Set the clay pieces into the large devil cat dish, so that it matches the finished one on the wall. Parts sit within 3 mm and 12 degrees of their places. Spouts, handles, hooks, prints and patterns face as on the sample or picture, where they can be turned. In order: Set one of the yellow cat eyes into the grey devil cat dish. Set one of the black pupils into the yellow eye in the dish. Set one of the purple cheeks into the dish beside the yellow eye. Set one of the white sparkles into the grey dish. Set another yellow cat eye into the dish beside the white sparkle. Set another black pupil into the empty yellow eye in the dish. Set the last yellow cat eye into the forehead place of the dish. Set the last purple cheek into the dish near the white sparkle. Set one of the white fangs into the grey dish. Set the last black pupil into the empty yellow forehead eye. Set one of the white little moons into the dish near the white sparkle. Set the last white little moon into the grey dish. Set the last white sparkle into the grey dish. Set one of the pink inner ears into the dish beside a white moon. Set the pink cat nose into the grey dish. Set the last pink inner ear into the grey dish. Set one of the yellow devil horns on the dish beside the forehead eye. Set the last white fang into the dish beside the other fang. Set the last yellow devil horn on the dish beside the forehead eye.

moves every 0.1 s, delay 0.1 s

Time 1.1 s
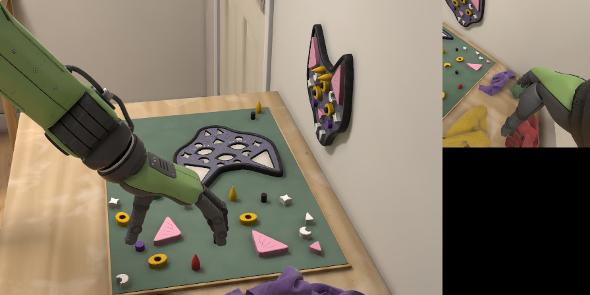C532 R485642419500600500598500518096t515488623i521606624m504606625r487607622e422535395

hold
Rm500498500
Ri498500500m500481499r500489501
Ri496500500m500456485r500458494
Ri495500500m502446462r502437467
Rm502460457r503451448
Ri498500500m502484470r502480458
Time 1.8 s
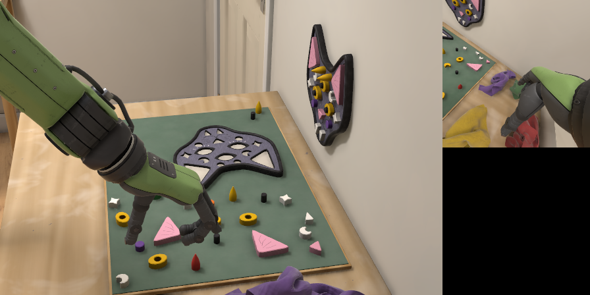C532 R485642420500600500598500518076t515488623i517605624m505552598r489549601e422535395

Rr501497480
Rm500499494r500499493
Rt500501500i500499500m500500496r500500495
R495503499501503500500t500509501i500491501m500500497
R488508497502507499500t500514501i500488501
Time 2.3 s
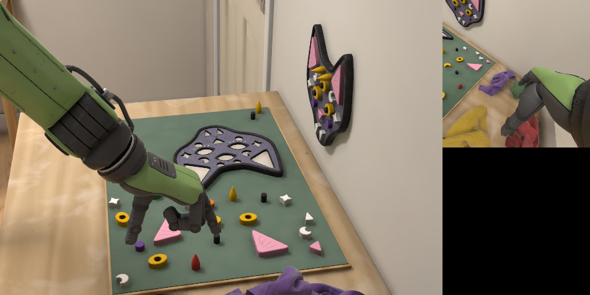C532 R485642419500600500598500518070t515489623i515604624m506544575r490540567e422535395

R475517493503514499500t500515501i500485501
R462526490504522499500t500513500i500486500
R451531488504529499500t500513500i500487500
R446532487504533499500t500513500i500488500
R447529487502533500500t500512500i500490500
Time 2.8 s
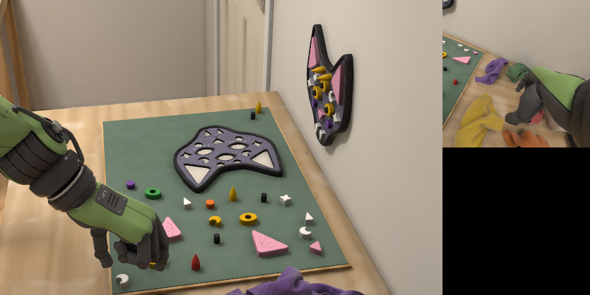C532 R468653415503600506598498482036t515511624i515581625m506544575r490540566e406548389

R451525488501532501500t500505500i500495500m500500499
R462519491500525502500t501517497i501482497m500500497r500500497
R474513494499517502500t500502500i500498500m500499500r501500500
R486507496499509501500t501510498i501489498m500500499r500500499
Rt499494501i499507501m500500502r500500502
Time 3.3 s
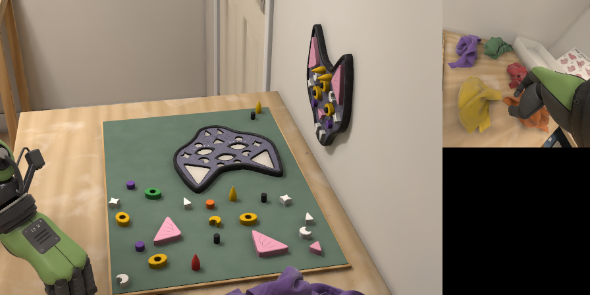C532 R448664410504600505581500441014t516526624i516567625m506543573r490540565e381568389

R499500500500501500500
Rt499494501r500500501
hold
B500500503
B500500513
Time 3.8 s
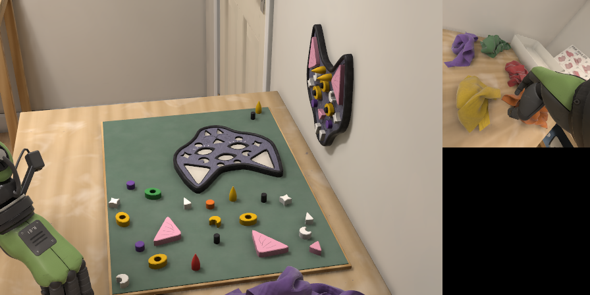C532 R448664410504600505580500440021t515522624i515572625m506543575r490540566e379569389

B500500526
B500500540
B500500552
R501499501 B500500562
R501499501500499500500 B500500570
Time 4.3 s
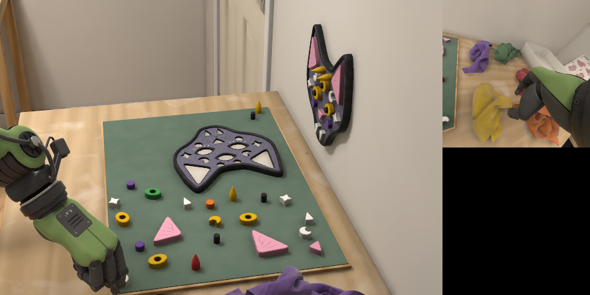C532 R459664422503600506587500450021t515521624i515572625m506543575r490540566e391569392

R500500501 B500500575
B500500579
R500500501 B500500581
B500500580
B500500577
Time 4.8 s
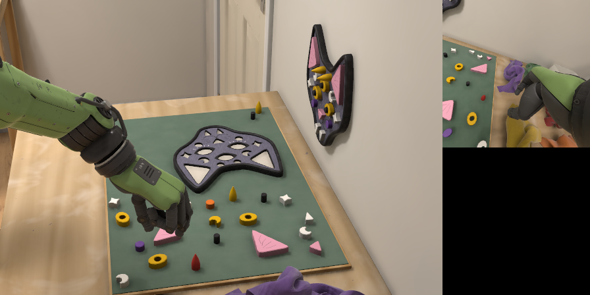C532 R480664453501600507597500477021t515521624i515572625m506543575r490540566e422569405

B500500571
B500500564
B500500554
B500500543
R499500499 B500500531
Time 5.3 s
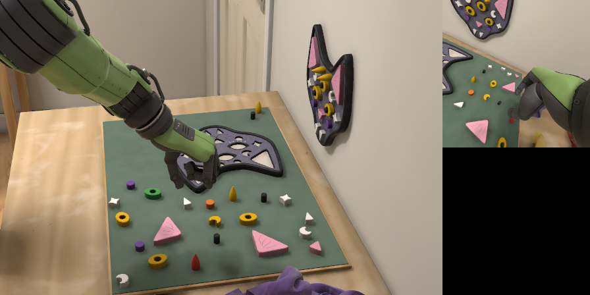C532 R489664483500600507600500500021t515521624i515572625m506543575r490540566e445569424

B500500517
R500500499
R500500499500501500500
hold
hold
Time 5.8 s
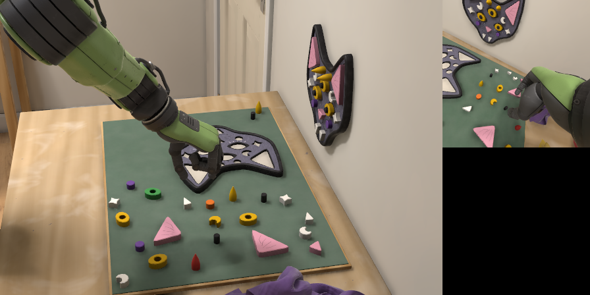C532 R490664488500600507600500503021t515521624i515572625m506543575r490540566e450568429

hold
hold
R500504500e500505500
R500512500e500512500
R500520500e500520500
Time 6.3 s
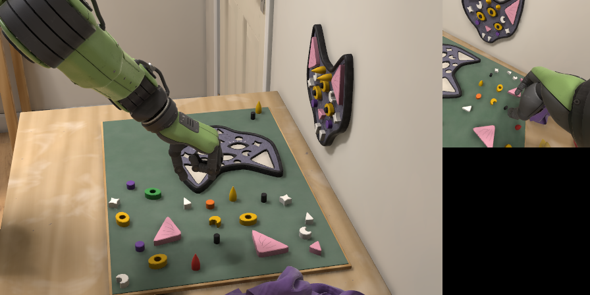C532 R490665488500600506600500503021t515521624i515572625m506543575r490540566e450569429

R500521501e502520501
R500517501e502516501
hold
hold
hold
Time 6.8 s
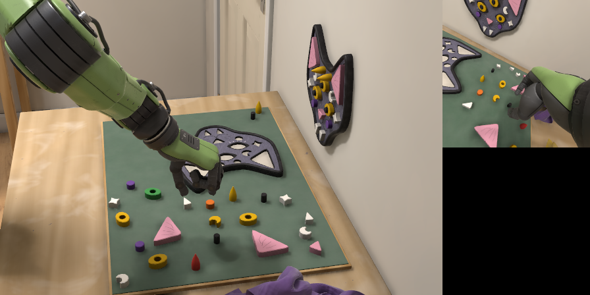C532 R490673488500600507600500503021t515521624i515572625m506543575r490540566e450577429

hold
hold
R497503496500505500500
R492505490500511500500
R485507484500519500500
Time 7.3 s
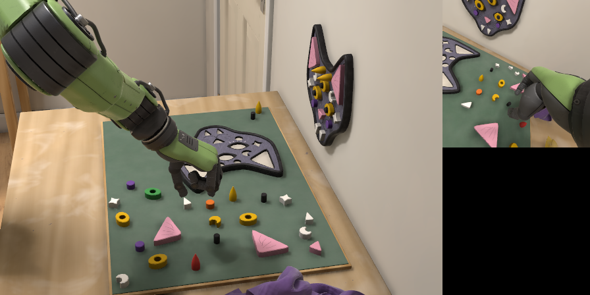C532 R489674487500600506600500498021t515521624i515572625m506543575r490540566e449578429

R479508478499526500500
R474509475499531500500
R473510475499534500500
R473511476498535500500
R472512478497535500500
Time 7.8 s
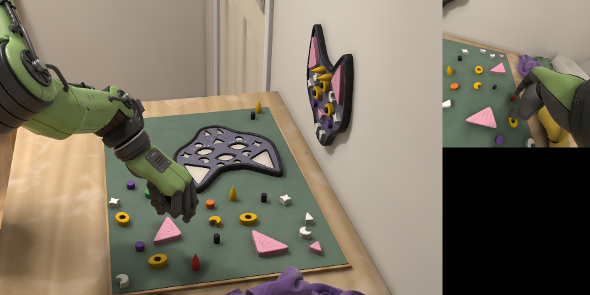C532 R478678475503600505587500450021t515521624i515572625m506543575r490540566e435590426

R474513480497532500500
R477514483497529500500
R483511488497521500500
R489507493498513500500
R495504496499506500500
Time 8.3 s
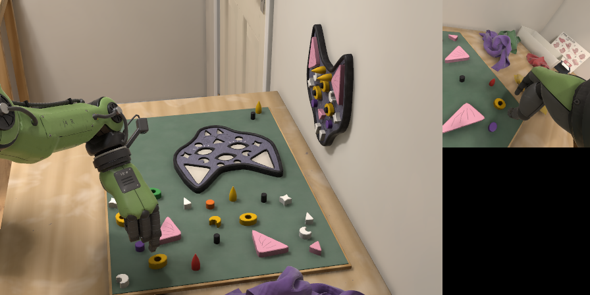C532 R467684466504600498553496415021t515521624i515572625m506543575r490540566e420605430

hold
hold
hold
R505504503500501500500
R510510505500501501500
R513516506500501501500
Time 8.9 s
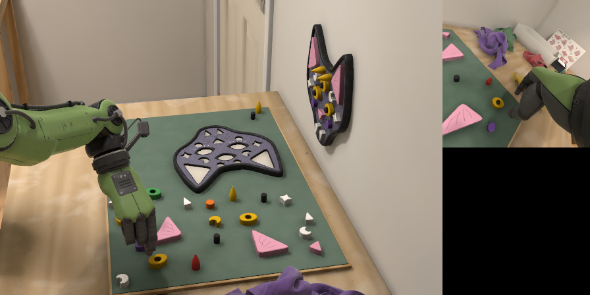C532 R467686466504600498550496413021t515521624i515572625m506543575r490540566e419607431

R512519506501502502500
R509521504502502502500
R505519502502502502500
R502514500501502501500
R500509500
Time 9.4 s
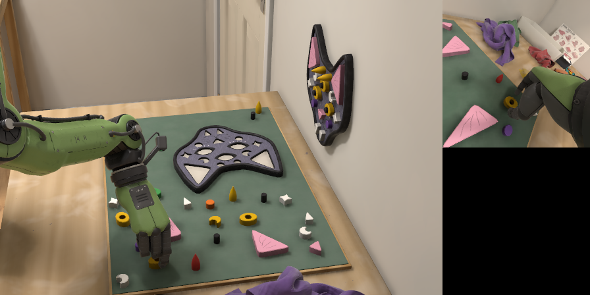C532 R472695468501600499547499412021t515521624i515572625m506543575r490540566e419615438

hold
R500502500500500500500
hold
R500500500
Rt500504500i500497500
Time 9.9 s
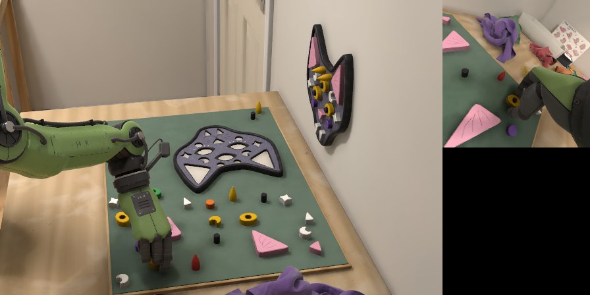C532 R472698468500600500546500411021t515521624i515572625m506543575r490540566e418616440

Rt500505500i500496500
Rt500505500i500496500
Rt500504500i500496500
Rt500504500i500496500
Rt500504500i500496500
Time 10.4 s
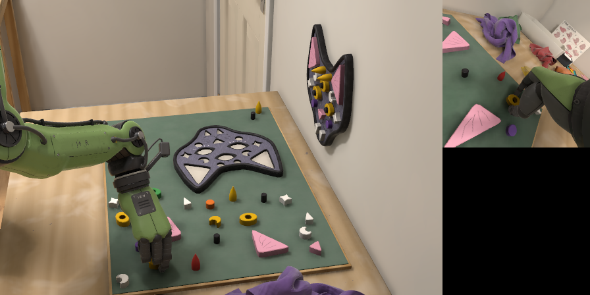C532 R472698468500600500546500411013t515527624i515567625m506543575r490540566e418616440

Rt500499500i499500500
Rt500503499i500496499m500500498r500500499
Rm500500497r500500497
Rt501505499i501495499m500500497
Rm500500497r500500497
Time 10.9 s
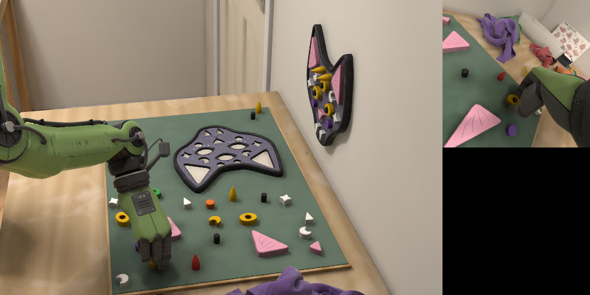C532 R472698468500600500546500411011t515528624i515566625m506544572r490540564e418616440

Rt500505499m500500497r500500497
Rm500500497r500501498
R500499500r500501498
R500493500500499499500
R501485501499499498500m500500499
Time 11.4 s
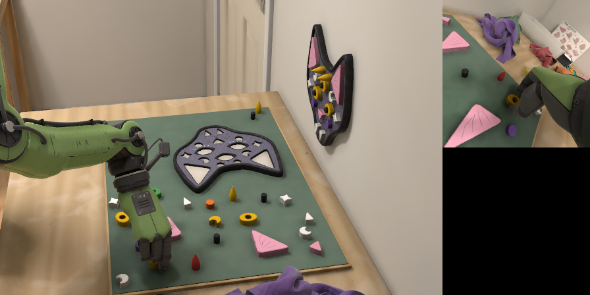C532 R472698468500600500546500411011t515529624i516566625m506544568r490541560e418616440

R506476506497499497500
R513470512496500497500
R525469523496504496500
R534473531497510496500
R542482538499517498500
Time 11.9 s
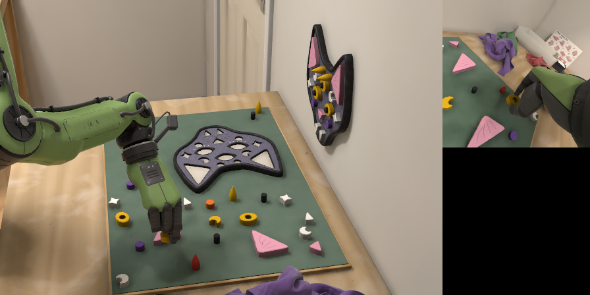C532 R479684475506600495543493410011t515529624i516566625m506544567r490541560e424615440

R545493540500522500500
R541505538502523502500
R533512532503521503500
R521513521503515502500
R512509512502509501500
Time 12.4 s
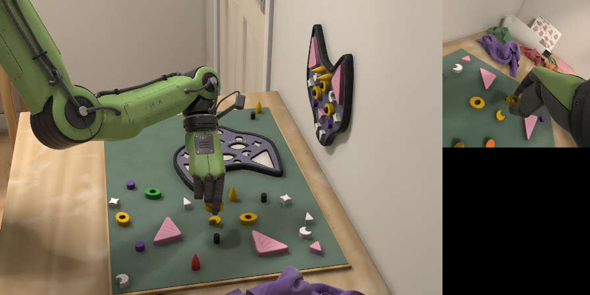C532 R498685493501600496508495400011t515529624i516566625m506544567r490541560e439626470

R504505504
hold
R500500500
hold
hold
hold
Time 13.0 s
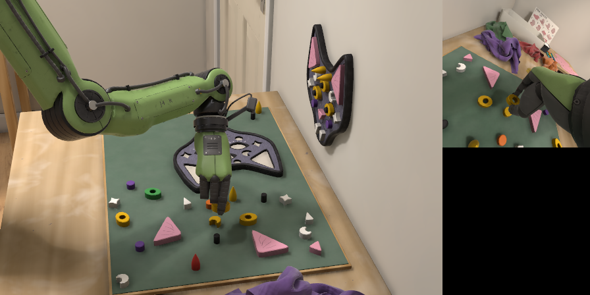C532 R500687495501600497503497400011t515529624i516566625m506544567r490541560e442626477

B500500504
B500500514
B500500530
R500500502 B500500546
B500500559
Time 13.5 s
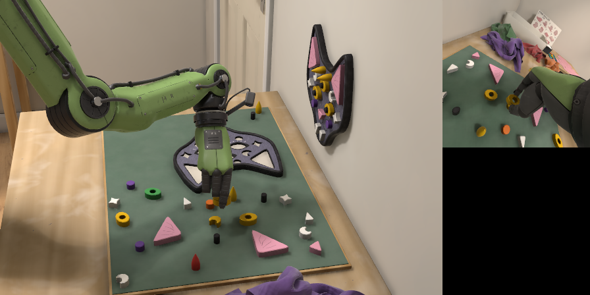C532 R501687503501600497509497400011t515529624i516566625m506544567r490541560e443626480

B500500568
B500500574
B500500575
B500500573
B500500567
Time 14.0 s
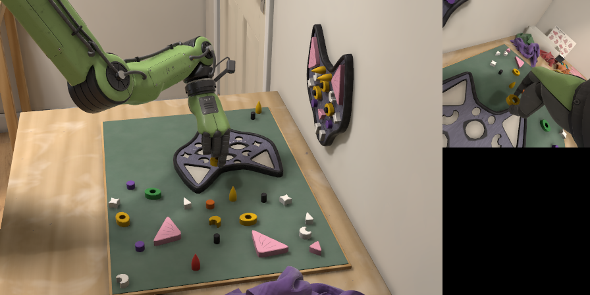C532 R498687539501600497533497406011t515529624i516566625m506544567r490541560e448626502

B500500558
B500500545
Rt502505499 B500500529
B500500513
R500500499
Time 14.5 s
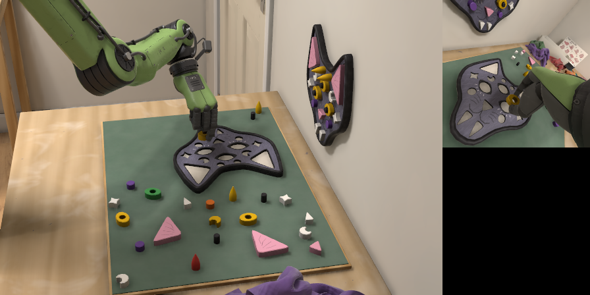C532 R491686562502600497549497413011t515529624i516566625m506544567r490541560e448626519

hold
hold
hold
hold
R500505500t499505499
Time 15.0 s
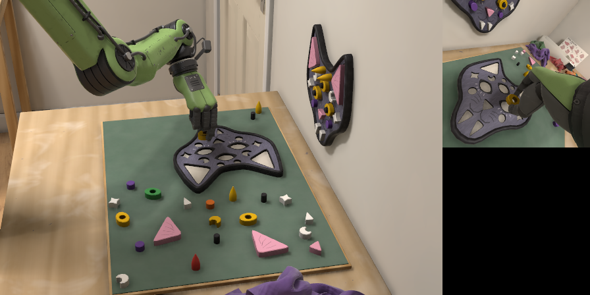C532 R491687562502600497549497413011t516529624i516566625m506544567r490541560e448626519

R500509500501501500500
R500510500
R500508500
R500505500500500501500
hold
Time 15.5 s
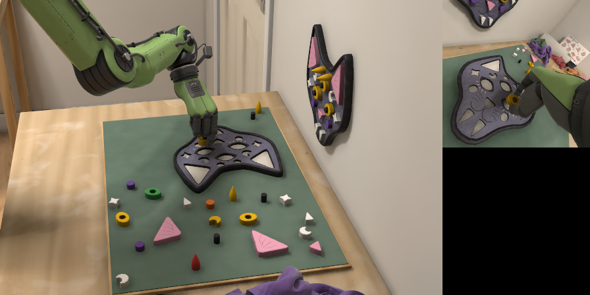C532 R491691561501600498548498412011t515529624i516566625m506544567r490541560e447626520

R500499500500500500500
hold
R499500500
R499503500
R499506499500500501500
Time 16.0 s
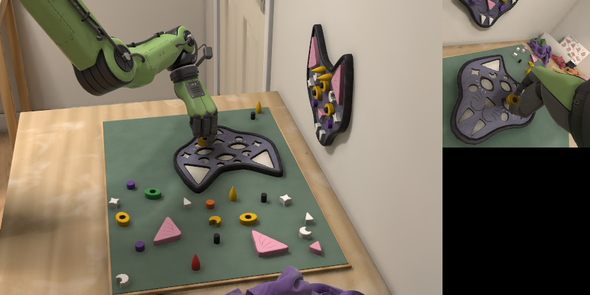C532 R491691561501600498548498412011t515529624i516566625m506544567r490541560e447626520

R500508499
R499508500500500501500
R499506500500500501500
R499505500
R500503500
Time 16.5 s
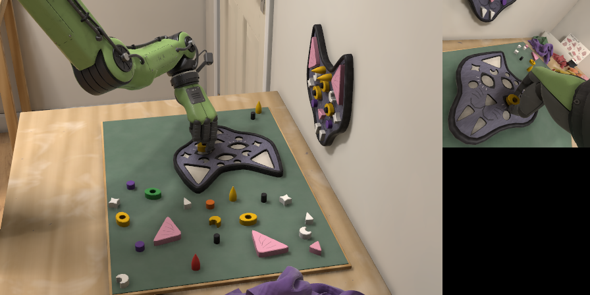C532 R491694561499600498548499412011t515529624i516566625m506544567r490541560e446627521

R500502500
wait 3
Rt500502500i500498500
Rt500501500i500499500
Rt500499500i500501500
Rt500497500i500503500
Rt500496500i500504500
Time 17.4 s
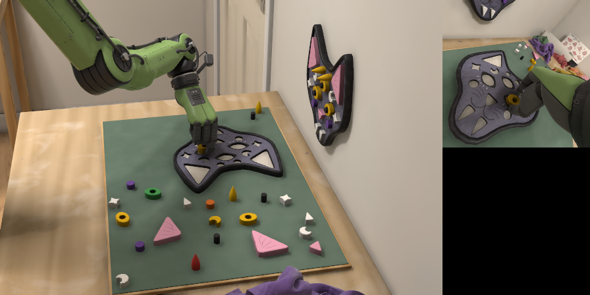C532 R491695561499600499548499412012t515528624i515567626m506544567r490541560e446627521

Rt500496500m500500501r500500501
Rt500497500m500500503r500499502
Rm500500504r500499504
Rm500500504r500499504
Rr500500503
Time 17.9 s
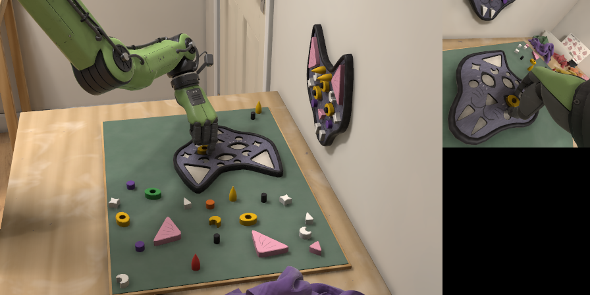C532 R491695561499600499548499412019t515523624i515571626m506543570r490540562e446627521

R500497500m500500502r500500502
R500492500m500500502
R501484498499496499500
R503474494499491498500
R505470485499483497500
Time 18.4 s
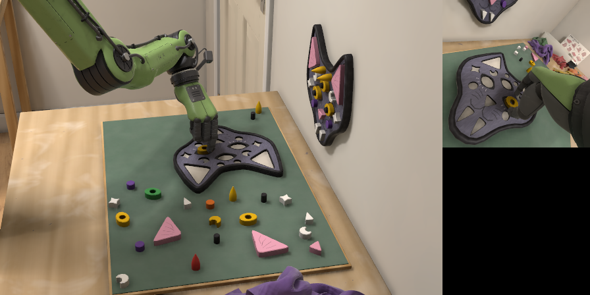C532 R491692561500600498549498413019t515523624i515571626m506543574r490540566e447627520

R505472475498474496500
R503484468498468496500
R500500466499467498500
R498512470500473500500
R498517480500483502500
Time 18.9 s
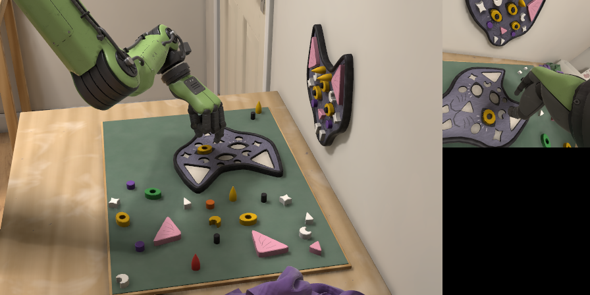C532 R493682548507600497582492443019t515523624i515571626m506543574r490540566e452619494

R498514490500492502500
R499508496500497501500
hold
hold
hold
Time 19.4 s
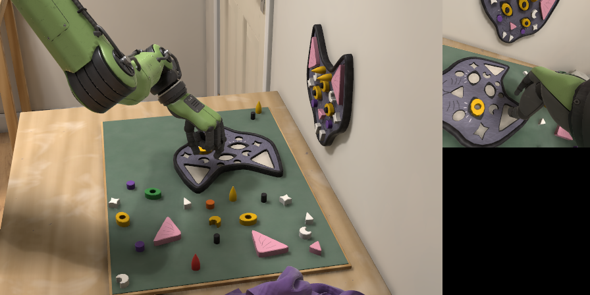C532 R493687543505600498591494458019t515523624i515571626m506543574r490540566e452616485

B500500497
B500500486
B500500469
B500500452
R500500498 B500500440
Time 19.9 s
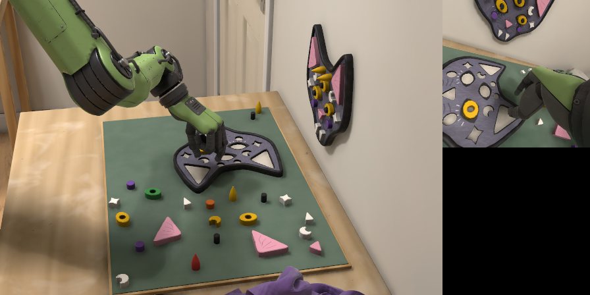C532 R494687538505600498589494454019t515523624i515571626m506543574r490540566e451616482

B500500432
B500500427
B500500426
B500500429
B500500436
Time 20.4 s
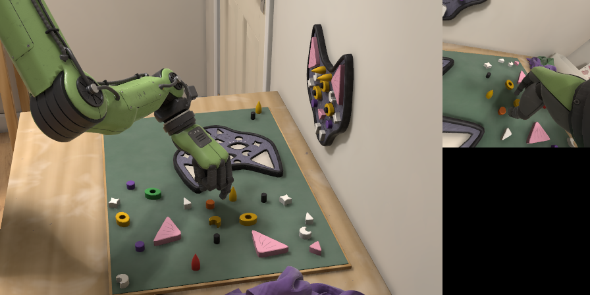C532 R497687504505600497575494435019t515523624i515571626m506543574r490540566e442616460

B500500446
B500500460
B500500476
hold
R500499502
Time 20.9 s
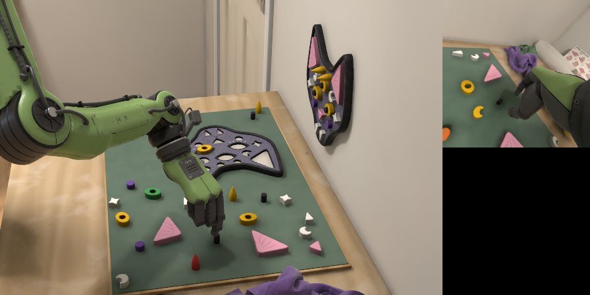C532 R493687480504600496563494422019t515523624i515571626m506543574r490540566e432616446

hold
R500500501
hold
hold
R504503503500500500500t500503500i499496500
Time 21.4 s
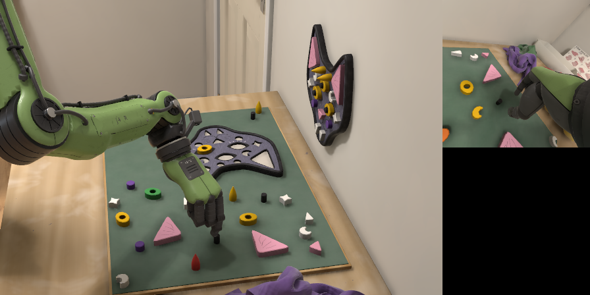C532 R494687480504600496563494422019t515523624i515571626m506543574r490540566e432616446

R508507506501501501500i500496499
R511511508502501502500t501506499i501494499m500500498r500500498
R511514508502501502500t500501500i500498500m500500501r500500501
R508515505502501502500t500504499i500496499m500500499r500500499
R504514503t500501500i499499500m500500501r500500501
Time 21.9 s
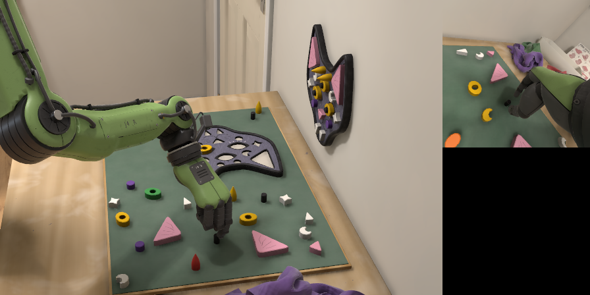C532 R498692483502600498562498421012t515527624i516566625m506543574r490540565e433619452

R501510501501500501500t500502500i500498500
R501506500501500500500t500500501i500501501
Rt500503500i500497500m500501500r500500499
R500501500t500499500i500501500m500501500r500500501
Rt500499500
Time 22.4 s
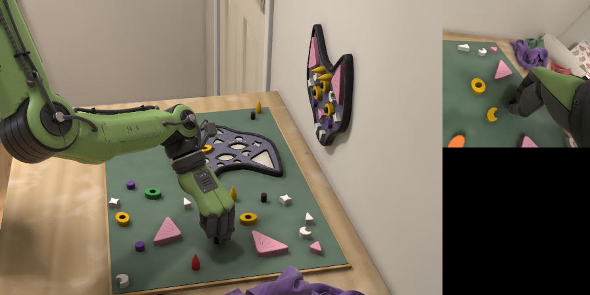C532 R499696484500600500561500421009t515530624i515564625m507544574r490540565e433621455

Rr500500501
Rt500504500i500496500
Rt500505500i500496500
Rt500505500i500496500
Rt500504500i500495500
Rt500504500
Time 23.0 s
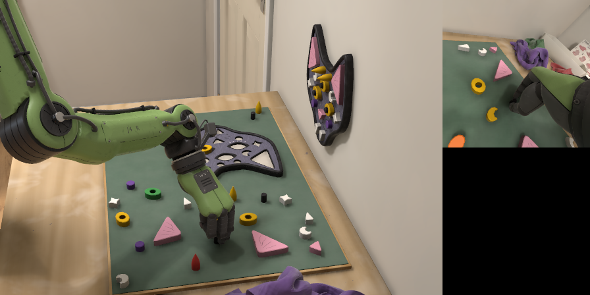C532 R499696484500600500561500421004t515534624i516561625m507544574r490540567e433621455

Rt500504500i501495500
Rt500502499i500497499r500500499
Rt501504498i501495498m500500498r500500497
Rm500500497
Rt501507499i501494499m500500497r500500497
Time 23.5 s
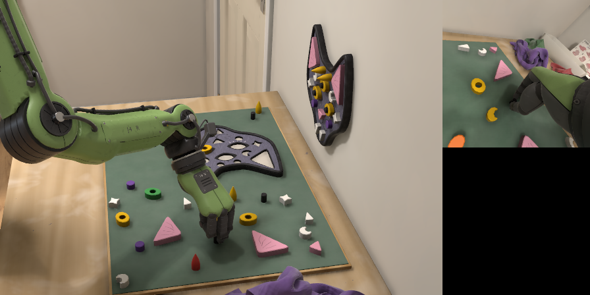C532 R499696484500600500561500421001t515535624i516558625m507544573r490540565e433621455

Rt500507499m500500497r500500497
Rt500506499m500500497
hold
Ri501494498m500500498r500501498
R500498500
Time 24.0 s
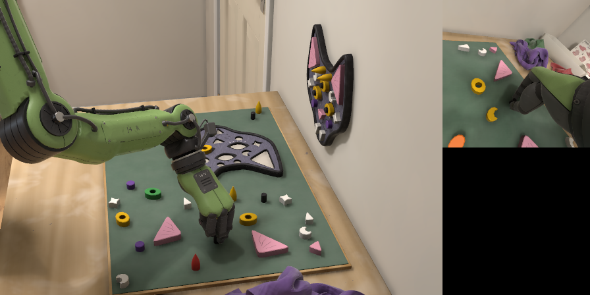C532 R498696484500600500561500421001t515535625i516558626m507544568r490540561e433621455

R500492500499500499500
R500485503498498499500
R501479511498494500500
R501475524499489502500
R501475539499482505500
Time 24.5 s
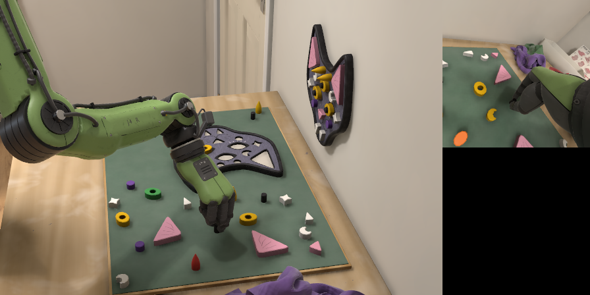C532 R499690486501600498566498425001t515535625i516558626m507544568r490541560e434620453

R501478550500476507500
R500484558502471507500
R499489562503469507500
R497494562503468506500
R496498562503467504500
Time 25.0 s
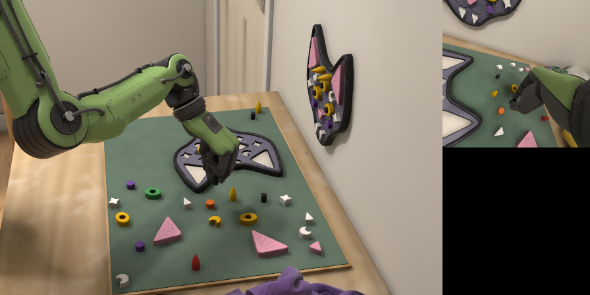C532 R498681514490600498592508462001t515535625i516558626m507544568r490541560e435624462

R494501561504466502500
R493504560504466499500
R492507559504467497500
R491511557504468495500
R490514553504471494500
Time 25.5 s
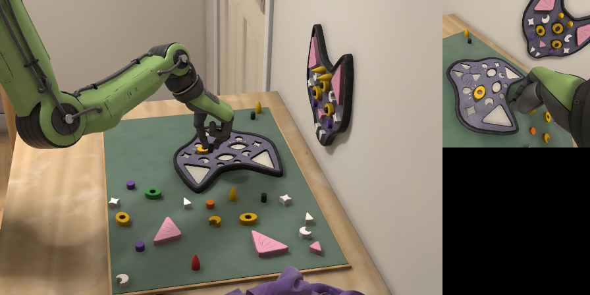C532 R495682544492600498597509521001t515535625i516558626m507544568r490541560e431632479

R490516544503476494500
R492514531502483495500
R495510518501490497500
R497505507
hold
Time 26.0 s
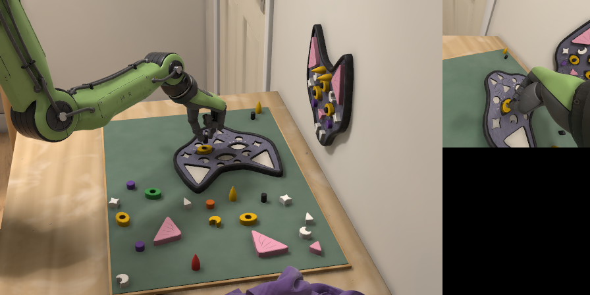C532 R492688561500600500586500551001t515535625i516558626m507544568r490541560e425635491

hold
R499503499t502506498
R499506499
R499508499501500500500
R500508499
R500507499
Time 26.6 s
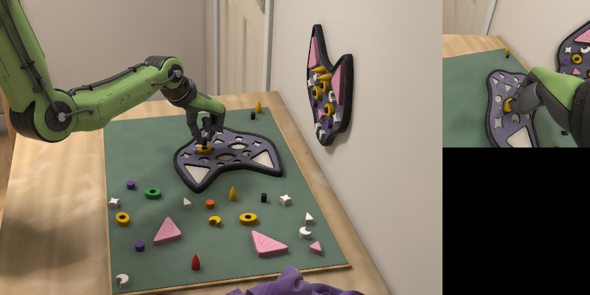C532 R491690561500600501586500551001t516535624i516558626m507544568r490541560e424636491

R500505500
R500504500
hold
hold
hold
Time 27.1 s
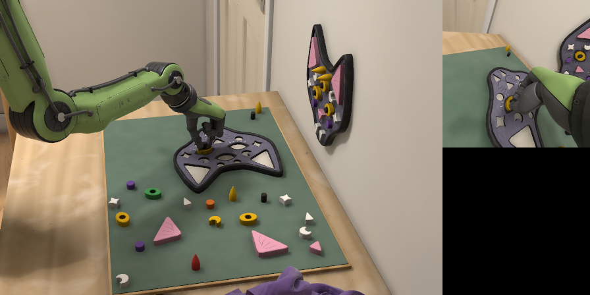C532 R491693561500600501586499551001t516535624i516558626m507544568r490541560e424636491

Rt500503499i500497499
Rt499500500i500499500
Rt500499500i500502500
Rt500497500i500503500
Rt501496500i500504500
Rt500494500i499507500m500500502r500500502
Rm500499503r500499504
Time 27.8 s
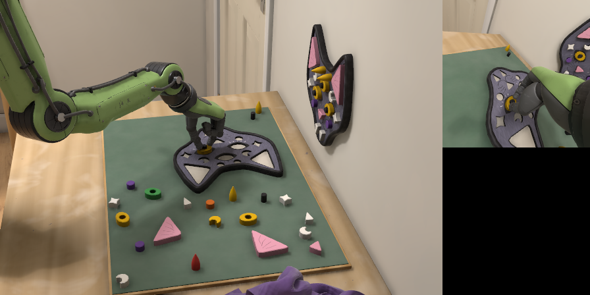C532 R491693561500600501586500551006t516532625i516561626m507544568r490541560e424636491

Ri499503500m500499504r500499505
Rm500499504
Rt499500500r500500502
R500498501m499500502
R500494501500501500500r500500501
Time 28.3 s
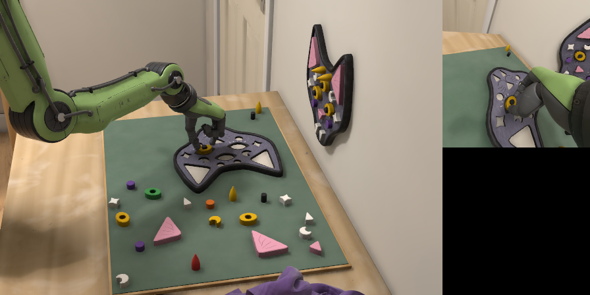C532 R491693561500600501586500551012t515528625i515566626m507543573r490540565e424636491

R497488498
R492482492501500499500
R483478483501499497500
R473477473501497496500
R464481465501496497500
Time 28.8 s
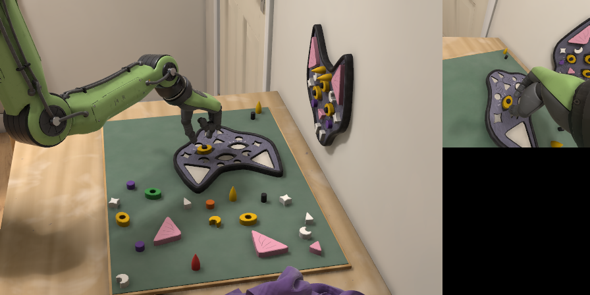C532 R488686558502600502586498551012t515528625i515566626m506543574r490540566e422636485

R459488460500495498500
R457496458500494499500
R457504458499494500500
R460510460498494501500
R464514464498495502500
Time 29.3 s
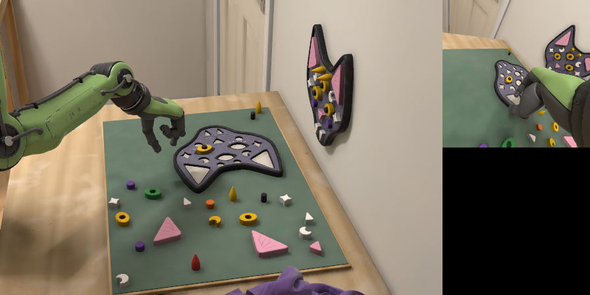C532 R469681537505600503581494558012t515528625i515566626m506543574r490540566e409629458

R471515471498496503500
R481513481
R490509490499500502500
R495505496
hold
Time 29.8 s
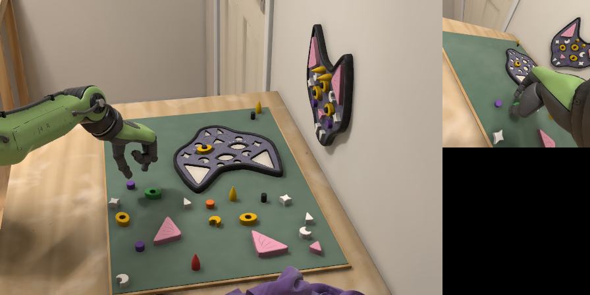C532 R456687524502600500578498563012t515528625i515566626m506543574r490540566e402622445

hold
hold
R498503504500499500500t500498500i500502500
R495508508
R492513511500498501500t500498500
R491516511500498501500
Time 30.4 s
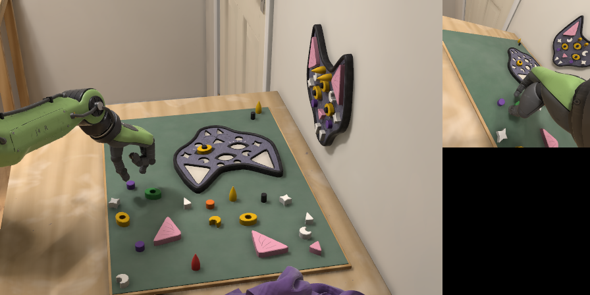C532 R455689525501600500577499564014t515526625i515567626m506543574r490540566e400623447

R493516507
R497515504500499500500
R499512501500499500500
R499508500
R500503500
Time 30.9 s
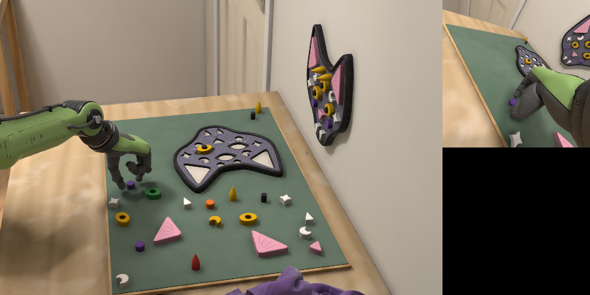C532 R452697528500600500576500565015t515525625i515568626m506543574r490540566e396627453

R500501500
hold
hold
Rt500506500i500493500
hold
Rt500506500i500492500
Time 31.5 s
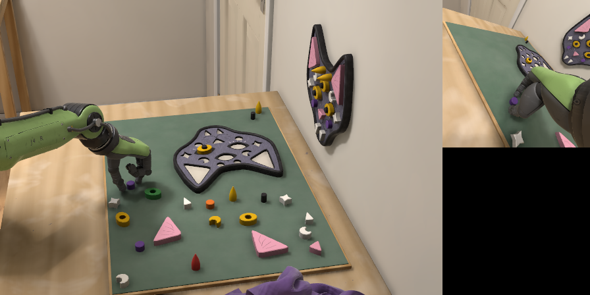C532 R452697528500600500576500566011t515528625i515565626m506543574r490540566e395627453

Rt500505500i501492500
Rt501502499i501495498
Rt501506498i501493497m500500498r500500498
Rm501500497r500500497
Ri501496498r500500497
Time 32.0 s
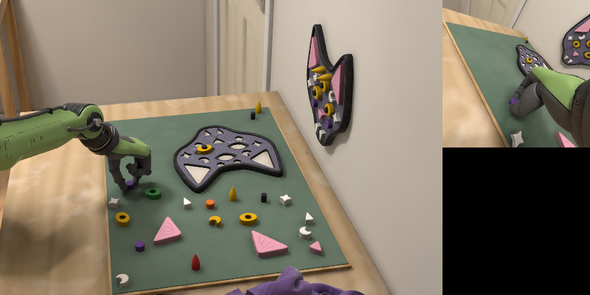C532 R452697528500600500576500566006t515530625i516559626m506543573r490540565e395627453

Rt501506499i501495499m500500497r500500497
hold
Rm500500497r500501498
R500496500
R500490500
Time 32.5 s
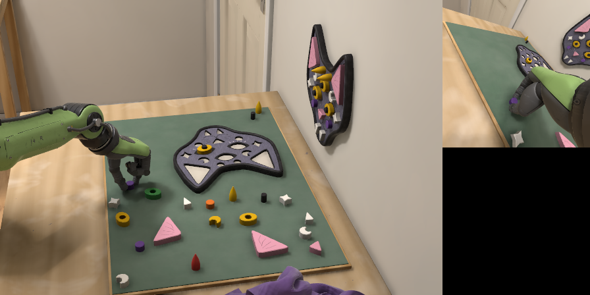C532 R452697528500600500576500566006t515531625i516560626m506543569r490541561e395627453

R503482504
R508475509500501499500
R516471519501501498500
R525471529502502497500
R533476538502503497500
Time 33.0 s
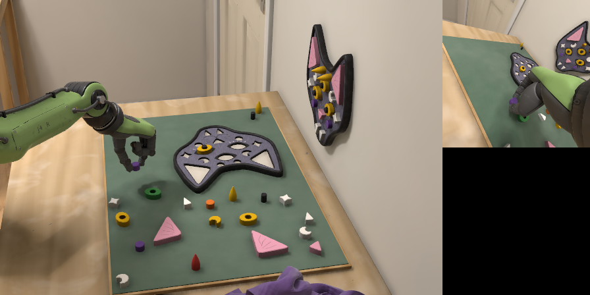C532 R457686533502600501576498565006t515531625i516560626m507543568r490541560e399627454

R538483543502504498500
R541492545501504499500
R542500545500503500500
R541507543499502501500
R537513540498502502500
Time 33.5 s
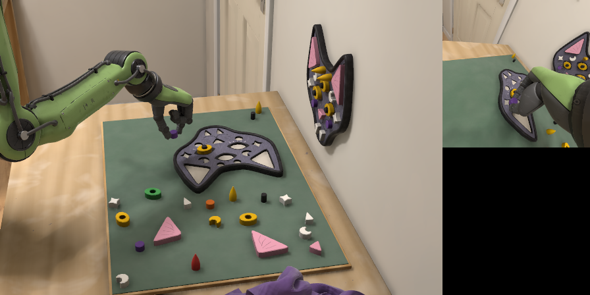C532 R477681556504600503580495560006t515531625i516560626m507543568r490541560e412636477

R529516532498501503500
R520517521
R511515510499500501500
R504511503
R501506500
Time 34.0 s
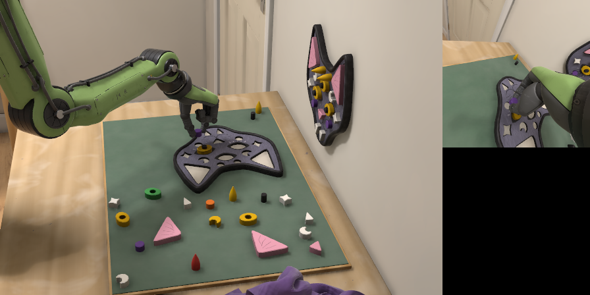C532 R488689568500600499581500559006t515531625i516560626m507543568r490541560e422636496

R500503499
hold
hold
hold
R499503500501500500500
R499506500
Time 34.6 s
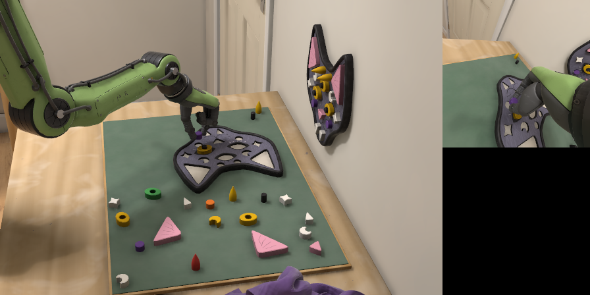C532 R488690568500600500581500559006t515531625i516560626m507543568r490541560e422636496

R499508499
R500508500
R500507500
R500505500
R500503500
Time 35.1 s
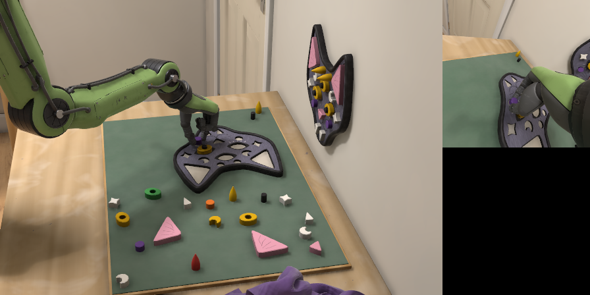C532 R488694568500600500581500559006t515531625i516560626m507543568r490541560e422636497

R500503500
hold
hold
hold
Rt501503499i500498499
Rt500501500i500500501
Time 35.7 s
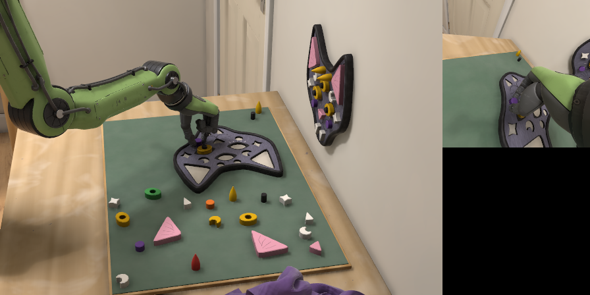C532 R488695568500600500581500559006t515531625i516560626m507543568r490541560e422636497

Rt500499500i500502500
Rt500497500i500503500
Rt500496500i500504499
Rt500494500i499508500m500500502r500500501
Rt500498500i499508500r500499503
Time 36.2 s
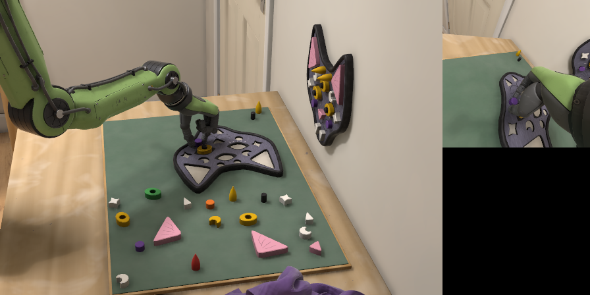C532 R488695568500600500581500559011t515527625i516563626m507543568r490541560e422636497

Ri499505500m500500502r500499504
Ri499502499m500500502r500499504
Ri500499500m500500502
R500497500t500501500m500500502
R500492500t500501499m499500502
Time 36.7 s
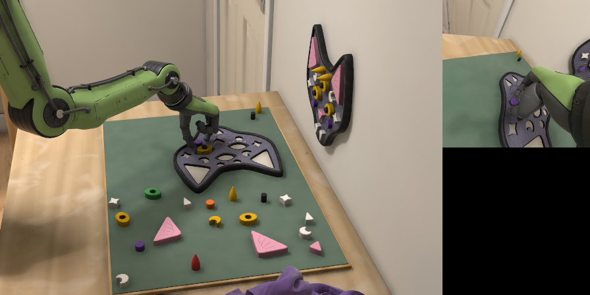C532 R488695568500600500581500559016t515525625i515569626m507543571r490540565e422636497

R497485497500498498500i500499500m499500502
R493480493498495496500m500500502
R485477483496489492500
R476477473493482488500
R466481463490476485500
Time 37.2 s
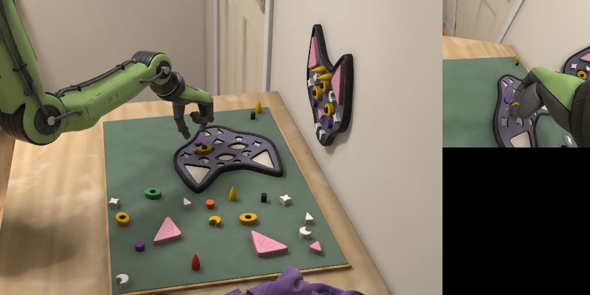C532 R484686563509600497574496568014t515526624i515568626m507543574r490540565e419637491

R460485455488473483500r500500501
R457491450489474484500
R456497447490477487500
R457502446492480490500
R459506446494484494500
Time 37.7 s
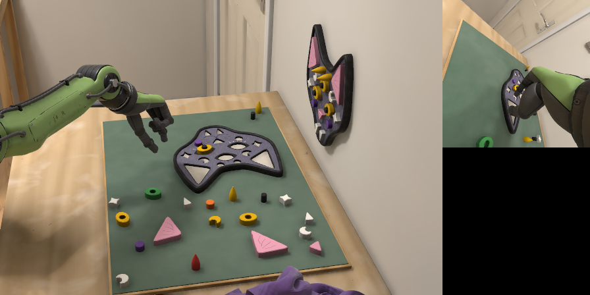C532 R465680538538592490536495593014t515526624i515568626m507543574r490540566e403632462

R462510448496488498500
R466514452498492502500
R474515461499496504500
R483513474
R491508486499500502500
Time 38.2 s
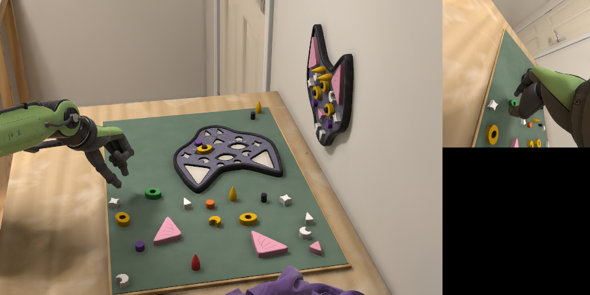C532 R449686515540591492520499598014t515526624i515568626m507543574r490540566e396614436

R496504494
hold
hold
hold
R499503501i500496499
R497507501t500504500i500493499m500501498r500501498
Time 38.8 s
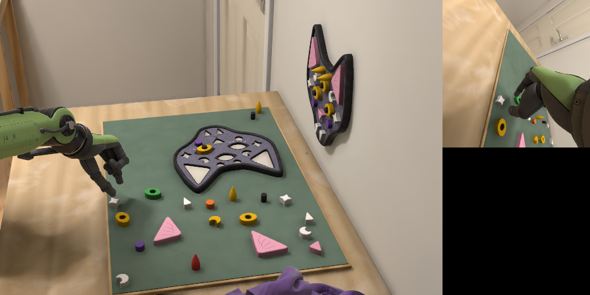C532 R447688512539592491520501598014t515526624i515568626m507543574r490540566e395611433

R495513501500501500500t500500501i500498499m500501500r500500499
R495516501t500504499i500496499m500500499r500500498
R497517501500501500500t500499500i500503500m500500502r500500501
R499515501
R499511501t500499501
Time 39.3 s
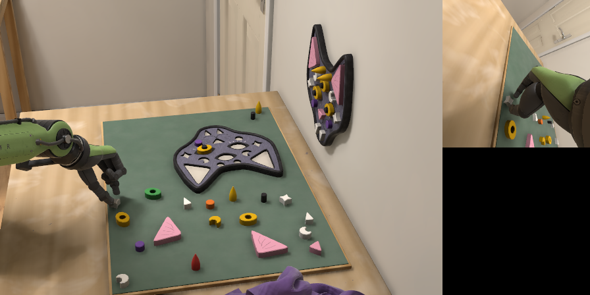C532 R445695513539592491522500598010t515529624i515564625m507544574r490540565e390615438

R499507500500500500500
R500504499
hold
R500500500
hold
Rt500505500i500498501
Rt500506500i500497501
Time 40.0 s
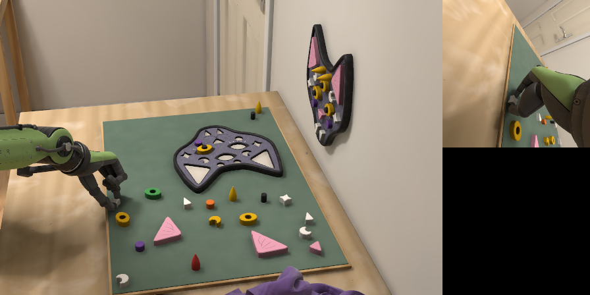C532 R445698513539592491522500598012t515528625i515566625m507544575r490540566e389616440

Rt500506500i500496500
Rt500505500i500494500
Rt500505500i500494500
Rt500502499i500498499
Rt501506498i501495498m500500498r500500498
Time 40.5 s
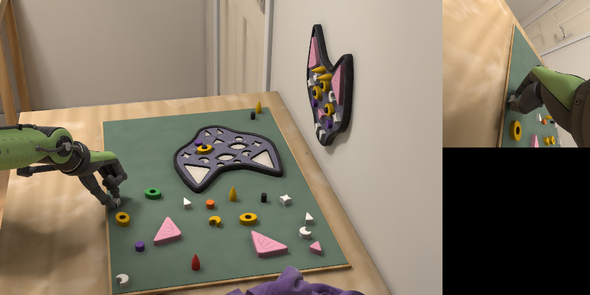C532 R445697513539592491522500598003t515535625i515561626m507544575r490540566e389616440

Rm500500497r500500497
Rt500507498i501494498m500500497r500500497
Rm500500497r500500497
hold
Ri501494499m500500497r500501498
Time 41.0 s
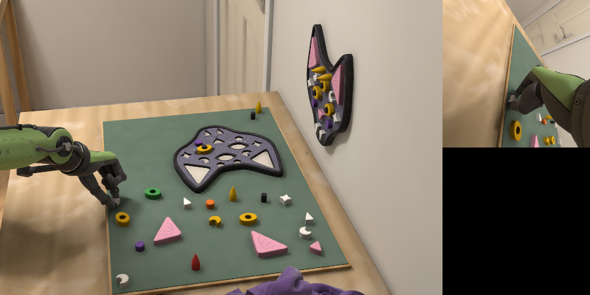C532 R445698512539592491522501598002t515536624i516561625m507544571r490540562e389616440

hold
R500499500
R500493500
R502486501
R507479505
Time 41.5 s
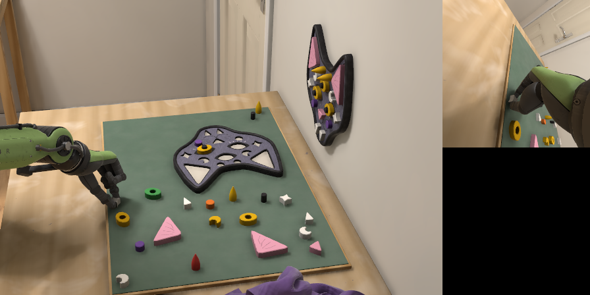C532 R445697512539592491522501598002t515536624i516561626m507544569r490541561e389616439

R515474512500500499500
R527474523500501497500
R537477531500503496500
R545482537500505496500
R549487539500507496500t502506499m500500499r500500499
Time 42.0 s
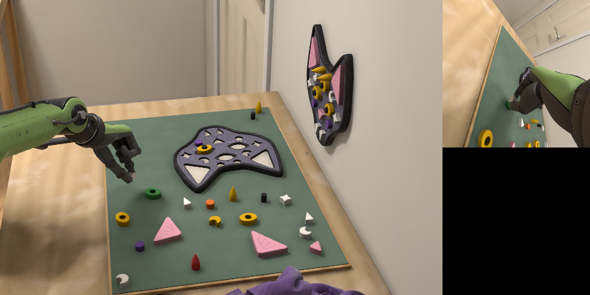C532 R455685521542590490524500597002t515536624i516561626m507544569r490541561e398618441

R552491540500508497500
R553494539500509498500
R553496538501508499500
R554498538501508499500
R554501538501507500500
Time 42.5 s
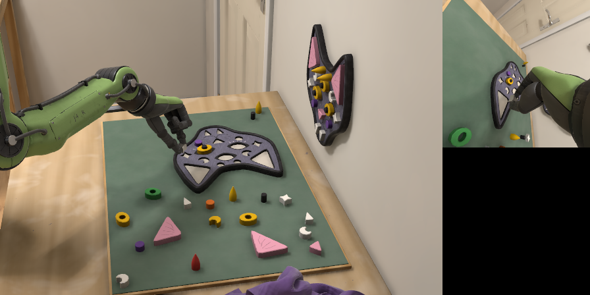C532 R481680541544589484537498593002t516536625i516561626m507544568r490541560e413632464

R554503538501507501500
R553505537500507502500
R552507536500506502500
R548510532501505502500
R541512527501504503500
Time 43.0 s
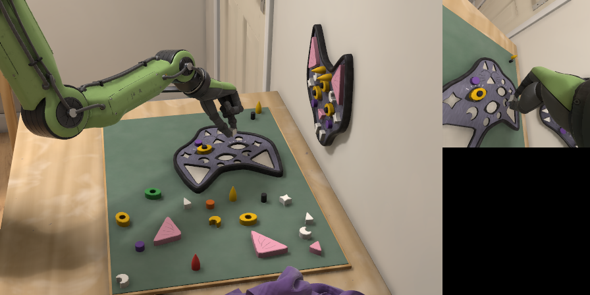C532 R508683560539590479548499588002t516536625i516561626m507544568r490541560e431633493

R528513519500503502500
R516512511500501502500
R506511504
R501508501
R500505500
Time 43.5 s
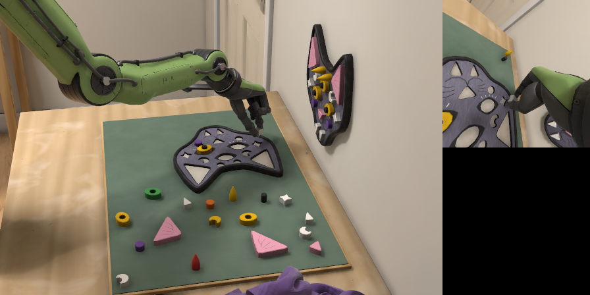C532 R521689569535591478552501585002t516536625i516561626m507544568r490541560e442627510

R500502500
Rt500506498
hold
hold
R499503499
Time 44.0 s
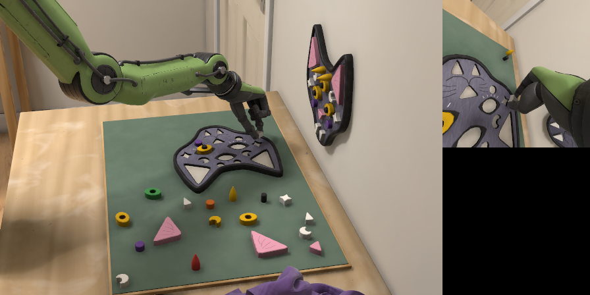C532 R521690569535591478552501585002t516536625i516561626m507544568r490541560e442627510

R499506500500499500500
R499508500
R500507501500499499500
R500507500
R500506500500499500500
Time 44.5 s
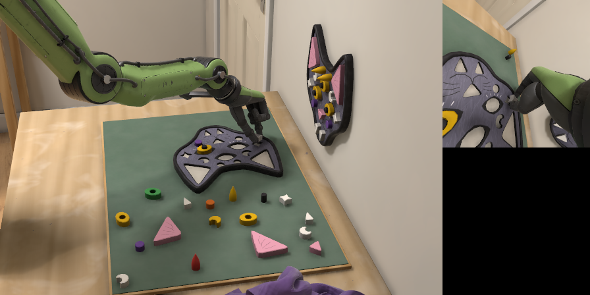C532 R521693569535591478551500586002t515536625i516561626m507544568r490541560e442627511

R499504500
R499502500
hold
hold
R500500500
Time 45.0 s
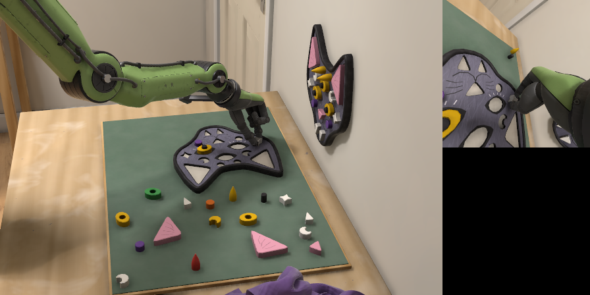C532 R521695569536591479551500586002t515536625i516561626m507544568r490541560e442627511

hold
Rt500504499i500495499
Rt500501500i500498500
Rt500499500i500501500
Rt500498500i500502500
Rt500497500i500503500
Rt500496500i500504500
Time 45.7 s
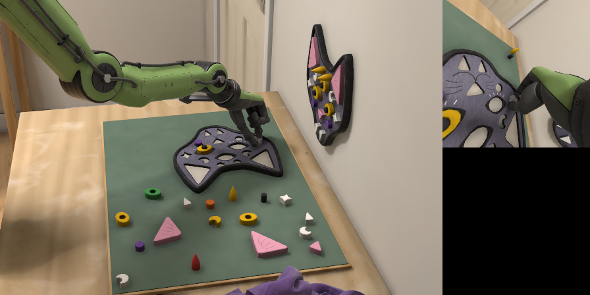C532 R521695569536591479551500586004t515534625i516562626m507544568r490541560e442627511

Rt500495499i500504499m500500502r500499503
Rm500499504r500499505
Rt500498500i499500500
Rm499499503r500500503
R500499500i500498500m499500502
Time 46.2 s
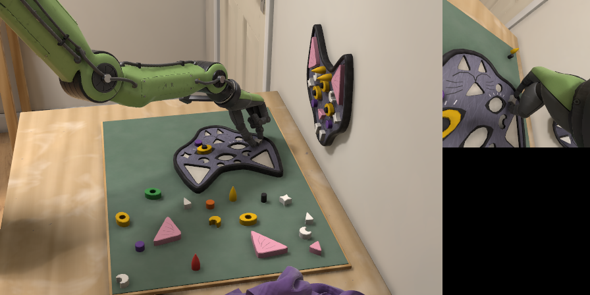C532 R521695569536591479551500586011t515529624i515567625m507543571r490540564e442627511

R500495500m500500502r500500501
R500489499500500500500m500501502r500500501
R497483495500500499500
R492480488500499497500
R481479477500497495500
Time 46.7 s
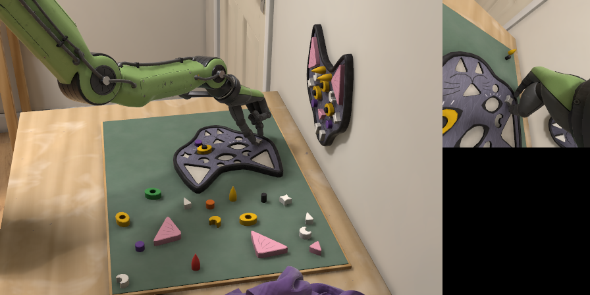C532 R521691569536591478551500586011t515528625i515565626m506543574r490540566e441628509

R471480467500496494500
R463484459501495494500
R460488455501495495500
R459493453501497497500
R459495453502498500500
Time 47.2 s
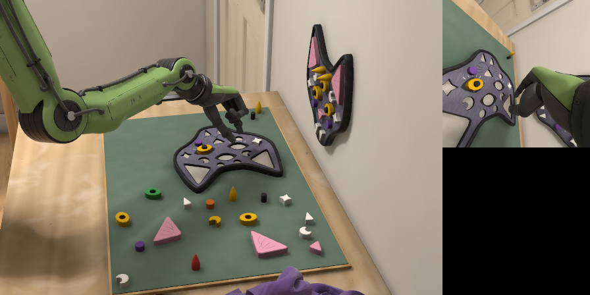C532 R506682552546587482545495589011t515528625i515565626m506544574r490540566e428633482

R459497454504500502500
R460498454506501505500
R460500454506502508500
R460501454507503511500
R461503454507505514500
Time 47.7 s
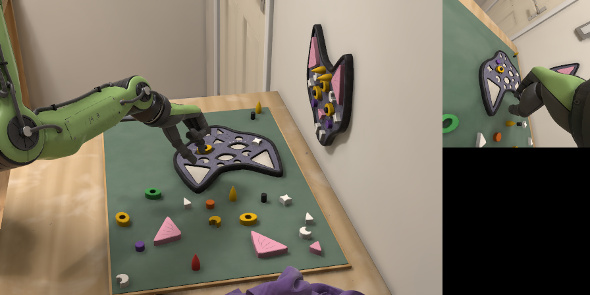C532 R486680528541590489545490589011t515528625i515565626m506544574r490540566e420622449

R462505455507507517500
R463507457507509519500
R465508458507511521500
R469510461506514521500
R474512465505515519500
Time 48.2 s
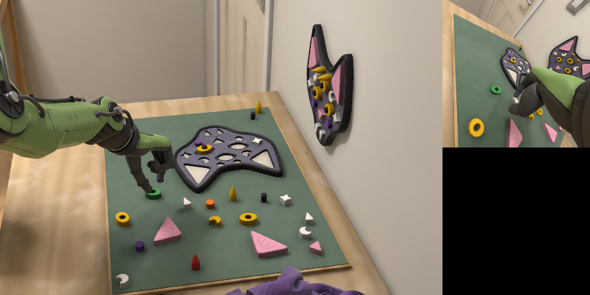C532 R466683505512599498558495581011t515528625i515565626m506544574r490540566e425598427

R481510473503513514500
R488506482502509509500
R494503492501505505500
hold
R500500500500500500500
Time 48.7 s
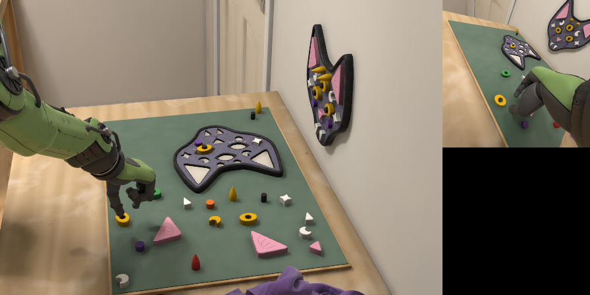C532 R456687493489599503573505568011t515528625i515565626m506544574r490540566e427589423

hold
R500500501t500496500i500504500
R496503505501501499500t500493500i500507500
R493507509501503498500
R491512511502504498500
R491515511502504498500
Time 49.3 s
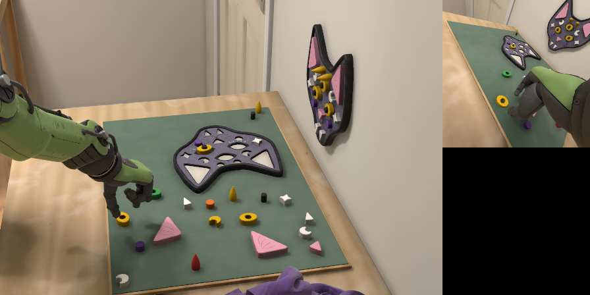C532 R455689495490599505574504567020t515523625i516571626m506544574r490540566e422593423

R493517508501503498500
R496516505501502498500
R499512502
R499508501500501500500
hold
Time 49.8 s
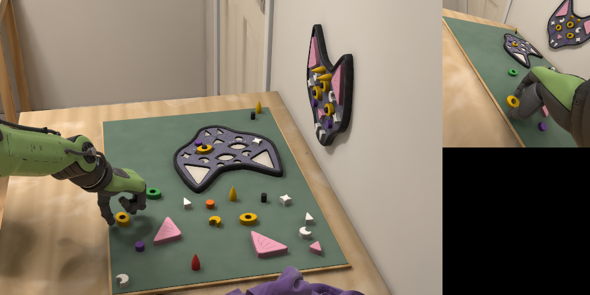C532 R452697499494600508577500563021t515522625i516572626m506544574r490540566e409604428

hold
R500500500500500500500
hold
Rt500506500i499495500
Rt500507500
Ri500494500
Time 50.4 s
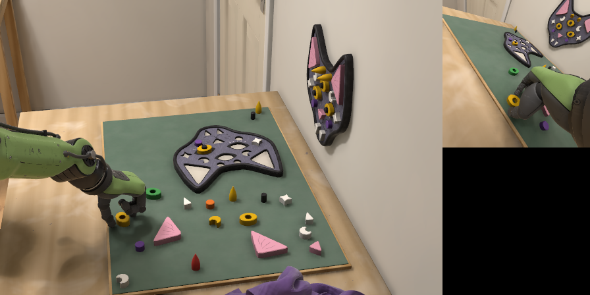C532 R452698499494600507578500563017t515525625i515570626m506544574r490540566e408605428

Rt500506500i500494500
Rt500505500i500494500
Rt500503499i500496499
Rt500505498i501494498m500500497r500500497
hold
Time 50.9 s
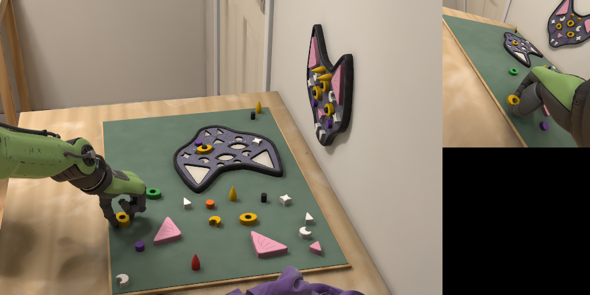C532 R452697499494600507578500563011t515528625i515565626m506544574r490540566e408605428

Rt501509498i501492498m500500497r500500497
Rt501508499m500500497r500500497
hold
R500498500m500500497r500501498
R501492499500499500500
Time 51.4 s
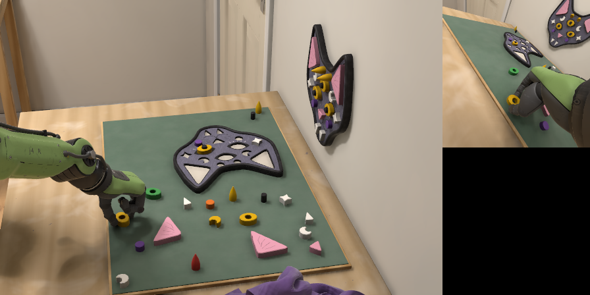C532 R452698499494600507578500563011t515529625i515565626m506544569r490541561e408605428

R503486499499499501500
R508479500498502502500
R513475501497506503500
R521475502496514504500
R528478502496522503500
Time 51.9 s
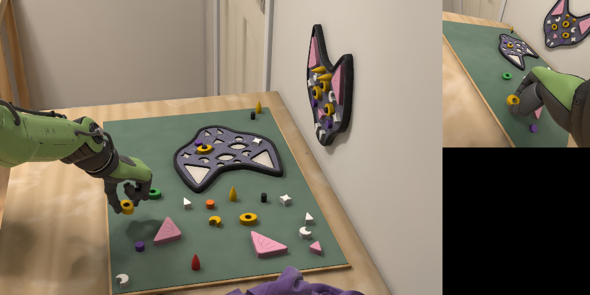C532 R456688499491599504581505559011t515529625i515565626m506544568r490541560e417598425

R531484501497528502500
R532489499498531500500
R531492497500532499500
R530494496501532498500
R530496495501532497500
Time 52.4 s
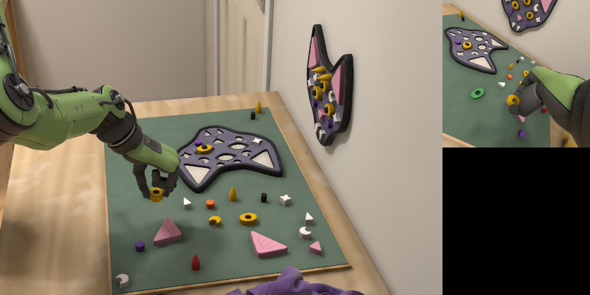C532 R471682498491599507599508511011t515529625i515565626m506544568r490541560e428598428

R530496496501532497500
R529496495501531496500
R529497495501532496500
R530498494501532496500
R530499495501532496500
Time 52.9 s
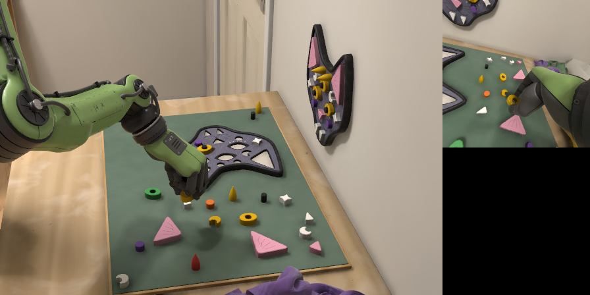C532 R486680496502599511590503456011t515529625i515565626m506544568r490541560e430608437

R530499495500531496500
R530500495500531497500
R530501495499532497500
R530502495499532498500
R529503495498532499500
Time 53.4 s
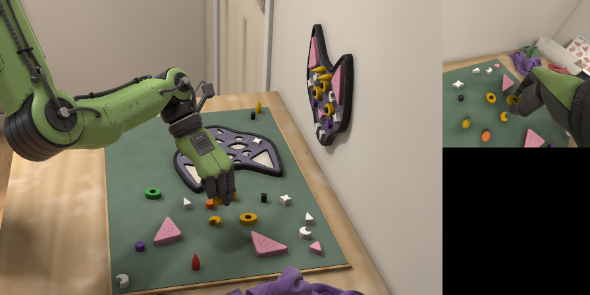C532 R502681494513599507551499414011t515529625i515565626m506544568r490541560e436619453

R529504495497531501500
R528505495497531502500
R525506495498530502500
R521507495499527501500
R516507496499522501500
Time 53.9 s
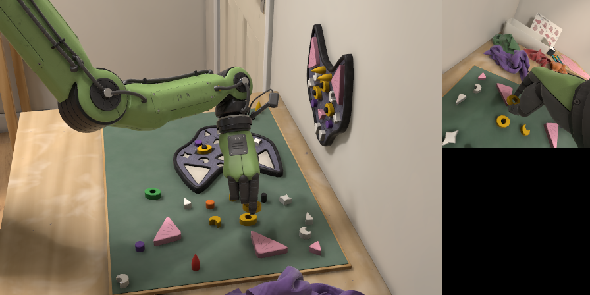C532 R516684492511599496499496400011t515529625i515565626m506544568r490541560e449622477

R510505497500515501500
R505503498500509501500
R502501498500504500500
R500500499
hold
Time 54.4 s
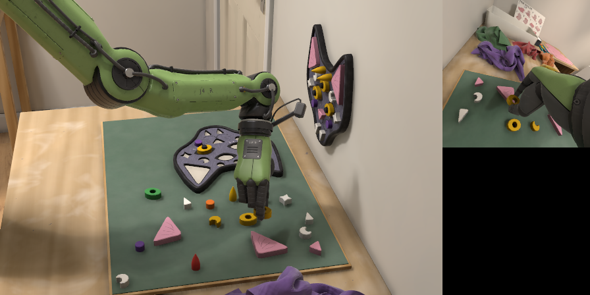C532 R520686490509599494479496402011t515529625i515565626m506544568r490541560e457618489

hold
R500500500t500508498i501493499r500500499 B500500504
B500500514
B500500530
R500499502 B500500546
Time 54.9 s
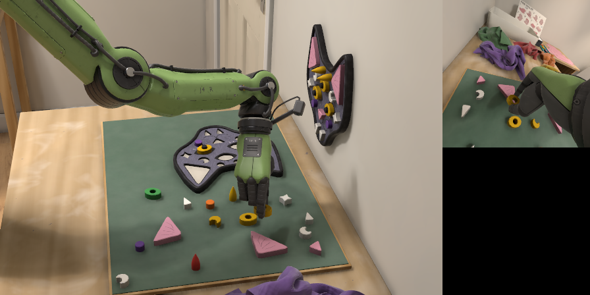C532 R521686494509599494481496402010t515529625i515565626m506544568r490541559e457618490

B500500558
R499499502 B500500567
B500500573
R499500500 B500500576
B500500574
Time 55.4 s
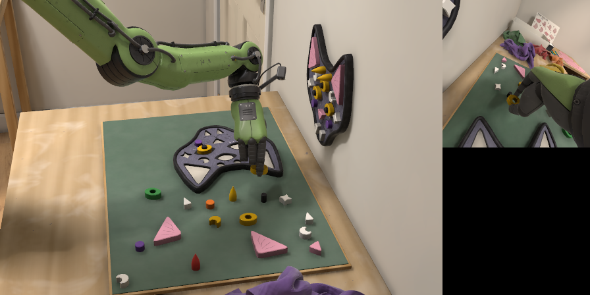C532 R520686531510599496504496400010t515529625i515565626m506544568r490541559e459618511

B500500568
B500500559
B500500547
B500500533
R501500499 B500500516
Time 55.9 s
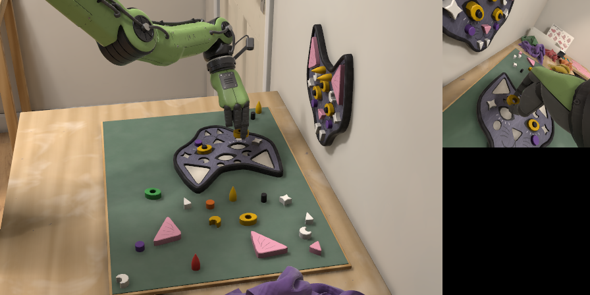C532 R511686565511599498525496403010t515529625i515565626m506544568r490541559e456618534

R501500498
hold
hold
R500500501
hold
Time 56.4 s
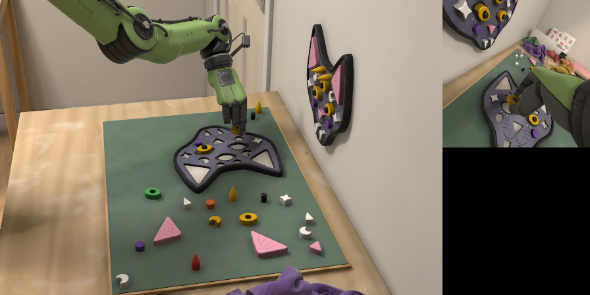C532 R511686567511599499526496404010t515529625i515565626m506544568r490541559e455618537

hold
hold
R500504500
R500509500501500501500
R500510500
R500508500501501500500
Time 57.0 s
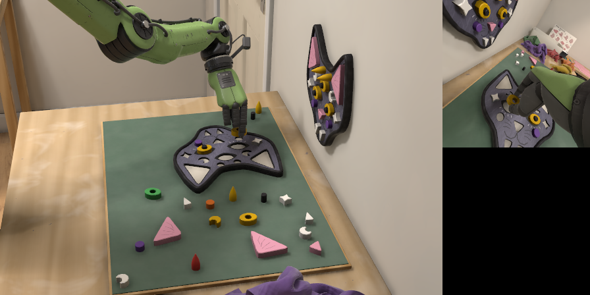C532 R511688567511599499526496404010t515529625i515565626m506544568r490541559e455618538

R499505499
hold
hold
hold
R500503500500499501500
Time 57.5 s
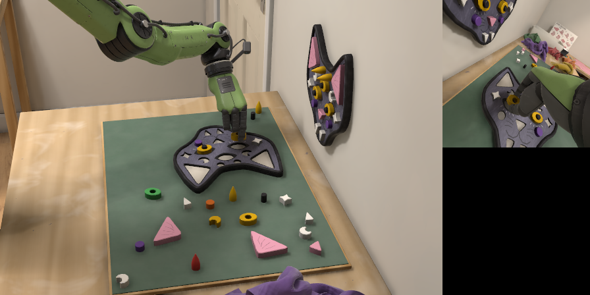C532 R511690567511599500526497403010t515529625i515565626m506544568r490541559e455618539

R500506499500499502500
R500508499
R500507499501500501500
R500507500
R499505500
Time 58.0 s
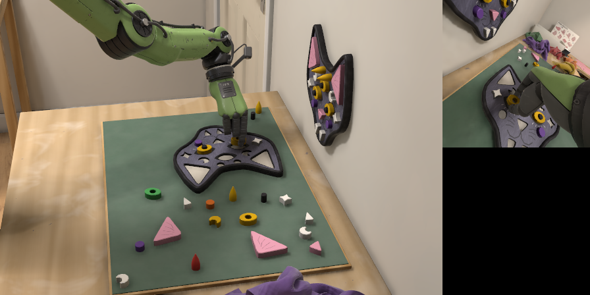C532 R511693567508600500526498404010t515529625i515565626m506544568r490541559e454617540

R499504500
hold
R500501500500500500500
hold
R500500500
hold
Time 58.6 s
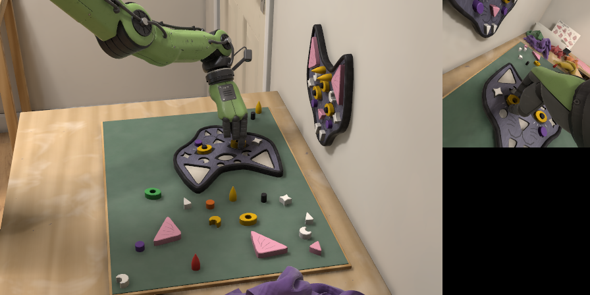C532 R510695567508600501526499404010t515529625i515565626m506544568r490541559e454617541

Rt500506499i501494499
Rt500502500i500498500
Rt500499500i500501500
Rt500498500i500502500
Rt500497500i500503500
Rt500496500i500504500
Rt500495499i500505499m500500502r500499503
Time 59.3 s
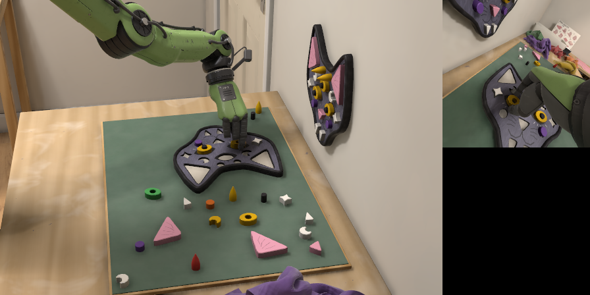C532 R510695567508600501526499404014t515527625i515568627m506544568r490541559e454617541

Ri500503499m500501503r500499505
Ri500501499m500501503r500499505
Ri500499500m500499504
R500499500m500500502r500500502
R500495500499500500500t501500500i500499500m500500502
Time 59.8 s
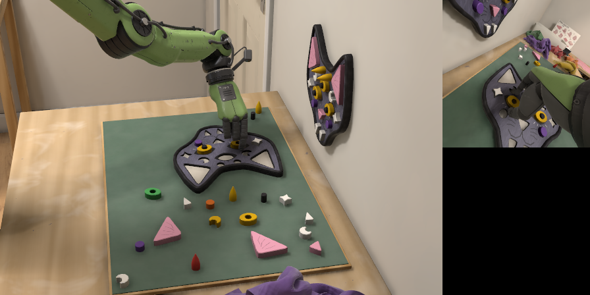C532 R510695567508600501526499404021t514522624i515572625m506544571r490540565e454617541

R501489501499499500500m500500502
R504481505499495500500
R507476510500489500500
R512474517502481501500
R515477521503474501500
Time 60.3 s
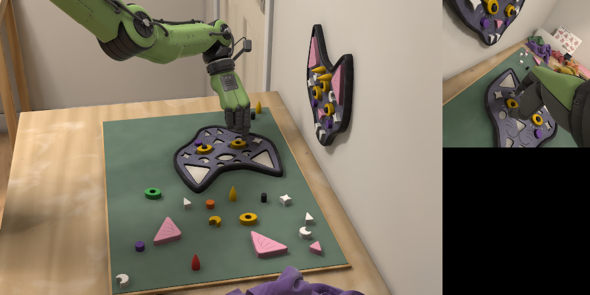C532 R512688569508600501534498406020t515522624i515571626m506544574r490540566e455617538

R515482525504468501500
R514489526504466500500
R512495527503465499500
R511499526503465498500
R509503525502465497500
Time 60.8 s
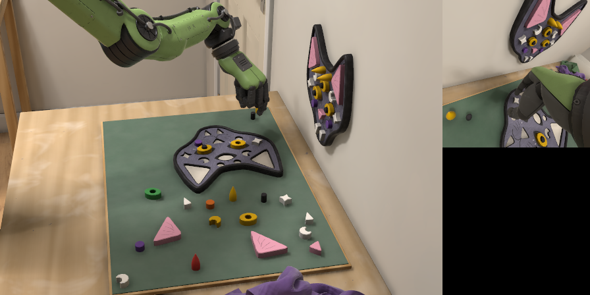C532 R519680582504599510578503437020t515522624i515571626m506544574r490540566e458617531

R506507524502466496500
R503511522502468495500
R501514518502471495500
R499514512502479496500
R498512507502487498500
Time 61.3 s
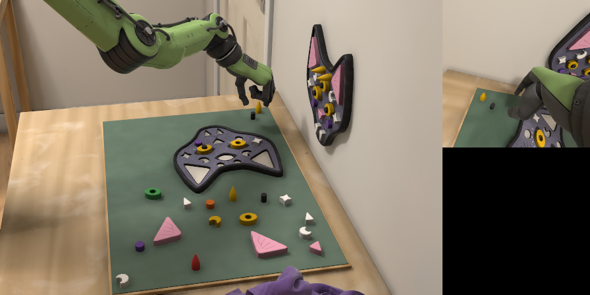C532 R522684593504599515600498491020t515522624i515571626m506544574r490540566e457618527

R499507503501494499500
hold
R500500500
hold
R499501501t500503500i500496500
R499503506500499501500t500504500i500495500
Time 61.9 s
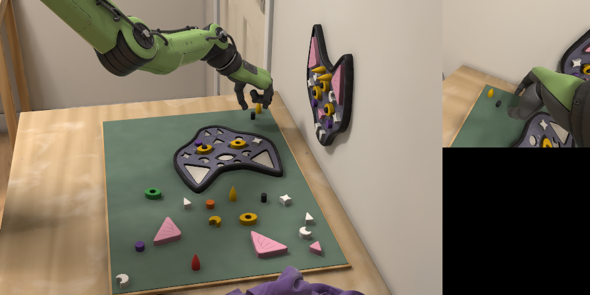C532 R521687595504599517600495503020t515522624i515571626m506544574r490540566e457619526

R499507512501498501500t500504500i500495500
R499511516501497502500t500504500
R499514517501497502500t500502500i500497499
R499514512500497502500t500504499i500494498m500500497r500500498
R499514506500497501500t499500500i500498500m499500500r499500500
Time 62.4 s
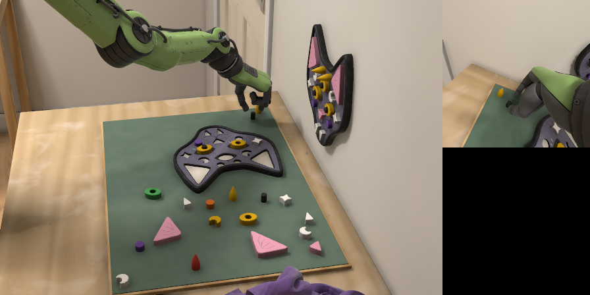C532 R521692602500598518600499507011t516528624i515565625m507544574r490540566e455619534

R500510502t500503500i500497500m500500499r500500499
R500506501501499500500t500502500m500500498r500501498
R500503500500500500500t500499500i500503500m500500501r500500501
hold
hold
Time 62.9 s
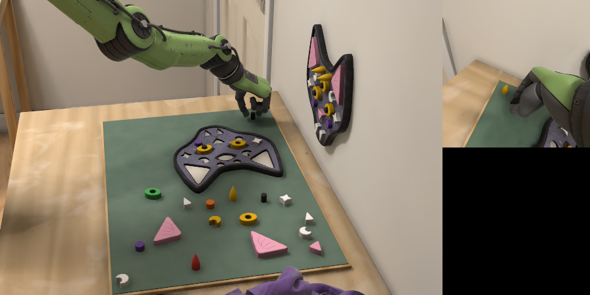C532 R521696603498598518600500509009t515529624i516563625m506543573r490540565e454618539

hold
Rt500503500i500498500
Rt500504500i500497500
hold
Rt500503500i500497500
Rt500503500i500497500
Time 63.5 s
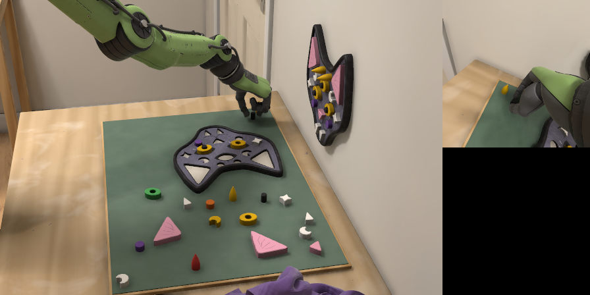C532 R521696603498598518600500509006t515532624i516563625m506543574r490540566e454618540

Ri500497500
Rt500503500i500496500
Rt500503500
Rt500501500i500500501
Rt500503499i500497499m500500499r500500499
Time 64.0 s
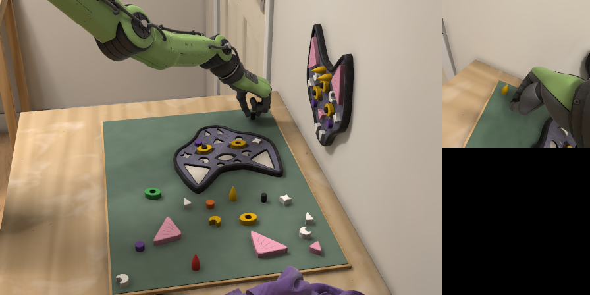C532 R521696603498598518600500509002t515535624i516559626m506543574r490540566e454618540

Ri501495498m500500497r500500497
Rt500505499i501493498
Ri501495499m500500497r500500497
Rm500500497r500500497
Rm500500497r500501498
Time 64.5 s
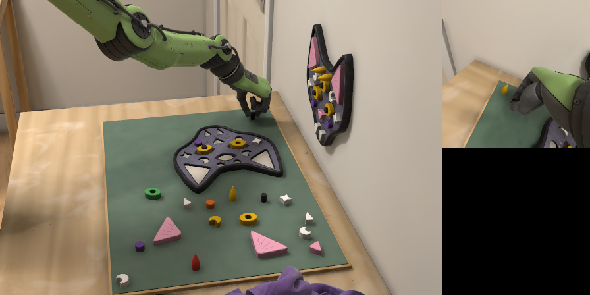C532 R521696603498598518600500509001t515535624i516558626m506544570r490540562e454618540

R499499500r500501498
R500494500
R501487499500502499500
R501477494499505499500
R500471487499509498500
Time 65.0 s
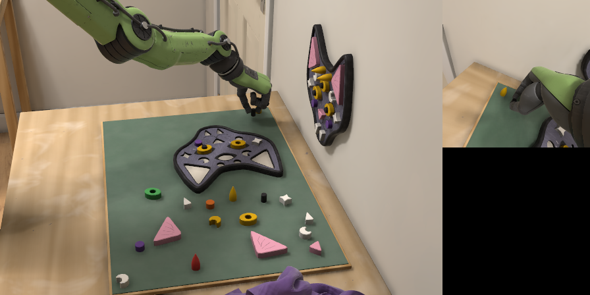C532 R521693603500598518600499507001t515535624i516558626m506544568r490541560e454618538

R495469472499514498500
R489473458499519498500
R484485448499522499500
R482498445500523499500
R481511448501520500500
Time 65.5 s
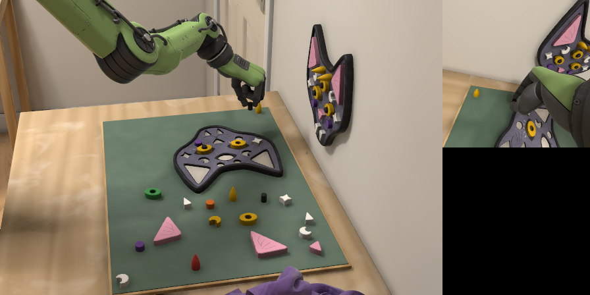C532 R517681584508599515597496478001t515535624i516558626m506544568r490541560e458619518

R483518456502517500500
R487518469501512501500
R492514482501507501500
R496508493500503501500
hold
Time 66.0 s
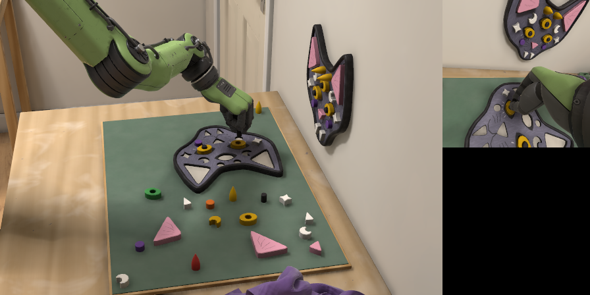C532 R511688566511598516590497456001t515535624i516558626m506544568r490541560e456619504

hold
hold
R500503499500501501500
R500506499
R499508500500501501500
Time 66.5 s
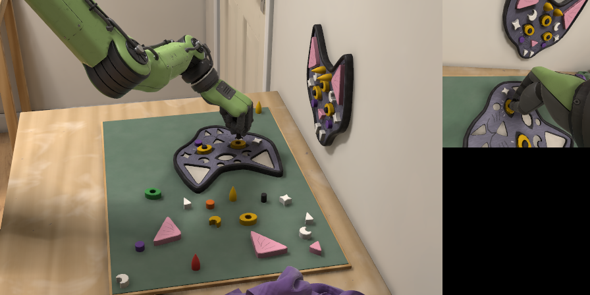C532 R511689566510598515589498455001t515535624i516558626m506544568r490541560e456619504

R499508501
R500507500500500501500
R500505500
R500503500
R500502500
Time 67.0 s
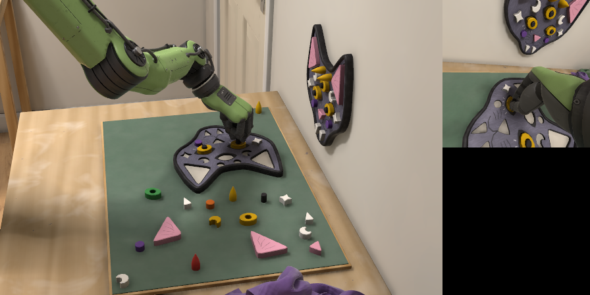C532 R510692566508598515589500455001t515535624i516558626m506544568r490541560e455620506

R500501500500500500500
hold
hold
Rt501504499i500496499m500500499
Rt500501500i500499500
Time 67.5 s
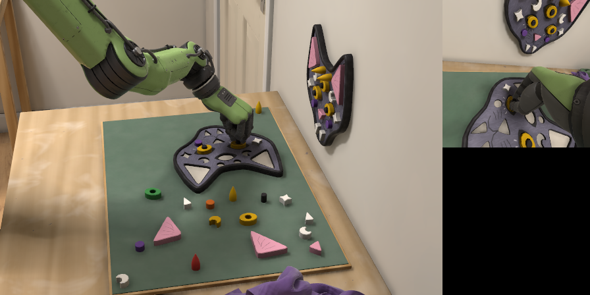C532 R510693566508598515589500455001t515535624i516558626m506544568r490541560e454620506

Rt500499500i500501500m500500501
Rt500498500i500502500m500500501
Rt500497500i500503500
Rt500496500i500504500
Rt500495500i499506500m500500502r500499503
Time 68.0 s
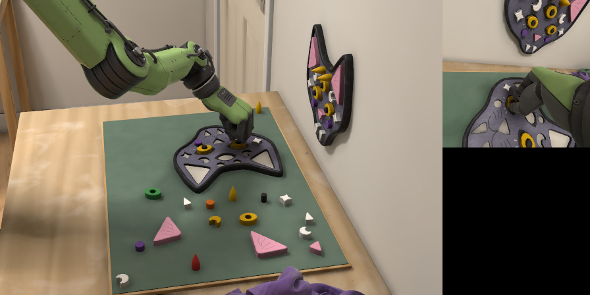C532 R510693566508598515589500455005t515532625i516561626m506544569r490541560e454620506

Rr500499504
Rm500500502r500499505
Rm500500502
Rm500500502
R500496500500501499500m500500502r500500501
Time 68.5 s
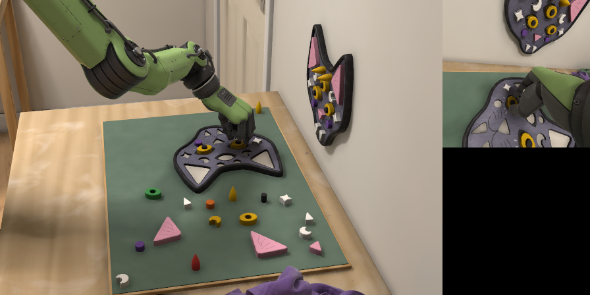C532 R510693566508598515589500455012t515528624i515566626m506544572r490540565e454620506

R500491500m500500502
R498482498499504498500
R495476495499509497500
R488474489499517496500
R482479483499524497500
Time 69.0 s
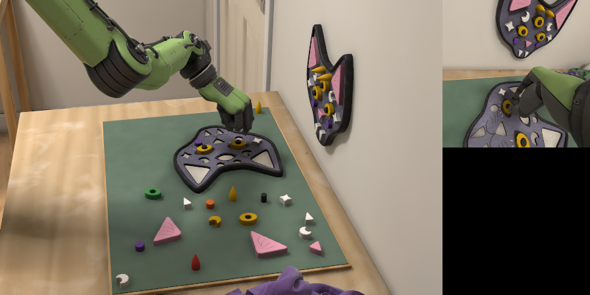C532 R509685565513598514585496447012t515528624i515566626m507544574r490540566e456619505

R478494479500527498500
R478510479500526499500
R482517483500519500500
R489515490500511501500
R495509496500505501500
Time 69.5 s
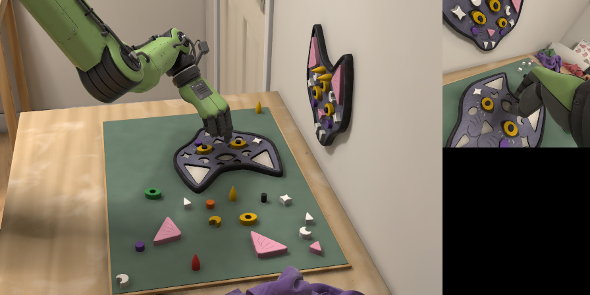C532 R500686555519598507557495418012t515528624i515566626m507544574r490540566e452622505

R498504499
hold
hold
B500500499
B500500491
B500500476
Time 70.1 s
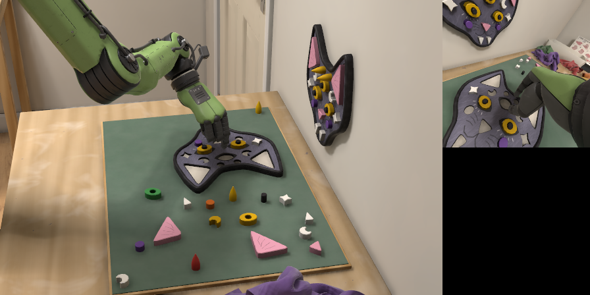C532 R499687554519598507555495417012t515528624i515566626m507544574r490540566e451623506

B500500458
R501500498 B500500444
B500500434
B500500429
B500500429
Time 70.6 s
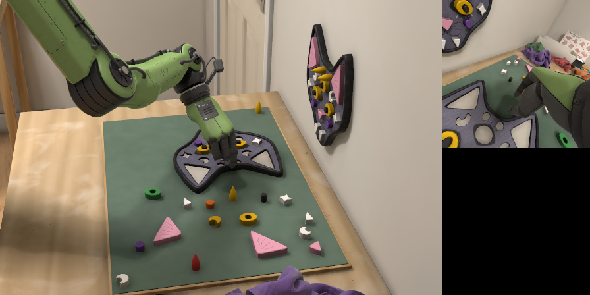C532 R505687532520598503542495409012t515528624i515566626m507544574r490540566e450623491

B500500434
B500500443
B500500456
B500500473
R500499501
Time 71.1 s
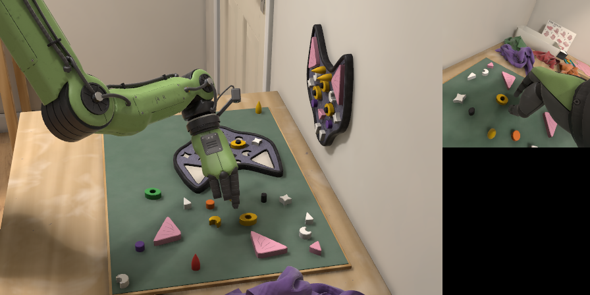C532 R506687499520598499521495402012t515528624i515566626m507544574r490540566e443623472

R500499502
hold
hold
hold
R506504501t500499500
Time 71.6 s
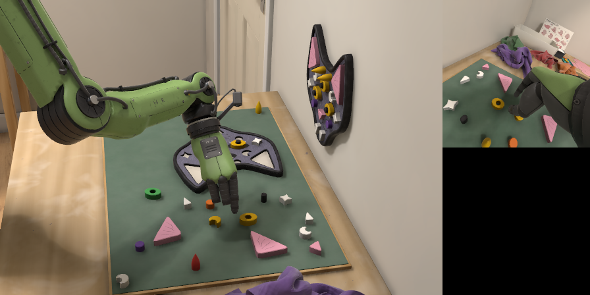C532 R506687497520598499519495402012t515528624i515566626m507544574r490540566e443623470

R513508503501500501500t500493500i500506500
R518513505502500502500
R518515505502501502500
R513516503502501502500
R507515501502501501500
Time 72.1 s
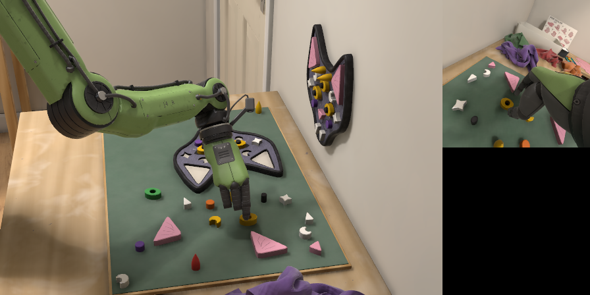C532 R512692499518598501519498402021t515522624i515572626m506544574r490540566e446623477

R502511500
R500507500501500501500
R500503500
R500501500500500500500
hold
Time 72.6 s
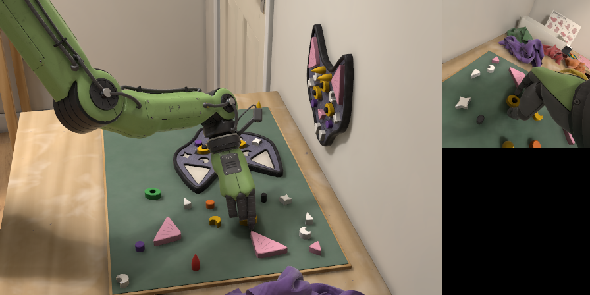C532 R514697499516599503518500402022t515521624i515572626m506544574r490540566e447624481

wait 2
Rt500505500i500494500
Rt500506500i500493500
Ri500493500
Rt500505500i500493500
Rt500504500i501492499
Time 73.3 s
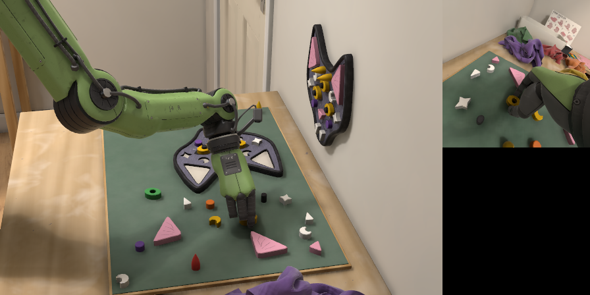C532 R514697499516599503518500402014t515526624i515566626m506544574r490540566e447624481

Rt500504499i500494498
Rt501505498i501494498m500500497r500500497
Ri501495498
Rt500506499m500500497r500500497
Rt500505499m500500497r500500497
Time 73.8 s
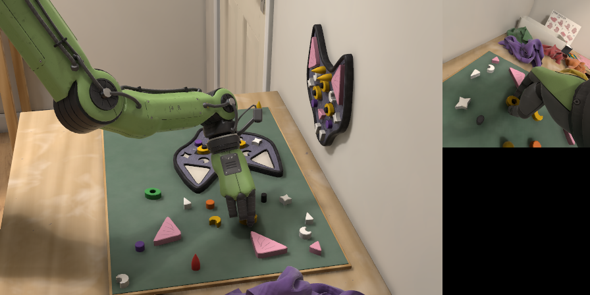C532 R514697499516599503518500402012t515526624i515563626m507544572r490540564e447624481

hold
R500499500
R500493500499500500500i500496499m500500498r500501499
R500485501498500499500
R501475503497501498500
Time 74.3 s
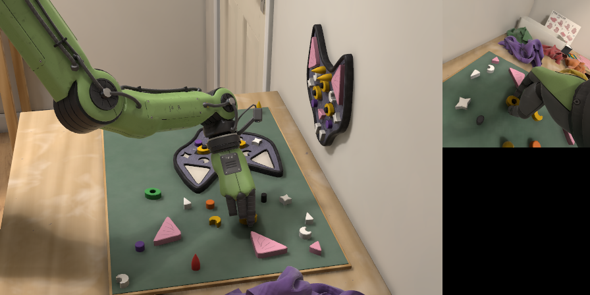C532 R514696499516599502518499402013t515526624i515563625m507544568r490540561e447624480

R500469506497504498500
R495474511498509499500
R489485514500513499500
R488498512501511500500
R492505506501506501500
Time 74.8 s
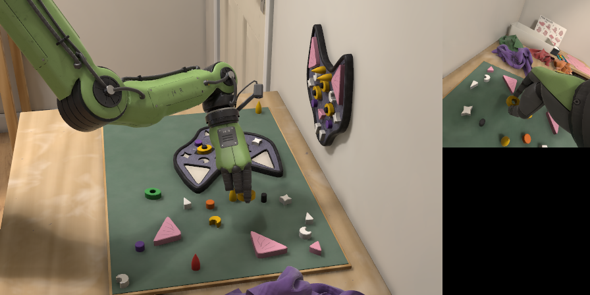C532 R512685503519598497507496400013t515526624i515563625m507544567r490541560e448623481

R496506502
R499502500500501500500
R500500500
hold
B500500501
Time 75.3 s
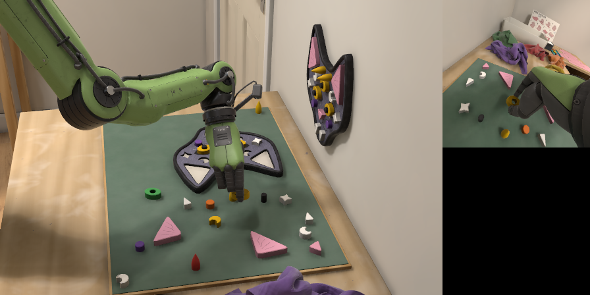C532 R510686504518598497501497400013t515526624i515563625m507544567r490541560e448624483

B500500509
B500500525
R500500501 B500500544
B500500559
R499500502 B500500567
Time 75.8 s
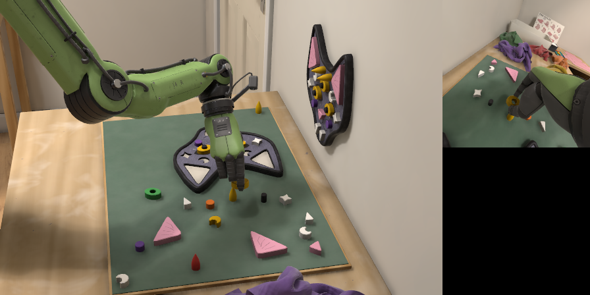C532 R510686517518598499509497400013t515526624i515563625m507544567r490541560e449624489

R499499501 B500500569
R499499501500500500500 B500500565
R500500500 B500500556
B500500541
R500500499 B500500523
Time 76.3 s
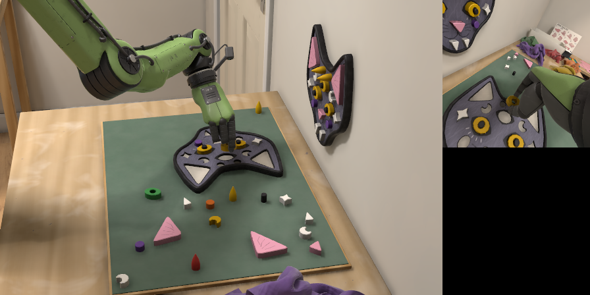C532 R504686552518598503531497405013t515526624i515563625m507544567r490541560e451624511

hold
R500500498
hold
hold
hold
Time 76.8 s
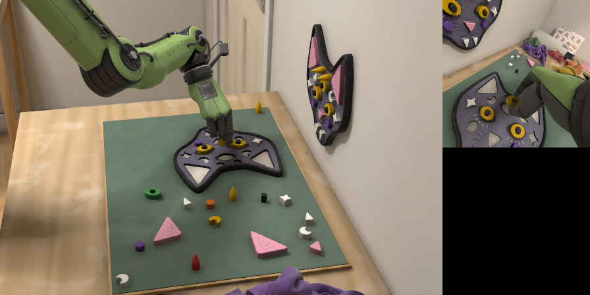C532 R503686554518598503534497406013t515526624i515563625m507544567r490541560e451624514

R500504500
R500509500501501501500
R500510500
R500508500
R500505500
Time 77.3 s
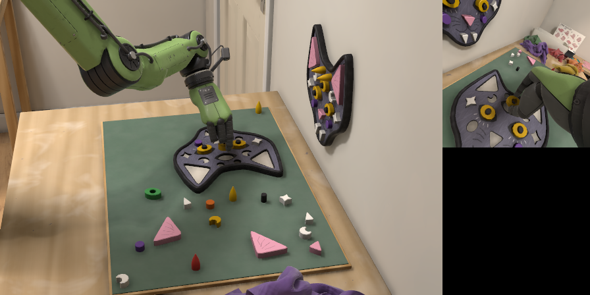C532 R503689554517598504533498406013t515526624i515563625m507544567r490541560e451624515

R499502500
hold
hold
R500503500500500501500t500506499
R500506500
R500508500500500501500
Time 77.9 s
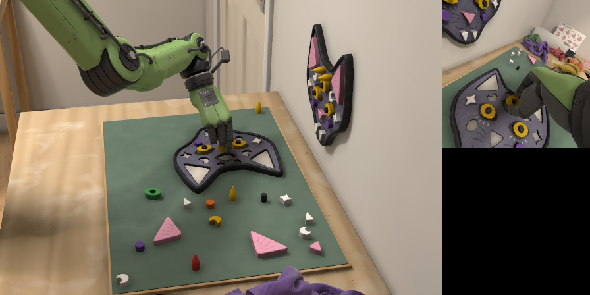C532 R503691554516599504533498406013t515526624i515563625m507544567r490541560e450625516

R501507500500500501500
R501506500
R500505500
R499504500501500500500
R500502500
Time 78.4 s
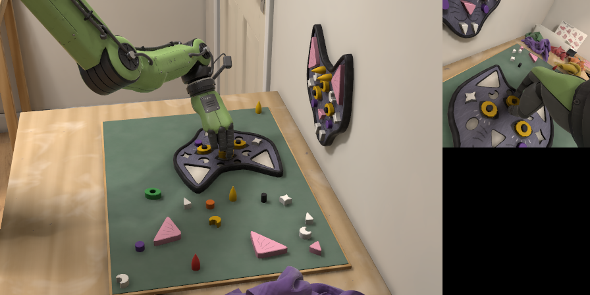C532 R503694554515599504533499406012t515527624i515564625m507544567r490541560e450625517

R500501500
hold
hold
Rt500503499i501497499
Rt501500500i500499500
Rt500498500i500501500
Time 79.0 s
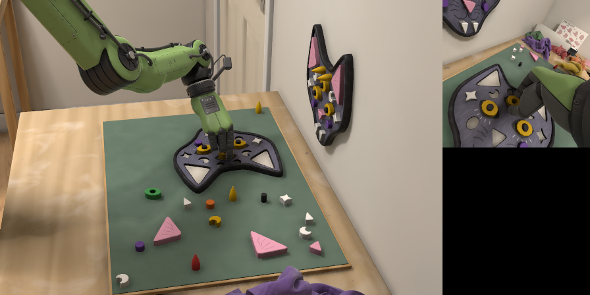C532 R503695555515599505533500406013t515526624i515564625m507544567r490541560e450625517

Rt500497500i500503500
Rt500496500i500504500
Ri500506500m500500502r500500502
Rt500499500r500499504
Rm500501503r500499504
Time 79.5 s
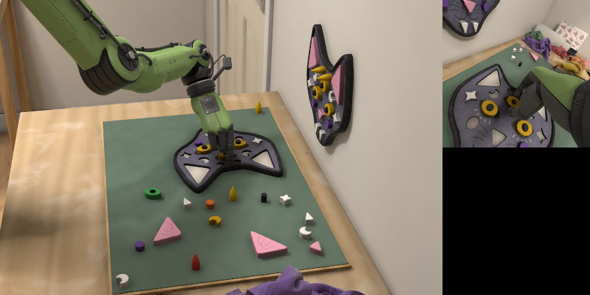C532 R503695555515599505533500406020t515522624i515570626m507544568r490541561e450625517

R500497500m500500505r500500503
R500492500499500500500r500500502
R498485497498498499500
R495479493497495498500
R487477485496491498500
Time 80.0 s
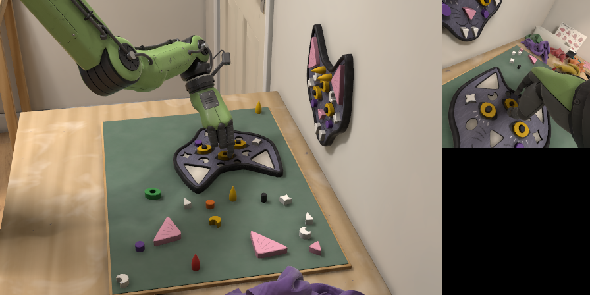C532 R503691554516599503535497406021t515522624i515571626m507544574r490540565e450625516

R476476475495486499500
R467479465495482499500
R462485459495481501500
R460492456496482502500
R460498455497485504500
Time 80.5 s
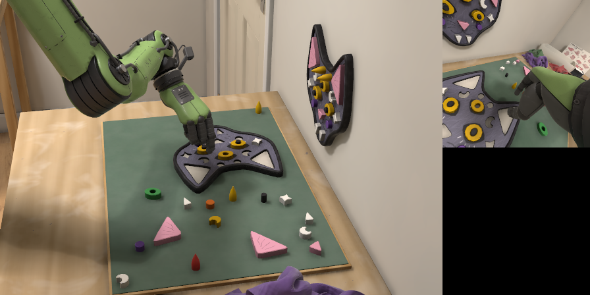C532 R489681538516599500559490420021t515522624i515571626m507544574r490540566e449621491

R460502455498488505500
R460506455498492506500
R463510457499496507500
R467514460500499507500
R474515468500501506500
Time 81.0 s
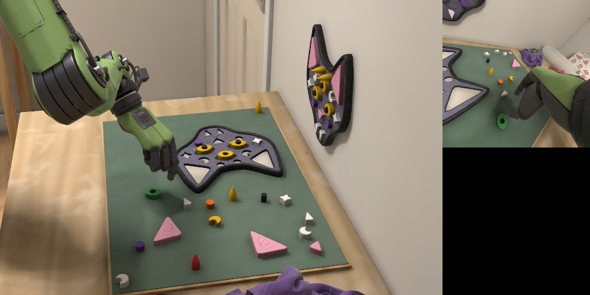C532 R469683514507600499572494430021t515522624i515571626m507544574r490540566e444610466

R481512479500502504500
R489508489
R495504496500501501500
hold
hold
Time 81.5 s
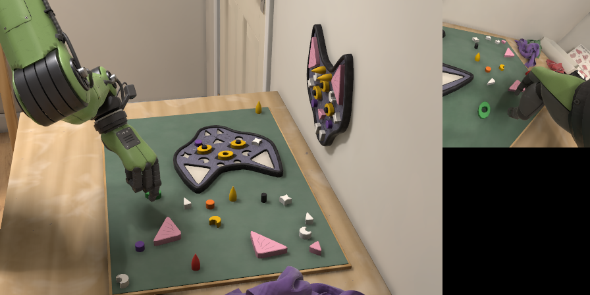C532 R462687506502600500570498429021t515522624i515571626m507544574r490540566e439607459

R500500500
B500500496
B500500483
B500500464
R500500499 B500500447
B500500436
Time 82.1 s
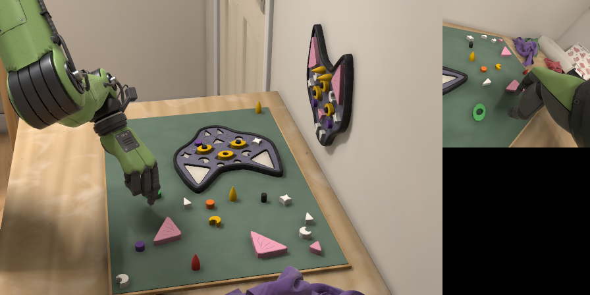C532 R462687502502600499567498426021t515522624i515571626m507544574r490540566e437607455

B500500433
B500500437
B500500447
B500500463
B500500481
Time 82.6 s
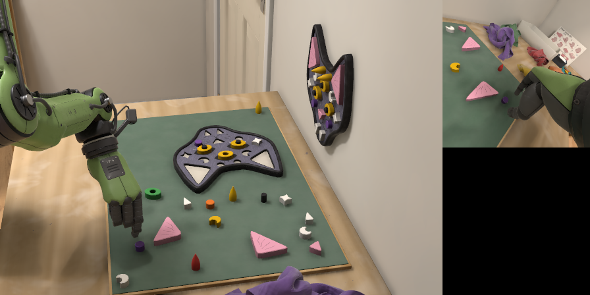C532 R458687479502600499549498413021t515522624i515572626m507544574r490540566e423607439

hold
hold
R505504503t500502500i500497500 B500500500
R509508506t500503499i500496499
R513513508t500505499i500494499m500500498r500501498
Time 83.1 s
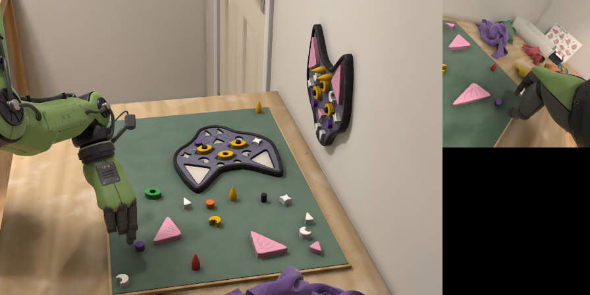C532 R457688476502600499546498411020t515523624i515571626m507544574r490540566e421607438

R513516508500501501500t500501500i500498500m499500501r500500501
R510517506t500503500i500497500m500500499r500500499
R505515503501502501500t500499501i500502501m500500502r500500501
R502511500m500500501r500500501
R500507500
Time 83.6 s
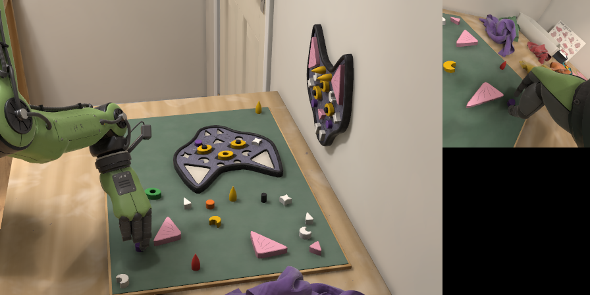C532 R462695479500600499545499411014t516526624i515566625m507544573r490540565e421614444

R500503500
hold
R500500500500500500500
hold
Rt500505500i500494500
Rt500506500i500493500
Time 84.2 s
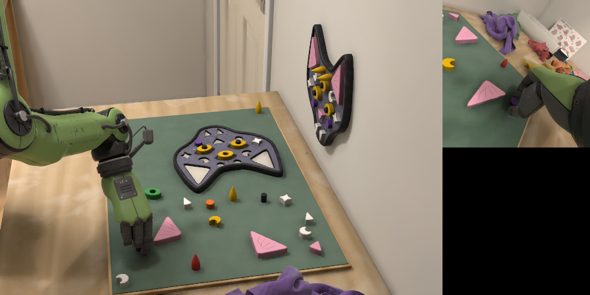C532 R463697479500600500544500410016t515525625i516568626m506544574r490540566e420615444

Ri500493500
Rt499505500i500493500
Rt500505500i501493500
Rt500502499i501496498
Rt501505498i501493497m500500498r500500498
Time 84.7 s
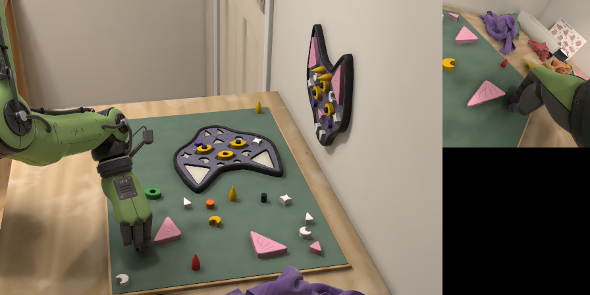C532 R463697479500600500544500410006t515531625i516560627m506544574r490540566e420615444

Rm500500497r500500497
Rt501508498m500500497r500500497
Rt501507499i501494499m500500497r500500497
hold
Ri501493498m500500497r500501498
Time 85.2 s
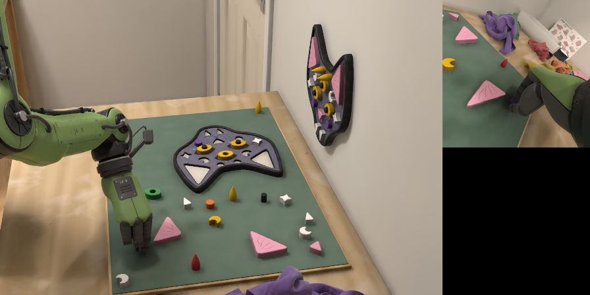C532 R463697479500600500544500410006t515531625i516559626m506544570r490540562e420615444

hold
R500499500
R500493500500499499500
R501486501499498499500
R505479507499495499500
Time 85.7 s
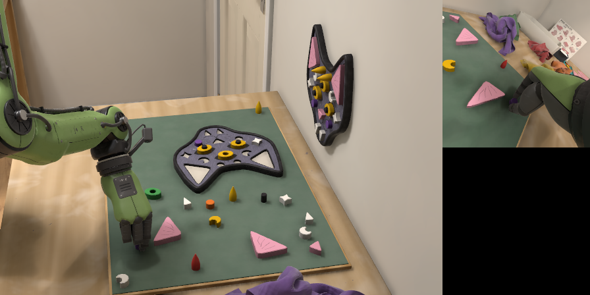C532 R463696479501600500545500411006t515531625i516559626m506544568r490541561e421614444

R510475516500490499500
R518475529501485500500
R525478540502480501500
R530483549503478502500
R532487552504477502500
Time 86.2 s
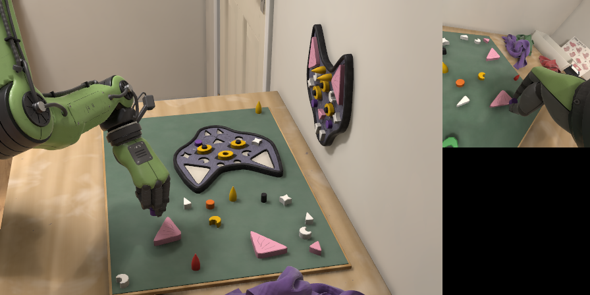C532 R471684492500600502565501424006t515531625i516559626m506544568r490541561e427612444

R532491554504476502500
R532494554504476501500
R531496555504476501500
R531497556503476500500
R530499556502475500500
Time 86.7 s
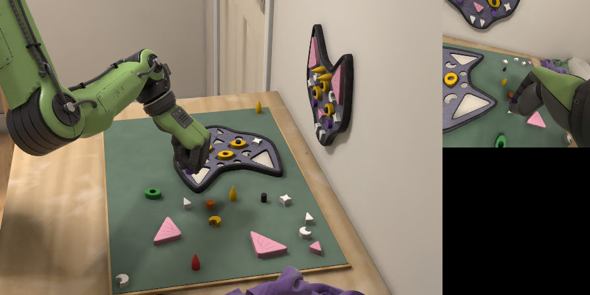C532 R487680521495600507590507458006t515531625i516559626m506544568r490541561e435620458

R530501556501475499500
R529503557501474498500
R528504557500474498500
R526506557499474497500
R525507557498474496500
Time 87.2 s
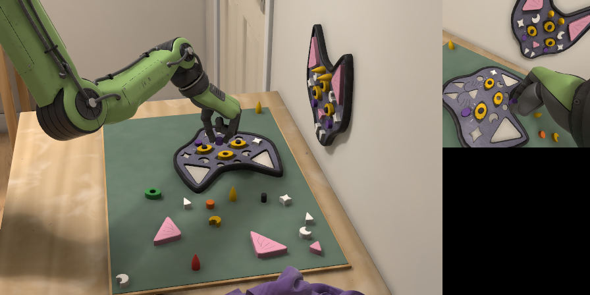C532 R502681550494600505600506502006t515531625i516559626m506544568r490541561e439628481

R522510554498475495500
R519512548498477495500
R513514535498483496500
R508514522498489497500
R503512509499494499500
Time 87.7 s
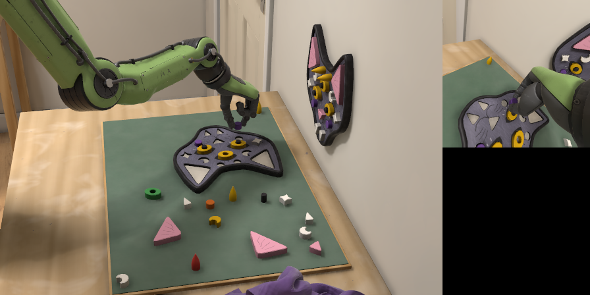C532 R511687574500600500592500539006t515531625i516559626m506544568r490541561e442629505

R500509502
R499505499
hold
hold
R500503500501500500500
R500507500
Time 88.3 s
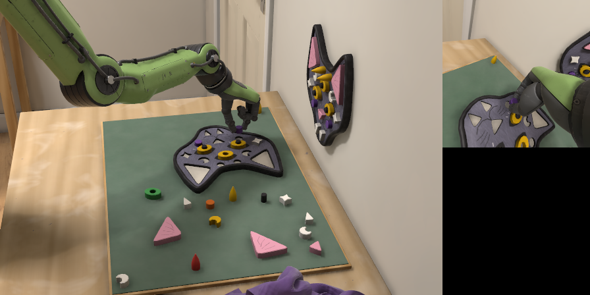C532 R511690575500600499591500542006t515531625i516559626m506544568r490541561e443628509

R499509500501499500500
R499508501
R500507501
R500505501
R500503500
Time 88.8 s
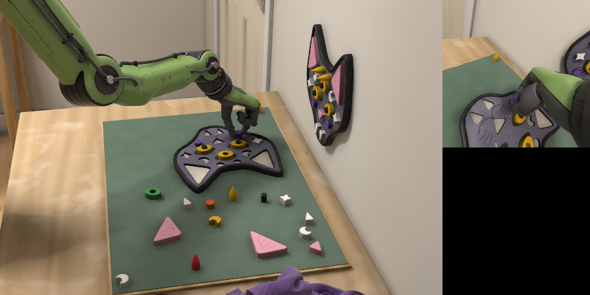C532 R511694575500600501590499543006t515531625i516559626m506544568r490541561e442629510

R500502500
hold
hold
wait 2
Rt501504499i500497499
Rt499500500i500499500
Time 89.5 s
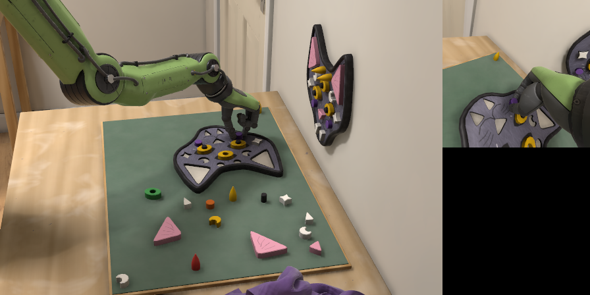C532 R512695576500600501590499543006t515531625i516559626m506544568r490541561e442628510

Rt500498500i500501500
Rt500497500i500503500
Rt500496500i499504500
Rt500495500i499508500m500500502r500500501
Rt500498500i499506500m500499503r500499503
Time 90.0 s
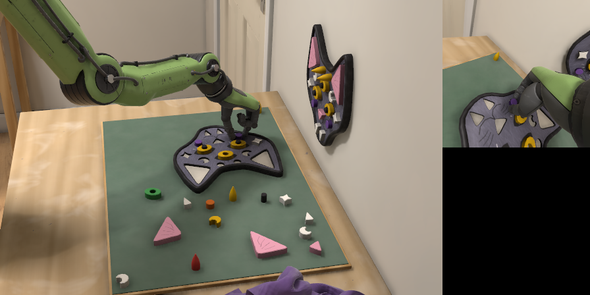C532 R512695576500600501590499543011t515527625i515562626m506544568r490541561e442628510

Rm500499504r500499504
Rt500501499m500499503
Ri500500499m500500502r500500502
Rt500501500m500501502
Rr500500501
R500497500
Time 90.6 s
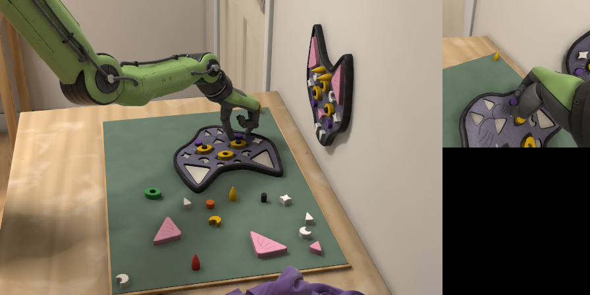C532 R512695576500600501590499543014t515526624i515567625m507543573r490540565e442628510

R500492500
R500486496501501498500
R498480489503501496500
R494478476506501493500
R490478461510500491500
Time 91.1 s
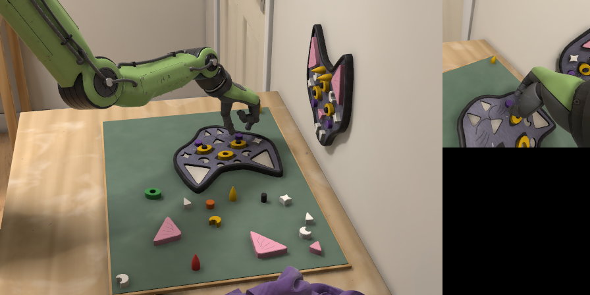C532 R512690574503600503591496542014t515526625i515568625m507544574r490540566e442629505

R484481449512498491500
R481485443512496493500
R479491442510494496500
R479495442507493501500
R478499443504494505500
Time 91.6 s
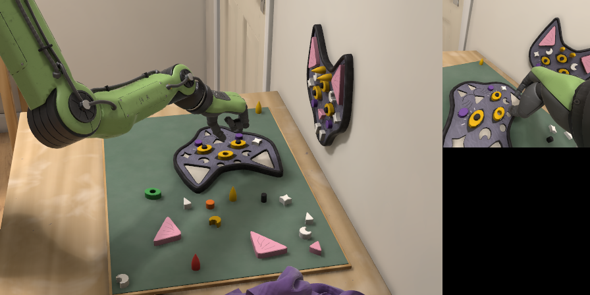C532 R505681549515597521587477543014t515526625i515568625m507544574r490540566e439623467

R478501443501495508500
R478504444499496511500
R478507444497499514500
R479511447496502515500
R481513451497506514500
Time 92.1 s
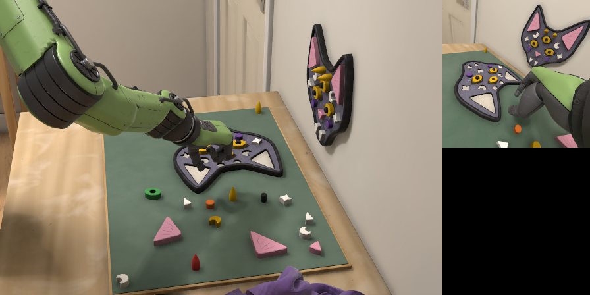C532 R494682521498597523586490549014t515526625i515568625m507544574r490540566e448596442

R485512460498508512500
R490509472499507508500
R494506484499504504500
hold
hold
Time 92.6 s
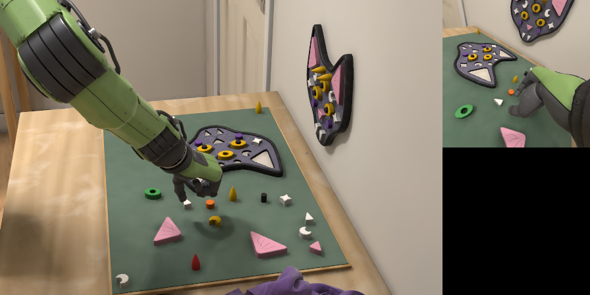C532 R487687503483596521591507541014t515526625i515568625m507544574r490540566e450586438

hold
hold
hold
R497503507501502499500t500503499i500499500
R494507513502503497500t501506498i501496499m500500498r500500498
R492512518503503496500t500502499i500499500m499500500r501500500
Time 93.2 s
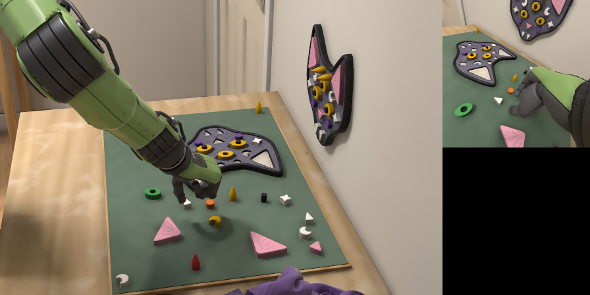C532 R486688503484596521592507540014t515527625i515568625m507544574r490540566e449587438

R492516518503502496500t500504500i500497500m500500499r500500499
R494517514502502497500t500502500i500498500m500500497r500500497
R497516508501502498500t500503500
R499511503t500496501i500501501m500500502r500500502
R500508501m500500502
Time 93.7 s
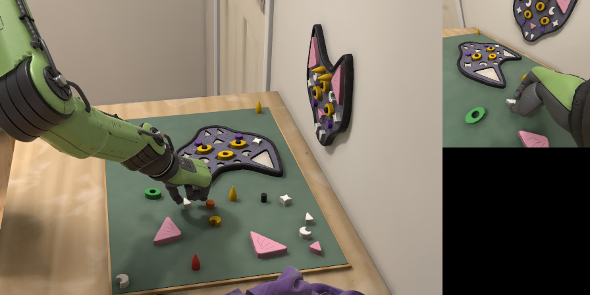C532 R483695511490596526593500536006t515532624i515564625m507544571r490540562e436603440

Rm500500502
Rm500500502
R500499500500500500500
R500500500
Rt500505500i500494500
R500500500t500506500i501493500
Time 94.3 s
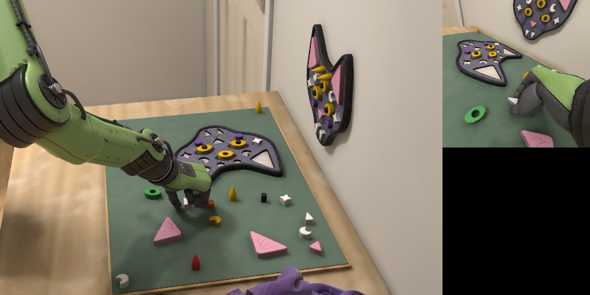C532 R483697511491596526594500535011t515528625i515565626m507544574r490540566e435605441

Rt500506500i501493500
Rt500505500i501493500
Rt500501499i500497499
Rt500505498i500494497m500500498r500500499
Rm500500497r500500497
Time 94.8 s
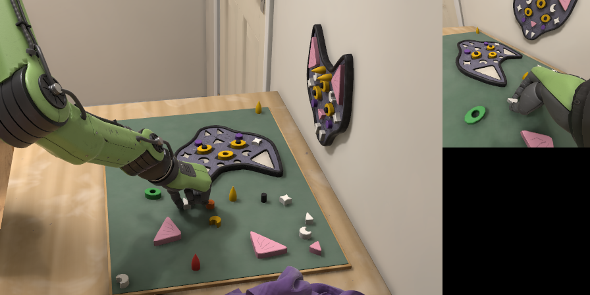C532 R483697511491596526594500535003t515533625i516558626m507544574r490540566e435605441

Rt500507499i501494499m500500497
Ri501494499m500500497r500500497
hold
Rt501506498i501493498m500500497r500501498
Rr500501498
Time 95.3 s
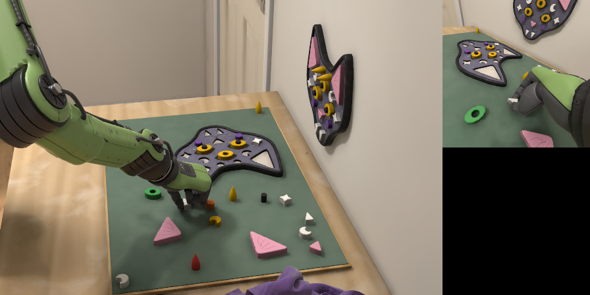C532 R483697511491596526594500535002t515534625i516558626m507544570r490540562e435605441

R500499500
R501494500m500500499
R502486499499499501500
R504479506499499500500
R505474516
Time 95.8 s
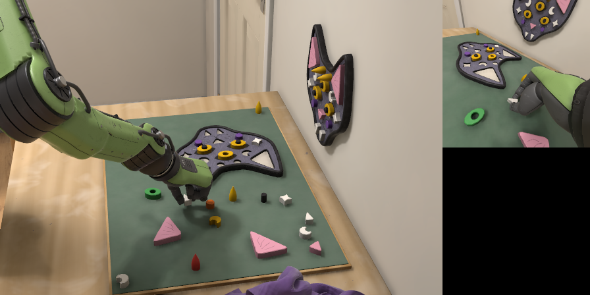C532 R484694511490596525593500536002t515534624i516558626m507544568r490541560e437602440

R507472533502502497500
R510474547503505495500
R512479558504508494500
R515485563504509495500
R517492565504509497500
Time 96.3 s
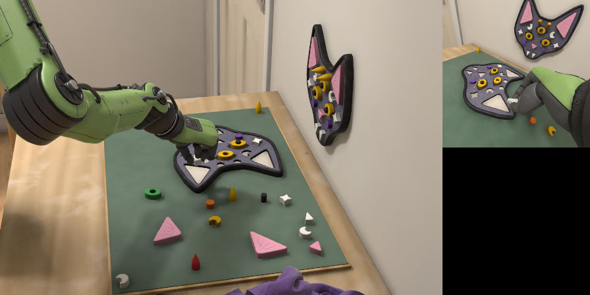C532 R489682532499595530596493528002t515534624i516558626m507544568r490541560e440606445

R518497566503508500500
R518502566501506502500
R517506566499504504500
R516510562498501505500
R514512557498499505500
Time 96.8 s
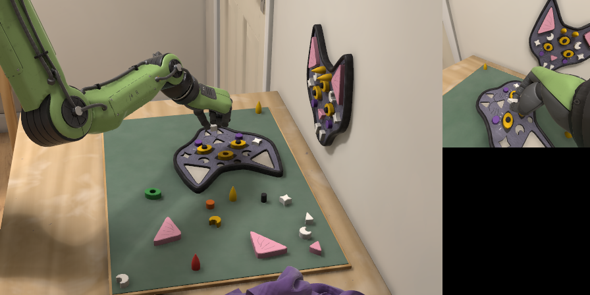C532 R497682566500595532598495517002t515534624i516558626m507544568r490541560e433630479

R510514542498498504500
R506514528498498503500
R502513512
R501509504500499501500
R500505499
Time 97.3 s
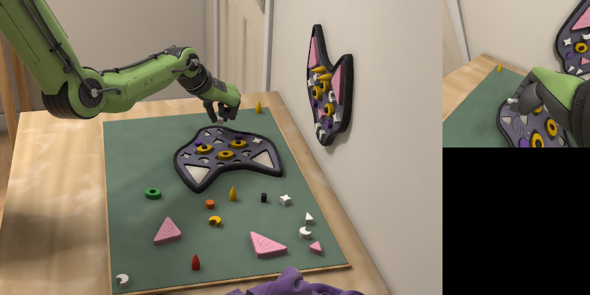C532 R500689582493596528598501520002t515534624i516558626m507544568r490541560e435632504

R500502499500500500500
hold
hold
R500503500
R500506500500499500500
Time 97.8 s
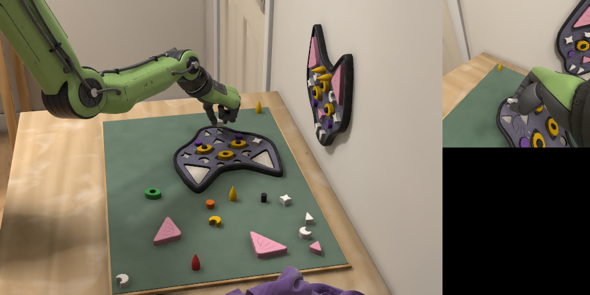C532 R500690582493596528598501520002t515534624i516558626m507544568r490541560e435632505

R500508500
R500508500500499499500
R500506500500499500500
R500505500
R500503500
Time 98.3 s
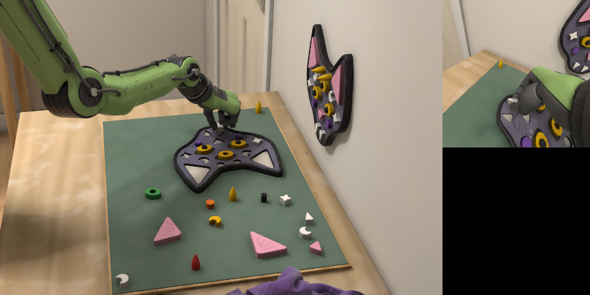C532 R500694582493596528598501522002t515534624i516558626m507544568r490541560e435632506

R500502500
hold
hold
R500500500
Rt502507499
Rt502505499i501495499
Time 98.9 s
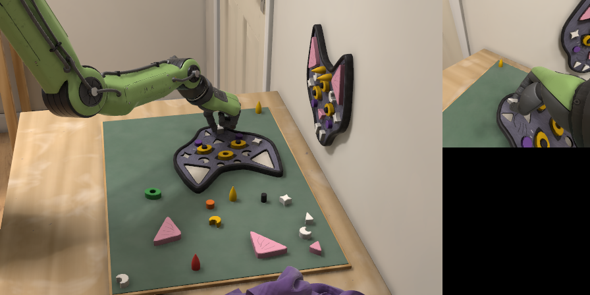C532 R500695582493596528598501522002t515534624i516558626m507544568r490541560e435632506

Rt500502500i500498500
Rt499499500i500501500
Rt499498499i500502499
Rt500497499i500503499
Rt500496500i499504500
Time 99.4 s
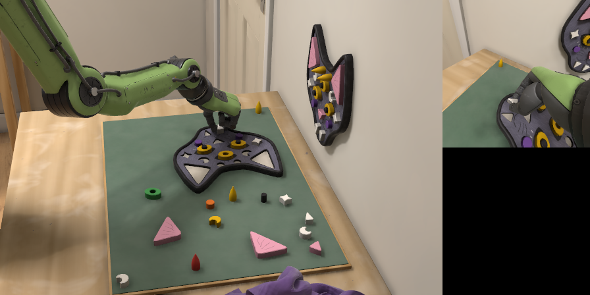C532 R500695582493596528598501522005t515532624i516559626m507544568r490541560e435632506

Rt500498500i499504500m500500501r500500501
Rt500501500m500500502r500499503
R500499500t500501500i500501500r500499504
R500495500t500501500m500500502r500499504
R500489500m500500502
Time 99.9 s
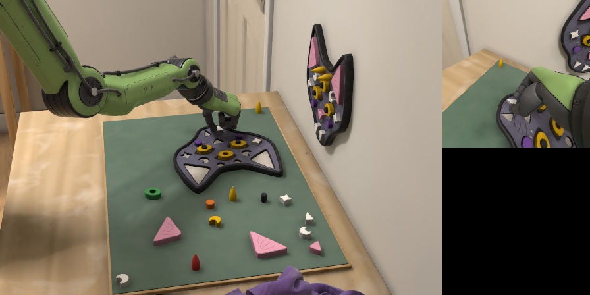C532 R500695582493596528598501522008t515530624i515563626m507544570r490540564e435632506

R500484500500501500500i500499500r500500502
R500482499m499500502
R503482493499502499500m499500502
R506483485497503499500m500500502
R511485473495504498500m500500502
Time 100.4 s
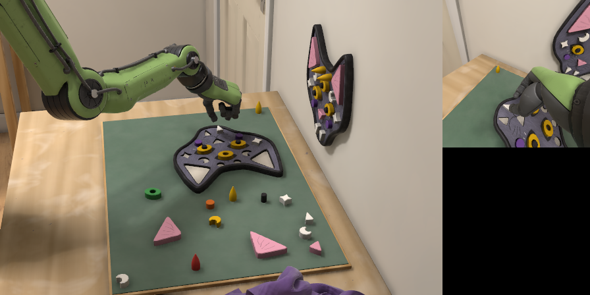C532 R501686580495596527598500520008t515531624i515563626m506544573r490540566e435632503

R515486461493506498500
R517489452492508498500
R518491448491509498500
R518494447491510498500
R518496446491512499500
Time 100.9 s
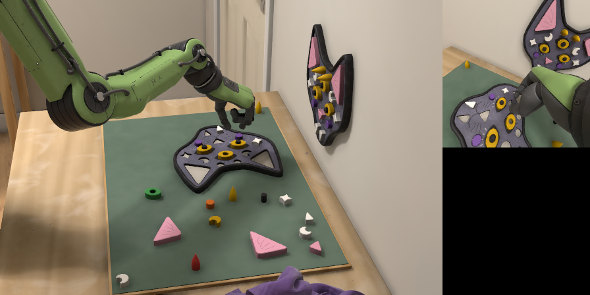C532 R510681558501599515600498507008t515531624i515563626m506544574r490540566e441629489

R516499445492513499500
R515502445492513499500
R514505444492514499500
R513508445493514499500
R511511449494514499500
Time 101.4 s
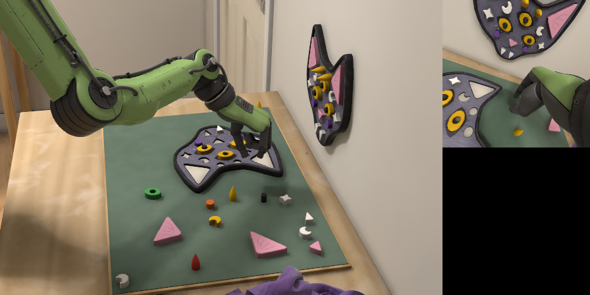C532 R518682529504600500599496484008t515531624i515563626m506544574r490540566e447621475

R508512454495513500500
R505511466497510500500
R503507479498506500500
R501504490
hold
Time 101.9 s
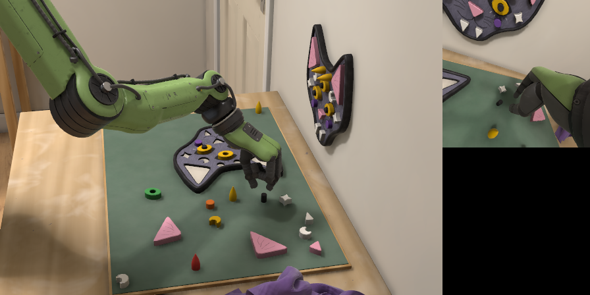C532 R521687511504600493594494468008t515531624i515563626m506544574r490540566e449618469

hold
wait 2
R501503505501500501500t500498500i500503499
R502507509501499502500
R503511512502499502500t500498500
R504513512502499502500
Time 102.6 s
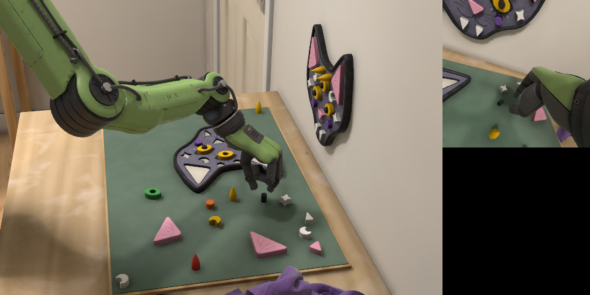C532 R521689513503600494595495468010t515529624i516564625m506544574r490540566e449619471

R503515509502498502500
R502514505501498502500
R501510502
R500506500
R500503500500500500500
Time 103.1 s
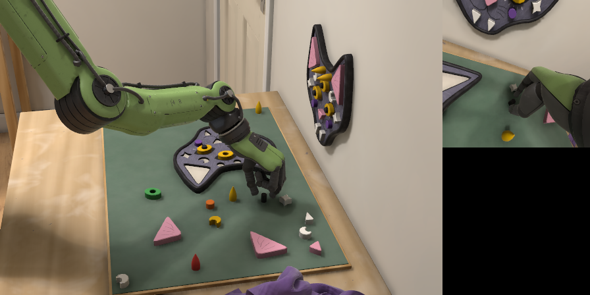C532 R523695517499600496595500470011t515528624i516565625m506544574r490540566e448621477

hold
hold
hold
Rt500506500i499497501
hold
Rt500505500i500496500
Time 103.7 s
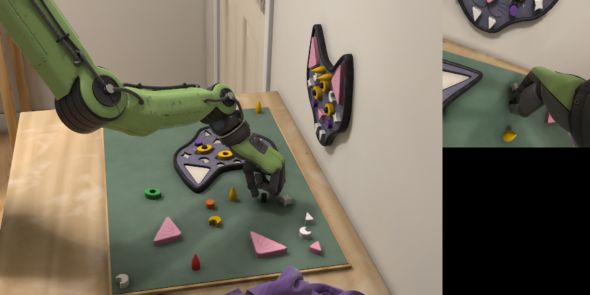C532 R523696517499600496595500470008t515531624i515564626m506544574r490540566e448622478

Rt500504500i501493500
Rt500504500i501494500
Rt500504500i501494500
Rt501503499i501496498
Rt501505498i501494498m500500497r500500497
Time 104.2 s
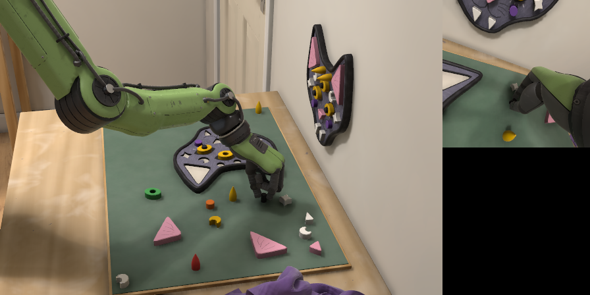C532 R523696517499600496595500470001t515535625i516559627m506544574r490540566e448622478

Rt501508498i501493498
Rt500508498m500500497r500500497
Rt500507498i501493498m500500497r500500497
hold
Ri501492498m500500497r500501498
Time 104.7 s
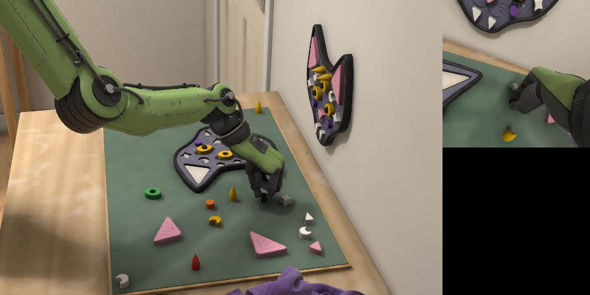C532 R523696516499600496595500470000t515536625i516558626m506544570r490540562e448622478

R500498500
R500492500500501499500
R500485502499500498500
R498477510498496498500
R493472521498490498500
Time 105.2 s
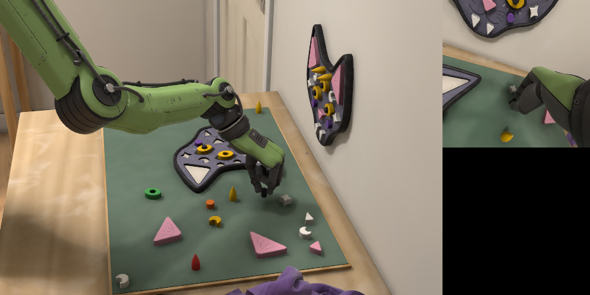C532 R523692517501600496596498471001t515535625i516558626m506544568r490541560e449621476

R486470536498481499500
R480475548499474499500
R474486557500470500500
R471498559501470501500
R471510554501474502500
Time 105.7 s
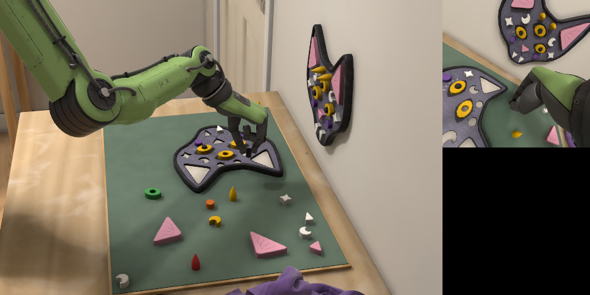C532 R514680539504600495599496510001t515535625i516558626m506544568r490541560e446622476

R474518544501479502500
R480519529500486502500
R488515516500493502500
R494508506
R498503502
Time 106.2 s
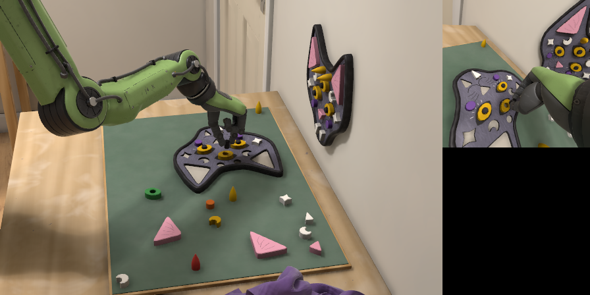C532 R504688555502600496593499536001t515535625i516558626m506544568r490541560e438630486

hold
R500500501500500500500
hold
R500501500
R500504499
R500506499501499500500
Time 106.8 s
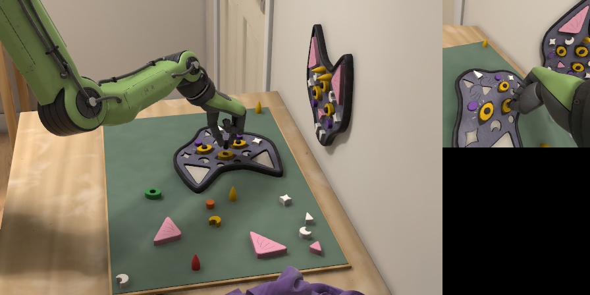C532 R503688555502600496593499537001t515535625i516558626m506544568r490541560e438630487

R499508499t502507499
R499508500
R500507500
R501505501
R500503500
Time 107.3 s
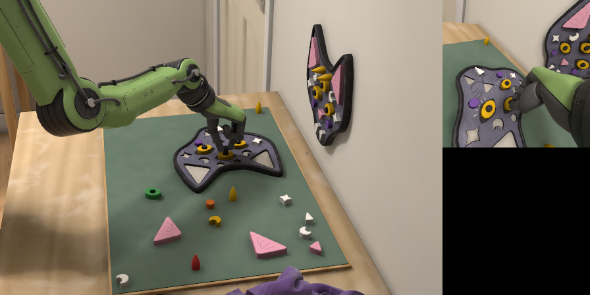C532 R503692555502600497593499537001t516535625i516558626m506544568r490541560e437630487

R500502500500500500500
hold
Rt500507498
hold
hold
Rt499505499i500495499
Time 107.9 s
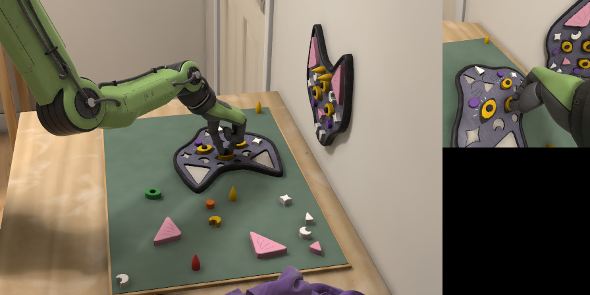C532 R504693555502600497593499538001t516535625i516558626m506544568r490541560e437630488

Rt500501500i500499500
Rt500499500i500501500
Rt500498500i500502500
Rt500496500i500503500
Rt500495499i499505499m500500501r500500501
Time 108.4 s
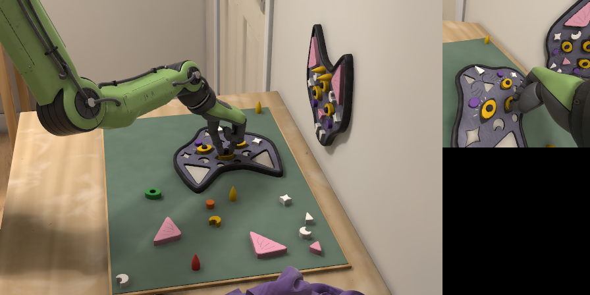C532 R504693555502600497593499538003t516534626i516559627m506544568r490541560e437630488

Rt500494499i499507499m500499503r500499503
Ri499505499m500499504r500499504
Rt499498500r500499504
Rm500500502
R499498500m500500502
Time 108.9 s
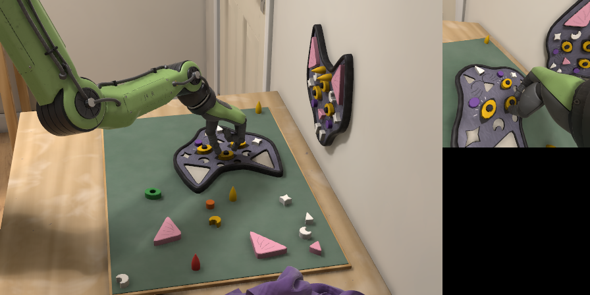C532 R504693555502600497593499538012t516527625i515566625m506543571r490540564e437630488

R499495500m500500502r500500501
R499490498500502500500
R497485491498504500500i500499500
R493483481496506501500
R487482466494510502500
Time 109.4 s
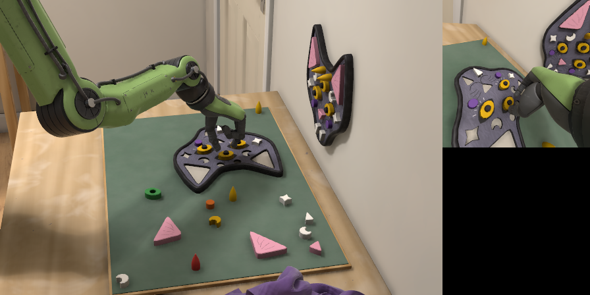C532 R503689554501600496594500535013t515527625i515566625m506543574r490540566e438630486

R482483455492514503500
R479486447490517504500
R477490444488518504500
R475494443487518503500
R475496443487518503500
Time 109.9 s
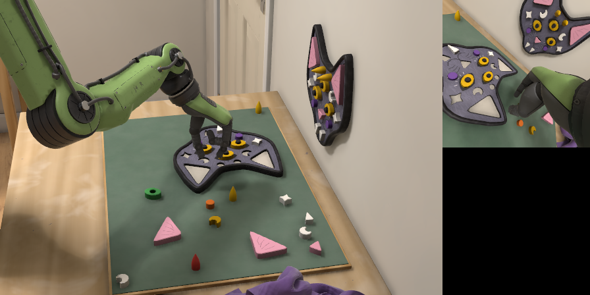C532 R494681530494598482599508511012t515527625i515566625m506543574r490540566e438624470

R474498443487518502500
R473500443487518501500
R472501443487517501500
R472503443486517501500
R472504444486516501500
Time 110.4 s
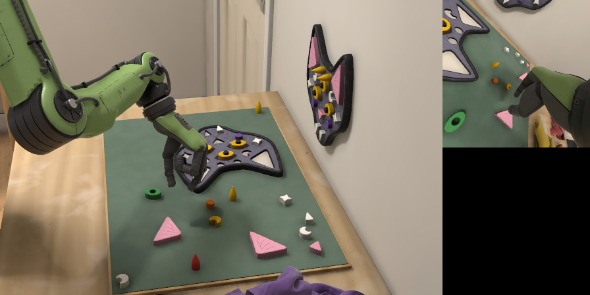C532 R480680500483592465597509478012t515527625i515566625m506543574r490540566e436617455

R472506444487514500500
R471508444488513500500
R471509446489512500500
R473511451491511500500
R477512458493509499500
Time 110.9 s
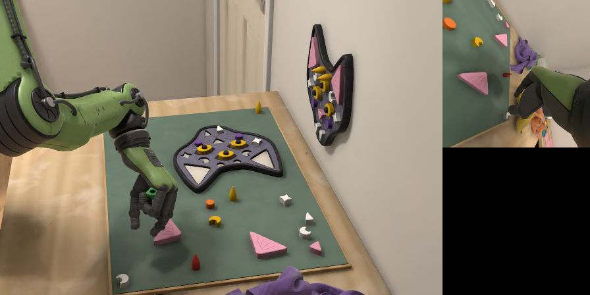C532 R465683471473583451588501453012t515527625i515566625m506543574r490540566e430611444

R483510470495507499500
R489506482497504500500
R495503493499502500500
hold
hold
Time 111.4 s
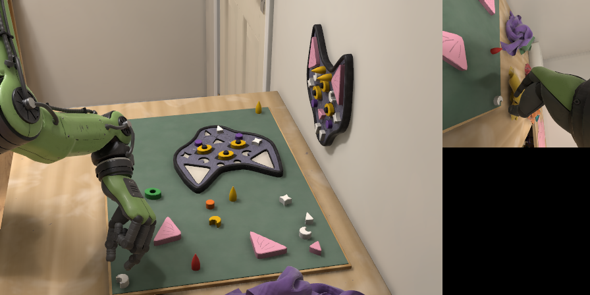C532 R458687456468579448583497444012t515527625i515566625m506543574r490540566e425608440

hold
R500500500
R500501500t500495500i500505500
R500504500500501500500
R500509501500502501500
R501514501501503501500
R501516500501503501500
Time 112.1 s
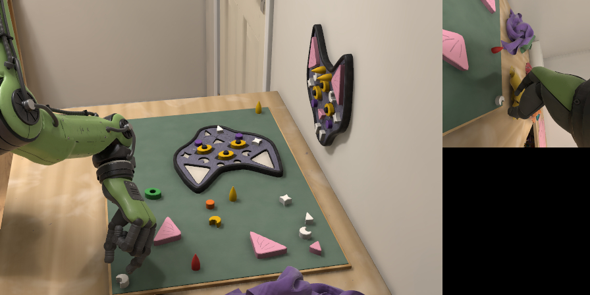C532 R458689457467579449582497442019t515523625i515570626m506543574r490540566e425609441

R500516500501503501500
R500515500501503501500
R500511500501502500500
R500507500
R500503500500501500500
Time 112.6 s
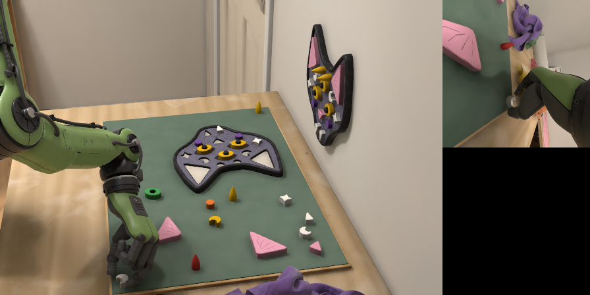C532 R458697457463580452579499438020t515522625i515571626m506543574r490540566e423614445

hold
hold
Rt500505500i500498500
Rt500508500i500494500
hold
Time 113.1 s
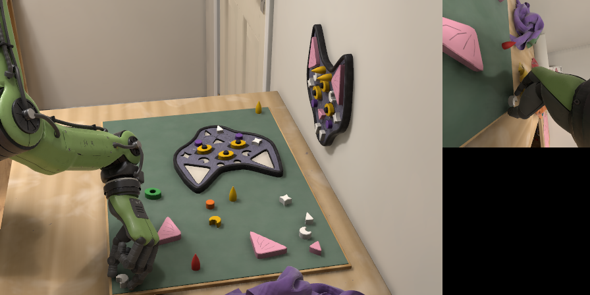C532 R458698457463580453578499438017t515525625i515570626m506543574r490540566e423615445

Rt500506500i500494500
Rt500506500i500494500
Rt500503499i500497499
Rt501506498i501494498m500500498r500501498
Rm500500497r500500497
Rt501508498i501492498m500500497r500500497
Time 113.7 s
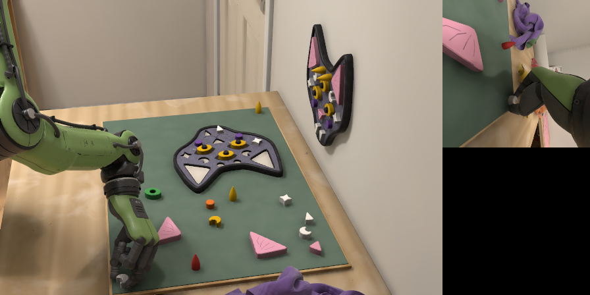C532 R458698457463580452578499438009t515530625i515565626m506543573r490540566e423615445

Rt500508498m500500497r500500497
hold
Ri501493499m500500497r500501498
R500495500500499500500
R500488500499497499500
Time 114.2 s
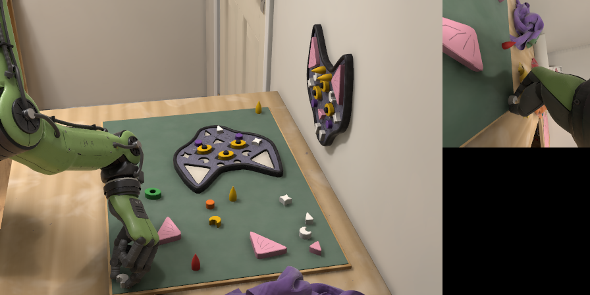C532 R458698457463580452578499438008t515530625i515564626m507543569r490541561e423615445

R505480503500493499500
R511475507501489500500
R522473514502481502500
R531475521503475504500
R538481527504470505500
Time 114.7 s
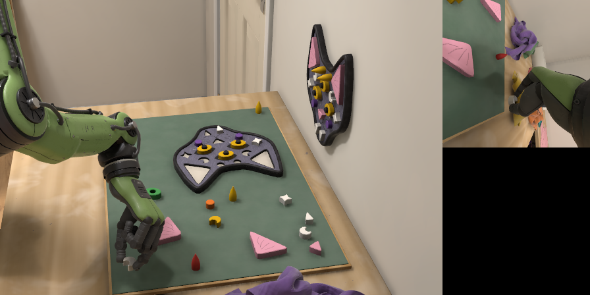C532 R463688459471580448587500451008t515531625i515564626m507543567r490541560e428608440

R541486530504467506500
R542490530504466506500
R541493530503466505500
R539495530502467504500
R538497529501467504500
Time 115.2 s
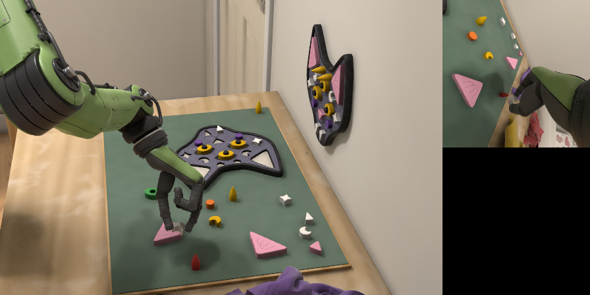C532 R484681474495582443599511507008t515531625i515564626m507543567r490541560e442598440

R537499529501466503500
R536500528501466502500
R534501528501466501500
R533503527501466499500
R533505527503467498500
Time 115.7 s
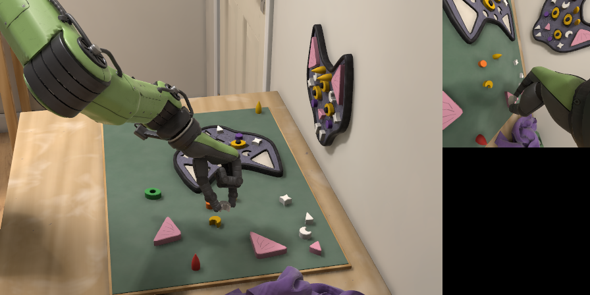C532 R504681489524583449577516562008t515531625i515564626m507543567r490541560e450593443

R532507525504468496500
R528509523505471495500
R523510519506476494500
R517509515506483494500t502507499i501492498m500501500r500500499
R511506510505489495500
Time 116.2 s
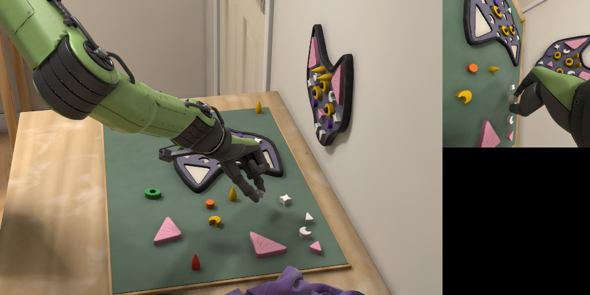C532 R519684502551582475536507593008t515531625i515564626m507543567r490541560e451597446

R505504506503494497500
hold
hold
hold
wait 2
B500500506
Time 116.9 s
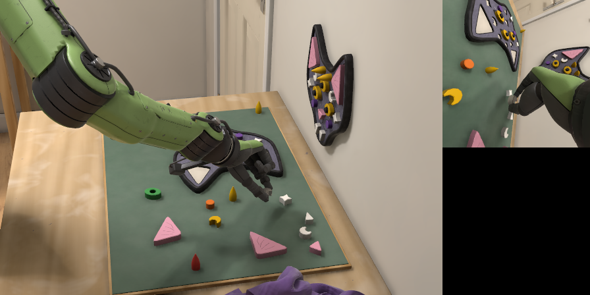C532 R522686505557581484526501597009t516530625i515564626m507544567r490541560e450601448

B500500520
R500499501 B500500538
B500500555
B500500565
R499500502 B500500569
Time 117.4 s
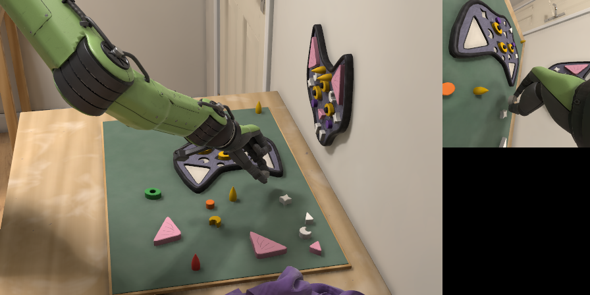C532 R522686525558581491514501599009t516530625i515564626m507544567r490541560e455601457

Rt500508498 B500500566
B500500558
B500500545
R500500499 B500500529
hold
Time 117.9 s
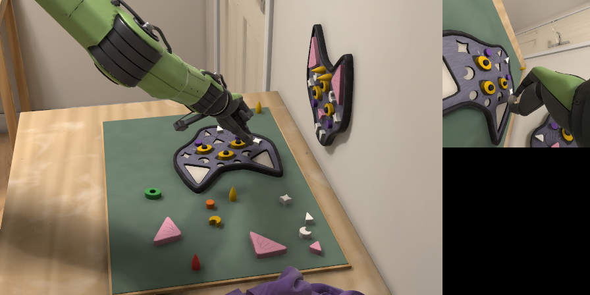C532 R515686558559581503494501600009t515530625i515564626m507544567r490541560e464601480

R501500498
R501499498
hold
hold
hold
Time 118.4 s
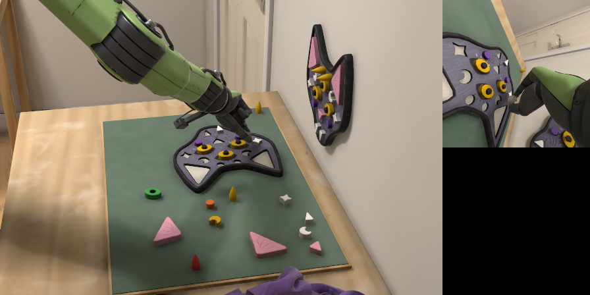C532 R515686559559581504493501600009t515531625i515564626m507544567r490541560e465601482

R500505500
R500509499501501499500
R500510500
R499508501
hold
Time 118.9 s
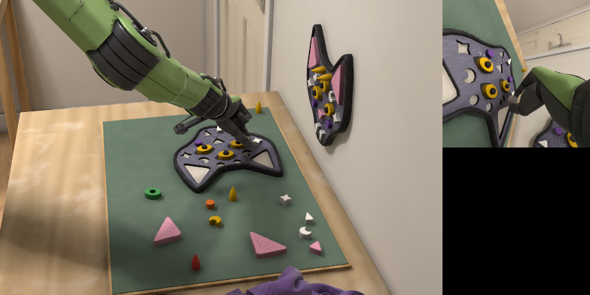C532 R515689559560580504494500600009t515531625i515564626m507544567r490541560e463604482

hold
R500500500
hold
R500501500
R500503500500501500500
R500506499
R499508499
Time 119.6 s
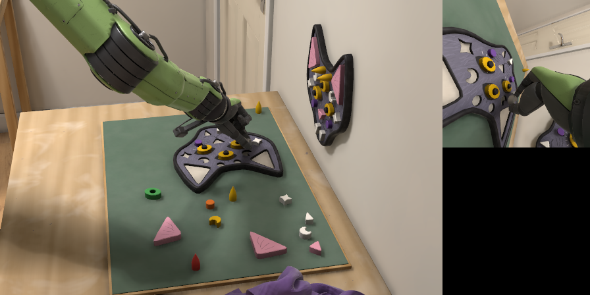C532 R515691559560580503494500600009t515531625i515564626m507544567r490541560e462606483

R499508500501500500500
R500507500
R500505500
R500504500
hold
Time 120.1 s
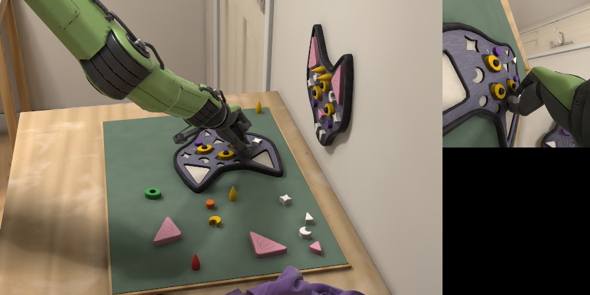C532 R515694559560580504495499600009t515531625i515564626m507544567r490541560e459609484

hold
hold
Rt500504499i501496499
Rt501500500i500499500
Rt500498500i500501500
Rt500497500i500503500
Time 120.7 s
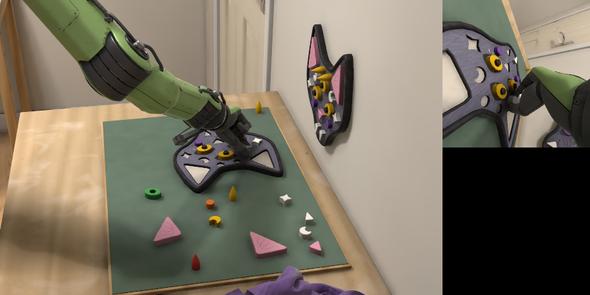C532 R515695559560580504495499600010t515530625i515565626m507544567r490541560e459610485

Rt500497500i500504500
Rt500496500i500504500m500500502r500500502
Rt500497499i500502499r500499504
Rt500499499m500500502r500499505
Ri500500499m500500502
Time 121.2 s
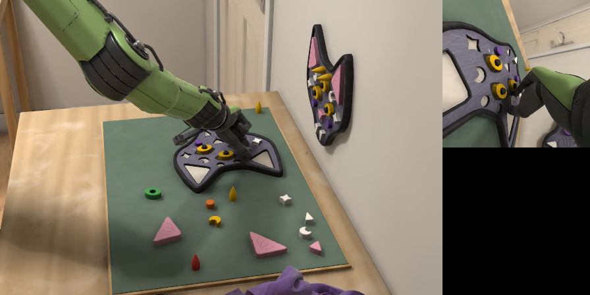C532 R515695559560580504495499600016t515525625i515569626m507544569r490541562e459610485

Ri499500500m500500502r500500502
R500497500m500500502
R501492500m500500502r500500501
R501486499i500499500m499500502
R501482499499499501500
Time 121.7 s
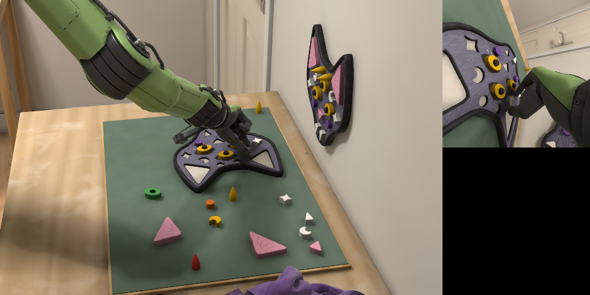C532 R515694559560580504495499600016t515525624i515569625m507544572r490540565e460608484

R501481501499501501500m500500502
R503483502499505502500
R508486503500512503500
R513487503501520504500
R516489503503526504500
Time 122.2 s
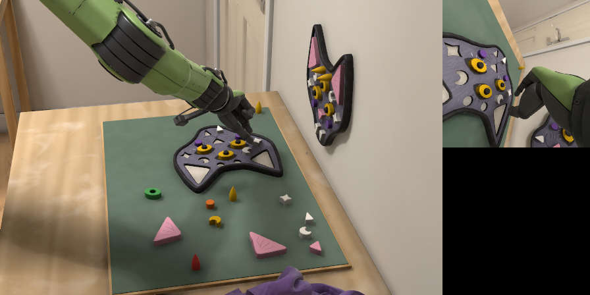C532 R517685559557582499502500600016t515525624i515568625m507544574r490540566e466601482

R516490502505530504500
R515492500506531504500
R514494499507531504500
R514495499507531503500
R513496498507530503500
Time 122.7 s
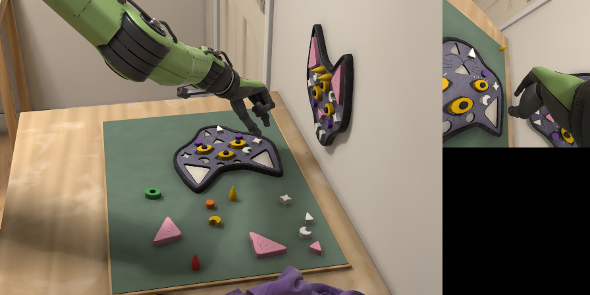C532 R524681558544587479551494586016t515525624i515568625m507544574r490540566e466603488

R512497497508530503500
R511498496508530502500
R511499495508531502500
R509501495508531502500
R509501494508531501500
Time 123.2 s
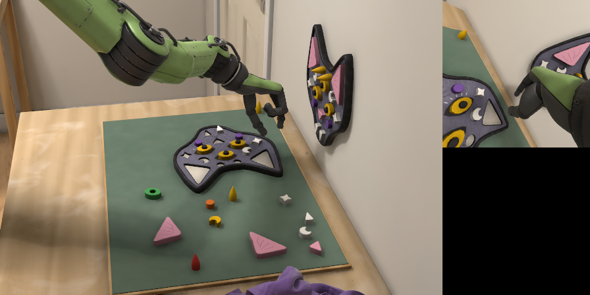C532 R529680557526593473589489545016t515525624i515568625m507544574r490540566e465609497

R508502493508530501500
R508503492507530501500
R506505492507530501500
R506507492507529500500
R506509492507527499500
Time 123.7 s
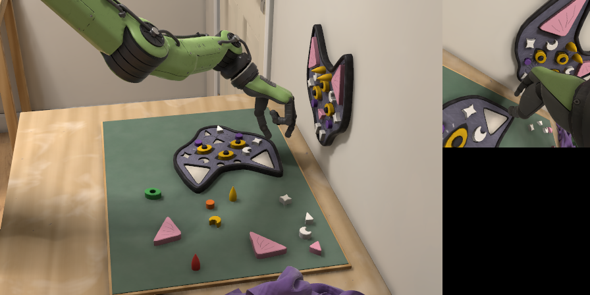C532 R532683554509597477599488490016t515525624i515568625m507544574r490540566e463613509

R505510492506522499500
R503508494505515499500
R501505496503509500500
hold
R500499500
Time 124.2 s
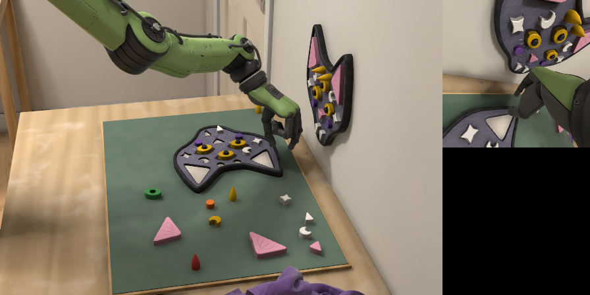C532 R534687551503599484589491456016t515525624i515568625m507544574r490540566e463614518

hold
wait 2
R500500500500500500500 B500500499
B500500491
B500500475
R500500498 B500500457
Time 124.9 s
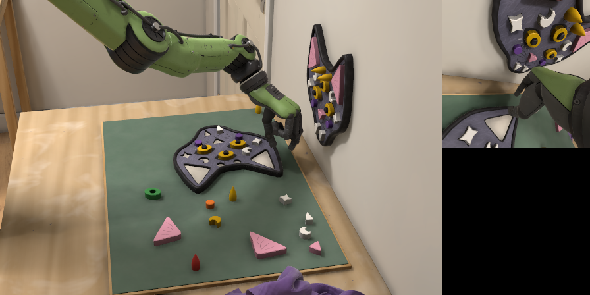C532 R535687550502599484589491455016t515525624i515568625m507544574r490540566e463614518

B500500442
B500500433
R500500499 B500500429
B500500431
B500500438
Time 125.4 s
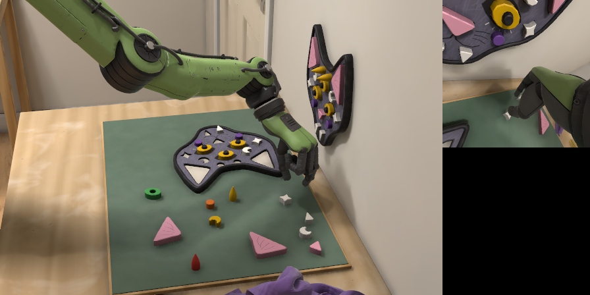C532 R539687513499599484578490438016t515525624i515568625m507544574r490540566e463614497

B500500450
B500500466
R500499502 B500500485
R500499503
hold
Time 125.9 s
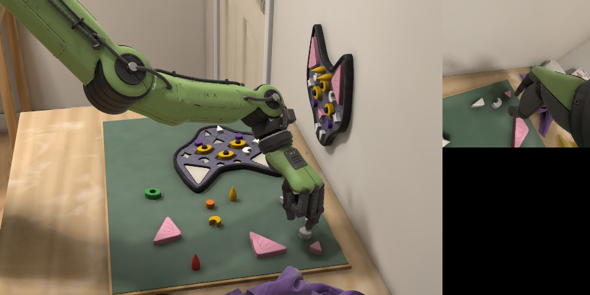C532 R538687484497599484567491427016t515525624i515568625m507544574r490540566e460614480

hold
hold
hold
R503504503501500500500t500497500i500503500
R506508506503499501500
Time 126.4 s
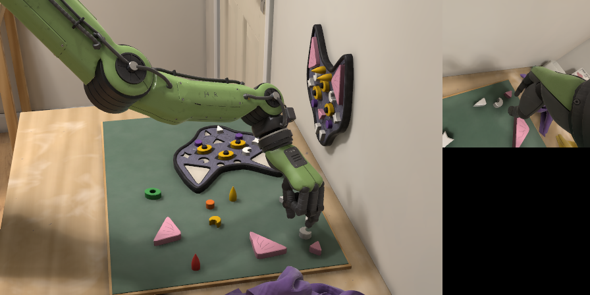C532 R538687486497599484568491427016t515525624i515568625m507544574r490540566e460614481

R508513508504499501500
R508515507505498501500
R506516505505498501500
R503515502504498501500
R501511500502498501500
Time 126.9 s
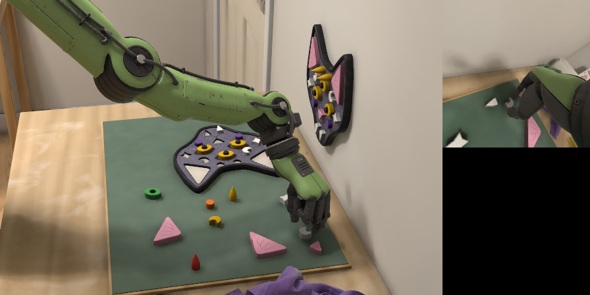C532 R541694489495600492570497428020t515522624i515571625m507544574r490540566e462613489

R500507500
R500503500501499500500
hold
hold
hold
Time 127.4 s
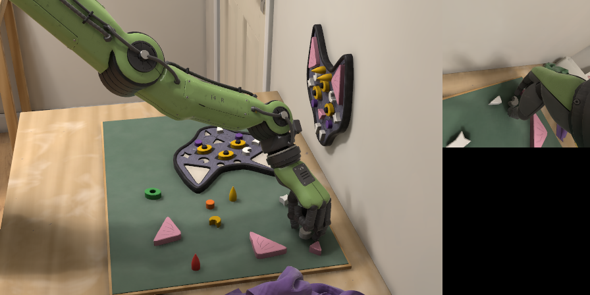C532 R541697489494600494571500430020t515522624i515571625m507544574r490540566e463613492

R499500500t500505500i500495500
hold
Rt500505500i500495500
R500500500t500504500i500495500
Rt500504500i500495500
Rt499504500i500495500
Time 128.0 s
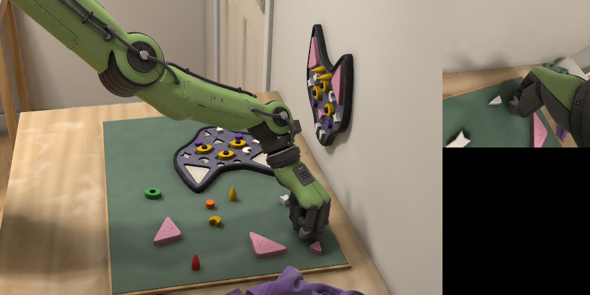C532 R541697489494600494571500430011t515528624i515565626m507544574r490540566e463613492

Rt500502499i500497499
Rt501504498i501495498m500500497r500500498
Rr500500497
Rt501507499i501494499m500500497r500500497
Rt500507499m500500497r500500497
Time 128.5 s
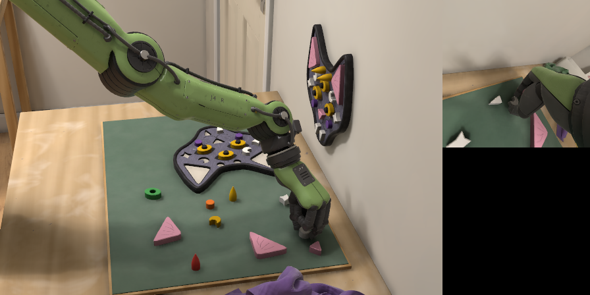C532 R541697489494600494571500430010t516528624i515563625m507544572r490540563e463613492

hold
Rt500506499m500500497r500501498
hold
R500495500499501500500
R501488500498502499500
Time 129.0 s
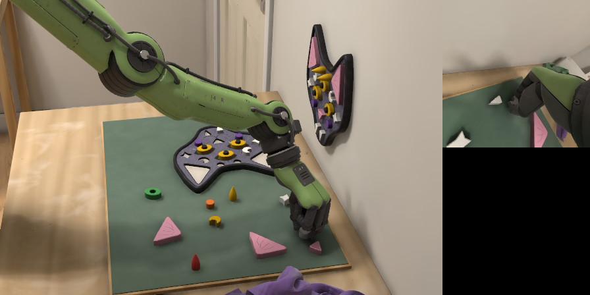C532 R541697489494600494571500430010t515529624i515563626m507544568r490541560e463613492

R502481501497500498500
R502477504496495497500
R500476509496487495500
R497478515497478494500
R494482518498472493500
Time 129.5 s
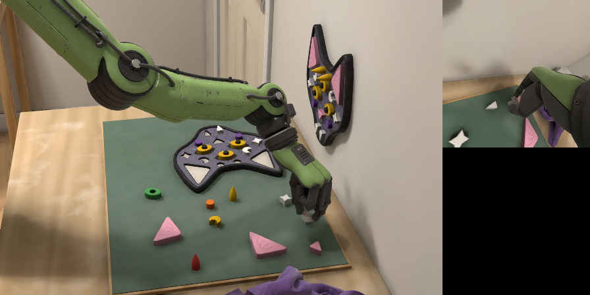C532 R542687491501599488578492438010t515529624i515563626m507544568r490541560e461614483

R493485520499468493500
R491487521500467493500
R490488522500466494500
R487487521500466495500
R485485521500466495500
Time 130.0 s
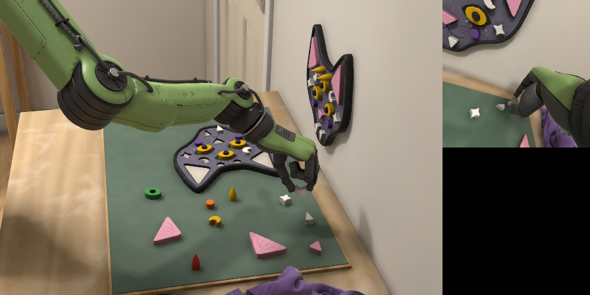C532 R539679501519598492598480490010t515529624i515563626m507544568r490541560e454610462

R484484521500466496500
R483483520499466496500
R482482520499465497500
R481481521499465498500
R480480521498466498500
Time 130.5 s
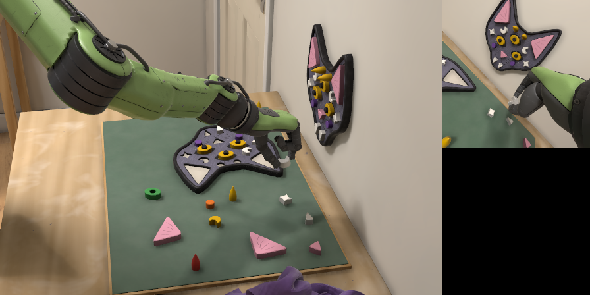C532 R530670512527596505583474549010t515529624i515563626m507544568r490541560e456596448

R480479521497466499500
R480478521497466499500
R480477521496466500500
R480476522496466500500
R480475522496466500500
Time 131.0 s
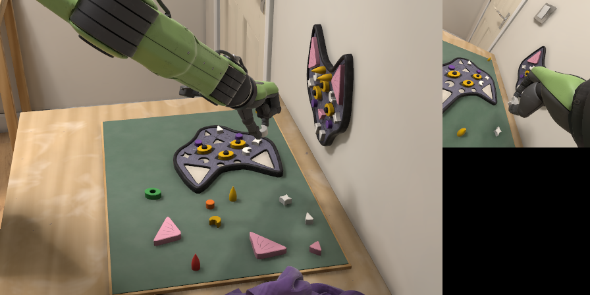C532 R519659524523596515540477589010t515529624i515563626m507544568r490541560e466575447

R480474523496466501500
R480473523496466501500
R480472523496466501500
R479470523495466501500
R478468523495466501500
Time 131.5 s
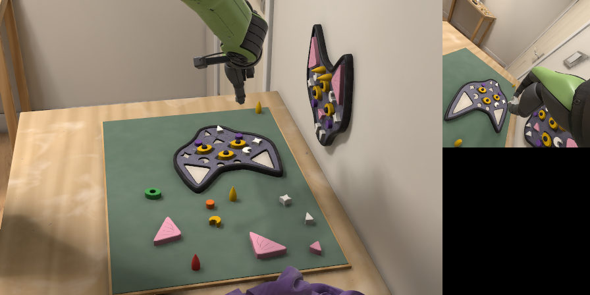C532 R509646535512598519481484597010t515529624i515563626m507544568r490541560e478553461

R478466523496465501500
R478464522496466501500
R478462522495466501500
R479462521495468500500
R480464519495470500500
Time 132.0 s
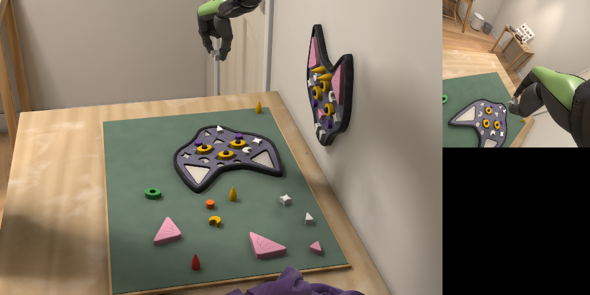C532 R497628547501599514429491569010t515529624i515563626m507544568r490541560e484533484

R484471514496477500500
R489480509497485500500
R494490504498492500500
hold
R499499499
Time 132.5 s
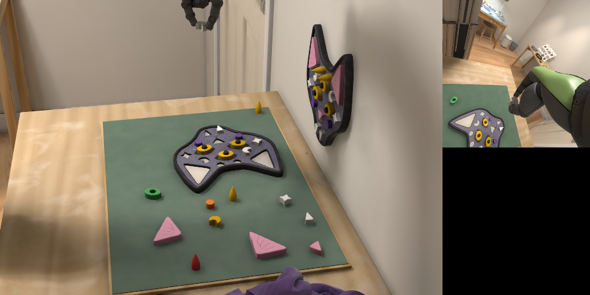C532 R491617552498600508411495545010t515529624i515563626m507544568r490541560e482522501

hold
hold
R500501500
R500505500e500505499
R500510500e500510499
R500514500e500515499
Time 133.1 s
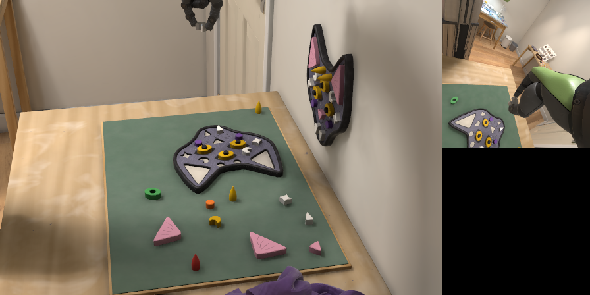C532 R491618552498600508411495545010t515529624i515563626m507544568r490541560e482522501

R500518500e500518499
R500522500e500521499
R500526500e501524500
R500527501e500524500
R500525501e500524500
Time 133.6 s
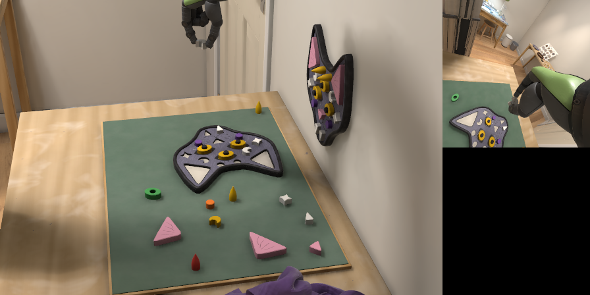C532 R491628552498600508411495545010t515529624i515563626m507544568r490541560e482532501

R500524501e500523499
R500524501e500524499
R500524501e500524499
R500524501t502506499r500500499e500523499
R500523501e500523499
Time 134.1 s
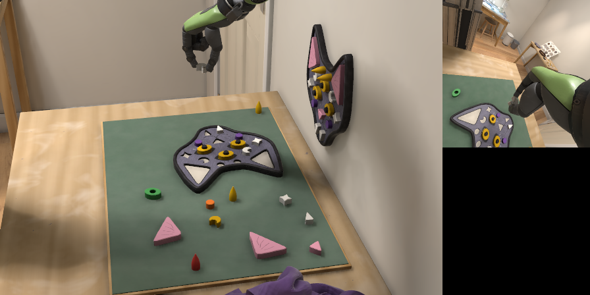C532 R491641552498600508411495545010t515529624i515563626m507544568r490541560e482545501

R500523501e500523499
R500524501e500523499
R500524501e500524499
R500524500e500524499
R500524500t499506499e500524499
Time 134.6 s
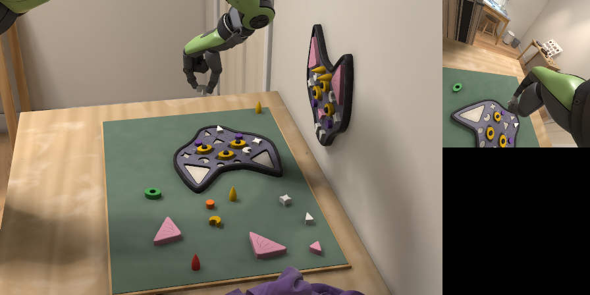C532 R491653552498600508411495545010t517529625i515563626m507544568r490541559e482557501

R500525501e500524499
R500524501e500524500
R500523501e500523499
R500523501e500523499
R500524501e500524499
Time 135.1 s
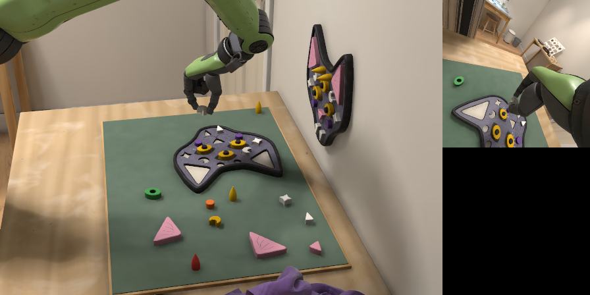C532 R491666552498600508411495545010t516529625i515563626m507544568r490541559e482569501

R500525500e500524499
R500524500e500524499
R500523501e500524499
R500522501e500523499
R500521501e500523499
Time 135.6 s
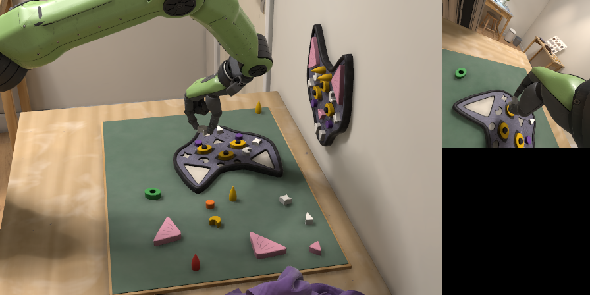C532 R491678552498600508411495545010t515529625i515563626m507544568r490541559e482582501

R500517500e500521499
R500512500e500515499
R500507500e500509499
hold
R499501500500500500500
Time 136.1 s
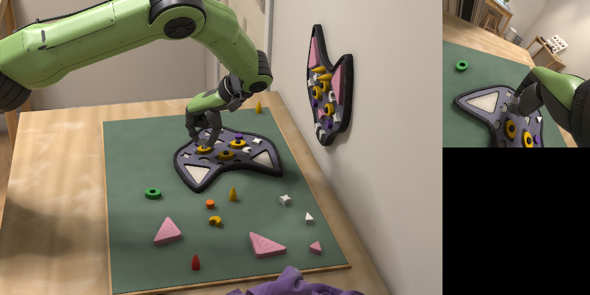C532 R491686552498600508411494545010t515529625i515563626m507544568r490541559e482591501

hold
hold
R500501500
R500505500500501499500
R500509500
R499510499500501498500
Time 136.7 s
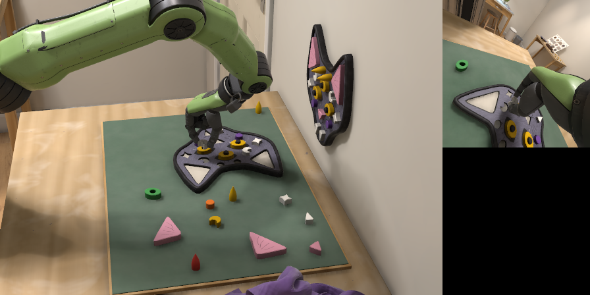C532 R491687552498600508411495545010t515529625i515563626m507544568r490541559e482591501

R500509500500501498500
hold
R499503500
hold
hold
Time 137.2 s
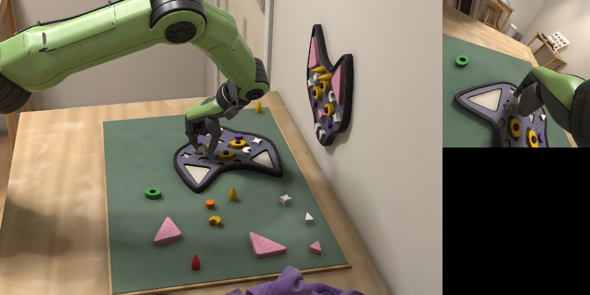C532 R491690552500600508412497547010t515529625i515563626m507544568r490541559e482592501

R500503499500500499500
R500506499
R500509499500500498500
R499508500500500498500
R499507500500500498500
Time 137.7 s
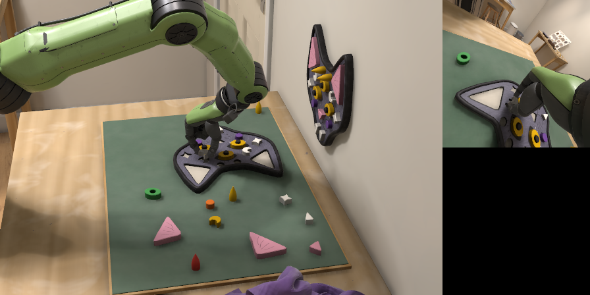C532 R491693551502600508412498547010t515529625i515563626m507544568r490541559e482593501

R500505500499500498500
R500504500
R500502500500500499500
hold
R500500500
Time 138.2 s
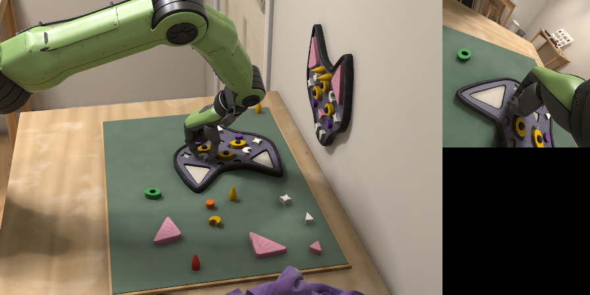C532 R491695552504600507411500547010t515529625i515563626m507544568r490541559e483594502

hold
hold
Rt500503499i500497499
Rt499500500i500499500
Rt500498500i500502500
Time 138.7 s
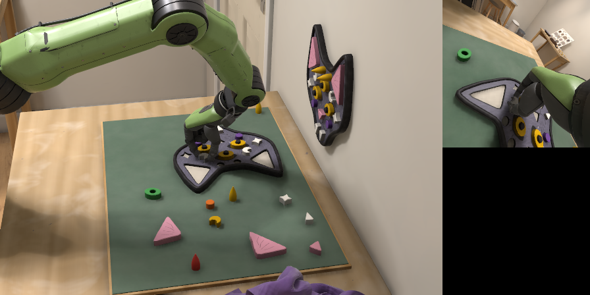C532 R491695552504600508411500547010t515529625i515564626m507544568r490541559e483594502

Rt500497500i500503500
Rt500496500i500504500
Rt500495500i500506500m500500502r500500502
Rt500497500i500504500r500499504
Rm500500502r500499505
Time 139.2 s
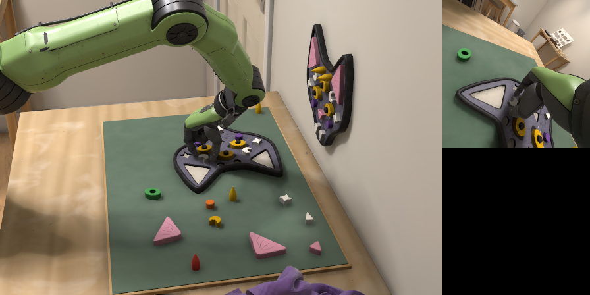C532 R491695552504600508411500547018t515523625i515569626m507544569r490541561e483594502

Rm500499504
Rr500500502
R500497500t500501500
R500492500500499502500m499500502r500500501
R505485499501500504500
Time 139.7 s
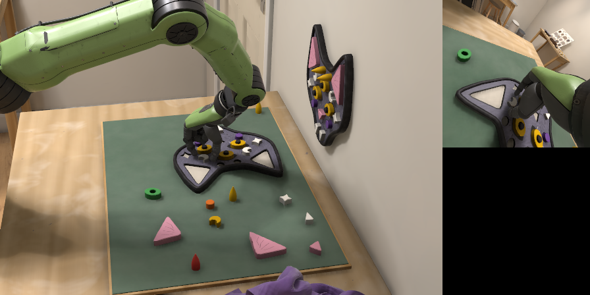C532 R491694552504600507411500546019t515523625i515571626m507543573r490540565e483593502

R513479497502502505500
R526475491503506505500
R540473482504511504500
R550478474505516502500
R555487467504519500500
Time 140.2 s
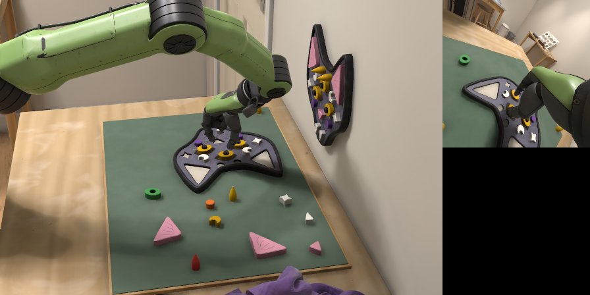C532 R503683547497599513417491555018t515524625i515571626m506543574r490540566e483595495

R555496461502520498500
R553503458499519496500
R547509457497517494500
R540514459496516494500
R530515466495513494500
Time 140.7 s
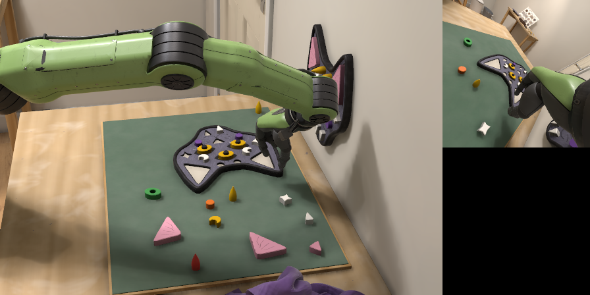C532 R530683526507599514439493579018t515524625i515571626m506543574r490540566e484605483

R519513476496509496500
R510509487497505497500
R504504495
hold
hold
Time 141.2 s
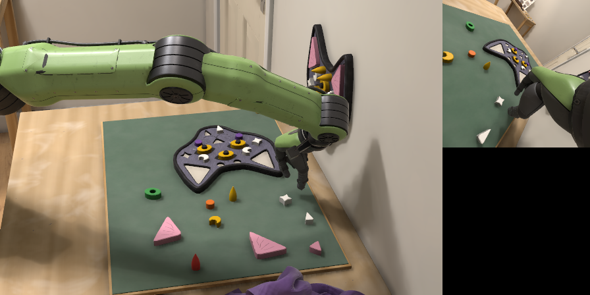C532 R538687517513599508449500586018t515524625i515571626m506543574r490540566e484609480

hold
R497504499500499500500t500504499i500496499
R493508497500498501500t500507499i500493499m500500498r500500498
R491513495t500502499i500498499m500501500r500500501
R491515495500499501500t500504499i500496499m500501498r500500499
R493516496500500500500t499500500i500499500m500500501r500500501
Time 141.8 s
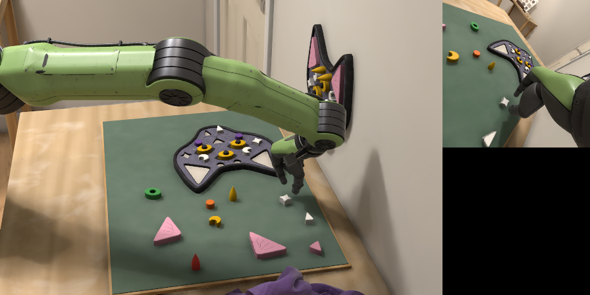C532 R535691516512599508447499585012t515528624i516567625m506543573r490540565e484610479

R496515498499502499500t500503500i500496500m500500499r500500498
R499512500m500500497r500500497
R500508500500502499500t500498501i499501501m500500501r500500501
Rm500500502
R500501500500500500500
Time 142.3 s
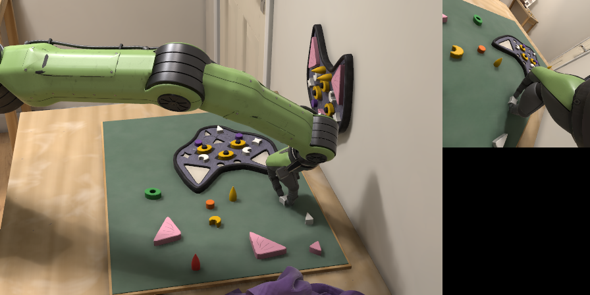C532 R534697515514599507449501586010t515529624i515565625m506543572r490540564e484611477

Rt500499500m500500501
hold
Rt500506500i500494500
Ri500493500
Rt500506500i501492500
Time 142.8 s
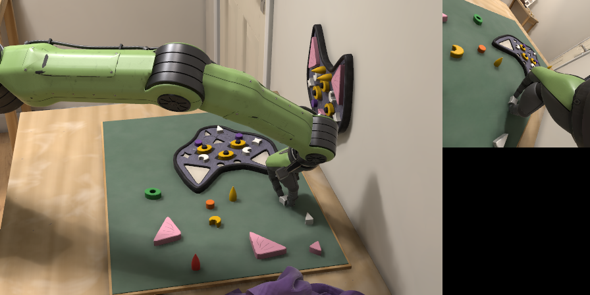C532 R534697515514599507449501586008t515530625i515563626m506543574r490540566e484611477

Rt500505500i501493500
Rt501503499i501496499
Rt501506498i501493497m500500498r500500498
Ri501494497m500500497r500500497
Rt500508498i501492498m500500497r500500497
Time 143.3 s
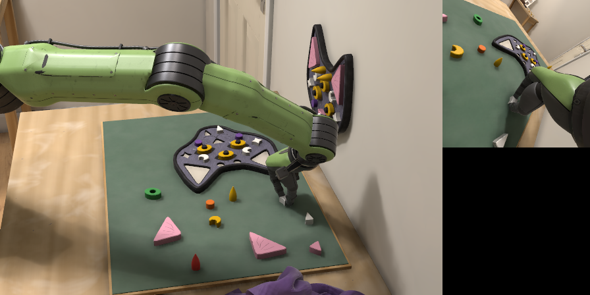C532 R534697515514599507449501586003t515533625i516558626m506543573r490540565e484611477

Rm500500497r500500497
hold
Rm500500497r500501498
hold
hold
R501493500500499501500
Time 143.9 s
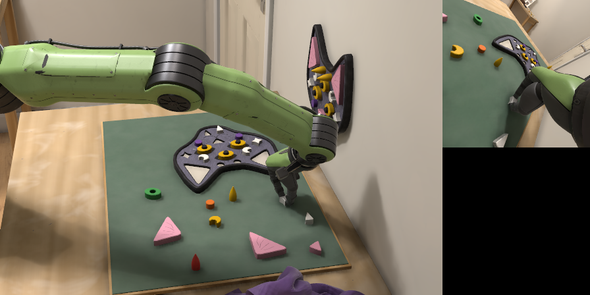C532 R534697515514599507449501586002t514533625i516558626m506543568r490541561e484611477

R501486502501497502500
R497478508502494503500
R491473515503491505500
R481471527504488506500
R472474538505486506500
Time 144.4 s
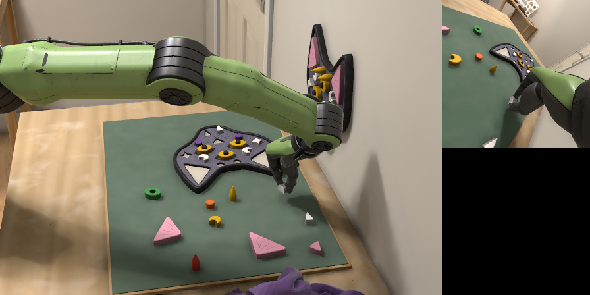C532 R532690518509599510442497582002t514533625i516558626m506543568r490541560e484609480

R464480545504486505500
R458486546503486504500t502508498r500500499
R454493544502486502500
R451498541501486501500
R447502538500487499500
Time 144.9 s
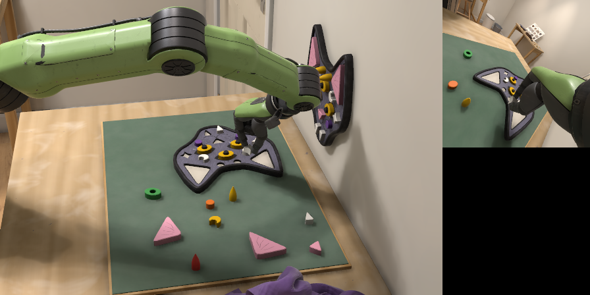C532 R513680540498599516425488565002t515533625i516558626m506543568r490541560e484599487

R445506533500488498500
R446511527499489497500
R451514520499491496500
R463515512499494495500
R476514506499497496500
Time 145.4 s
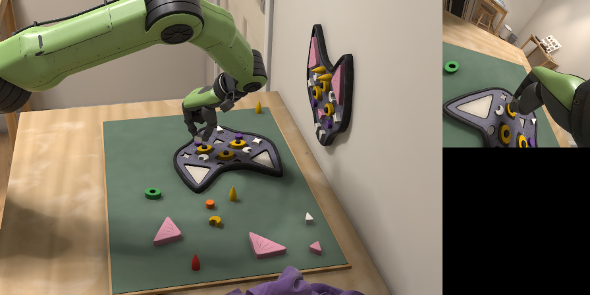C532 R487684555499599514412493548002t515533625i516558626m506543568r490541560e481590496

R488511502499499497500
R496508500500501498500
hold
R500501499
hold
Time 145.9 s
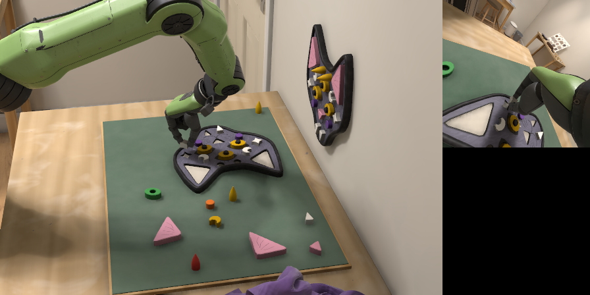C532 R480689557504599513411498546002t515533625i516558626m506543568r490541560e481588499

hold
R500504501500502499500
R500508501501503498500
R499510500501503498500
R499509500501503498500
R499508501500502498500
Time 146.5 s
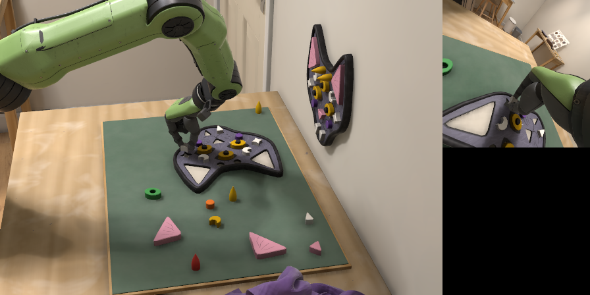C532 R480692557507599514413499549002t515533625i516558626m506543568r490541560e481589499

R500507501500501498500
R500505501500500498500
R500503500
hold
hold
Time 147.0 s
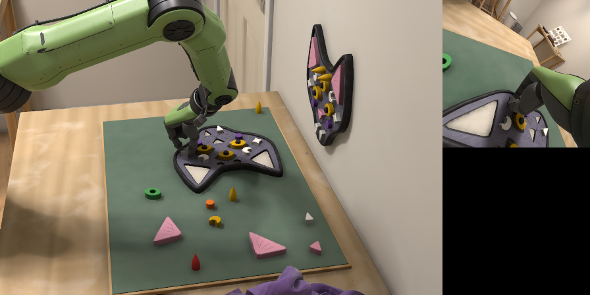C532 R480695557510599514414502551002t515533625i516558626m506543568r490541560e482591499

hold
Rt501507498i501493498
Rt500503499i500497499
Rt500499500i500501500
Rt500498500i500502500
Rt500498500i499503500
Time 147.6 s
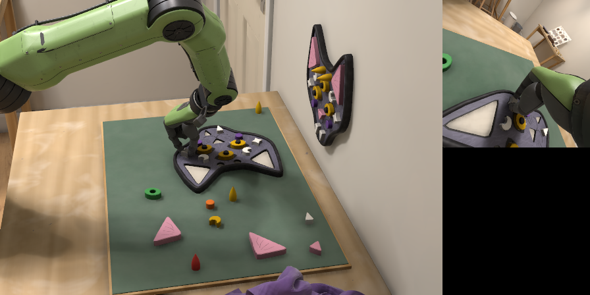C532 R480695557510598514414502551004t515532625i516558626m506543568r490541560e482591499

Rt500497500i499505500
Rt500497500
Rt500499500i499505500
Rt500501500i499504500
R500496500500499501500i499504501
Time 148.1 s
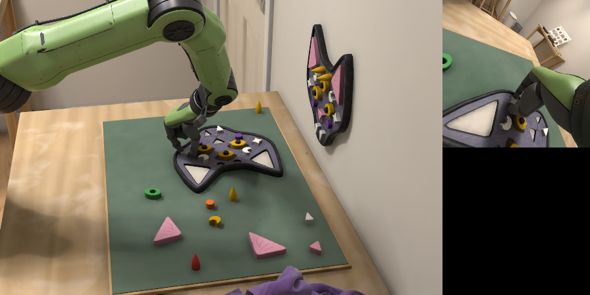C532 R480695557510598514414502551009t515528625i515562626m506543568r490541560e482591499

R500490500500498503500i499504501
R500485500500497504500
R501482500500496504500m500500502r500499502
R501484499499496504500i500499499m500500504r500499504
R501487499499496503500t500501500i500498499m500500505r500499505
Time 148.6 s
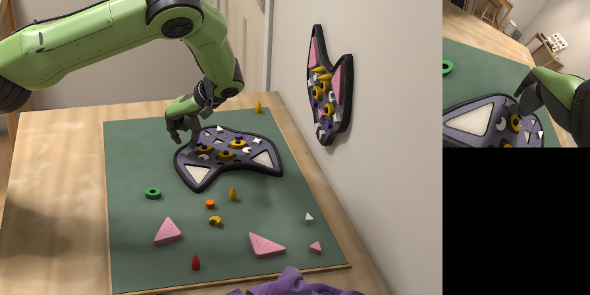C532 R480689557504599514411497546010t515530625i515566626m506543569r490541561e481589498

R500492499m500500504r500500504
Ri500498500
Rm500500502
hold
R500500501
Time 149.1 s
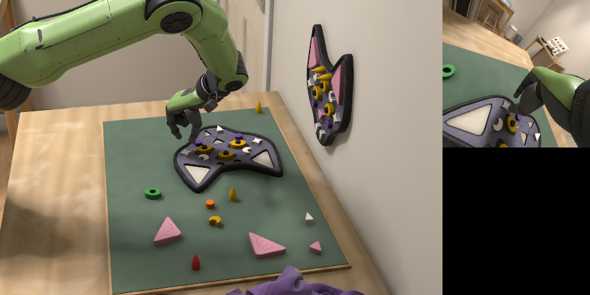C532 R481686556501599513410495544008t515530625i515563626m506543574r490540565e480587499

hold
Ri500501500
Rt500494501i500509502m499501507
Rt499480502i502522502m498509527
Rt500466500i505533500m499534545
Rt500465497i507530497m500558540
Ri506520496m501545522r500500501
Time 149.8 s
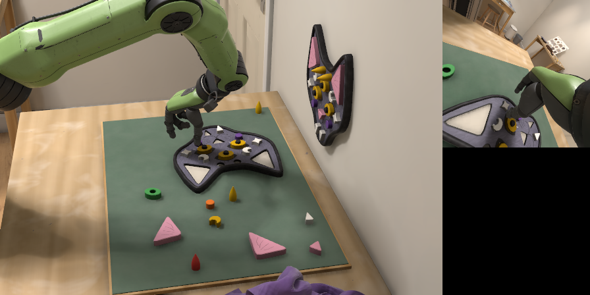C532 R481686556502599513410496544043t514511627i517586628m504553605r490540565e480587499

Rm502527503
Ri502504499m501512499
hold
R500499500
R500494500e500496498
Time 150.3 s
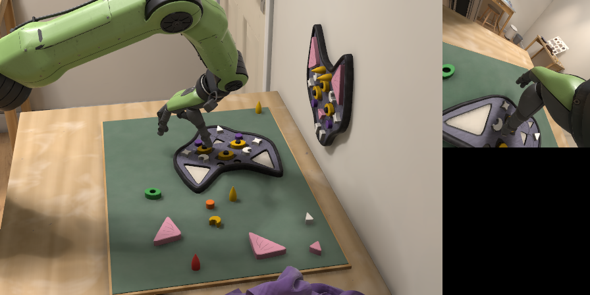C532 R481686556502599513410496544096t515488623i524606624m506605625r490540566e480587499

R500485500e500487498
R500477500e500479499
R499473500500500500500e500475499
R499474500e500476499
R499477499e500477499
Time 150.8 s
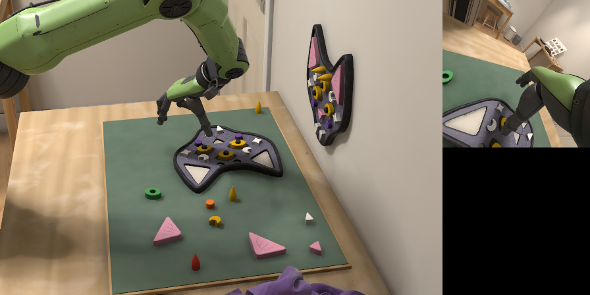C532 R481678557501599514410495544096t515488623i524606624m506606625r490540566e480579499

R500484499e501483500
hold
hold
hold
hold
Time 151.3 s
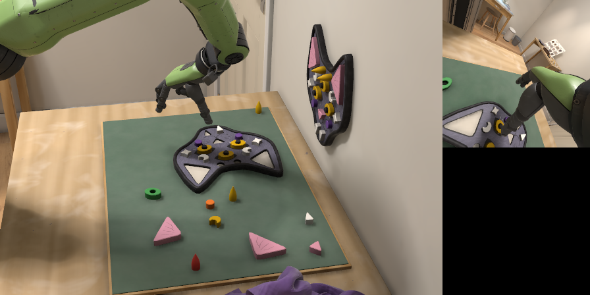C532 R480671556501599514410495544096t515488623i524606624m506606625r490540566e480572499

hold
B500500499
B500500491
B500500477
B500500461
B500500447
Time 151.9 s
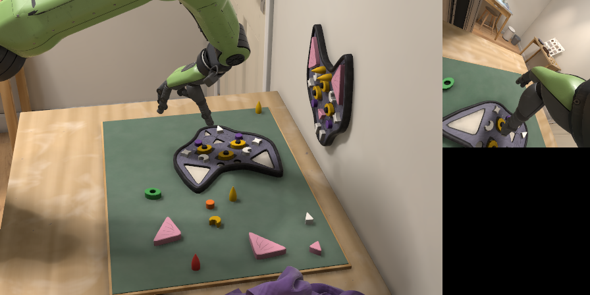C532 R482671554502599513411495546096t515488623i524606624m506606625r490540566e480572496

B500500436
R500500499 B500500428
B500500424
B500500424
B500500426
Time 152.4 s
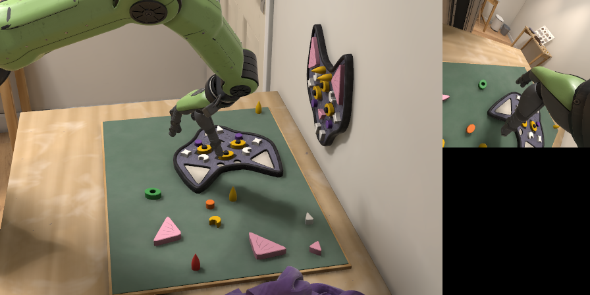C532 R489671524504599513424495565096t515488623i524606624m506606625r490540566e474573468

B500500433
R500499501500500500500 B500500442
B500500454
B500500468
B500500484
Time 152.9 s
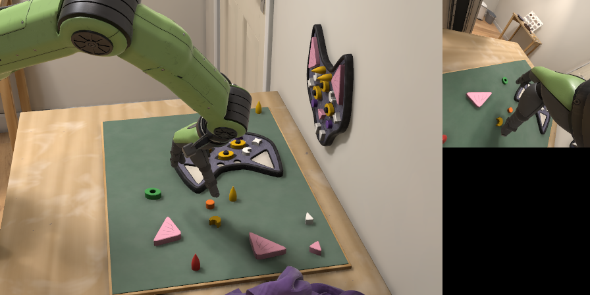C532 R489671494507599512441495581096t515488623i524606624m506606625r490540566e462572443

R500500502
hold
R500500501
hold
hold
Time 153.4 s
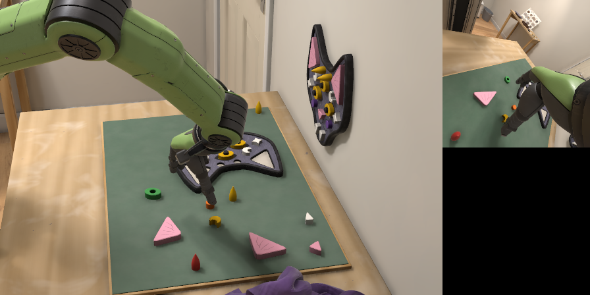C532 R488671491508599511443495582096t515488623i524606624m506606625r490540566e460572440

R498501501500496499500t500505501i500494501m500493500
R495503501500491499500t500511501i500488501m500487500
R491508502499484498500t500515501i500486500m500487500
R488513502499479498500t500513500i500488500m500488500
R486516502500475498500t500512500i500489500m500488500
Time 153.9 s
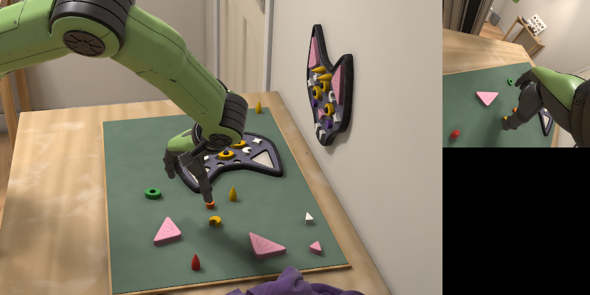C532 R486673491508599512434496575080t515499624i524594625m506594625r490540566e461572443

R486518502501473498500t500504500i500497500m500497500r500500499
R486520501501474499500t500506500i500496500m500497500r500500497
R488522501501477499500t500501500i500499500r500499500
R491520501501483499500t500505500i500497500m500497500r500500499
R494516500500489499500t500501500r500500501
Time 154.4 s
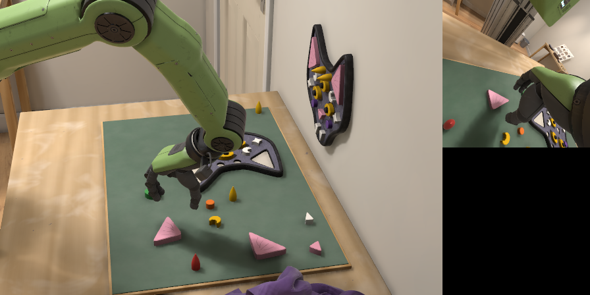C532 R479682492505599516408498539059t515510624i524584625m506585625r490540565e468575458

R497509499500495500500t500503500i500498500m500498500
Rt500499500i500499500m500499500r500500501
R500500500500500500500
hold
R500500500
R499503497500501501500
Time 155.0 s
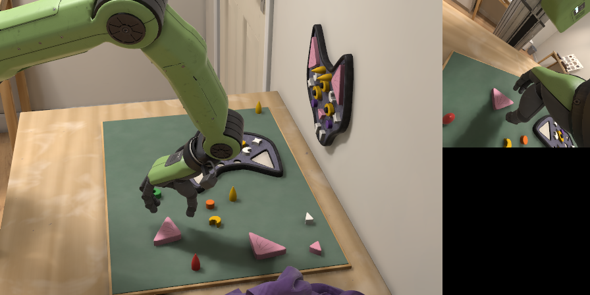C532 R477687492504598517404499529056t515512624i524582625m506582625r490540566e470577462

R498508494
R497513492500501501500i500501500
R497516492
R498517495499498499500
R499516498499497498500
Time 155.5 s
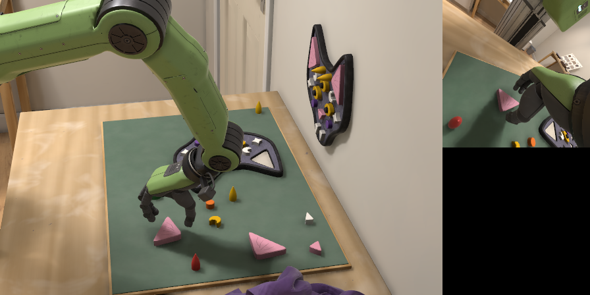C532 R476691489502599517405497530056t515511624i524582625m506582625r490540566e471581460

R500512500498497498500
R500507500499498498500
R500503500
hold
hold
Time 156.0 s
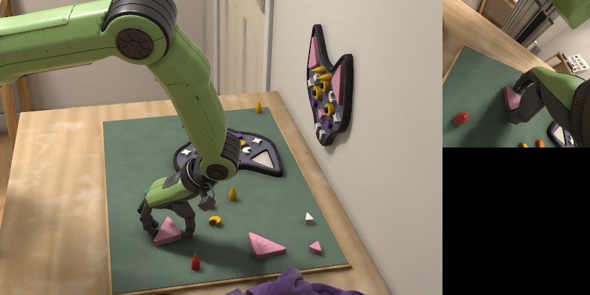C532 R476697488505599515404501526056t515511624i524583625m506582625r490540566e473584463

hold
Rt500504500i500496500m500496500
Rt500505500i500495500m500495500
Ri500495500m500495500
Rt500504500i500495500m500495500
Rt500504500i500495500m500495500
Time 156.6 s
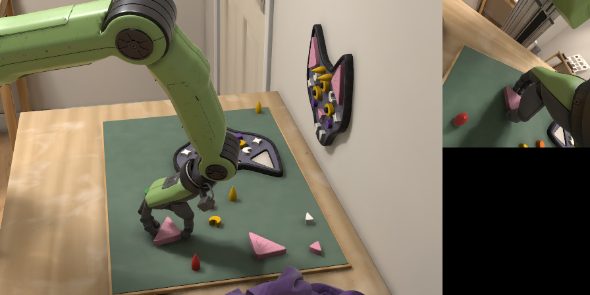C532 R476697488505599515404501526047t515515624i524578625m506578625r490540566e473584463

Rt500504500i500495500m500495500
Rt500499500i500498500m500495500
Rt500503500m500499500
Rt500506499r500500498
Rt501508499i500497499m500499499r500500497
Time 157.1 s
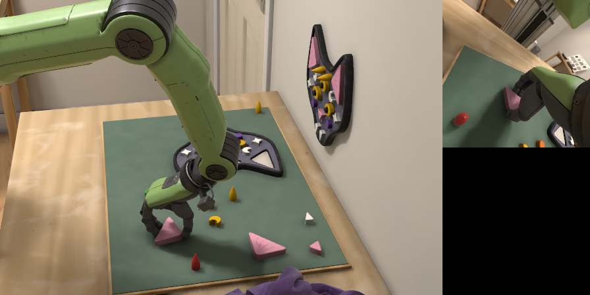C532 R476697488505599515404501526042t515517625i524574625m506573626r490540566e473584463

Rr500500497
Rm500497499r500500497
hold
Rr500501498
hold
R500495500500501501500
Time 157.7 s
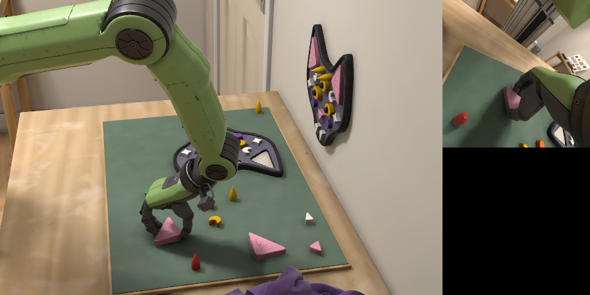C532 R476697488505599515404501526040t515518624i524574625m506574625r490541561e473584463

R501488500501502503500
R501482500502504504500
R500479499503504505500t500503500i500498500m500498500r500500499
R500481499502504505500i500498500m500498500
R500486499502503504500t499502501i500497501m500497501r500499506
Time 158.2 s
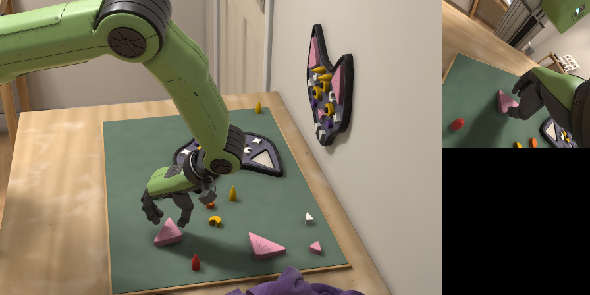C532 R476689488500598518405494531031t516524624i524570625m506570625r490541560e471581459

R500493500t499503501i500497501m500496501
Rt499504500i500497500m500496500
Rt500506500i500495500m500495500
Rt500506500i500495500m500495500
Ri500495500m500495500
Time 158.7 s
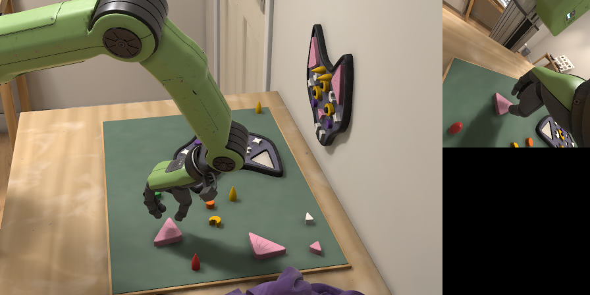C532 R476687488498598520406491533020t515530625i524565625m506564625r490540566e470580457

Rt500505500i500495500m500495500
Rt500505500i500495500m500495500
Rt500505500i500495500m500495500
Rt500506500i500495500m500495500
Rt500506500i500495500m500495500
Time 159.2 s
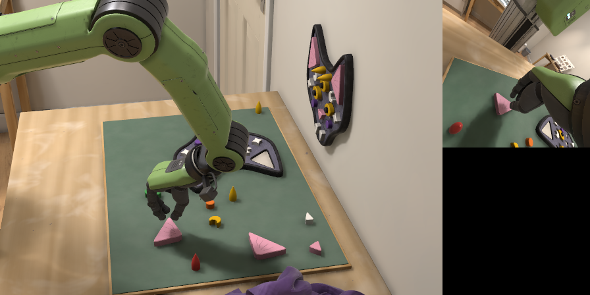C532 R476687488498598520406491533005t515537625i524557626m506556626r490540566e470580457

R500502500t500490500i500509500m500510500
R500505500499500499500t500480500i500519500m500519500
R500510499498500498500t500473500i500524500m500526500
R500515499498499496500i500518500m500518500
R500517499498498496500t500489499
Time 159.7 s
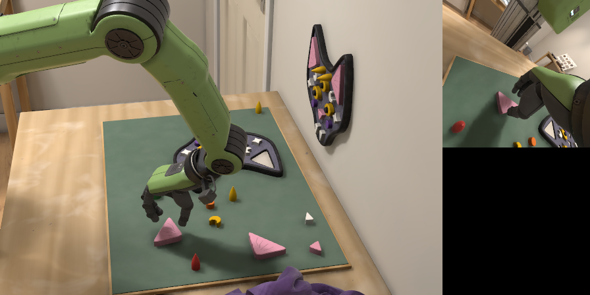C532 R476690487499598518406493533043t515518625i524576626m506576626r490540566e470581458

R500517500498497496500t500496499
R500514501498497496500
R500510501498498497500m500501500
R500505500
R500502500
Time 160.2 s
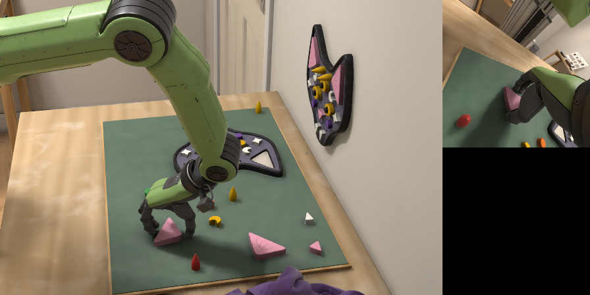C532 R477697487505599515404500529056t515511624i524582626m506582626r490540566e472584462

hold
R499500500500499500500
hold
hold
Rt500505500i500495500m500495500
hold
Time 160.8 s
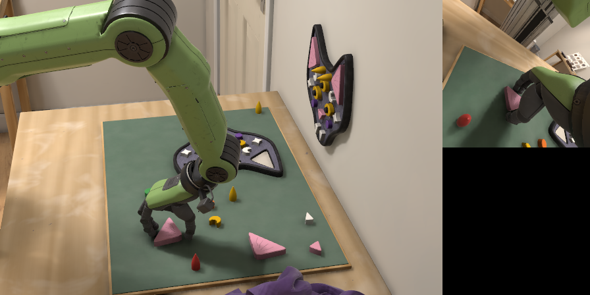C532 R476697487505599515404500528056t515511624i524582626m506582626r490540566e473584462

Rt500505500i500495500m500495500
Rt500504500i500494500m500494500
Rt500504500i500494500m500494500
Rt500504500i500493500m500494500
Rt500501500i500498499m500499499
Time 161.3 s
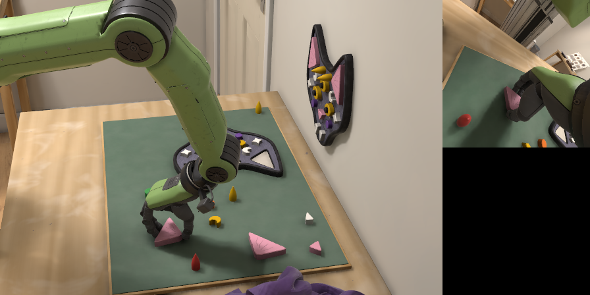C532 R476697487505599515404500528042t515517624i524573626m506573626r490540566e473584462

Rt500506499i499497499m500498499r500500499
Rr500500497
hold
Rr500500497
hold
Rr500501498
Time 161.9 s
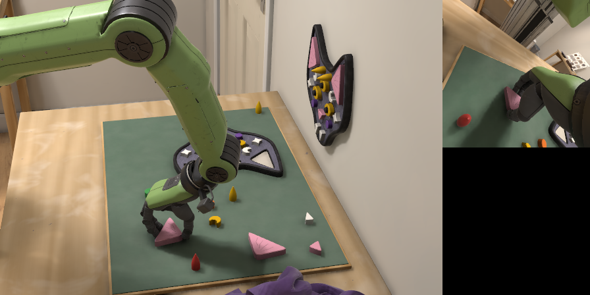C532 R476697487505599515404500528041t515517624i524573625m506573625r490540562e473584462

R500496500500501501500
R501490500501503502500
R501483500502504503500
R501480500503504505500
R500480499503504505500
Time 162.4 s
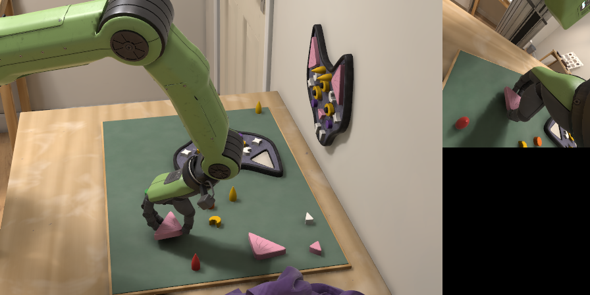C532 R477693487502599517405496532041t515517624i524573625m506573625r490541561e472583460

R500482499502503505500
R500488500501502503500
R500494500
hold
R500500500500500500500
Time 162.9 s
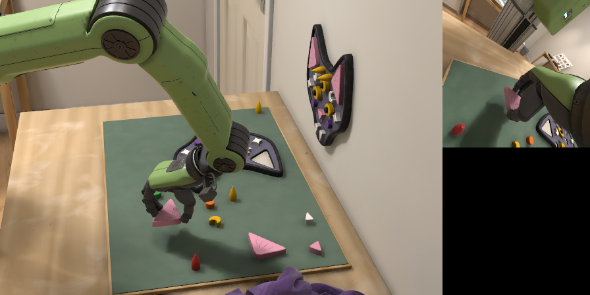C532 R477686487497598519407490536041t515517624i524573625m506573625r490541561e470580456

hold
B500500504
B500500514
B500500530
R500499501 B500500547
R500499502 B500500560
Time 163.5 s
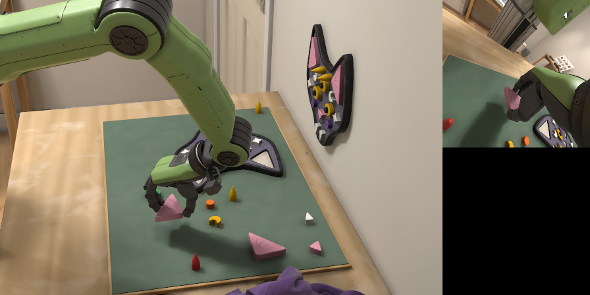C532 R478686493496598519405490531041t515517624i524573625m506573625r490541561e472580460

B500500569
B500500574
B500500575
B500500572
B500500566
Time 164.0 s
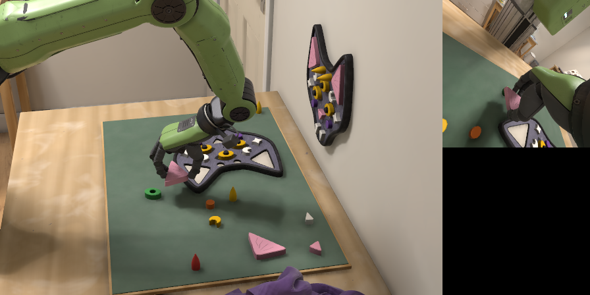C532 R478686524491598517401490506041t515517624i524573625m506573625r490541561e480580489

B500500556
B500500542
B500500526
R500500499 B500500511
hold
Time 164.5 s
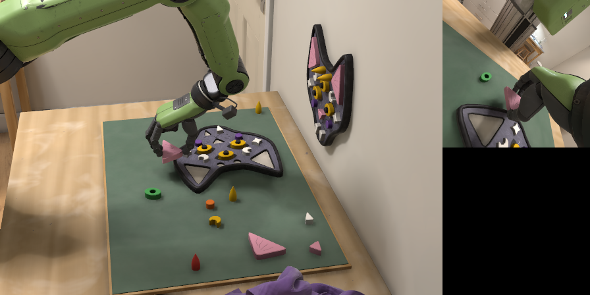C532 R474686543489598516401490490041t515517624i524573625m506573625r490541561e482580511

R500500499
hold
hold
R500500500500501500500
R503499501502504499500
R507497503503509497500
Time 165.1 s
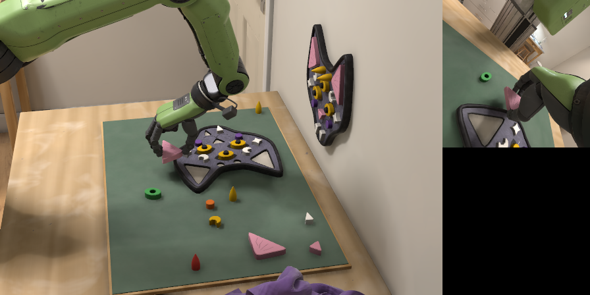C532 R474686543489598516401490491041t515517624i524573625m506573625r490541561e482580511

R513495505506516495500
R517494507508523494500
R521494508510528493500
R522495509511530494500
R523495509512531496500
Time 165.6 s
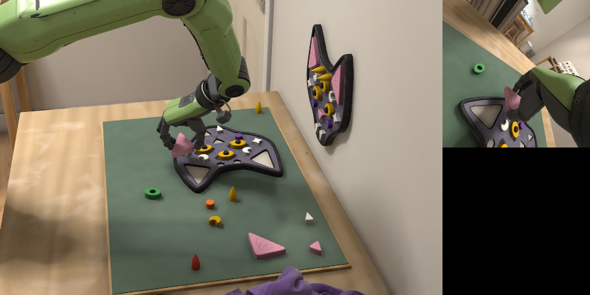C532 R482684546504596528402498522041t515517624i524573625m506573625r490541561e483580494

R523496509512531497500
R523497508512531498500
R522497507512530499500
R522497506513530500500
R522497505513531500500
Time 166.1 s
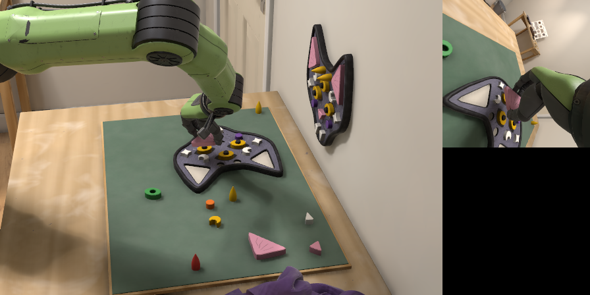C532 R494682551527588538428493569041t515517624i524573625m506573625r490541561e481590469

R521498504513531501500t502505500r500500499
R521498502513530502500
R520499500512530502500
R520499499512531503500
R520498498512531503500t499506499
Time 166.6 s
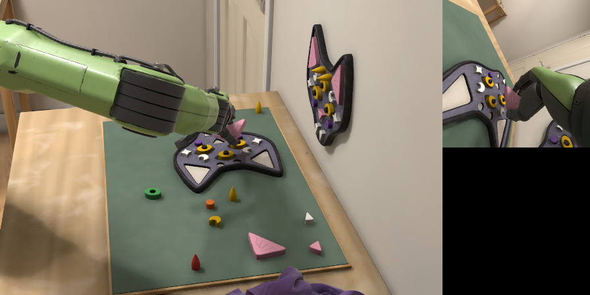C532 R506680552546581537474473593041t516517625i524573625m506573625r490541560e474611452

R520498497512531503500
R519498496512531504500
R519498496511531505500
R520497496510531506500
R520498497509531507500
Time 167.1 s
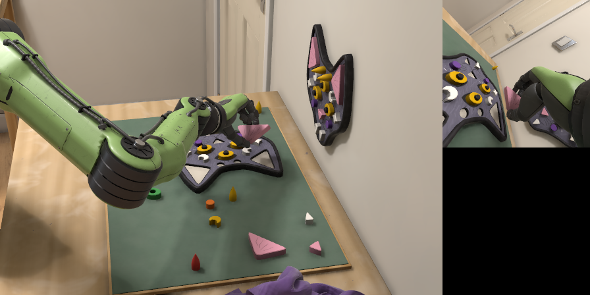C532 R517679550557579524528454584041t515517624i524573625m506573625r490541560e464638448

R520498498508531509500
R519497498506531511500
R519497499504530513500
R517497500502529515500
R514499502500527518500
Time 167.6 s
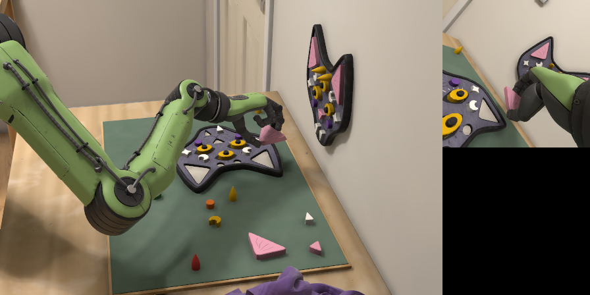C532 R526679548550587504575455549041t515517624i524573625m506573625r490541560e458664466

R509502503498524521500
R500510509496518523500
R491517513495512523500
R488520513495505518500
R489518510497501512500
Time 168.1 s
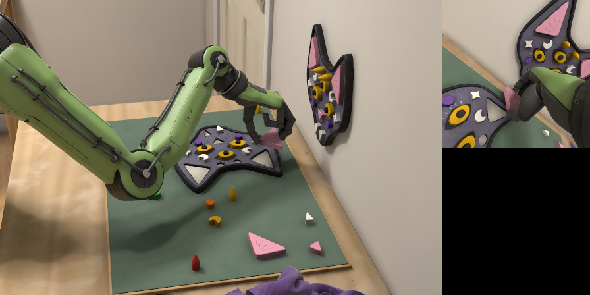C532 R527684552513598488598489518041t515517624i524573625m506573625r490541560e460670497

R494514505
R498509501
hold
R500501500500500500500
hold
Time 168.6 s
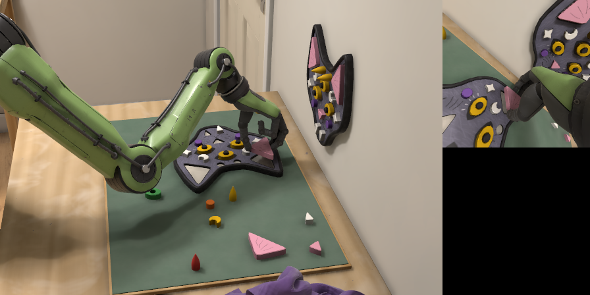C532 R523690554502599485599500517041t515517624i524573625m506573625r490541560e459671502

hold
R500503499499499500500
R500506498
R500508498
R500507498500499499500
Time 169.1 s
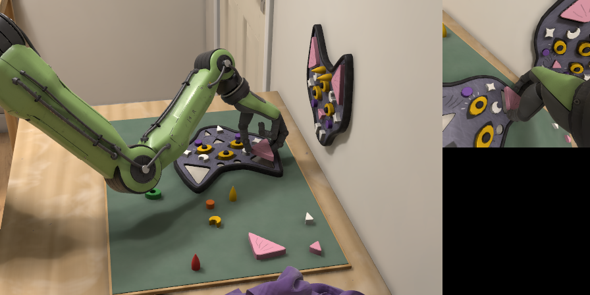C532 R523691554502599484598501518041t515517624i524573625m506573625r490541560e458672501

R500506499
R500505499
R500504500
hold
hold
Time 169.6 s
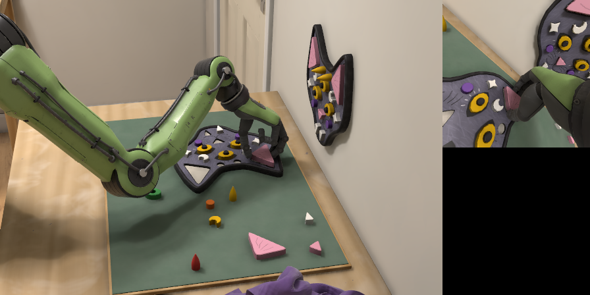C532 R523694553503599484598500519041t515517624i524573625m506573625r490541560e457672500

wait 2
Rt500504500i500498500
Rt500501500i500499500m500499500
Rt500499500i500501500m500501500
Rt500498500i500502500m500502500
Rt500497500i500504500m500504500
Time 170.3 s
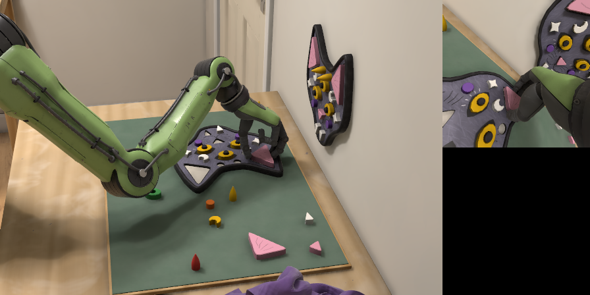C532 R523695553503599484598500519043t515516624i524574626m506574626r490541560e457673500

Rt500498500i500504500m500505500r500500501
Rt500500499m500503500r500499503
Rt500501500r500499504
Rr500499504
R500495500r500500503
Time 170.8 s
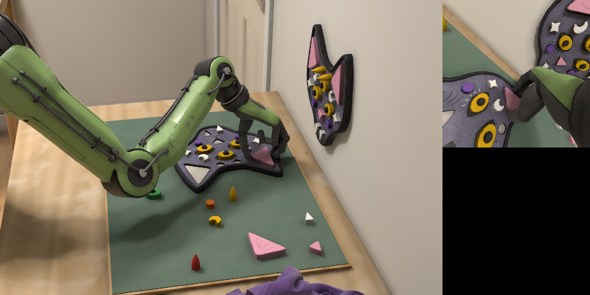C532 R523694553503599484598500519049t515515624i524578626m506578626r490540563e457673500

R500490500500501500500
R500484501
R500483500500501499500
R504485496501500496500
R508489492502498491500
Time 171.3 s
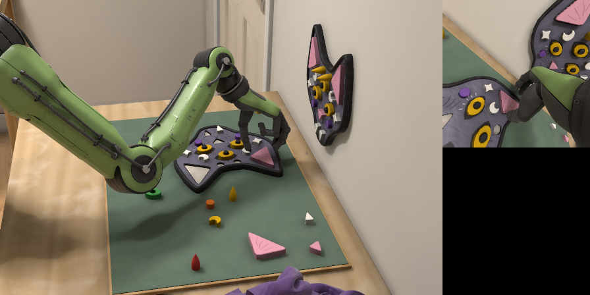C532 R524688553504599484598499518048t515515624i524578626m506578626r490540566e459671501

R513491487505494483500
R515492483507490477500
R515493482508486476500
R514494483507483478500
R513495484505480481500
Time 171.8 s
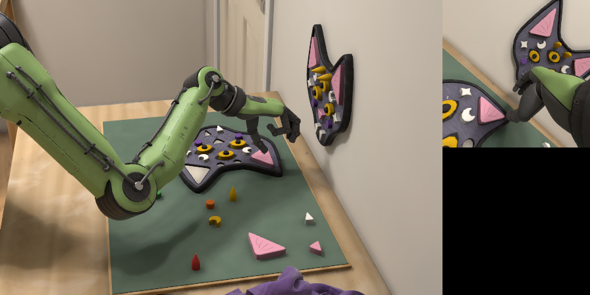C532 R532684547538593498588465531048t515515624i524578626m506578626r490540566e458669480

R513496485502478485500
R512497486500478489500
R510497489499479493500
R505497493499484496500
R502498497499489498500
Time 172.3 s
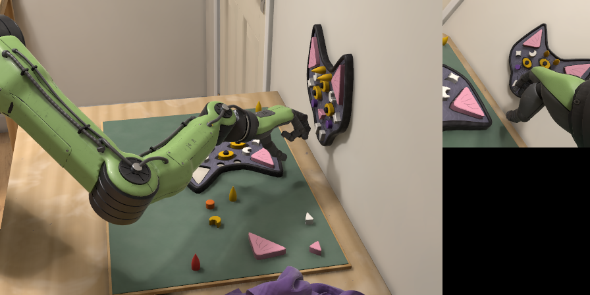C532 R539681540554582517562447558048t515515624i524578626m506578626r490540566e463648453

hold
R500500499
R500500500500500500500
hold
B500500501
B500500511
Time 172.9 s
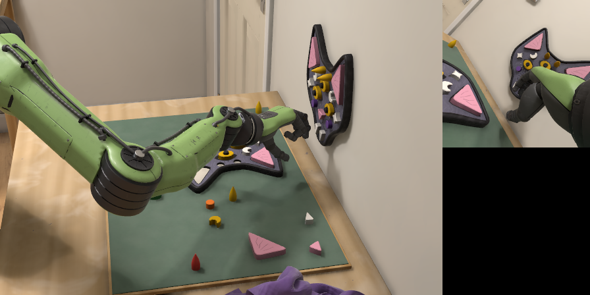C532 R539681540553582520558447562048t515515624i524578626m506578626r490540566e465641451

B500500526
R499500501 B500500539
B500500537
B500500523
hold
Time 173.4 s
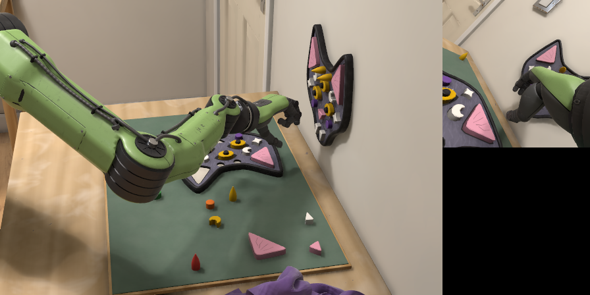C532 R536681556551582525552447567048t515515624i524578626m506578626r490540566e469642460

R500499498
hold
hold
hold
R501500499499497499500t500505500i500494500m500495500
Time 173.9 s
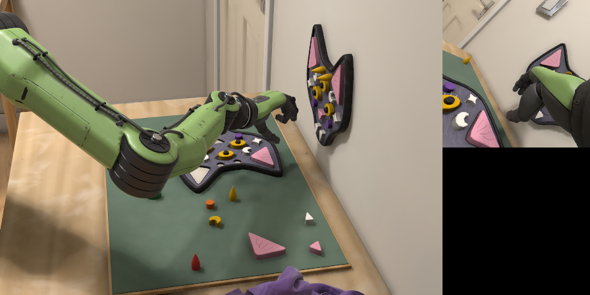C532 R535681558551582526551447568048t515515624i524578626m506578626r490540566e470641462

R503499497498492499500
R505499494496486498500t500505500i500494500m500495500
R505499492495481499500t500504500i500497500m500496500
R505499489493477500500t500501500m500499500
R505498486492476502500t500505499i500496499m500497499r500500498
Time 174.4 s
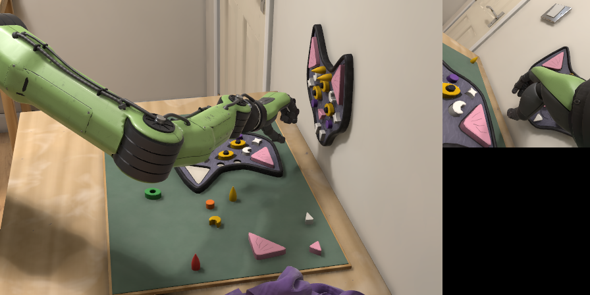C532 R537681556548582531537449578036t515521624i524571626m506572626r490540566e473631460

R505497481492477504500t500501500i500499500m500499500r500500501
R504497477492478507500t500504499i500498499m500497499r500500499
R504498470492480509500t500500501i500502500m500501500r500500501
R503499464492483510500m500501500
R504500454492487512500t500499500
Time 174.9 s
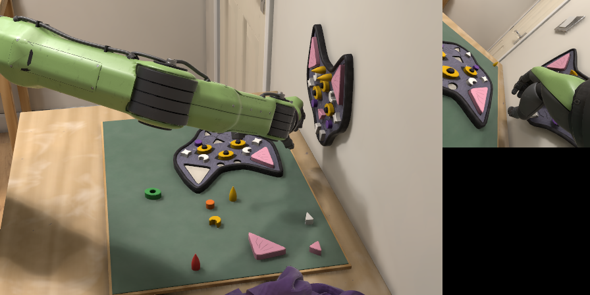C532 R539680545528590534506463593030t515524624i524569625m506569625r490540565e479611464

R504500446491491513500
R507502441491497513500
R509503440491503511500
R512505438491509510500
R514505439491513508500
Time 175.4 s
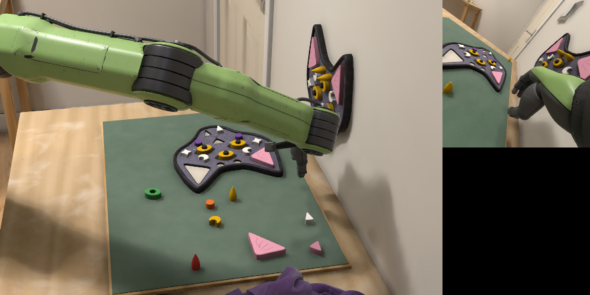C532 R542681518505597523501477597032t515523624i524571625m506571625r490540566e481607468

R514507439491517506500
R514508440491518505500
R512509444491518503500
R510510451491517501500
R507509464493513500500
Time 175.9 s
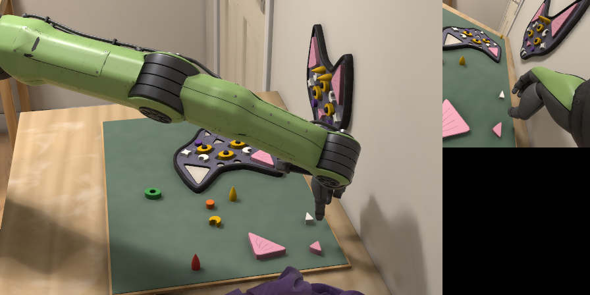C532 R549684487498600507529493595032t515523624i524571625m506571625r490540566e480610465

R504506477495509500500
R502503489
hold
hold
R500500500
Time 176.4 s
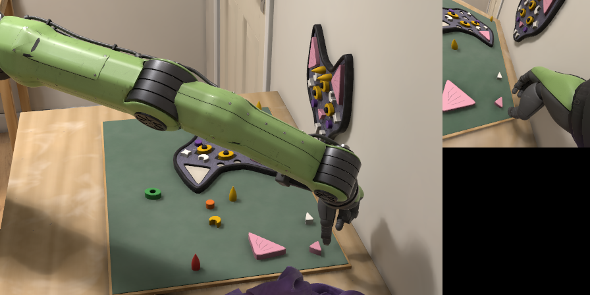C532 R551687475498600500542500591032t515523624i524571625m506571625r490540566e479612464

R499500500
R495503502501498501500
R491507504501497501500
R488513505501496502500
R487516505
R490517504
R494515502500501500500
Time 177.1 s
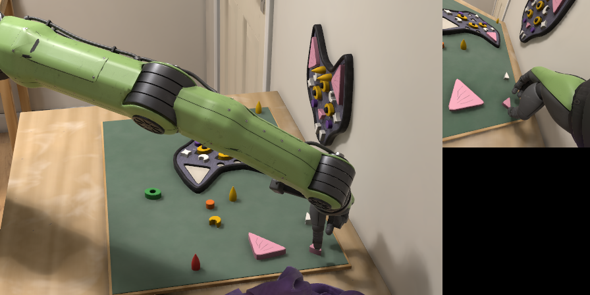C532 R546692477496600501538500592032t515523624i524571625m506571625r490540566e478613462

R498512500500502499500
R500507500500502499500
R500503501
hold
hold
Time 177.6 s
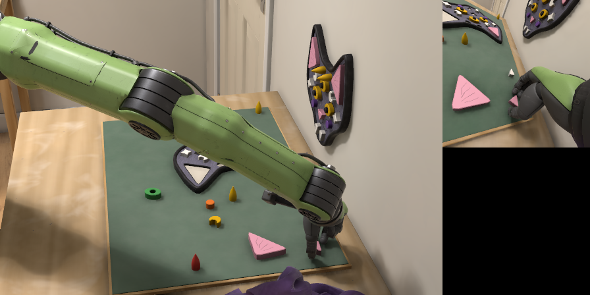C532 R545697477497600501540500591032t515523624i524571625m506571625r490540566e477614461

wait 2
Rt500503500i500497500m500496500
Rt500504500i500496500
Rt500504500i500496500m500496500
Rt500503500i500496500m500496500
Rt500503500i500496500m500496500
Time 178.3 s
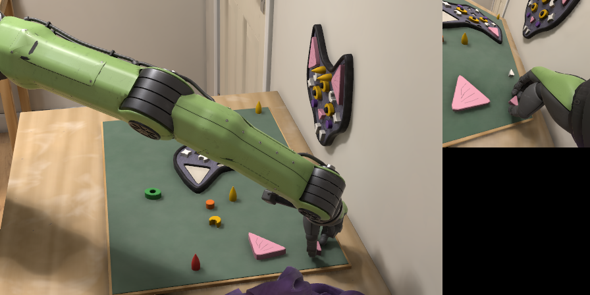C532 R545697477497600501540500591024t515527624i524567625m506566625r490540566e477614461

Rt500503500i500496500m500495500
Rt500503500i500496500m500495500
Rt500503500i500496500m500495500
Rt500503500i500495500m500495500
Rt499499500i500495500m500495500
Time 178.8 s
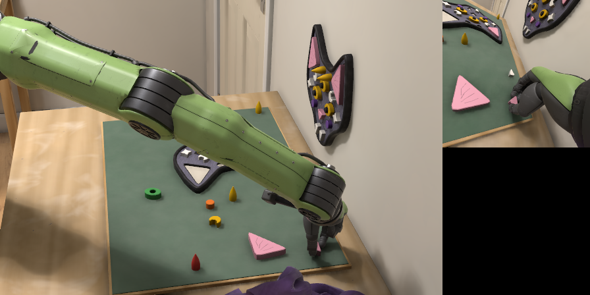C532 R545697477497600501540500591014t516531624i524561625m506559625r490540566e477614461

Ri500494500m500495500
Ri500494500m500494500
Ri499493500m500500499
Rt500505499i499498499m500498498
Rt501508498i499498498m500497498r500500498
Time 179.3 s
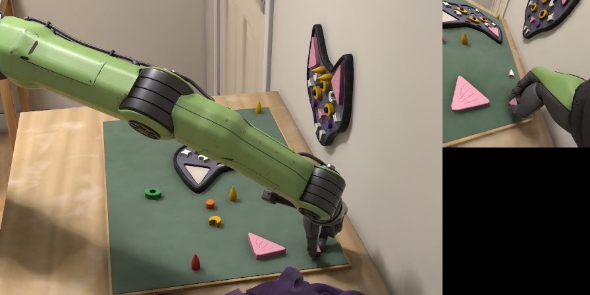C532 R545697478497600501540500592012t515528625i524555627m506556626r490540566e477614461

Ri499500498m500497499r500500497
Rt501506499i499499499r500500497
Ri499497499r500500497
Rr500501498
hold
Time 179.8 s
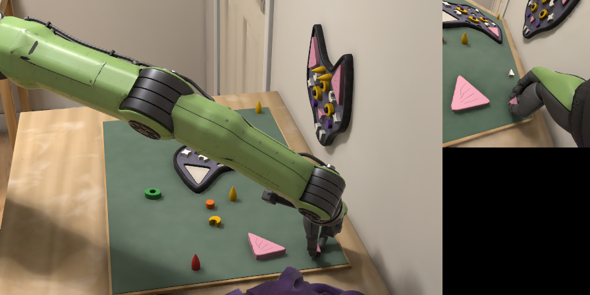C532 R545697477497600501540500591011t515529624i524556626m506556626r490540562e477614461

R500496500
R501489500501497501500
R499482500503495502500
R494476501507493503500
R487475503514492504500
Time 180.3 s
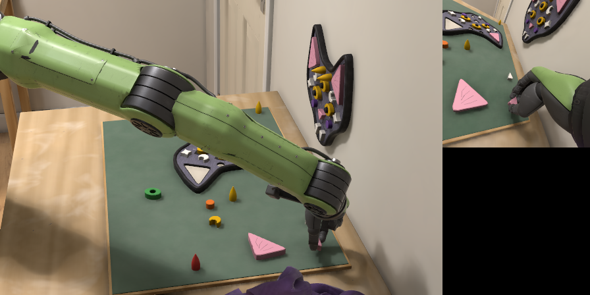C532 R545692478495600504536498593011t515529624i524556626m506556626r490541561e478614462

R480476504521492504500
R476482504525493503500r500500499
R475488503526494502500t500506499
R478494503521495501500
R485498503515497500500
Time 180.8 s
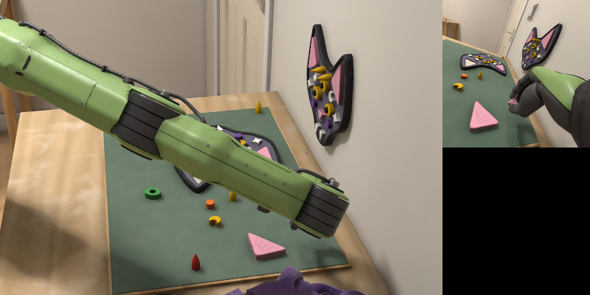C532 R534682480488591540525464590011t515529625i524556626m506556626r490541560e474621457

R492500503508498500500
hold
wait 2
R500499500
R500496500e500497500
R500490500e500491500
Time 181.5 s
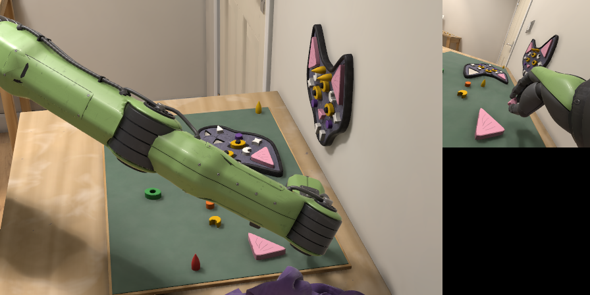C532 R531682482487587548523455586011t515529625i524556626m506556626r490541560e472626456

R500483500e500484500
R499477501e500479500
R499473501e501476501
R499473501e500476500
R499475500e500477500
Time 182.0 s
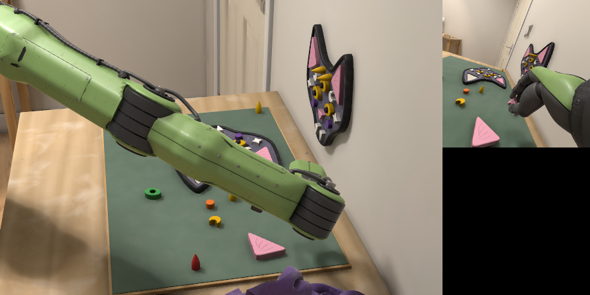C532 R531673482486586548523455586011t515529625i524556626m506556626r490541560e473617456

R499475500500501500500e500477500
R499476500e500477500
R499475501e500477500
R498477501e500477500
R499476501e500477500
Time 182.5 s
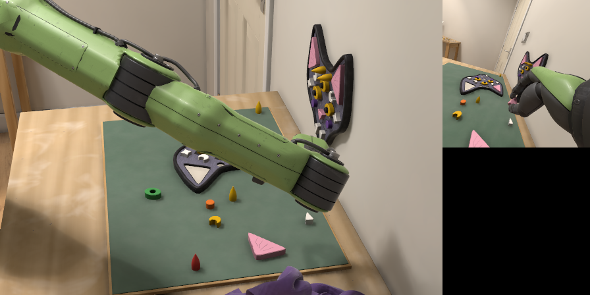C532 R531660481486586549523455586011t515529625i524556626m506556626r490541560e473605456

R499476500e500477500
R499475500e500476500
R499476500e500477500
R499478501e500477500
R499482501e499479499
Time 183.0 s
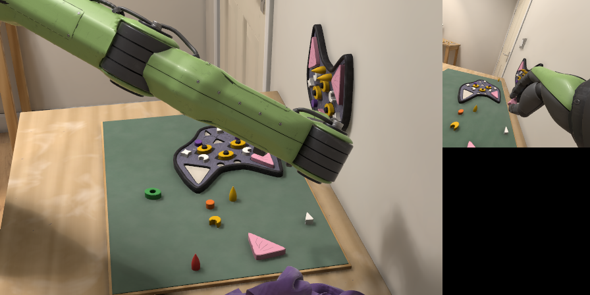C532 R531648481486586549523455586011t515529625i524556626m506556626r490541560e473593456

R499488500e499486499
hold
hold
hold
B500500506
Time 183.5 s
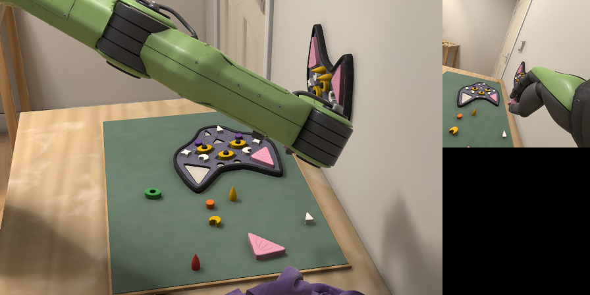C532 R531643481487586549523455586011t515529625i524556626m506556626r490541560e472587456

B500500519
R500499502 B500500538
B500500554
R500500504 B500500564
B500500567
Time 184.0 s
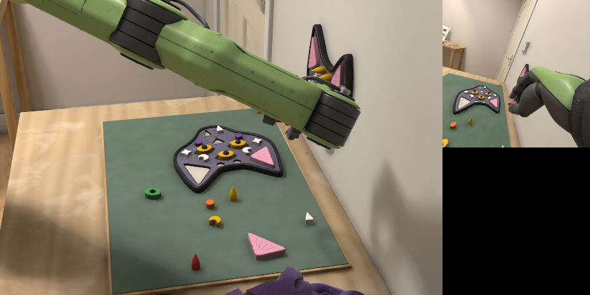C532 R533643498482586547515455588011t515529625i524556626m506556626r490541560e477587467

R499499501 B500500563
B500500554
B500500539
R500499498 B500500520
hold
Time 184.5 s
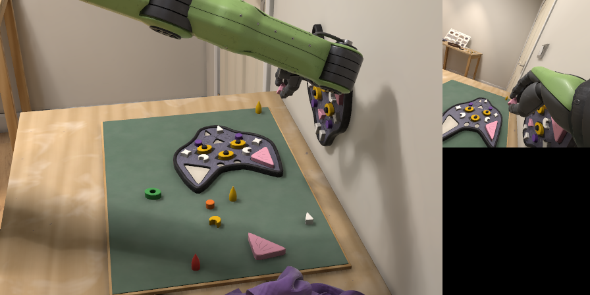C532 R532643535473586542497455589011t515529625i524556626m506556626r490541560e483586492

R500500497
hold
hold
hold
R498506505499500500500
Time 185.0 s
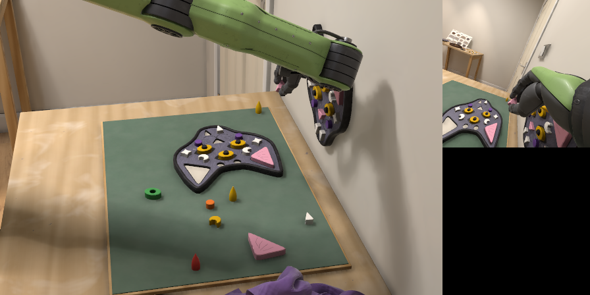C532 R531643535473586542496455589011t515529625i524556626m506556626r490541560e483587493

R495514511497500499500
R491526520494500498500
R488535529491501497500
R486539534489503495500
R487539536489505493500
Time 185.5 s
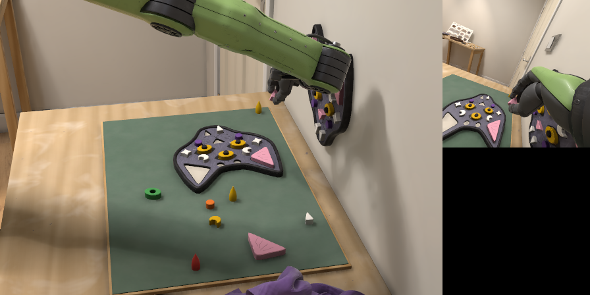C532 R528653542475590536496462593011t515529625i524556626m506556626r490541560e483586492

R489535534490509493500
R491531531491512493500
R493527528493514493500
R493525524494516493500
R493522522496519494500
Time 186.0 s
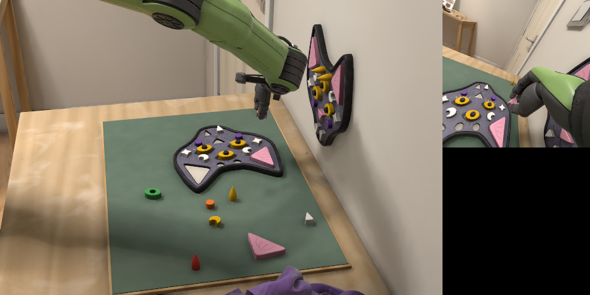C532 R523670559490597522508478597011t515529625i524556626m506556626r490541560e484583493

R492518520497520494500
R492514517499522495500
R491512514500523495500
R491510512501525496500
R490508510502526497500
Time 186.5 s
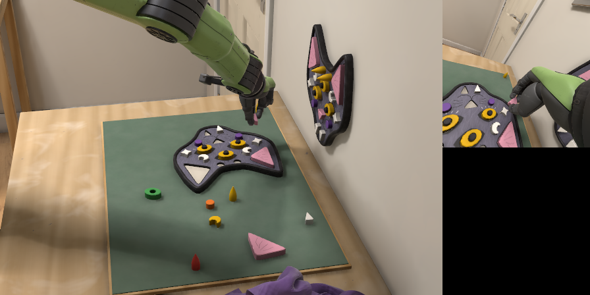C532 R519679568506598518541481589011t515529625i524556626m506556626r490541560e481589489

R489506508503528499500
R488505506503529501500
R487504505503531502500
R487504504502532503500
R485504503502532505500
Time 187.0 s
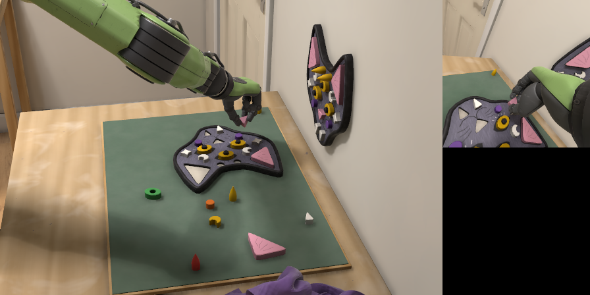C532 R513683572516597517578477558011t515529625i524556626m506556626r490541560e473605485

R485504502501532506500
R485504501499532507500
R486505499498532508500
R486506498497529508500
R486507498496526508500
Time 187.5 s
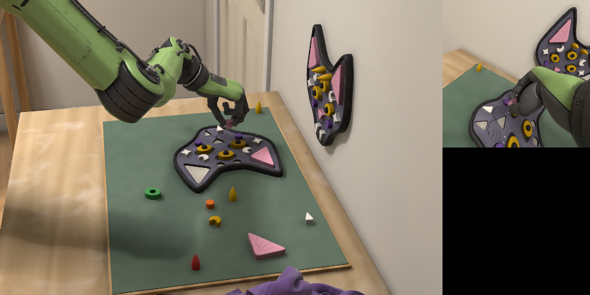C532 R505685573512599510599487505011t515529625i524556626m506556626r490541560e461626494

R488508499496519507500
R491509500497512505500
R496509499498505503500
R499507499
R500504499
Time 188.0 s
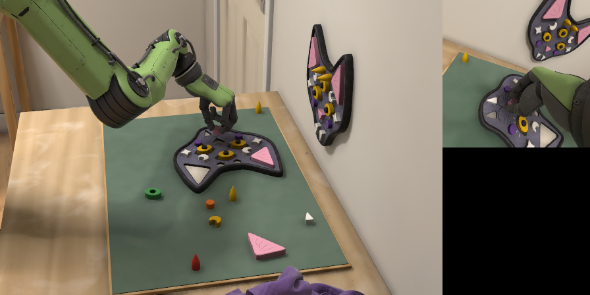C532 R499689572503600502597497476011t515529625i524556626m506556626r490541560e455634505

hold
R500500500500500500500
R500500501
hold
R500500500500499500500
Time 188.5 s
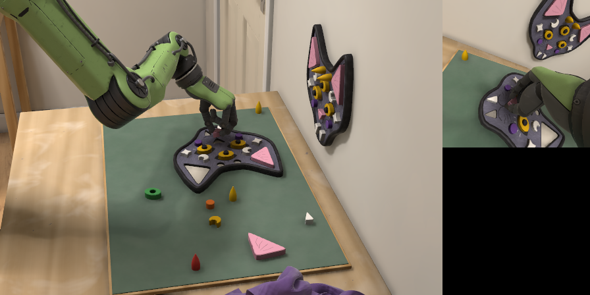C532 R500690572503600502597498476011t515529625i524556626m506556626r490541560e455635505

R500503500500498500500
R500506500500498500500
R500508500500498501500
R500507500
R500506500501499500500
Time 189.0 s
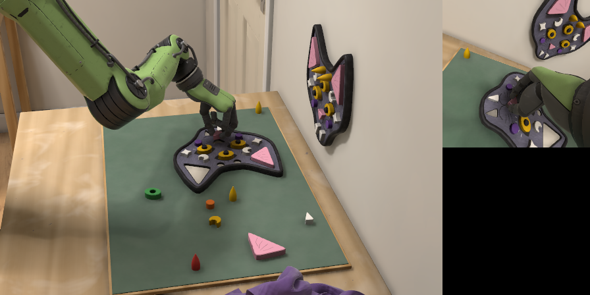C532 R500692572502600502598498479011t515529625i524556626m506556626r490541560e454635504

R500505500501499500500
R500504500
hold
hold
R499501500
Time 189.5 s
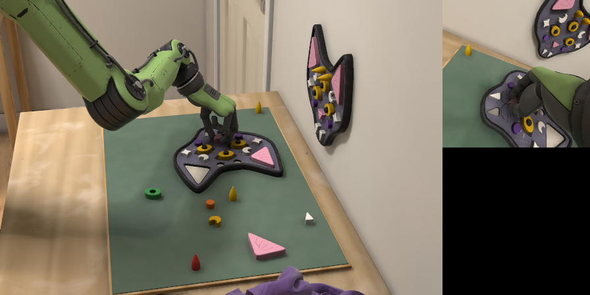C532 R500695572501600503598499480011t515529625i524556626m506556626r490541560e454635504

R499501500500500500500
hold
hold
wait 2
Rt500503499i500500499m500500499r500500501
Rt500499500i500507500m500507500r500499503
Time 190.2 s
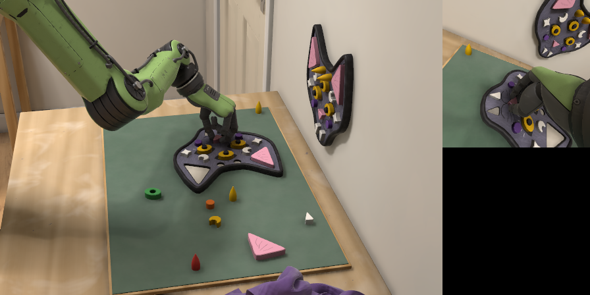C532 R500695572501600503598500480011t515529625i524556626m506556626r490541560e454636504

Rt500495500i501512500m500513500r500499505
Ri501512500m500513500r500499505
Rt500496500i499508500
Ri499503500m500502500
R500499500
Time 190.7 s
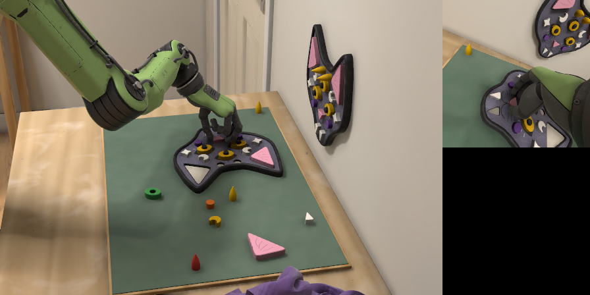C532 R500695572501600503598500480030t515525625i524570625m506570625r490540566e454636504

hold
R500495500
R500490500499501499500
R500485500499502498500
R500483501
R499485500499501498500
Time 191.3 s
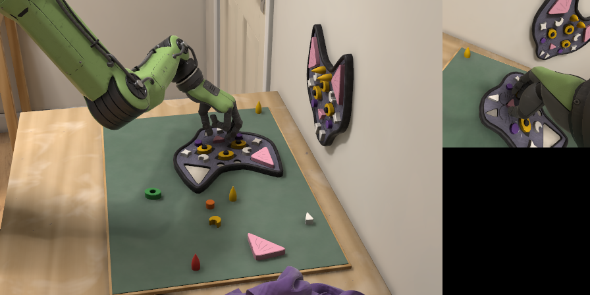C532 R500691572503600502598498479030t515524625i524570625m506569625r490540566e455635504

R499488500
R500493500
R500497500
R500499500500500500500
hold
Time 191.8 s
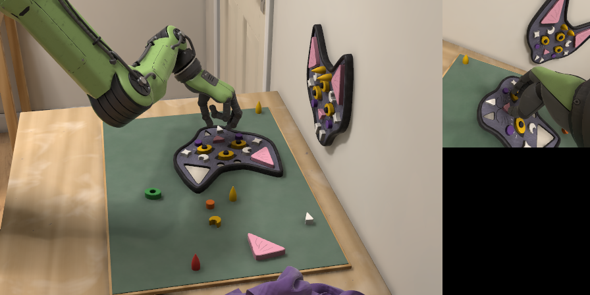C532 R500686572505600501597496478030t515524625i524570625m506569625r490540566e456634504

hold
B500500494
B500500482
B500500467
R500500499 B500500453
R500500498 B500500442
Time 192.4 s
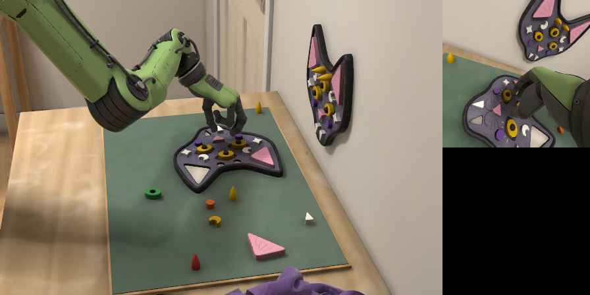C532 R503686563505600501596496472030t515524625i524570625m506569625r490540566e456633500

B500500433
R500500499 B500500427
R500500499500501500500 B500500422
B500500420
B500500422
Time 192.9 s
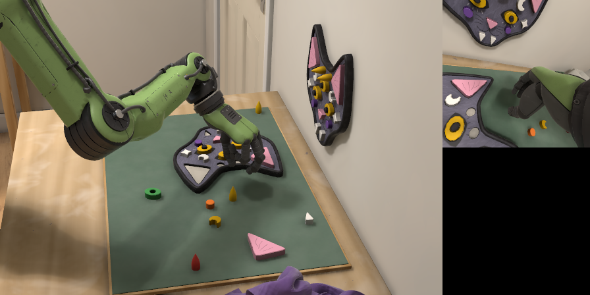C532 R512686524505600499586495448030t515524625i524570625m506569625r490540566e451633476

B500500427
B500500433
B500500442
R500499501 B500500454
B500500467
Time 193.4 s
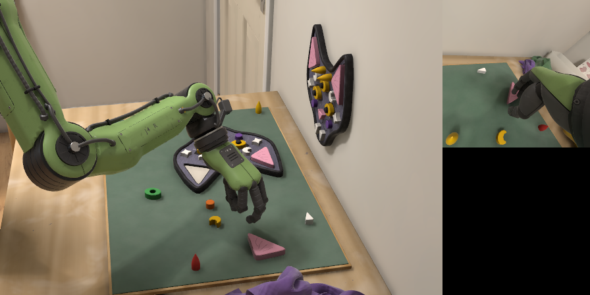C532 R511686487505600498571496429030t515524625i524570625m506569625r490540566e439633454

R500500502500499500500 B500500481
hold
R500499501
hold
hold
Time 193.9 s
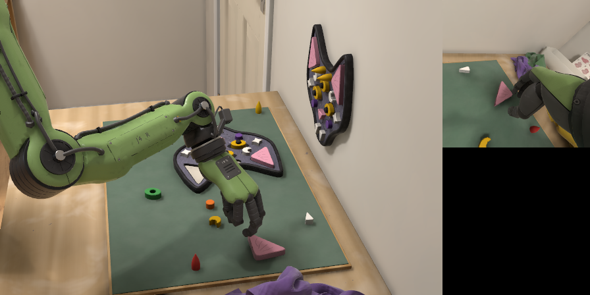C532 R510686480505600498568496427030t515524625i524570625m506569625r490540566e436634449

R500500500
hold
hold
R503495500500505499500t500493500i500507500m500507500
R507490499501511499500t500487500i500513500m500513500
R513487498502520498500m500512500
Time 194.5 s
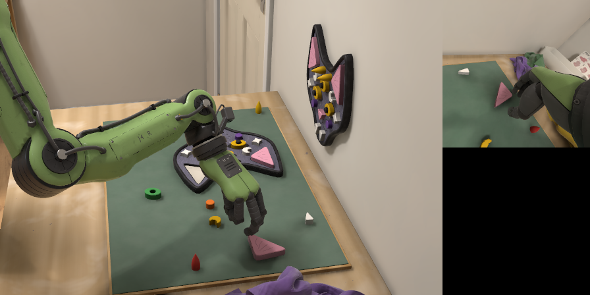C532 R511685480505600498564495424038t515521625i524574625m506573625r490540566e436634449

R516487498503527498500
R516490498504533498500
R514495498504535497500
R510501498504535496500
R505507499503535496500
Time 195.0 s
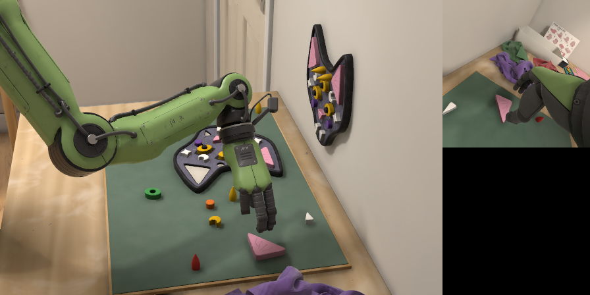C532 R519681480509600501517499401056t515511625i524582625m506583625r490540566e446633462

R497512500501533499500
R490514501499529502500
R488512501498521503500
R490508501498514503500
hold
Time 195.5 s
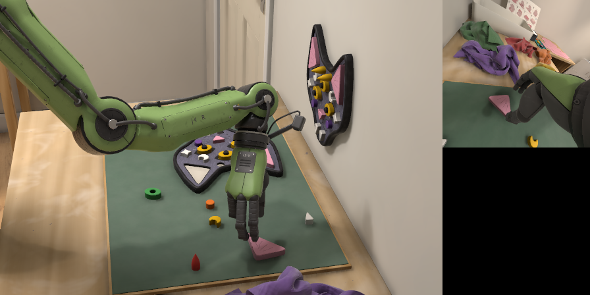C532 R516687480508600496468499405056t515511625i524582625m506583625r490540566e453633475

R498501500
R499500500500500500500
hold
R501501500500501500500
R505504498500504501500
R509507495500509502500
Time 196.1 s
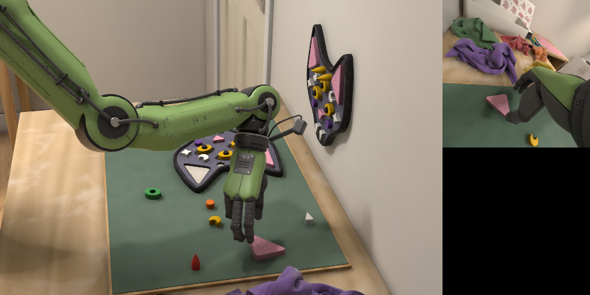C532 R515687480507600495464498407056t515511625i524582625m506583625r490540566e454632477

R512512494501513503500
R512516493502514503500
R508517495502510502500
R503515497502506500500
R500511498
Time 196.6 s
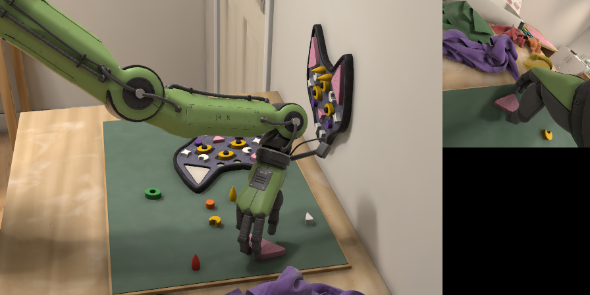C532 R520695477502600497447498415056t515511625i524582625m506583625r490540566e464623487

R500507499501501499500
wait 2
R500500500
hold
Rt500506500i500496500m500496500
Rt500507500i500495500m500495500
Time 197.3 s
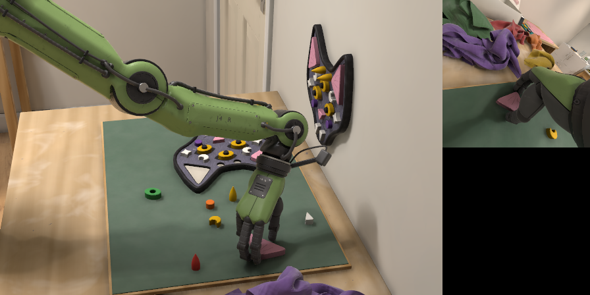C532 R520697477503600498445500416056t515511625i524582625m506583625r490540566e465622489

Ri500495500m500495500
Rt500504500i500495500m500495500
Rt500504500i500495500m500495500
Rt500504500i500495500m500495500
Rt500499500i499500500m500495500
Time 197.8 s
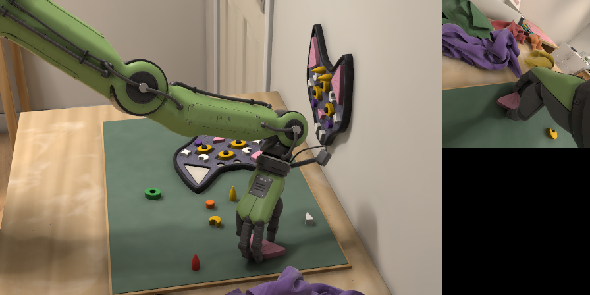C532 R520697477503600498445500416041t515519625i524575625m506575625r490540566e465622489

Rt500503499i500499499m500499499
Rt500506499i500498499m500499499r500500498
Ri500498500m500500499r500500497
Rm500499500r500500497
Ri499497500m500498500r500500497
hold
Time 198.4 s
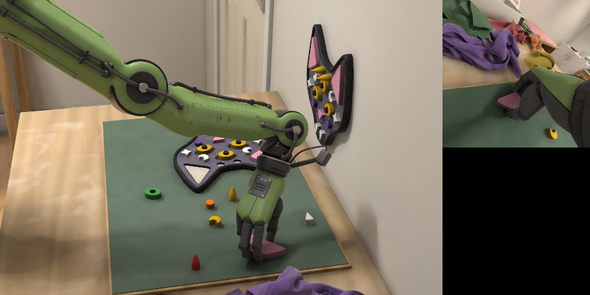C532 R520697477503600498445500416040t515520624i524575625m506574625r490540564e465622489

R500499500r500501498
R501494500t501505499
R502486501499498501500r500501499
R504479505499495500500
R506475510500490498500
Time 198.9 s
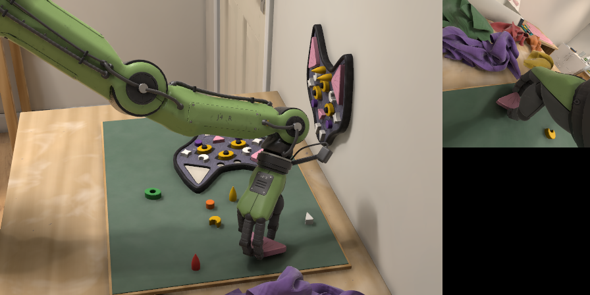C532 R521695477502600498446499416040t515520624i524575625m506574625r490541561e465622488

R507475520503483496500
R505477529505476496500
R498482536507471497500
R492487539507469497500
R487491539507468499500
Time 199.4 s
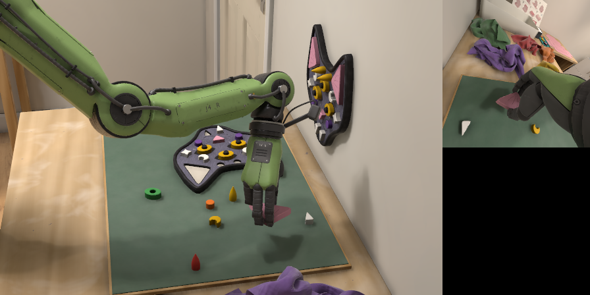C532 R523683488507600505477507403040t515520624i524575625m506574625r490541560e457630481

R485494538507468500500
R484497536506468501500
R484499534505468501500
R484499533504468501500
R484500532504468500500
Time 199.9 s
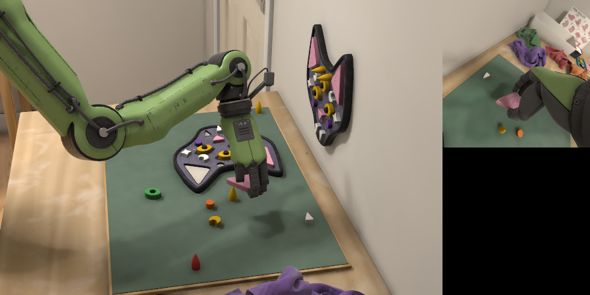C532 R515680507500598518533517407040t515520624i524575625m506574625r490541560e447638478

R484501531503467500500
R484502530502467499500
R484502529501468499500
R483503529501468498500
R483504529500467497500t500504499r500500499
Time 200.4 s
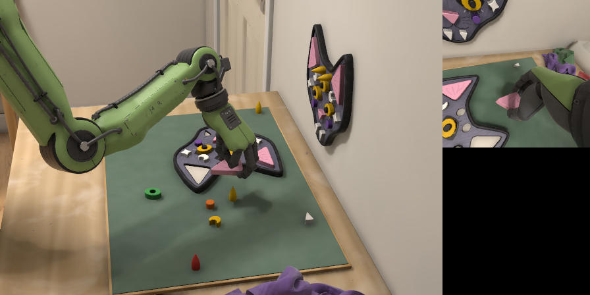C532 R506680522489597519578521441040t515520624i524575625m506574625r490541560e437643477

R482504528500467496500
R481504528499468495500
R480505527499468494500
R480506528498468493500
R479506527498469493500
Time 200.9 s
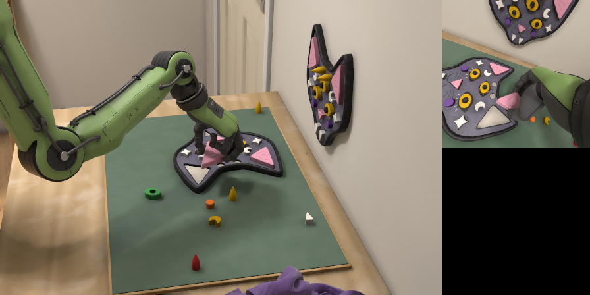C532 R496683535487599511599513494040t515520624i524575625m506574625r490541560e427648479

R479507526498471492500
R481507523498474492500
R485505518498481494500
R490503512499488496500
hold
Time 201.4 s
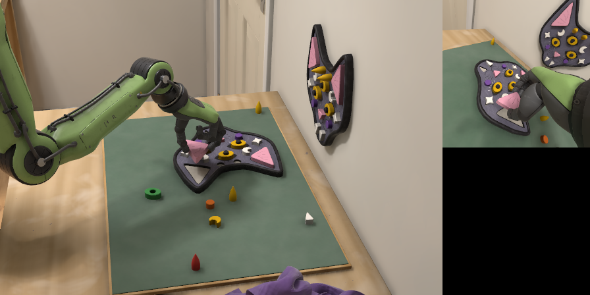C532 R487686547497600503592501540040t515520624i524575625m506574625r490541560e416651483

R498501502500498499500
hold
hold
R500500500 B500500499
B500500491
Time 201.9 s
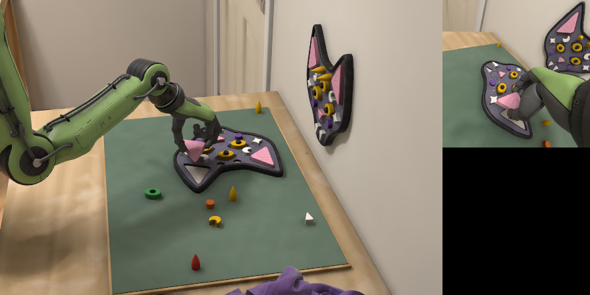C532 R486686548499600503589499545040t515520624i524575625m506574625r490541560e414652484

B500500480
B500500474
B500500482
hold
hold
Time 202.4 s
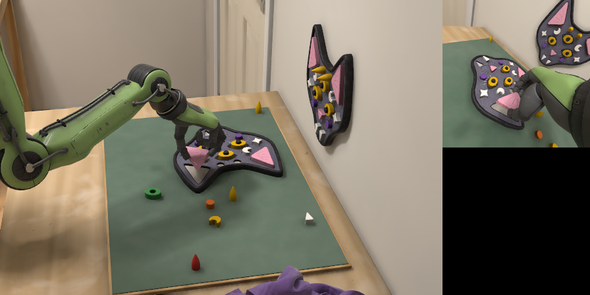C532 R488686540500600503592499540040t515520624i524575625m506574625r490541560e413652480

R500505501 B500500500
R500509500
R500510499
R500507500500500500500
R500504501
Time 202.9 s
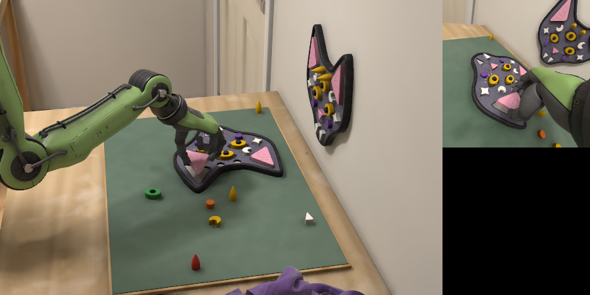C532 R488689541499600503592500540040t515520624i524575625m506574625r490541560e412652480

hold
R500500500
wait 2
R500503500500499499500
R499506500
R499508500500499499500
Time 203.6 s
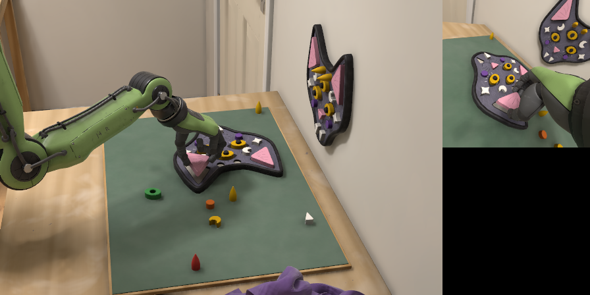C532 R489691541500600503592499540040t515520624i524575625m506574625r490541560e412652480

R500507501501499499500
R500506501
R500505500
R500504500
R500503500
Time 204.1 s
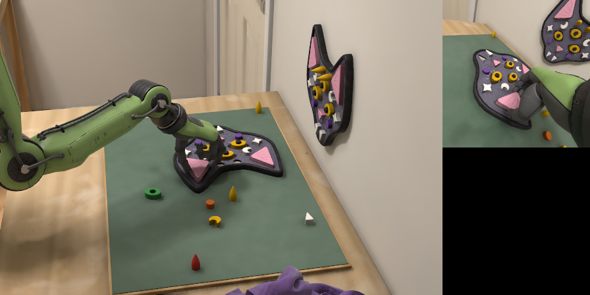C532 R488694541501600504591498542040t515520624i524575625m506574625r490541560e411652480

Rt500504500i500497500m500497499
hold
hold
Rt500503500i500499500m500499500
Rt500500499i500501500m500501500
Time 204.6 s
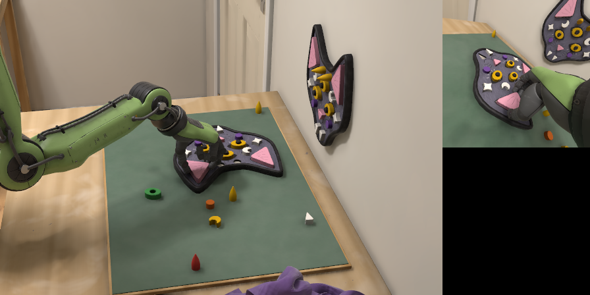C532 R488695541501600504591498542040t515519624i524574626m506573625r490541560e411652480

Rt500499500i500502500m500502500
Rt500497500i500503500m500503500
Rt500497500i500503500m500503500
Rm500503500r500500502
Rt500498500r500499503
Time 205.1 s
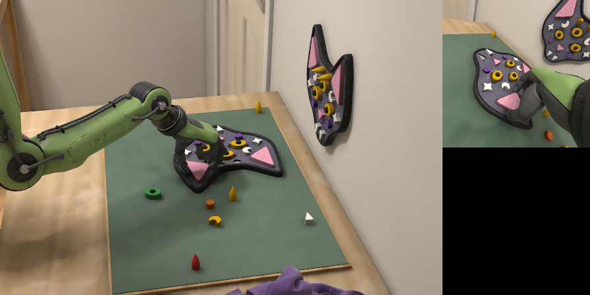C532 R488695541501600504591498542045t515517624i524578626m506577625r490541560e411652480

hold
R500497500t500498500
R500492500
R500486500
R500483500r500500502
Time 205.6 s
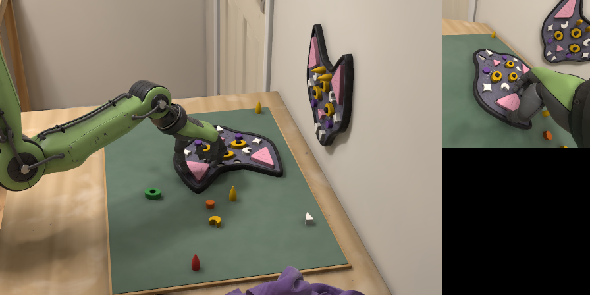C532 R488693541501600504591498541048t515515624i524579626m506579625r490540562e411652480

R502480497500502500500r500500503
R505479492499504500500
R512477483499508500500
R518474472498513500500r500500501
R524471463497517501500
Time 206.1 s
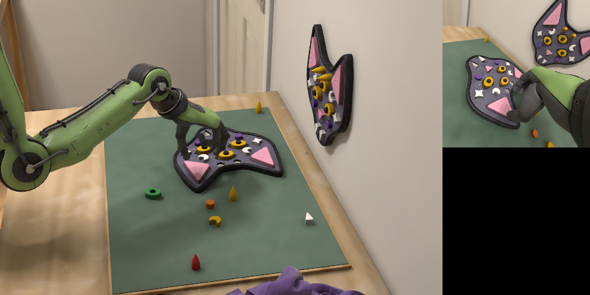C532 R491683538501600503593498536049t515515624i524579626m506579625r490540565e415651477

R526469459497521501500
R525468459497522500500
R523468461497521499500
R518473469498517498500
R512480478498512498500
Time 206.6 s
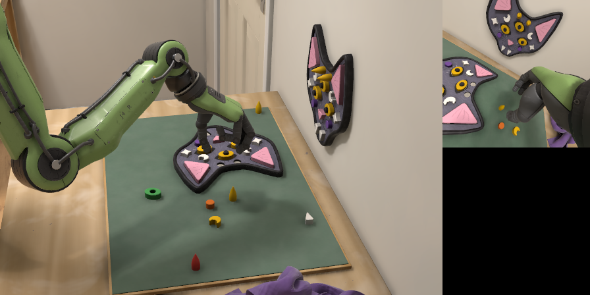C532 R503668518501600498600499502049t515515624i524579626m506579625r490540566e430644466

R507489487499507499500
hold
R501499499
hold
hold
Rt500499501i499502500
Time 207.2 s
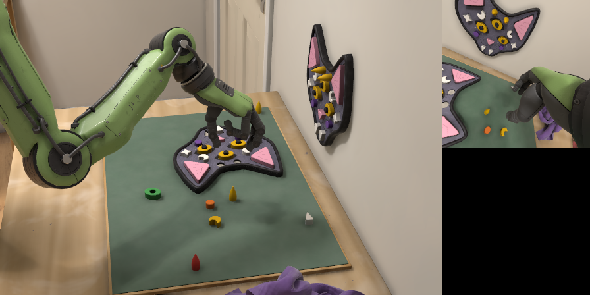C532 R507662512503600496599497490049t515515624i524579626m506579625r490540566e435641463

Rt500494501i498508501m499491497
Rt500484501i495518500m499474480
Rt500478499i494519499m500468461
Rt501480498i494517497m501478457
hold
Rt500495499
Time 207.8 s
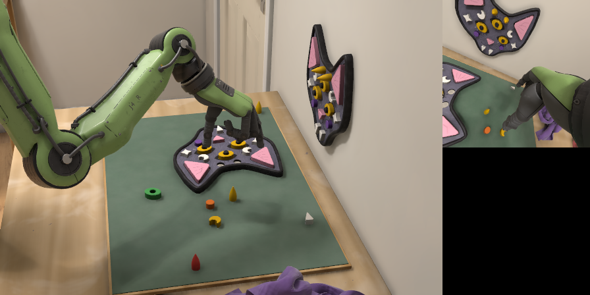C532 R507662512503600496599497490065t515492624i517601625m506545587r490540566e435641463

Rm500500496
Rm500500498
hold
R500504500e500505501
R500512500e500512501
R499520500e500519500
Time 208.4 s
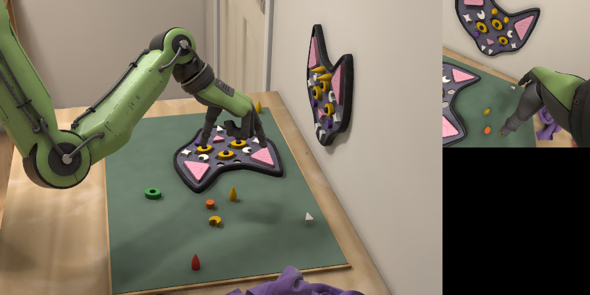C532 R507663512503600496599497490072t515488623i516605624m506544574r490540566e435641463

R500526500e498523500
R500527501e499524500
R500525501e499524501
R499524500e500523500
R500523500e500523500
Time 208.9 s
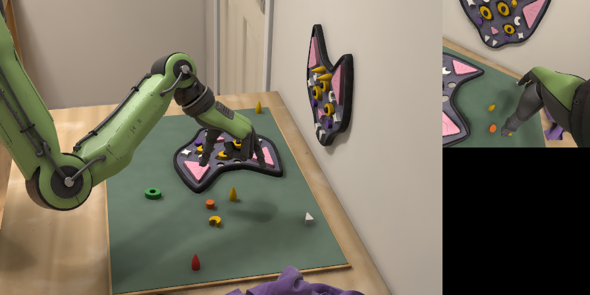C532 R507675512502600496599497490072t515488623i516605624m506544574r490540566e435653463

R500523500e501523501
R500521501e501523501
R500516501e503522502
R500508500e503513501
hold
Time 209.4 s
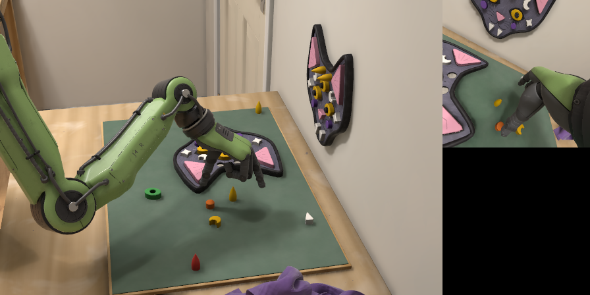C532 R507687512503600496599497490072t515488623i516605624m506544574r490540566e435665463

hold
hold
hold
R500501500
hold
hold
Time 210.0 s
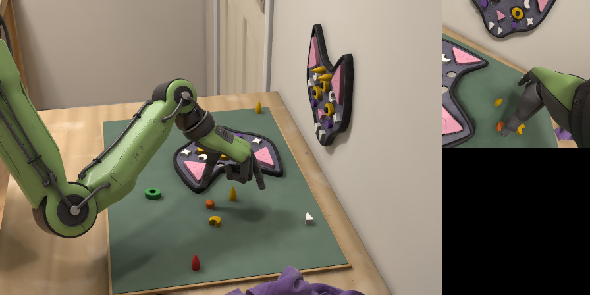C532 R507687512503600496599497490072t515488623i516605624m506544574r490540566e435666463

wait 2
R500501502t500505501i499489501
R500502503t500512502i499483502
R500503505500499501500t500515501i500485501
R500505506501498501500t500513500i500487500
R500506507501498501500t500510500i500489500
R500507507501498501500t500512500i500488500
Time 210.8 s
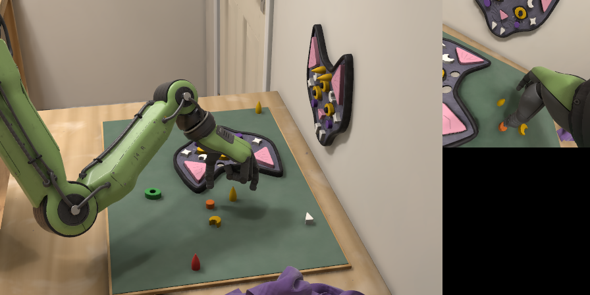C532 R507688514502600497600498491047t515503625i515586625m506544574r490540566e435666465

R501507507501498501500t500512500i500488500
R501507507501498501500t500510500i500489500
R501507506501498500500t500509500i500494500
R500508504501498500500t500509500i500496500
R500508502t500501499i500495499
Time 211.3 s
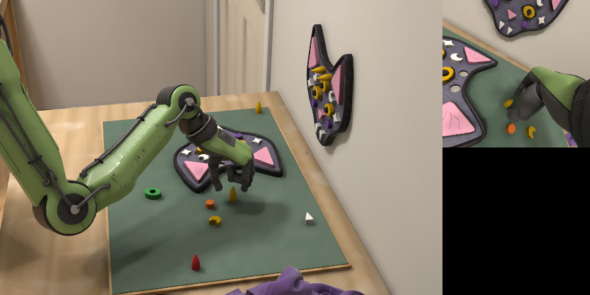C532 R507692517500600498600500495022t515519625i515569626m506544574r490540566e434668468

R500507501t500502499i500493499m500500497r500500497
R500506501500499500500t500501500i500499500m499500500r499500500
R499506501t500506499i500497499m500500499r500500499
R499505500t500502500i500503500m500500502r500500502
R500504500500500500500t500502500
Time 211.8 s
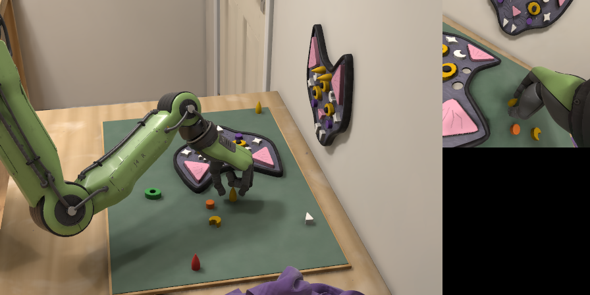C532 R507696518500600499600500497014t515525624i515564625m506543573r490540565e432668468

R500503500t500500501r500500501
hold
hold
hold
Rt500505500i500498501
Rt500506500i500497501
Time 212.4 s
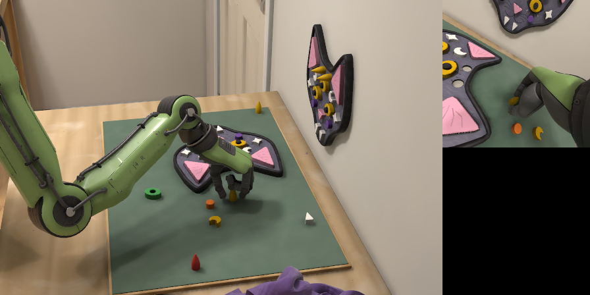C532 R507697518500600499600500497014t515526625i515566625m506544575r490540566e432669468

Rt500506500i500496500
Rt500505500i500493500
Rt500505500i500494500
Rt500505500i501494500
Rt500504498i501495498m500500499
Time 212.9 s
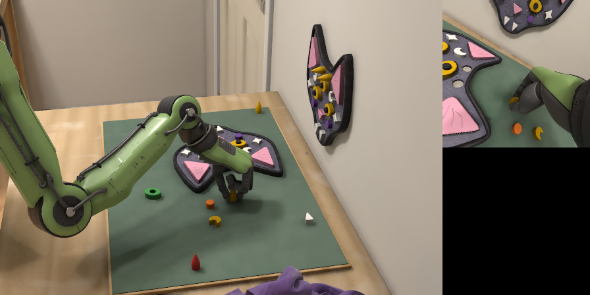C532 R507697518500600499600500497004t515534625i515561626m506544574r490540566e432669468

Rt501505498i501494498m500500497r500500497
hold
Rm500500497r500500497
Rm500500497r500500497
hold
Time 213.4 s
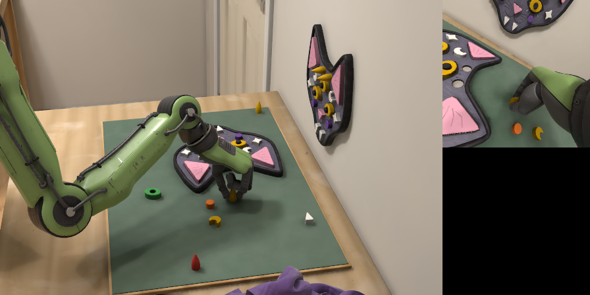C532 R507697518500600499600500497003t515533625i516560626m506544571r490540563e432669468

Rm500500497r500501498
R500499500
R500493500
R501486502
R502476509500498499500
R503470519500495499500
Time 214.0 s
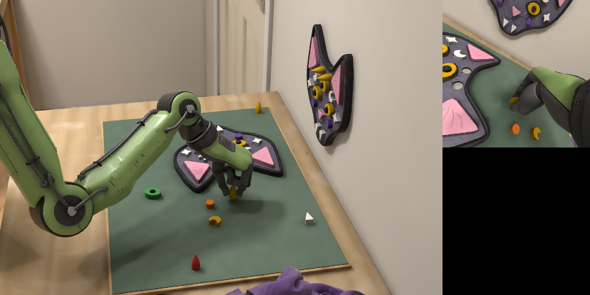C532 R507694518500600499600500497003t515533625i516560626m506544568r490541560e433668468

R505469537500488499500
R506475552500482499500
R506491558500478500500
R505506556500479501500
R502517542500484501500
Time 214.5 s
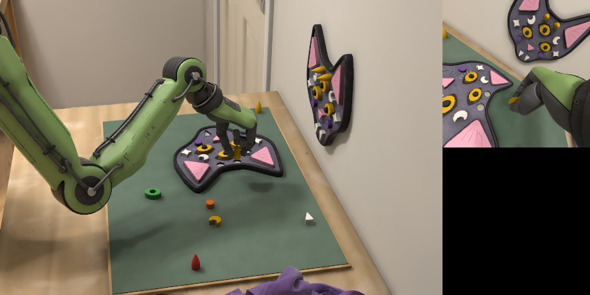C532 R509682537502600499598498520003t515533625i516560626m506544568r490541560e438668486

R500519526500490501500
R499517511
R500511504
R500506501
R499502500500500500500
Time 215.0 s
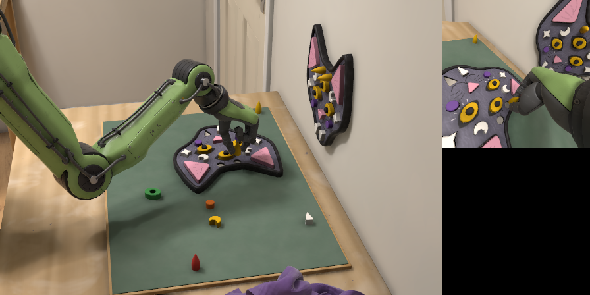C532 R510690550500600499593500536003t515533625i516560626m506544568r490541560e436669496

hold
R500500500
hold
R500503500
R499505500501500499500
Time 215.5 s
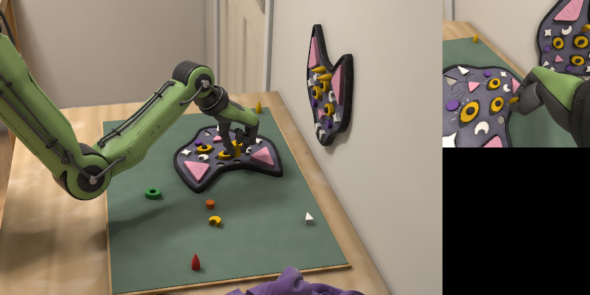C532 R510690550500600499593500536003t515533625i516560626m506544568r490541560e436669496

R499507500
R500506500
R500505500
R500503500
hold
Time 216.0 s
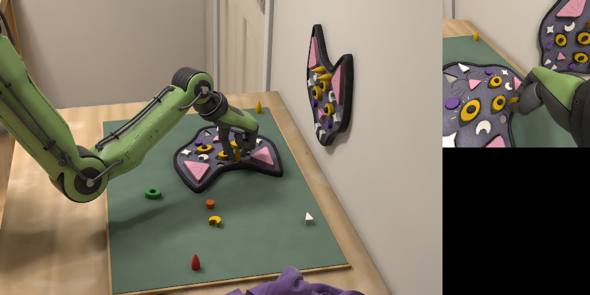C532 R510693550501600500593499536003t515533625i516560626m506544568r490541560e434669495

hold
R500500500
hold
R500501500
R500502500
R500503500
R500503500
R500503500
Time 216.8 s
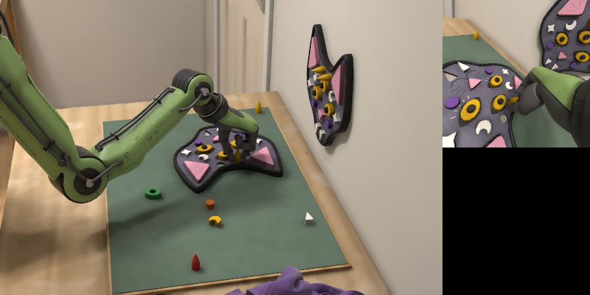C532 R510694550501600500593499536003t515533625i516560626m506544568r490541560e434670495

hold
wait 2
Rt500503499i500497499
Rt500501500i500499500
Rt500498500i500502500
Rt500497500i500503500
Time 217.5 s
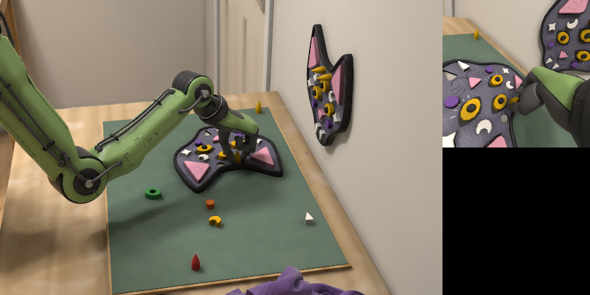C532 R510695550501600500593499536004t515533625i516560626m506544568r490541560e434670495

Rt500496500i499504500
Rt500496500i499506500m500500502r500500501
Ri500504500m500499503r500499503
Rm500499504r500499504
Rm500499503r500499504
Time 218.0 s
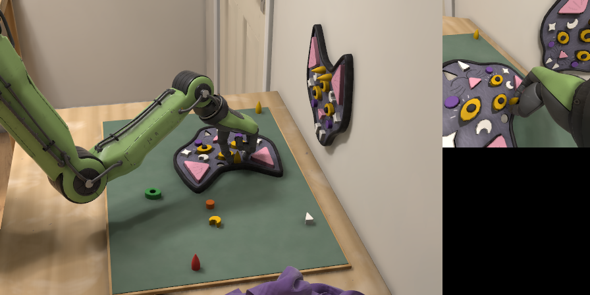C532 R510695550501600500593499536012t515528625i515566626m506544570r490541562e434670495

Rm500500502
R500497500501501500500m500501502
R500492500
R500486500
R500482501m500500501
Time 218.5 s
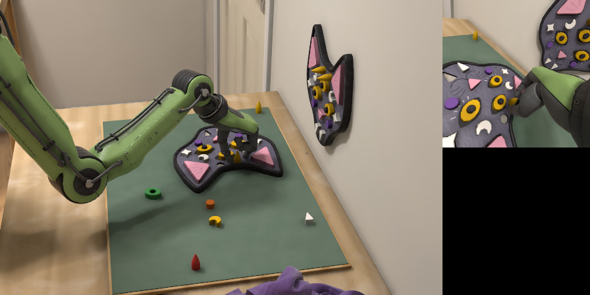C532 R510694550501600501594499535013t515528625i516567626m506543573r490540565e434670495

R500482500499500500500r500500501
R500485500
R502489497499501500500
R507493491499503499500
R515492482497505499500
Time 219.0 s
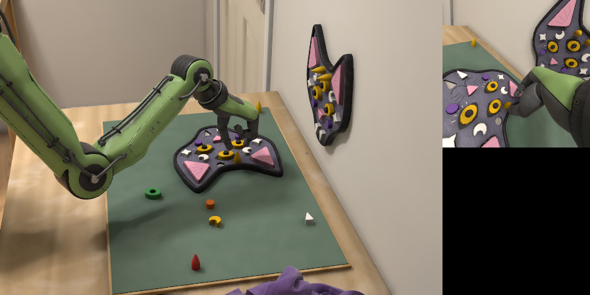C532 R510686549501600500594499535013t515527625i516567626m506543574r490540566e437668496

R523489471495507498500
R530488462494509498500
R533490455493511498500
R534493452492511499500
R533496450491510499500
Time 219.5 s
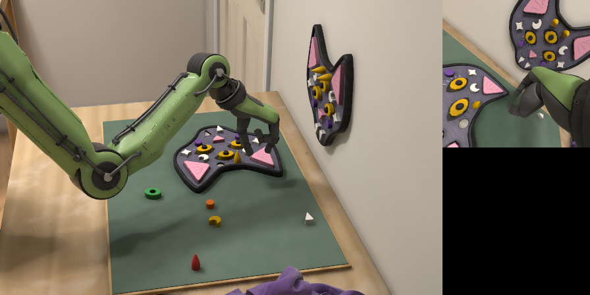C532 R522681534504600491598498522013t515527625i516567626m506543574r490540566e446663488

R532501449491508499500
R530505448491507498500
R527509450491505499500
R523513454492503499500
R518513463493502500500
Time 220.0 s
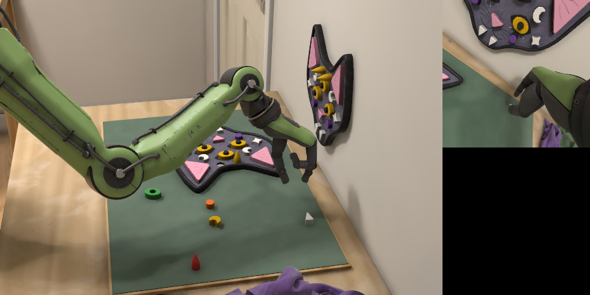C532 R539682508503597475600499508013t515527625i516567626m506543574r490540566e455656477

R511512474495501500500
R505507486
R501504494
hold
hold
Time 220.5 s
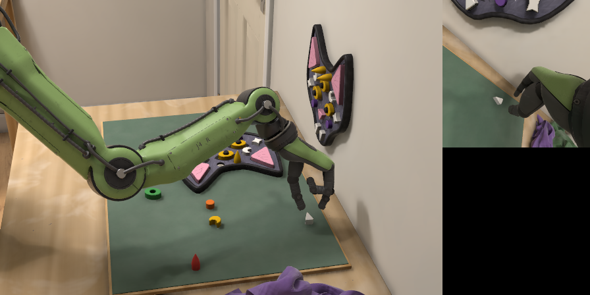C532 R544687496503595468600499506013t515527625i516567626m506543574r490540566e456653473

hold
R499503503i499499500
R499507505501498501500
R499513507501497501500
R500516507501497501500
R500517506501498500500
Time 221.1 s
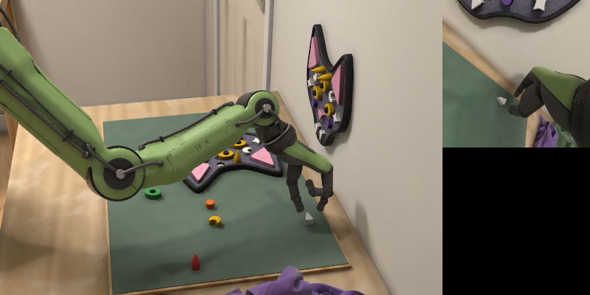C532 R544690498503595469600500508012t515527625i515566626m506543574r490540566e455654474

R500515503501498500500
R499511501
R499507501
R500504501
hold
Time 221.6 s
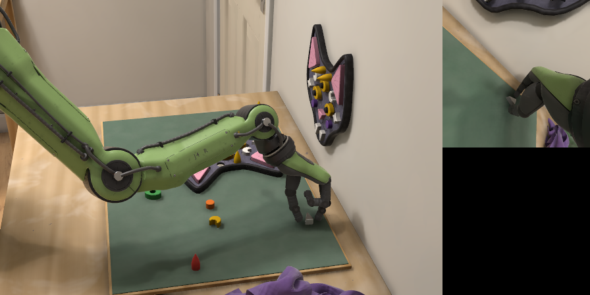C532 R544697499503595470599500511012t515527625i515566626m506543574r490540566e454656475

hold
hold
Rt500505500i501493500
R500499500500500500500t500506500i501492500
Ri501492500
Rt500505500i501492500
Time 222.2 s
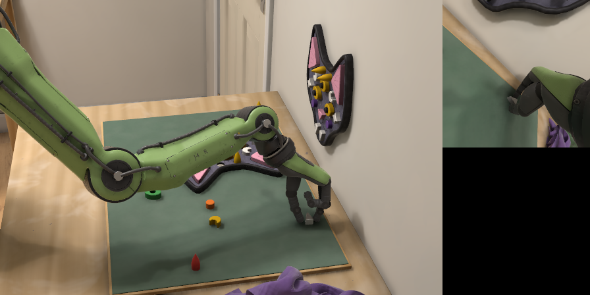C532 R544697500503596471599500511006t515531625i516561626m506543574r490540566e454656475

Rt500501499i501496499
Rt500505498i501493497m500500499r500501499
Rm500500497r500500497
Ri501496498
Rt501505499m500500497r500500497
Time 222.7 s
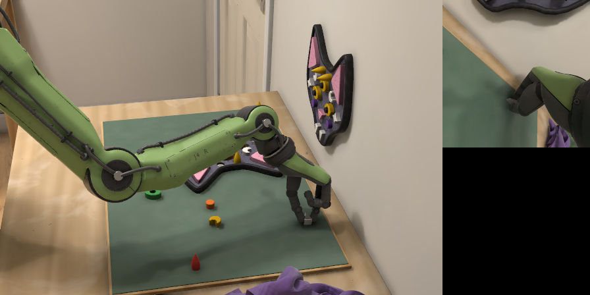C532 R544697500503596471599500511003t515532624i516556626m506544573r490540565e454656475

Rt501505499i500496499m500500497
hold
R500499500m500500498r500501498
R500493500
R499485500500502500500
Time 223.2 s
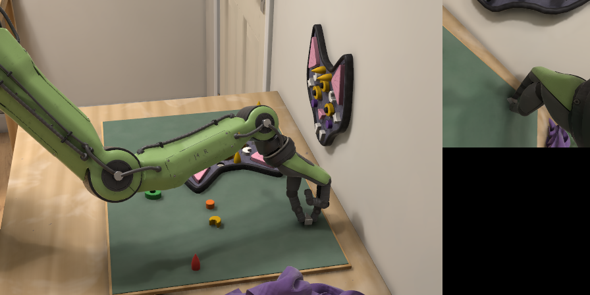C532 R544697499503596471599500511003t515533624i516557626m507544569r490541562e454656475

R493475495500505499500
R485468489500509499500
R470467479500516499500
R460471472500521499500
R464482475499518500500t502505499i501494498
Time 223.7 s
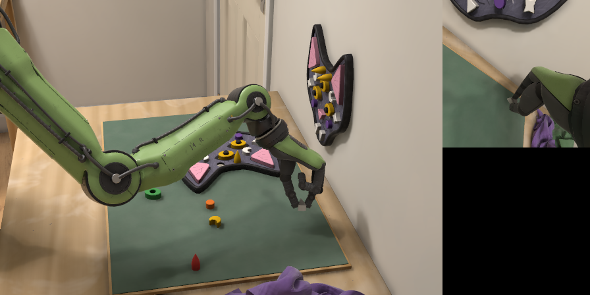C532 R538685495501595470600499498003t515533624i516557626m507544568r490541560e454655469

R475491483499512501500
R488498492499507501500t501506499m500500499r500500499
R496500497i501495498
hold
hold
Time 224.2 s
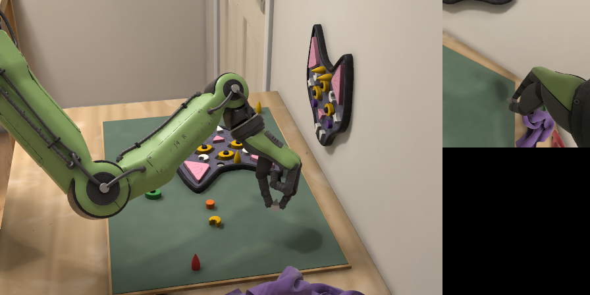C532 R527680487495595470598498478002t516533625i516557626m507544568r490541560e451654460

hold
B500500506
B500500517
B500500532
R500500502 B500500544
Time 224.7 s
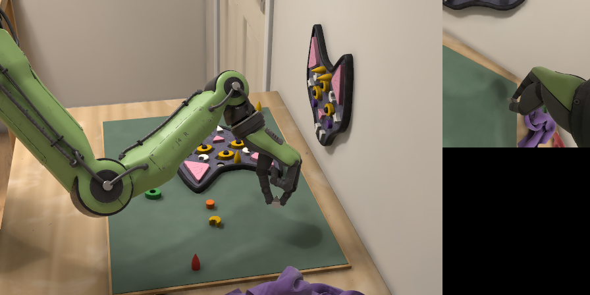C532 R527680492496595470598498481002t516533625i516557626m507544567r490541560e452654462

R500500502500499500500 B500500555
B500500563
R499499501 B500500571
B500500576
B500500580
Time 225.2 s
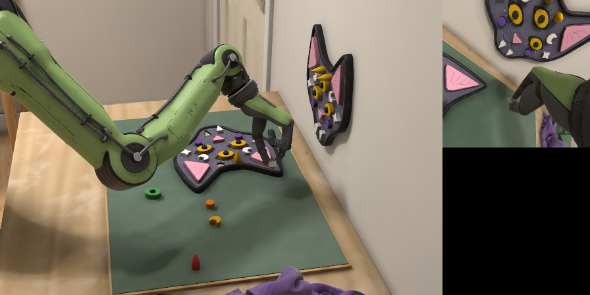C532 R527680529503595470600498503002t516533625i516557626m507544567r490541560e459654482

R500500501 B500500582
B500500581
B500500577
B500500571
B500500564
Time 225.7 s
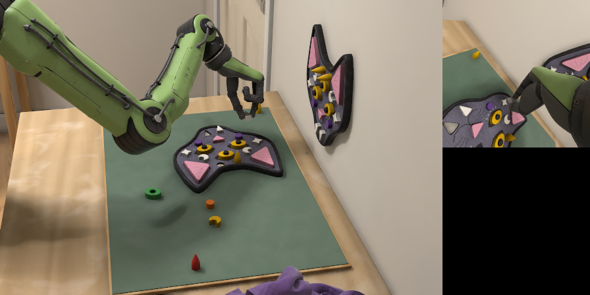C532 R514680576511595472595499531002t516533625i516557626m507544567r490541560e463654512

R500500499 B500500555
B500500545
B500500533
B500500520
R500500499
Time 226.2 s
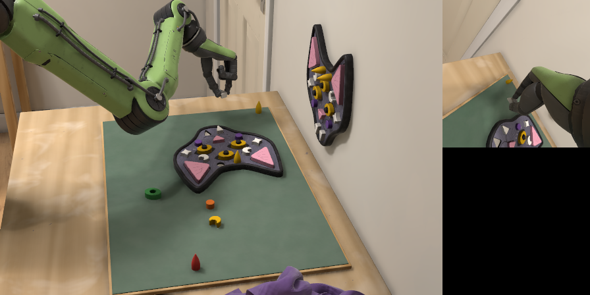C532 R501680601516595474588498547002t516533625i516557626m507544567r490541560e461654531

R501500499500501500500
hold
hold
hold
R498500494500503500500
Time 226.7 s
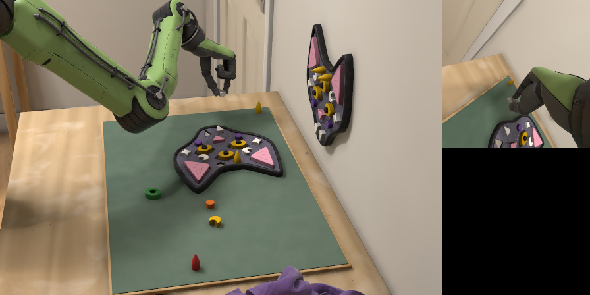C532 R501680602515595474588499547002t516533625i516557626m507544567r490541560e460654532

R495501486500506500500
R492504474500511500500
R488507466500515499500
R486511463500517500500
R486514465499516500500
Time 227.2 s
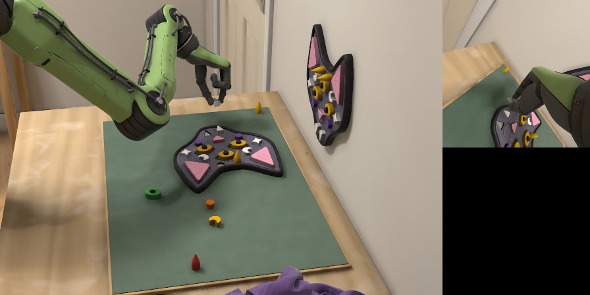C532 R497682590511595472595498531002t516533625i516557626m507544567r490541560e461654526

R490516474499512501500
R494516484499507501500
R497513493
R498509497
R499505500
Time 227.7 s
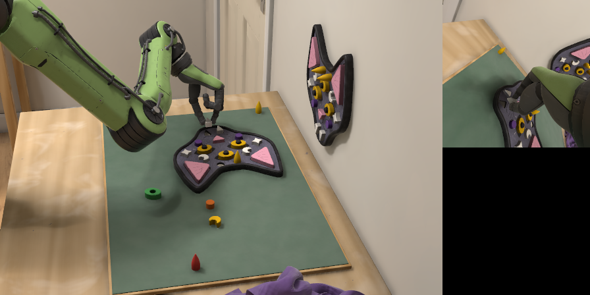C532 R493689581506595469599499516002t516533625i516557626m507544567r490541560e460656518

hold
R500500501500500500500
hold
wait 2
R499503501500498500500
R498506501500496500500
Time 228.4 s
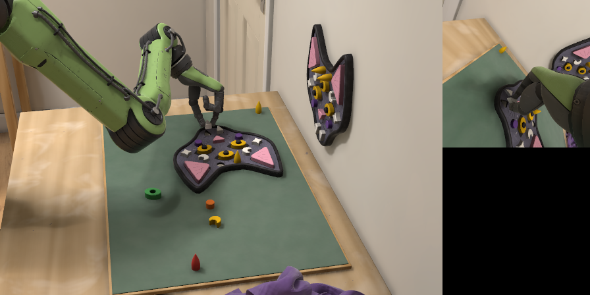C532 R493690581506595470599499516002t516533625i516557626m507544567r490541560e460656518

R498508501500496500500
R499508501501497500500
R500507500
R500506500
R500504501500500501500
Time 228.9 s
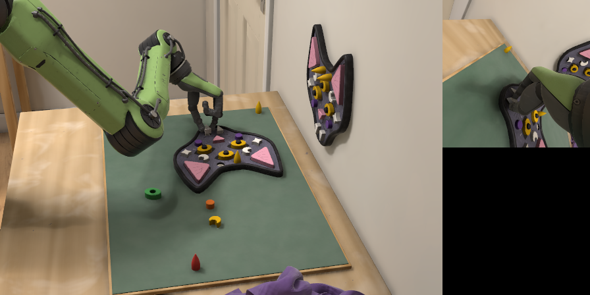C532 R493694581507595471598500521002t516533625i516557626m507544567r490541560e459657516

hold
hold
R500500500
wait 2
Rt500503499i500498499
Rt501500500i500499500
Rt500498500i500501500
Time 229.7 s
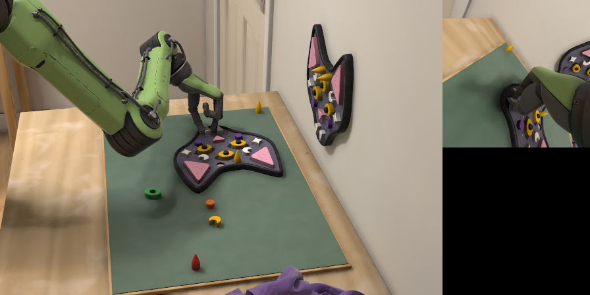C532 R493695581506595471598500521003t515533625i516558626m507544567r490541560e458657516

Rt500497500i500502500
Rt500496500i500504500
Rt500497500
Rt500497500
Rt500497500
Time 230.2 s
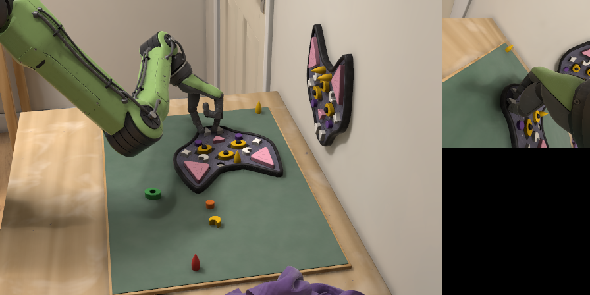C532 R493695581506595471598500521007t515530624i516561626m507544567r490541560e458657516

R499497500t500496501
R499492500500500499500t500496501
R499486500499501499500
R500482500499502499500t500501500i499501500m500500502r500500502
R503481503499502498500t500503500m500499503r500499504
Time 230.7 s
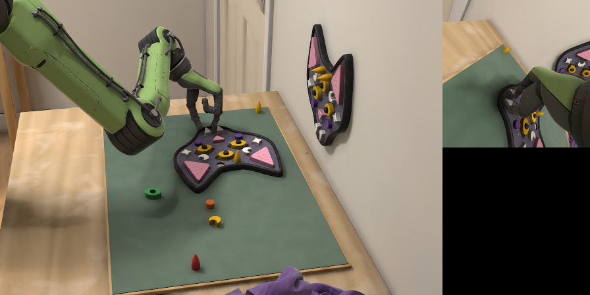C532 R492691581507595470598499521011t515527625i516562626m507544567r490541560e459657517

R509480507500501498500t500504500m500499504r500499505
R520481516m500499503
R533482526502500499500m500500502r500500502
R543486534504499500500m500500502
R550492538504497501500t500500499m500501502r500500501
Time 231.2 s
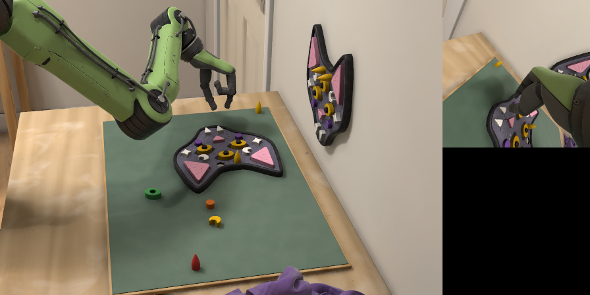C532 R502682589509595471598497519007t515531625i515563626m507542572r490540565e463653525

R550502537505495501500
R546511534505493501500
R535516526504493501500
R523516517503495501500
R511512508502497500500
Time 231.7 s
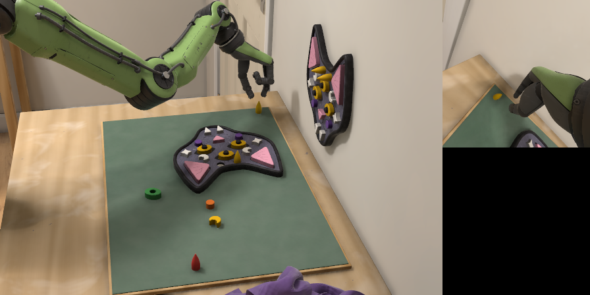C532 R524685606507597478596499528007t515531624i515563626m507543574r490540566e464647543

R504506503
hold
hold
hold
hold
R498503503501499500500t500496500i500504499
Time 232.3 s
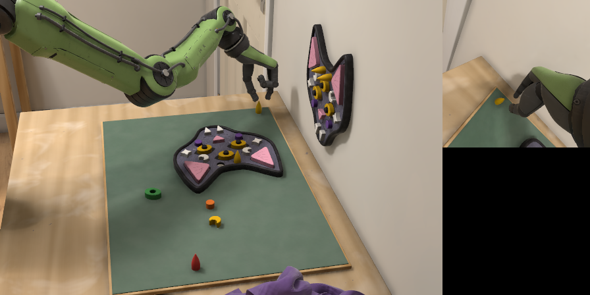C532 R526687608508598480596499530007t515531624i515563626m507543574r490540566e464646545

R497507506501498500500
R496513509501497501500i500504500
R497515509501496501500
R498516507501497501500
R499515503501498501500
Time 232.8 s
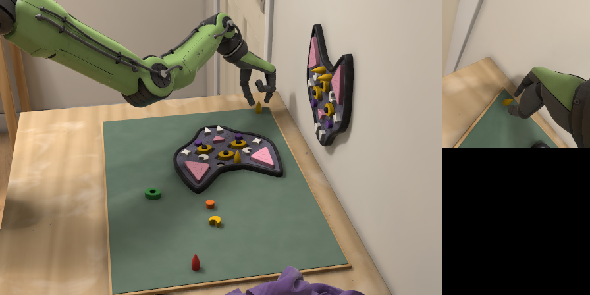C532 R525692611507598482594499534013t515527624i515567626m507543574r490540566e462647546

R499511502
R499508500
hold
hold
hold
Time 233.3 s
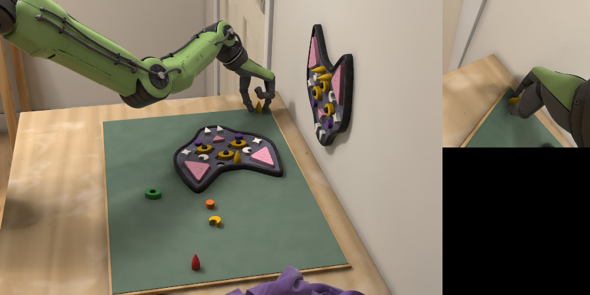C532 R524697612507598483594500535013t515527624i515567626m507543574r490540566e461648547

Rt500503501i500495500
Rt500504501i500494500
Rt499505500i500494500
Rt500506500i501494500
Rt500506500i501494500
Rt500501500i500497500
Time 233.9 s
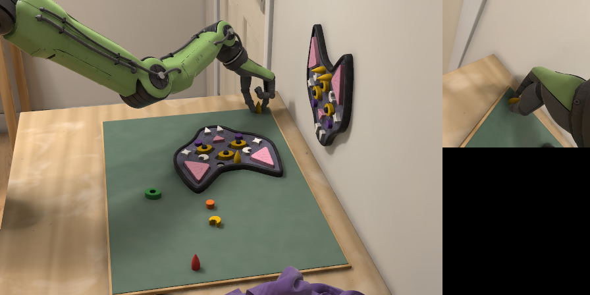C532 R525697612507598483594500535004t515532625i516560626m507543574r490540566e461648547

Rt500505498i500494498m500500499r500500499
Rm500500497r500500497
Rt500508498i501492498
Rt501508498i501493498m500500497r500500497
Rm500500497r500500497
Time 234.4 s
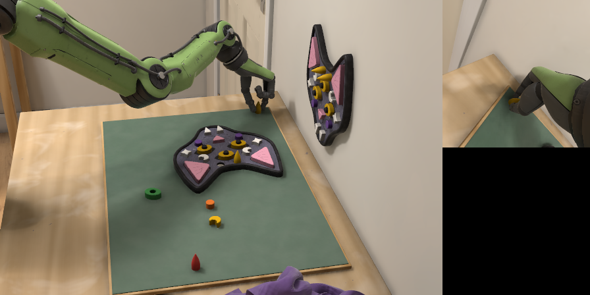C532 R525697612507598483594500535003t515533625i516559626m507543571r490540563e461648547

Rm500500497r500501498
hold
R500499500
R500493501
R499486501500501499500
R495477499
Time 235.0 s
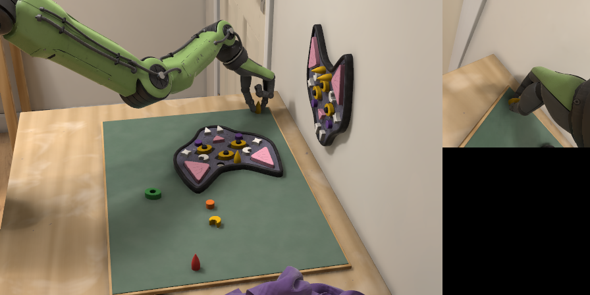C532 R525696612507598482594500535003t515533625i516558626m507544568r490541561e461648547

R487473496499501498500
R474471492499501498500
R462473488499500498500
R452481484499498498500
R446490481499495498500
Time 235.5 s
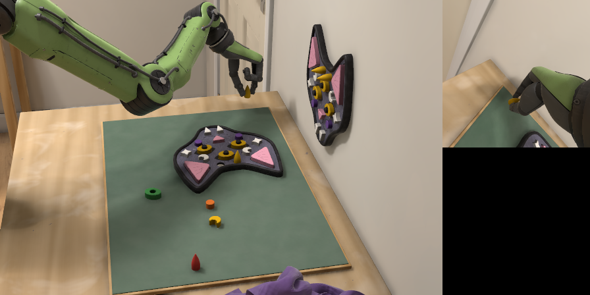C532 R515683609510598482594497534003t515533625i516558626m507544568r490541561e462650540

R443499480499493499500
R444506480500491501500
R449512482500490502500
R455514484500491503500
R467513489500494503500
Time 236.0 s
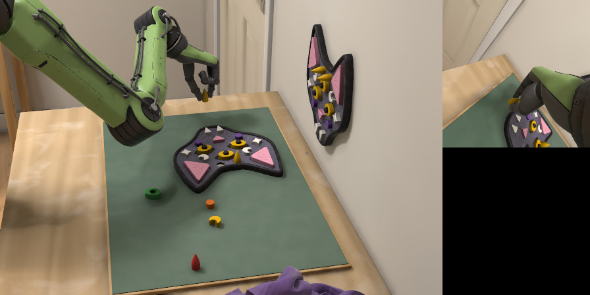C532 R488682598514598483589495546003t515533625i516558626m507544568r490541561e458658524

R479510493500496503500
R490506498
R496502500
hold
hold
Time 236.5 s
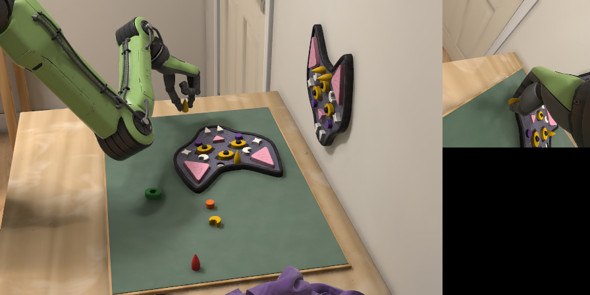C532 R479686595512598484586498552003t515533625i516558626m507544568r490541561e454661518

hold
hold
B500500491
B500500475
R500500499 B500500456
B500500442
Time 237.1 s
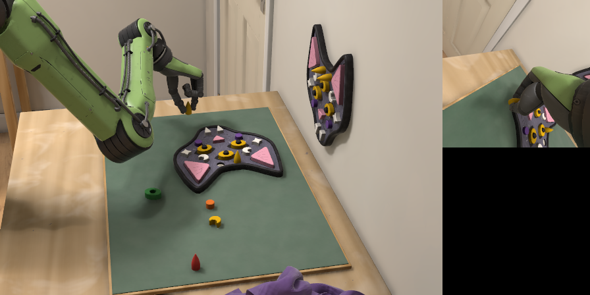C532 R482686590511598483588498548003t515533625i516558626m507544568r490541561e454661516

R500500498 B500500434
R500500499 B500500430
B500500432
R500500500500500500500 B500500439
B500500452
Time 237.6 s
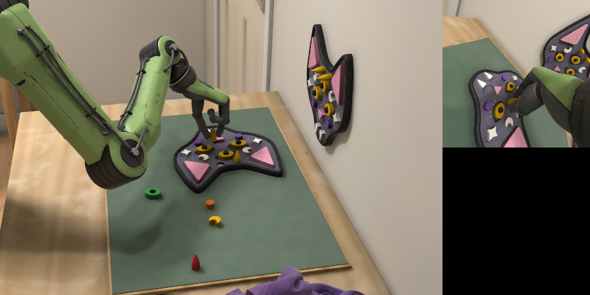C532 R497686558507598481597498526003t515533625i516558626m507544568r490541561e453661493

B500500468
hold
R500499502
hold
hold
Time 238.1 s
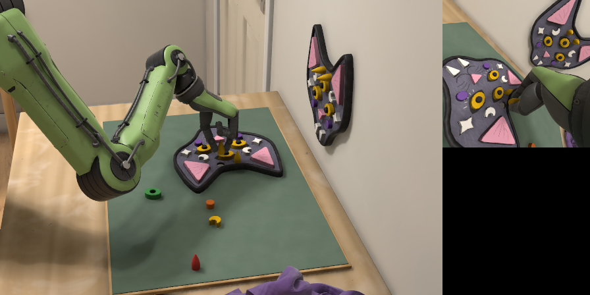C532 R501686547506598481598498518003t515533625i516558626m507544568r490541561e451661484

hold
hold
R500504500
R500509501500499501500
R499511500
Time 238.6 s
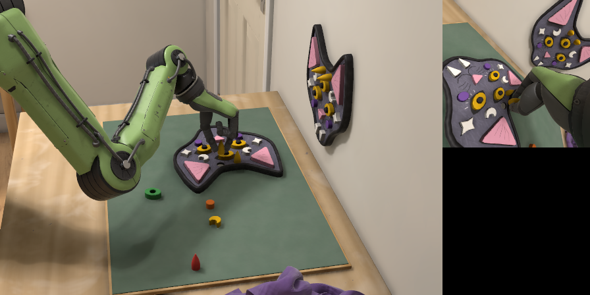C532 R501687548506598481598498519003t515533625i516558626m507544568r490541561e451661484

R499508500
R500504500501499500500
hold
R500500500500500500500
hold
Rt502507498m500500499r500500499
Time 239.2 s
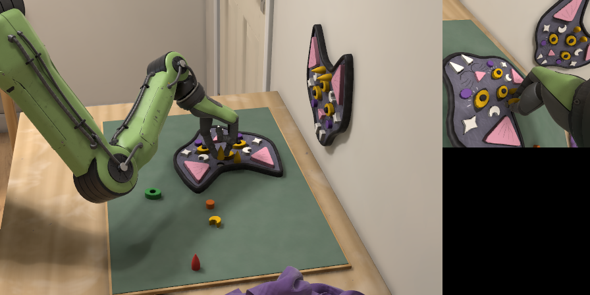C532 R501690548505598481598499520003t515533625i516558626m507544568r490541561e450662484

R500503500501500500500
R500506499501499499500
R499507499501499500500
R499506499
R500505500501500500500
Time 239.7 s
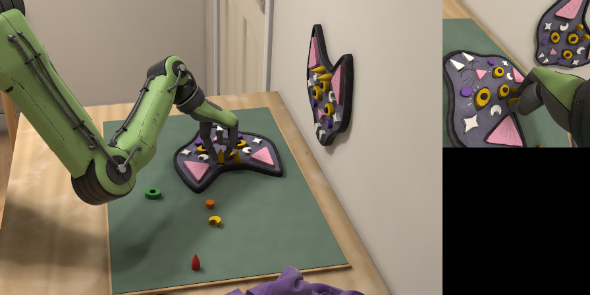C532 R501692547505598483598498521003t516533625i516558626m507544567r490541560e449662482

R500503500
R500501500
hold
hold
R500502500500499500500
R500503500
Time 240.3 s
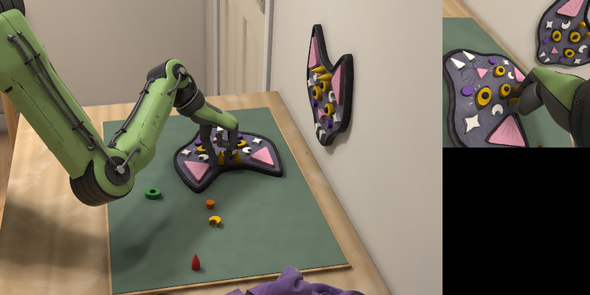C532 R501694547505598483598498521003t516533625i516558626m507544567r490541560e448662482

R500503500500499500500
R499502500
hold
R500501500
hold
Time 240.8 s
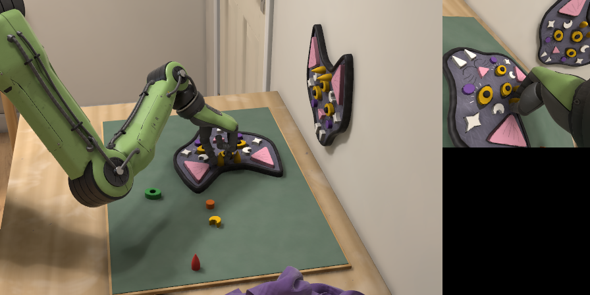C532 R501695547506598484598498522003t516533625i516558626m507544567r490541560e448662481

hold
Rt500506499i501495499
Rt500502500i500498500
Rt500499500i500501500
Rt500498500i500502500
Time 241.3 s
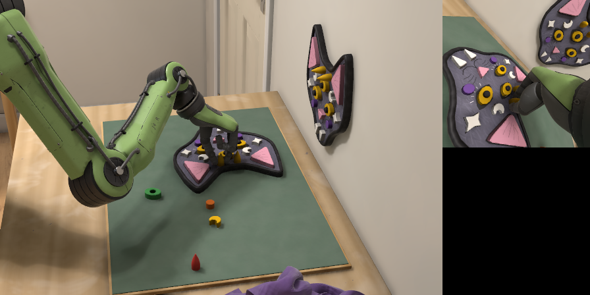C532 R501695547506598483598498522004t515532625i516559626m507544567r490541560e448662481

Rt500496499i499503499
Rt500496500i499504500
Ri499506500m500500502r500499503
Ri500505500m499501504r500499504
Rr500499505
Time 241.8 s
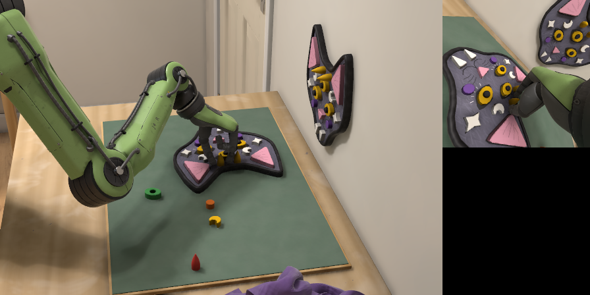C532 R501695547506598483598498522012t515527625i515565626m507544568r490540561e448662481

Rm500500502r500500503
Rm500500502r500500502
Rm500500502
Ri500499500m500500502
R500497500
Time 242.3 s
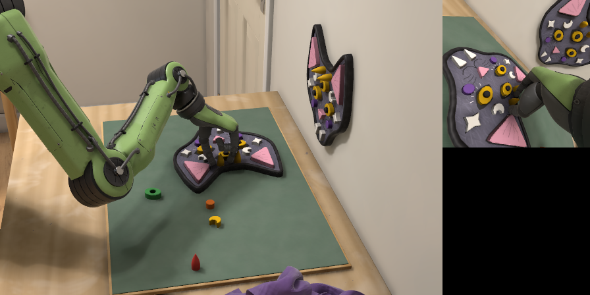C532 R501695547506598483598498522014t515527625i515567626m506544573r490540566e448662481

R500493500500501499500m500499501
R500487500
R499483501499502499500m500500501
R500481501499502499500
R500481501499502499500
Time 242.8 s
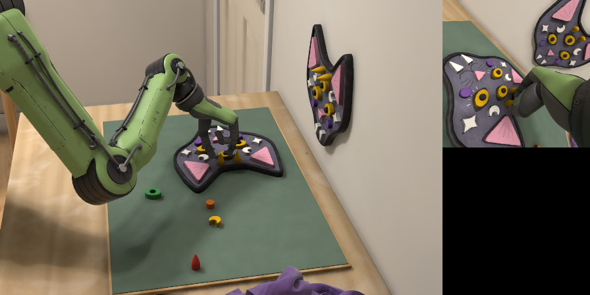C532 R501689547506598483598497520013t515527625i515566626m506543574r490540566e449662482

R500485500499502499500
R500489500
hold
hold
hold
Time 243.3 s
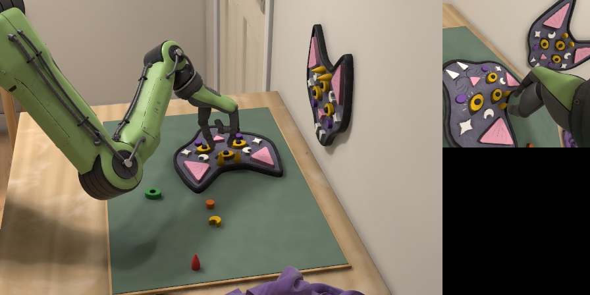C532 R501684547507598482598496518013t515527625i515566626m506544574r490540566e452660484

R499496499t500493500i500507500
R496491499500501500500t500485500i500515500
R491484499t500478499i500522499
R486479498500500499500t500475499i500525499
R478474496500499499500t500476498i500524498
R471471495501497498500t500483498i500516498
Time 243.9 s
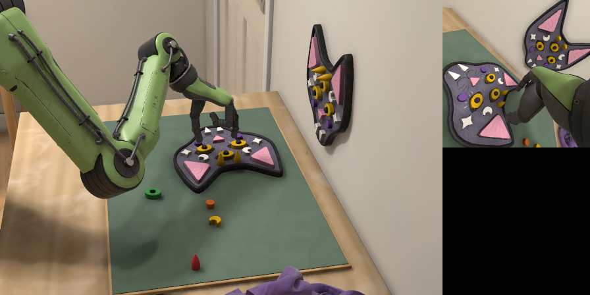C532 R497678547508598482598495517047t515505625i515590626m506544574r490540566e453660484

R468472495502492496500t500491499
R468476494501487494500
R474483496494479495500
R482489499486475496500
R491495501488482498500
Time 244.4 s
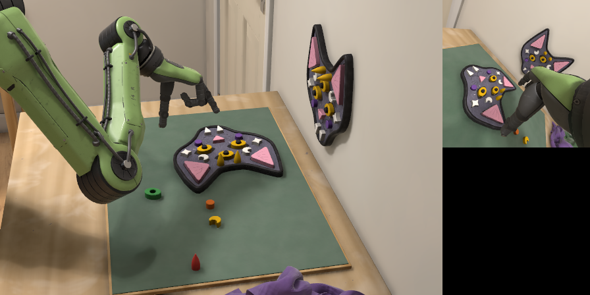C532 R483665544519597484593488535072t515488623i515605624m506544574r490540566e452659479

hold
R499500501
hold
R500500500500500500500
hold
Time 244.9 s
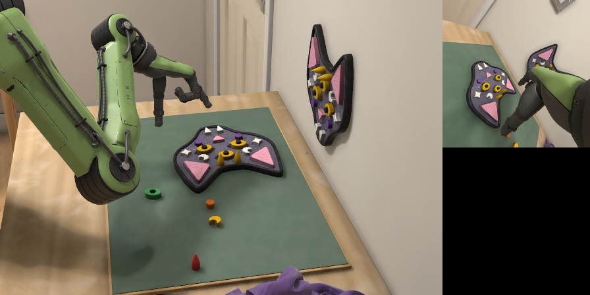C532 R481664544524594477586491551072t515488623i515605624m506544574r490540566e451660480

hold
hold
hold
hold
hold
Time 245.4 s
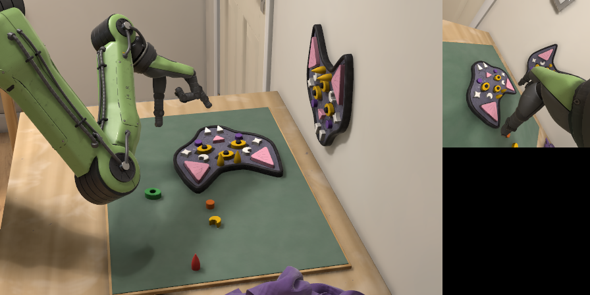C532 R481664544524594477586491551072t515488623i515605624m506544574r490540566e451660480

hold
hold
hold
hold
hold
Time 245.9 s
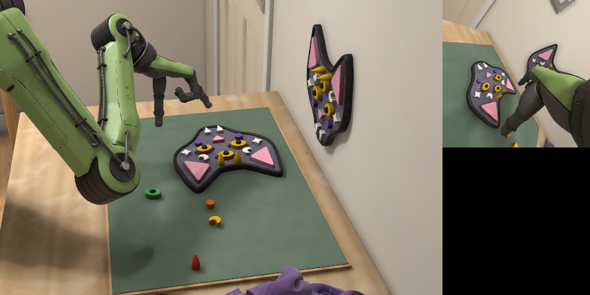C532 R481664544524594477586491551072t515488623i515605624m506544574r490540566e451660480

done
